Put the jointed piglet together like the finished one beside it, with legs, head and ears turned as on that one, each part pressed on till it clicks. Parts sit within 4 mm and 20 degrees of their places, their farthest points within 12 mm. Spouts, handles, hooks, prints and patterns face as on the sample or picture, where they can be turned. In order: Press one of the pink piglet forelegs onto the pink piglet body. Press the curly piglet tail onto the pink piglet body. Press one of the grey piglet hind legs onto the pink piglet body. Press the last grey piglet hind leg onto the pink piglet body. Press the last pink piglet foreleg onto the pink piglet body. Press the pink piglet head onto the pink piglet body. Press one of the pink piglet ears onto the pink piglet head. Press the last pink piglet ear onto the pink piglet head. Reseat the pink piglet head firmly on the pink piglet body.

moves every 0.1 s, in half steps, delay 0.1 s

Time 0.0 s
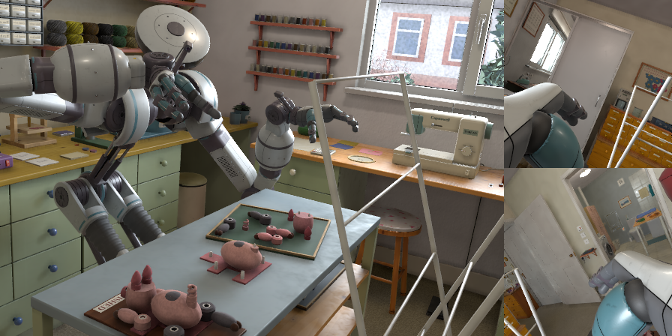C515 R476548531576544452455482412119t521486652i530630654m506630655e341545543 L574575658529539413409539488119t521513652i530370654m506370654e522665758

hold
R500502500 L500502500
Re500492500 Le485496507
Re498482499 Le475492511
Re497476500 Le468488514
Re498478499 Le468488514
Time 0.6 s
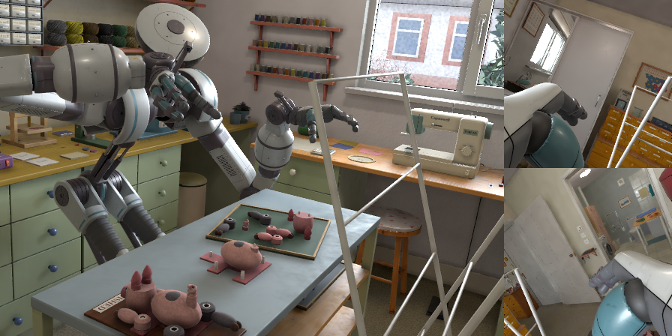C515 R476548531576544452455482412119t521486652i530630654m506630655e341543543 L574575658529539413409539488119t521513652i530370654m506370654e520665759

R500500500e500480500 L500500500e473488513
Re500484500 Le482490507
hold
hold
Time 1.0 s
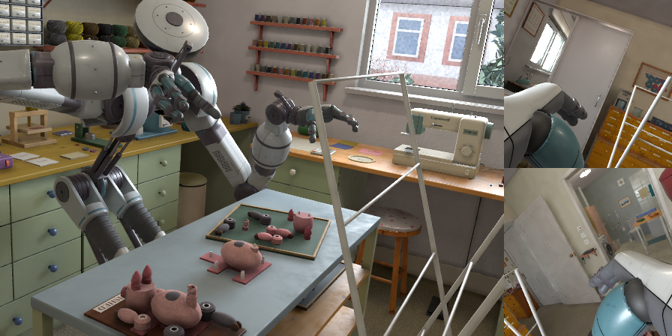C515 R476548531576544452455482412119t521486652i530630654m506630655e341539543 L574575658529539413409539488119t521513652i530370654m506370654e514662762

hold
hold
R500498500 L500498500
R500492500e500496500 L500492500e495498489
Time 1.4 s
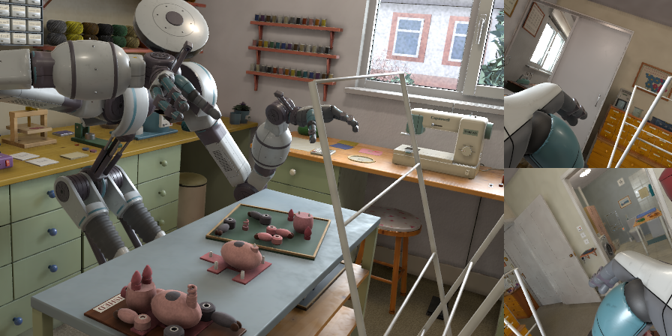C515 R476548531576544452455482412119t521486652i530630654m506630655e341539543 L574575658529539413409539488119t521513652i530370654m506370654e514662762

R500482500e500486500 L500482500e491494478
R498472499e499474502 L499470502e489484475
R497462500e498462503 L499462502e489476475
R499452502e498454503 L500452500e492468474
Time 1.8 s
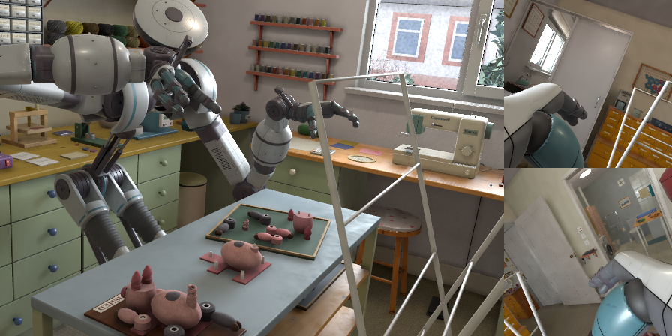C515 R476544531576544452455482412119t521486652i530630654m506630655e341537543 L574571658529539413409539488119t521513652i530370654m506370654e513661758

R499444502e499446504 L500446500e497460473
R500442500498500499500e498442506 L500442500500500500500e502456474
R500448500e498446506 L500448500e497458480
R499450502e496446505 L500450500e495458484
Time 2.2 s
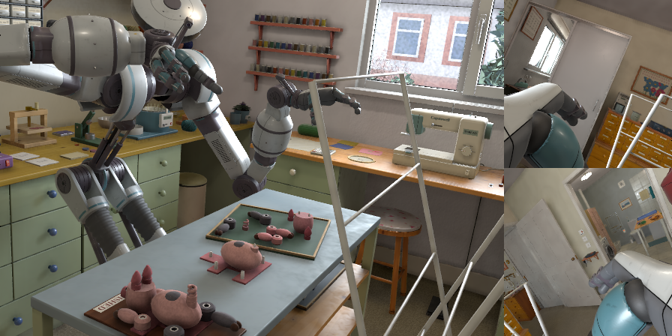C515 R476532531576543452455482412119t521486652i530630654m506630655e340526544 L574559658528539412409539488119t521513652i530370654m506370654e512653753

R499452502e496446505 L500452500e492458487
R500452500e496444505 L500450500e492458487
R500452500e496446505 L500452500e493458490
R500452500e496446505 L500450500498500499500e493458490
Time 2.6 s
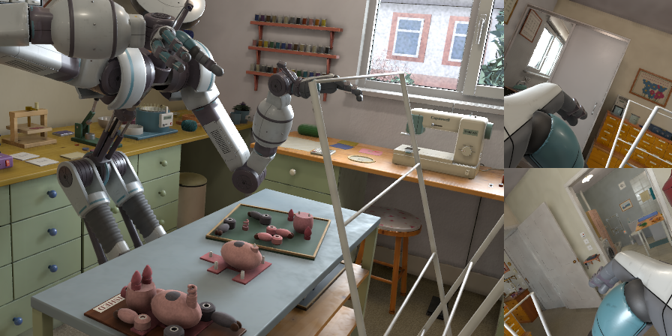C515 R475522531576543452455482413119t521486652i530630654m506630655e340515545 L574549658528539412409539488119t521513652i530370654m506370654e511644749

R499454502e496446505 L500454500e492460491
R499452502e496446505 L499454502e493458490
R499454502e496446505 L497456500e492458491
R500456500e496446505 L498456499e488458493
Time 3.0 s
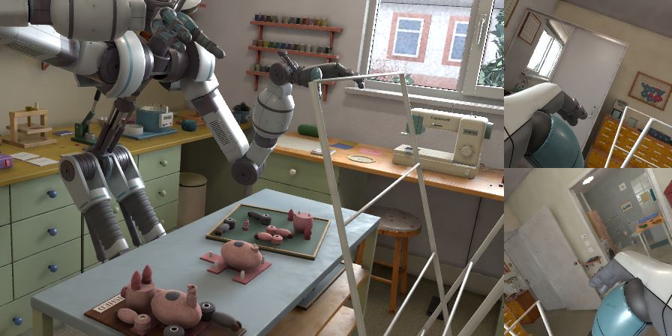C515 R475512531576543452455482412119t521486652i530630654m506630655e339503546 L573539658529538412409539487119t521513652i530370654m506370654e510635747

R500458500e495442506 L500456500e486456495
R498454499e495438506 L500454500e485454494
R497452500e496434509 L499450502e486452492
R499450502500500500500e496434509 L499452502501500498500e484452491
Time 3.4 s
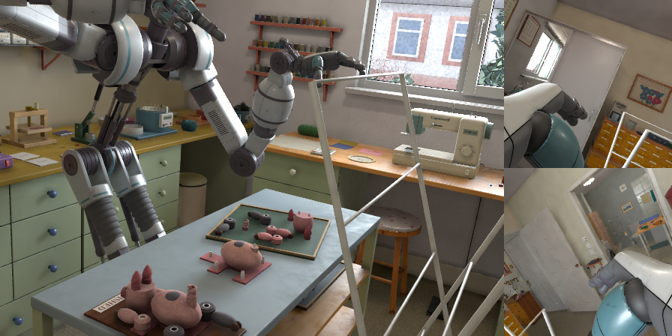C515 R475503531576543452455482413119t521486652i530630654m506630655e339492548 L573530658529538412409539487119t521513652i530370654m506370654e508626746

R499452502e496434509 L500452500e483452493
R500456500e497432510 L500458500e478454493
R500460500e496430512 L500458500e475454494
R500464500500500500500e499430512 L500464500e471456496
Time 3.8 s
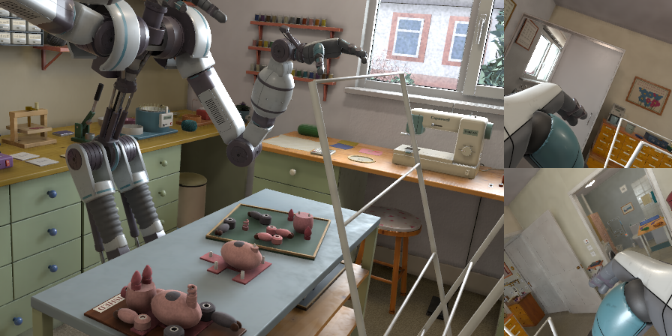C515 R475493531576543452455482413119t521486652i530630654m506630655e338478550 L573520658529538412409540488119t521513652i530370654m506370654e504616744

R501468498e499432512 L501470498e467458498
R504478498502500501500e502434511 L501480498e461464499
R504494498e505458506 L503496500500498503500e469478495
R504506498502500504500e506488499 L503506500e482494491
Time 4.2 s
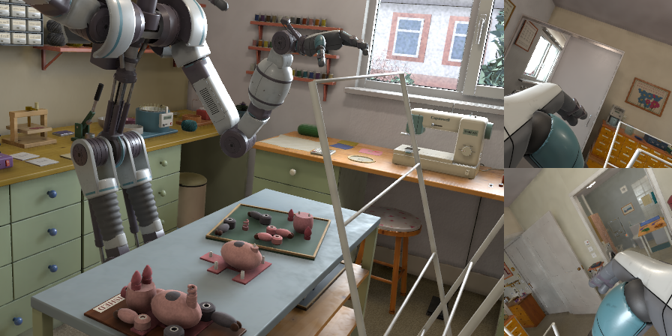C515 R475487531576543452455482413119t521486652i530630654m506630655e338464552 L573515658529538412409540488119t521513652i530370654m506370654e497607744

R504508498 L502510497502500504500e495502494
R501496498500500500500 Le505500494
L500490500
hold
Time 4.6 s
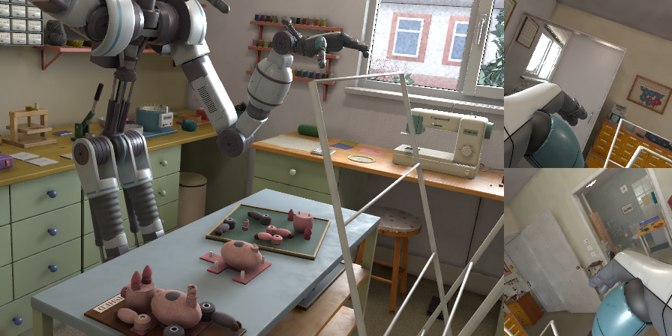C515 R476489530576545452455482412119t521486652i530630654m506630655e339462552 L574516657528540413408538488119t521513652i530370654m506370654e495606742

hold
R497496500
R496502495
R494508491
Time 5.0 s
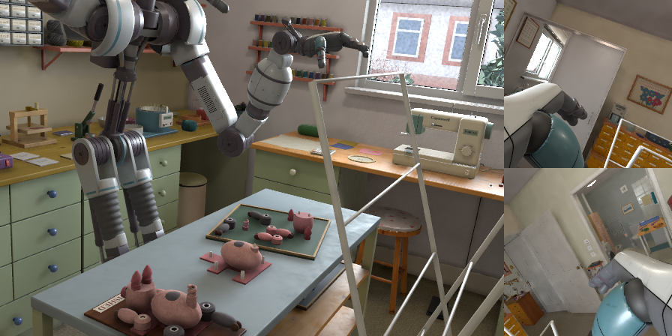C515 R476489531576545452455482412119t521486652i530630654m506630655e339462552 L574516658528540413408538488119t521513652i530370654m506370654e495606742

R489512485502502501500
R484516481
R481522476502502501500
R479528475502502501500
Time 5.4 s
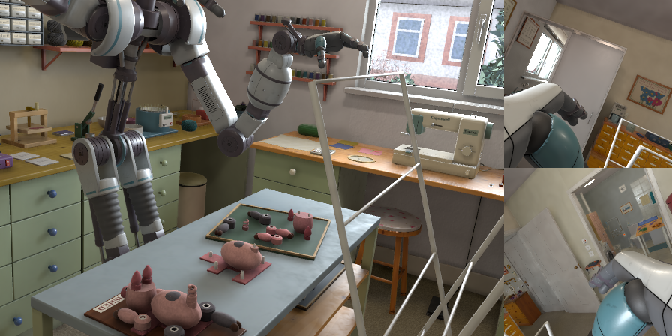C515 R473492527575546452455483413119t521486652i530630654m506630655e336466551 L574516658528540413408538488119t521513652i530370654m506370654e495606742

R477536471503504502500e478540496
R474542468502504504500e477544498
R474548468502504504500e475554497
R472556467504504505500e478564496
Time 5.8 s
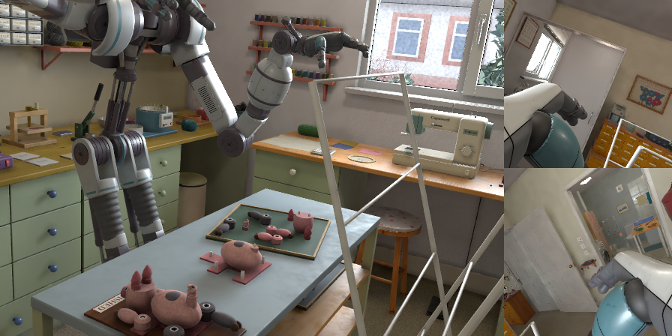C515 R468500521573548451453483413119t521486652i530630654m506630655e332475550 L574516658528540413408538488119t521513652i530370654m506370654e495606742

R474562468505502504500e474572498
R475568469505502504500
R478578476505500506500
R481584481507500508500
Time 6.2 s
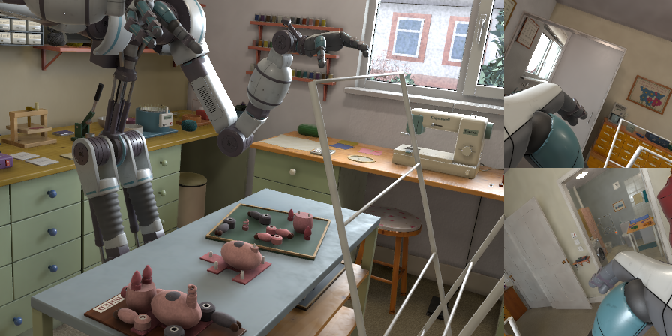C515 R463513515571552452452484414119t521486652i530630654m506630655e326489550 L574516658528540413408538488119t521513652i530370654m506370654e495606742

R486588485507498508500e485592504
R492592491507498508500e487596508
R497600498508496506500e496604509
R505598506506496505500e500606510
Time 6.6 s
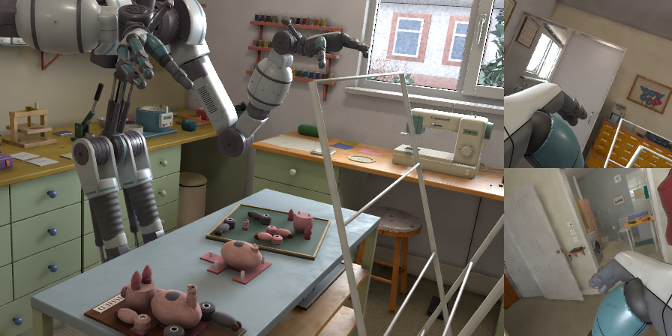C515 R461532513568558456455486412119t521486652i530630654m506630655e323508551 L574516658528540413408538488119t521513652i530370654m506370654e495606742

R511608513508494506500e505606514
R521600523506492505500e513608517
R525600531506492505500e520606520
R532598538506492505500e525604521
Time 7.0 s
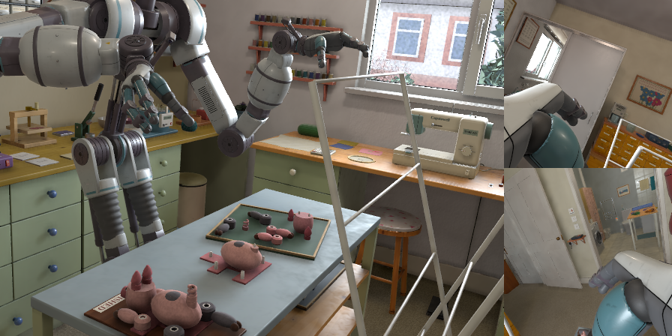C515 R464553516568563462459489409119t521486652i530630654m506630655e324530553 L574516657528540413408538488119t521513652i530370654m506370654e495606742

R537594544508492503500e529602524
R543588549507492500500e535600526
R547582554507492500500e537594527
R549578561507492500500e540590530
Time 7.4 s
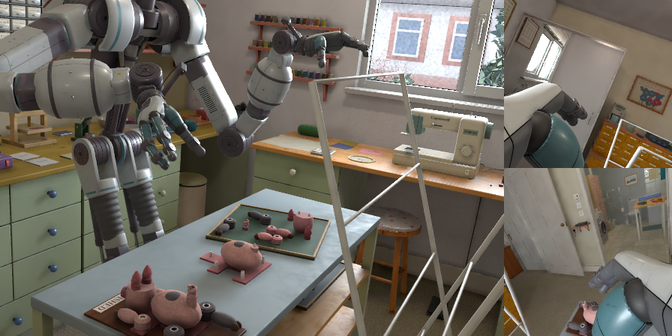C515 R471572526569566469464493407119t521486652i530630654m506630655e330551558 L574516658528540413408538488119t521513652i530370654m506370654e495606742

R554568565506490499500
R556562569504490498500
R557556571503490500500
R557548571504490498500
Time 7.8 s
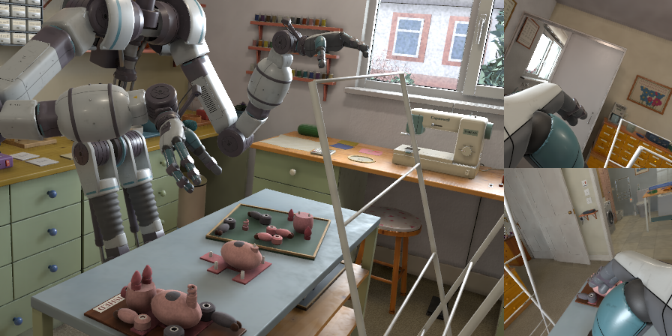C515 R483586540570567476471496404119t521486652i530630654m506630655e339569564 L574516658528540413408538488119t521513652i530370654m506370654e495606742

R557540571504490498500
R556536573504490498500
R554528572502490497500e549550528
R552522568501490498500e545542526
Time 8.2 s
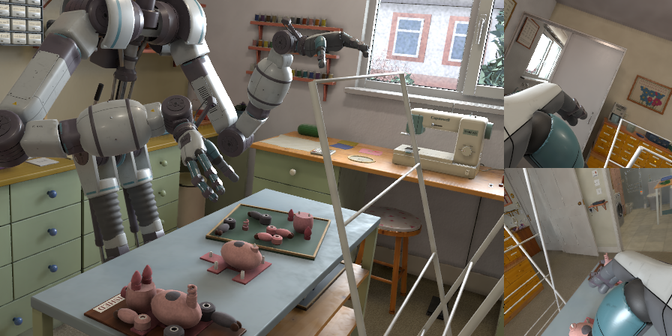C515 R494594555573567482477499403119t521486652i530630654m506630655e350583572 L574516658528540413408538488119t521514652i530370654m506370654e495606742

R545518563501492498500e541536525
R542512558501492496500e538532526
R537512554502492497500e533528522
R532508548501492498500
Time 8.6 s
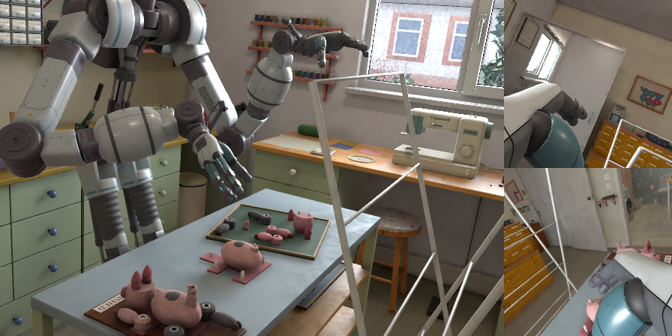C515 R504598568575565487483500401119t521486652i530630654m506630655e359591577 L574516658528540413408538488119t521514652i530370654m506370654e495606742

R529502538500494497500
R522504531
R515502523501496498500
R509500514
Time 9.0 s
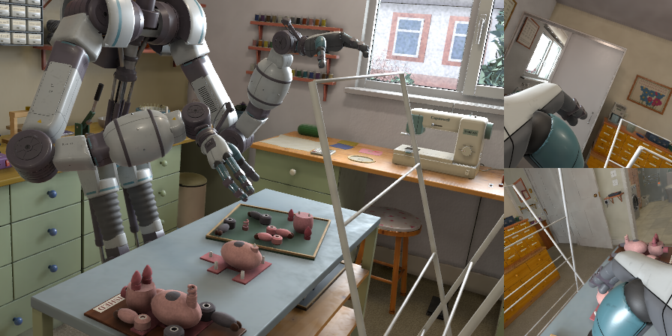C515 R509598576576564489486500401119t521486652i530630654m506630655e365595581 L574516658528540413408538488119t521513652i530370654m506370654e495606742

R504502508
hold
R500500500
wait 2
Ri499500500m500498500
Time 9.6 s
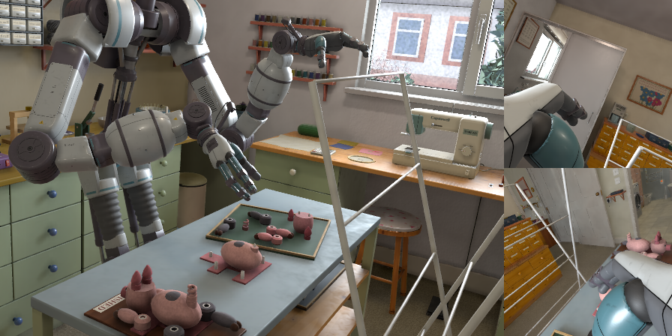C515 R510599577576564491487500401119t521486652i530630654m506630655e366596582 L574516658528540413408538488119t521513652i530370654m506370654e495606742

Ri497500500m500476498
Ri494500500m500446482
Ri493500499m502435454
Rm503454449
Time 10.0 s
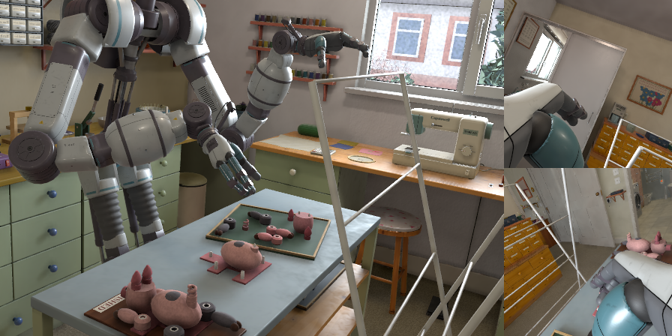C515 R510599577576564491487500401101t521486652i525629653m506586643e366596582 L574516658528540413408538488119t521513652i530370654m506370654e495606742

Rm502481465
hold
Rm500499492
Ri500499500
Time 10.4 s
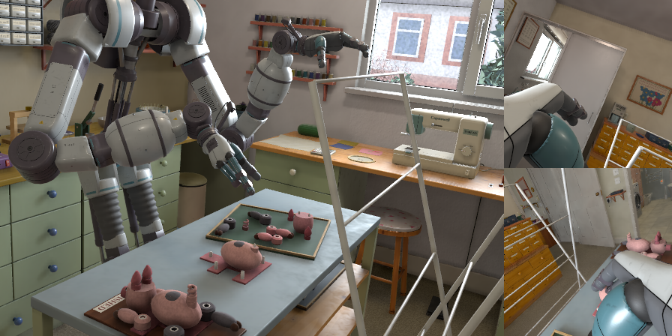C515 R510599577576564491487500401083t521486652i522626654m508554598e366596582 L574516658528540413408538488119t521514652i530370654m506370654e495606742

R512504501t500503501i500496501 L495512504500504500500
R531508505500498500500t500507501i500494500e526504502 L488530506502508501500
R538536506499494502500t500510501i499494499e524506505 L481556513504516505500
R532570504497492500500t500510501i500493499e502510511 L475576517504526508500
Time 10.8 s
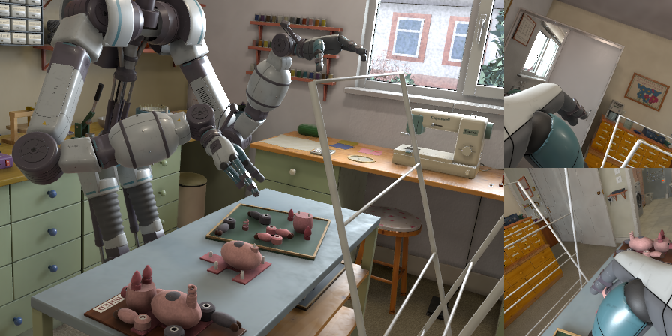C515 R514600578576564491488500401074t522492653i522617656m508554593e368597583 L572520658525541412408538491119t521514652i530370654m506370654e493607745

R518598503500492500500t500510500i500492499e483512517 L469594519505532511500
R504598501500494500500t500510500i500491500e477510515 L465598521506534512500
R500578497498496499500t500510500i500490500e479508515 L463596520507534510500
R497562500t500510500i500495500e485508514 L464602518509536512500
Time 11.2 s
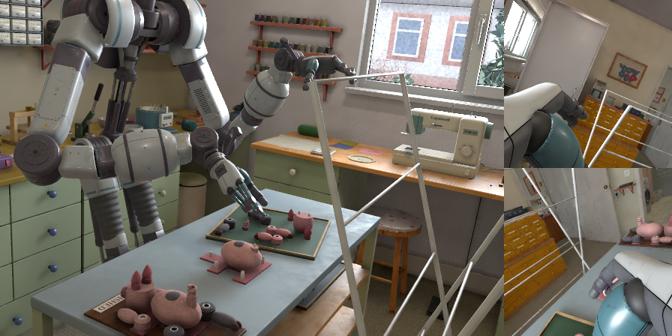C515 R517618578576565495493500400055t522505653i522607655m508554593e367599585 L564539662502545411406531513119t521514652i530370654m506370654e485611764

R500534500t500510500i500496500 L464600518509536512500
Rt500503500i500495500m500500499 L464602518510534510500e474488580
Rt501516499i502480498m500500496 L464604518511534508500e478488568
Rt499500500i500499500m501500500 L463602517511536508500e483486560
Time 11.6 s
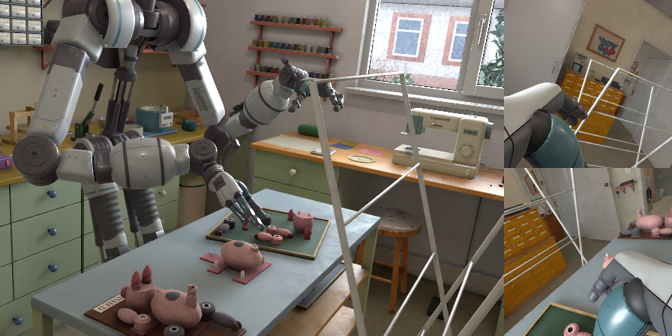C515 R517625578576564495494499400042t522514654i522599655m508554593e365600587 L556560666478550416410523537119t521514652i530370654m506370654e478609782

Rt500504500i500499500m500500501 L464598516511536508500e491484550
Rt500495500i499509501 L464602516512534507500e493486540
Ri499505500 L465604514512534507500e499488532
R500502500 L466604512514536505500e505488524
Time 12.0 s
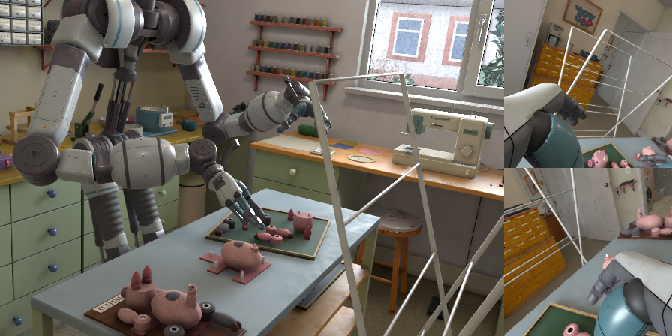C515 R517624578576564495494499400037t522518653i522597655m508554593e365600587 L547581670457555429421515559119t521514652i530370654m506370654e475607793

L472602512514536505500e512488511
L477604508513534502500e519490501
L485606504513532502500e525494493
L492602501513532502500e533496482
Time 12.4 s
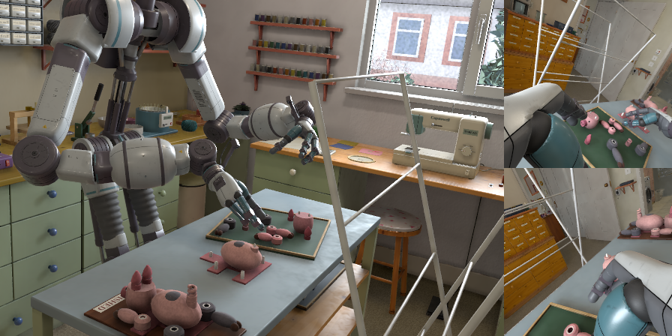C515 R517625578576564495494499400040t522516653i521600655m508554593e365600587 L540603672440559446438507578119t521514652i530370654m506370654e476605796

L498582499512526501500
L501562498508518499500
L500536497506510499500
L498514499
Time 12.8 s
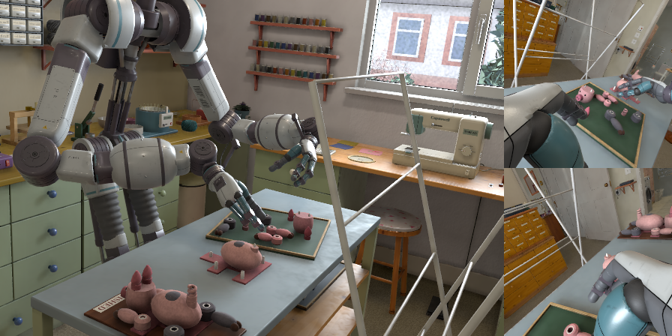C515 R517625578576564495494499400040t522516653i521600655m508554593e365600587 L540619673431561461451501587119t521514652i530370654m506370654e482604792

L500502500
hold
Rt499502500
R499508504t499505500i500496500
R499518514t500506500i500495500
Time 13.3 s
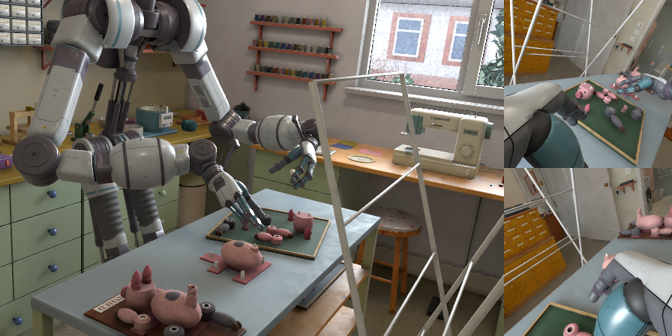C515 R517625578576564495494499400040t522517653i521600655m508554593e365600587 L539619673431562462452500588119t521514652i530370654m506370654e483604791

R503528517502498501500i500495500
R508528509t500504500i500495500
R514530501t500503500i500495500
R516534499t500503500i501495500e513506509
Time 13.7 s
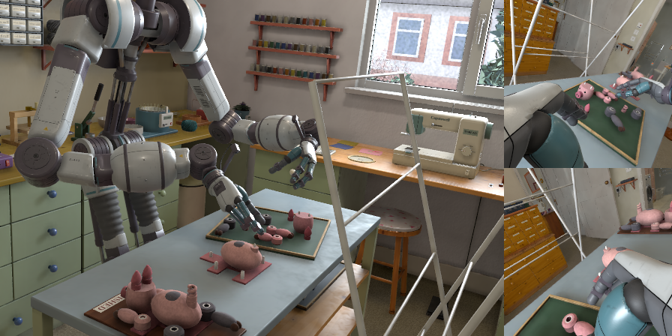C515 R518629581576565496495500400031t521523653i521594655m508554593e366602589 L539619673431562462452500588119t521514652i530370654m506370654e483604791

R514532498t500504500i500495500e512504507
R511522498t500504500i500495500e511504505
R506514502t500504500i500495500e505504506
R502506501t500504500i501495500e503502502
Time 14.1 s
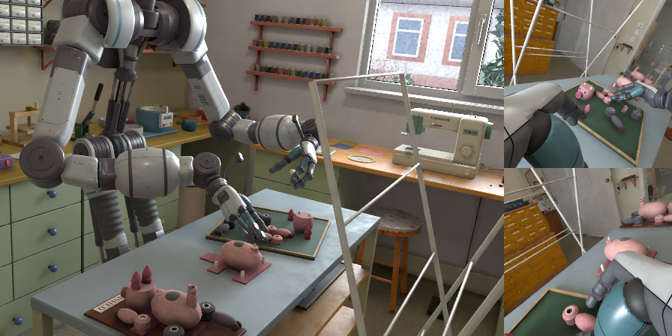C515 R521635580576565496495500400024t521527653i522588655m508554593e368603591 L540619673431562462452500588119t521514652i530370654m506370654e483604791

Rt500504500i501495500
Rt500504500i501495500
Rt499505500i500495500
R501500498t499505500i500495500
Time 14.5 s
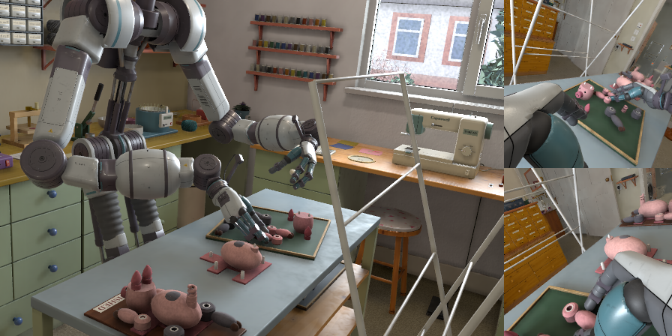C515 R521636580576565496495500400017t522531653i523582655m508554593e368603591 L539619673431562462452500588119t521514652i530370654m506370654e482604791

Rt499505500i500495500
Rt499505500i500495500
Rt499503499i500498499
Rt500506498i501494498m500500498
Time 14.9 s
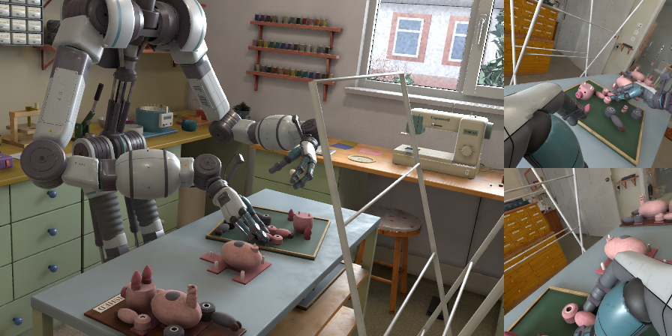C515 R521636580576565496495500400010t522535654i523578655m508554593e368603591 L539619673431562462452500588119t521514652i530370654m506370654e483604791

Rt500508498i501493498m500499496
Rt500505499i501496499
Rm500500496
R500490500m500500496
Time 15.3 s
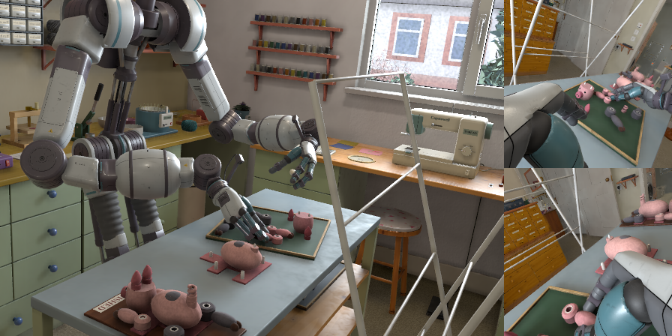C515 R521636580576565496495500400009t522536653i524577655m508554589e368603591 L540619673431562462452500588119t521514652i530370654m506370654e483604791

R500472500i500496499m500500496
R498446496e502490484
R493424492501502498500t501505499i500495499m500501497e502484477
R479418475501504498500e486476468
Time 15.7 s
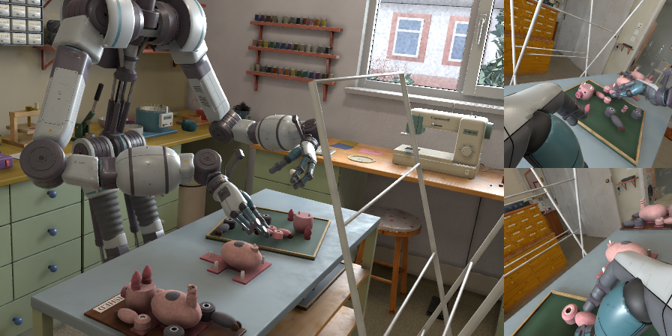C515 R521631580576565496494500400009t521536653i524577655m508554585e368603590 L540619673431562462452500588119t521514652i530370654m506370654e483604791

R457428451501504498500e465464460
R439450428500504500500t501506499i501495499e443454453
R429470418502506501500t501505499i501496499e430448454
R425484416503506500500e424446459
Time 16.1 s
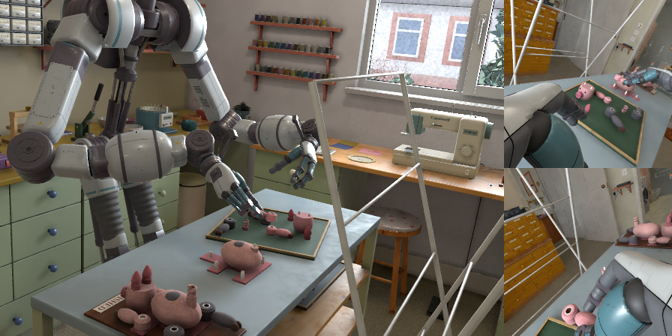C515 R513616571576564494492500400009t522536653i524577655m508555583e362596582 L540619673431562462452500588119t521514652i530370654m506370654e483604791

R425492416501504498500e421442462
R425502416500504500500e422440468
R427506414500506500500e427438471
R427516417500506500500e432442478
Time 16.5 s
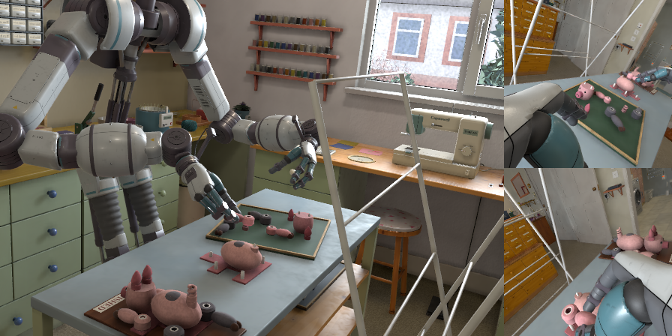C515 R498614554576564492488502401009t522536653i524577655m508555583e346584574 L539620673431562462452500588119t521514652i530370654m506370654e482604791

R429532421502506501500e437448484
R445544440e456470495
R469552465500504500500e478498509
R487556488500504500500i500495499e495520516
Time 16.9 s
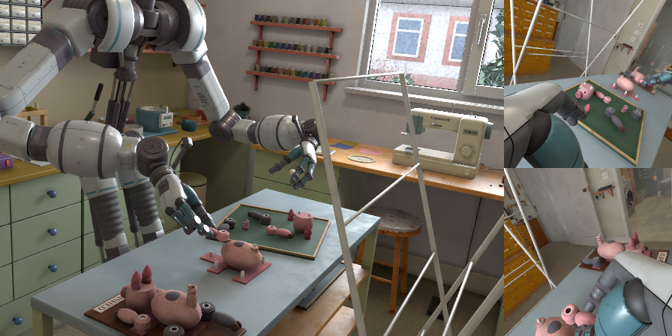C515 R484620538576564490485503401009t522536653i524577655m508555583e333573571 L540619673431562462452501588119t521514652i530370654m506370654e482604791

R498542496
R500524500
R502510501t502505499
hold
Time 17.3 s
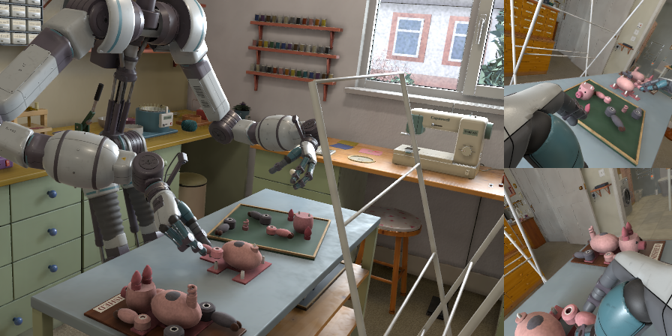C515 R483629536576564489483503401009t522536653i523577655m508555583e333577574 L540619673431562462452500588119t521514652i530370654m506370654e483604791

hold
R500502500t501505499
R499506502505504496500
R499512502509506494500
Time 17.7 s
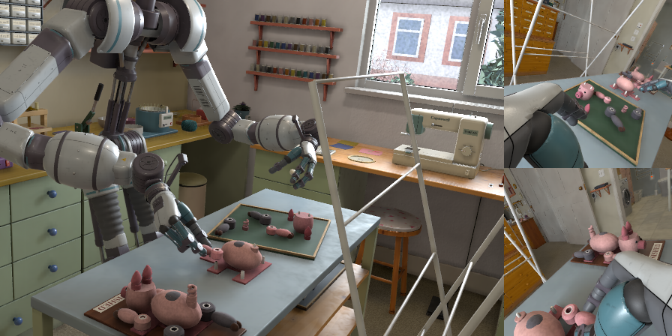C515 R483629536576564489483503401009t523536653i523577655m508555583e333577574 L540619673431562462452500588119t521514652i530370654m506370654e483604791

R499512502508506496500
R500506500
R502506501
R502508501
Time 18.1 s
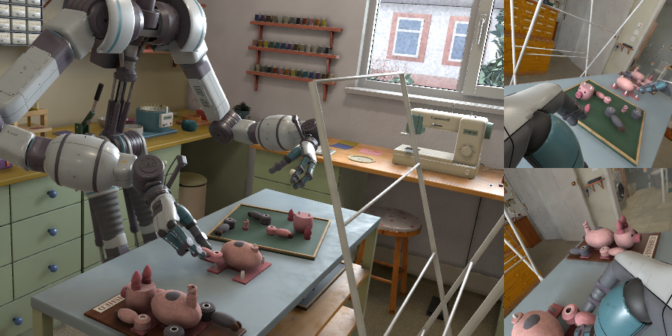C515 R483631536577563489480508402009t523536653i523577655m508555583e333579576 L539619673431562462452500588119t521514652i530370654m506370654e483604791

R500514500
R500516500
R499518502
R499516502e502500501
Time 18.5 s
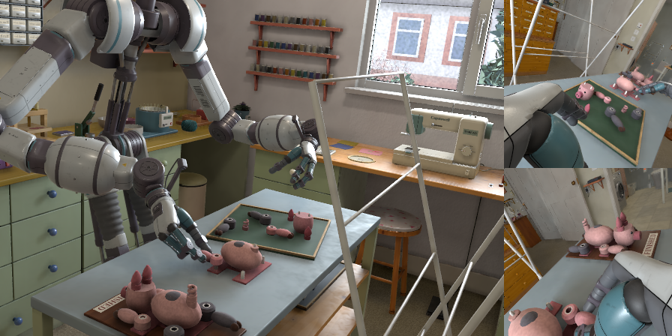C515 R483633536577563489480508402009t523536653i523577655m508555583e334581577 L540619673431562462452500588119t521514652i530370654m506370654e483604791

R500512500e501498498
Re500498497
hold
hold
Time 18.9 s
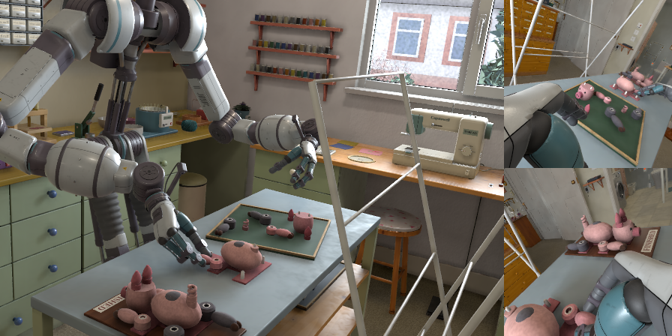C515 R483636536577563489480508402009t523536653i523577655m508555583e334581577 L540620673431562462452500588119t521514652i530370654m506370654e483604791

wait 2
Rt500502499i500498499
R500502500t501500500i500499500
R500500500t500499500i500501500
R500494500
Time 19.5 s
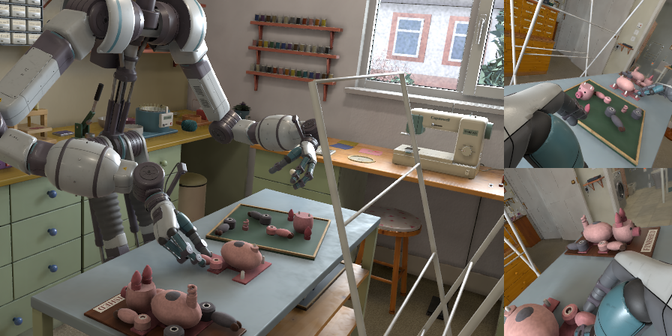C515 R483636536577563489480508402010t523536653i523577655m508555583e334581577 L540619673431562462452500588119t521514652i530370654m506370654e483604791

R500474500t500499500i500501500
R500460500t500499500i500502500
R500470500t499496500i499506500m500499504
R500490500t499497500m500498505
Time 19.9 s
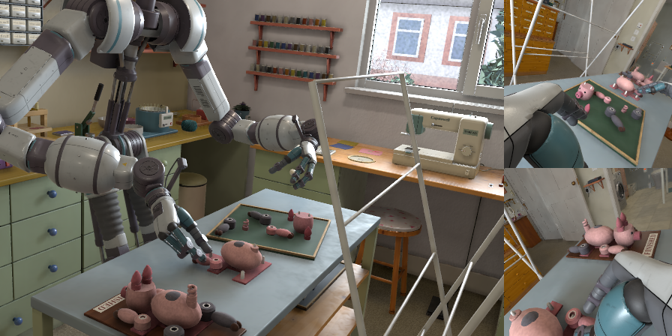C515 R483631536577563489480508402012t523535653i523579655m508555583e334580576 L540619673431562462452500588119t521514652i530370654m506370654e483604791

R500500500t499499500m500498505
Rm500499504
Rt499504500i500497500m500502505
R501498498t500506500i501494500m500502504
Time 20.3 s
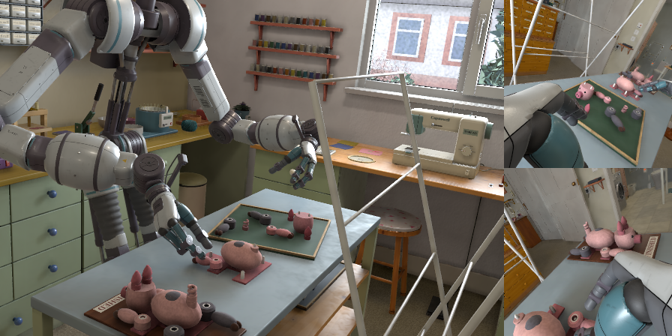C515 R483630537577563489480508402016t522532653i523584655m508553588e334579575 L539619673431562462452500588119t521514652i530370654m506370654e483604791

R505496496497498500500t500506500i501493500
R509496494496498502500t500505500i501494500
R512498494496500502500t500505500i501494500
R515498493t500505500i501494500
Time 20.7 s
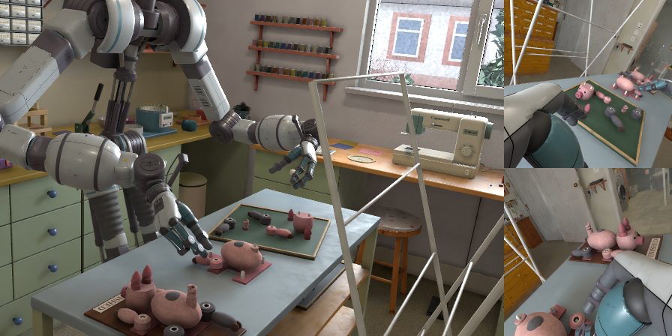C515 R484630536577563489481506402006t522539654i524577655m508554593e334579575 L539619673431562462452500588119t521514652i530370654m506370654e483604791

R518500493497500500500t500505500i501494500
R519500491496500502500t500505500i501494500e520506497
R519500491496500502500t499505500i500494500e521504495
R516500492496500502500t500505500i500495500
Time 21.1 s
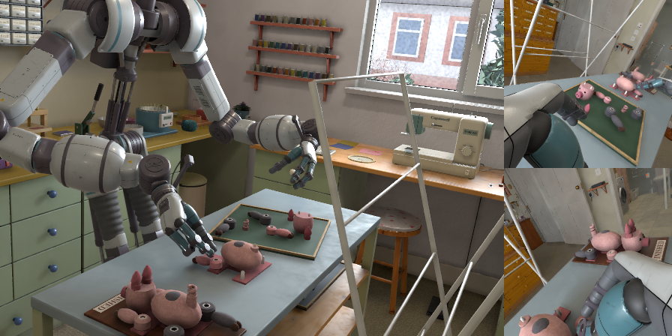C515 R487629534576563487481504402000t522545654i525570656m508554593e338581575 L539619673431562462452500588119t521514652i530370654m506370654e483604791

R512502494
R509498494496500502500t501511496i502488496m500500499
R508500496t501508498i501493498m500499496
R504506498t500503499i500501500
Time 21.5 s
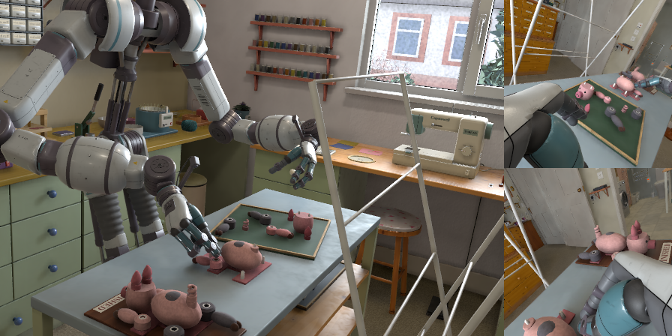C515 R490629533576564486481501402000t521548654i525564655m508554592e341582575 L540619673431562462452500588119t521514652i530370654m506370654e483604791

R501512498m500500498
R499518502t500502499i500502500m500501501
R499524502m500501502
R499532502t499504499i501500500m500500503
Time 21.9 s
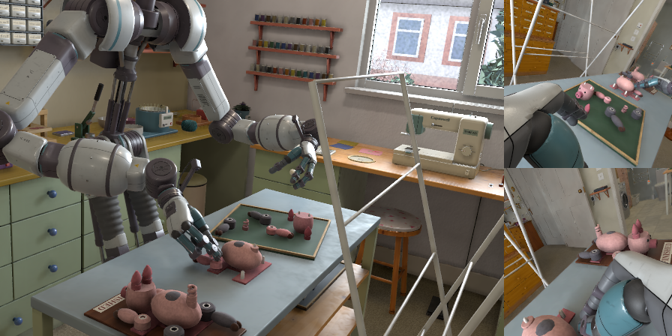C515 R490631532575564485481500402000t522548654i525564655m508554589e342583575 L540619673431562462452500588119t521514652i530370654m506370654e483604791

R500542500t498512496i501492497m500500501e506514509
R502544501t498519493i503484494m500500498e508514509
R503538500i502485494m500500496e508512506
R506506499t495520493i501483493m500500496e505500496
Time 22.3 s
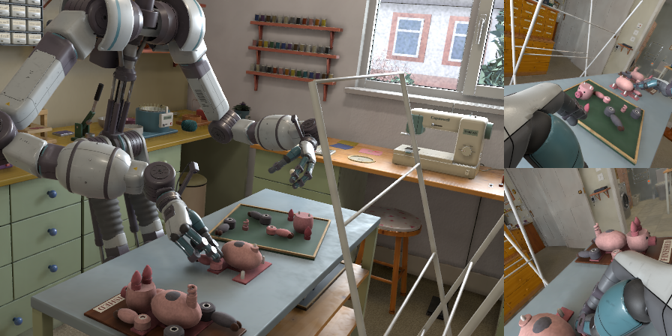C515 R490633533577563485481500402000t528549653i527563655m508555591e341584577 L539619674431562462452501588119t521514652i530370654m506370654e482604791

R504470498t494522492i500481492m500500496e500484483
R499446494t496519494i502484494e493472475
R492430491t497511497i499494498m500500499e487464473
R489452495t496505499i494501500m500500502e490474483
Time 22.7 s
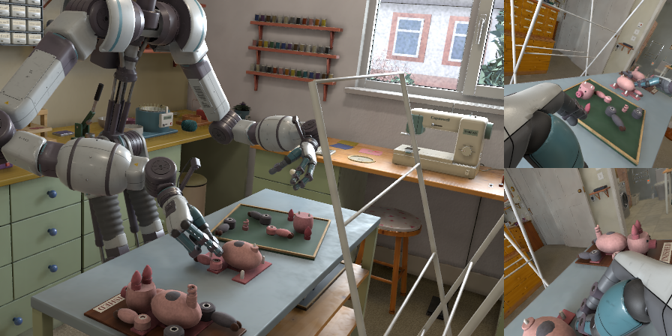C515 R490628532575564485480501402000t526548654i531562655m509555586e341582574 L540620673431562462452500588119t521514652i530370654m506370654e483604791

Rt496503499i496502500m500500504e496488495
Rm500500505
Rm500500504
Rm500500503
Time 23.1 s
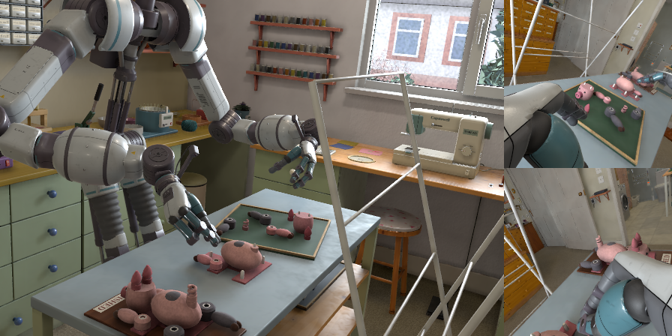C515 R489622531575564485481500402000t523548654i525565655m509554589e339578572 L539619673431562462452501588119t521514652i530370654m506370654e483604791

hold
hold
Rt498503499
Ri500501500m500500501
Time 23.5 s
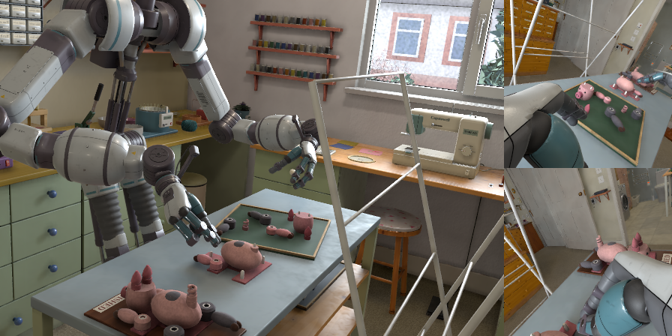C515 R489622531575564485481500402000t523548654i525564655m508554592e339578572 L539619673431562462452500588119t521514652i530370654m506370654e483604791

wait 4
Rt498503499
hold
Rt499502499
Ri500502500
hold
Rt498503499i500501500
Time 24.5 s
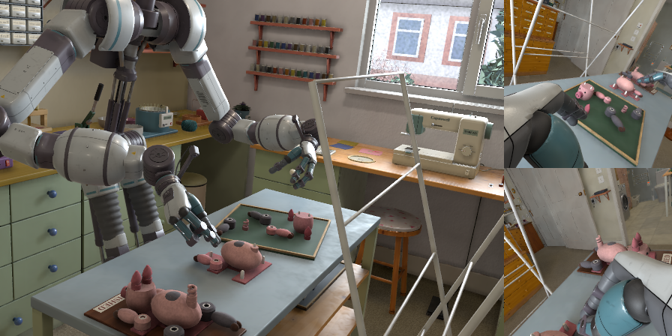C515 R489622531575564485481500402000t522547654i525564655m508554592e339578572 L540619673431562462452500588119t521514652i530370654m506370654e483604791

hold
Rm500500499
hold
hold
Rt499503499
hold
Ri500502501
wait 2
Rt499505498i501499499m500500498
Rm500500497
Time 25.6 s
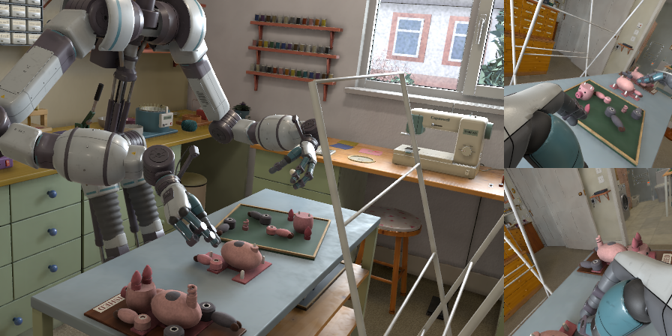C515 R489622531575564485481500402000t522548654i525565655m508554592e339578572 L540619673431562462452500588119t521514652i530370654m506370654e482604791

Rt499504499m500500497
Rt499503499i500501500m500500499
hold
Ri499502500m500500501
hold
Ri500502500
hold
hold
hold
Rt499503499
hold
hold
hold
hold
hold
Ri500503500
hold
Rm500500499
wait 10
Rt499503498
hold
hold
R501480508500498503500i500503500
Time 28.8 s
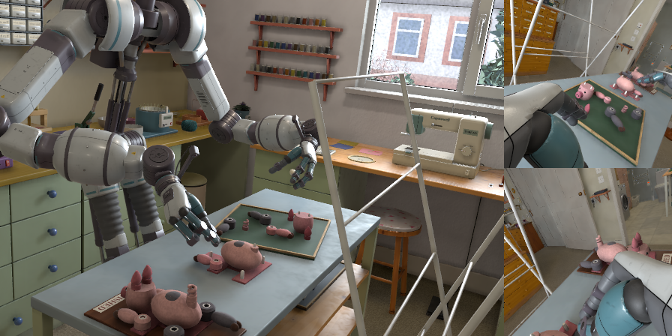C515 R489622531575564485481500402000t522547653i526563655m509554589e339578572 L540619673431562462452500588119t521514652i530370654m506370654e482604791

R503462520501494508500t499492501i499513503m500500501
R508458550503486517500t499475502i497531503m500500503e507468470
R513472584504478525500t500466500i496539500m500500504e515472469
R516482603502474531500t500474499e526484475
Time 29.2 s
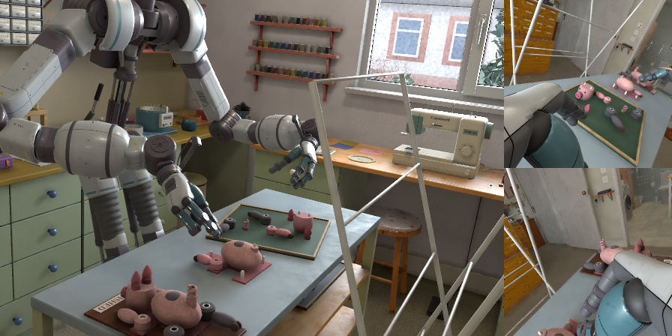C515 R489617536572569489485500401007t521538654i525575658m509554590e340575569 L539619673431562462452500588119t521514652i530370654m506370654e483604791

R517488609502474531500t500487499i498515496e537494483
R518492610501474533500t500497500i499504498e547504487
R518496610501474533500e555514493
R519500613500472534500e564524497
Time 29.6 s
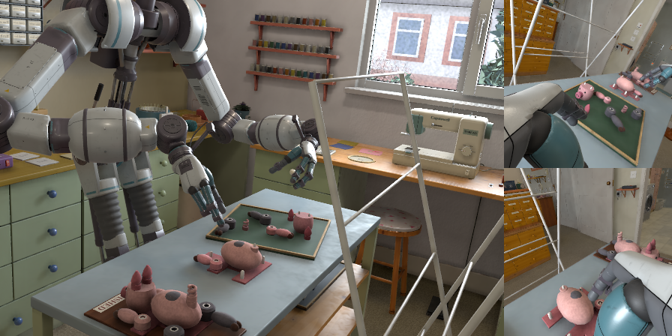C515 R491614558557582501502499400046t521512653i522604655m509554593e346573565 L540619673431562462452500588119t521514652i530370654m506370654e483604791

R519500613498472533500t500501500e572528503
R519504613496472532500i500499500e580534509
R520510611495474531500e584536514
R517524599493476530500t500501500e580536519
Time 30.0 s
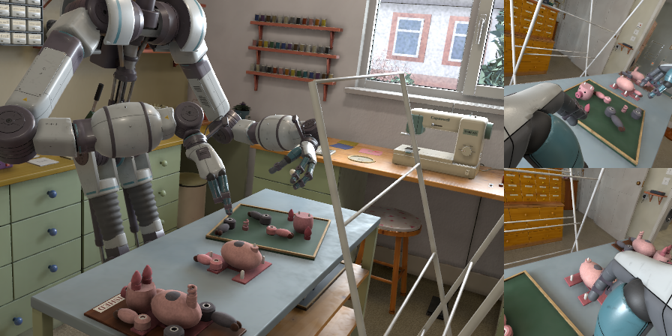C515 R494615581535593507521499402045t521513653i522603655m509554593e360579566 L540619673431562462452500588119t521514652i530370654m506370654e483604791

R515532581494478525500e566530521
R507542548497486518500e537520517
R504540518498492509500e513510509
R500526500
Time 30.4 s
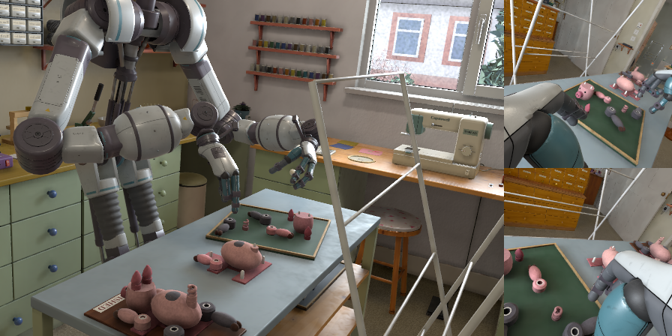C515 R496621598518598507535500406044t521514653i522602655m509554593e373585570 L540620673431562462452500588119t521514652i530370654m506370654e483604791

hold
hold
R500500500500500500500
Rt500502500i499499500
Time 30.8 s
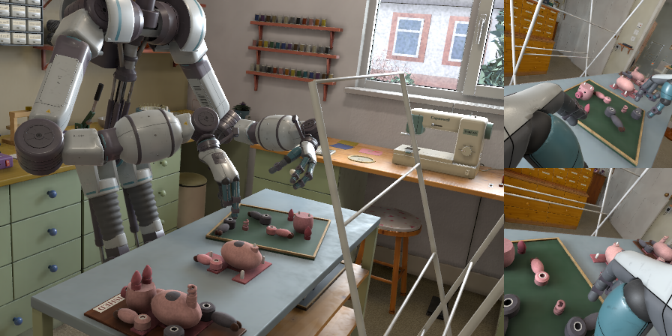C515 R496625598516598507537500407044t521514653i522602655m509554593e373586570 L539619673431562462452500588119t521514652i530370654m506370654e483604791

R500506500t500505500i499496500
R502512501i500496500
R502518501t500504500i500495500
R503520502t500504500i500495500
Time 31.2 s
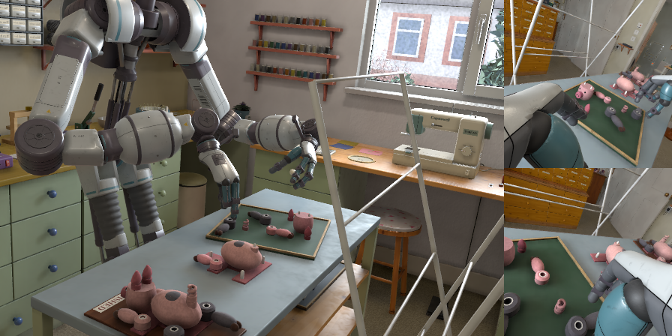C515 R496626598516598507537500407039t521518653i521599655m509554593e373586570 L540619673431562462452500588119t521514652i530370654m506370654e483604791

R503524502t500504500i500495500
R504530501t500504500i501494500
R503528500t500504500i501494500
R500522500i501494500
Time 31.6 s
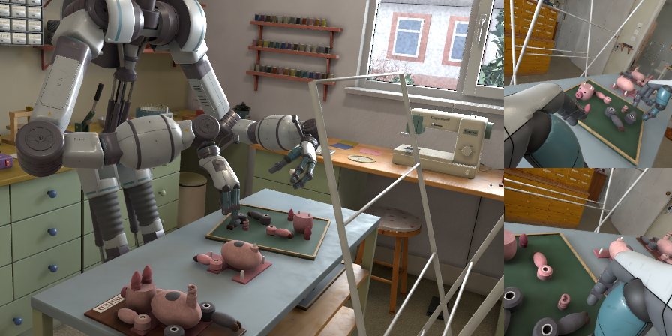C515 R496631599516598507537500407031t521522653i522593655m509554593e373588572 L540619673431562462452500588119t521514652i530370654m506370654e483604791

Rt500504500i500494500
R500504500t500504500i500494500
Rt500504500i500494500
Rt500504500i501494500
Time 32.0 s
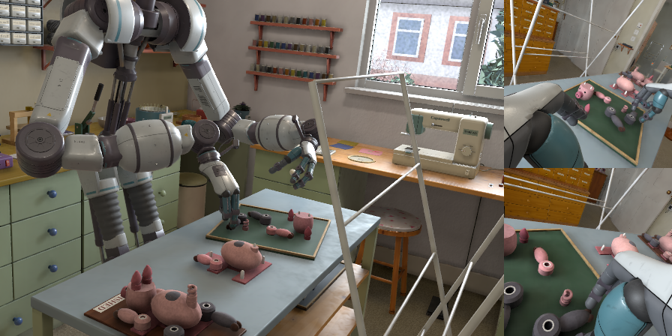C515 R496634599516598507537500407023t521526653i522585655m509554593e372588573 L540619673431562462452500588119t521514652i530370654m506370654e483604791

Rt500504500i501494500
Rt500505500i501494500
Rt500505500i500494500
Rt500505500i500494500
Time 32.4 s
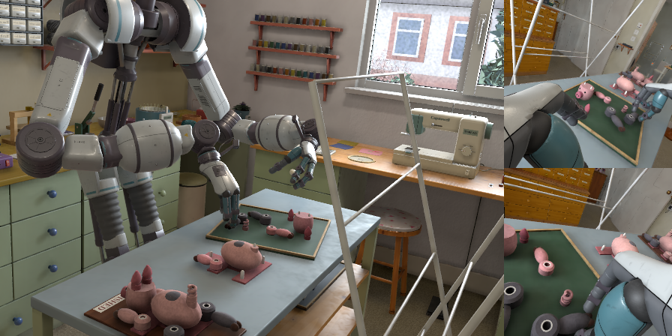C515 R497634599516598507537500407014t521531653i524578655m509554593e372588573 L540619673431562462452500588119t521514652i530370654m506370654e483604791

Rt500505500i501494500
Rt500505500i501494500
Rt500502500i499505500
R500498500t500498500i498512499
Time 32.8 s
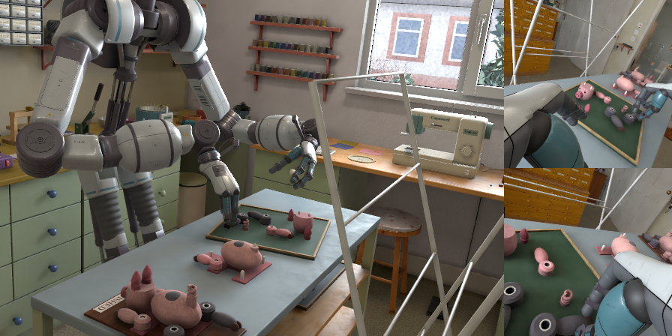C515 R497634599516598507537500407005t521537653i524571656m509554593e372588573 L540619673431562462452500588119t521514652i530370654m506370654e483604791

R500494500t500494500i498515499
R500482500i499508500e506492492
R500474500t500497500i500502500
R500468500
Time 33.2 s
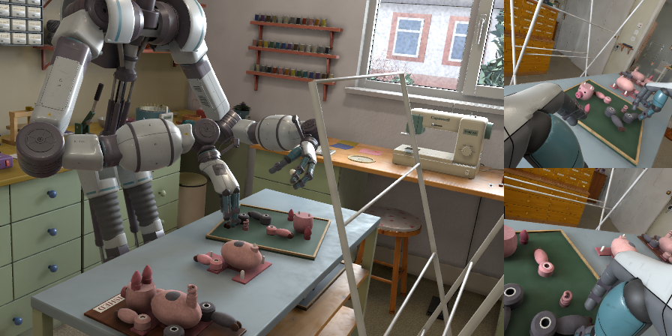C515 R497632599516598507537500407016t521533653i523584655m509554593e373588572 L539619673431562462452500588119t521514652i530370654m506370654e483604791

R499470502
R500478500
hold
hold
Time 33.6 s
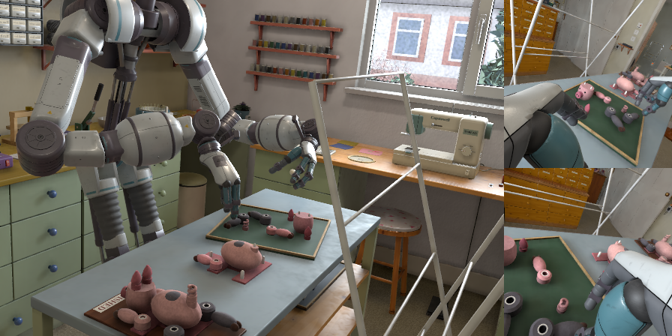C515 R496626599516598507537500407016t521532653i523584655m509554593e374587571 L540619673431562462452500588119t521514652i530370654m506370654e483604791

hold
R500492500500494500500t500497500i499503500
R500484500500488500500t500493500i499506500
R501482498501478498500t500491500i499508500
R502488497502468497500i499506500
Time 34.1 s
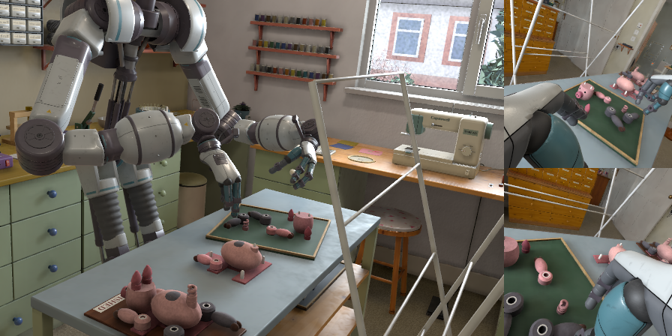C515 R496625599516598507540500409021t521530653i522587655m509554593e373585570 L540619673431562462452500588119t521514652i530370654m506370654e483604791

R504492495502462497500e469454465
R505492496502462497500e472452464
R508494496502462497500
R510496497502460497500
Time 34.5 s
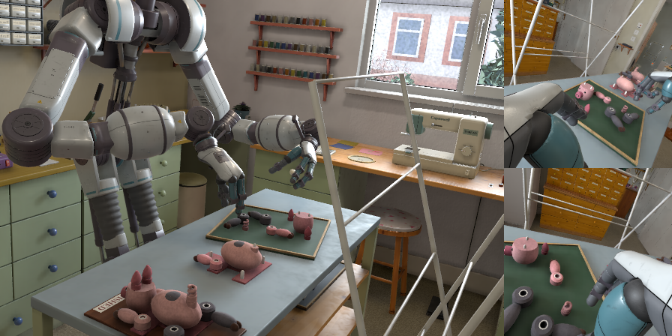C515 R497623598515598512561500421030t521523653i522592655m509554593e368577563 L539619673431562462452500588119t521514652i530370654m506370654e483604791

R511496495504460498500
R511496495504460498500
R511498495504460498500
R510500497504460498500
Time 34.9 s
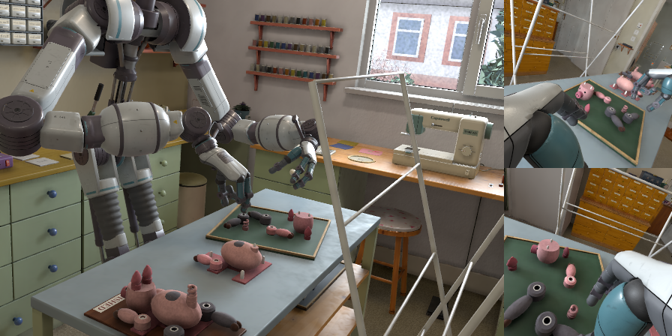C515 R499622598512598517581500441030t521523653i522592655m509554593e364570558 L539619673431562462452500588119t521514652i530370654m506370654e483604791

R512500497506460499500
R512498497504460498500
R512498497504462498500e507462478
R511500495506462499500
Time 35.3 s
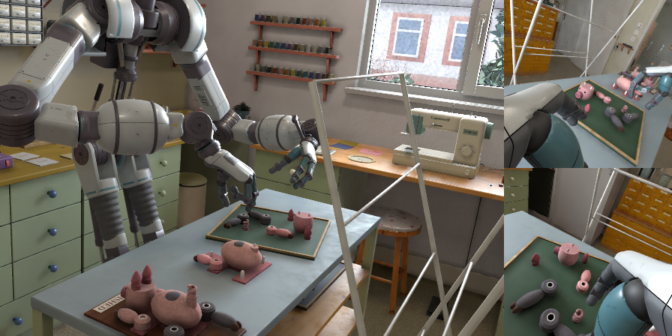C515 R501621598507597521594500466030t521523653i522592655m509554593e364563554 L539619673431562462452500588119t521514652i530370654m506370654e483604791

R512498494506462499500
R512500497506460499500
R514500498506460499500
R514500498504460501500
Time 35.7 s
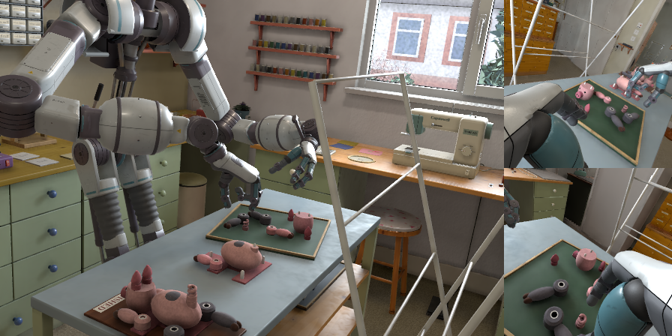C515 R503621597501597525600500493030t521523653i522592655m509554593e368557550 L539619673431562462452500588119t521514652i530370654m506370654e483604791

R512500497504462501500
R512500497504462501500
R512500497503462500500
R513500499503460500500
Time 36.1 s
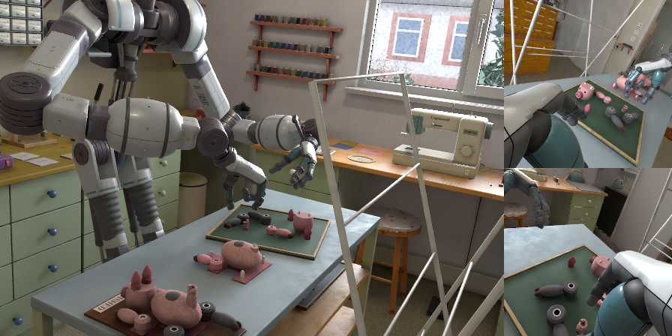C515 R506621597494596527598500520030t521523653i522592655m509554593e374555549 L540619673431562462452500588119t521514652i530370654m506370654e483604791

R513502499503460502500
R513502499503462502500
R513500499503462502500
R513502499503462502500e557504507
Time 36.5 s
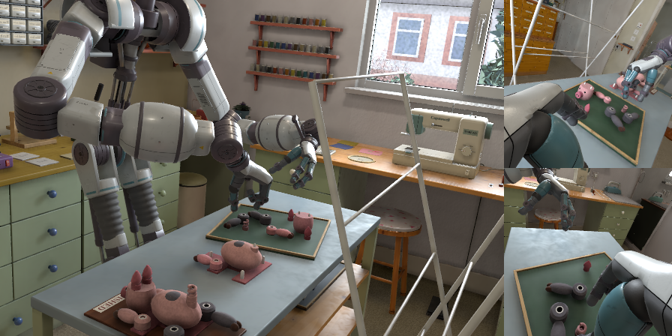C515 R508622597486595526588500547030t521523653i522592655m509554593e383557550 L539619673431562462452500588119t521514652i530370654m506370654e483604791

R513502499503460502500
R513504499500460503500
R510506503500460503500
R510506503502462504500
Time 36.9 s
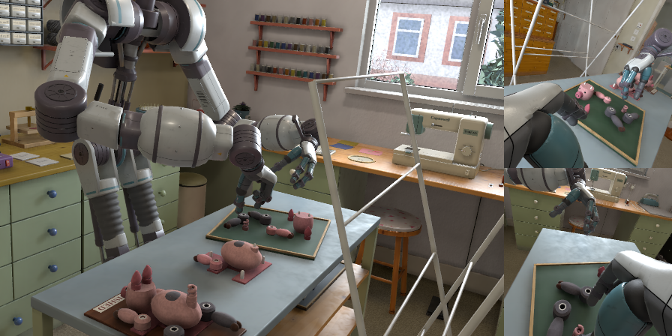C515 R510622596478595523572500569030t521523653i522592655m509554593e395558552 L539619673431562462452500588119t521514652i530370654m506370654e483604791

R507506500502466504500
R506508499500470503500
R503510500500476503500
R502510501499484502500
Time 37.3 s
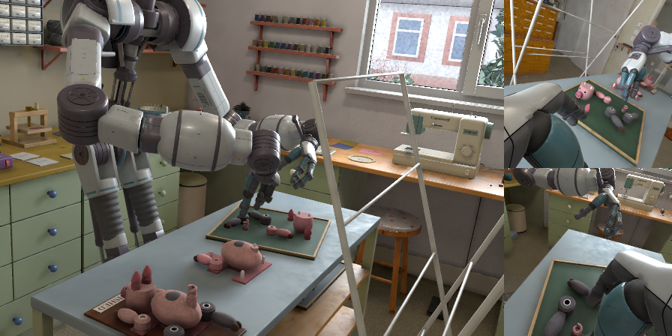C515 R511624596472594518553500585030t521523653i522592655m509554593e406560555 L540619673431562462452500588119t521514652i530370654m506370654e483604791

R499506502499492502500
hold
hold
R500502500500500500500
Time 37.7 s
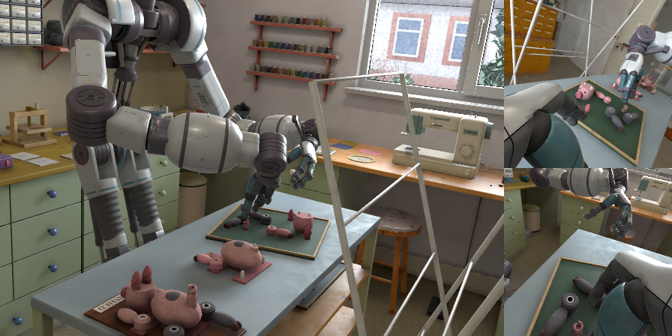C515 R511625596470594516546500589030t521523653i522592655m509554593e410560556 L540619673431562462452500588119t521514652i530370654m506370654e483604791

hold
R500504500t500503500i500498500
R497514500t500507500i500495500
R495526504i500495500
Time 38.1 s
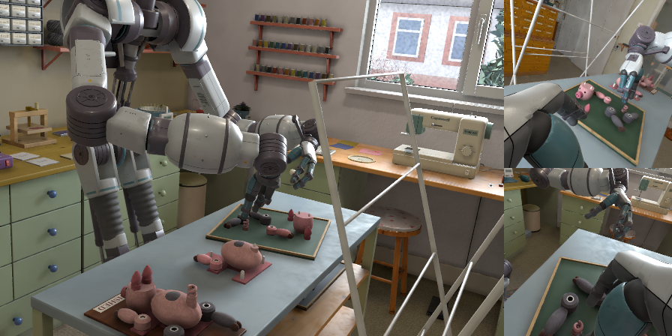C515 R511625596470594516546500589028t521525653i522591655m509554593e410560556 L540619673431562462452500588119t521514652i530370654m506370654e483604791

R492536504t500505500i501494500
R493534502t500504500i501494500e498508503
R494530501t500504500i501495500e497504500
R496520502t500505500i500495500
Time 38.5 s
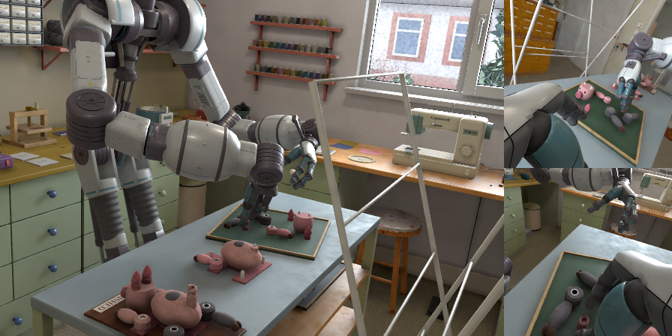C515 R510632597469594516546500589017t521531653i523584655m509554593e409562557 L539619673431562462452500588119t521514652i530370654m506370654e482604791

Rt500505500i500495500
R499502502t500505500i500495500
R500500500t500505500i501495500
R500502500t500505500i501495500
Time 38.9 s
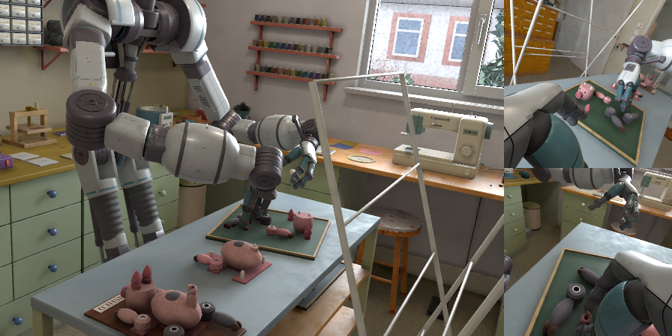C515 R509634597470594516546500589008t521537654i523578655m509554593e409563558 L540619673431562462452500588119t521514652i530370654m506370654e483604791

Rt500505500i501495500
Rt500505500i501495500
Rt500502499i500498499
Rt500506498i500494498m500500498
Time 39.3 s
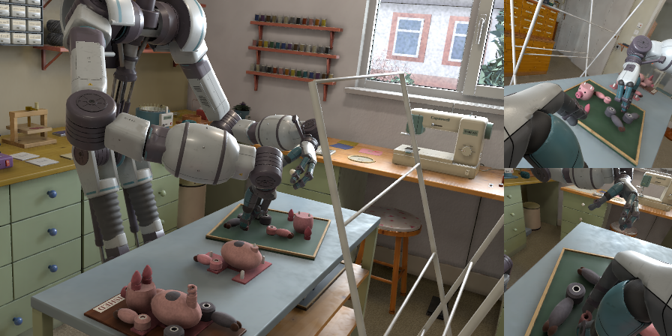C515 R510634597470594516546500589002t522541654i524574656m509554593e409563558 L540619673431562462452500588119t521514652i530370654m506370654e483604791

Rt501510497i501491497m500499496
Rt501510497i502490497
Rt501511497i502489497m500500496
Rm500500496e496520512
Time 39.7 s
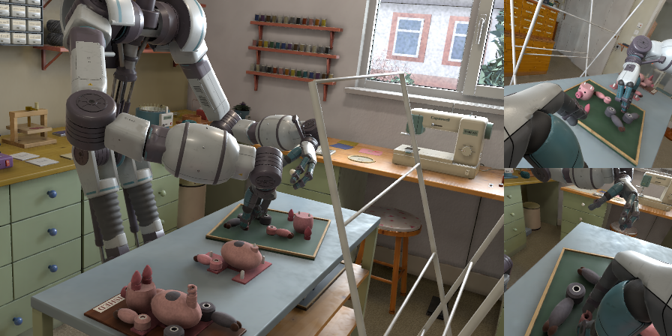C515 R510634597470594516546500589001t522542653i524573655m509554589e409563558 L540619673431562462452500588119t521514652i530370654m506370654e483604791

Rm500500496e493540522
Rm500500496e492552531
Re495550534
R500500503m500500496e498548536
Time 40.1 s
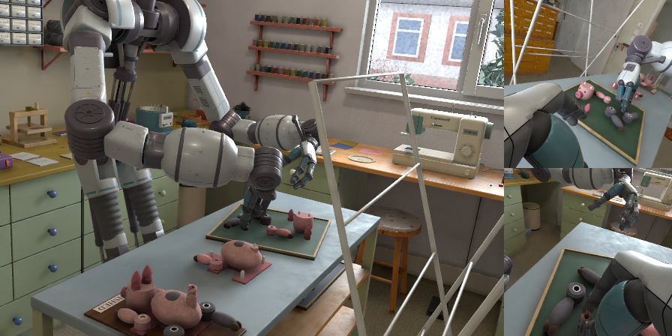C515 R510634597470594516546500589001t522542653i524573655m509554584e408570561 L539620673431562462452500588119t521514652i530370654m506370654e482604791

Re500548537
Rm500500497e500550540
Rm500501498e504548542
R500498500e506544542
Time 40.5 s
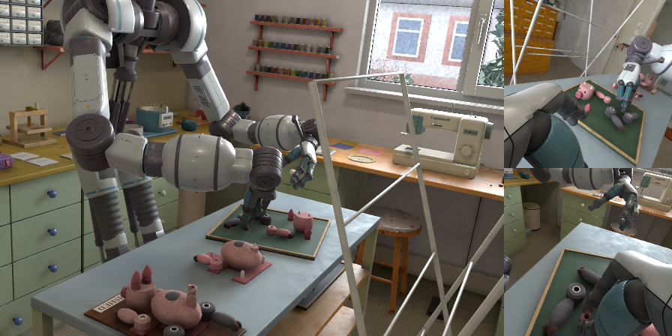C515 R510634597470594516546500589001t522542653i524573655m509554580e407580569 L539619673431562462452500588119t521514652i530370654m506370654e482604791

R500484500e504524525
R500466500
R500448500500508500500
R498444499502518501500
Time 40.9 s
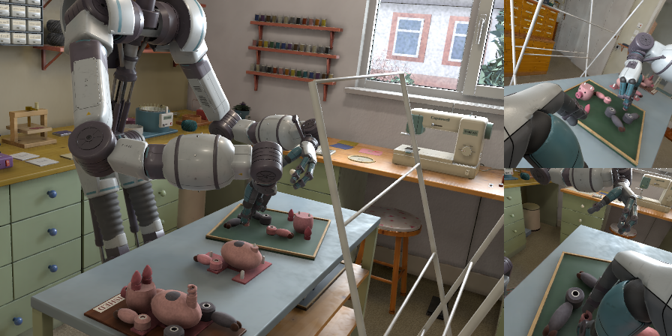C515 R510629597470594516547500588001t522542653i524573655m509555580e408585574 L540619673431562462452500588119t521514652i530370654m506370654e483604791

R497452498502530501500
R499462494500536500500
R498472493500540500500
R499476492500542500500
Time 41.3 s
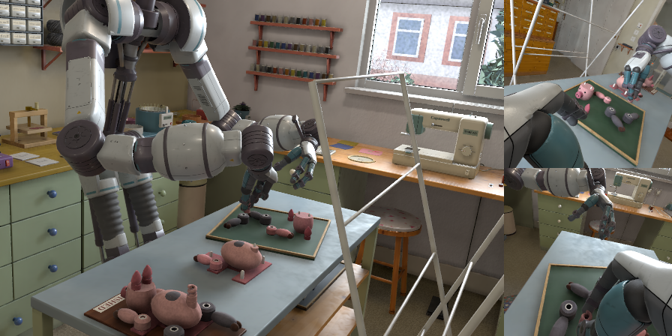C515 R510620597474594522564500576001t522542653i524573655m509555580e401584572 L539619673431562462452500588119t521514652i530370654m506370654e483604791

R497476488500542500500
R498478486500540500500
R499478482500540500500
R499482482501540498500
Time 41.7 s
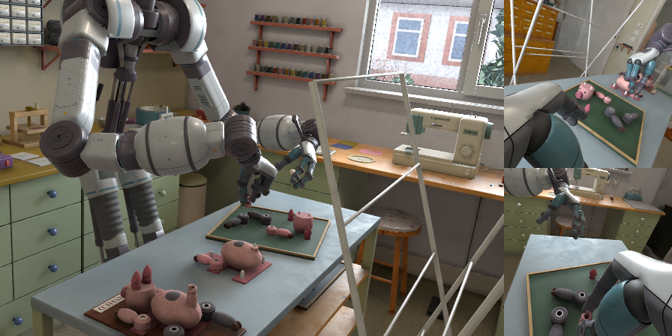C515 R510615595481594528584501554001t522542653i524573655m509555580e392585571 L540619673431562462452500588119t521514652i530370654m506370654e482604791

R498484479501540498500
R498484479500540500500
R498486479500542500500
R499486477498542499500
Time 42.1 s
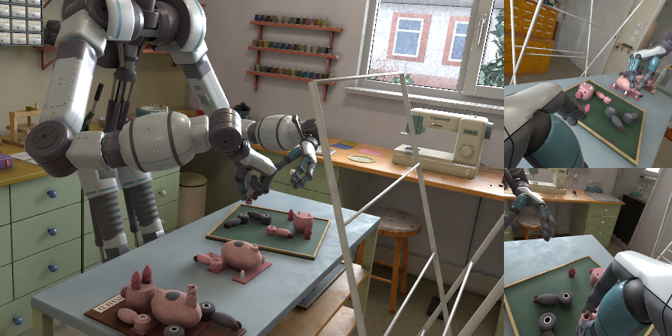C515 R510611591490594533596500528001t522542653i524573655m509555580e383586570 L539619673431562462452500588119t521514652i530370654m506370654e482604791

R498490479498540499500
R499488477498540499500
R498492476500540500500
R499494474500540500500
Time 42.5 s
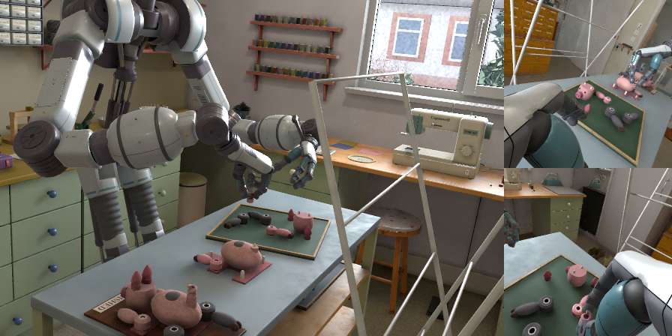C515 R510609586500594534600500499001t522542653i524573655m509555580e375587571 L540619673431562462452500588119t521514652i530370654m506370654e482604791

R499494474500540500500
R498494476498540499500
R498496476498542499500e486522522
R499498477498540499500e493524527
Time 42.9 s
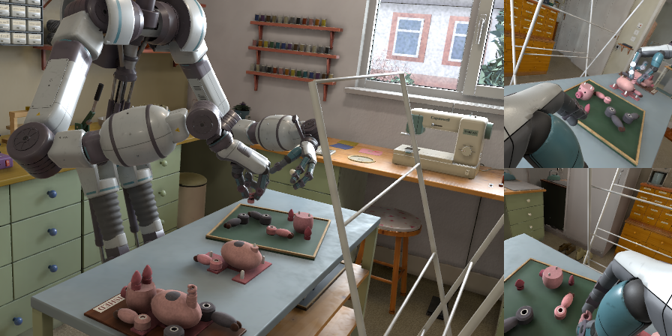C515 R510608581509594534597500474001t522542653i524573655m509555580e370589573 L540619673431562462452500588119t521514652i530370654m506370654e482604791

R501498476499540502500
R501494476499540502500
R499498477499542502500
R499500477497540500500
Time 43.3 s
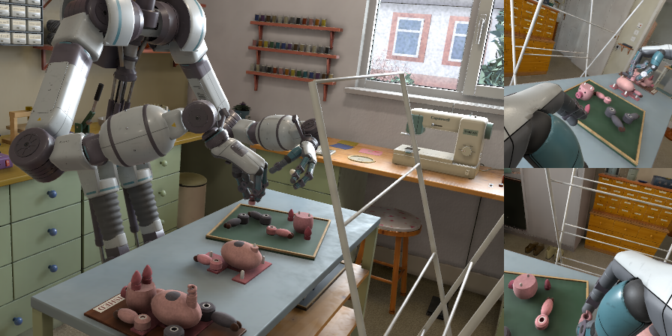C515 R511607575519594529583500444001t522542653i524573655m509555580e369593578 L540619673431562462452500588119t521514652i530370654m506370654e483604791

R501500478497540500500
R501500478499540502500
R501500478500542500500
R502502477499542502500
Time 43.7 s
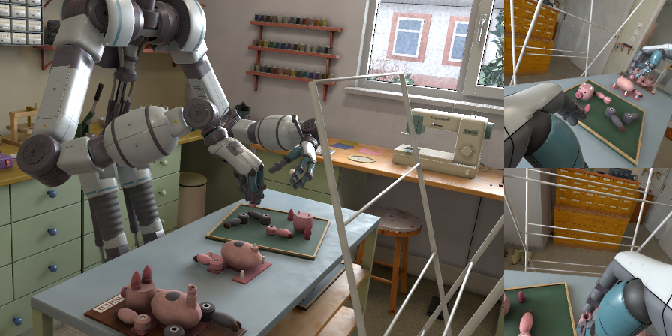C515 R511606570527594522563500423001t522542653i524573655m509555580e372599584 L539619673431562462452500588119t521514652i530370654m506370654e483604791

R501502478499540502500
R501500478499540502500
R501502478499540502500
R503502480499540502500
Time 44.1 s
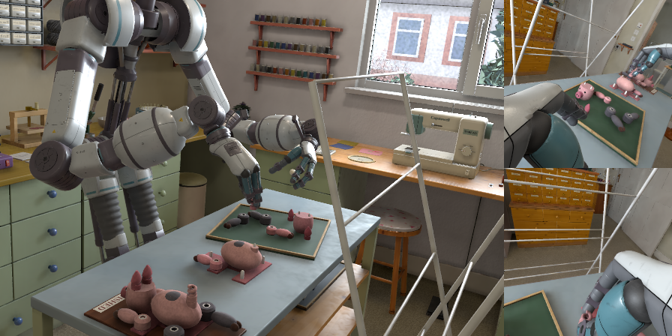C515 R511606565533594514538500408001t522542653i524573655m509555580e377603591 L540619673431562462452500588119t521514652i530370654m506370654e483604791

R503502480498540503500
R504502478498542503500
R504502478499542502500
R505502479499540502500e547506520
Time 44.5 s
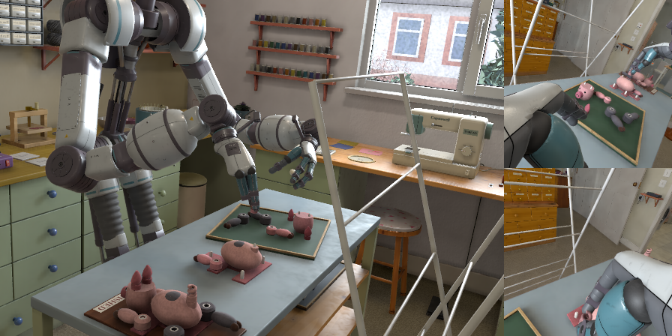C515 R512606559535594504510500400001t522542653i524573655m509555580e386607597 L539619673431562462452500588119t521514652i530370654m506370654e483604791

R503502480499540502500e550504517
R503502480499540502500e553502516
R504504478500540503500
R504500478499540502500
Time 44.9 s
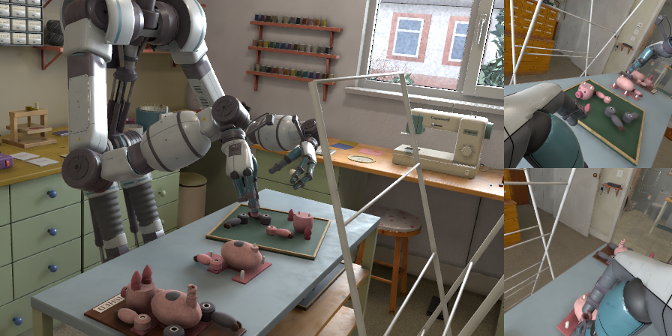C515 R512607554535594494481500402001t522542653i524573655m509555580e395608601 L539620673431562462452500588119t521514652i530370654m506370654e483604791

R505502479499542502500
R504504478500542503500
R505502476500540503500
R507502478500540503500e556486509
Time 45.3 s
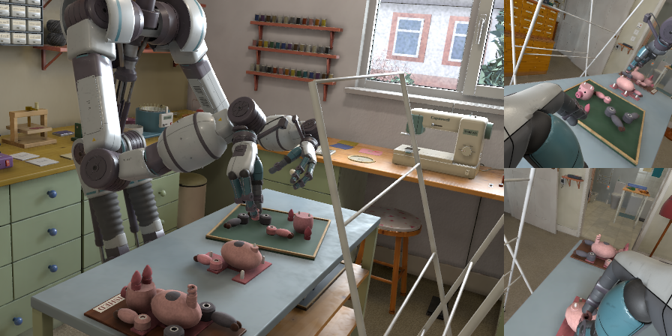C515 R512607549531594484454501411001t522542653i524573655m509555580e407608605 L539619673431562462452500588119t521514652i530370654m506370654e483604791

R505504479499540502500t502510497m500501499e557484507
R504504478499542502500e564488525
R504504478499542502500e579494555
R507504478499540502500e590492571
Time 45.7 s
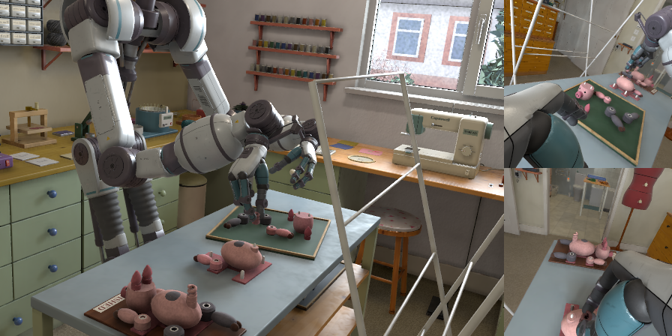C515 R513607544526594477433500426002t522542653i524573655m509556579e418605608 L539619673431562462452500588119t521514652i530370654m506370654e483604791

R507504480499540502500e589484568
R505508479499540502500e585476557
R505508476499540502500e583466546
R505512476499540502500e579462538
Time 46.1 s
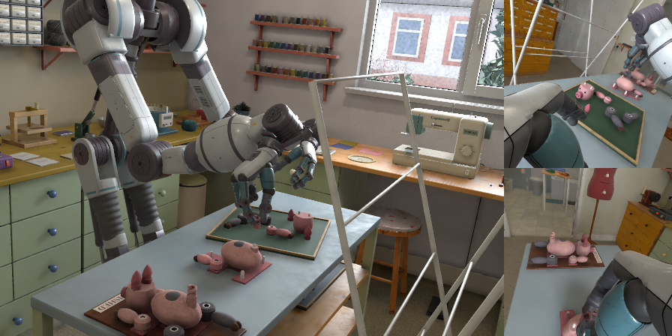C515 R513608539518594471414500448002t522542653i524573655m509556579e436602621 L540619673431562462452500588119t521514652i530370654m506370654e483604791

R505514484499536502500e568462530
R504518491499532502500e553468522
R502520497499524502500e535478513
R503522500500514500500
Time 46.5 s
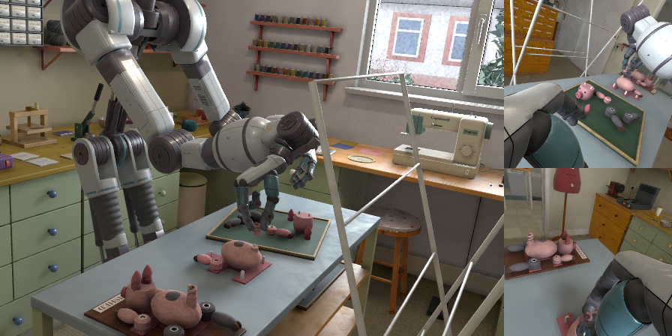C515 R514611535509594467403500475002t522542653i524573655m509556579e450595628 L540619673431562462452500588119t521514652i530370654m506370654e483604791

R500514500500506500500
R500504500
hold
hold
R498506496503498500500
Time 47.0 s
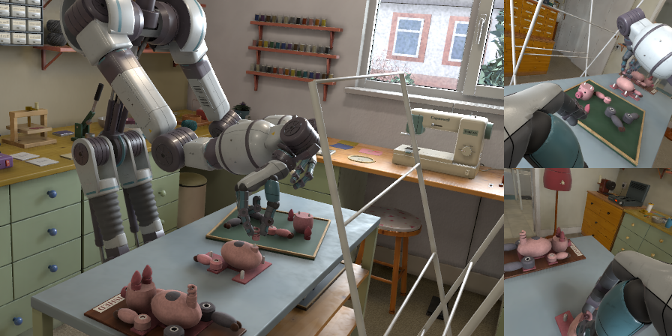C515 R514614535507594466402500479002t522542653i524573655m509556579e452594628 L540619673431562462452500588119t521514652i530370654m506370654e483604791

R497512490506494499500e486504485
R496512492e485506484
R498506496
R500506500
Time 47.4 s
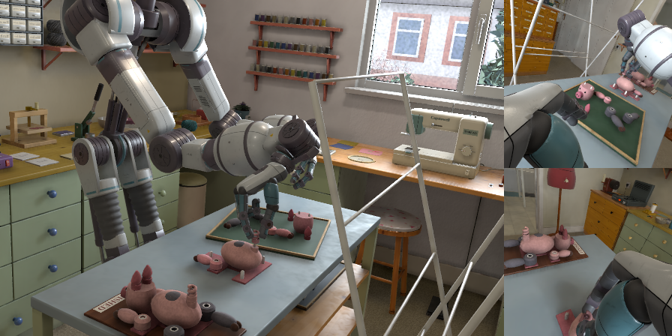C515 R514616534508595469403500476002t522542653i524573655m509556579e450594626 L540619673431562462452500588119t521514652i530370654m506370654e483604791

R502508501
R500512500e492504494
R498512499e489506492
R498508499
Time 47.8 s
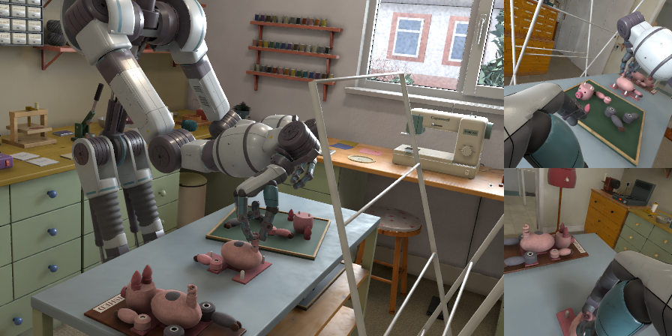C515 R514617534508595469403501476002t522542653i524573655m509556579e450595626 L540619673431562462452500588119t521514652i530370654m506370654e483604791

hold
hold
hold
R500504500500494500500t502520493i503480492m500499502e489506495
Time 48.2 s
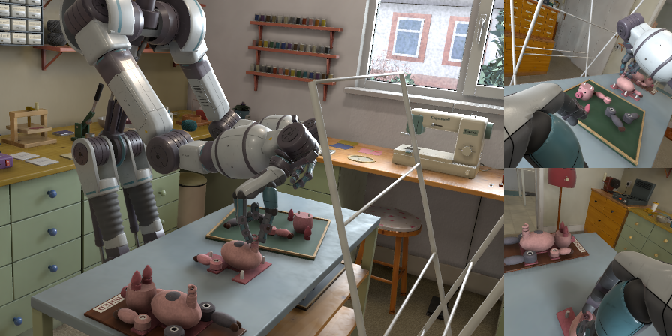C515 R513618534508595469403501476002t522542653i524573655m509556579e449595625 L539619673431562462452500588119t521514652i530370654m506370654e483604791

R498508499500490500500t504533486i506467484e478512489
R498514499500492500500t505540481i508461479m500500501e478512486
R498520499m500501499e482508487
R498530499e482508484
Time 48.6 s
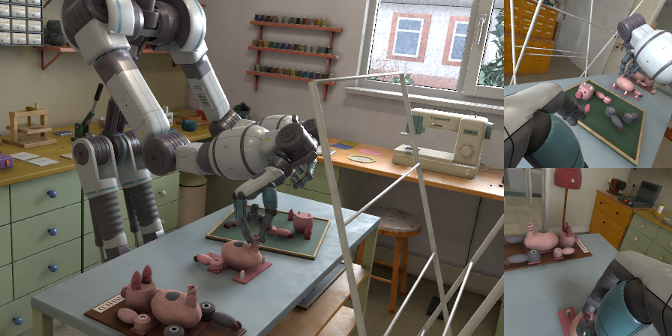C515 R513618534509595469404500472000t522543653i524572654m509555580e446596623 L540619673431562462452500588119t521514652i530370654m506370654e483604791

R500540497e480508483
R500542497e485510489
Re493508500
R500522497
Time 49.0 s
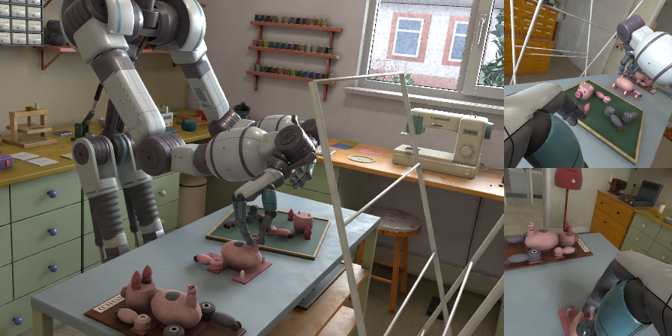C515 R513620534510594468404500472000t522543653i524571654m509556579e443597620 L539620674431562462452500588119t521514652i530370654m506370654e482604791

R501508498e511500515
R501506498e513500517
hold
hold
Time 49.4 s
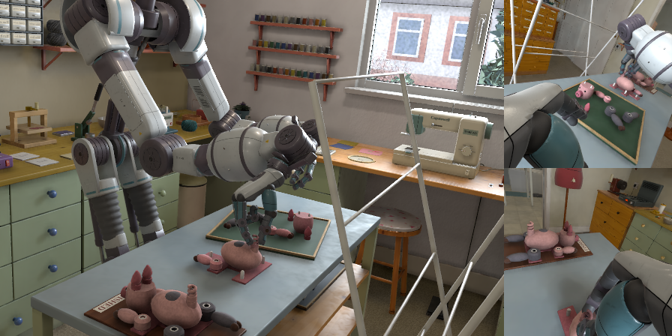C515 R513620534510595469404501472000t522543653i524571654m509556579e445597622 L539620673431562462452500588119t521514652i530370654m506370654e482604791

hold
R501510498
hold
R500514500
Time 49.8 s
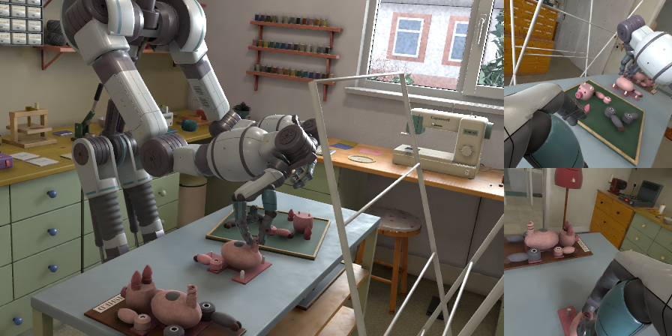C515 R513620534510595469404501472000t522543653i524571654m509556579e445597622 L539619673431562462452500588119t521514652i530370654m506370654e483604791

R500518500
R501530498e487504491
R501544498e484506488
R500550497
R500548497
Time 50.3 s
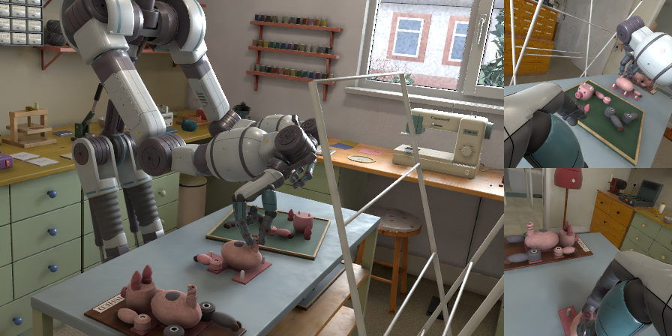C515 R513620534510594468404501472000t522543653i524571654m509556579e443597620 L539619673431562462452501588119t521514652i530370654m506370654e483604791

R501530498
R502510497e509502512
R502506497e512500514
Re507498510
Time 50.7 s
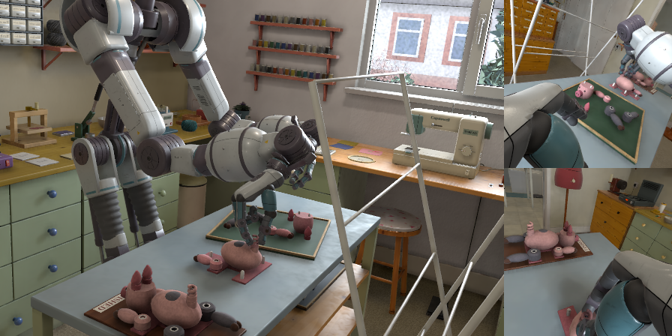C515 R513620534510594468404501471000t522543653i525571654m509556579e444597621 L539620673431562462452500588119t521514652i530370654m506370654e482604791

hold
hold
R501510498
R500512500
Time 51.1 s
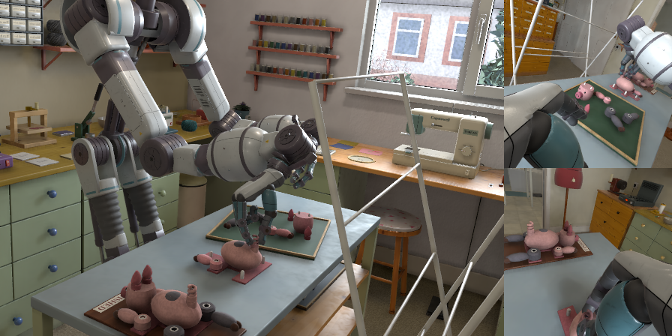C515 R513620534510595469404501472000t522543653i524571654m509556579e445597622 L539619673431562462452501588119t521514652i530370654m506370654e483604791

R500516500
R500522500e490502493
R501538498e483506485
R501554498e484508491
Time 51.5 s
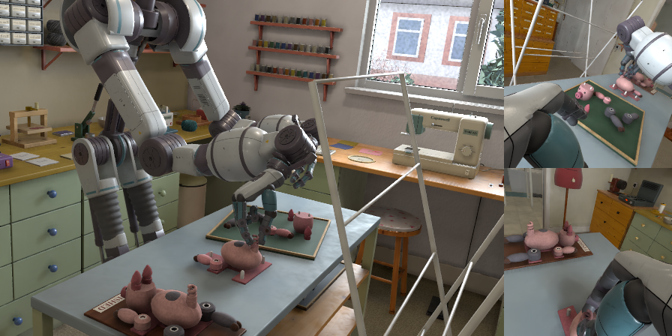C515 R513620534510594468404501472000t522543653i524571654m509556579e444597622 L539619673431562462452501588119t521514652i530370654m506370654e483604791

R500562500
R500560497
R502536497
R502512497e511502513
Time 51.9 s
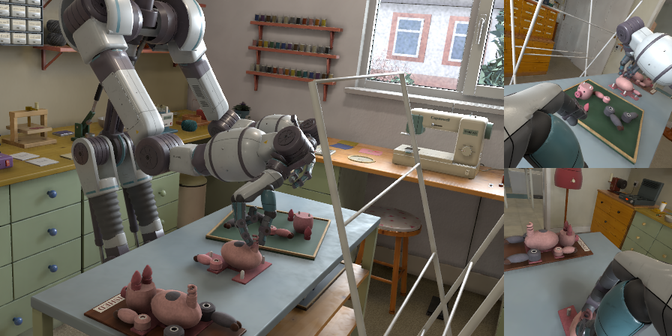C515 R513620534511594467404501472001t523542653i525570654m509556579e443597620 L539619674431562462452501588119t521514652i530370654m506370654e482604791

R502508497e514500515
Re507498510
hold
R501510498
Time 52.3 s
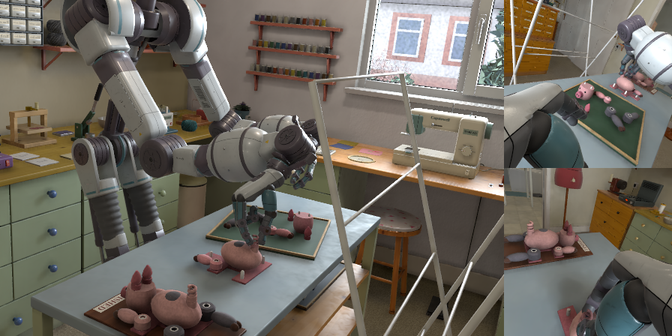C515 R513620534510594469404501472001t522542653i524571654m509556579e444598622 L540619673431562462452500588119t521514652i530370654m506370654e483604791

R501510498502498501500
R501510498502492501500
R500510500502488501500
R498510499500484500500
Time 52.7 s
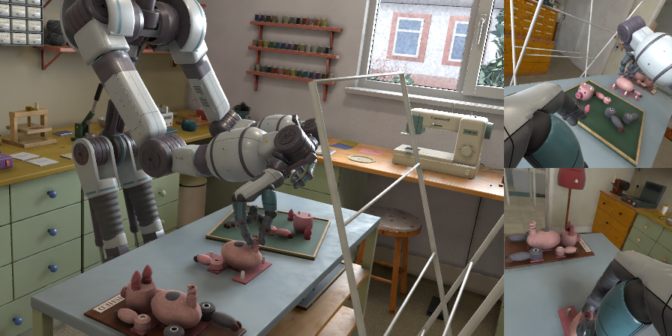C515 R513620534511595469405500469001t522542653i524571654m509556579e444598622 L540619673431562462452501588119t521514652i530370654m506370654e483604791

R498510499500484500500
R500510497500482500500
R500510497502484501500
R498510499502490501500
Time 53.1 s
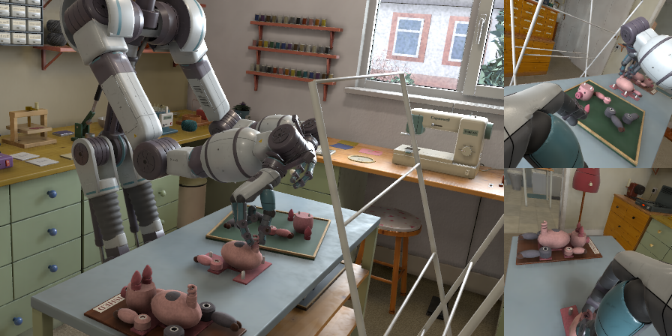C515 R513620534514594470409500458001t523542653i524571654m509556579e440600622 L540619673431562462452501588119t521514652i530370654m506370654e483604791

hold
R501510498500498500500
hold
R498510499500498500500
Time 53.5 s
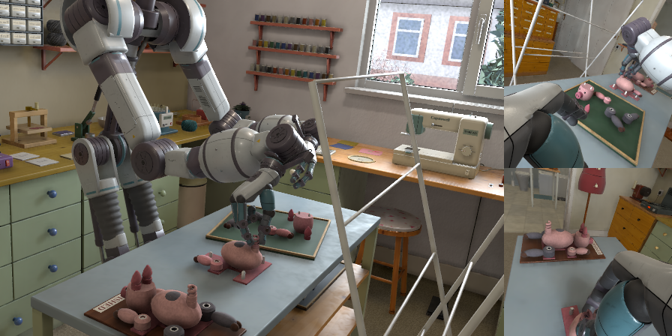C515 R513620534515595471410500455001t523542653i524571654m509556579e439601622 L539619673431562462452501588119t521514652i530370654m506370654e483604791

R500510497502490501500
R500510497502482501500
R498510496502478501500
R498510496500476500500
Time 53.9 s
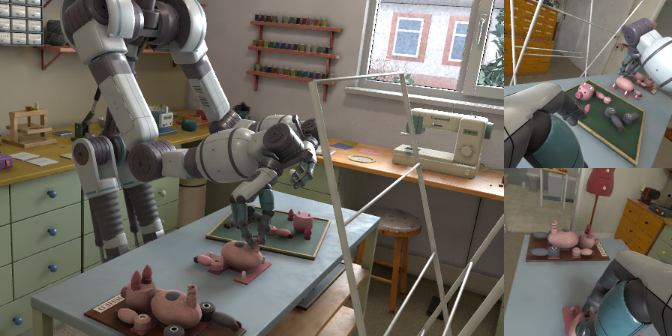C515 R513620534517595472414500449001t524542653i524571654m509556579e436602622 L540619673431562462452501588119t521514652i530370654m506370654e483604791

R498510496500476500500t502541481m500500499
R498508496501478498500
R500504497503486500500
R500498497
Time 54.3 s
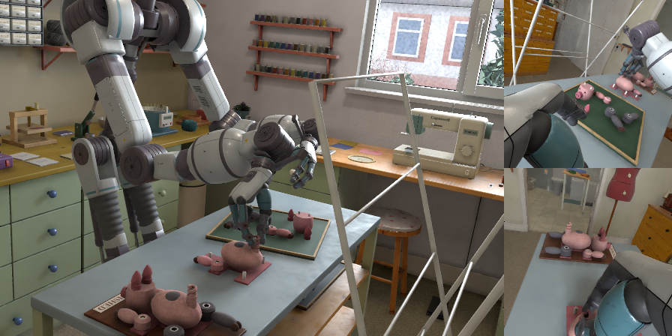C515 R513620534521595475423500436001t524542653i524570654m509556578e431605621 L539619673431562462452500588119t521514652i530370654m506370654e483604791

R501494498500498500500
R501490498
R500490500
hold
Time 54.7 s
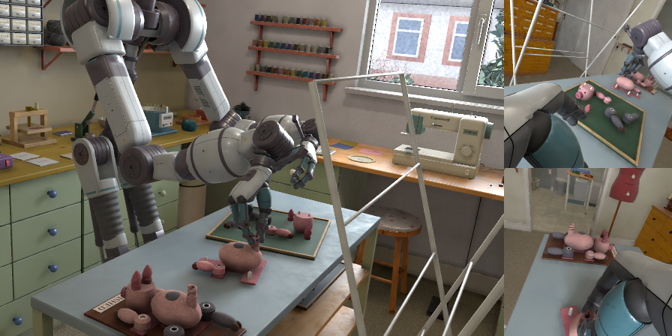C515 R513619533521595476424501435000t520543653i524571654m509556578e430606621 L540619673431562462452500588119t521514652i530370654m506370654e483604791

hold
hold
hold
hold
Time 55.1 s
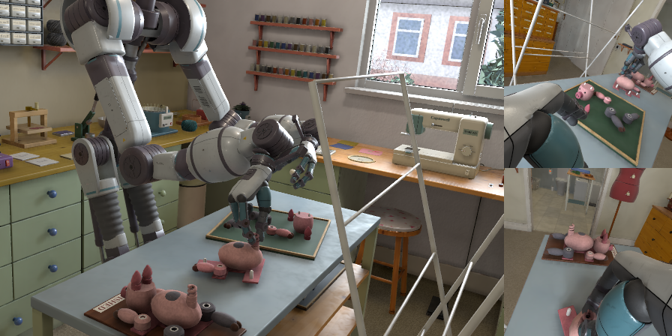C515 R513618533522595476424501435000t519543652i524571654m509556578e430605621 L540619673431562462452500588119t521514652i530370654m506370654e483604791

hold
R500500503500508500500
R500500503500520500500t508540481
R502500504499528502500
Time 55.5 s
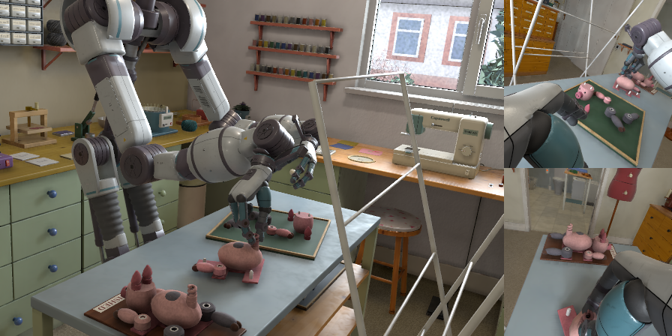C515 R513618533521594475422501438000t519543652i524571654m509556578e431605621 L539619673431562462452500588119t521514652i530370654m506370654e483604791

R502500504500532503500
R502502504500532503500
R503502502500530500500e535476496
R500506503502522501500
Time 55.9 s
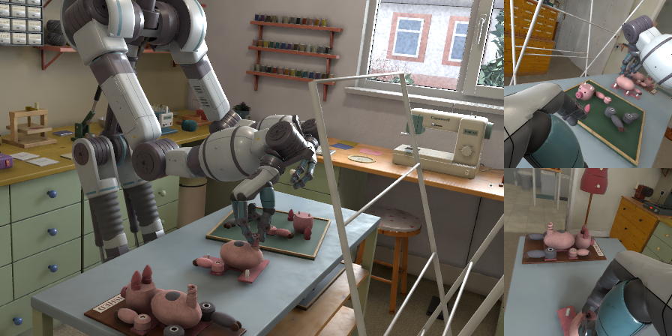C515 R514618534515595471410501457000t519543652i524571654m509556578e439601623 L540619673431562462452500588119t521514652i530370654m506370654e483604791

R500506500502514501500
hold
R499500502
Rt510540481
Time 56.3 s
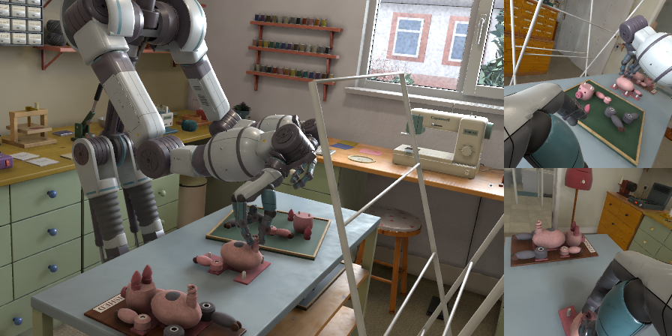C515 R514620534512595470406501465000t519543652i524571654m509556578e442598622 L540619673431562462452500588119t521514652i530370654m506370654e483604791

R500498500499500502500
hold
hold
hold
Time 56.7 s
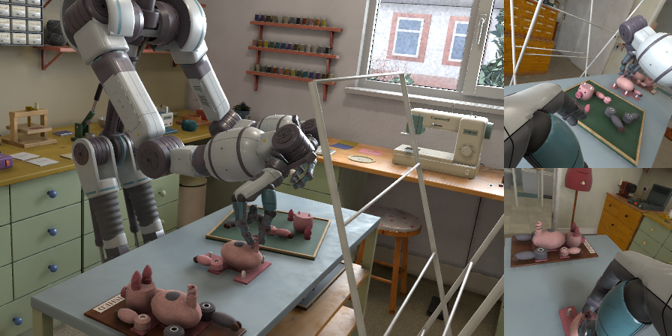C515 R514619534512595470406500465001t520543652i524571654m509556578e442598622 L540619673431562462452500588119t521514652i530370654m506370654e483604791

R499500502t507531488i506471487
Rt502511497i501490497
Rt500499500i500500499
Ri500500499
Ri500500499
Rt501500500i500501500
Rt501498499i500502500
Rt501493500i499507501m500498503
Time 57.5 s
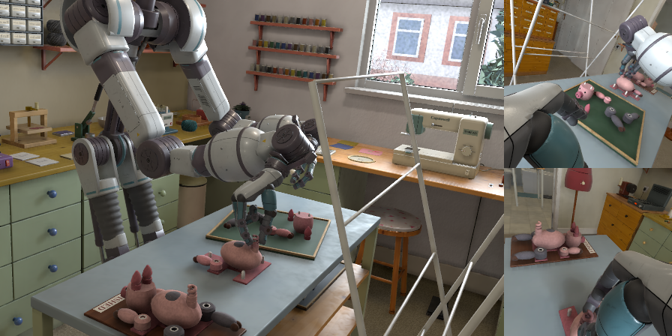C515 R513619534511595470406500465004t519540653i524574654m509556578e442598622 L540619673431562462452500588119t521514652i530370654m506370654e483604791

Rt502489500i499511500m500499505
Rt501489501i498512501m500499510
Rt501490500i498512500
Rt500491500i498511500m500500503
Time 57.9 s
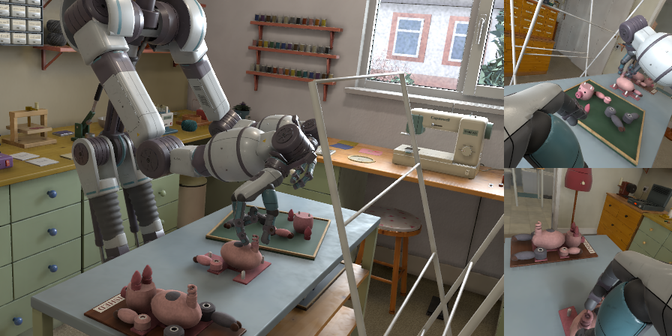C515 R513619534511595470406500465019t521530653i523585655m509554584e442598622 L540619673431562462452500588119t521514652i530370654m506370654e483604791

Rt500490500i499511500m500500503
Rt500490500i500510500m500500504
Ri500506500m500500504
hold
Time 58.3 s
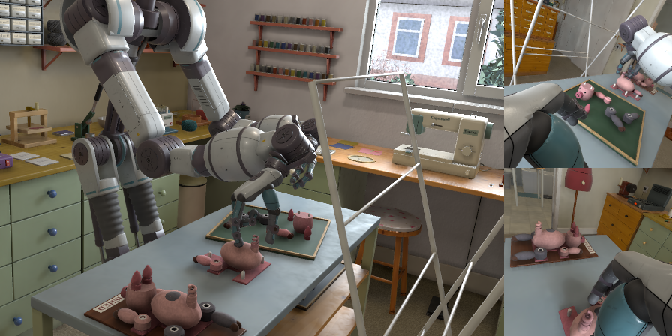C515 R513619534511595470406500465038t521518653i521599655m509554590e442598622 L540619673431562462452500588119t521514652i530370654m506370654e483604791

hold
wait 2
R500498500
R500494500
R501478506500496500500
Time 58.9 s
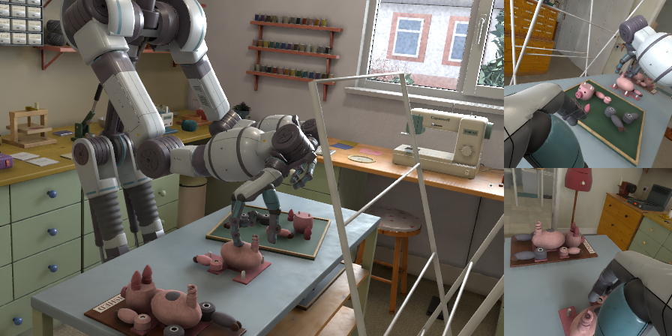C515 R513619534511595470406500465043t521515653i521601655m509554592e442598622 L540619673431562462452500588119t521514652i530370654m506370654e483604791

R498466516503488500500
R495466541503478500500e478524526
R490478565503468502500e465538541
R490488582503462502500e451544546
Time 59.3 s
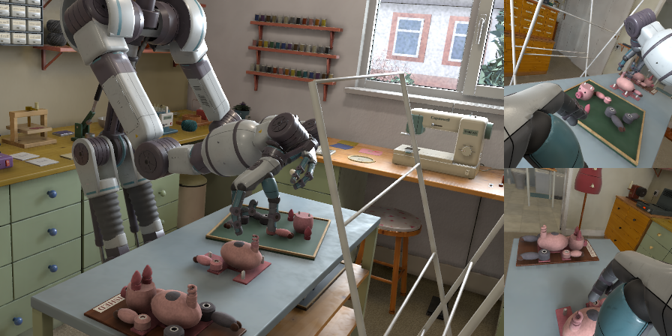C515 R513613539515595473411501455043t521515653i521601655m509554592e440600624 L540619673431562462452500588119t521514652i530370654m506370654e483604791

R490490585503460502500e443540537
R489494583505462504500e442536532
R487500585505462504500e444534529
R489502586505460504500
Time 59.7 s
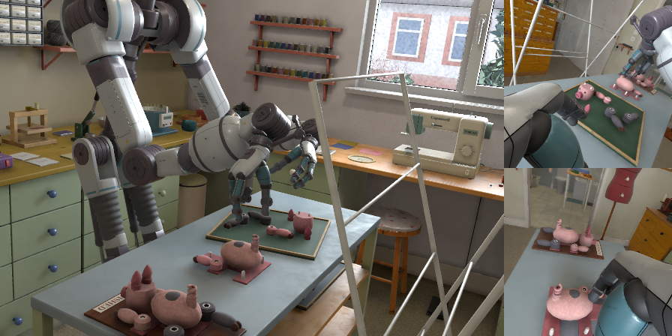C515 R511611557519596480427500432043t521515653i521601655m509554592e430609632 L540619673431562462452500588119t521514652i530370654m506370654e483604791

R492500586504460505500
R492498586504460505500
R490502585504462505500
R490504585503460502500e445520517
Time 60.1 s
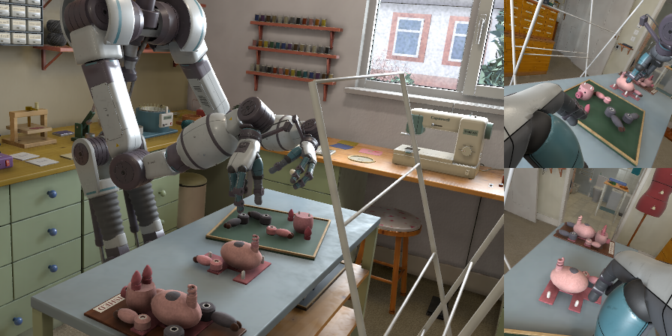C515 R509611576521597487449500414043t521515653i521601655m509554592e418615638 L540619673431562462452500588119t521514652i530370654m506370654e483604791

R491504583503460502500e446518513
R490506585502460504500e448516514
R492510586504462505500e451514516
R491516583504462505500
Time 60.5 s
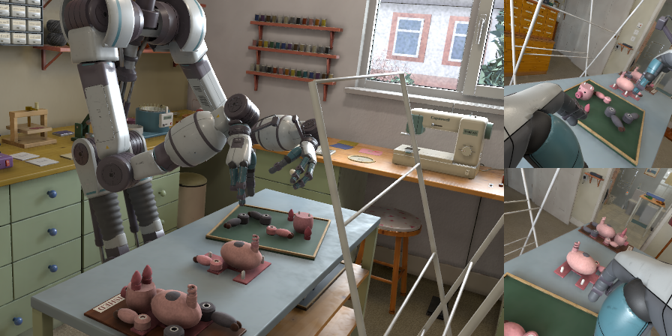C515 R507612593521598494475499403043t521515653i521601655m509554592e407619641 L539619673431562462452500588119t521514652i530370654m506370654e483604791

R492522578502462504500
R493536564502464504500
R497546545502468504500
R499548522500478503500
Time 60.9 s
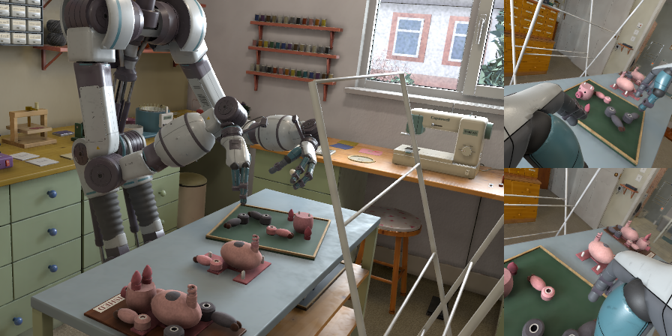C515 R505618609518598500502500400043t521515653i521601655m509554592e396621644 L539619673431562462452500588119t521514652i530370654m506370654e483604791

R498542506e468504494
R500526500
R501510498501500498500
hold
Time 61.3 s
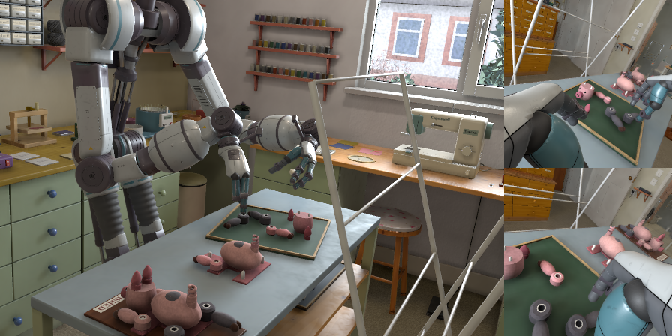C515 R505625610517599501508500400043t521515653i521601655m509554592e390622643 L539619673431562462452500588119t521514652i530370654m506370654e483604791

hold
R500514500t500503500i500498500
R501528498t500506500i500495500
R503536500
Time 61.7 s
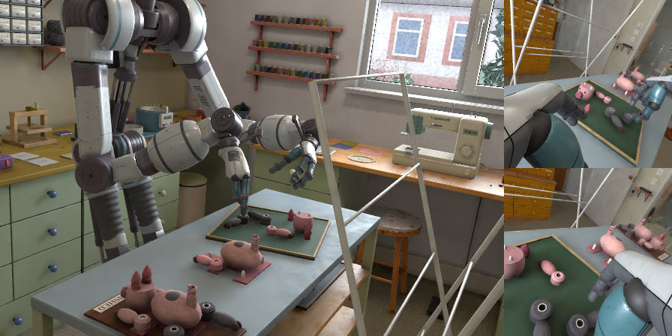C515 R505627611517598501509500400041t521516653i521600655m509554592e389622644 L540619673431562462452500588119t521514652i530370654m506370654e483604791

R503534500t500504500i500495500
R503528500t500503500i500495500
R503520500t500503500i500495500
R502510501t500503500i500495500
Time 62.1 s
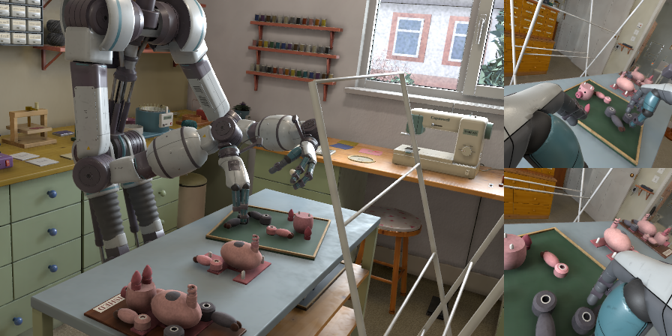C515 R506633610517598501509500400033t521521653i521595655m509554592e387623645 L540619673431562462452500588119t521514652i530370654m506370654e483604791

Rt500503500i500495500
R500500500t500503500i500495500
Rt501503500i501494500
Rt501504500i501494500
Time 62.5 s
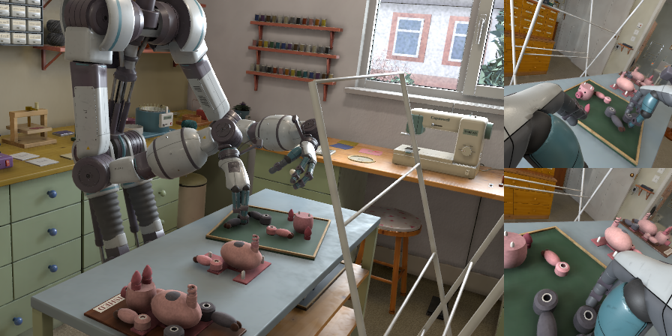C515 R506634611518598501508500400026t521525653i522588655m509554592e387623645 L540619673431562462452500588119t521514652i530370654m506370654e483604791

Ri501494500
Rt500504500i501495500
Ri500495500
Rt499500500i500498499
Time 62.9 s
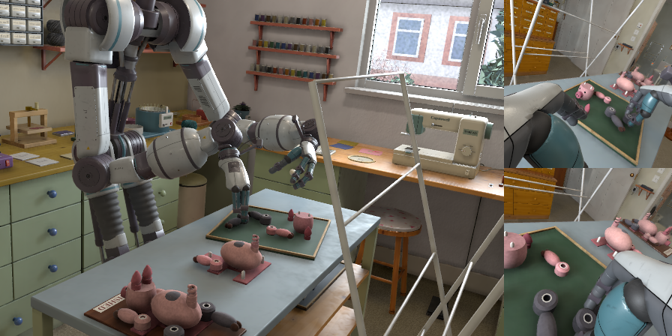C515 R506634610518598501508500400019t522528653i523582655m509554592e387623645 L540619673431562462452500588119t521514652i530370654m506370654e483604791

Rt500504499i500495498m500500499
R500498500t501509499i501492498m500499496
R500482500t501511498i501491498
R500462500500498500500i501490498m500500496e515498489
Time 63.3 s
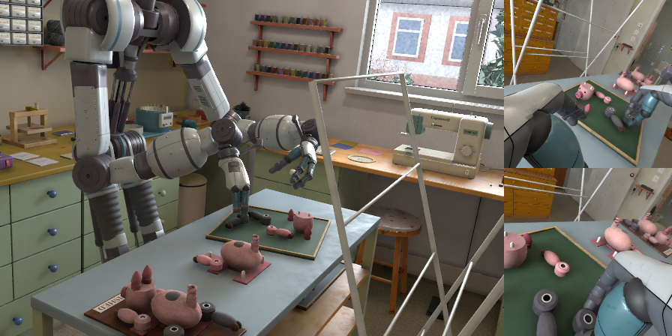C515 R506634610518598501508500400017t521529653i523580654m509554590e387623645 L540619673431562462452500588119t521514652i530370654m506370654e483604791

R500436500500496500500t501511498m500500496e524496481
R500418497500492500500t501510498m500500496e532494474
R502408491502480501500m500500496e530490460
R503412480502468501500
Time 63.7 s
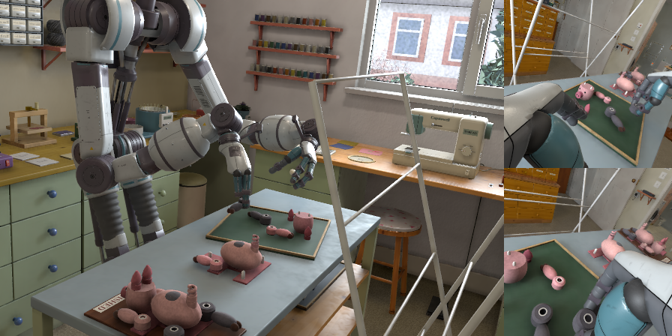C515 R506620610518598502513500401017t521530653i523580655m509554585e391622642 L540619673431562462452500588119t521514652i530370654m506370654e483604791

R502420460500462500500m500500496
R501434444500460500500e501478404
R503448428502460501500e492472392
R503458418503460500500i502489497m500501498e486472401
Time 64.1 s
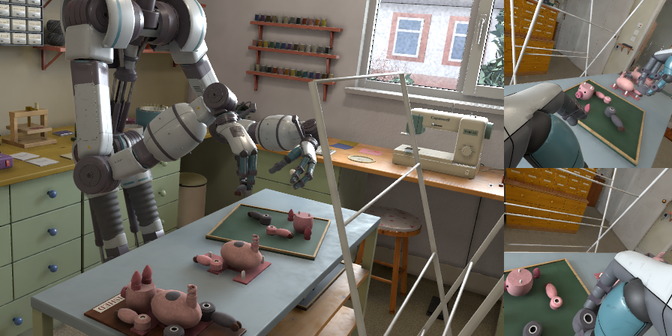C515 R506604602516599506539499408017t521530653i523580655m509554581e394619628 L539619673431562462452500588119t521514652i530370654m506370654e482604791

R504470414503462500500e480472416
R502480412501462498500e475472422
R505484409501462498500
R503492408501460498500
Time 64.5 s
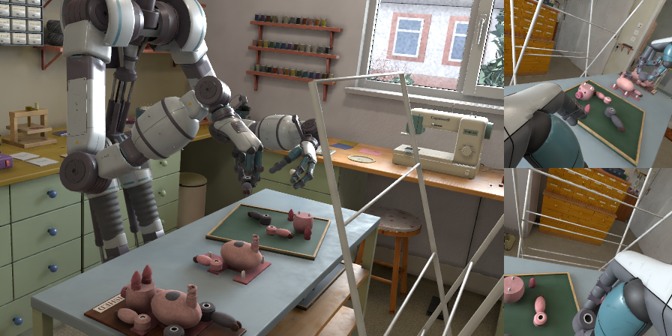C515 R507599585513599511563500422017t521529653i524580655m509555579e391612609 L540619673431562462452500588119t521514652i530370654m506370654e483604791

R504494406501460498500
R504498406502462497500
R504500406502462497500
R503504408501462498500
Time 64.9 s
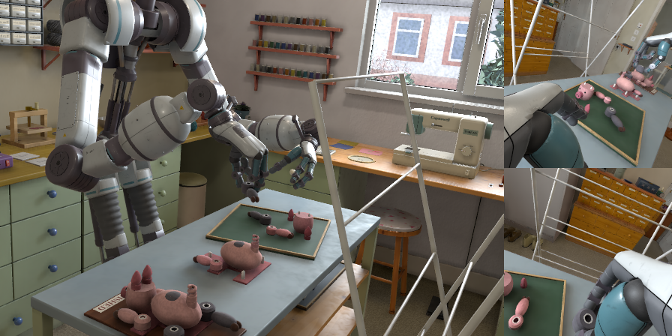C515 R508597567509598515582501443017t521529653i524580655m509555579e387605594 L540619673431562462452500588119t521514652i530370654m506370654e483604791

R503504408501462498500
R503506408501462498500
R503508408501462498500
R503514411501462498500
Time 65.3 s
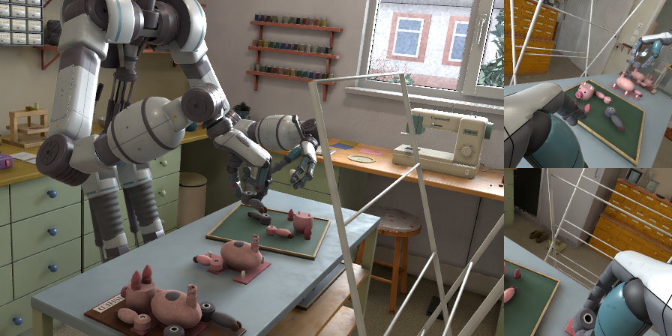C515 R509598548505598517595501468017t521529653i524580655m509555579e385596581 L539619673431562462452500588119t521514652i530370654m506370654e483604791

R504522414501462498500t502510498m500501500
R504530416501462498500
R504540424500462497500
R504554434498462499500
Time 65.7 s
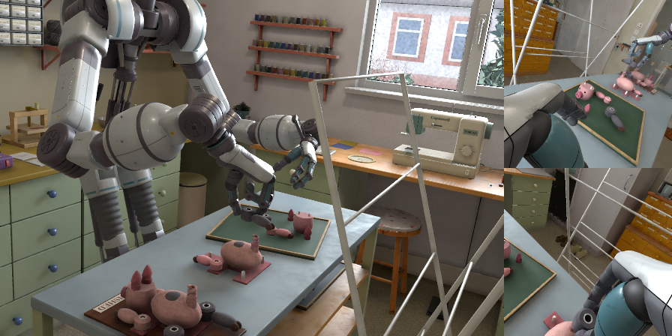C515 R509603530501598519600500495018t522529653i524580655m509556579e390587572 L539619673431562462452500588119t521514652i530370654m506370654e483604791

R501570454500462500500
R502578474500464500500
R503578490498474499500
R501568498497484500500
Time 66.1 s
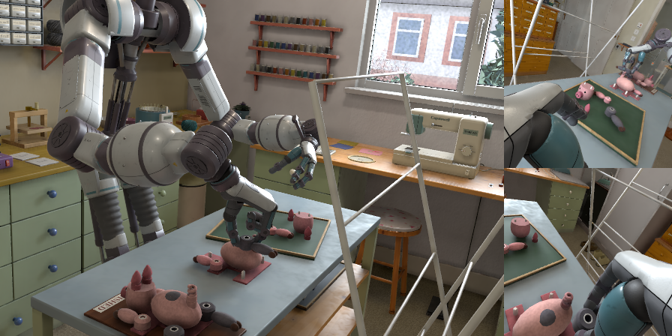C515 R510618522496598519598500521018t522529653i524580655m509556579e398581568 L540620673431562462452500588119t521514652i530370654m506370654e483604791

R500550500
R500534500
R500518500
R499508502500500500500
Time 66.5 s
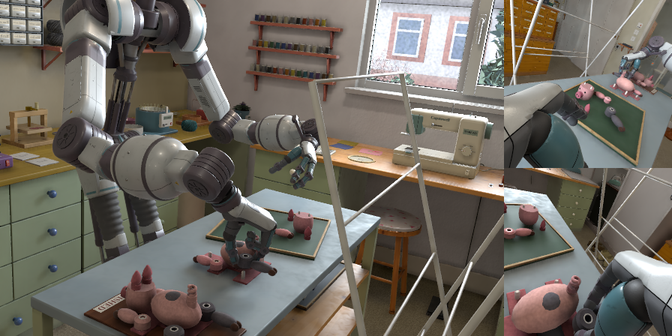C515 R510627522495598518597500525018t522529653i524580655m509556579e401582569 L540619673431562462452500588119t521514652i530370654m506370654e483604791

hold
hold
R497506500494504498500
R496512502490508497500
R495512504492508497500
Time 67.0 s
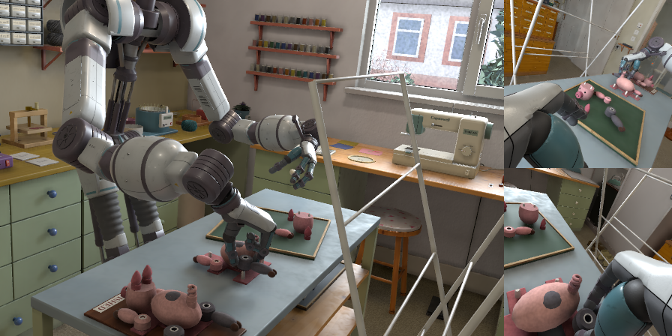C515 R510628522496599517597500525018t522529653i524580655m509556579e400583570 L540619673431562462452500588119t521514652i530370654m506370654e483604791

R499508502t503511498i501490498
R500512500
R503518500
R500520500
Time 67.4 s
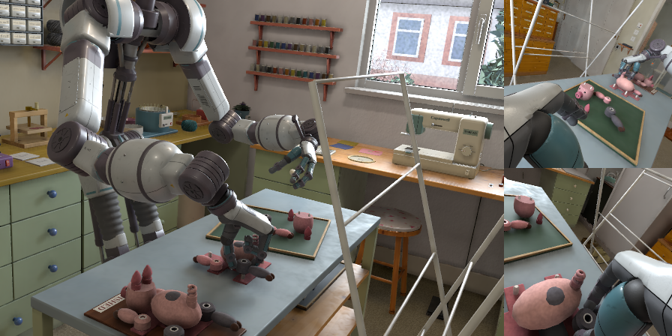C515 R509631522498599513598499521018t523530653i523580655m509556579e397585571 L539619673431562462452500588119t521514652i530370654m506370654e483604791

R500518500
R500512500
hold
hold
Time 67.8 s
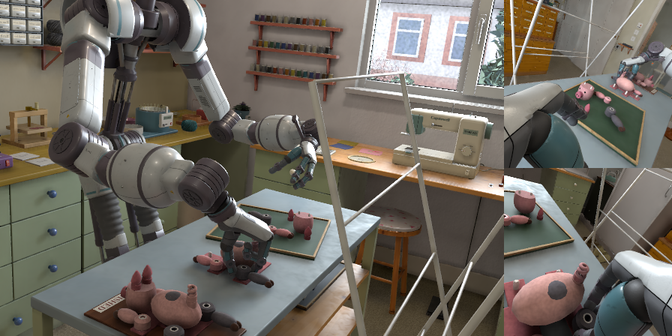C515 R509634522498599513598499521018t523530653i523580655m509556579e397586572 L539619673431562462452500588119t521514652i530370654m506370654e483604791

hold
R500502500500494500500t501520495i503480493m500500501
R500504500500488500500t503534489i506467486m500500502
R500510500t504541485i508461482m500500501
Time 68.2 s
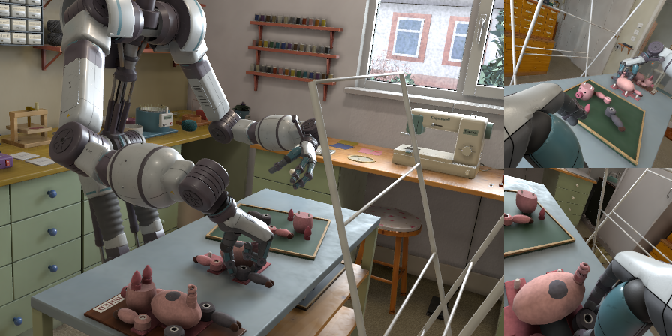C515 R509634522497599513597499524017t522530653i523579655m509556579e398586572 L539619673431562462452500588119t521514652i530370654m506370654e483604791

R500516500t505541485
R499528502t506542484i508461482m500500499
R500538500
R500540500t504540485m500500499
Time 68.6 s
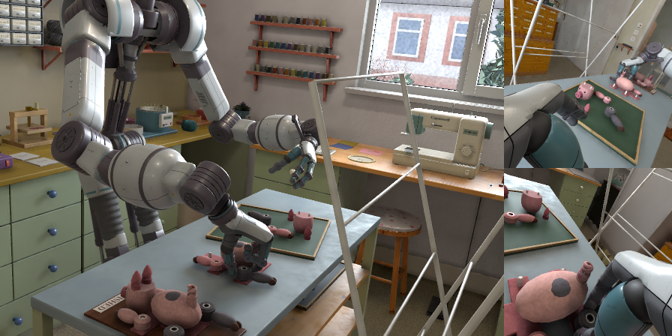C515 R510635522498599513597499526014t522532652i524577654m509556580e399585572 L539619673431562462452501588119t521514652i530370654m506370654e483604791

hold
R498524499
R498506499
R498504499
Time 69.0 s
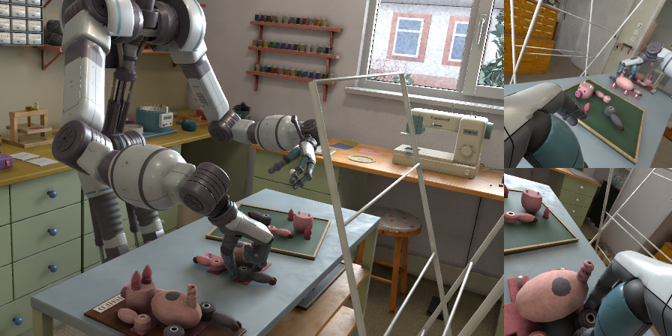C515 R510636522497599513597499526015t522531653i524577654m509556579e400585572 L539620674431562462452500588119t521514652i530370654m506370654e482604791

R498504499
hold
hold
R500504500 L496488482t500499500i500501500m500502500
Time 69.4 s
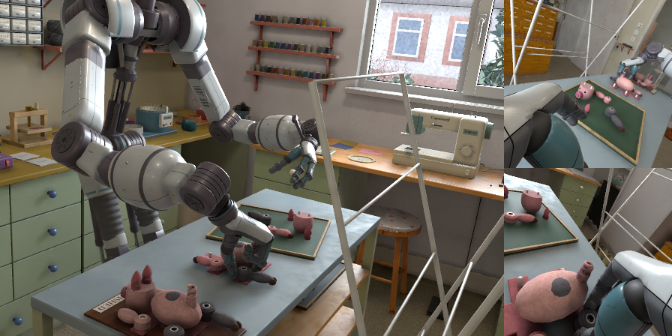C515 R510635522497599513597499526015t522531653i524577654m509556579e399585572 L539619673431562462452500588119t521514652i530370654m506370654e483604791

L490474463t500495501i500505501m500505500
L483456438501502498500t500492501i500508501m500508500
L480446423502504494500t500490501i500509501m500510500
L477442409505510486500t500490500i500510500m500511500
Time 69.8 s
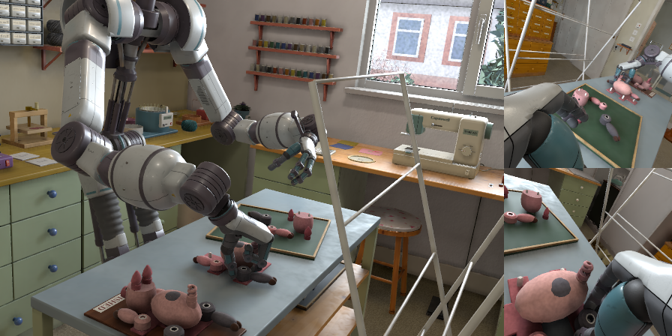C515 R510635522497599513597499526015t522531653i524577654m509556579e399585572 L537613664431562463453500588109t522507653i530378655m506377654e485604788

L474444404507514480500t500490500i500510500m500511500
L473450398506518475500t500490500i500510500m500510500
L472458395506520472500t500490500i500510500m500510500e553488410
L470466392506520472500t500489500i500510500m500511500
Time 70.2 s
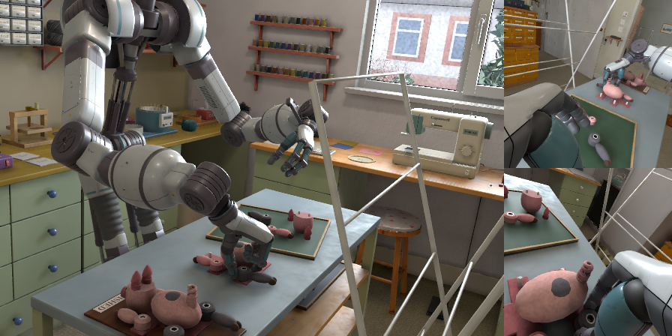C515 R510635522497599513597499526015t522531653i524577654m509556579e399585572 L532603645438574473463502593082t522494653i530391655m506391654e496602774

L469474390506518472500t500489500i500510500m500511500
L469482390503518472500t500497500i500502500m500501500
L469488390501518471500t501484499i500510499m500505499
L467494389501520471500t500501500i500503500m500503500
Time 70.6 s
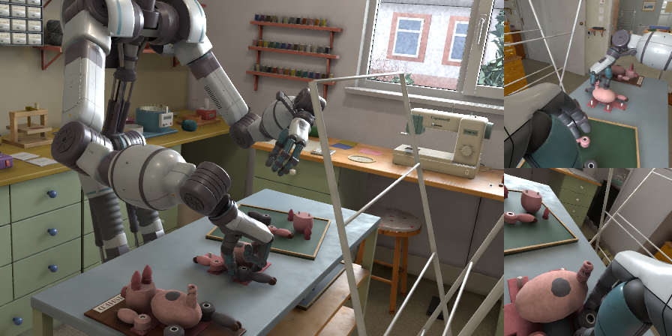C515 R510635522497599513597499526015t522531653i524577654m509556579e399585572 L527598623451585484477505597063t522484653i530400655m506400654e506599754

L467500389501520471500t499500500
L467502389498518472500t499503500i500498500
L467502389497518470500
L467502389496520472500e517468413
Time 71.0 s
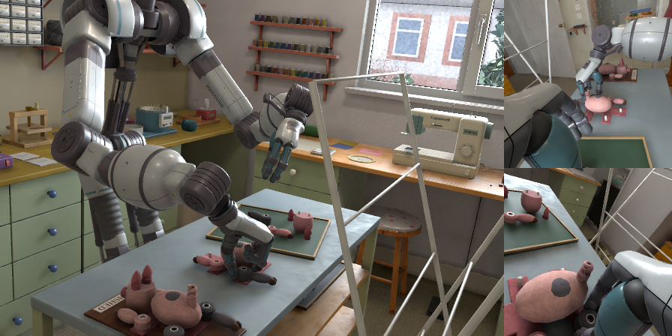C515 R510636522497599513597499526015t522531653i524577654m509556579e399585572 L521598600467594491492507599056t521480653i530404655m506403654e511594734

L469502390494520471500e525456422
L469506393494518471500e515460422
L469506393493518472500e499468417
L468510392492518474500
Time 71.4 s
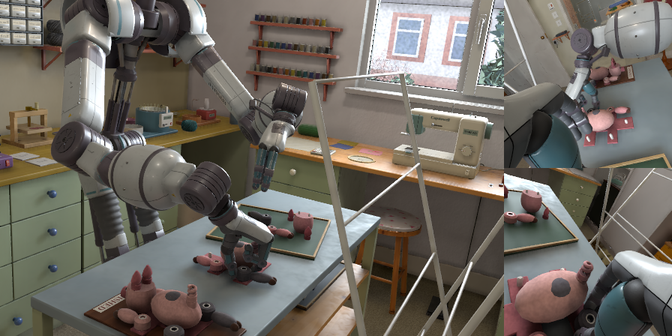C515 R510636522497599513597499526015t522531653i524577654m509556579e399585572 L515599578486599492508510599056t521480653i530404655m506403654e514586716

R498504499 L468514392492516477500
L470528396493510485500
L475542402495504494500
L480564426e477486451
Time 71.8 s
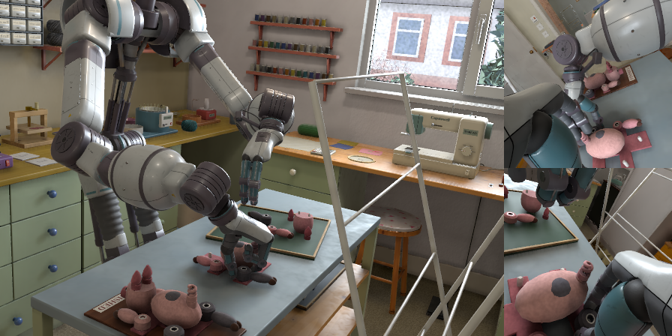C515 R510635522497599513597499526015t522531653i524577654m509556579e399585572 L509603556498599489520511597056t521480653i530404655m506403654e511580697

L488576452e492488474
L498572479e496498495
L499560494e502504504
L500542500e508500509
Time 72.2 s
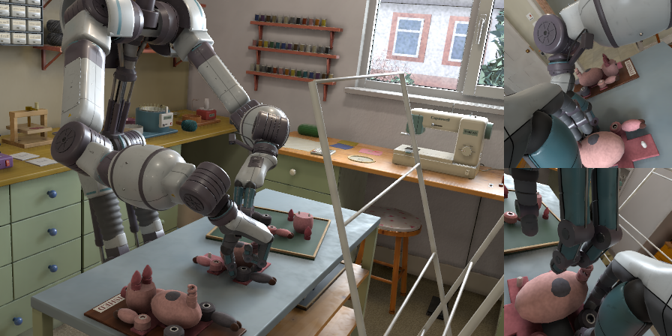C515 R510635522497599513597499526015t522531653i524577654m509556579e399585572 L507617547498599489520512597056t521480653i530404655m506403654e507577689

L502530501e510496507
L501520498e505498504
L503516500
hold
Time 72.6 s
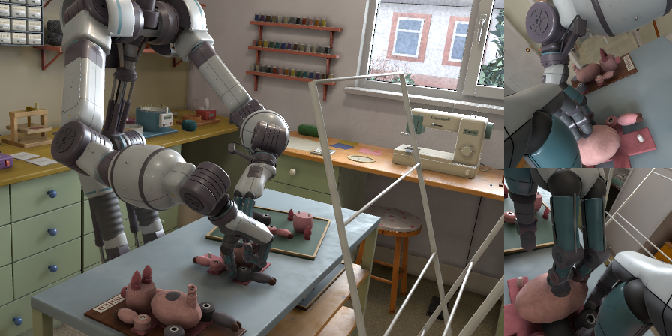C515 R510636522497599513597499526015t522531653i524577654m509556579e399585572 L507622547498599488520512597056t521480653i530404655m506403654e509577690

hold
L500502500
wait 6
L501508498
L501514498
R500504500500504500500 L500518500
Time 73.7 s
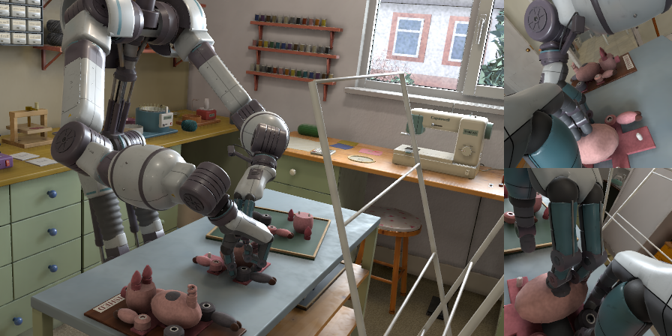C515 R509635522497599513597499526015t522531653i524577654m509556579e399585572 L507623547498599487519513597055t521480653i530404654m506404654e509577691

R500504500500510500500 L502520501
R501504498499516502500 L502520501
R500504497499518502500 Lm500498501
R501504496500518500500
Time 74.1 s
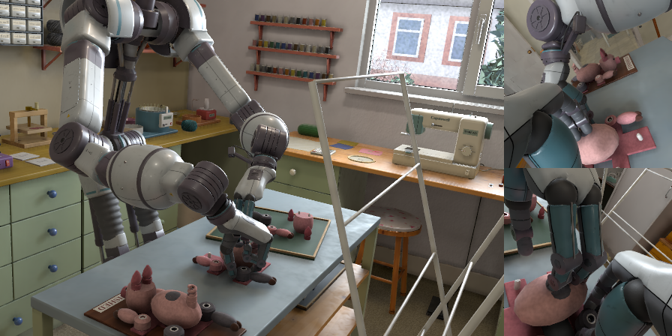C515 R509635522498599513598499520015t520531653i524577654m509556579e397586573 L507624547498599486519515597055t521480653i530404654m506405654e508578691

R502504494500516500500t509541485
R502504494 Lm500498501
R502504494500506500500
Rt512541485 Li501501501
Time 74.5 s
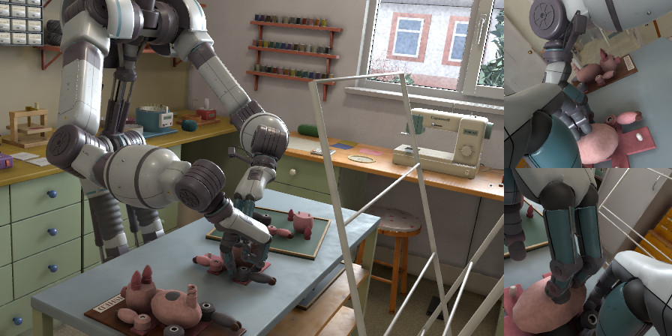C515 R509635522499599514599499511014t517531652i524577654m509556579e395588574 L507624547498599485519515597056t521480653i530403654m506404654e508578691

Lm500498501
hold
R504500495 L501524498i500502500
R504496495t513541485 L500530497
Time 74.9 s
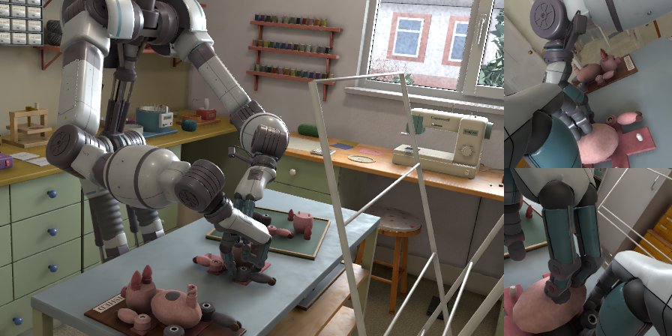C515 R509635522499599514599499511014t517531652i524577654m509556579e395588574 L507624547498599485519515597056t521480653i530403655m506404654e508578691

R502492497 L500536500m500497501
R501490498 L500540500
R501486498 L502542501m500495502
R502484497 L502544501
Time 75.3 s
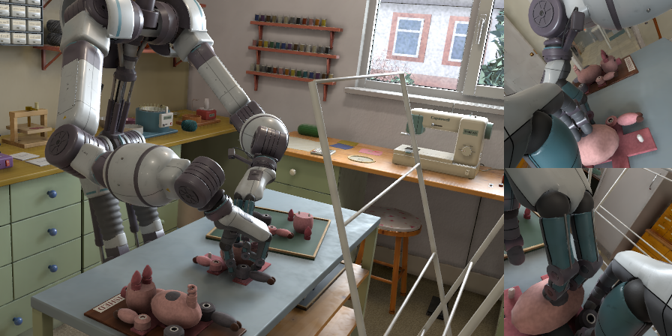C515 R509634522499599513600499510015t521531653i524577654m509556579e394588574 L507624546497599483519517597054t521480653i530405654m506406654e508579692

R504486498 L502544501m500494502
R504486498 Lm500494502
R502486497 Lm500493502
R502488497
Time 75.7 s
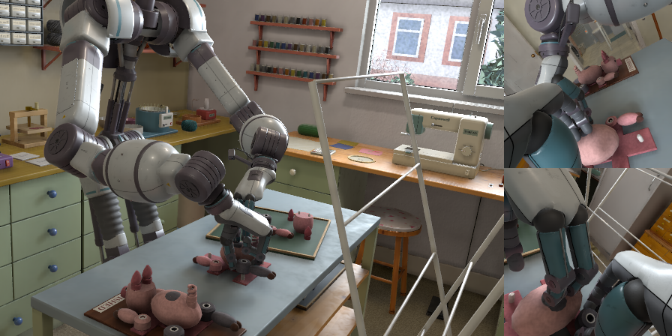C515 R509630522500599513600499509015t523531653i524577654m509556579e394588573 L507624547497598482519518596055t521480653i530404654m506405654e508580692

R502490494 Lm501493503
R503492492 Li499501501
hold
Lm501493503
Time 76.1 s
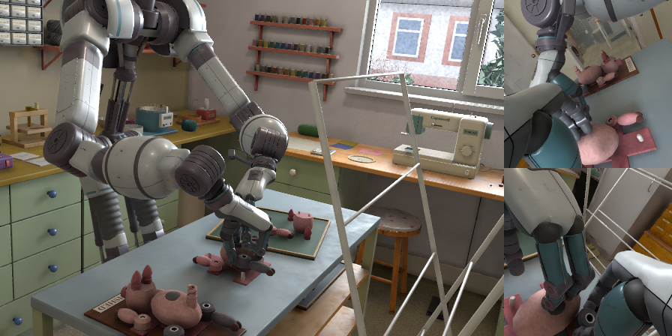C515 R509628522500599513600499509015t524531653i524577654m509556579e394587573 L507624547497598482519518596055t521480653i530403654m506405654e508580693

hold
Li499502501m501492503
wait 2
R505506494
R505508489t504541484
R505508489 Li499502500
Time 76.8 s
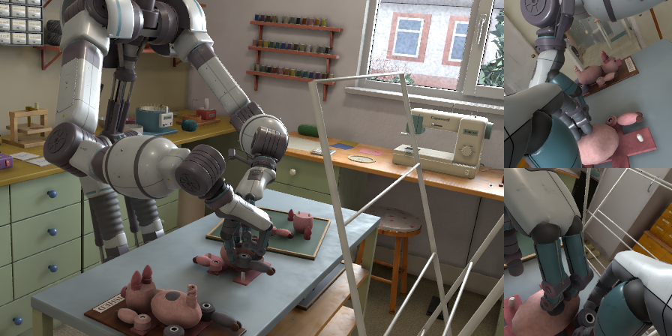C515 R509628522500599513600499509015t524531653i524577654m509556579e394587572 L507624547497598482519518596056t521480653i530403655m506404654e508580693

Lm501491503
hold
hold
L500522497
L501494498
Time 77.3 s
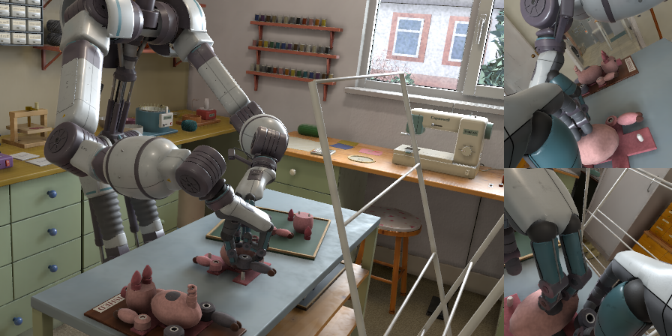C515 R509628522500599513600499509015t523531653i524577654m509556579e394587572 L507624547498598482519518596056t521480653i530403655m506404654e508580693

L500454500i499503499m501491502
L501414508
L507398538i500499499m500504498
L515416571i501498500m499508498
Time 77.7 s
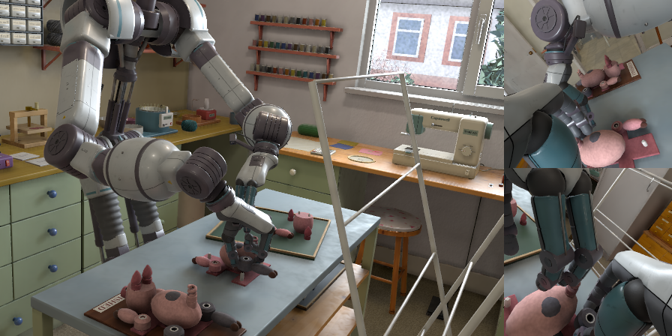C515 R510628520500599514600499509015t523531653i524577654m509556579e394587572 L508612548498599487519514597059t521480653i529406654m507395657e511576692

L525444595505498504500
R500508500499502502500 L529464606504496508500e543506591
R500514497500508500500 L533484611506488519500e534514599
R498520496501514496500 L533494614507482528500
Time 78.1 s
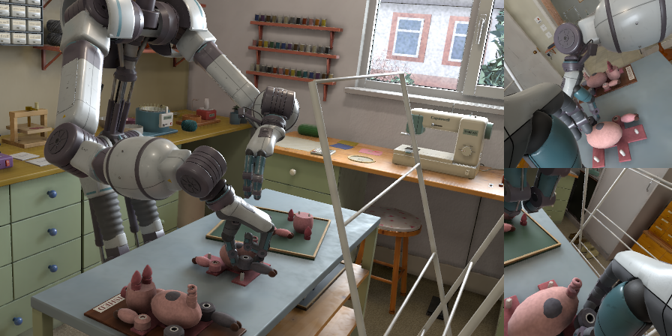C515 R510628521500599513600499508015t523531653i524577654m509556579e394587572 L512600567496599488517513598056t521480653i530404654m506403655e520575706

R496520499501512496500 L532500618509480532500
R497518500 L532502618508480533500
R499516502 L535504618506480532500
R500524503 L536506616505478534500
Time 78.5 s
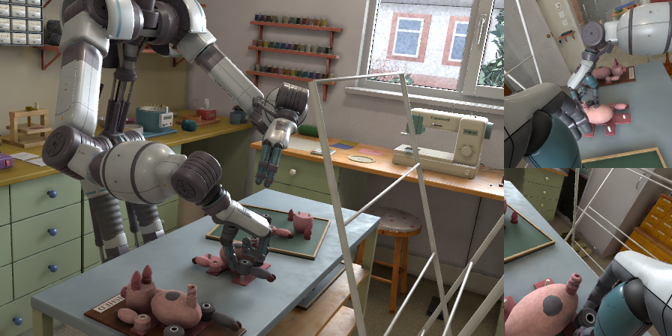C515 R510631520503599514600497502015t523531653i524577654m509556579e392589574 L518598591477597490500510599056t521480653i530404654m506403655e524580727

R499532502 L535506618505478534500
R499538502t504540485 L535506618502478534500
R499538502t503540485 L536510616501480533500
L538514614500480534500
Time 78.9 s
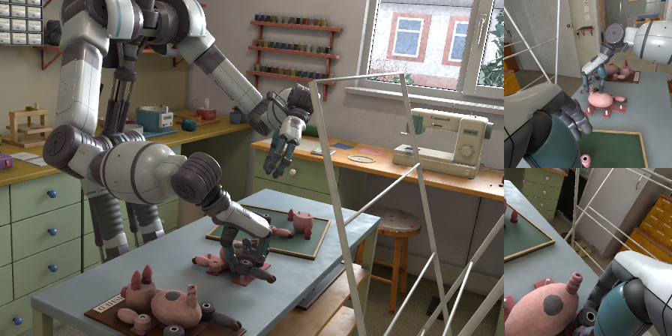C515 R510632521503599513600497502014t525532653i523578654m509556579e393589574 L524597615458590486483507598056t521480653i530404654m506403655e522584751

L538516614498478533500
R501504498 L535520615496478532500
L531534617495480531500
L532544615494480532500
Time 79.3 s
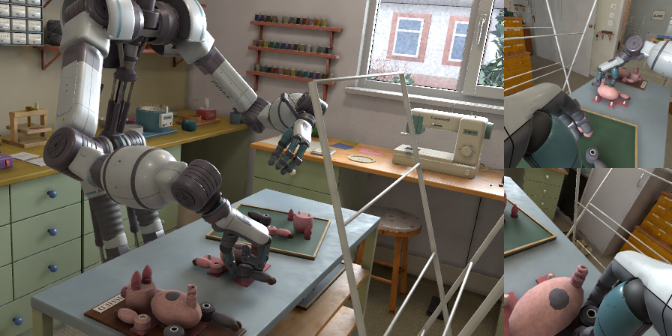C515 R510635520503599514600497502014t524532653i523578654m509556579e393590575 L531600638442578476467504594056t521480653i530404654m506403655e516586776

L531554610492480531500
L529562606493480527500
L525568598494486518500e450496578
L522564588497494510500e463492560
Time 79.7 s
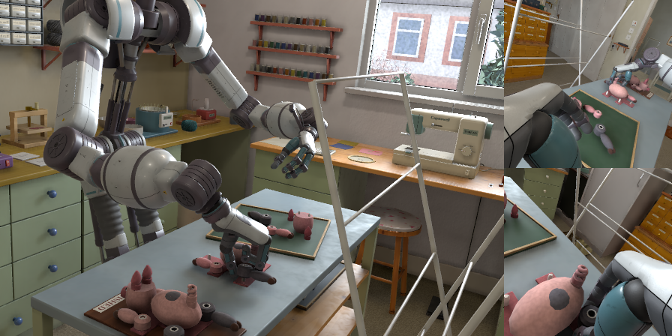C515 R510635520503599514600497502014t524532653i523578654m509556579e393590575 L536610660433564463453501588056t521480653i530404654m506403655e504587797

L518552567
L512536544
L506520522
L501510508
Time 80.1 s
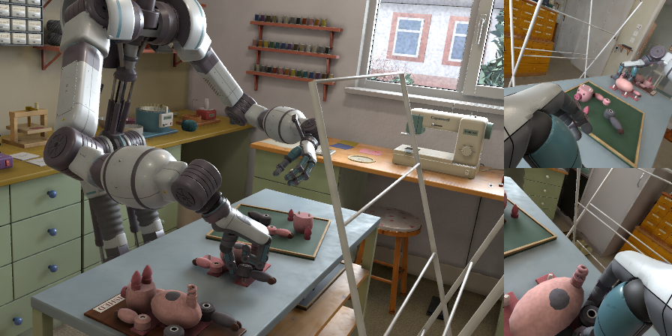C515 R510635520503599514600497502014t524532653i523578654m509556579e393590575 L540619672431562462452501588056t521480653i530404654m506403655e498586806

hold
hold
R501504496507498498500
R500504490516496495500
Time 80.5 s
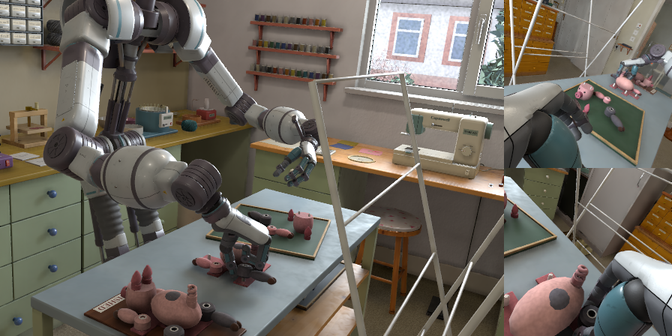C515 R510635520503599514600497502014t524532653i523578654m509556579e393590575 L539619673431562462452501588056t521480653i530404654m506403655e497586807

R501504488523496492500
R500504490526494492500
R498506493523494492500
R499506494520496493500
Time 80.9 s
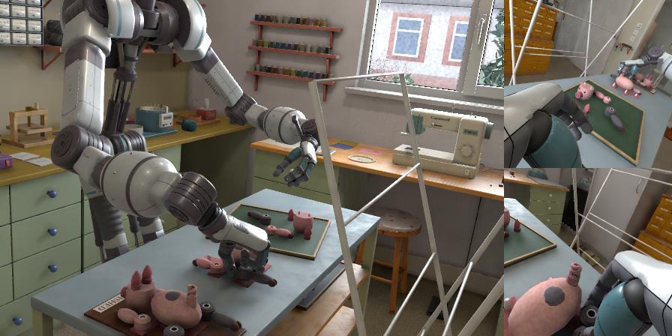C515 R510635519507595530599491505014t524532653i523578654m509556579e398587574 L540620673431562462452501588056t521480653i530404654m506403655e498586807

R500508497
R500506500
hold
hold
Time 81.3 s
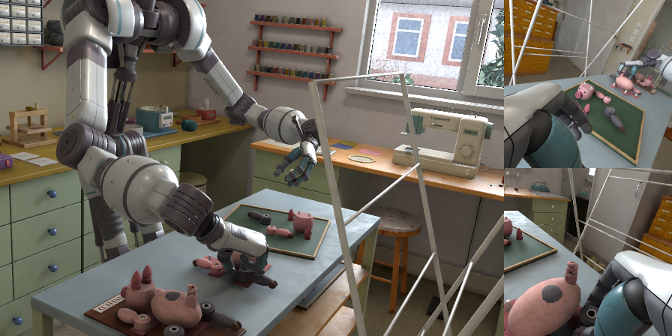C515 R510636519509593536599488505014t524532653i523578654m509556579e401586573 L540620673431562462452501588056t521480653i530404654m506403655e498586807

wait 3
R499502502
R496500505
R496500505
hold
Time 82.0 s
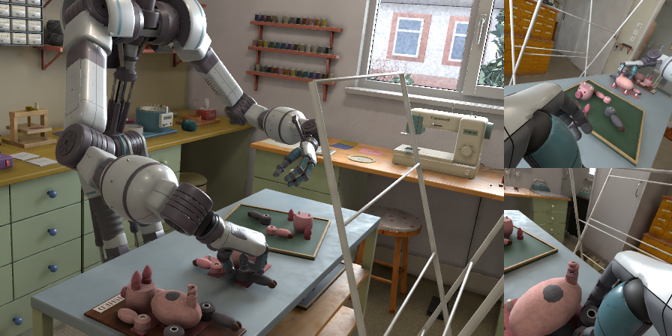C515 R510636519509593536599488505014t524532653i523578654m509556579e401586573 L540620673431562462452500588056t521480653i530404654m506403655e497586807

hold
R502500501501496498500t502531490i505470488
R502500501501492498500t501511498i502489497
R500500500502488501500t500499500i500501500
R500500500500486500500
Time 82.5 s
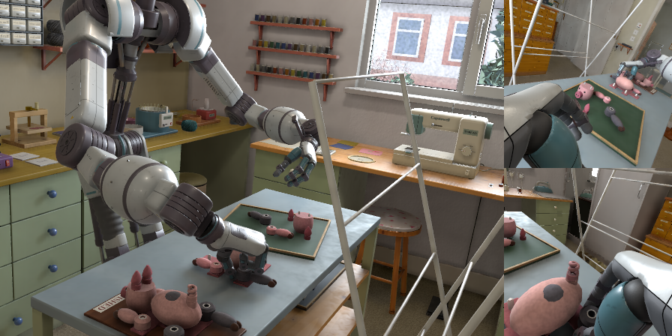C515 R510636520509593537599488507015t524531653i523578654m509556579e402586573 L539620673431562462452501588056t521480653i530404654m506403655e497586807

R500500500500486500500
R502502501500490500500t500500499i500500499
Rt500498500i500502500
R500502500500498500500t499496500i499506500m500499504
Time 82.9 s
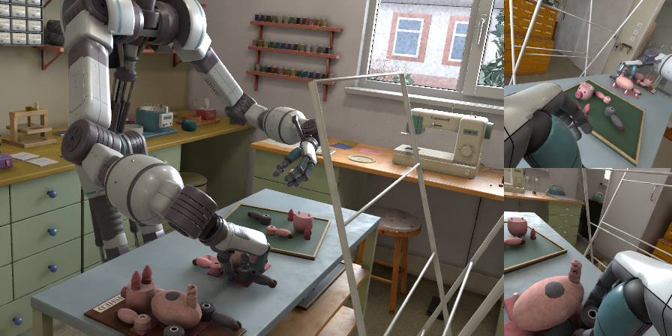C515 R510636520505593538598488516018t524529653i523580654m509556579e406582571 L540620673431562462452500588056t521480653i530404654m506403655e497586807

Rt498497500i499507500m500499508
Rt497498500i499504500m500498509
Rt497497501i500503501m500500507
R498500499500506500500t497497501m500500503
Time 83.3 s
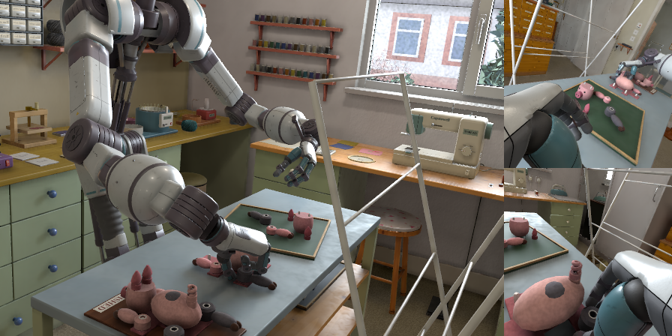C515 R510636520505593538598488517023t523527652i522587654m509554587e406582571 L539620673431562462452501588056t521480653i530404654m506403655e497586807

R498500499500512500500t497497501i500501500m500500503
R497502500500516500500t497498501m499500503
R497502500500516500500
R500502500500512500500t498498500
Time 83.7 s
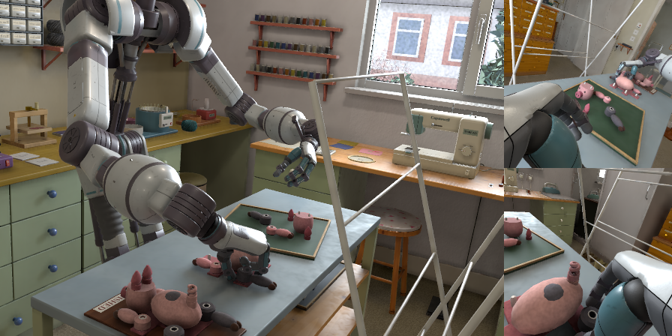C515 R510636520507593537599488511024t521526653i522589655m509554591e403584572 L540620673431562462452500588056t521480653i530404654m506403655e497586807

R500500500t499497500
R502492501500498500500
R500482500500492500500t500498500
R501470498501490498500t501501500
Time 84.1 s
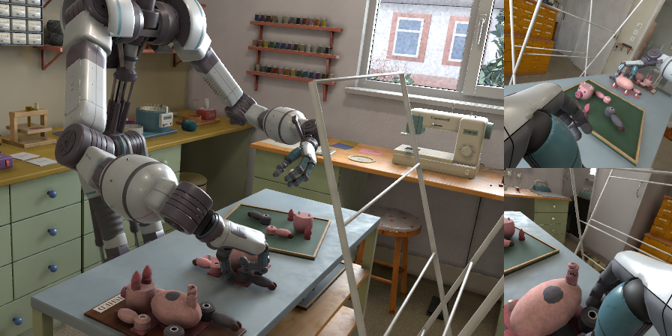C515 R509636520508593537599489506026t519525654i522589655m508554592e401586573 L539620673431562462452500588056t521480653i530404654m506403655e497586807

R500468500501492498500t502502500
R502470501500494500500
R502474501t501502500
R500484500
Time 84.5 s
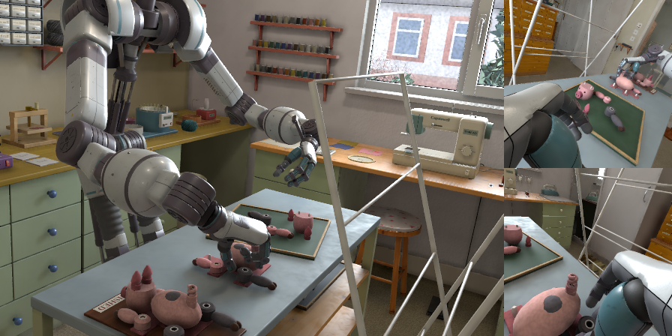C515 R510629520507593537599488512025t521526654i522589655m508554592e402584571 L540620673431562462452501588056t521480653i530404654m506403655e497586807

hold
hold
hold
hold
R500500500
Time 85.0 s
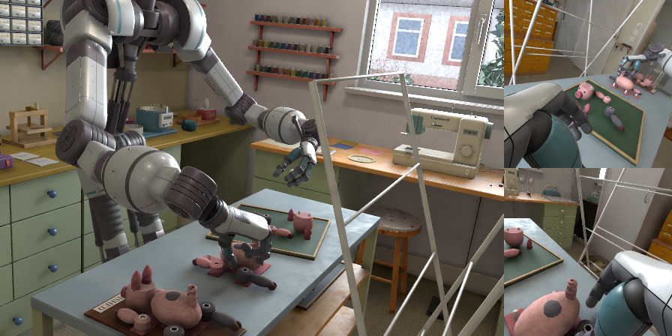C515 R510627520506593537599488512024t521527654i522589655m508554592e402583571 L540620673431562462452501588056t521480653i530404654m506403655e497586807

R500498500
hold
hold
hold
R517500500496504502500
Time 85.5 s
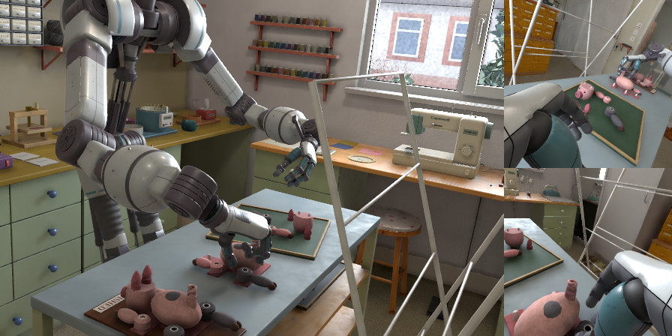C515 R510627520506593537599488512024t521527654i522589655m508554592e402583571 L540620673431562462452501588056t521480653i530404654m506403655e497586807

R538500503490508503500
R561500505485514507500
R574502507480518510500
R581506508476520509500
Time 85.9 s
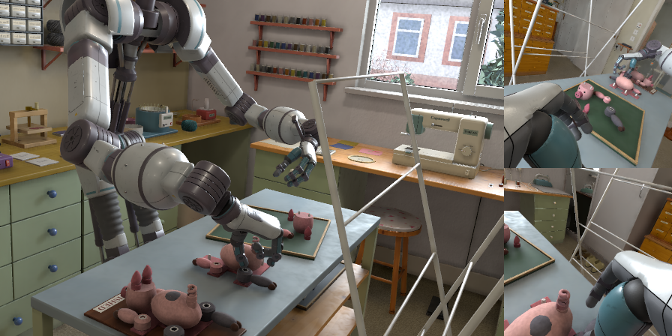C515 R518627520505595530600492506024t521527654i522589655m508554592e405583571 L539620673431562462452500588056t521480653i530404654m506403655e497586807

R577514507476518509500
R551530505480516507500
R526536502484512505500
R504538501488510503500
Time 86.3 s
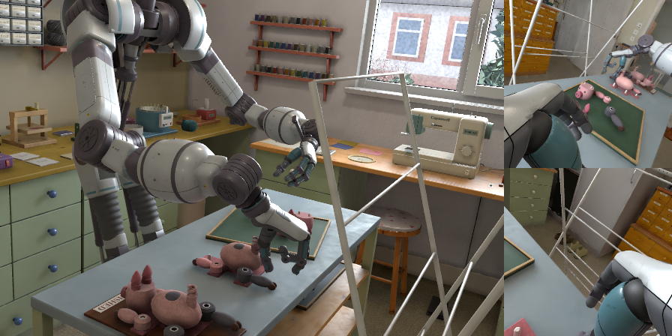C515 R531631520502599515600499495024t521527654i522589655m508554592e413583574 L540620673431562462452500588056t521480653i530404654m506403655e497586807

R500526500492506501500
R496516495494504501500
R494510491
R494506488
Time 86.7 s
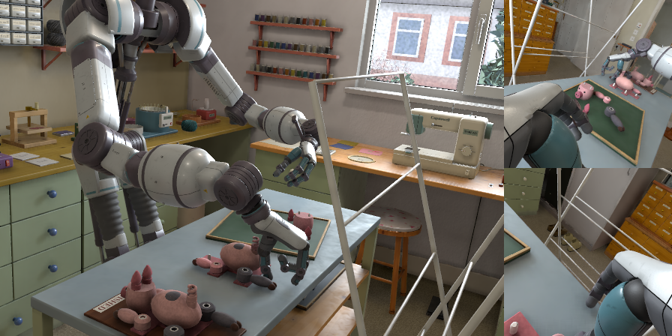C515 R531636519501599510600500491024t521527654i522589655m508554592e412585576 L539620673431562462452501588056t521480653i530404654m506403655e497586807

R495502489
hold
R498498499
R500496503
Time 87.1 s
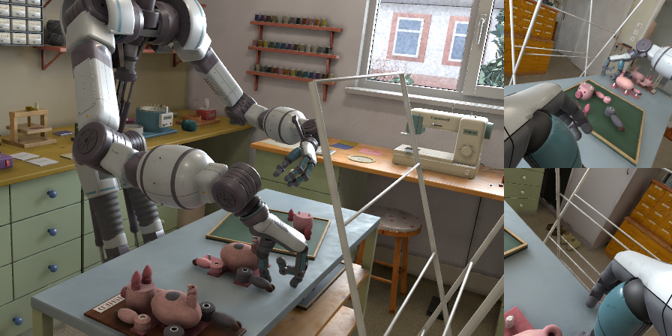C515 R530637518501599510600500491024t521527654i522589655m508554592e411585575 L540620673431562462452500588056t521480653i530404654m506403655e497586807

R502488507
R502472507503498500500
R496456502
R467454498506496499500
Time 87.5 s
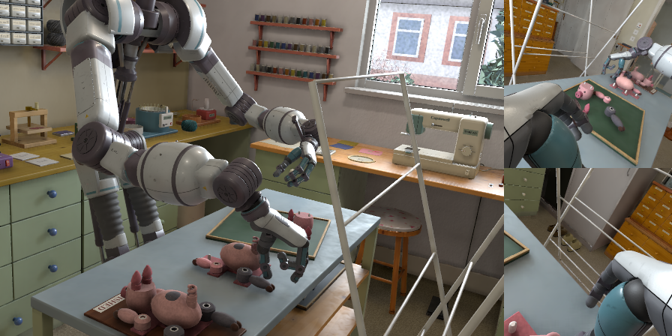C515 R531633519501599511600500491024t521527654i522589655m508554592e411585575 L540620673431562462452500588056t521480653i530404654m506403655e497586807

R432466498508494499500
R402482495510494500500
R395492495510494500500
R405498495510496500500
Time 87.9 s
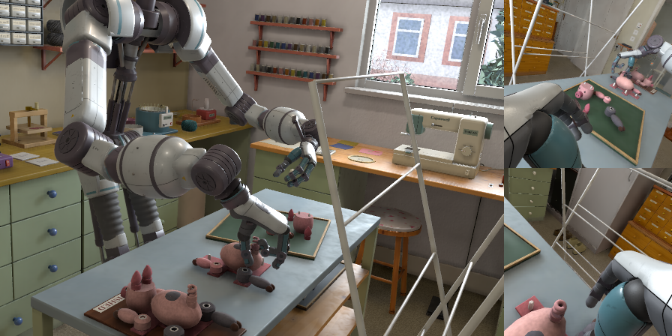C515 R516627519501599515600500495024t521527654i522589655m508554592e401585572 L540620673431562462452501588056t521480653i530404654m506403655e497586807

R425500497508496499500
R447502498507496500500
R464502498
R481500499
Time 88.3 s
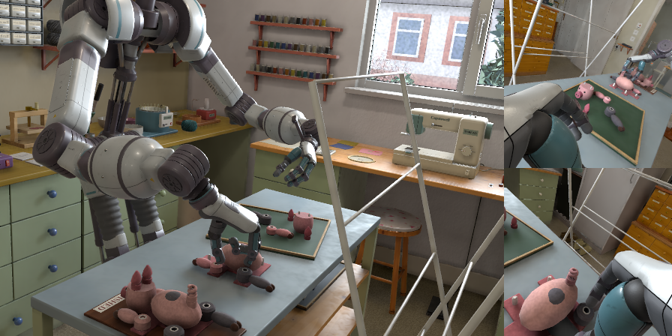C515 R502627518501598520600499498024t521527654i522589655m508554592e387587572 L539620673431562462452501588056t521480653i530404654m506403655e497586807

hold
hold
hold
R502510501
R503520502
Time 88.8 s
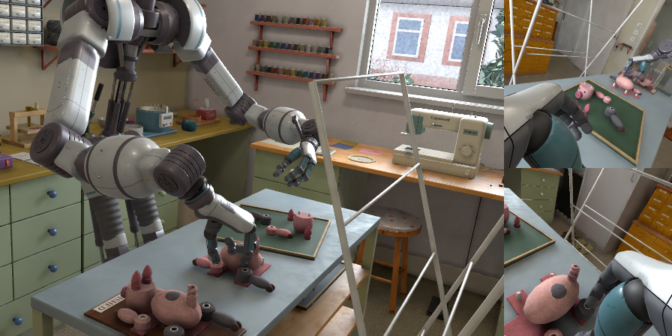C515 R500626518501598521600500498024t521527654i522589655m508554592e386587571 L540620673431562462452500588056t521480653i530404654m506403655e497586807

R502526501
R500522500
R497526500
R497536500i499501500
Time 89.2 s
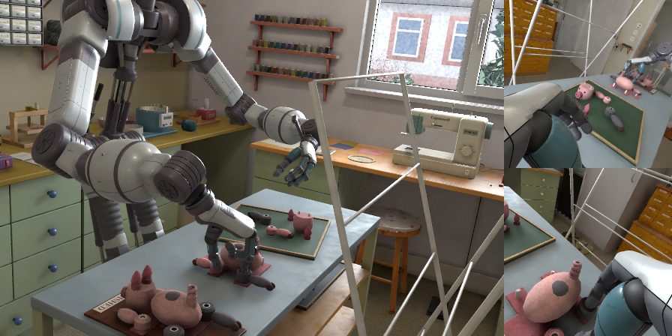C515 R501630519502598521600499498023t521527654i523588654m508554592e386588572 L540619673431562462452501588056t521480653i530404654m506403655e497586807

R497538500
R496534499i498503501
R496508499
R496480499i498504502
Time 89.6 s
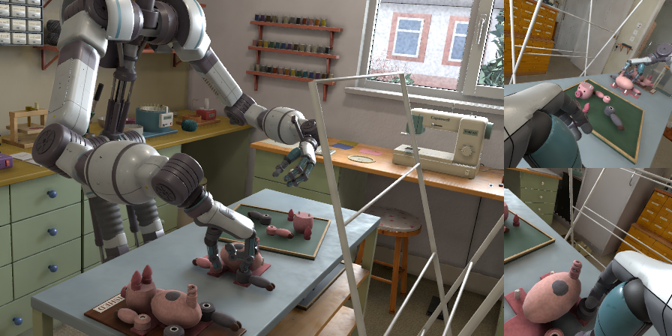C515 R501630519504598521600496498023t521527654i523587654m508554592e386588573 L539620674431562462452501588056t521480653i530404654m506403655e497586807

R491460498i498503501
R487448498
R489466502i500498500
R495490504
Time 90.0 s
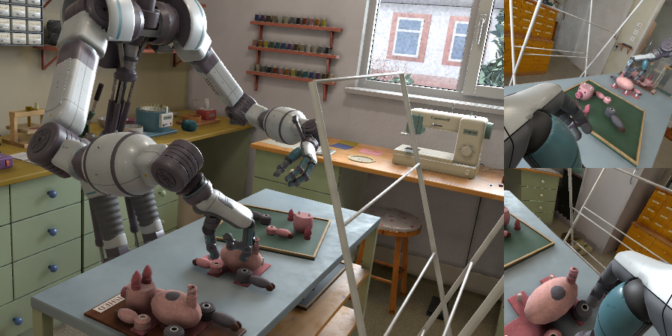C515 R499623518501598521600499498025t521527654i522591655m508554592e384587571 L540619673431562462452501588056t521480653i530404654m506403655e498586807

Ri500498499
hold
hold
hold
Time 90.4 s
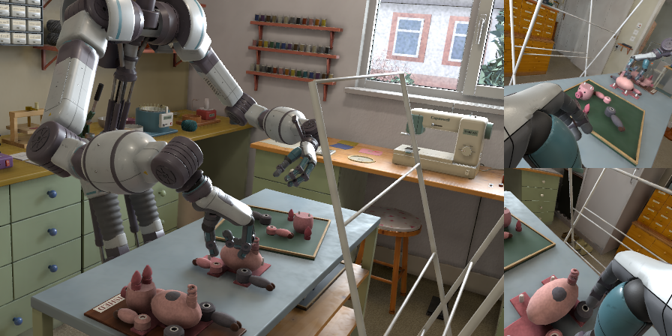C515 R499623519501598521600500498024t521527654i522589655m508554592e384586571 L540620673431562462452501588056t521480653i530404654m506403655e497586807

R499478502t500497499i499503500
R501456506500498500500t500493500i499507500
R506440529497490500500t500492500i499507500e502494494
R512442561496482499500
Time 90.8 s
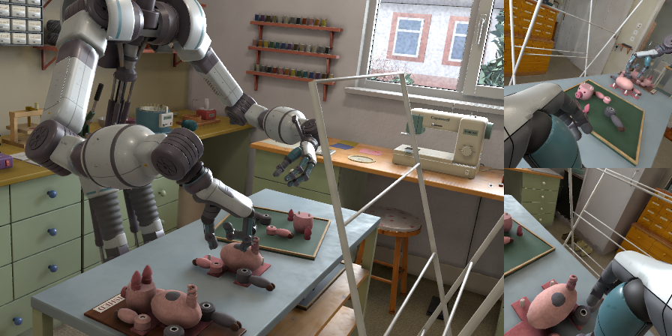C515 R499616519501598520600500499031t521523653i521594655m508554592e384585570 L540619673431562462452501588056t521480653i530404654m506403655e497586807

R519456589494476501500i500502500
R522470603494474501500
R521486610496474499500
R522494613496474499500
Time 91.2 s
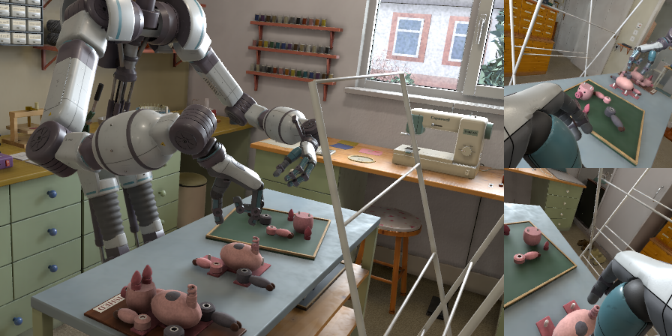C515 R502608538497599515599500515036t521519653i521597654m508554592e384586570 L540620673431562462452501588056t521480653i530404654m506403655e498586807

R522496613496474499500
R523498614496474499500
R523500614497476498500
R523500614497476498500e520522527
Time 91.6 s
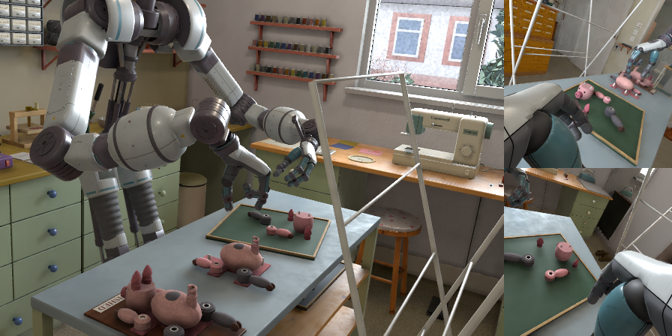C515 R507607561496599510594500533036t521519653i521597654m508554592e385590574 L539620673431562462452500588056t521480653i530404654m506403655e498586807

R522500613497474498500e524522528
R522502613497474498500
R522504613497474498500
R522504613497474498500
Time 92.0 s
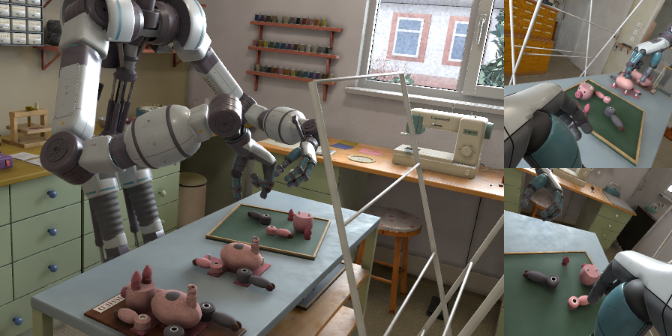C515 R511608584496600506587500549036t521519653i521597654m508554592e389594579 L539620673431562462452500588056t521480653i530404654m506403655e498586807

R520508611497476498500
R520514611497476498500
R521524610498474496500e532522538
R520536601496474495500e528524540
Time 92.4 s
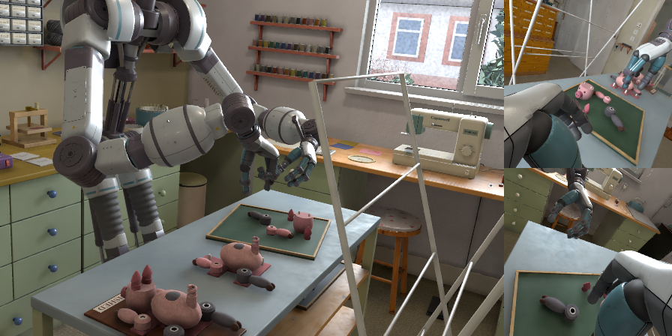C515 R515610607497600502577501564036t521519653i521597654m508554592e395597584 L539620673431562462452500588056t521480653i530404654m506403655e498586807

R514558575498478496500
R507572545497482498500
R503564517500490497500
R499546504501496498500
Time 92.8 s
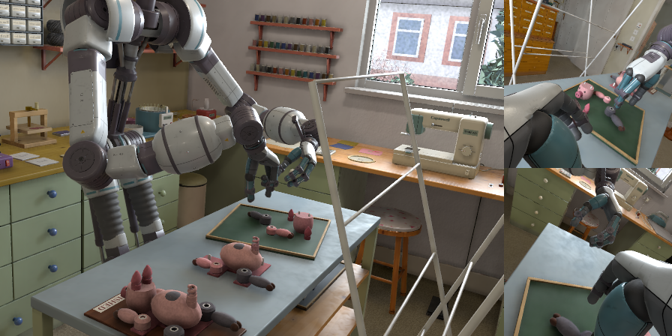C515 R518621620499600499566501575036t521519653i521597654m508554592e399601591 L540620673431562462452500588056t521480653i530404654m506403655e497586807

R498526499
hold
hold
hold
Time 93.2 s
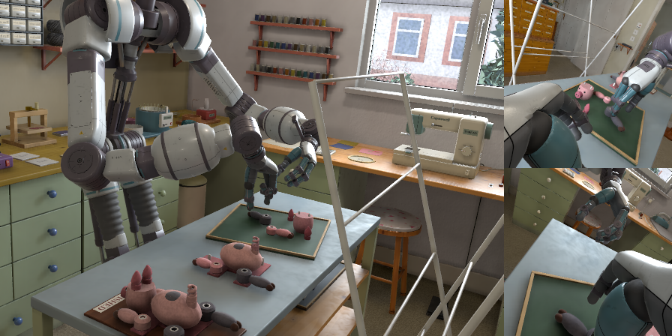C515 R518626620500600500566500575036t521519653i521597654m508554592e397603592 L540620673431562462452501588056t521480653i530404654m506403655e497586807

R500514500t500503500i500498500
R500528500t500506500i500495500
R500536500
R500534500t500505500i500495500
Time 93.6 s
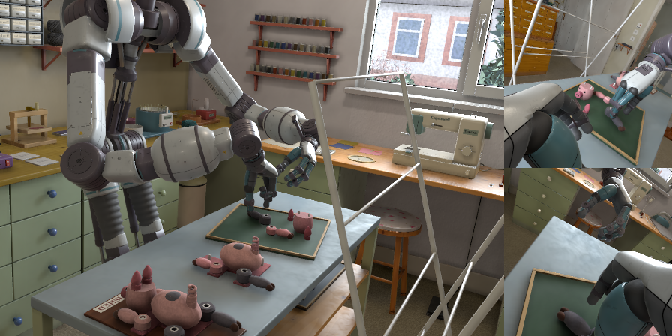C515 R518630620500600500566500575031t521523653i522594655m508554592e396603593 L539620673431562462452500588056t521480653i530404654m506403655e497586807

R500528500t500504500i500495500
R500522500t500504500
Rt500504500i500495500
Rt500504500i500495500
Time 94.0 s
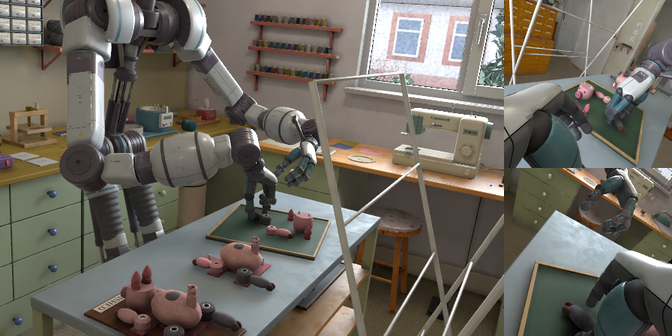C515 R518635620500600500566500575023t521528653i522589655m508554592e395604594 L540620673431562462452501588056t521480653i530404654m506403655e497586807

R500500500t500505500i500495500
Rt500505500i501495500
Rt500505500i501495500
Rt500505500i501495500
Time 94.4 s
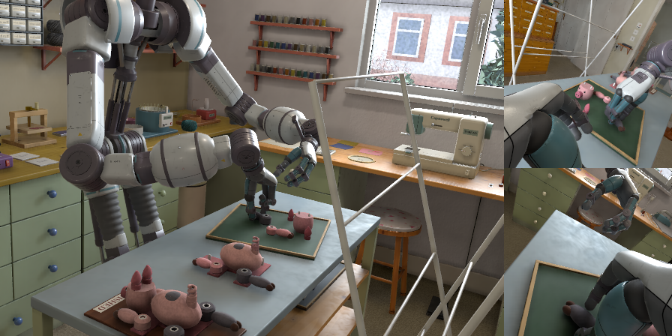C515 R518635620500600500566500575015t521533654i523583655m508554592e395604594 L540620673431562462452500588056t521480653i530404654m506403655e497586807

Rt500505500i500495500
Rt500505500i500495500
Rt500502499i500499499
Rt501505498i501495498m500500499
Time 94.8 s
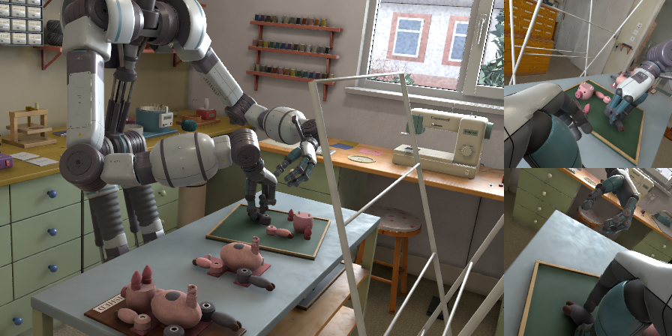C515 R518635620500600500566500575009t521537654i523579655m508554592e395604594 L540620673431562462452500588056t521480653i530404654m506403655e497586807

R500498500t501509497i501491497m501500496
R500482500t501510497i501490497
R498464499500504500500m500500496
R500456493500516500500m500500496e499500502
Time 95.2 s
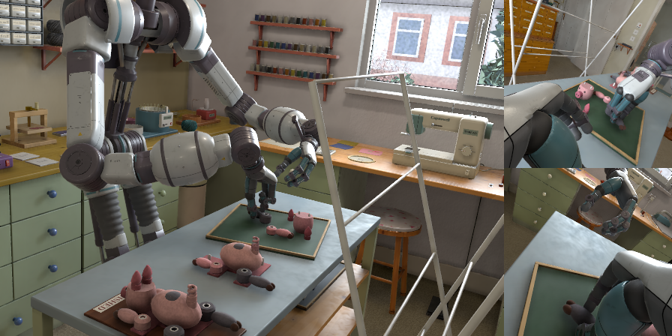C515 R518633620500600500566500575007t522538653i523578654m509554589e395604594 L540620673431562462452500588056t521480653i530404654m506403655e497586807

R502460484500528500500i501491498m500500496e492506507
R505468474500536500500m500500496
R504476464500538500500
R505484459500540500500m500500496
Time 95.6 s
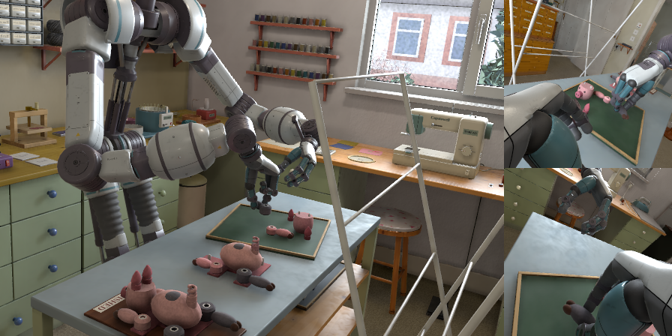C515 R518625616500600500580500560007t522538653i523578654m509554584e394605594 L539620673431562462452500588056t521480653i530404654m506403655e497586807

R505488456498540499500
R506492458498540499500
R506492458498540499500t500509498m500501498
R505494456499540502500
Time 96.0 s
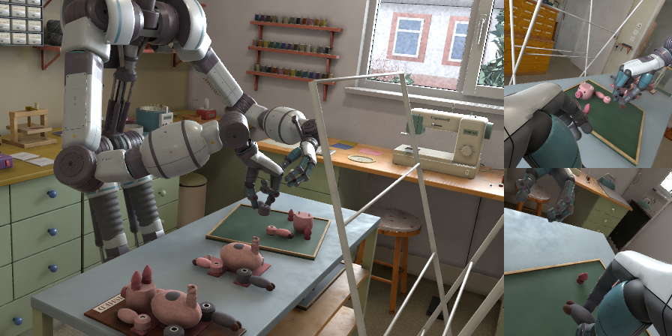C515 R520622607500600501594500535007t522538653i523578655m509554580e391606596 L540620673431562462452501588056t521480653i530404654m506403655e497586807

R505496456499540502500e497512520
R508496456498540499500e499512524
R506498458498538499500e502512524
R505496456497538500500
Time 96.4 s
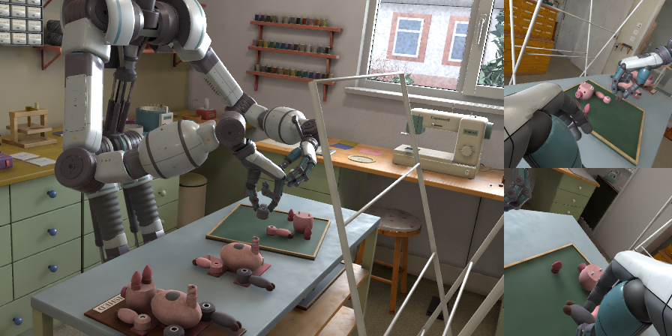C515 R521621598500600501600500507008t521538653i523578654m509555579e390608600 L540620673431562462452500588056t521480653i530404654m506403655e497586807

R505500456497540500500
R506498458498540499500
R506500458498540499500
R505500456497540500500
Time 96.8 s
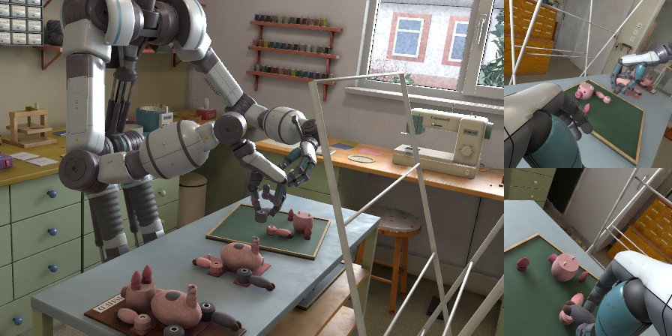C515 R522621589500600501598500479008t521538653i523578654m509555579e392610604 L540620673431562462452500588056t521480653i530404654m506403655e497586807

R506500458499540502500
R508500456499540502500
R508500456497540500500
R506502458497538500500
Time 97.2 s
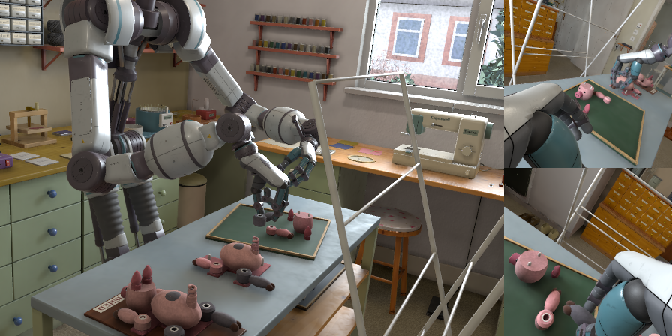C515 R523621580500600501588500452008t521538653i523578654m509555579e396611608 L540620673431562462452500588056t521480653i530404654m506403655e497586807

R506500458497538500500
R506500458499540502500
R508500456499540502500
R508502456499540502500e534494505
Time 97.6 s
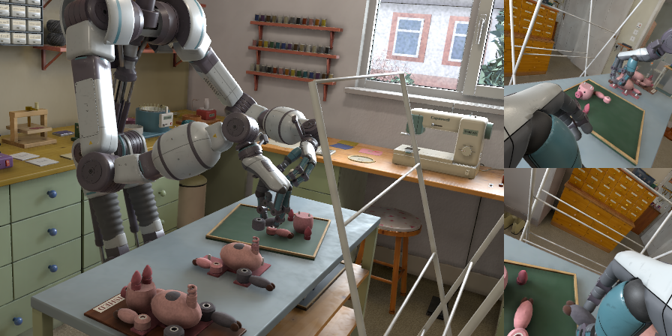C515 R524621570500600501571500429008t521538653i523578655m509555579e402612612 L539620673431562462452500588056t521480653i530404654m506403655e497586807

R506502458497540500500e523486479
R506502458497540500500e525484479
R506502455497540500500
R508502456499540502500e538486496
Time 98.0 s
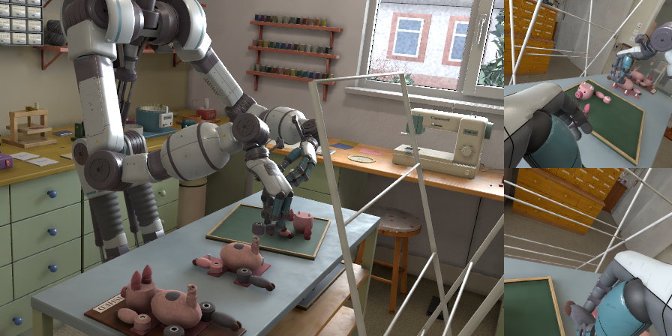C515 R526621561500600500548500412008t521538653i523578655m509555579e408610610 L539620673431562462452500588056t521480653i530404654m506403655e497586807

R506502458499538502500e532478474
R506502455499538502500e532478474
R504504454499540502500e538480486
R506504458500540500500e538474478
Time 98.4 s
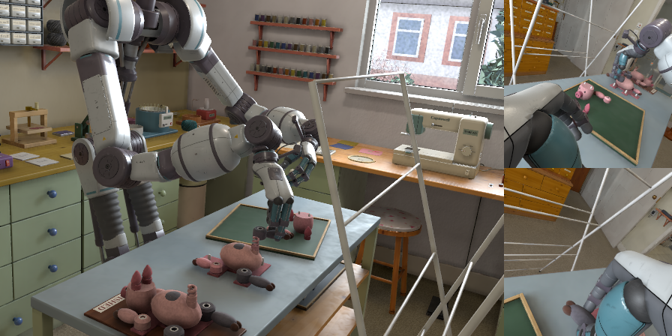C515 R527622552500600500521500402008t521538653i523578655m509555579e415606607 L539620673431562462452500588056t521480653i530404654m506403655e497586807

R508504459498540499500e536470474
R508506456497540500500e541474485
R505510459499538502500
R505514466499534502500
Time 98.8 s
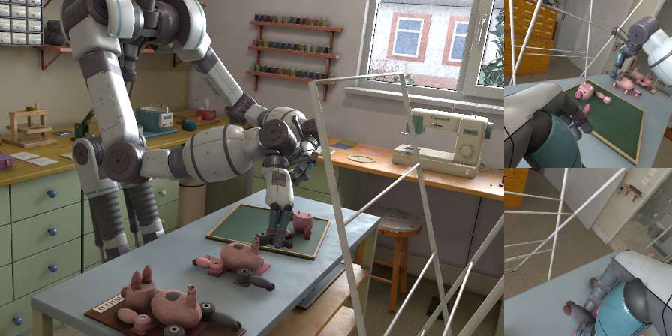C515 R528623543500600500493500400008t521538653i523578655m509555579e423601603 L539620673431562462452500588056t521480653i530404654m506403655e497586807

R503516475500528500500
R504522488500518500500
R500524497499510502500
R498516499
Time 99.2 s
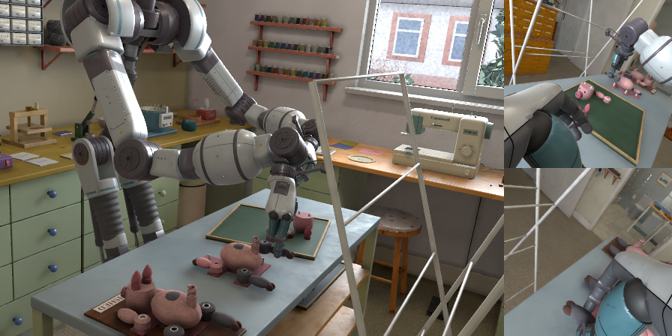C515 R529627538500600500475500403008t521538653i523578655m509555579e430598605 L540620673431562462452500588056t521480653i530404654m506403655e498586807

R500506500498502499500
hold
hold
R498506499500502503500
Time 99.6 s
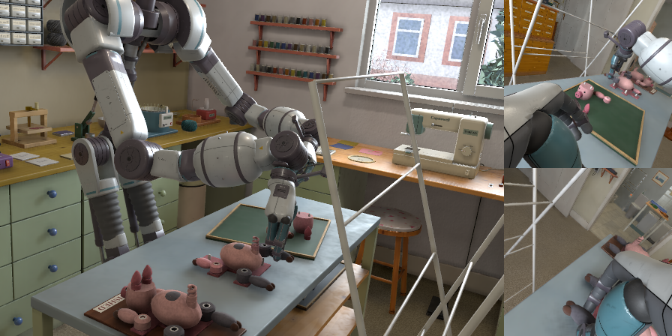C515 R529628538500600500474500403008t521538653i523578655m509555579e430598605 L540620673431562462452500588056t521480653i530404654m506403655e498586807

R498510496500506503500
R498512496
R500510497
R500512500
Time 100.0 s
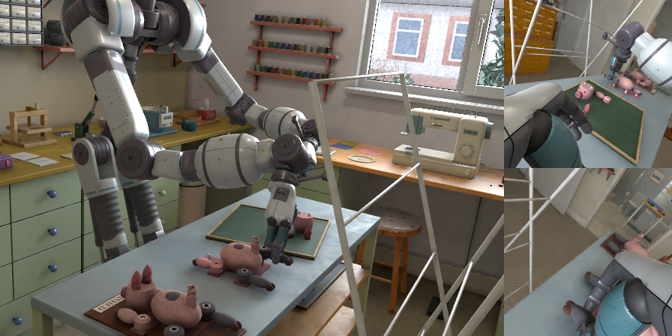C515 R529630538499600500471499404008t521538653i523578655m509555579e431598605 L540620673431562462452500588056t521480653i530404654m506403655e497586807

R500516500
R500518500
R500516500
R502510501
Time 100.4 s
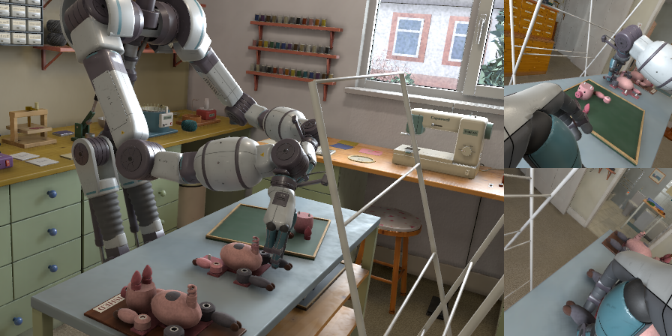C515 R529634537499600500471499404008t521538653i523578655m509555579e431598606 L539620673431562462452500588056t521480653i530404654m506403655e497586807

Rt502509498i502490497
hold
hold
hold
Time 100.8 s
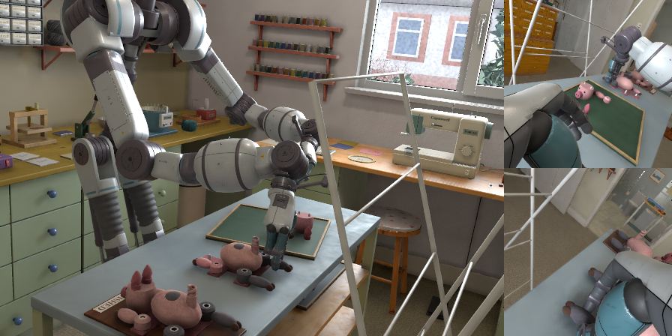C515 R529634538499600500471499404008t521538653i524578654m509555579e431599606 L539620673431562462452501588056t521480653i530404654m506403655e497586807

R500502500t501505499i500495499
Rt499497500i499504501
hold
R500498500t500496501i500504501
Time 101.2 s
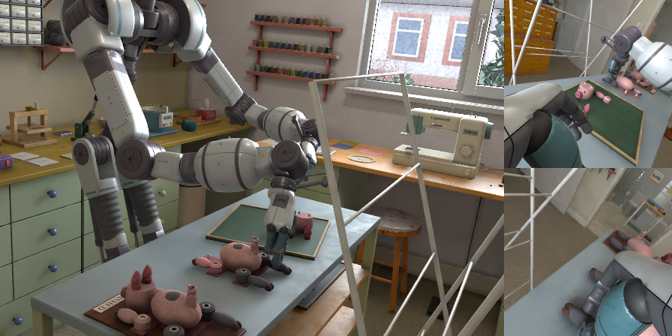C515 R529634538499600500471499404005t521540652i524576654m509555579e431598606 L539620673431562462452501588056t521480653i530404654m506403655e497586807

R500480500i500503500
R499464502t500497500i500503500
R493464510t500495500i499505500m500499506
R485476524m500500507
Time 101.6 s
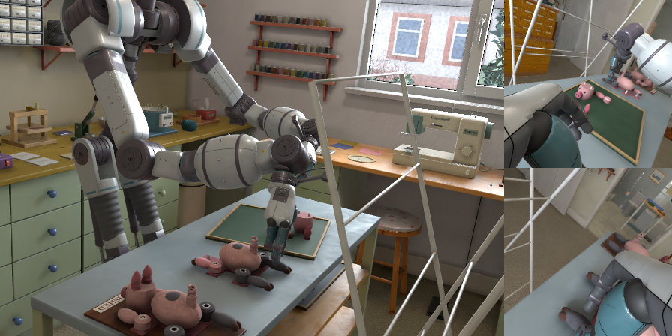C515 R528630538499600500471499404011t521536653i524580654m509555579e431598606 L540620673431562462452501588056t521480653i530404654m506403655e497586807

R479488539i499503500m500500507e476518509
R475496548m500500507
R477500545501500498500m500499506
R482502534
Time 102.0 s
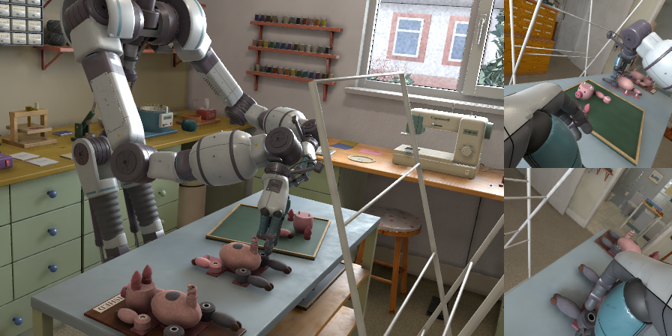C515 R524628546499600499471499404017t521532653i523584654m509554589e427602608 L539620673431562462452500588056t521480653i530404654m506403655e497586807

R491500518m500500502
hold
hold
hold
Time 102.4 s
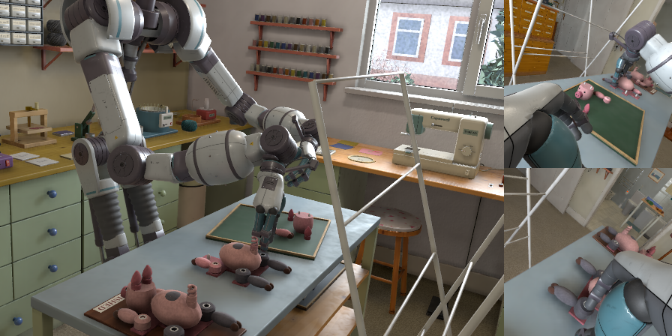C515 R522628550500600500471500404017t521532653i523584654m509554592e424604610 L539620673431562462452501588056t521480653i530404654m506403655e497586807

R498504499m499500501
R496510499
R496518499
R498522499
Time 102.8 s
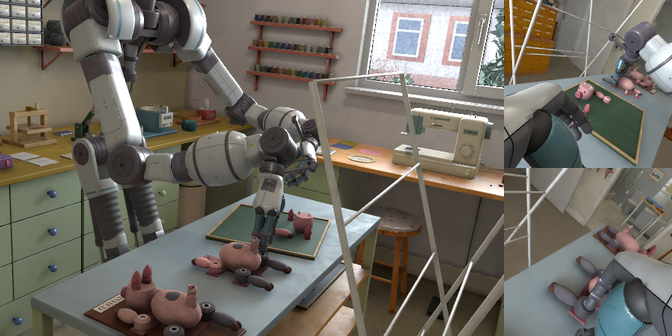C515 R522629549500600500471500404017t521532653i523584654m508554593e424604611 L539620673431562462452500588056t521480653i530404654m506403655e497586807

R500528500i500501501
R500536503
R500538503
Ri499503501
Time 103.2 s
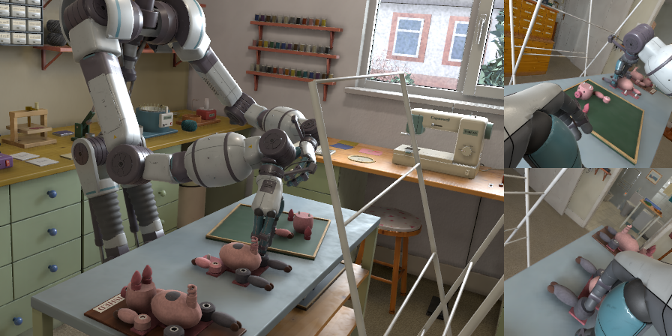C515 R521630549500600498471498404016t521532653i523583654m508554593e423604611 L539620673431562462452501588056t521480653i530404654m506403655e497586807

R502512501
R500484503i499503502
R502462507e509492492
R505448511
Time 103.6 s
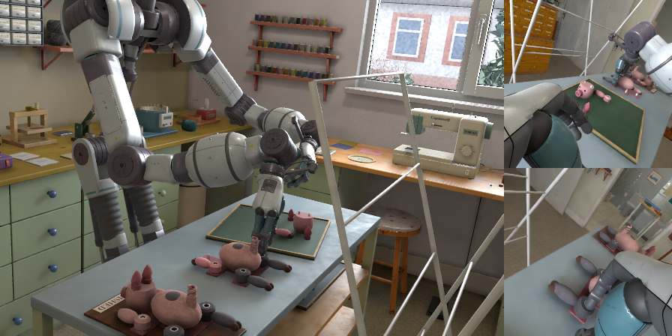C515 R522629550499600499472499404018t521532653i522586656m508554593e424605611 L540621673431562462452500588056t521480653i530404654m506403655e497586807

R505462511i500499499
R500490507i500498499
hold
hold
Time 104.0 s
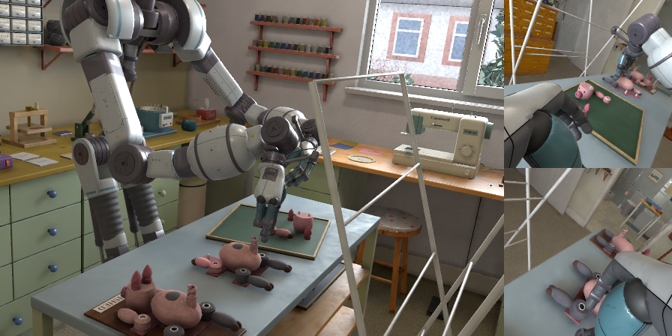C515 R522622551500600500471500404017t521532653i522585655m508554593e425603610 L539620673431562462452501588056t521480653i530404654m506403655e497586807

hold
hold
R499502502
hold
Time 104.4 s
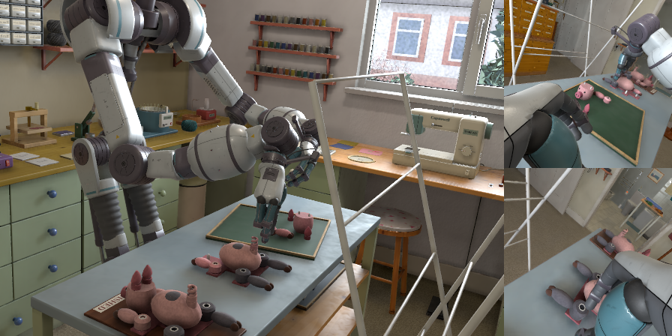C515 R522622551500600500471500404017t521532653i523585655m508554593e425603610 L540620673431562462452501588056t521480653i530404654m506403655e498586807

hold
hold
R501482506500498503500t501498500i500501500
R507464515501498506500t500495500i499505500
R521462543503494510500t500492500i499508500
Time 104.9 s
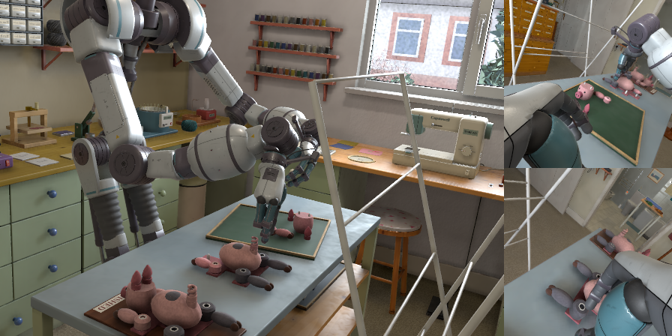C515 R522621552499600500472500404017t521531653i523585655m508554593e425603610 L540620673431562462452500588056t521480653i530404654m506403655e497586807

R532476571505490516500t500490500i499510500e555492547
R541488592506488522500t500492500i499508499e577500598
R548494604505488524500e585496627
R547504609504486525500i500502500e577490626
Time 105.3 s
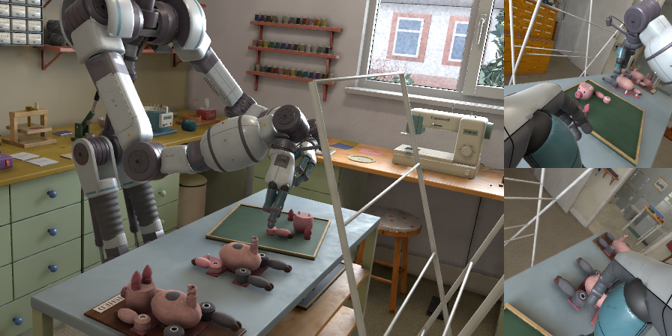C515 R526616561491600502477500403031t521522653i522594655m508554593e436601619 L539620673431562462452500588056t521480653i530404654m506403655e497586807

R548510604502486524500e566482610
R539530588502488524500e545484578
R531546570502488521500e528488543
R519550539502492514500e508496509
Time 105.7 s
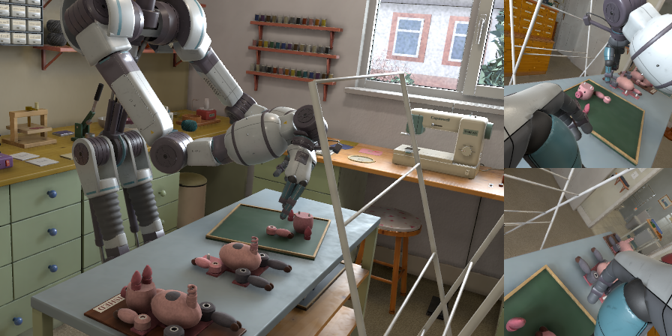C515 R536618585473596504486500401036t521519653i522598655m508554593e449599641 L540620673431562462452500588056t521480653i530404654m506403655e497586807

R508542516501496506500e497502488
R500528500e491504481
hold
hold
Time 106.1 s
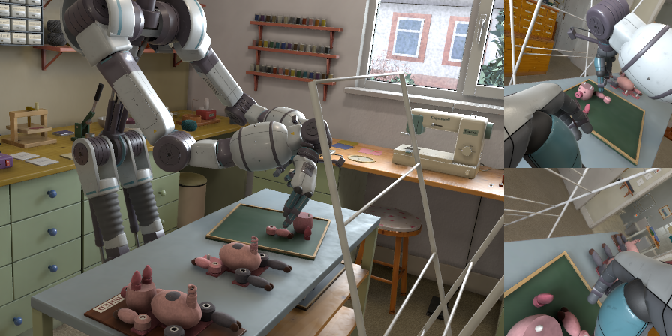C515 R538626590466594503490499400036t521519653i522598655m508554593e450598641 L540620673431562462452500588056t521480653i530404654m506403655e498586807

hold
R496514499t501502500i500499500e493504492
R493528500t501505500i500495500e487508483
R491536498t500505500e482510477
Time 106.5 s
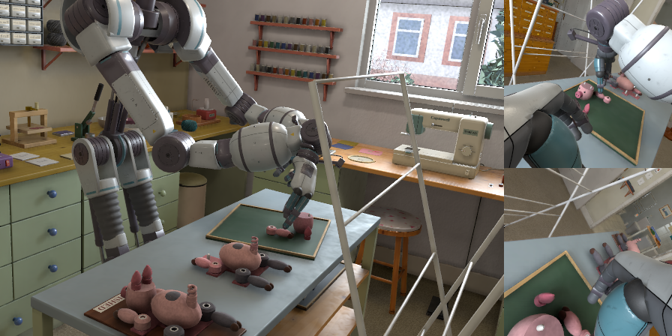C515 R538627590466594503490500400036t521520653i522597655m508554593e449599640 L540620673431562462452501588056t521480653i530404654m506403655e497586807

R493534500t500504500i500495500e483508475
R494526501t500504500i501494500e487504478
R496522502e491502486
Rt500503500i500494500e496502492
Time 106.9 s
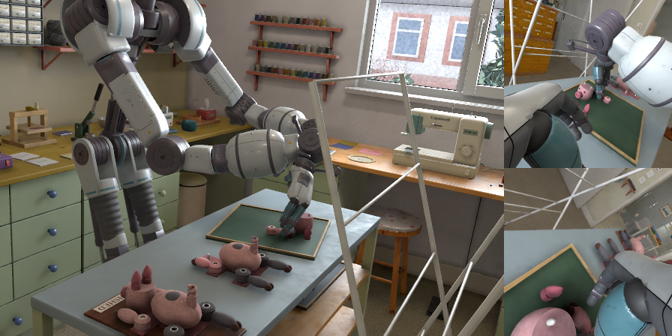C515 R536634590466594503490499400027t521525653i522591655m508554593e446600635 L540620673431562462452501588056t521480653i530404654m506403655e498586807

R498504499502500501500t500503500i500495500
Rt500504500i500495500
R500500500t500504500i501494500
Rt500504500i501494500
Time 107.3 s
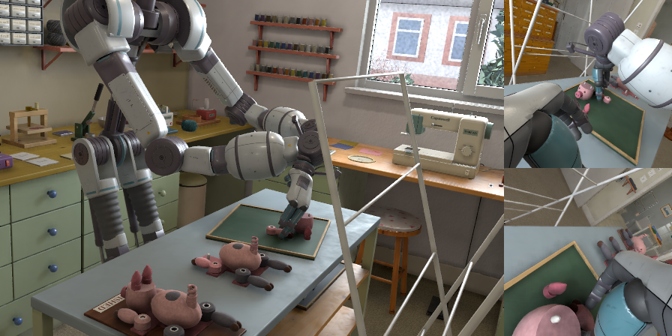C515 R536635590466594503490500400020t522529653i523585655m508554593e445600634 L540620673431562462452501588056t521480653i530404654m506403655e497586807

Rt500504500i501494500
Rt500504500i500495500
Rt500504500i500494500
Rt500505500i500497500
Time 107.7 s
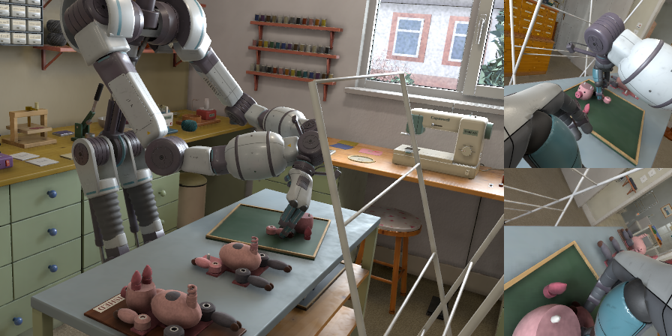C515 R536635590466594504490500400012t522534653i524578655m508554593e445600634 L540620673431562462452501588056t521480653i530404654m506403655e497586807

Rt500503499i501496499m500500499
Rt500507498i501493497m501500497
Rt501510497i502489496m501499496
R500498500m500500496
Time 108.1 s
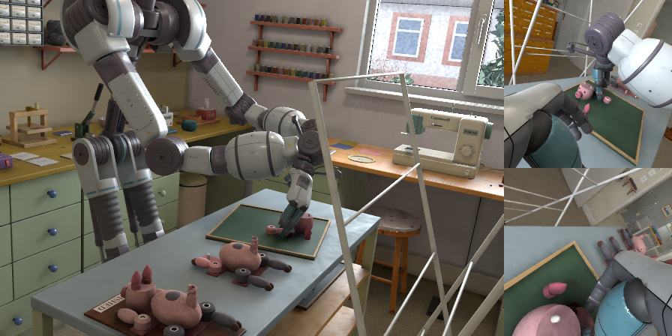C515 R536635590466594504490500400010t521535653i524576655m508554592e445600634 L539620673431562462452500588056t521480653i530404654m506403655e497586807

R500482500500498500500t501511497m500500496e503500512
R500466500500494500500m500500496e504502518
R500462500500484500500m500500496e491506496
R496468499500474500500e471510462
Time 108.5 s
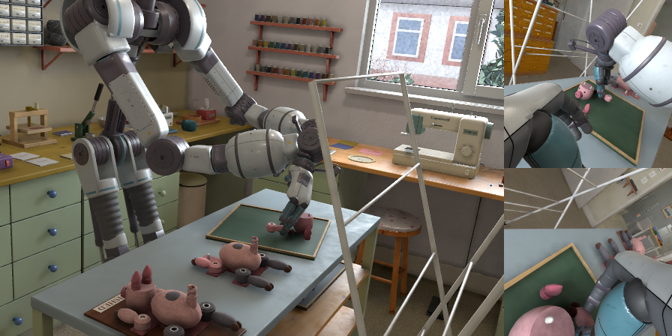C515 R536632590466594503492500400009t521535653i524576654m509554586e446600636 L540620673431562462452501588056t521480653i530404654m506403655e497586807

R490474493500466500500m500500496e457512444
R488478489500462500500e451514445
R484484488500460500500m500500497e447514444
R481488489502460501500m500501497e443514449
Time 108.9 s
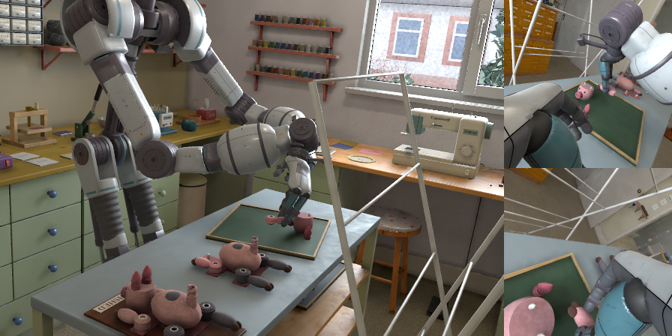C515 R535626589466594495514500401009t521535653i524576655m509554582e438603627 L540620673431562462452501588056t521480653i530404654m506403655e497586807

R481486486503460500500e444514454
R479490485503462500500e442514460
R477494483501462498500
R479492482501462498500
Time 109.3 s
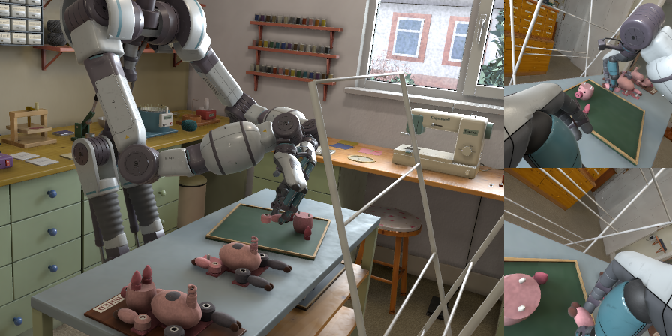C515 R531624586468594487539500408009t521535653i524576655m509555579e427606617 L540620673431562462452501588056t521480653i530404654m506403655e497586807

R476496482502460501500
R477496483502460501500e440510473
R477496483501460498500e441510476
R477498483501462498500
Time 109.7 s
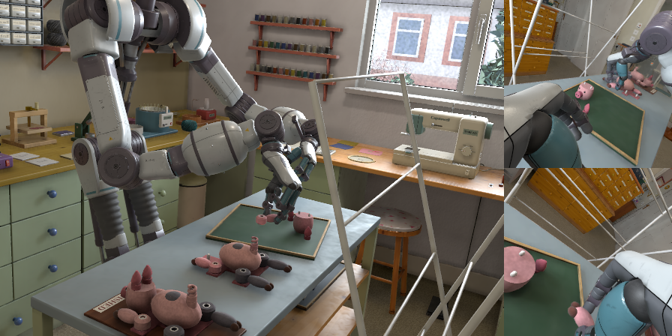C515 R527622582473594478563500422009t521535653i524576655m509555579e415608610 L539620673431562462452501588056t521480653i530404654m506403655e497586807

R476498482500462500500
R477496481500462500500
R477498481503460500500
R476502482503460500500
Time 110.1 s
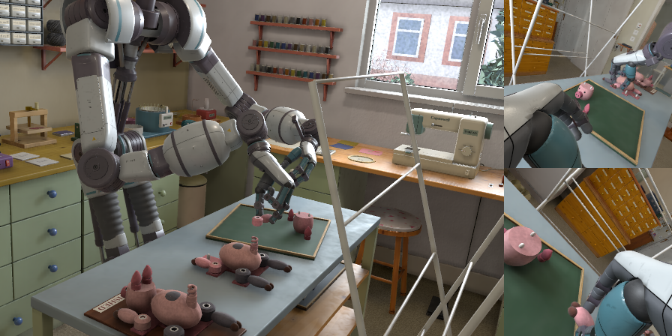C515 R522621578481594470584500446009t521535653i524576655m509555579e403608603 L540620673431562462452501588056t521480653i530404654m506403655e497586807

R477500481501460498500t502511498m500501500
R476500482501462498500
R475500479503462500500
R475498479502460501500
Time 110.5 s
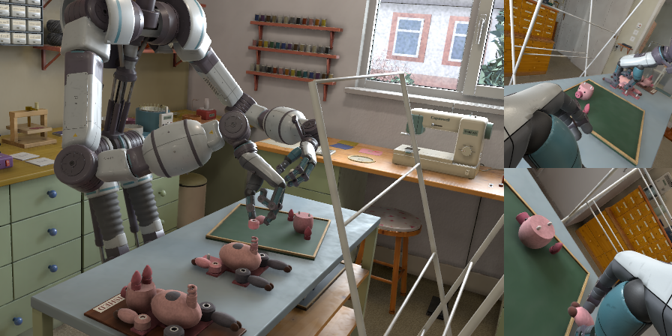C515 R518621575490594467596500472010t522535653i524576655m509556579e390605594 L540620673431562462452501588056t521480653i530404654m506403655e497586807

R475500479502460501500
R477502481503462500500
R477502481503462500500
R475500479503460500500
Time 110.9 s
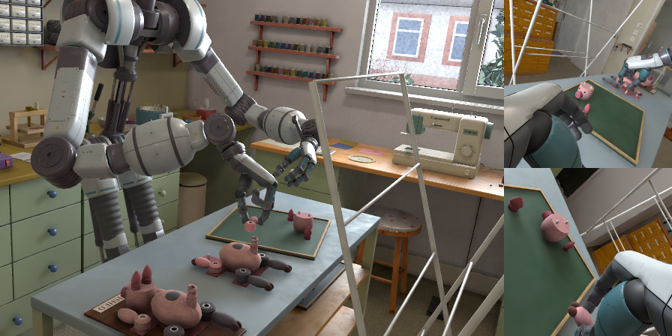C515 R513621571499594465600501500010t522535653i524576655m509556579e379599584 L540620673431562462452501588056t521480653i530404654m506403655e497586807

R475500479502460501500
R477502478502460501500
R478502479503460500500
R477502478503460500500
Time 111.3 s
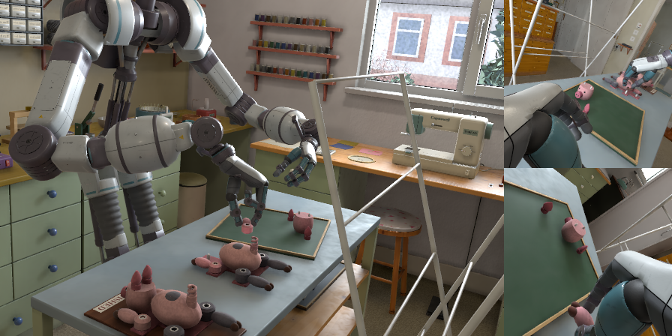C515 R509621568509594466596501528010t522535653i524576655m509556579e369590574 L539620673431562462452501588056t521480653i530404654m506403655e497586807

R477502478503462500500
R477502478502462501500
R477504478502460501500
R478504479500460500500
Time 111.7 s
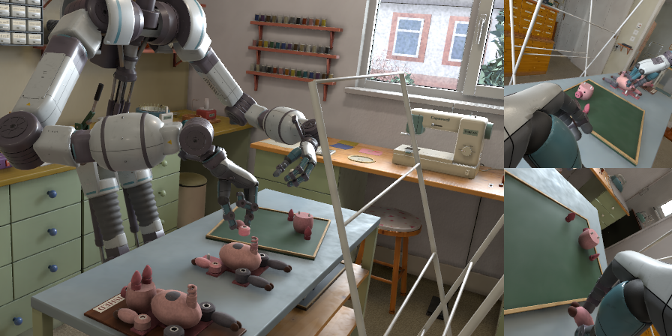C515 R504622564518594470585501553010t522535653i524576655m509556579e363581567 L539620673431562462452501588056t521480653i530404654m506403655e497586807

R478504479502460501500
R478504479502460501500
R478506479502460501500
R477508481502460501500
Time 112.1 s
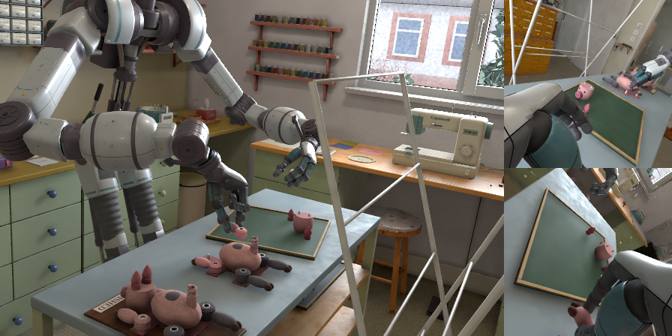C515 R500622560526594477566501575010t522535653i524576655m509556579e361574562 L539620673431562462452501588056t521480653i530404654m506403655e497586807

R478510479502462501500
R481512481500462500500
R487516488499468502500
R493516492499474502500
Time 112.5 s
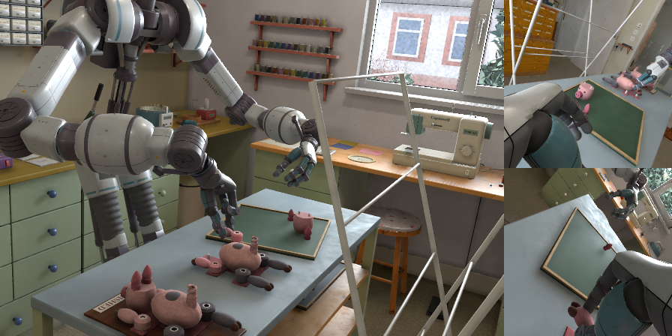C515 R496624556531594485542500591010t522535653i524576655m509556579e363572560 L539620673431562462452500588056t521480653i530404654m506403655e498586807

R498520496500482503500
R500522500502488501500
R500514500
hold
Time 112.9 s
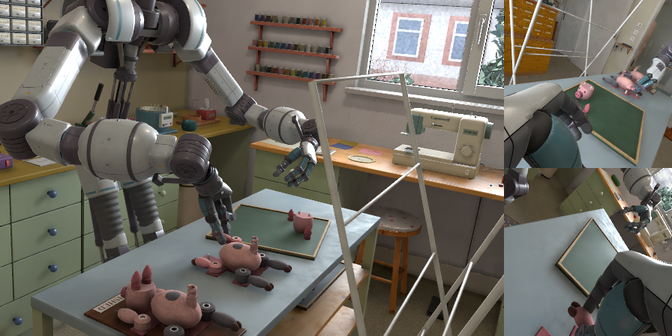C515 R495628555533594490529500596010t522535653i524576655m509556579e366573560 L540620673431562462452500588056t521480653i530404654m506403655e497586807

hold
hold
hold
hold
hold
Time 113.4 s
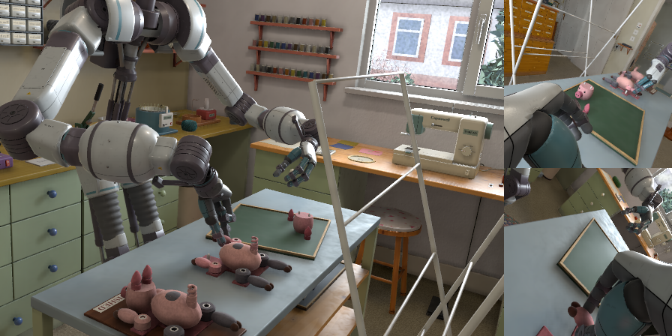C515 R495629555533594490528500596010t522535653i524576655m509556579e367573560 L540620673431562462452500588056t521480653i530404654m506403655e497586807

R501498498
hold
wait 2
R498508499497502498500
R497514500496502495500
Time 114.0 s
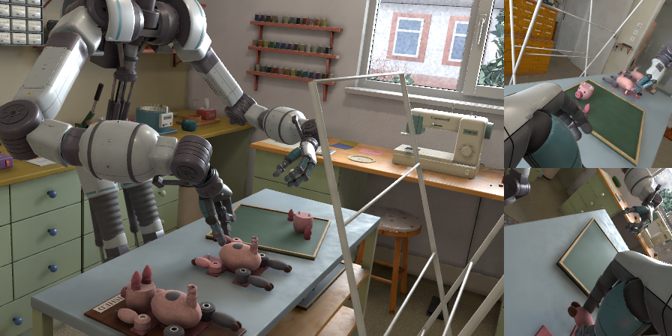C515 R495629555533594490528500596010t522535653i524576655m509556579e367573560 L540620673431562462452500588056t521480653i530404654m506403655e497586807

R497514500
R499510502
R500514500
R500518500
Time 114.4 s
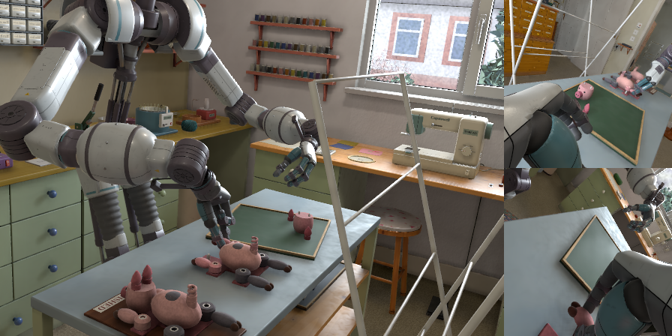C515 R495631555535593488529501596010t522535653i524576655m509556579e365574561 L539620673431562462452501588056t521480653i530404654m506403655e497586807

R500518500
R500516500
hold
R500504500
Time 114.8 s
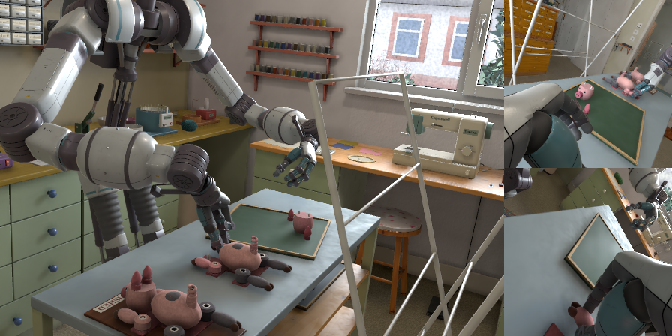C515 R495635555535593488529501596010t522535653i524576655m509556579e365575562 L540620673431562462452500588056t521480653i530404654m506403655e498586807

hold
Rt503511497i501491498
Rt502508498i500493498
R500500500t500503499i500497499
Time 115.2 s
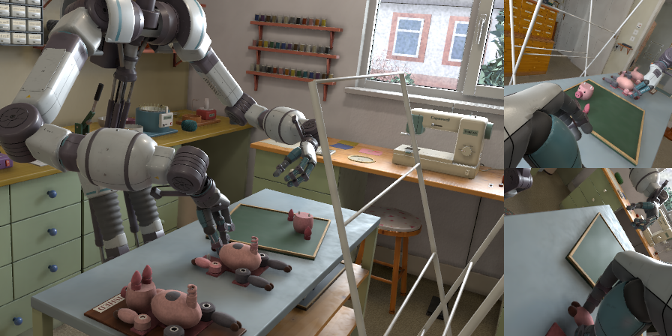C515 R495635555535593488529501596010t523536653i524576655m509556579e366576562 L540620673431562462452500588056t521480653i530404654m506403655e498586807

R500502500t499499500i500499499
R498500499t499499500i501500500
R500494500t500499500i501501500
R500474500t500499500i500501500
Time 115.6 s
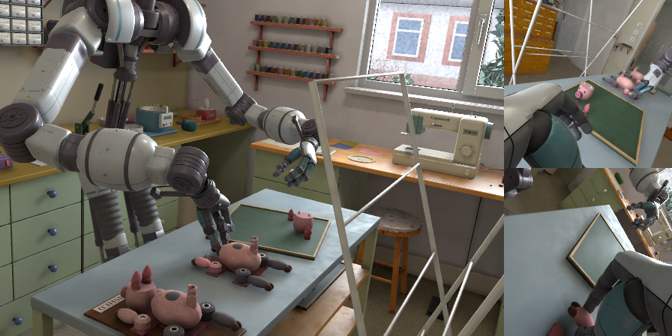C515 R495635555535593488529501596012t522534653i524577655m509556579e365576562 L540620673431562462452500588056t521480653i530404654m506403655e497586807

R500460500t500497500i499503500
R500468500i499505500m500499504
Rt500499500m500500507
Rm500500507
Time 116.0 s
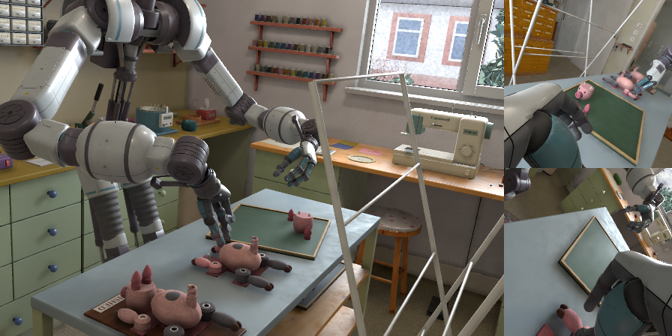C515 R495629555535593488529501596016t522531653i523581655m509555581e365573561 L539620673431562462452501588056t521480653i530404654m506403655e498586807

R501500498m500501505
Ri500501500m500500503
Ri499501500m500500503
R500500500500504500500t500504500i500497500m500499506
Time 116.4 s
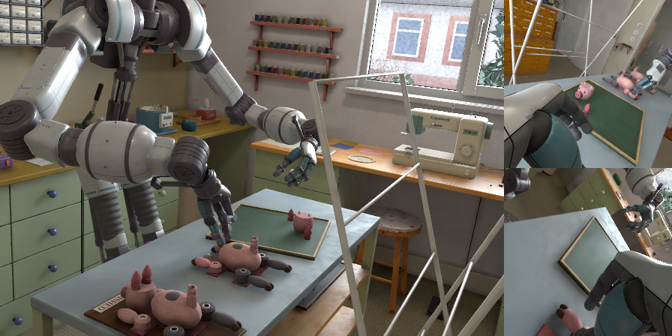C515 R495629555535593488529501596017t522532653i523583655m509556588e365574561 L540620673431562462452500588056t521480653i530404654m506403655e497586807

R503496500500512500500t500505500i500496500
R507496498502518501500i500495500
R511496495502522501500t499504500i500495500
R514500491500522500500t499504500i500495500
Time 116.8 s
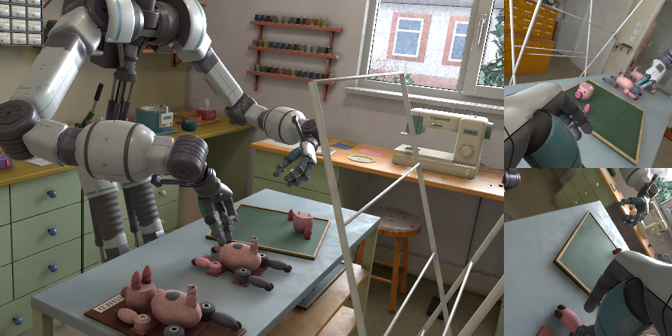C515 R496629555533593486538501593010t522536653i523579655m509555593e364574561 L539620673431562462452501588056t521480653i530404654m506403655e498586807

R517500490500520500500t500504500i501495500
R519500491501520498500t500504500i501495500
R519498491501520498500t500504500i501495500
R517500490500520500500t500504500i500495500
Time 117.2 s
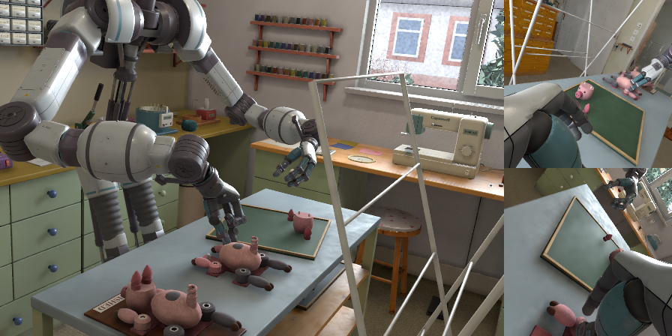C515 R499629553530594482551500586002t521541653i524573655m509555593e364575561 L540620673431562462452500588056t521480653i530404654m506403655e497586807

R517498490502520501500t500504500i500495500
R512500494502520501500t500504500i501495500
R509500494500520500500t500504500i501496500
R504502498500516500500t500504500
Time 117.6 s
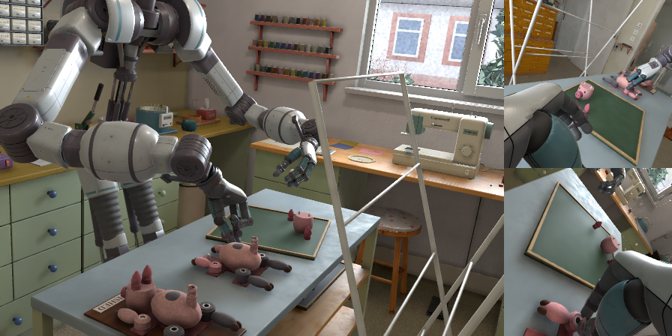C515 R502629551526594479563500578000t522546653i525567655m509555593e365576562 L540620673431562462452500588056t521480653i530404654m506403655e497586807

R501506498t500504500
R500514500t500504498i500494498m500500499
R500522500t502517494i503481493m500500497
R500526500t501512496i502487495m500499496
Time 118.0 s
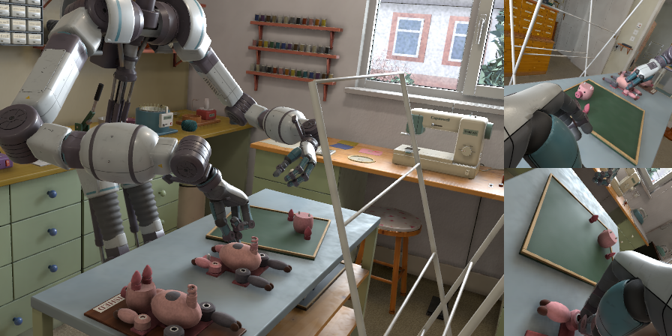C515 R502630550525594477567500574000t522549653i525566655m509555593e365577563 L539620673431562462452501588056t521480653i530404654m506403655e497586807

R497536500t500506498i501493498m500500496
R497542500t501507498i501493498m500500496
R498544499t501509497i501493497m500500496
R497528500t501508498i501496499m500500498
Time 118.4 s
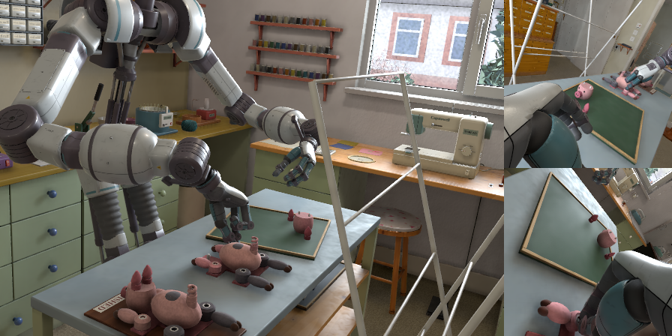C515 R503631551527593477567499574000t521547653i525562654m509555587e365577564 L539620674431562462452501588056t521480653i530404654m506403655e497586807

R498498499t502513496i502492497m500500501
R499470504t502514496i502490496m500500501
R502444511t502514496i502488496
R503440512t502514495i502487495
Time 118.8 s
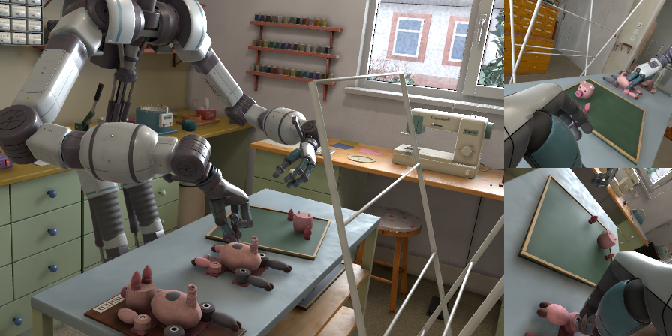C515 R503628551525594478567499574000t521550653i526564655m509554587e365577563 L540620673431562462452500588056t521480653i530404654m506403655e497586807

R500468510t502514495i502485494
Rt502515495m500500499
Rt502516495i502484494
Rt502509497i502491497m500500496
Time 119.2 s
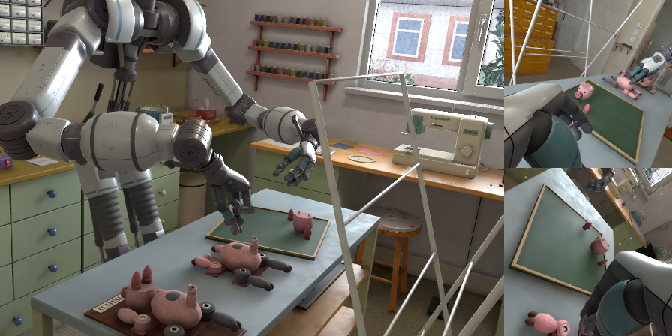C515 R503621553525594477567500574000t521550653i525564655m509554586e364574561 L539620673431562462452501588056t521480653i530404654m506403655e497586807

Rt501502499i501497499
Ri501498499m500500497
R499502502t501502499m500500499
Rm500500501
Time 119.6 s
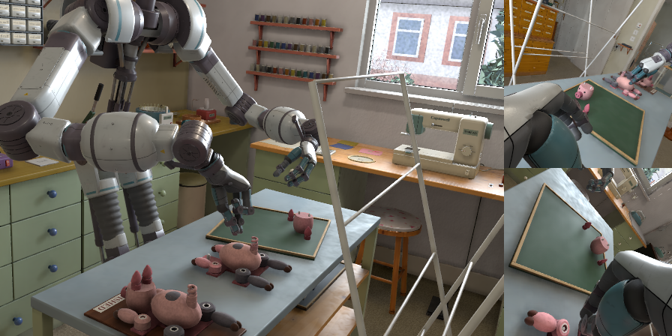C515 R503621553525594477567500574000t521549653i526566655m509554582e365574561 L540619673431562462452501588056t521480653i530404654m506403655e498586807

Rm500500502
Rm500500502
hold
R499498502t500502499i500498500m500500501
R504480505500502500500t500490501i499510502m500500502
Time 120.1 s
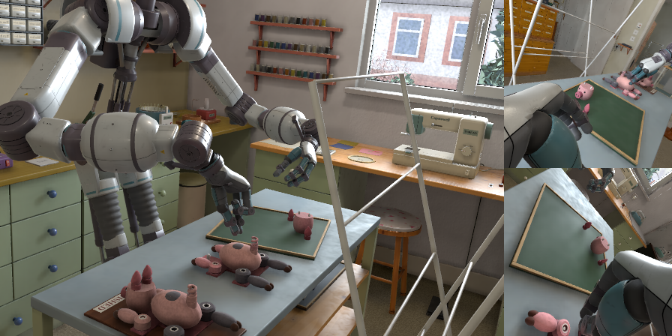C515 R503621553525594477567500574000t521549653i526566655m509554585e364574561 L540620673431562462452501588056t521480653i530404654m506403655e498586807

R511462513500506500500t500468502i497532503m500500506
R536460539500514500500t500456500i496545499m500500507 L500500500
R560472567500522500500t500465499i497537498m500500506
R576484586500526500500i499520496
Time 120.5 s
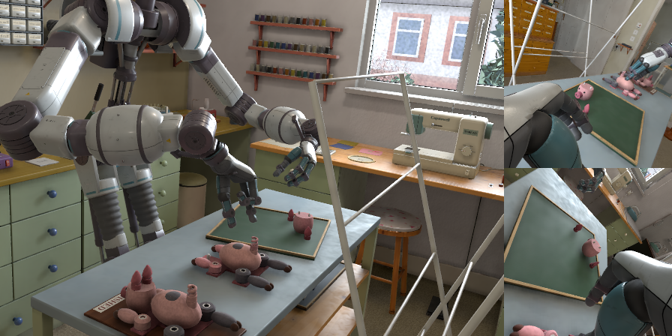C515 R507615558524594476572500570044t521514654i522601658m509554591e366574560 L539619673431562462452501588056t521480653i530404654m506403655e498586807

R579488588498526499500
R580496591500526500500
R580498591500528500500
R581500589500528500500t501501500i500499499
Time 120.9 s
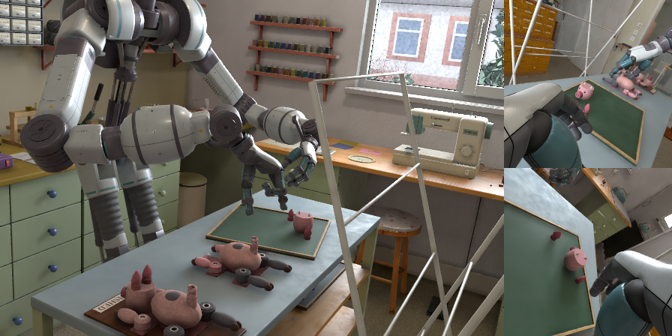C515 R523613576518594472584500555061t521502653i522613655m509554593e381582566 L540620673431562462452500588056t521480653i530404654m506403655e498586807

R581502589498526499500
R580506591498526499500
R578510590498526499500
R573516583498524499500
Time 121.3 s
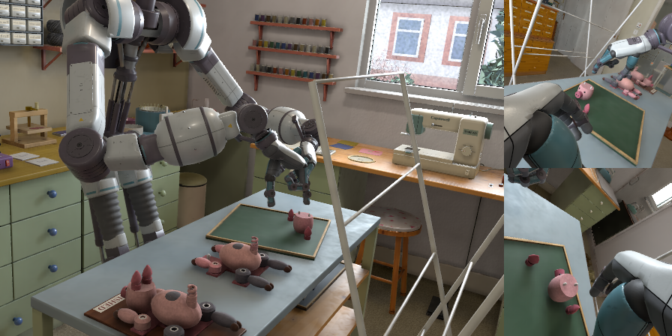C515 R539613594512594469593500537060t521503653i522612654m509554593e400591578 L540620673431562462452500588056t521480653i530404654m506403655e498586807

R564522572498522499500
R541532545498516499500
R516536519500508500500
R500528503
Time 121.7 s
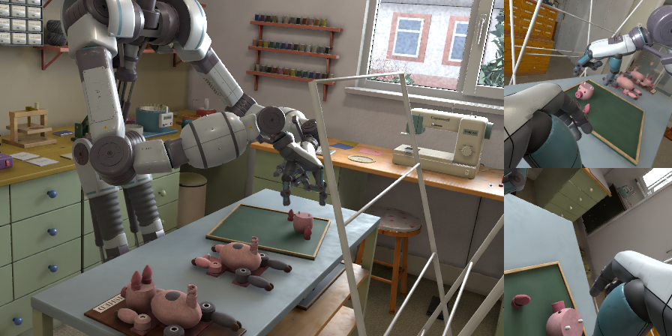C515 R551618606508594467597500524060t521503653i522612654m509554593e415596591 L540620673431562462452500588056t521480653i530404654m506403655e498586807

R497510498498500499500
hold
R500502500
hold
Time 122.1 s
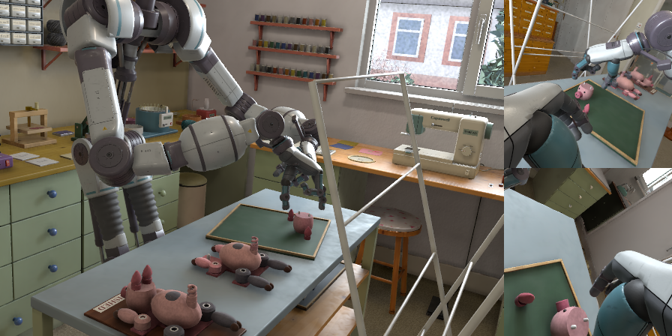C515 R550620606508594467597500523060t521503653i522612654m509554593e415598592 L539620673431562462452501588056t521480653i530404654m506403655e498586807

hold
R501514496t500504500i500494500
R500526493t500506500i500493500
R500536493t500506500i500492500
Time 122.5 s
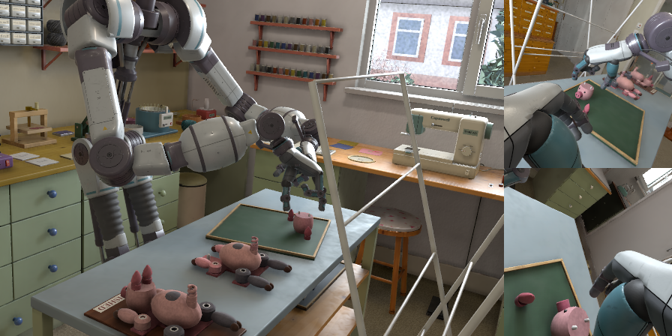C515 R550622606508594467597500524056t522505653i522609654m509554593e415598592 L540620673431562462452501588056t521480653i530404654m506403655e498586807

R502536494t500505500i500493500
R501530496t500505500i500494500
R501522496t500505500i500494500
Rt500505500i500495500
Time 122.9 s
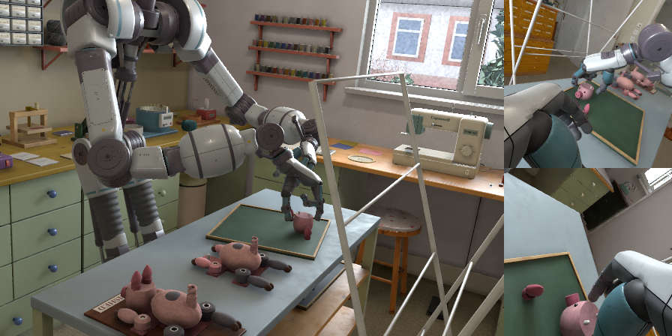C515 R551629604508594467597500524045t522512653i522600654m509554593e413599593 L540620673431562462452500588056t521480653i530404654m506403655e498586807

Rt500505500i500495500
R500500500t500505500i500496500
Rt500504500i500496500
Rt500504500i500496500
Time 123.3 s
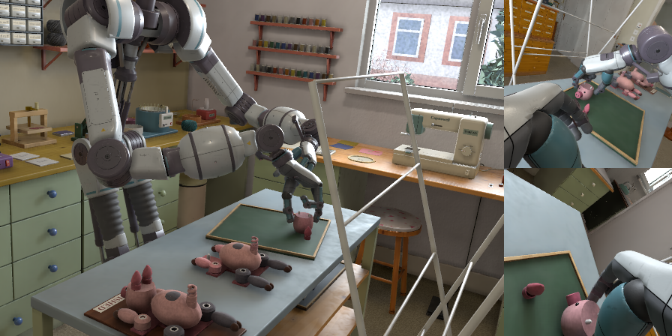C515 R551629604508594467597500524036t522518653i522594654m509554593e413599594 L540620673431562462452501588056t521480653i530404654m506403655e498586807

Rt499504500
Rt500501500i500499500
Rt501505500i501496500m500500497
Rt501509499i501491499m500499496
Rt501510499i501491499m500499496
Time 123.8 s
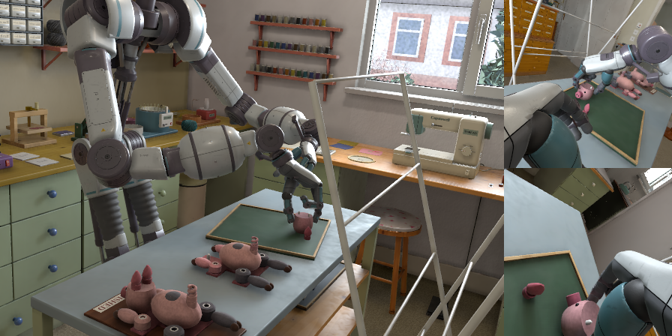C515 R551629604508594467597500524034t521519653i522593654m509554592e413599593 L540620673431562462452500588056t521480653i530404654m506403655e498586807

R500498500t500511499i501489499m500500496
R500482500m500500496
R497464498500496500500m500500496
R483452485500484500500m500500496
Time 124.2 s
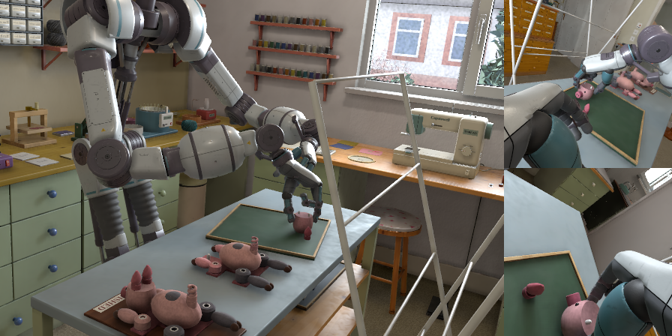C515 R551628604508594467597500524032t522521653i522592655m509554587e413599593 L539620673431562462452500588056t521480653i530404654m506403655e498586807

R466456468502472501500
R448468452502464501500m500500496
R440478443502460501500
R435488443502460501500
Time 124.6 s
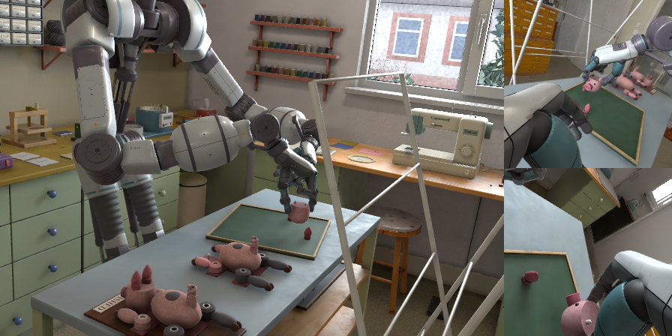C515 R545619599514594468592500540032t521520653i522591655m509554582e407593583 L540620673431562462452501588056t521480653i530404654m506403655e497586807

R437490441503460500500m500501498
R437494441503458500500
R436496438502458501500
R436498438502458501500
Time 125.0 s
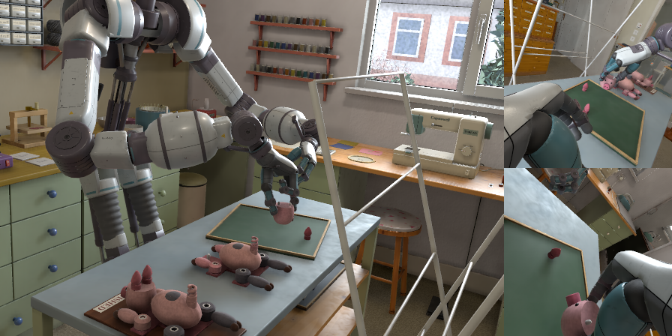C515 R532617587522594473577500564032t521520653i522591655m509555579e393584570 L540620673431562462452501588056t521480653i530404654m506403655e497586807

R435500440502460501500
R435500440502460501500
R437500441502460501500
R438500439502458501500
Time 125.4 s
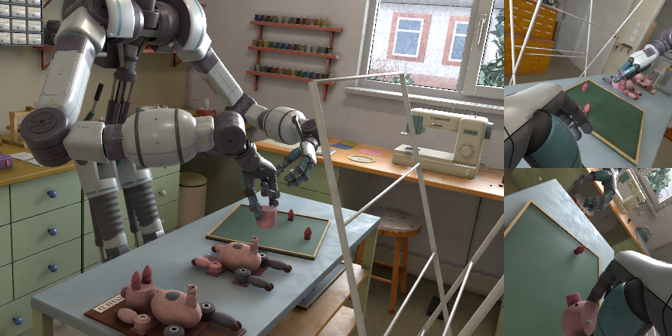C515 R519617576529594481555500583032t521520653i522591655m509555579e382576561 L540620673431562462452501588056t521480653i530404654m506403655e497586807

R438502439502458501500
R438504439502458501500
R438504439500460503500
R438504439499460502500
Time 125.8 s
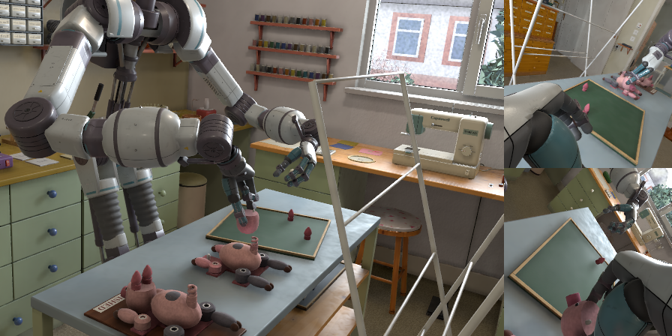C515 R507617564534594490529499596032t521520653i522591655m509555579e376570557 L540620673431562462452501588056t521480653i530404654m506403655e497586807

R438506439499460502500
R437510441500460503500
R440512443500460503500
R449518451500466503500
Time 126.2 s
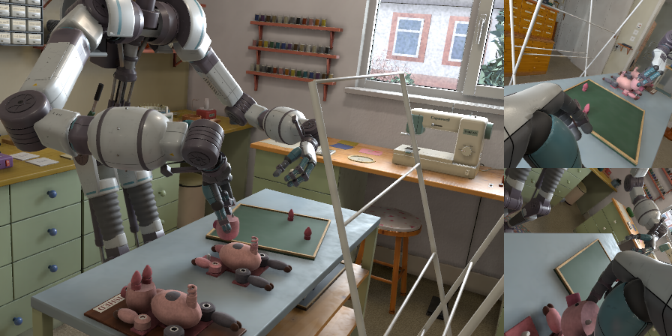C515 R494618552535594500501500600032t521520653i522591655m509555579e374566555 L539620673431562462452501588056t521480653i530404654m506403655e497586807

R463522463499472502500
R477528481499482502500
R490528493499490502500
R498520499
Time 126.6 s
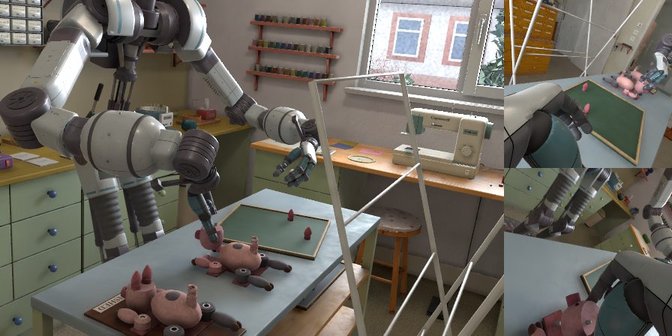C515 R486622545535594507481500598032t521520653i522591655m509555579e375564554 L540620673431562462452500588056t521480653i530404654m506403655e498586807

R500508500499498502500
hold
hold
R499504502500500503500t502515498i502486497m500501501
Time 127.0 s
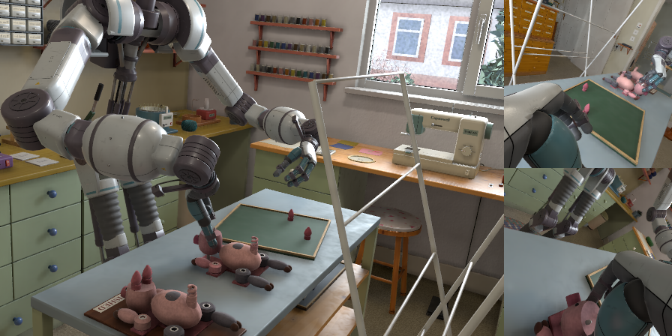C515 R486625544534594507479500598032t521520653i522591655m509555579e376565554 L540620673431562462452501588056t521480653i530404654m506403655e498586807

R498508503t503529494i504473493m500500502
R499508502502498501500t504543488i507460486m500500501
R500506500t504544487i507460486
R500506500t504544487i507458485m500501499
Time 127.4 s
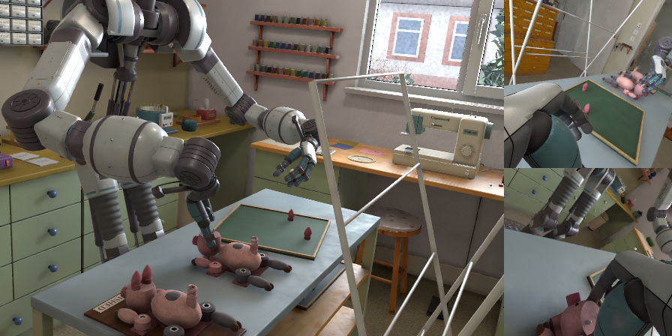C515 R486626545533594507479500598031t522521653i522591654m509555580e376565554 L540620673431562462452500588056t521480653i530404654m506403655e498586807

R500508500
R500510500
R500512500
R499514502
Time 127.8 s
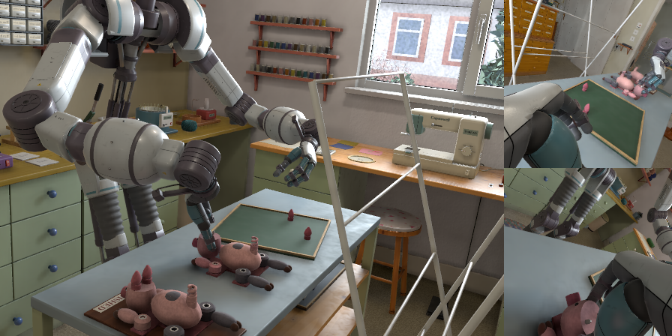C515 R486627545533594508478499598031t522522653i522591655m509556579e377566555 L540620673431562462452501588056t521480653i530404654m506403655e498586807

R499512502
R500508500
hold
hold
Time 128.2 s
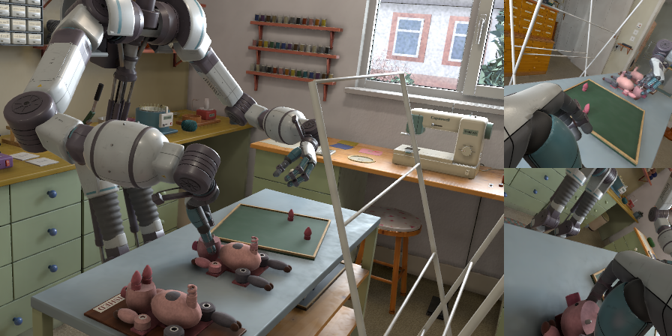C515 R486629545533594508478499598031t522522653i522591655m509556579e377566555 L539620673431562462452500588056t521480653i530404654m506403655e497586807

hold
R499504502
R499506502
R500510500
R500516500
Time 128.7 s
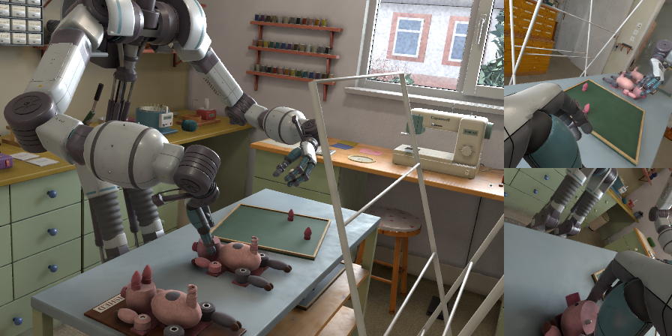C515 R486630545533594508478499598031t522522653i522591655m509556579e377567555 L539620673431562462452500588056t521480653i530404654m506403655e497586807

R498528499
R497538500
R498542499
R500542500
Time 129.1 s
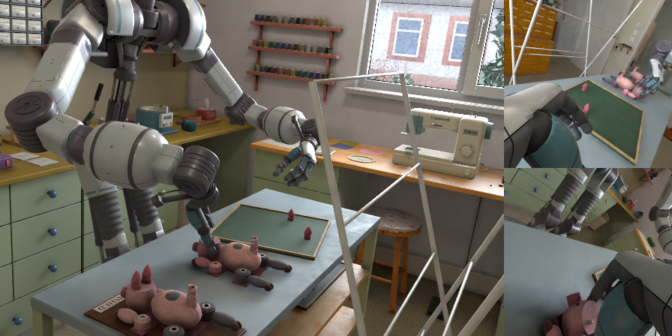C515 R486630545534594508478500598031t520522653i522591654m509556579e377567556 L539619673431562462452501588056t521480653i530404654m506403655e497586807

R500526500
R500508500
R501506498
hold
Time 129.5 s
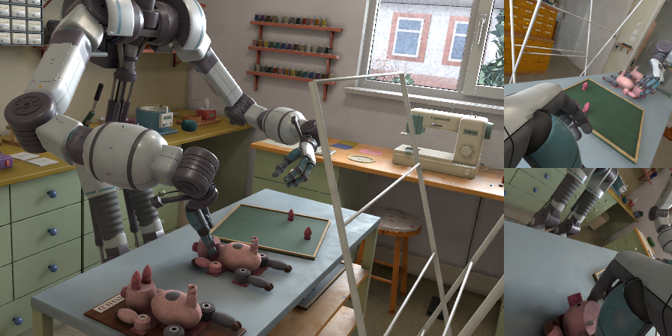C515 R486631545533594508478499598031t518522653i522590654m509556579e377567555 L539620673431562462452500588056t521480653i530404654m506403655e497586807

R500506500
hold
Rt504534492i505468491m500500499
R500504500t501512498i501489498m500500499
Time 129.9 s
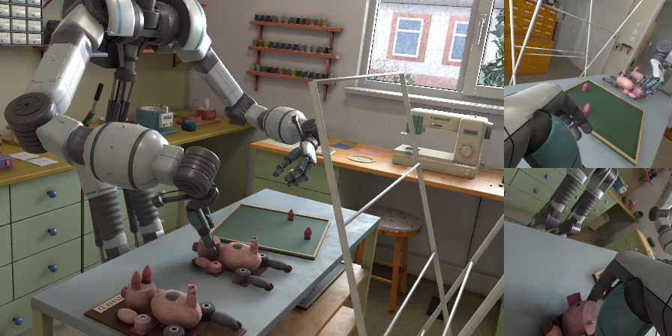C515 R486630545533594508478499598031t519522653i523591654m509556579e377567555 L539619673431562462452501588056t521480653i530404654m506403655e498586807

R500502500t500499500i499500500m500500501
R500500500m500500501
R500494500i500501500
R500478500499502502500t501500500
R503460502499504504500t500498500i500502500
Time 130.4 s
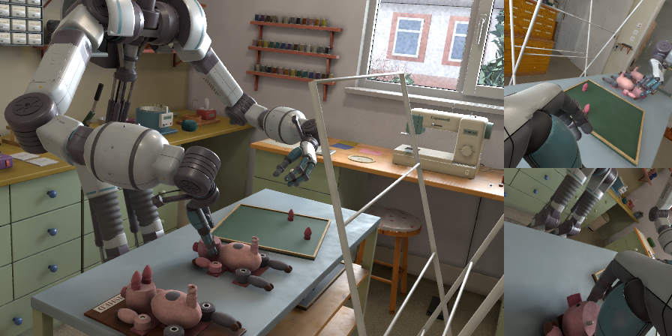C515 R486630545533594508478499598035t519519653i522593655m509556580e377567555 L540619673431562462452501588056t521480653i530404654m506403655e498586807

R517452520499512512500t501495500i500507500m500499504e510482490
R535456540497522520500t501493500i500510500m500498508
R549468555497526525500t502496500i500506500m500499509
R554480562498526526500m500500507
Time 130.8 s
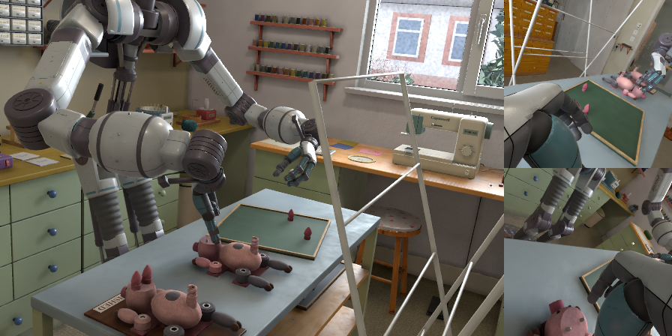C515 R489621548526597504487499599042t520515653i522599655m509555584e379564554 L539619673431562462452501588056t521480653i530404654m506403655e498586807

R554490565501528526500t501500500m500500505
R555492563501528526500t500501500
R555496563504528525500
R557496561504528525500m500500501
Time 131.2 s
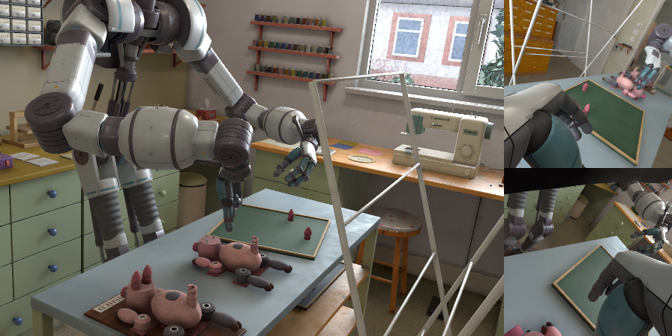C515 R499618561507600500506499600044t521513653i522601655m509554592e390566556 L540619673431562462452501588056t521480653i530404654m506403655e498586807

R555500563504528525500
R555500563505528524500
R554500562508528523500e562506521
R555502560509528524500
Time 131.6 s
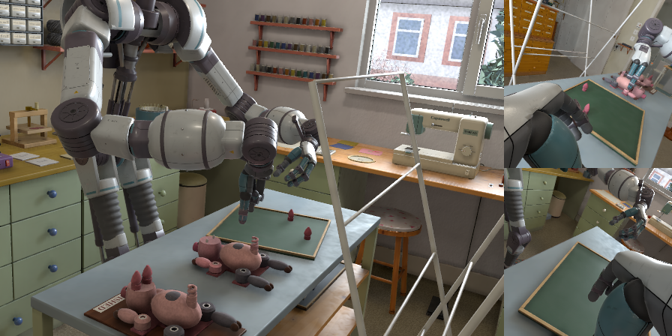C515 R510617574489599503526500596043t521514653i522601655m509554593e404569560 L540620673431562462452500588056t521480653i530404654m506403655e498586807

R555502560509528524500
R554504562511526523500
R553502559512526521500
R553502559512528521500
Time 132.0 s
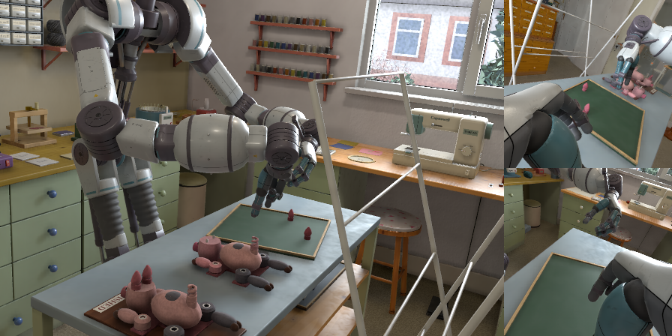C515 R520618587473595514545500589043t521514653i522601655m509554593e417571566 L539620673431562462452500588056t521480653i530404654m506403655e498586807

R553506559515528521500
R553506559516528519500
R552506558516528519500
R550508557516528519500
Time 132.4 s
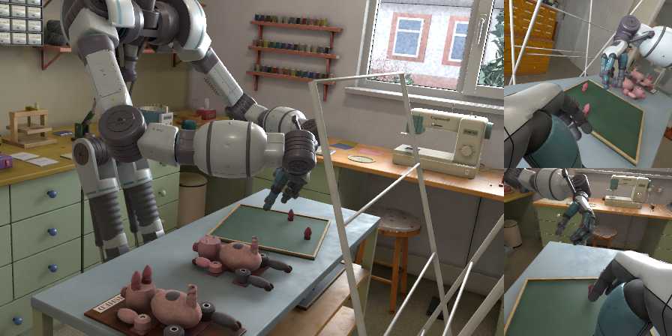C515 R531618600463588529561500579043t521514653i522601655m509554593e428573573 L539620673431562462452500588056t521480653i530404654m506403655e498586807

R550510557517528517500e531512532
R549512558518528516500
R545516553518526513500
R537524544516522512500
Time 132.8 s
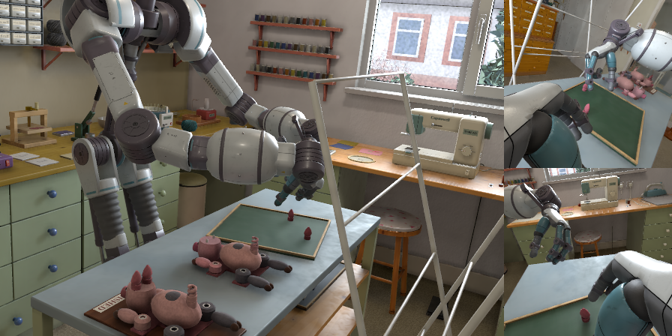C515 R541619613459578547576500565043t521514653i522601655m509554593e435576580 L540620673431562462452500588056t521480653i530404654m506403655e498586807

R523532527511516508500
R509532512506510505500
R502522501503506500500
hold
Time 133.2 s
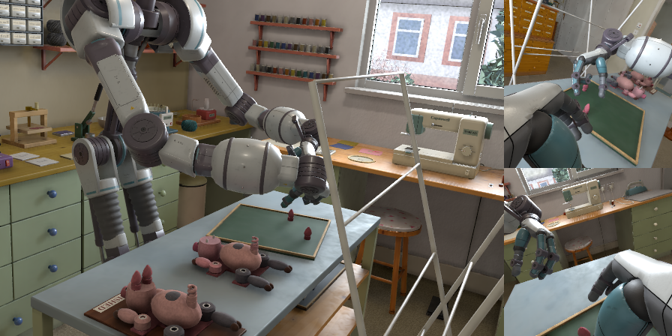C515 R547624620460571559583501556043t521514653i522601655m509554593e438579586 L540620673431562462452500588056t521480653i530404654m506403655e498586807

hold
hold
R499504502t500502500i500498500
R498506503t500505500i500495500
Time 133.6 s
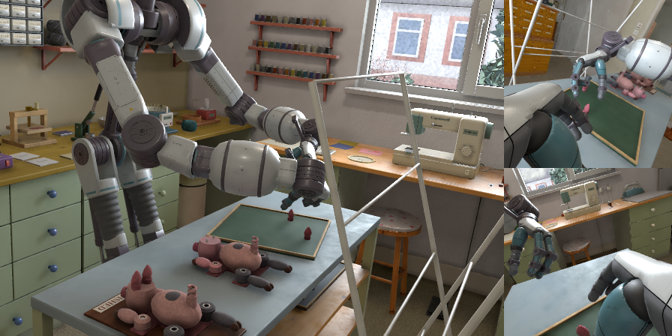C515 R547625619461571559584500555043t521514653i522601655m509554593e438580587 L539620673431562462452501588056t521480653i530404654m506403655e497586807

R498508503t500505500
R498508503t500505500i500495500
R499508502t500504500i500495500
R499508502t500504500i500495500
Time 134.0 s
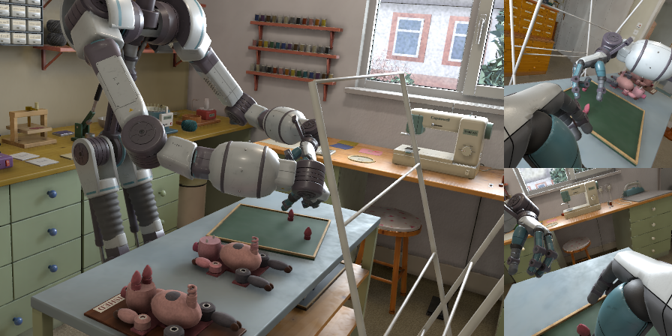C515 R547626620461571559584500555036t521519653i522596655m509554593e437581587 L539620673431562462452500588056t521480653i530404654m506403655e497586807

R499506502t500503500i500495500
R498506503t500504500i500495500
R498506503t500504500i500495500
R498508503t500504500i500495500
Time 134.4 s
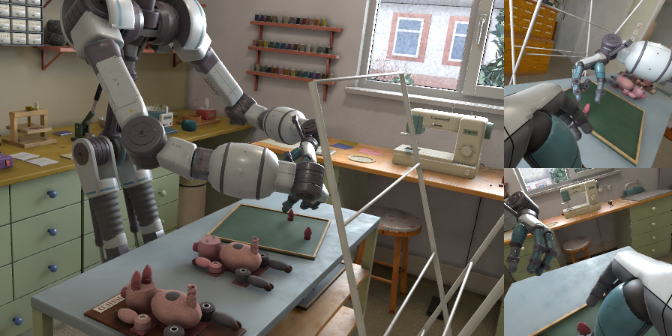C515 R546628620461571559584500555028t521523653i522590655m509554593e437581587 L540620673431562462452500588056t521480653i530404654m506403655e497586807

R495518506t500504500i500495500
R493528510t500504500i500495500
R493530510t500504500i500495500
R497520508t500504500i501495500
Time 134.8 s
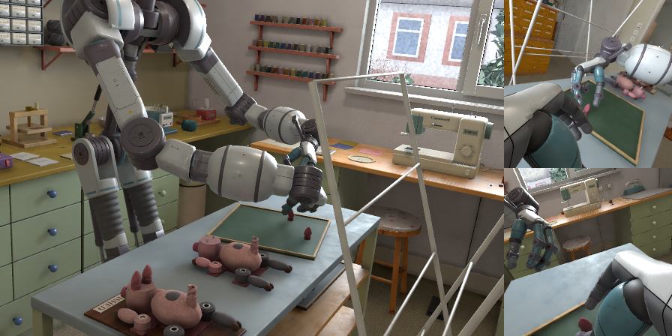C515 R545632622461571559584500555020t521528653i523584655m509554593e436583588 L540620673431562462452500588056t521480653i530404654m506403655e497586807

R498510503t500504500i501495500
Rt500505500i501495500
Rt500505500i500495500
Rt500505500i500495500
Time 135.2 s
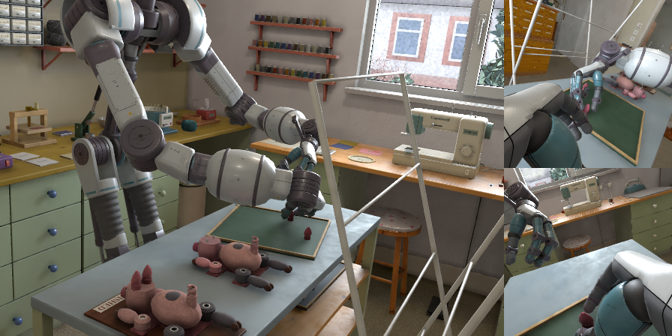C515 R545634623461571559584500555012t521533653i524578655m509554593e436584589 L540620673431562462452501588056t521480653i530404654m506403655e497586807

Rt500505500i500495500
Rt500505500i501495500
Rt500505500i501495500
Rt500501500i500498500
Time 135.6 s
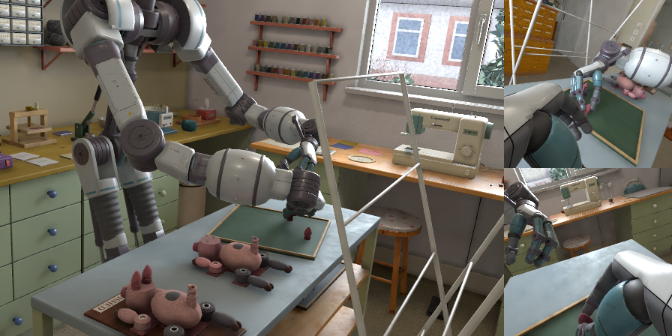C515 R545634623461571559584500555003t522539653i524572655m509554593e436584589 L540620673431562462452500588056t521480653i530404654m506403655e497586807

Rt500504498i500496498m500500499
Rt500508498i501492497m500500496
R499498502t501511497i502490496
R500484500m500500496
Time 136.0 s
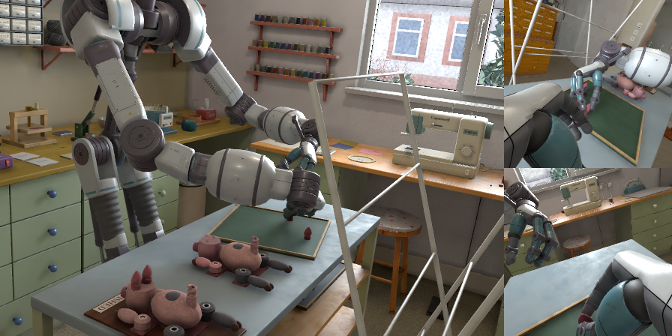C515 R545634623461571559584500555001t521540653i524570655m509554591e436584589 L539620673431562462452500588056t521480653i530404654m506403655e497586807

R500464500i502490497m500500496
R498438496500506500500m500500496e480490473
R491422488500512500500m500500496e461492462
R473420465500522500500e431498449
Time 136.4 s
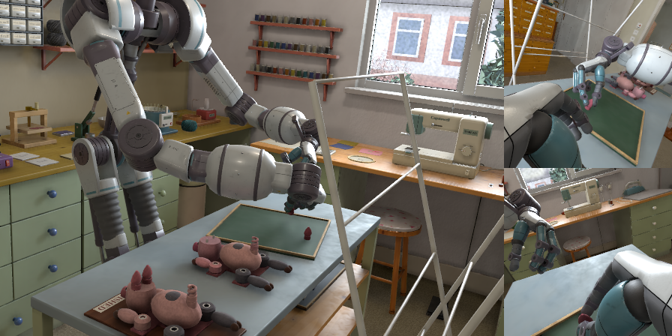C515 R545627623462571560584500554001t521541653i525570655m509554586e434583587 L540620673431562462452501588056t521480653i530404654m506403655e497586807

R455430442502530501500t502510497m500500496
R439450421502534501500
R433466412503536500500
R429482408501536498500m500501498
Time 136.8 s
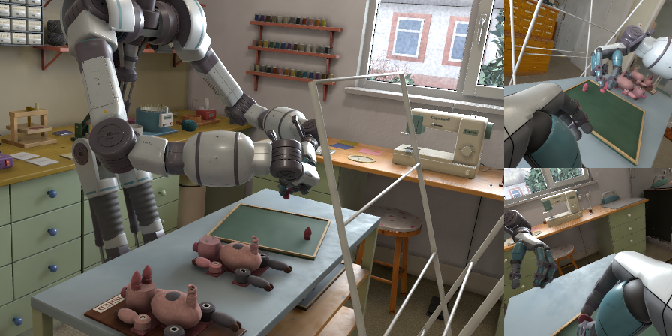C515 R537613613474571565593500537000t521541653i525570655m509554581e417583576 L540620673431562462452501588056t521480653i530404654m506403655e497586807

R429488408500534500500
R429494408502534501500
R430498409502534501500e384486472
R429502408502534501500e386482476
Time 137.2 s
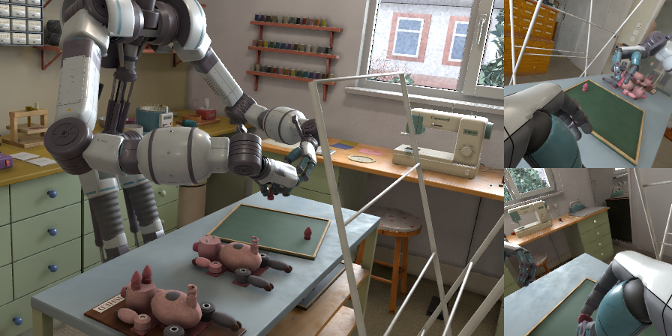C515 R524610594491571570599500513001t521541653i525570655m509555579e392583568 L540619673431562462452501588056t521480653i530404654m506403655e497586807

R430498409500534500500e390478481
R429500411500534500500e392478488
R429502411500534500500e395474490
R429504411500534500500e399470493
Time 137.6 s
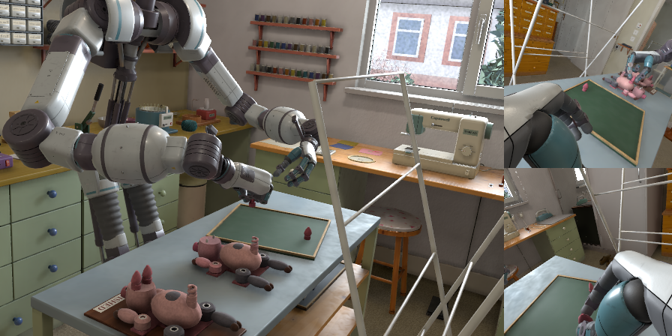C515 R510610575508571570599500488001t521541653i525570655m509555579e369578564 L540620673431562462452501588056t521480653i530404654m506403655e497586807

R431504412500534500500e404468496
R429508414500534500500e411466499
R433512419500532500500e419468502
R445518433500528500500e436476505
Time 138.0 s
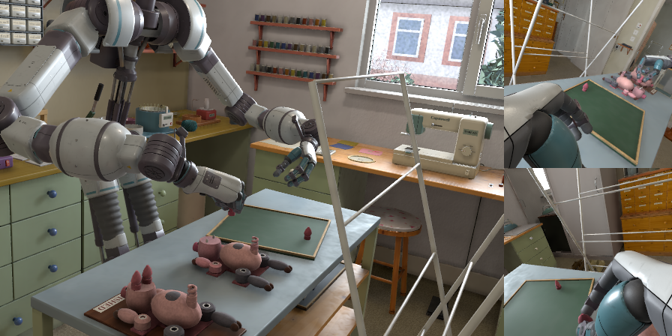C515 R496611557525571566593500464001t521541653i525570655m509555579e349572563 L540620673431562462452501588056t521480653i530404654m506403655e497586807

R461526452500520500500t503510498m500501499e458486506
R480530473500512500500
R494528491500506500500
R500520503
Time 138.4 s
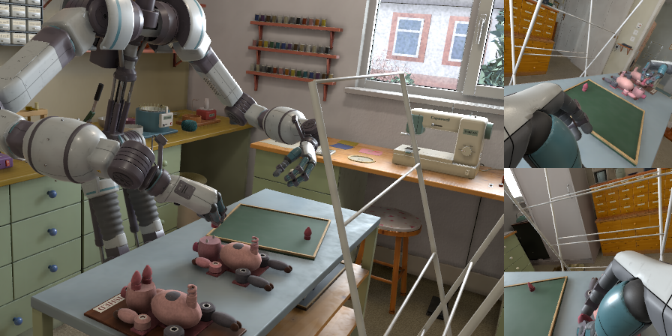C515 R488615546535571561587500450001t522541653i525570655m509556578e340569564 L539619673431562462452501588056t521480653i530404654m506403655e497586807

R500508503
hold
hold
R500506500501504506500
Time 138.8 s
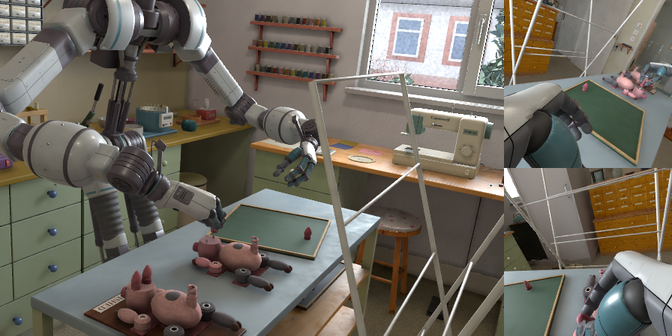C515 R488617546536571561586500450001t522541653i525570655m509556578e340570565 L540620673431562462452501588056t521480653i530404654m506403655e497586807

R500512500503508510500
R500512500504506508500
R502512501
R500512500
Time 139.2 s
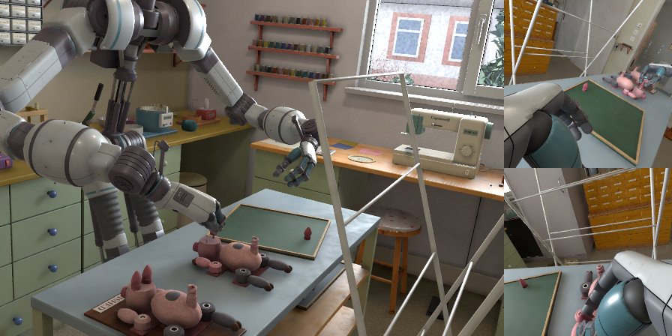C515 R488619546535571561584505447001t522541653i525570655m509556578e340568564 L540620673431562462452500588056t521480653i530404654m506403655e497586807

R500512500
R500508500
hold
hold
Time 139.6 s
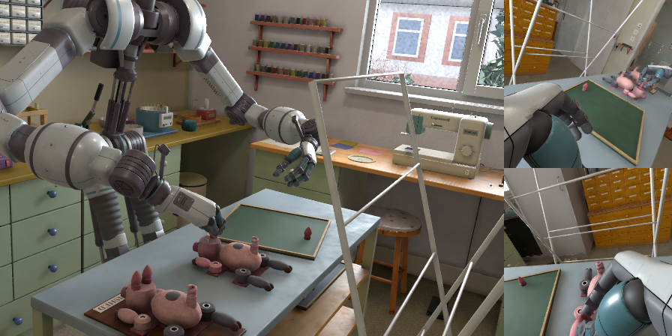C515 R488621546534571561584505447001t522541653i525570655m509556578e340570565 L539620673431562462452500588056t521480653i530404654m506403655e497586807

R500502500t503514495i501486495m500499501
R500504500t505527490i504474489m500499502
R498510499t507540481i508462479
R498518499i508462479
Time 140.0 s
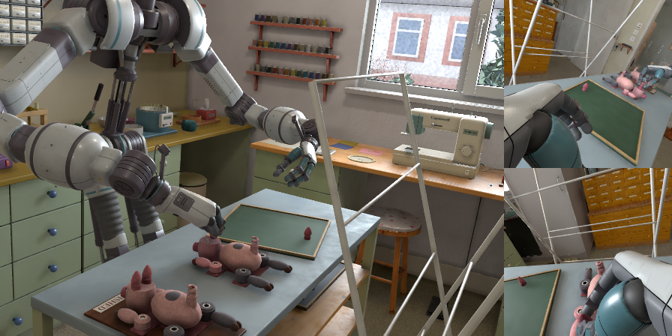C515 R488622546534571561584505447000t522542653i525569655m509555579e340570565 L540620673431562462452501588056t521480653i530404654m506403655e497586807

R499528502t506541481i508461479m500500499
R499538502
R499542502t504541481i508461478
hold
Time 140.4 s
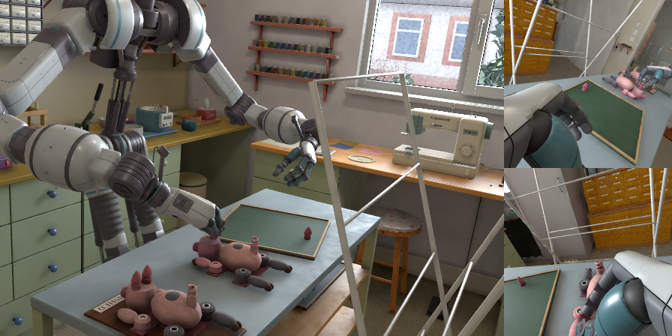C515 R488622546535571561584504446000t524542653i525568655m509555579e341571565 L539619673431562462452501588056t521480653i530404654m506403655e497585807

R500526503
R500512503
R500508503
hold
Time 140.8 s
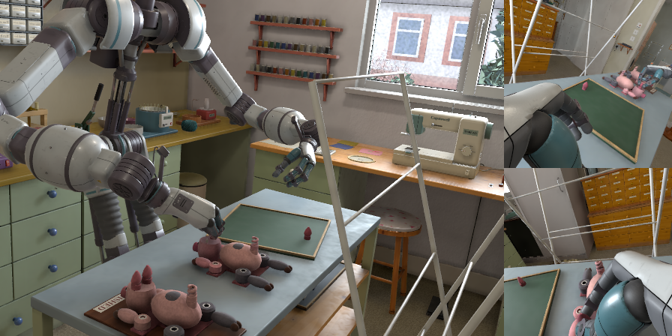C515 R488622546535571561584505447000t523542653i525568655m509555579e341571565 L539620673431562462452500588056t521480653i530404654m506403655e497586807

hold
hold
R499512502
R499514502
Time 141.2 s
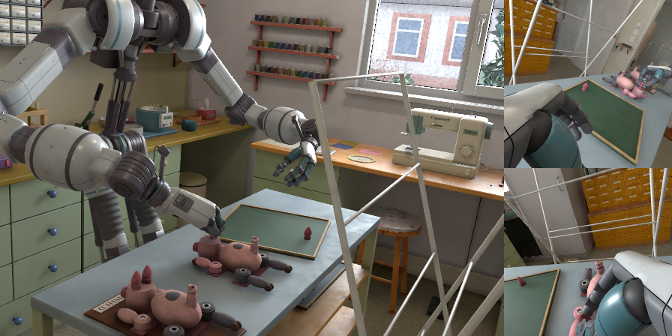C515 R488622546535571561584505446000t523542653i525568655m509555579e341571565 L539620673431562462452501588056t521480653i530404654m506403655e497586807

R499516502
R499520502
R499534502
R499548502
R499554502
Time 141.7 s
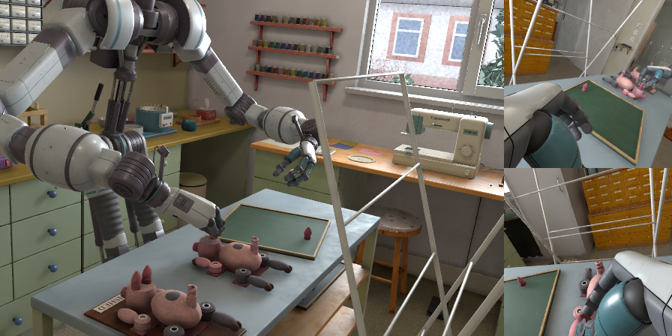C515 R488622546535571561584504446000t523541653i525568654m509555579e341571565 L539619673431562462452501588056t521480653i530404654m506403655e497586807

hold
R499532504
R501502508
R500498510
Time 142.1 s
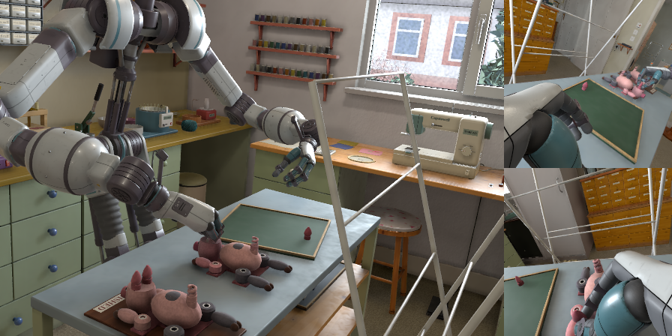C515 R488624545536570561584504446000t525542653i525567654m509555579e341572566 L539620673431562462452500588056t521480653i530404654m506403655e497586807

R501498508
hold
Rt503538483i507465481m500501499
R500500500t503532487i506471486m500501498
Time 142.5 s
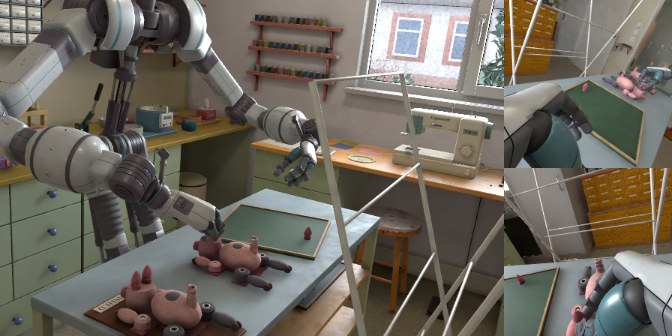C515 R488624546535571561584505447000t523542653i525567654m509555579e341571565 L540619673431562462452501588056t521480653i530404654m506403655e498586807

Rt501525491i504477490m500501497
Rt501517495i503484494
Rt500506499i500494498m500500501
Rt500499500i499499499
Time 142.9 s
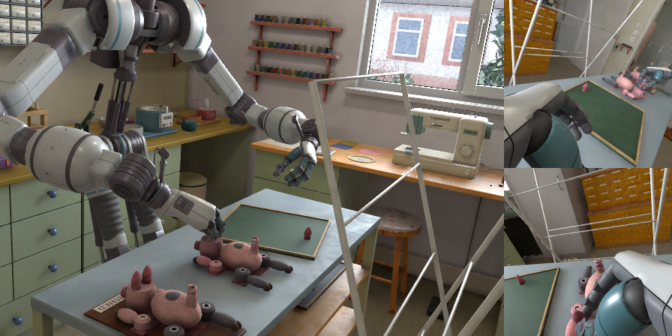C515 R488623546535571561584505447000t523543653i526568655m509556576e341571565 L540619673431562462452501588056t521480653i530404654m506403655e498586807

R500504500i499500500
Rt501500499i500500499
Rt501500499i500500499
Rt501498500i500502500
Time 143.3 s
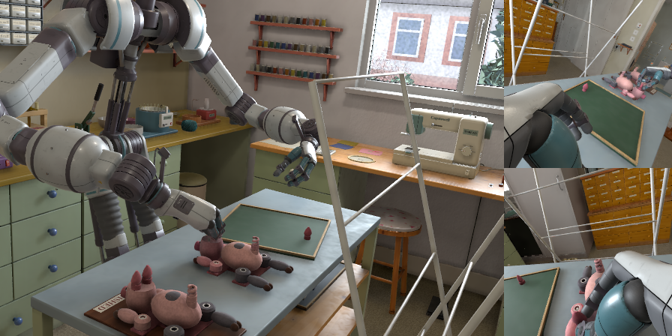C515 R488623546535571561584505447002t523540653i524569655m509556578e341571565 L540619673431562462452501588056t521480653i530404654m506403655e498586807

Rt500494500i499509500m500500502
Rt499491500i498515500m500498508
Rt499491500i498514500m500498510
Rt499491500i498512500m500499505
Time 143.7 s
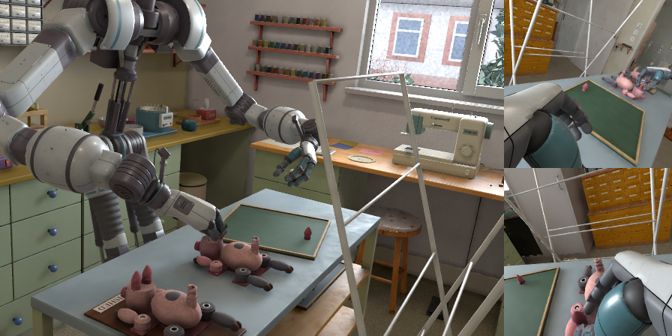C515 R488624546534571561584505447012t523534653i524578654m509556581e341571565 L540619673431562462452501588056t521480653i530404654m506403655e498586807

Rt499493500i499508500m500500503
Rm500500503
Rt500498500m499500506
hold
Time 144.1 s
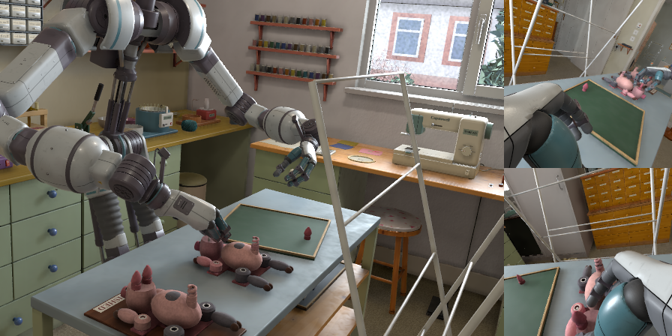C515 R488624546534571561584505447027t521525653i522591654m509554588e341571566 L540619673431562462452501588056t521480653i530404654m506403655e497586807

R499500502
R499494502m500500501
R500476500500502500500
R505460504500504500500
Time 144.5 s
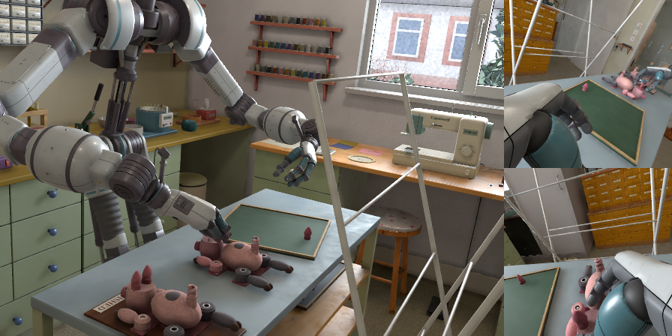C515 R488623546534571561584505447028t521525653i522591654m508554593e341571565 L540620673431562462452501588056t521480653i530404654m506403655e497586807

R529454521501512498500
R558460543502522497500
R578474560501526496500
R586482565501528496500
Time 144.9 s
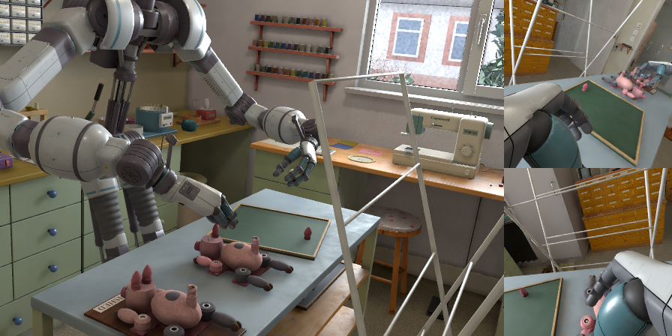C515 R494615550540570559580505440028t521525653i522591654m508554593e341569564 L539619673431562462452501588056t521480653i530404654m506403655e497586807

R589492568501528496500
R591496569501530496500
R591502569501530496500
R591504569501530496500
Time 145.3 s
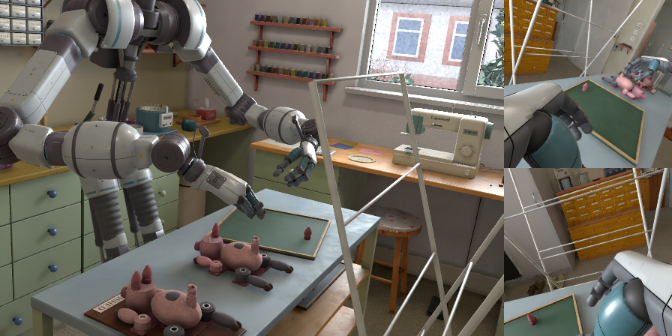C515 R512612563553569550566503425028t521525653i522591654m508554593e352583571 L540620673431562462452500588056t521480653i530404654m506403655e498586807

R589506568499530494500
R591508569499530494500
R590516571500530497500
R586524568500530497500
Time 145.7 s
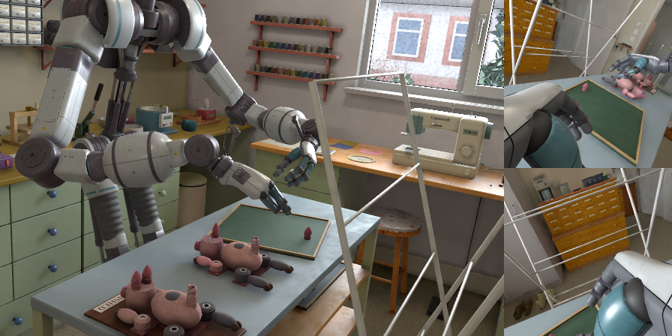C515 R531612576565566538550502413028t521525653i522591654m508554593e371604592 L540620673431562462452500588056t521480653i530404654m506403655e498586807

R570542556498526496500
R549556541497522498500e554540602
R523556522498516499500e526524566
R508546509e507514538
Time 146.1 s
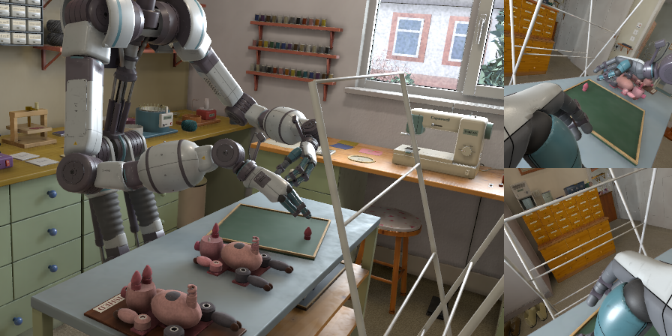C515 R546619587572564526534500406028t521525653i522591654m508554593e387615615 L540620673431562462452500588056t521480653i530404654m506403655e498586807

R500528500
hold
hold
hold
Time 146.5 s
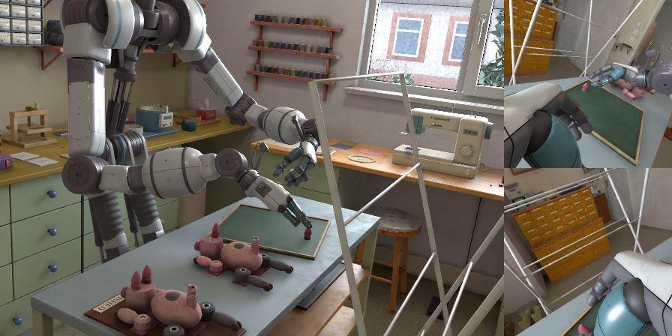C515 R547625588573564523530500405028t521525653i522591654m508554593e388617620 L539620673431562462452500588056t521480653i530404654m506403655e498586807

R503508502t500501500
R506514502t500504500i500497500
R508518503
R509518502t500504500i500496500
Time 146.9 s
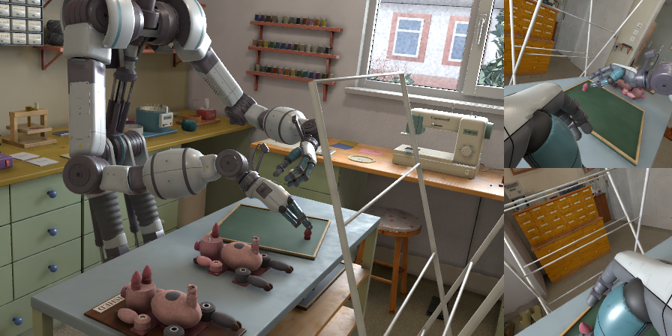C515 R548626588573564523530500405026t522526653i522591654m508554593e389617621 L539620673431562462452500588056t521480653i530404654m506403655e498586807

R510524503t500503500
R512530504t500503500i500497500
R512530504t499503500i500497500
R509522504i500497500
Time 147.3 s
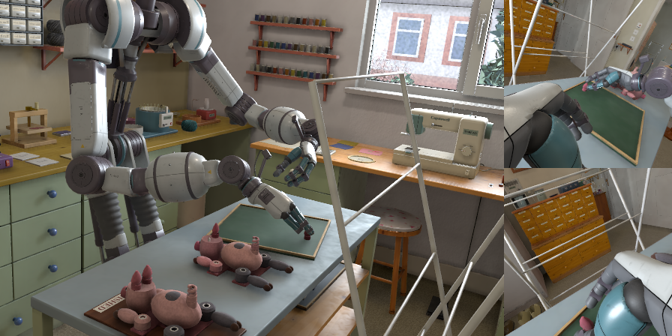C515 R550631589573564523530500405020t522530653i522587654m508554593e390618622 L540620673431562462452500588056t521480653i530404654m506403655e498586807

Rt500503500i500497500
R502504501t500503500i500497500
Rt500503500i500497500
Rt500503500i500497500
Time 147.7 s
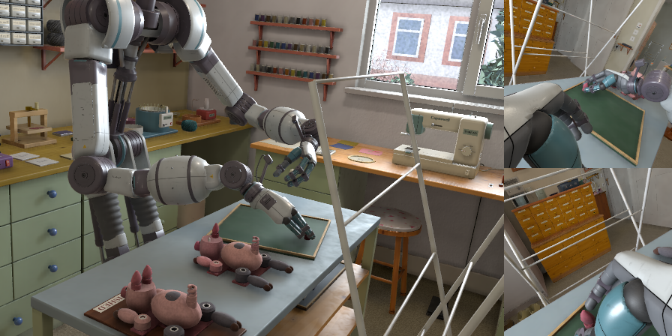C515 R551634589573564523530500405015t521533653i523584654m508554593e391618624 L540620673431562462452501588056t521480653i530404654m506403655e498586807

Rt500503500i500496500
Rt500503500
Rt500503500i500496500
Rt500503500i500496500
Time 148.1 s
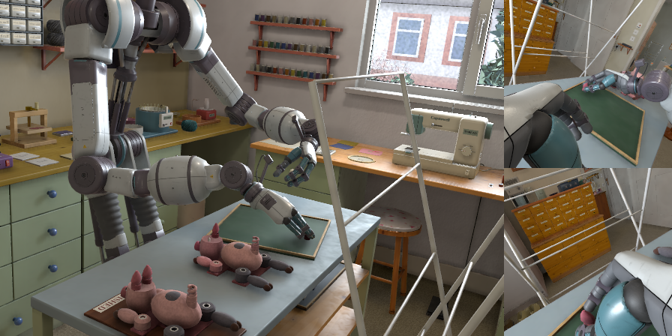C515 R551634589573564523530500405009t521537653i523580655m508554593e391618624 L540620673431562462452500588056t521480653i530404654m506403655e498586807

Rt500503500
Rt500503500i501496500
Rt500503500i501496500
Rt500503500i501496500
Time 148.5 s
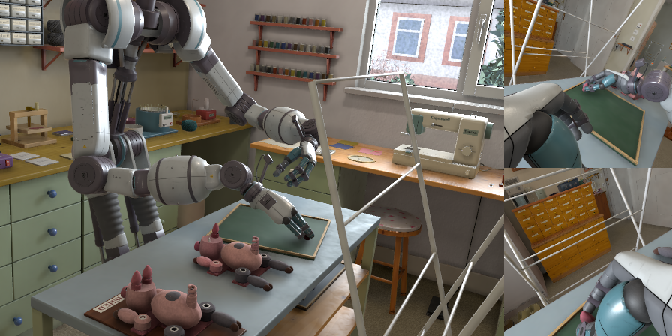C515 R551634589573564523530500405003t522541653i524575655m508554593e391618624 L540620673431562462452500588056t521480653i530404654m506403655e498586807

R500498500t500499500i499500500
R500482500t500503499i500497499m500500499
R498462499t501507498i501493498m500499496e501494481
R500432497500496500500t500509497i501492497
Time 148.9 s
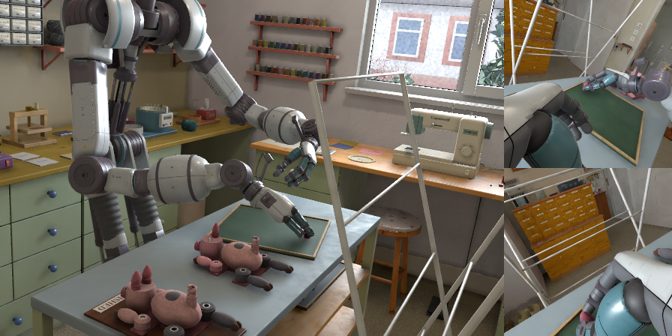C515 R551632589573564523530500405002t522542653i524573655m508554592e391618624 L539620673431562462452500588056t521480653i530404654m506403655e498586807

R493416492500490500500m500500496
R475410477500482500500t501509498i501492498m500500496
R451420459502476501500i501491498m500500496
R429436441502472501500m500500496e421442370
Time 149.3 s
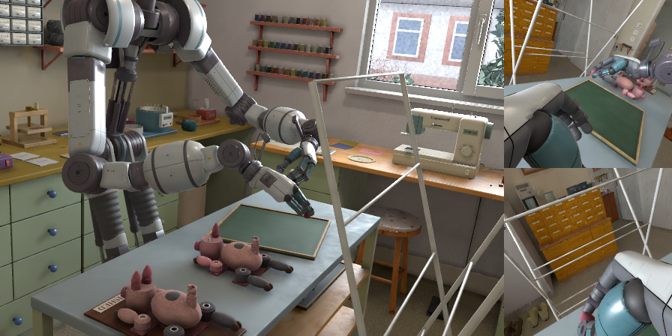C515 R548615587571564529538499407000t521543653i524573655m508554587e390615614 L540620673431562462452501588056t521480653i530404654m506403655e497586807

R417456434500470500500t502509497m500500496e403430369
R412474428501470498500e392420376
R409484428503472500500t502510497m500500496e391410385
R407490427502472501500
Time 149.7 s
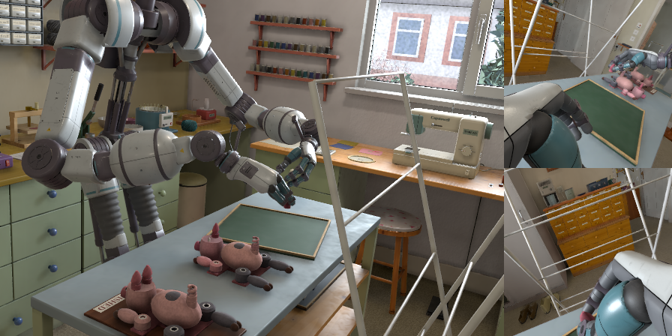C515 R531608574564565542555500417000t521543652i524572655m508554582e373602589 L539620673431562462452500588056t521480653i530404654m506403655e497586807

R407494427500470500500
R408498425501470498500m500502498
R408500425503472500500
R410504427502474501500
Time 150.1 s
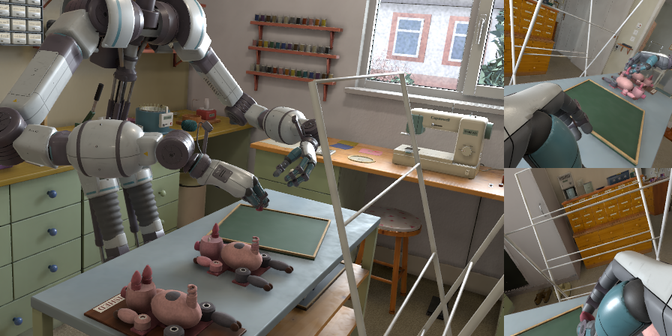C515 R512607561554565554571499429000t521543653i524572655m508555579e352580569 L539620673431562462452501588056t521480653i530404654m506403655e497586807

R412506428500474500500e448432469
R412512431500472500500
R415520433503472500500
R433530446503476500500
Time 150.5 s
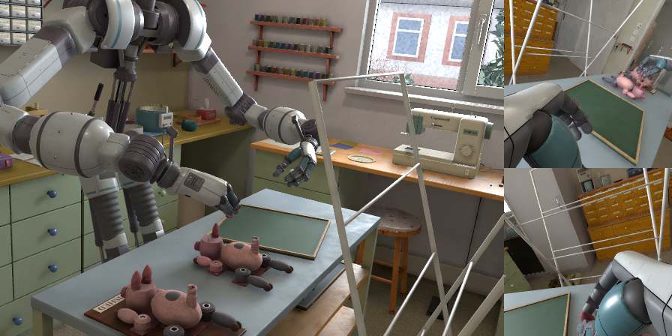C515 R494608547543565563583500444001t521543653i524572655m509556578e341565561 L539620673431562462452501588056t521480653i530404654m506403655e497586807

R454542464501482498500
R477544483500488500500
R492536494
R501520498
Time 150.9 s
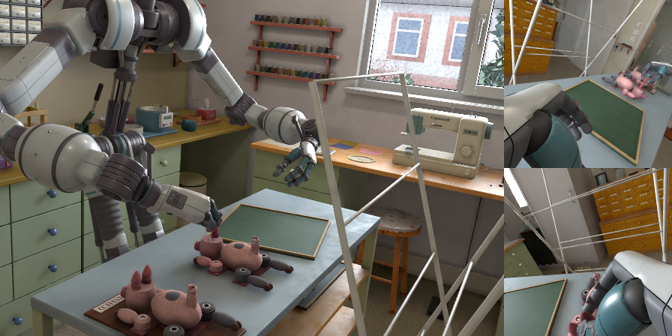C515 R486616541536564568589499454001t521543653i524572655m509556578e341569564 L539620673431562462452500588056t521480653i530404654m506403655e497586807

hold
hold
hold
R498506503503510502500
R495510506505518504500
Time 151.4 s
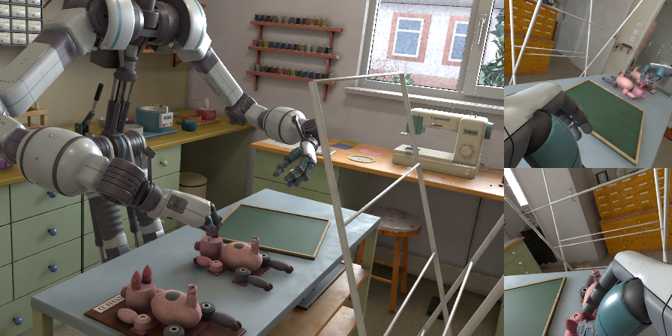C515 R486618541536564568589500454001t521543653i524572655m509556578e342571565 L539620673431562462452501588056t521480653i530404654m506403655e498586807

R495510506503514502500
R499506502
R501506498
R501510498
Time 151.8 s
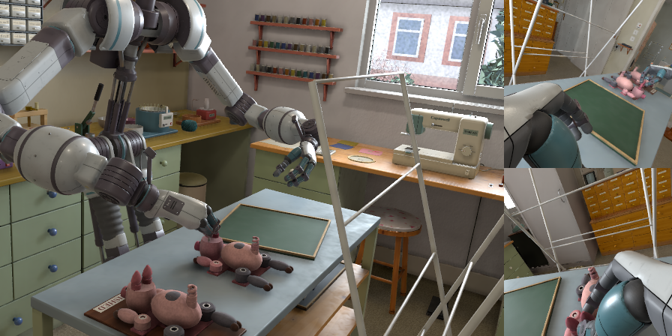C515 R485619542540563566584502447001t521543653i524572655m509556578e338569565 L539619673431562462452501588056t521480653i530404654m506403655e497586807

R500512500
R500512500
hold
R500502500
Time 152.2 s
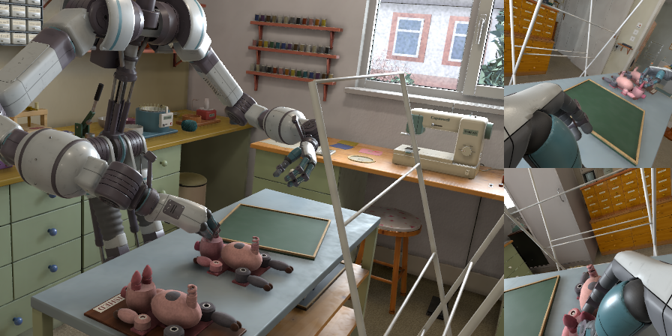C515 R485621542540563566584502447001t521543653i524572655m509556578e339571566 L540620673431562462452500588056t521480653i530404654m506403655e498586807

hold
hold
R500502500t503519494i503481493m500499502
R500506500t505532487i506468485
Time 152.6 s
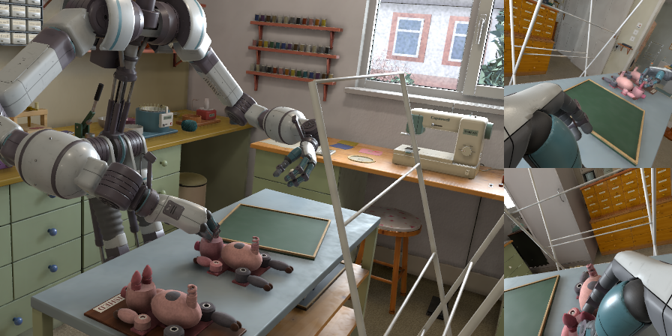C515 R485622541540563566584502447001t521543653i524572655m509556578e339571566 L540620673431562462452500588056t521480653i530404654m506403655e497586807

R500512500t506539482i508462479m500500501
R499518502
R499528502t506539482i508462480m500501499
R499540502i507462480
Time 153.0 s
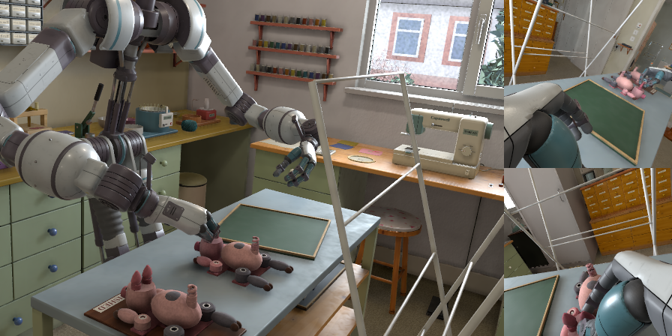C515 R485622541540563566584502447000t522544652i525571654m509555580e339572566 L539620673431562462452501588056t521480653i530404654m506403655e497586807

R499542502t504539482
hold
R500526503
R500510503
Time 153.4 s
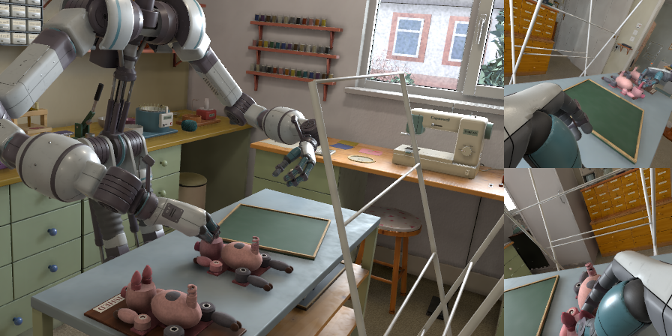C515 R485623541541563566584501446000t524544652i526571654m509556579e340573567 L539620674431562462452501588056t521480653i530404654m506403655e497586807

R500508503
hold
hold
hold
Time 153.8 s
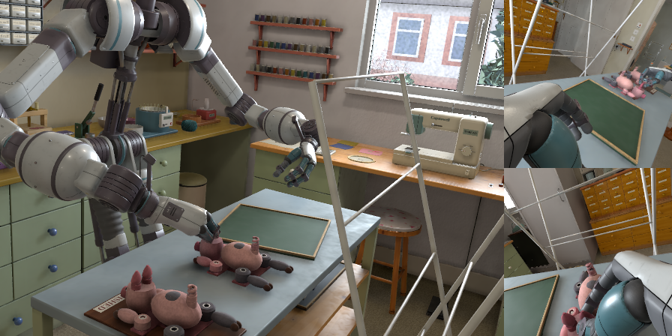C515 R485623541540563566585502447000t523544652i525571654m509556579e339572566 L539620673431562462452500588056t521480653i530404654m506403655e498586807

R500506500t503530487i505470486
R500502500t501510497i501489497
Rt501500500i501500500
R499502502t501499500i501500500
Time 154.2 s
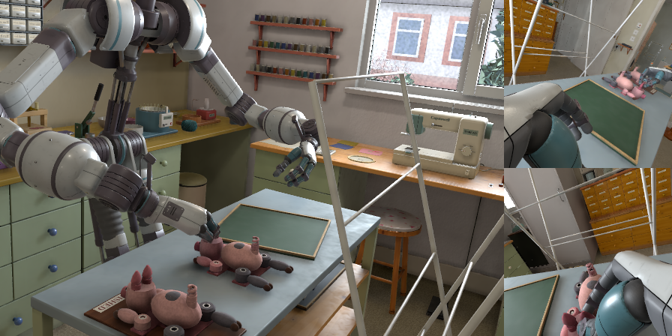C515 R485622541540563566585502447000t522544652i524572655m509556579e339572566 L539620673431562462452501588056t521480653i530404654m506403655e498586807

Ri500500499
Rt500500499i500500499
Rt500498500i500502500
R500502500t500493500i499506500m500499503
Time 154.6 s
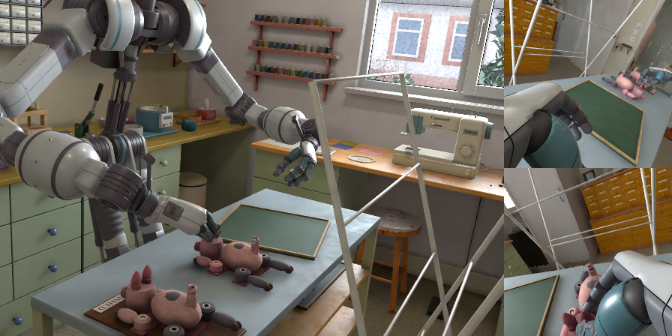C515 R485622542540563566584502447002t522542653i525574655m509556579e339572566 L540619673431562462452501588056t521480653i530404654m506403655e498586807

Rt499492501i498508500m500500507
Rt499495501i498505500m500500507
Rt499502500i499498500m500499510
Rt500506500i500496500
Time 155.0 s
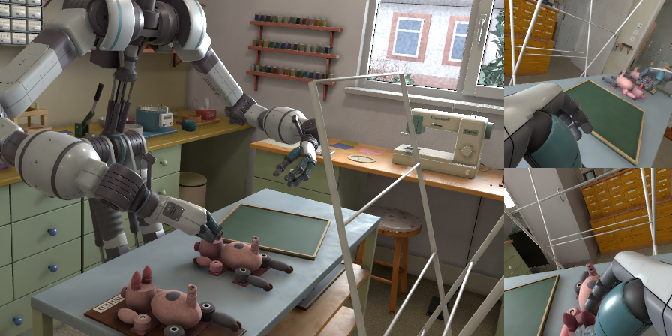C515 R485622541540563566584502447012t522535653i524581655m509555584e339572566 L540619673431562462452501588056t521480653i530404654m506403655e498586807

Rt500506500i501495500
Rt500504500i501495500
Rt500504500
Rt500504500i500495500
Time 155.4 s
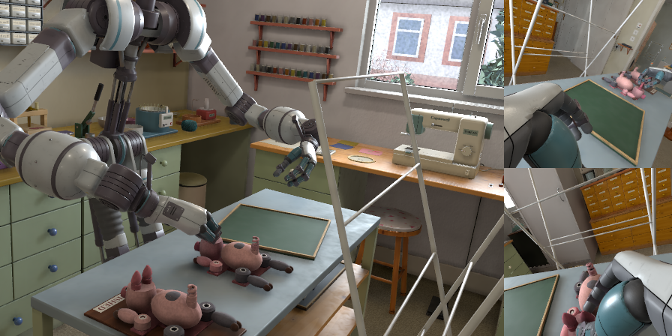C515 R485622541540563566584502447004t522541653i524576655m509554592e339572566 L540619673431562462452501588056t521480653i530404654m506403655e498586807

Rt500499500i499500500
Rt500504498i501495498m500500499
Rt501510497i502490497m500500496
Rt501514496i502487496
Rm500500496
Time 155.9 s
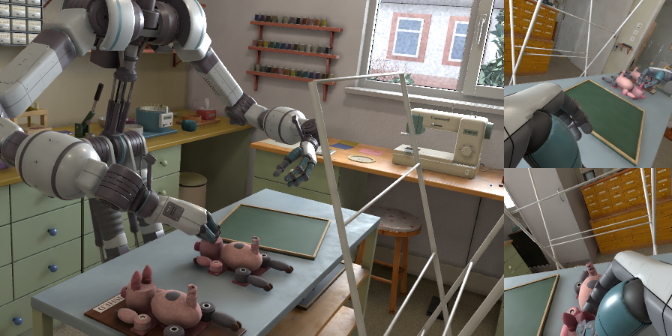C515 R485622542540563566584502447000t522543653i524573655m509554591e339572566 L540620673431562462452501588056t521480653i530404654m506403655e498586807

Ri502487496m500500496
Rm500500496
Rm500500496
Rm500500496
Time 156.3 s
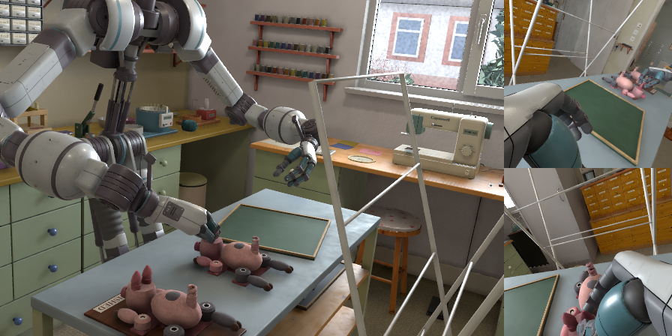C515 R485622542540563566584502447000t522544653i524573655m509554586e339572566 L540620673431562462452501588056t521480653i530404654m506403655e498586807

hold
R500500500m500500496
hold
R500498500
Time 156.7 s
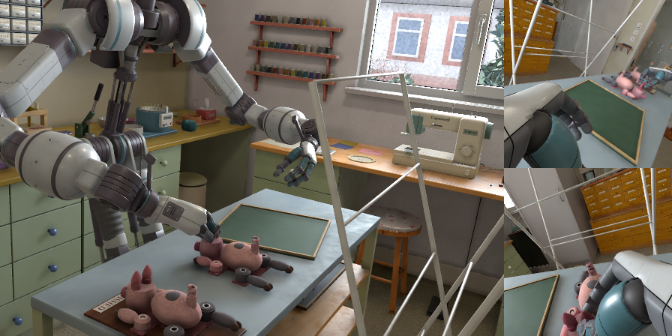C515 R485622542540563566584502446000t522544653i524573655m509555581e339572566 L540620673431562462452501588056t521480653i530404654m506403655e498586807

R500496500m500501499
hold
hold
R500498500
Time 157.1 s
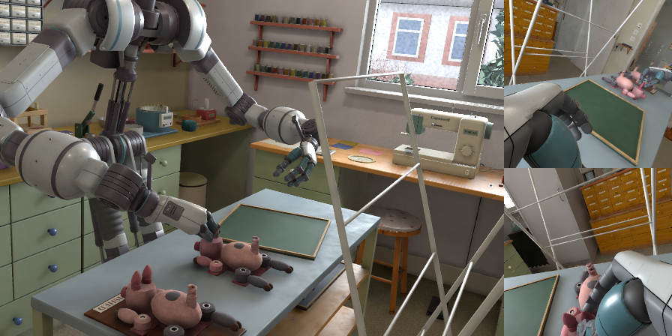C515 R485622542540563566584502446000t521544653i524573655m509555579e339571566 L540620673431562462452501588056t521480653i530404654m506403655e498586807

hold
hold
R497500500500508500500e486486495
R496502502500516500500e475480497
R493504502500518500500
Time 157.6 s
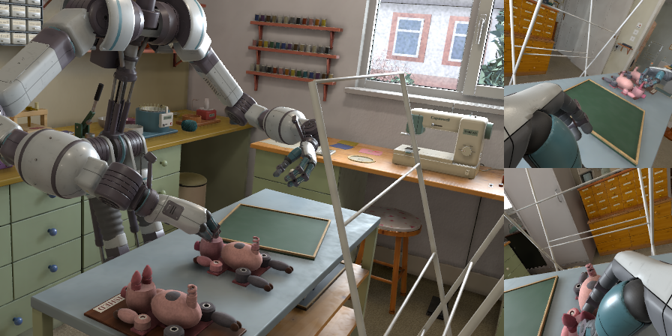C515 R485622541542564565583502444000t521544653i524573655m509556579e338571566 L540620673431562462452500588056t521480653i530404654m506403655e498586807

R495504504500514500500
R496504502500508500500
R499502502500504500500
hold
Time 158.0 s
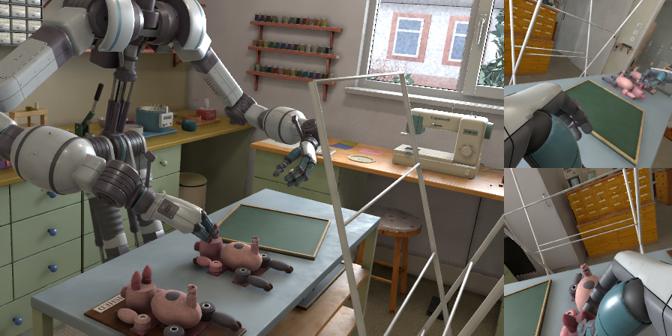C515 R485622542548563561577502437000t521544653i524573655m509556579e334567566 L539620673431562462452501588056t521480653i530404654m506403655e497586807

hold
Rt502509497i501490497
Rt500503499i500497499
Rt500499500i500501500
hold
Rt500499500
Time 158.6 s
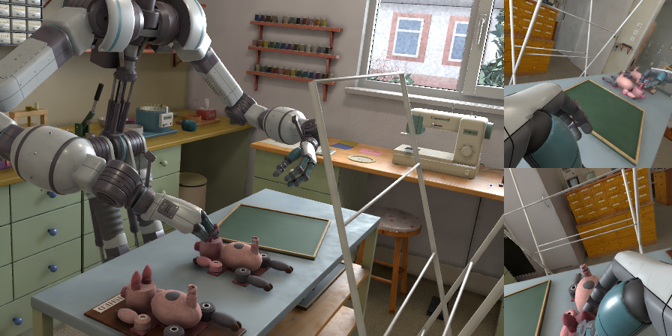C515 R485622542548563561577502436002t521542653i524575655m509556579e334567566 L539620673431562462452500588056t521480653i530404654m506403655e497586807

Rt500499500i500501500
Rt500497500i500503500
Rt500495500i499504500
Rt500497500m500500501
Rt500498500m500499506
Rm500499505
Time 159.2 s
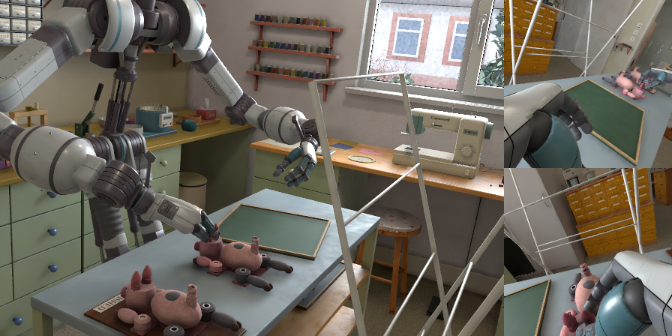C515 R485623542548563561577502436009t521538653i524579655m509556579e334567566 L540620673431562462452501588056t521480653i530404654m506403655e497586807

Rm500499509
Rm500500506
Rm500501505
Rm500500503
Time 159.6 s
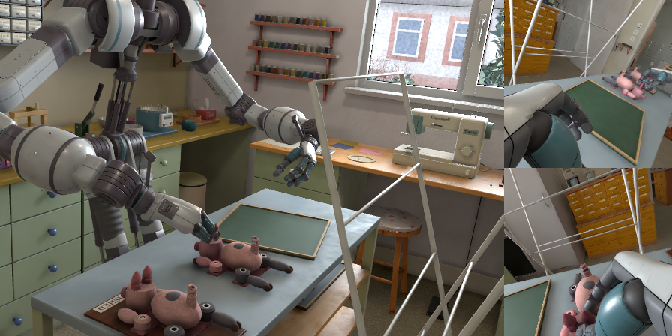C515 R485622542548563561577502436008t521538653i523579655m509554588e334567566 L540620673431562462452501588056t521480653i530404654m506403655e497586807

Rt501498501i500501500m500500503
R500496500499506502500t500494501i499505500
R499492502499514502500t500491500i499508499m500500502
R496490502496520502500t500490500i499510500
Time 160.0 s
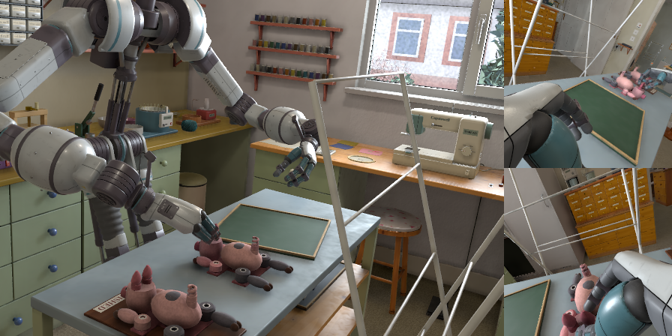C515 R485622542549564560576502435012t521535654i523581655m509554592e333566565 L540620673431562462452500588056t521480653i530404654m506403655e497586807

R494496505496526502500t500489500i498511500e474464491
R496494509496528502500t500489500i499511500e475496511
R498496513497526500500t500489500i499511500e476540539
R496498512499528502500t500489500i500511500e480580567
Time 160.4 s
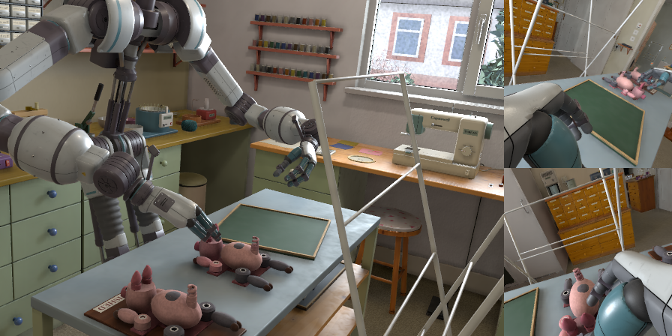C515 R484621542556566551566502425029t521524654i522592655m509554593e328561564 L540620673431562462452501588056t521480653i530404654m506403655e497586807

R496498509498532503500t500490500i500509500e487608592
R493500510496536505500
R493502510496538505500
R493502510496538505500
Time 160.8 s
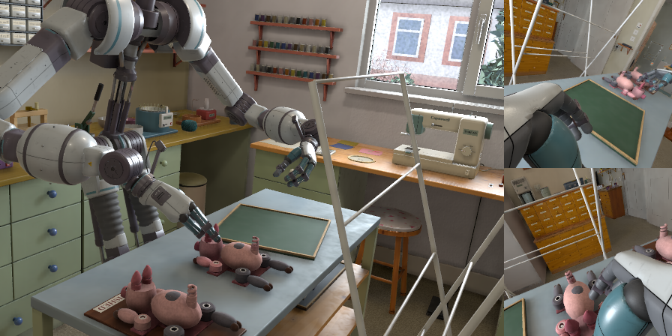C515 R484620544564567538549502413049t521511654i521606655m509554593e326579581 L539620673431562462452500588056t521480653i530404654m506403655e497586807

R495504511496536505500
R496504509496532505500
R498506509498524503500
R501506506499518502500
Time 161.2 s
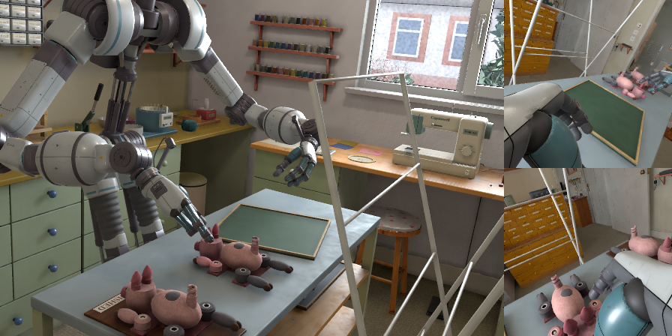C515 R482620545569570517523500403051t521509654i521607655m509554593e331598601 L540620673431562462452501588056t521480653i530404654m506403655e497586807

R503510502
R504512501
R504508501
hold
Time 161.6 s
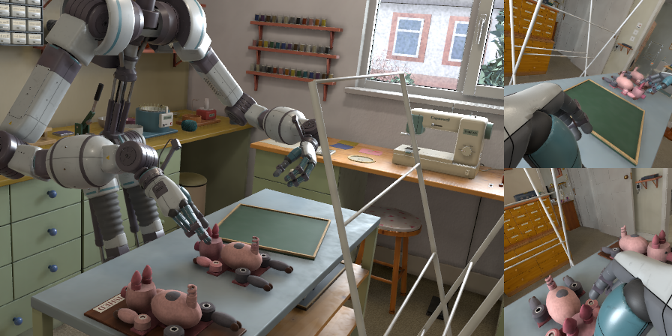C515 R483622545570570511515500401051t521509654i521607655m509554593e335604608 L540620673431562462452501588056t521480653i530404654m506403655e497586807

hold
hold
R504512501t500503500i500498500
R509522502t500505500i500496500
R512530501i500496500
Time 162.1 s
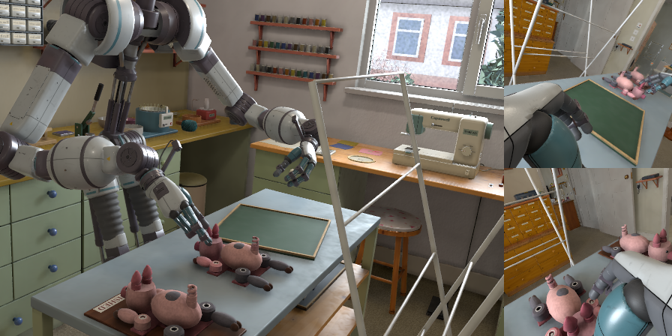C515 R483623545570570511515500401050t521509653i521606655m509554593e335604608 L539620673431562462452501588056t521480653i530404654m506403655e497586807

R513528502t501504500i500496500
R510526503t501500500i500499500
R508520503t501505500i501495500m500500498e508504503
R504510501t500502500i500498500m499500500
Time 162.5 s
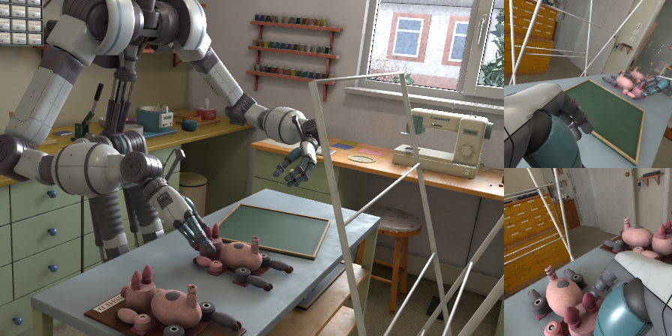C515 R486629545570570511515500401043t522514654i521602655m509554593e338606610 L540620673431562462452500588056t521480653i530404654m506403655e497586807

Rt500503500i500496500
Rt499500500i500501500m500500501
Ri500501500
Rt500501500i500498500
Rt500504500i500495500
Rt500505500
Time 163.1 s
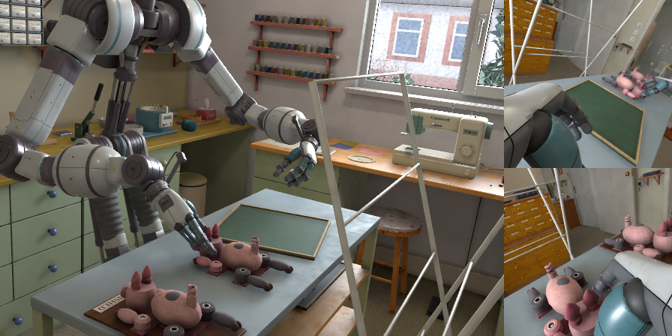C515 R486630546570570511515500401039t521517654i522599655m508554593e338606610 L540620673431562462452500588056t521480653i530404654m506403655e497586807

Ri500495500
Rt500504500i500495500
Rt500502499i500497499
Rt501508499i501491499m500500497
Rt501515498i502485498m500499496
Rt501516497i502484497m500500496
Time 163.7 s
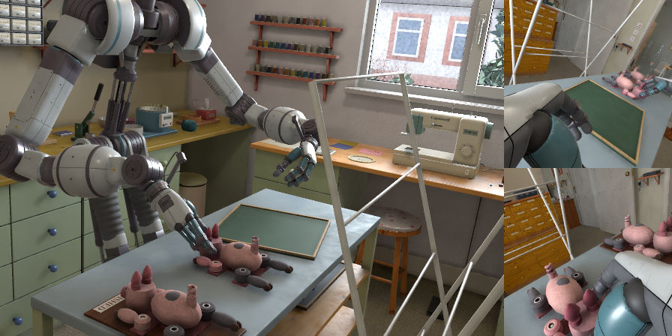C515 R486630546570571511515500401032t521521653i522594655m509554592e338606610 L540620673431562462452500588056t521480653i530404654m506403655e497586807

Rt501518497i502483497m500500496
Rm500500496
Rm500500496
Rm500500496
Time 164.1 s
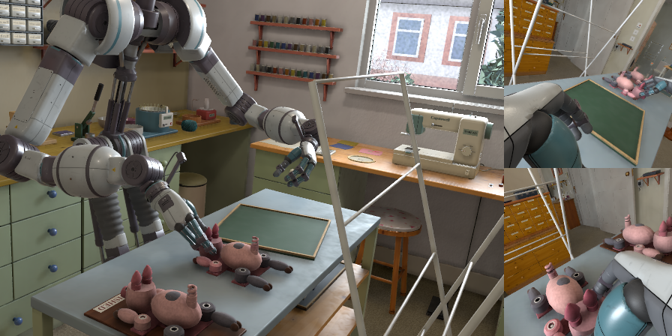C515 R486630546570570511515500401031t521522653i522592655m509554586e338606610 L540620673431562462452500588056t521480653i530404654m506403655e497586807

hold
R500496500m500500496
R500492500
R500488500
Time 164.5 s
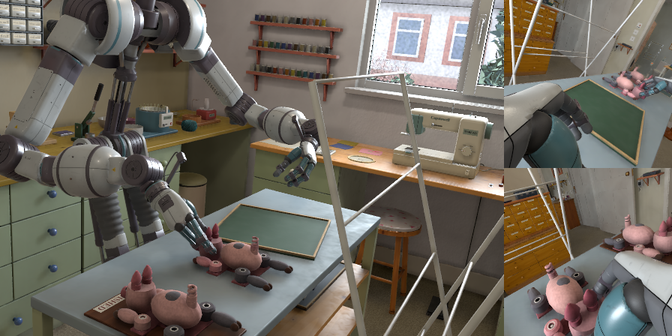C515 R486630546570571511515500401031t521522653i522592655m509554582e338606610 L540620673431562462452500588056t521480653i530404654m506403655e497586807

R498486499m500502498
hold
R500494500
hold
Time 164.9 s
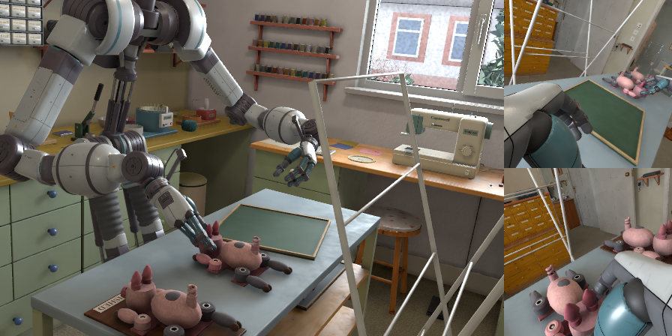C515 R486628545570571511515500401032t521522653i522592655m509556579e338606610 L540620673431562462452501588056t521480653i530404654m506403655e497586807

hold
hold
R500502500502500504500
R501506498502500507500
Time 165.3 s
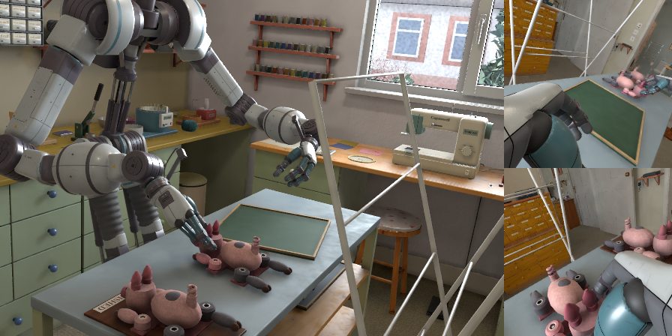C515 R486628546570571511515500401032t521522653i522592655m509556579e338606610 L540620673431562462452500588056t521480653i530404654m506403655e497586807

R502506497502500507500
hold
hold
hold
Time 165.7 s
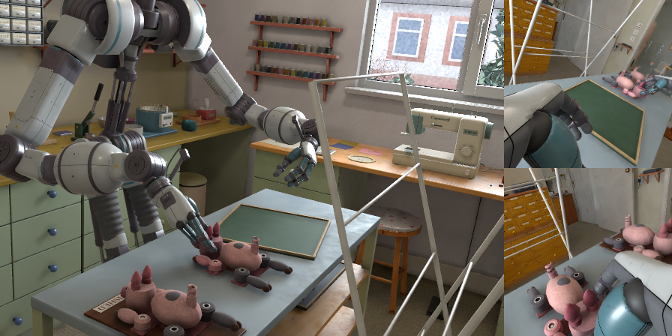C515 R487629545567573512515502401032t521522653i522592655m509556579e339606608 L540620673431562462452500588056t521480653i530404654m506403655e497586807

R498504503498500496500 L494496481500498500500t500499500i500501500m500502499
R498508503496500492500 L488490456500496500500t500495500i500505500m500506499
R496508502 L479484427500494500500t500492500i500508500m500509500
L473478408501492498500t500490500i500510500m500510500
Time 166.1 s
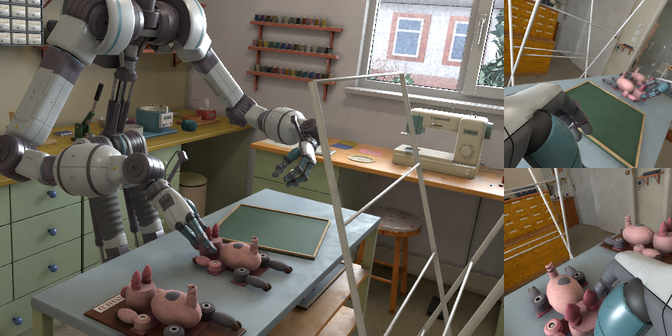C515 R486630546569572511515501401032t521522653i522592655m509556579e339606610 L539619669431562461451500587053t521479653i530405654m506406654e498587805

L471476394501490498500t500490500i500511500m500511500
L470478392501488498500t500490500i500511500m500511500
L468480392498488499500t500490500i500511500m500511500
L468482392498490499500t500490500i500510500m500505500
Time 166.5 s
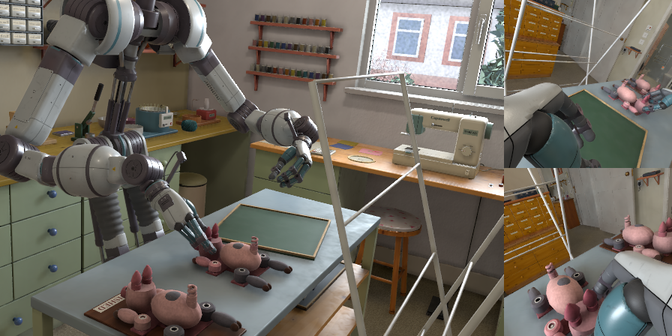C515 R486630545570571511515500401032t521522653i522592655m509556579e338606610 L532614646435562457445500583023t521465653i530421655m506421654e501591793

L468484392498490499500t500492500i500505500m500505500
L469486390501488498500t500497500i500503500m500504500
L469490390501488498500t500499499i500503499m500501499
L467490389501488498500t501491497i500508498m500503499
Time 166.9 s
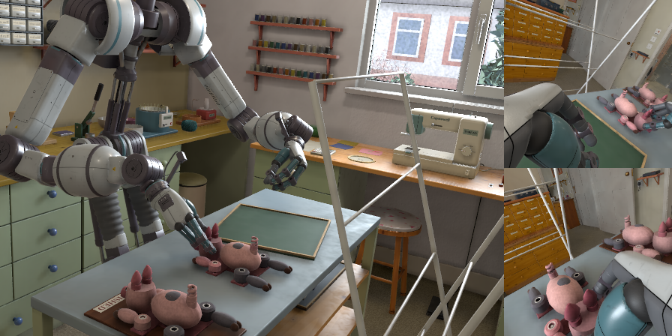C515 R486630546570571511515500401032t521522653i522592655m509556579e338606610 L526611623438563453439500579008t521457653i530428655m506428654e503597777

L469492390500488497500t500499500i500501500m500500501
L469494390500488497500t500494499i500503499m500502500
L469496390500488500500t501489496i499506497m500505498
L469496390500490500500t500503501i500497501m501500500
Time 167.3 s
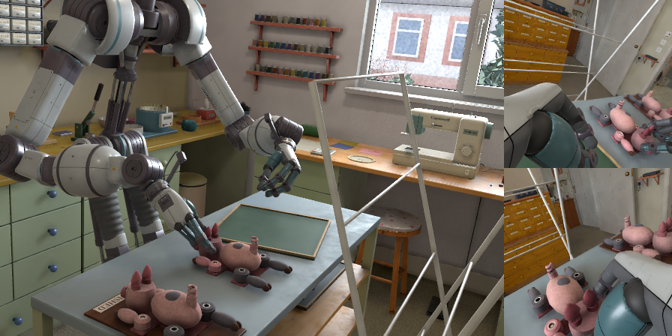C515 R486630546570571511515500401032t521522653i522592655m509556579e338606610 L520610600442563448433500575000t522451652i530433653m506429654e501602757

L469496390500490497500i500495502m500498501
L469498390500488497500e473510398
L469498390501488498500e493494408
L469498390501488498500e493488408
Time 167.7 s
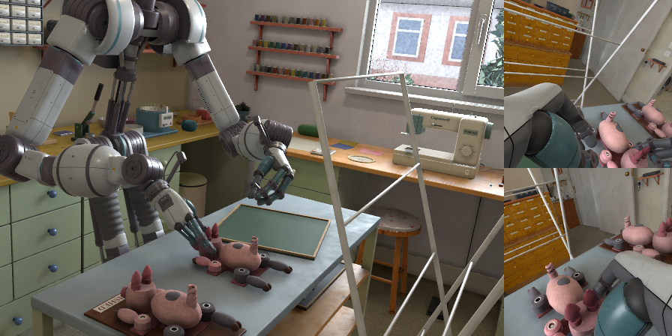C515 R486630546570571511515500401032t521522653i522592655m509556579e338606610 L514609577446563444428500570005t522455653i530429655m506429654e496605736

L469502390501488498500e477492403
L468508392501488498500
L469516393500488497500
L472524403500488497500
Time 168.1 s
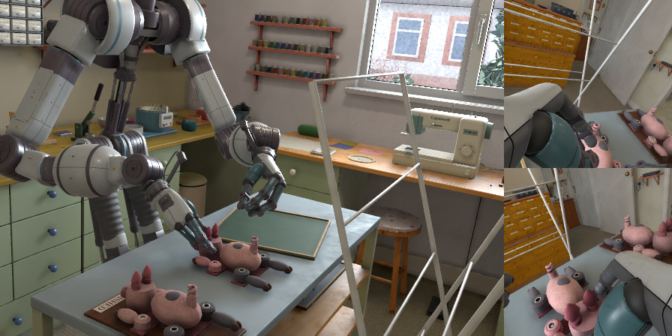C515 R486630546570571511515500401032t521522653i522592655m509556579e338606610 L507609555450564441423500564006t522455653i530429655m506429654e493603716

L479534427e475490439
L487536453500492500500e502484467
L496534475e512486487
L496528485e509492492
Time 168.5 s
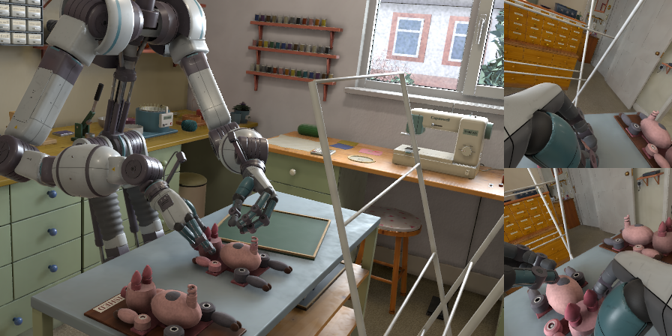C515 R486630545570571511515500401032t521522653i522592655m509556579e338607610 L503615540454564439420500560006t522455653i530429655m506429654e488600703

L499516492e505496496
Le501500498
hold
hold
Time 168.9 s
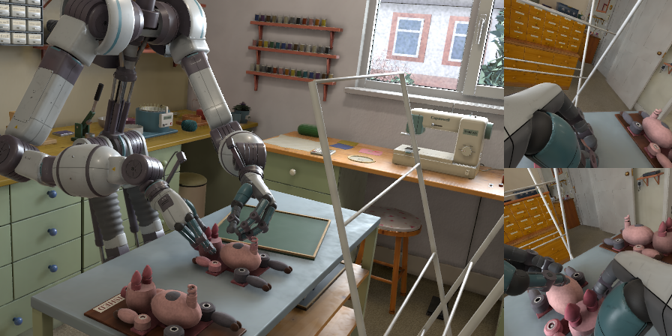C515 R486630545570571511515500401032t521522653i522592655m509556579e338607610 L503618539455564438420500560006t522455653i530429655m506429654e489599701

hold
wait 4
L502508501
L502516501
L500514500
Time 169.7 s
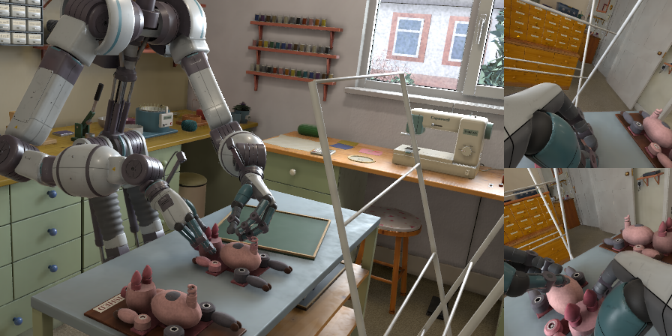C515 R486630546570571511515500401032t521522653i522592655m509556579e338607610 L503619539455564438420500560006t522455653i530429655m506429654e489599701

hold
hold
L500506500
R500498500 L500510500
R500492500
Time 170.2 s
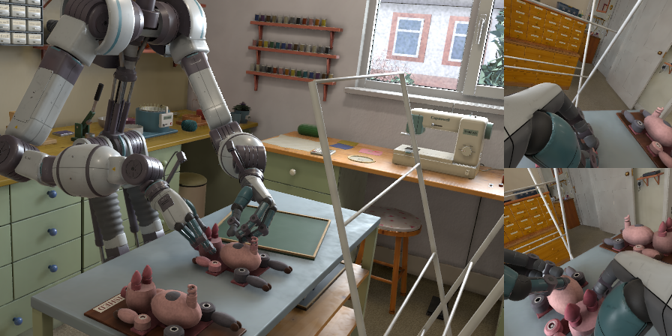C515 R486630546570571511515500401032t521522653i522592655m509556579e338607610 L503620539455564438420501560006t522455653i530429655m506429654e489599702

R500488500 Lm500499501
hold
R501494498 L498506499m500498502
Lm500497502
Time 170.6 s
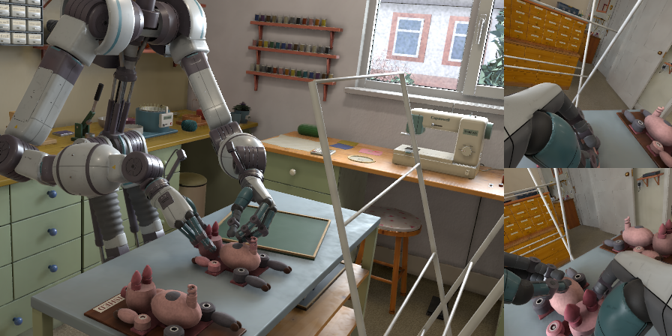C515 R486628546570571511515500401032t521522653i522592655m509556579e338606610 L503621539455564438420501560005t522455653i530429655m506430653e489600702

hold
hold
Lm499497502
Lm499496502
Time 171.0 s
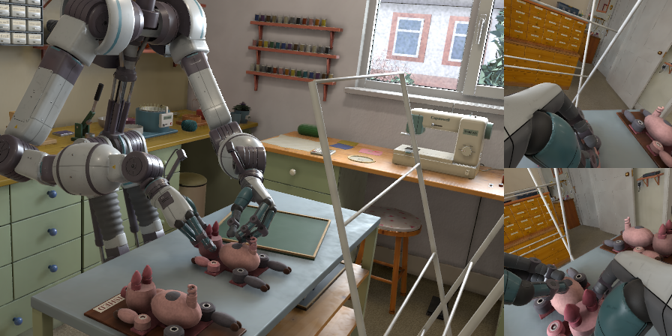C515 R486628546570571511515500401032t521522653i522592655m509556579e338606610 L503621539455564438420501560005t522455653i530429655m506430654e489600702

R503500500
hold
R501500498 Lm500497502
Lm500497502
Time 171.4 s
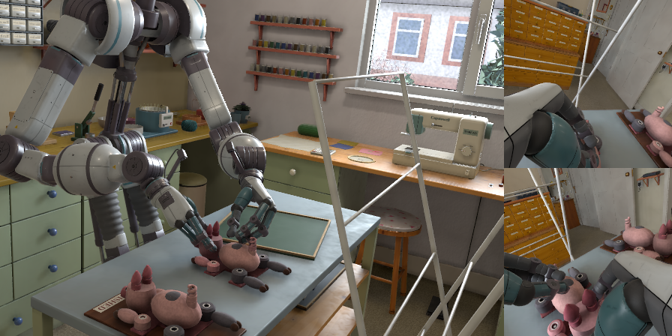C515 R486628546570571511515500401032t521522653i522592655m509556579e339606610 L503621539455564438420501560006t522455653i530429655m506429654e489600702

Rt503518497
hold
hold
hold
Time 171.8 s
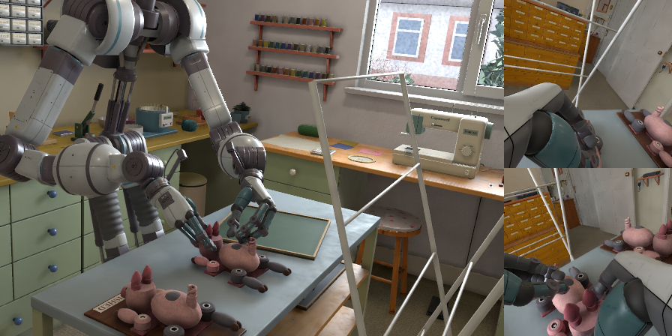C515 R486628545570571511515500401032t522522653i522592655m509556579e338606610 L503621539455564438420501560006t522455653i530429655m506428655e489600702

hold
hold
hold
Lm499499501
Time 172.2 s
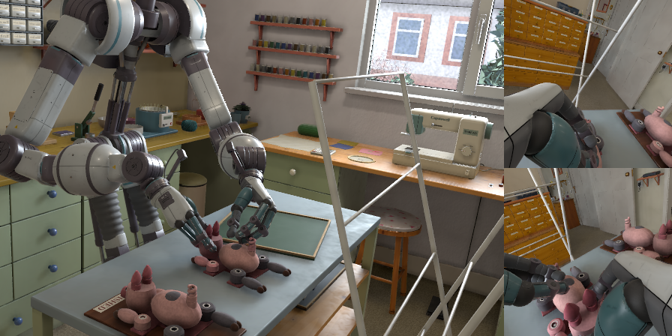C515 R486628545570571511515500401032t522522653i522592655m509556579e338606610 L503621539455564438420501560007t522455653i530429655m506428655e489600702

hold
Lm500499500
hold
Lm500499500
Lm500501500
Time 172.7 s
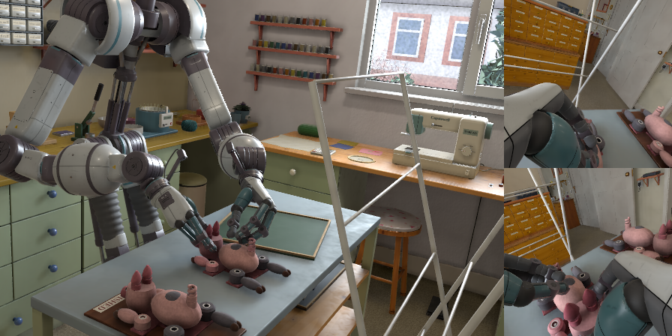C515 R486628545570571511515500401032t522522653i522592655m509556579e338606610 L503621539455564438420501560007t522455653i530429655m506427655e489600702

R500498500 L500496503
R500494500 L504478508
R500488500500502500500 L511462523
R502484501500508497500 L522458551e527502545
R499484504500512497500 L530472577e535506570
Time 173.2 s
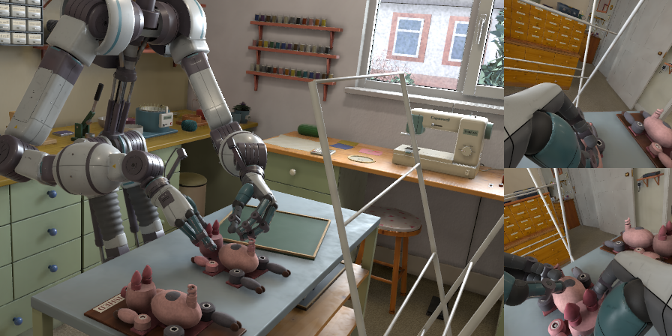C515 R486627545570571511515500401032t522522653i522592655m509556579e339606610 L504617541455564438420501559006t522455653i530429655m506428655e490600703

R498490506500514497500 L537486592500502500500e541508587
R498494503500512497500 L539498598500506500500
L538506600502508501500
L538504600499510502500
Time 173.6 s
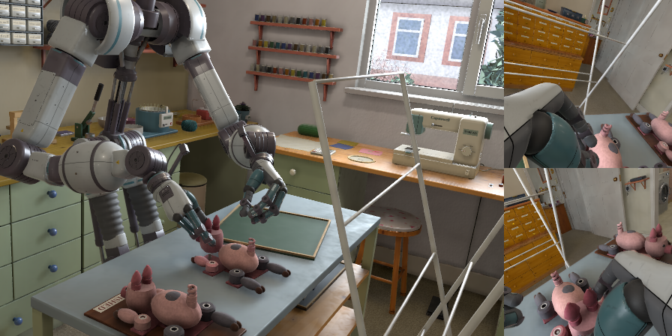C515 R486625546572569505506500400032t522522653i522592655m509556579e342610616 L511613558455565439420501560006t522455653i530429655m506428655e497601719

L538504600499510502500
L540506601500510500500
L538504600502508501500e544474599
L538506600500508503500
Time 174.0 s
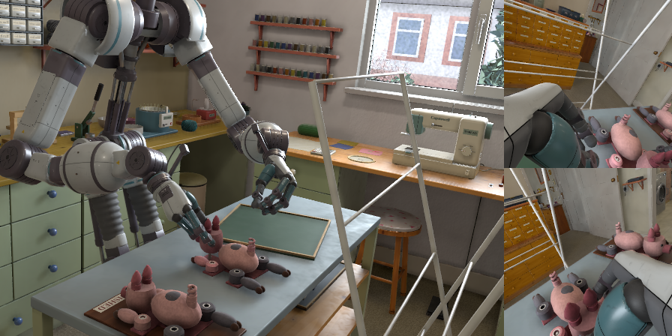C515 R486625545572569504506500400032t522522653i522592655m509556579e342611617 L518614576452565441423501564006t522455653i530429655m506428655e505600740

Rt500518497 L537506594500508503500
L531506582500508500500
L525502561500506500500
L516502539
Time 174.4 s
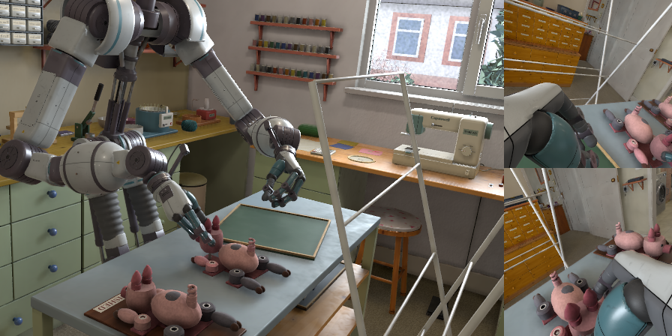C515 R486624546572569504506500400032t522522653i522592655m509556579e342611617 L526615598448565444427501568006t522455653i530429655m506428655e511594758

L507502518
L501502506502502501500
hold
hold
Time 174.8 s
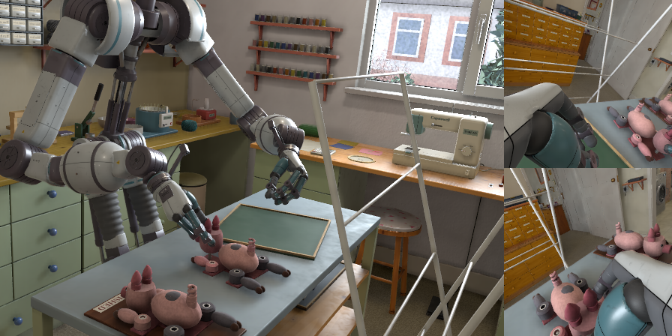C515 R486625545572569504506500400032t521522653i522592655m509556579e342611617 L528615603447565445428500570006t522455653i530429655m506428655e512592763

R501506498500502503500
R501510498502502507500
R500512500
R500510500
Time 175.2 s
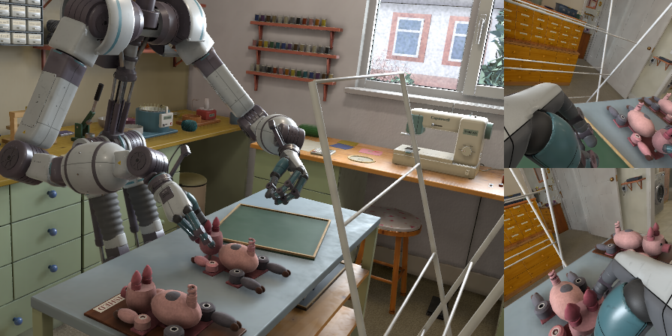C515 R486626545571570504505501400032t521522653i522592655m509556579e343611617 L528615603447565445428500570006t522455653i530429655m506428655e513592763

R500512500e497498498
R500510500 L500500500
R500512500
R500514500
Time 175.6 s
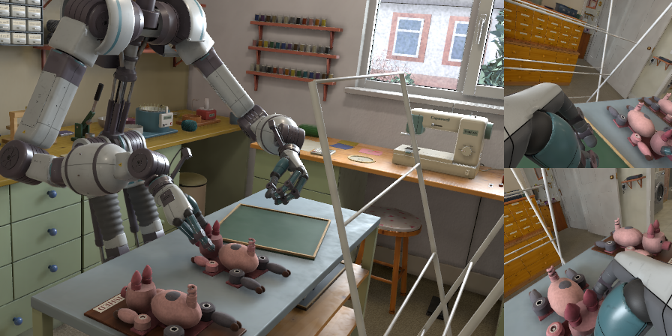C515 R486628545570571504505501400032t521522653i522592655m509556579e343611616 L528615603447565445428500570006t522455653i530429655m506428655e513592763

hold
hold
hold
R500506500t501522496i503479496m500500501
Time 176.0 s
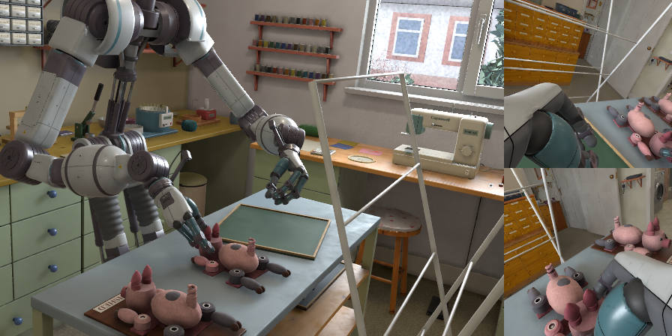C515 R486629545570571504505501400032t522522653i522592655m509556579e343611617 L528615603447565445428500570006t522455653i530429655m506428655e513592763

R500510500t502535491i505466490
R500514500t503543487i507458486
R500516500t503544487
R500528500i507458486m500500499
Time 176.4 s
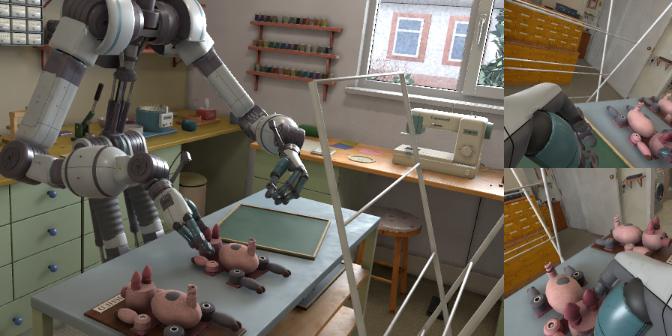C515 R486630545571571504505501400031t522523653i522592654m509556579e343611618 L528615603447565445428500570006t522455653i530429655m506428655e513592763

R500540500
R500542500
hold
R503526500t501544486
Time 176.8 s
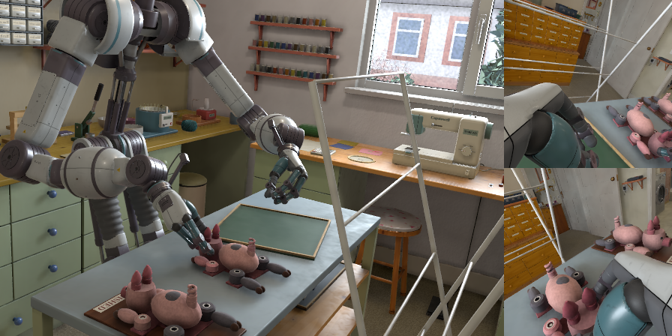C515 R486631545572570503505499400031t525523653i522591654m509556579e343611618 L527615604447565445428500570006t522455653i530429655m506428655e513592763

R503512500
R503508500
hold
hold
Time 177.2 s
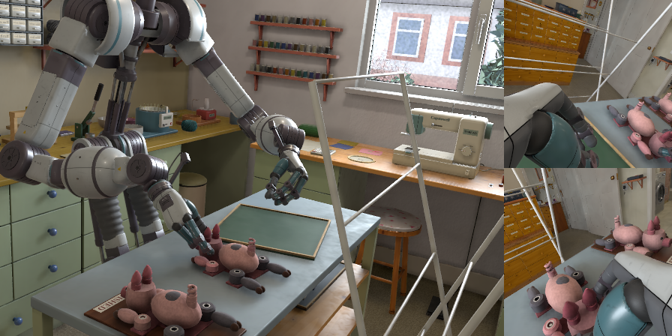C515 R486631545571571504505500400031t525522653i522591654m509556579e343611618 L528615603447565445428500570006t522455653i530429655m506428655e513592763

hold
R502504501t501541488i506461488
R502496501t500535491i505467491e500496493
R503492500t500529493i504471493
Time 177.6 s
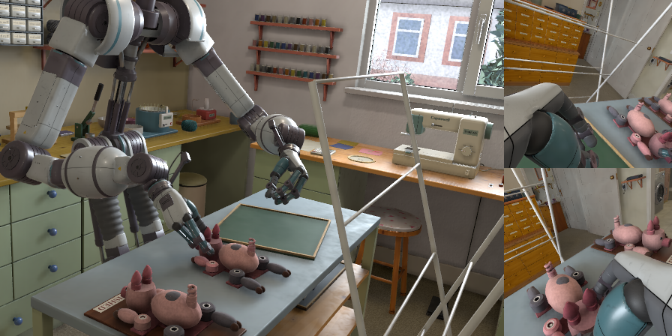C515 R486630545570571504505500400031t524523653i522592654m509556579e343612618 L528615603447565445428500570006t522455653i530429655m506428655e513592763

R501488498t501526494i504474494
Rt501524495i503477495
Rt501522496i503478496
Rt502521496i503479496
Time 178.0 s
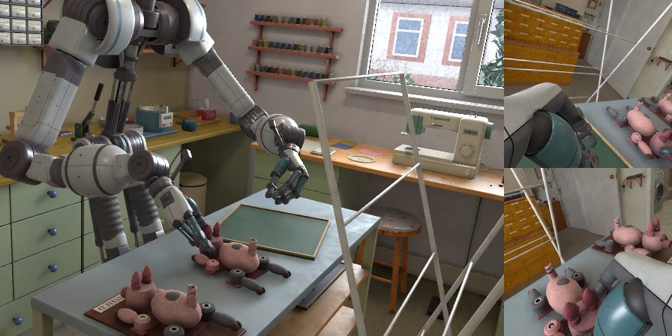C515 R486629545570571504505501400031t523522653i522592654m509556579e343611617 L528615603447565445428500570006t522455653i530429655m506428655e513592763

Rt502520496i503480496
Rt502520497i503481497
Rt501519497
R499500502i502482497
R496502502
Rt502519497
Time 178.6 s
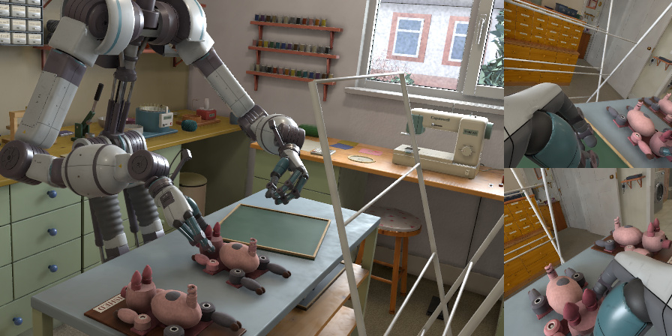C515 R486629545570571504505501400032t523522653i522592655m509556579e343611617 L528615603447565445428500570006t522455653i530429655m506428655e513592763

hold
R500500500t502518497
hold
R500500500499500502500
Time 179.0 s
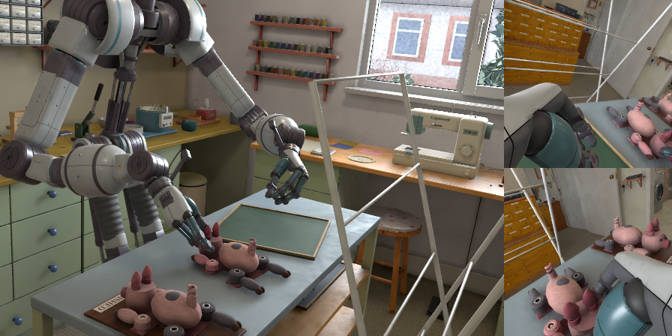C515 R486629545570571504505501400032t523522653i522592655m509556579e343611617 L528615603447565445428500570006t522455653i530429655m506428655e513592763

R502500501499500504500
hold
R502500501500500503500
hold
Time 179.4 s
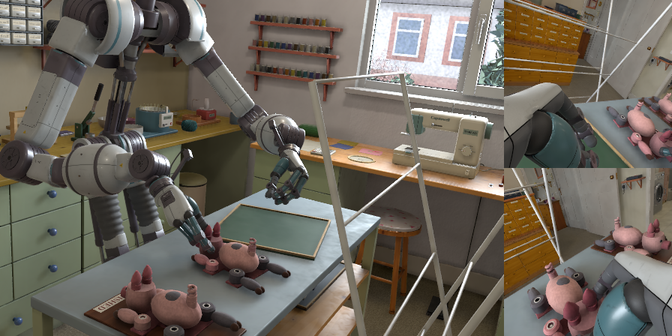C515 R486629545569572504505501400032t524522653i522592655m509556579e343611617 L528615603447565445428500570006t522455653i530429655m506428655e513592763

R500500500
hold
R498502499 L495500489
R497508500501500496500 L488498472500498500500
R497510500 L478496449501496498500
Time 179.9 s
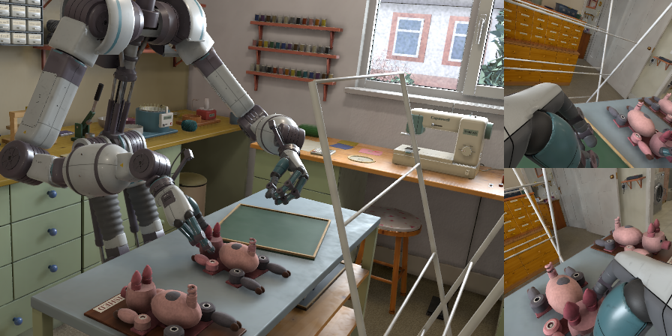C515 R486629545568573504505501400032t524522653i522592655m509556579e344611616 L528615603447565445428500570006t522455653i530429655m506428655e513592762

L467494426501494498500
L462490410502494497500
L458490402502494497500
L459488400502492497500e473516401
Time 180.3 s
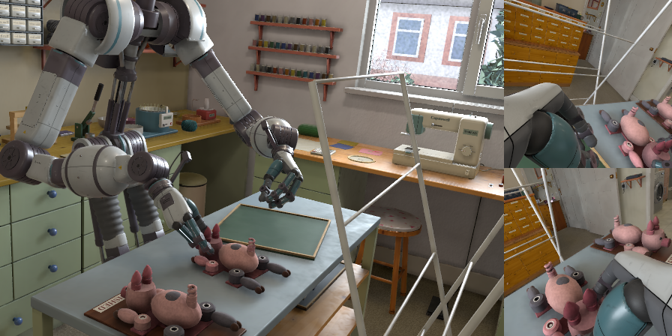C515 R486630546570572504505501400032t524522653i522592655m509556579e343611618 L522614589449566444426500568006t522455653i530429655m506428655e509596749

L456490401502492497500
L458490402502492497500
Rt502518497i502483497 L456492401504492498500
L456492401502492497500
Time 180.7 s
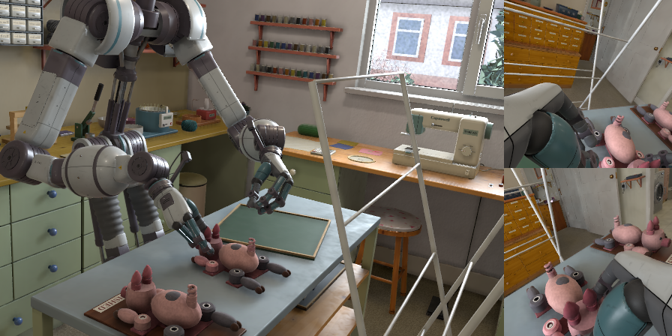C515 R486630545570572504505501400032t524522653i522592655m509556579e343611618 L514612568453567443423500564006t522455653i530429655m506428655e503599728

L455496400502492497500e459496400
L458506402502492497500e458492405
L461514407502492497500e461488412
L467524424502494497500e481480434
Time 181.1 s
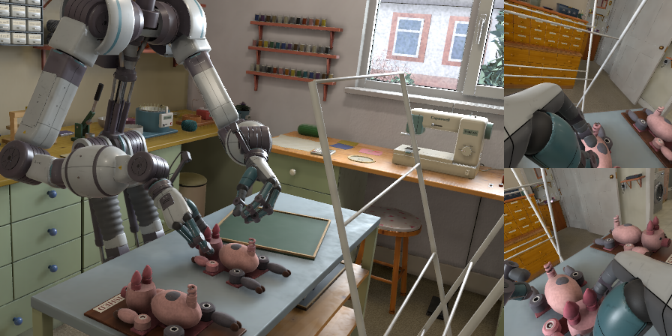C515 R486630545570572504505501400032t525522653i522592655m509556579e343611618 L505611548456569442420500560006t522455653i530429655m506428655e495598708

L478530449502494497500e504476461
L490532473e514480481
L493530485e512488491
L496522492e511492495
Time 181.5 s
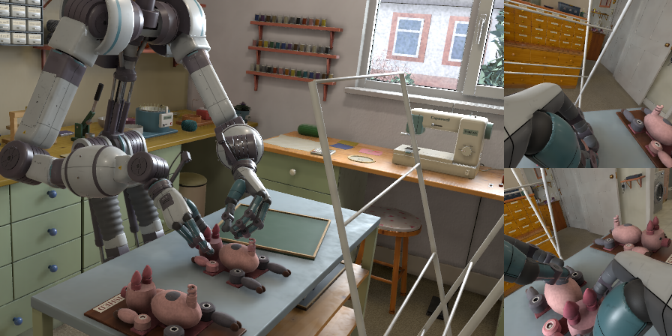C515 R486630545570571504505501400032t525522653i522592655m509556579e343611618 L500617536460571442418500557006t522455653i530429655m506428655e494594697

R500498500 L498514496498498499500e513490499
R500496500 L500508500e512492501
R500490500
R500490500
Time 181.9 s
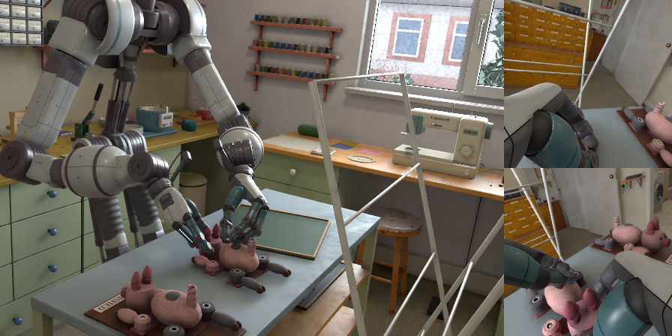C515 R486630545570571504505501400032t525522653i522592655m509556579e343611618 L500620535461571441417501556006t522455653i530429655m506429655e496592697

Lm500499500
hold
hold
hold
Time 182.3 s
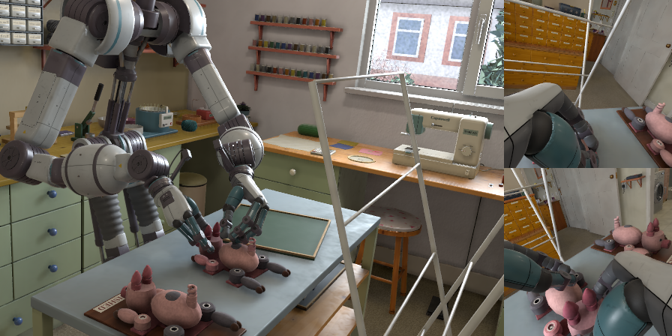C515 R486629546570572504505501400032t525522653i522592655m509556579e343611617 L499620535461571441417501556006t522455653i530429655m506430654e497592697

hold
Lm499498501
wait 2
Lm500498501
hold
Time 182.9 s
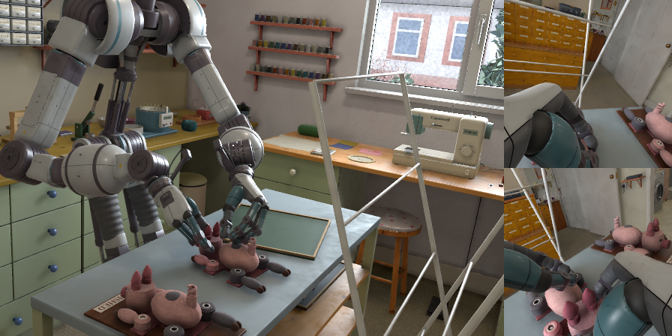C515 R486629546570572504505501400032t525522653i522592655m509556579e343611617 L500620535461571441417501556006t522455653i530429655m506429654e497592697

Lm500497501
hold
Lm500497502
R500496500500498497500
R498492499
R498486499497496498500
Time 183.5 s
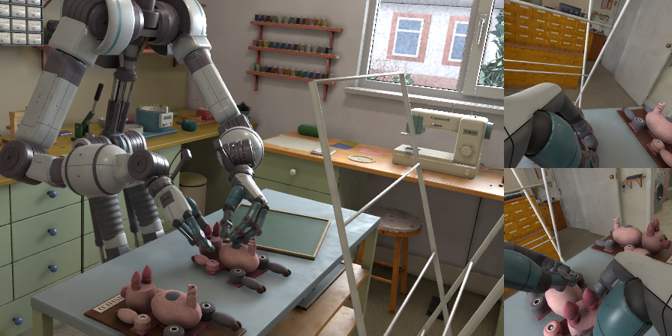C515 R486629546570571504505501400032t525522653i522592655m509556579e343611617 L500620535461571441417501556006t522455653i530429655m506429654e497592697

R500484500497496498500 Lm499498501
R500484500497494498500 L503494502
R499482502497494498500 L507476510
R499480502 L516462532
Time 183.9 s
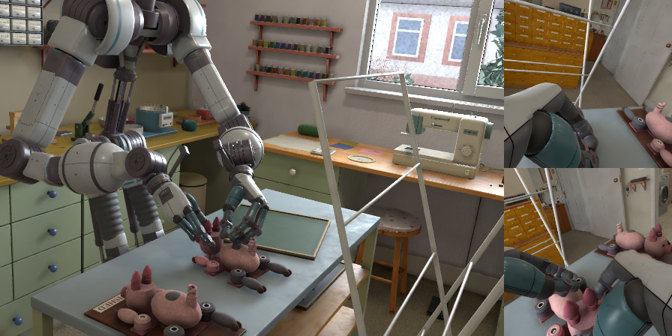C515 R486625545571570505508499400032t525522653i522592655m509556579e341610615 L500620535461571441417501556007t522455653i530429655m505428655e497592697

R499482502498498499500 L528460563m501501499
R499488502 L538474590500502503500m501502499e546504583
L543490601499506502500e551502599
L543502604498508503500e551498607
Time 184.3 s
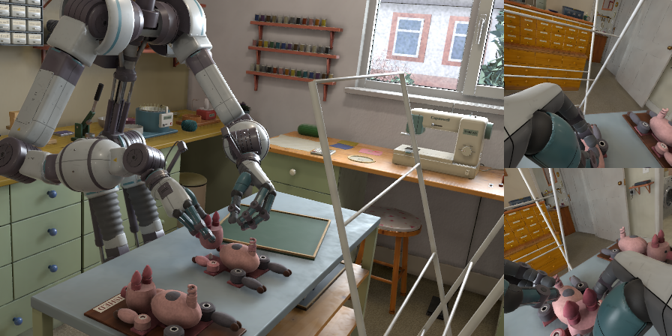C515 R486622546572569505510497401032t525522653i522592655m509556579e339609614 L505613546460571441417501556007t522455653i530429655m506428655e503593708

L545510605498510503500e548496610
L545506605496512505500e547488611
L545506605496512505500e547480611
L545506605496510505500e546470610
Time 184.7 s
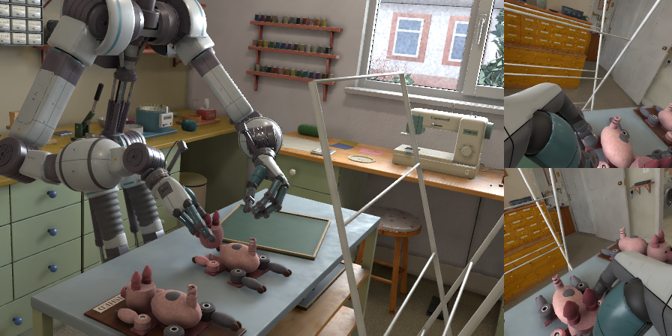C515 R486622546572569505510497401032t525522653i522592655m509556579e339609614 L513613567456569442421501561006t522455653i530429655m506429655e512592730

L546508606496510505500
L546506603496512505500
L541506600498512503500
L537504584498508503500
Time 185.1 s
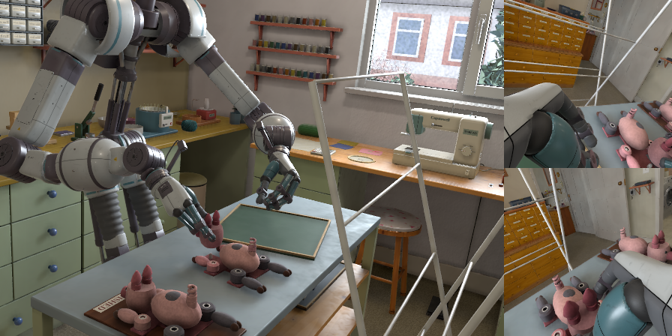C515 R486622546572569505510497401032t525522653i522592655m509556579e339608614 L522614589450566444425500566006t522455653i530429655m506429655e520586752

L528504563498506503500
L517504537
hold
L500500503500502500500
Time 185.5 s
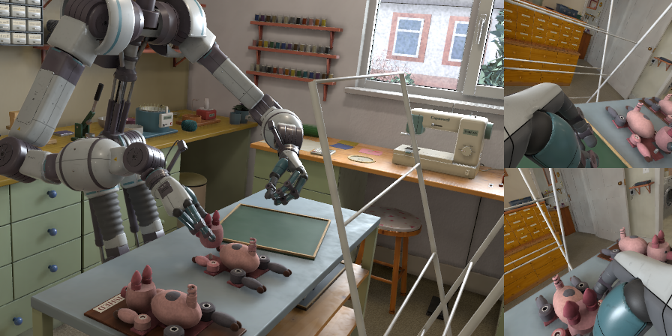C515 R486622546572569505510497401032t525522653i522592655m509556579e339608614 L528615603447565445428500569006t522455653i530429655m506429655e524580765

L500500500
hold
hold
hold
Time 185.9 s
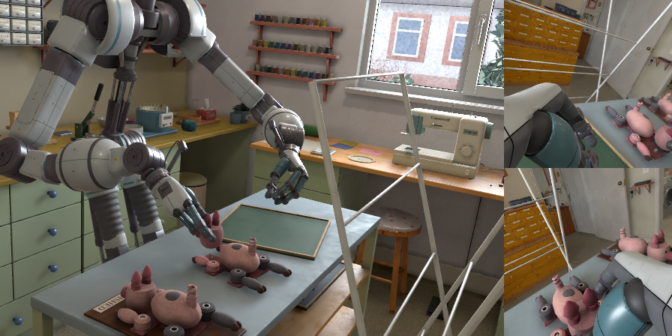C515 R486622546572569505510497401032t525522653i522592655m509556579e339609614 L528615603447565445429500570006t522455653i530429655m506429655e524579766

R503512500499500504500e502496491
R504522501500498507500e505498489
R504524501e506500495 Le504496501
R502520501500500503500e503502502
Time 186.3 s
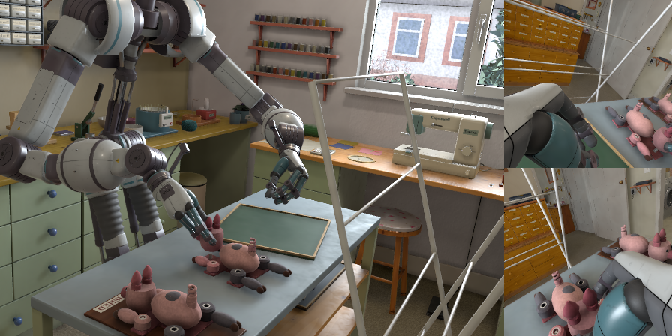C515 R486625546569572506511497401032t525522653i522592655m509556579e340608613 L528615603447565445429500570006t522455653i530429655m506429655e524579766

R500510500
R500512500
R500516500
R500516500
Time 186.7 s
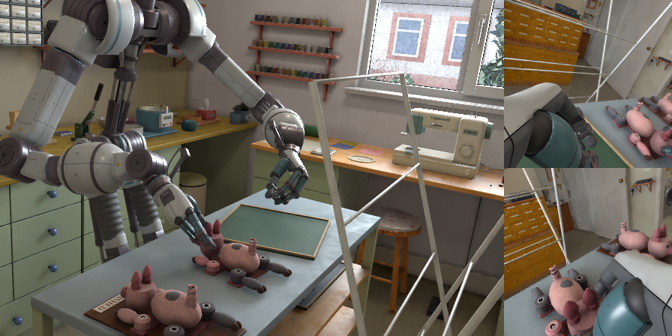C515 R486628546569572506511497401032t525522653i522592655m509556579e340608613 L528615603447565445429500570006t522455653i530429655m506429655e525579766

R500516500
R499516502
R499512502
hold
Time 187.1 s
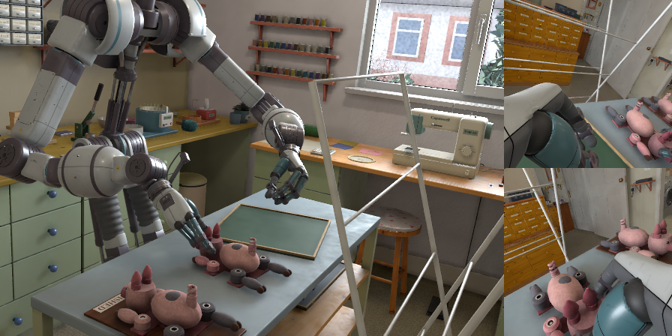C515 R486630546569572505511497401032t526522653i522592655m509556579e340609615 L528615603447565445429500570006t522455653i530429655m506429655e525579766

R500504500
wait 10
Rt499518497
hold
hold
hold
hold
hold
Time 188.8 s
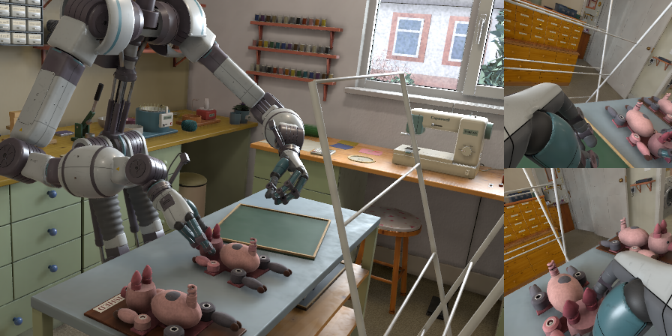C515 R486630546569572505511497401032t526522653i522592655m509556579e340609615 L528615603447565445429500570006t522455653i530429655m506429655e525579766

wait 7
Rt498518497i502482496
hold
hold
Rt498512498i501488498 Lt500502500i500497500m500497500
Rt499503500i500497500 Lt500506500i500494500m500494500
Rt500499500i500501500 Lt500509500i500491500m500491500
Lt500511500i500489500m500490500
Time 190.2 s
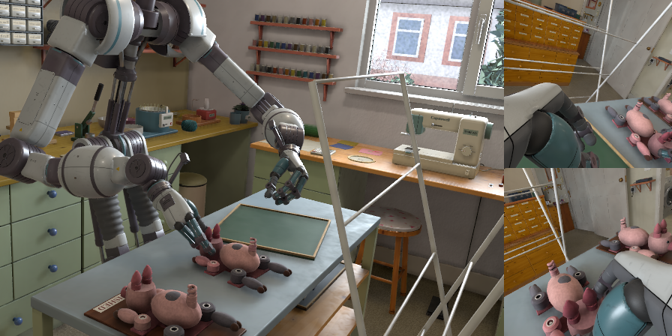C515 R486631546569572505511497401033t526521654i522593655m509556579e340609615 L528615603447565445429500570014t522459653i530425655m506424655e525579766

Rt500499500 Lt500511500i500489500m500489500
Rt500499500i500501500 Lt500511500i500489500m500489500
Rt500496500i500503500 Lt500509500i500491500m500491500
Rt498493500i500508500m500499505
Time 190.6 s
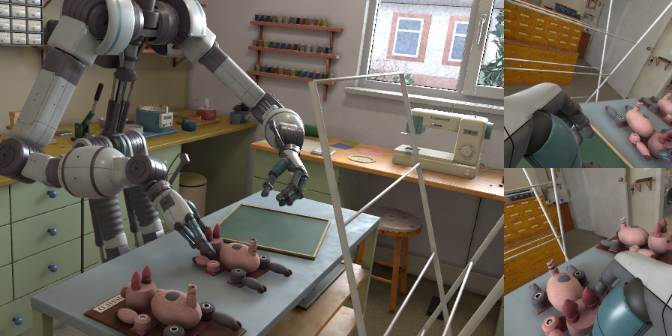C515 R486631546569572506511497401036t526519654i522595654m509556579e340609615 L528615603447565445429500570042t522473653i530411655m506410655e525579766

Rt497491500i500510500m500498509
Rt497491500i500510500m500498509
Rt497494500m500500507 Lt500501500
Rm500500505
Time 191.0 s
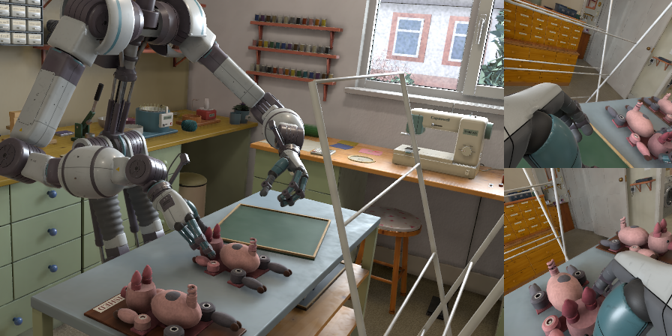C515 R486631546569572506511497401050t523509654i521606655m509554588e340609615 L528615603447565445429500570049t521477653i530407655m506407655e525579766

Rm500501504
hold
Rm500500501
hold
R500500500
R500498500
R498494499t500501500
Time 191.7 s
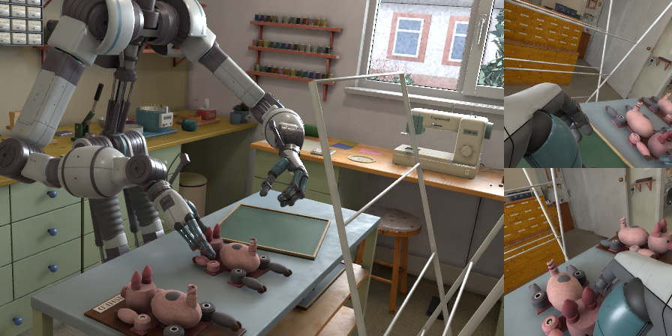C515 R486631546569572506511497401053t521507654i521608655m509554593e340609615 L528615603447565445429500570050t521477653i530407655m506407655e525579766

R493484500
R486468499
R477450501
R468434499e468478476
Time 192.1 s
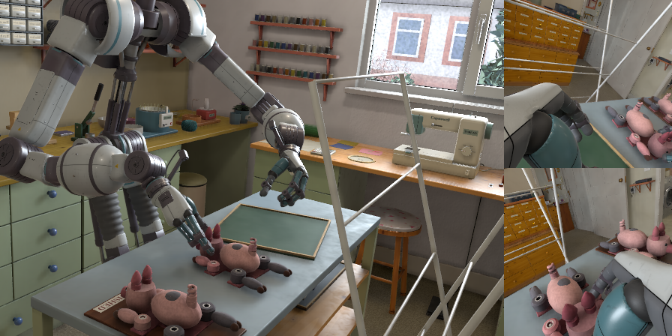C515 R485628546569572506511497401053t521508654i521608655m509554593e339608614 L528615603447565445429500570050t521477653i530407655m506407655e525579766

R458420506e457470474
R450410511e449466475
R444406516e447464481
R443410517e446464483
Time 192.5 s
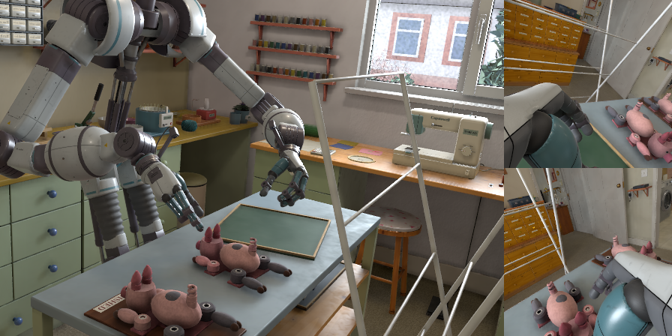C515 R477612547569572505510497401053t521508654i521608655m509554593e331603610 L528615603447565445429501570050t521477653i530407655m506407655e525579766

R445414517e449464485
R451424516e455468487
R462440512e465474490
R474464508e478482493
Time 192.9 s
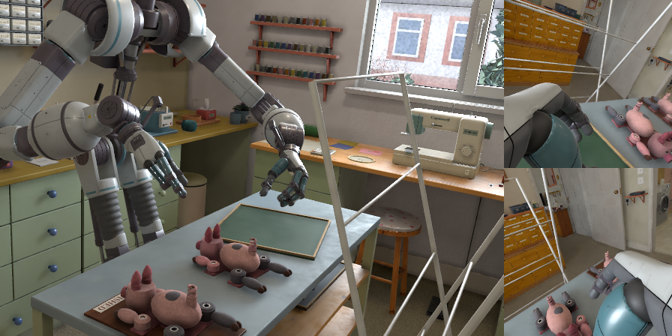C515 R465594550569572505511497401053t521508654i521608655m509554593e321596607 L528615603447565445429501570050t521477653i530407655m506407655e525578766

R489482502
R497494500
hold
hold
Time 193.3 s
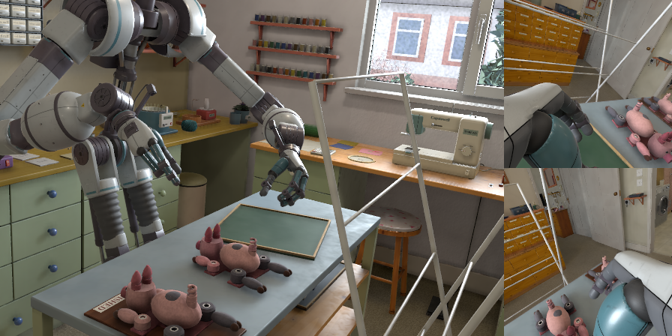C515 R462589552569572506511497401053t521508654i521608655m509554593e318594606 L528615603447565445429500570050t521477653i530407655m506407655e525579766

hold
hold
hold
hold
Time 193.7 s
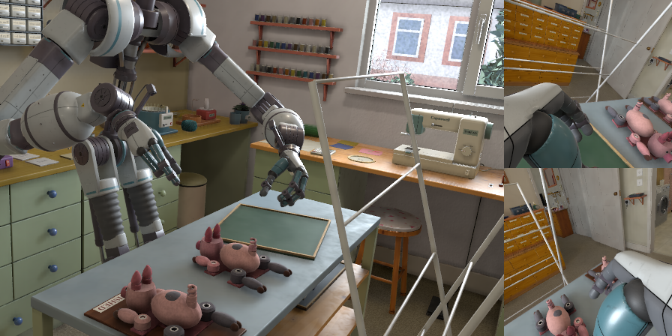C515 R462589552569572506511497401053t521508654i521608655m509554593e318594606 L528615603447565445429500570050t521477653i530407655m506407655e525579766

hold
hold
hold
hold
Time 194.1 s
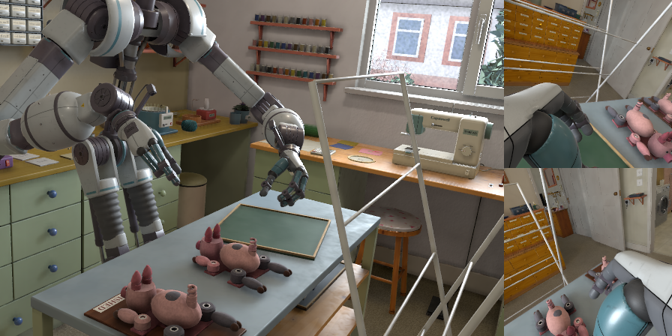C515 R462589551569572506511497401053t521508654i521608655m509554593e318594606 L528615603447565445429500570050t521477653i530407655m506407655e525579766

done
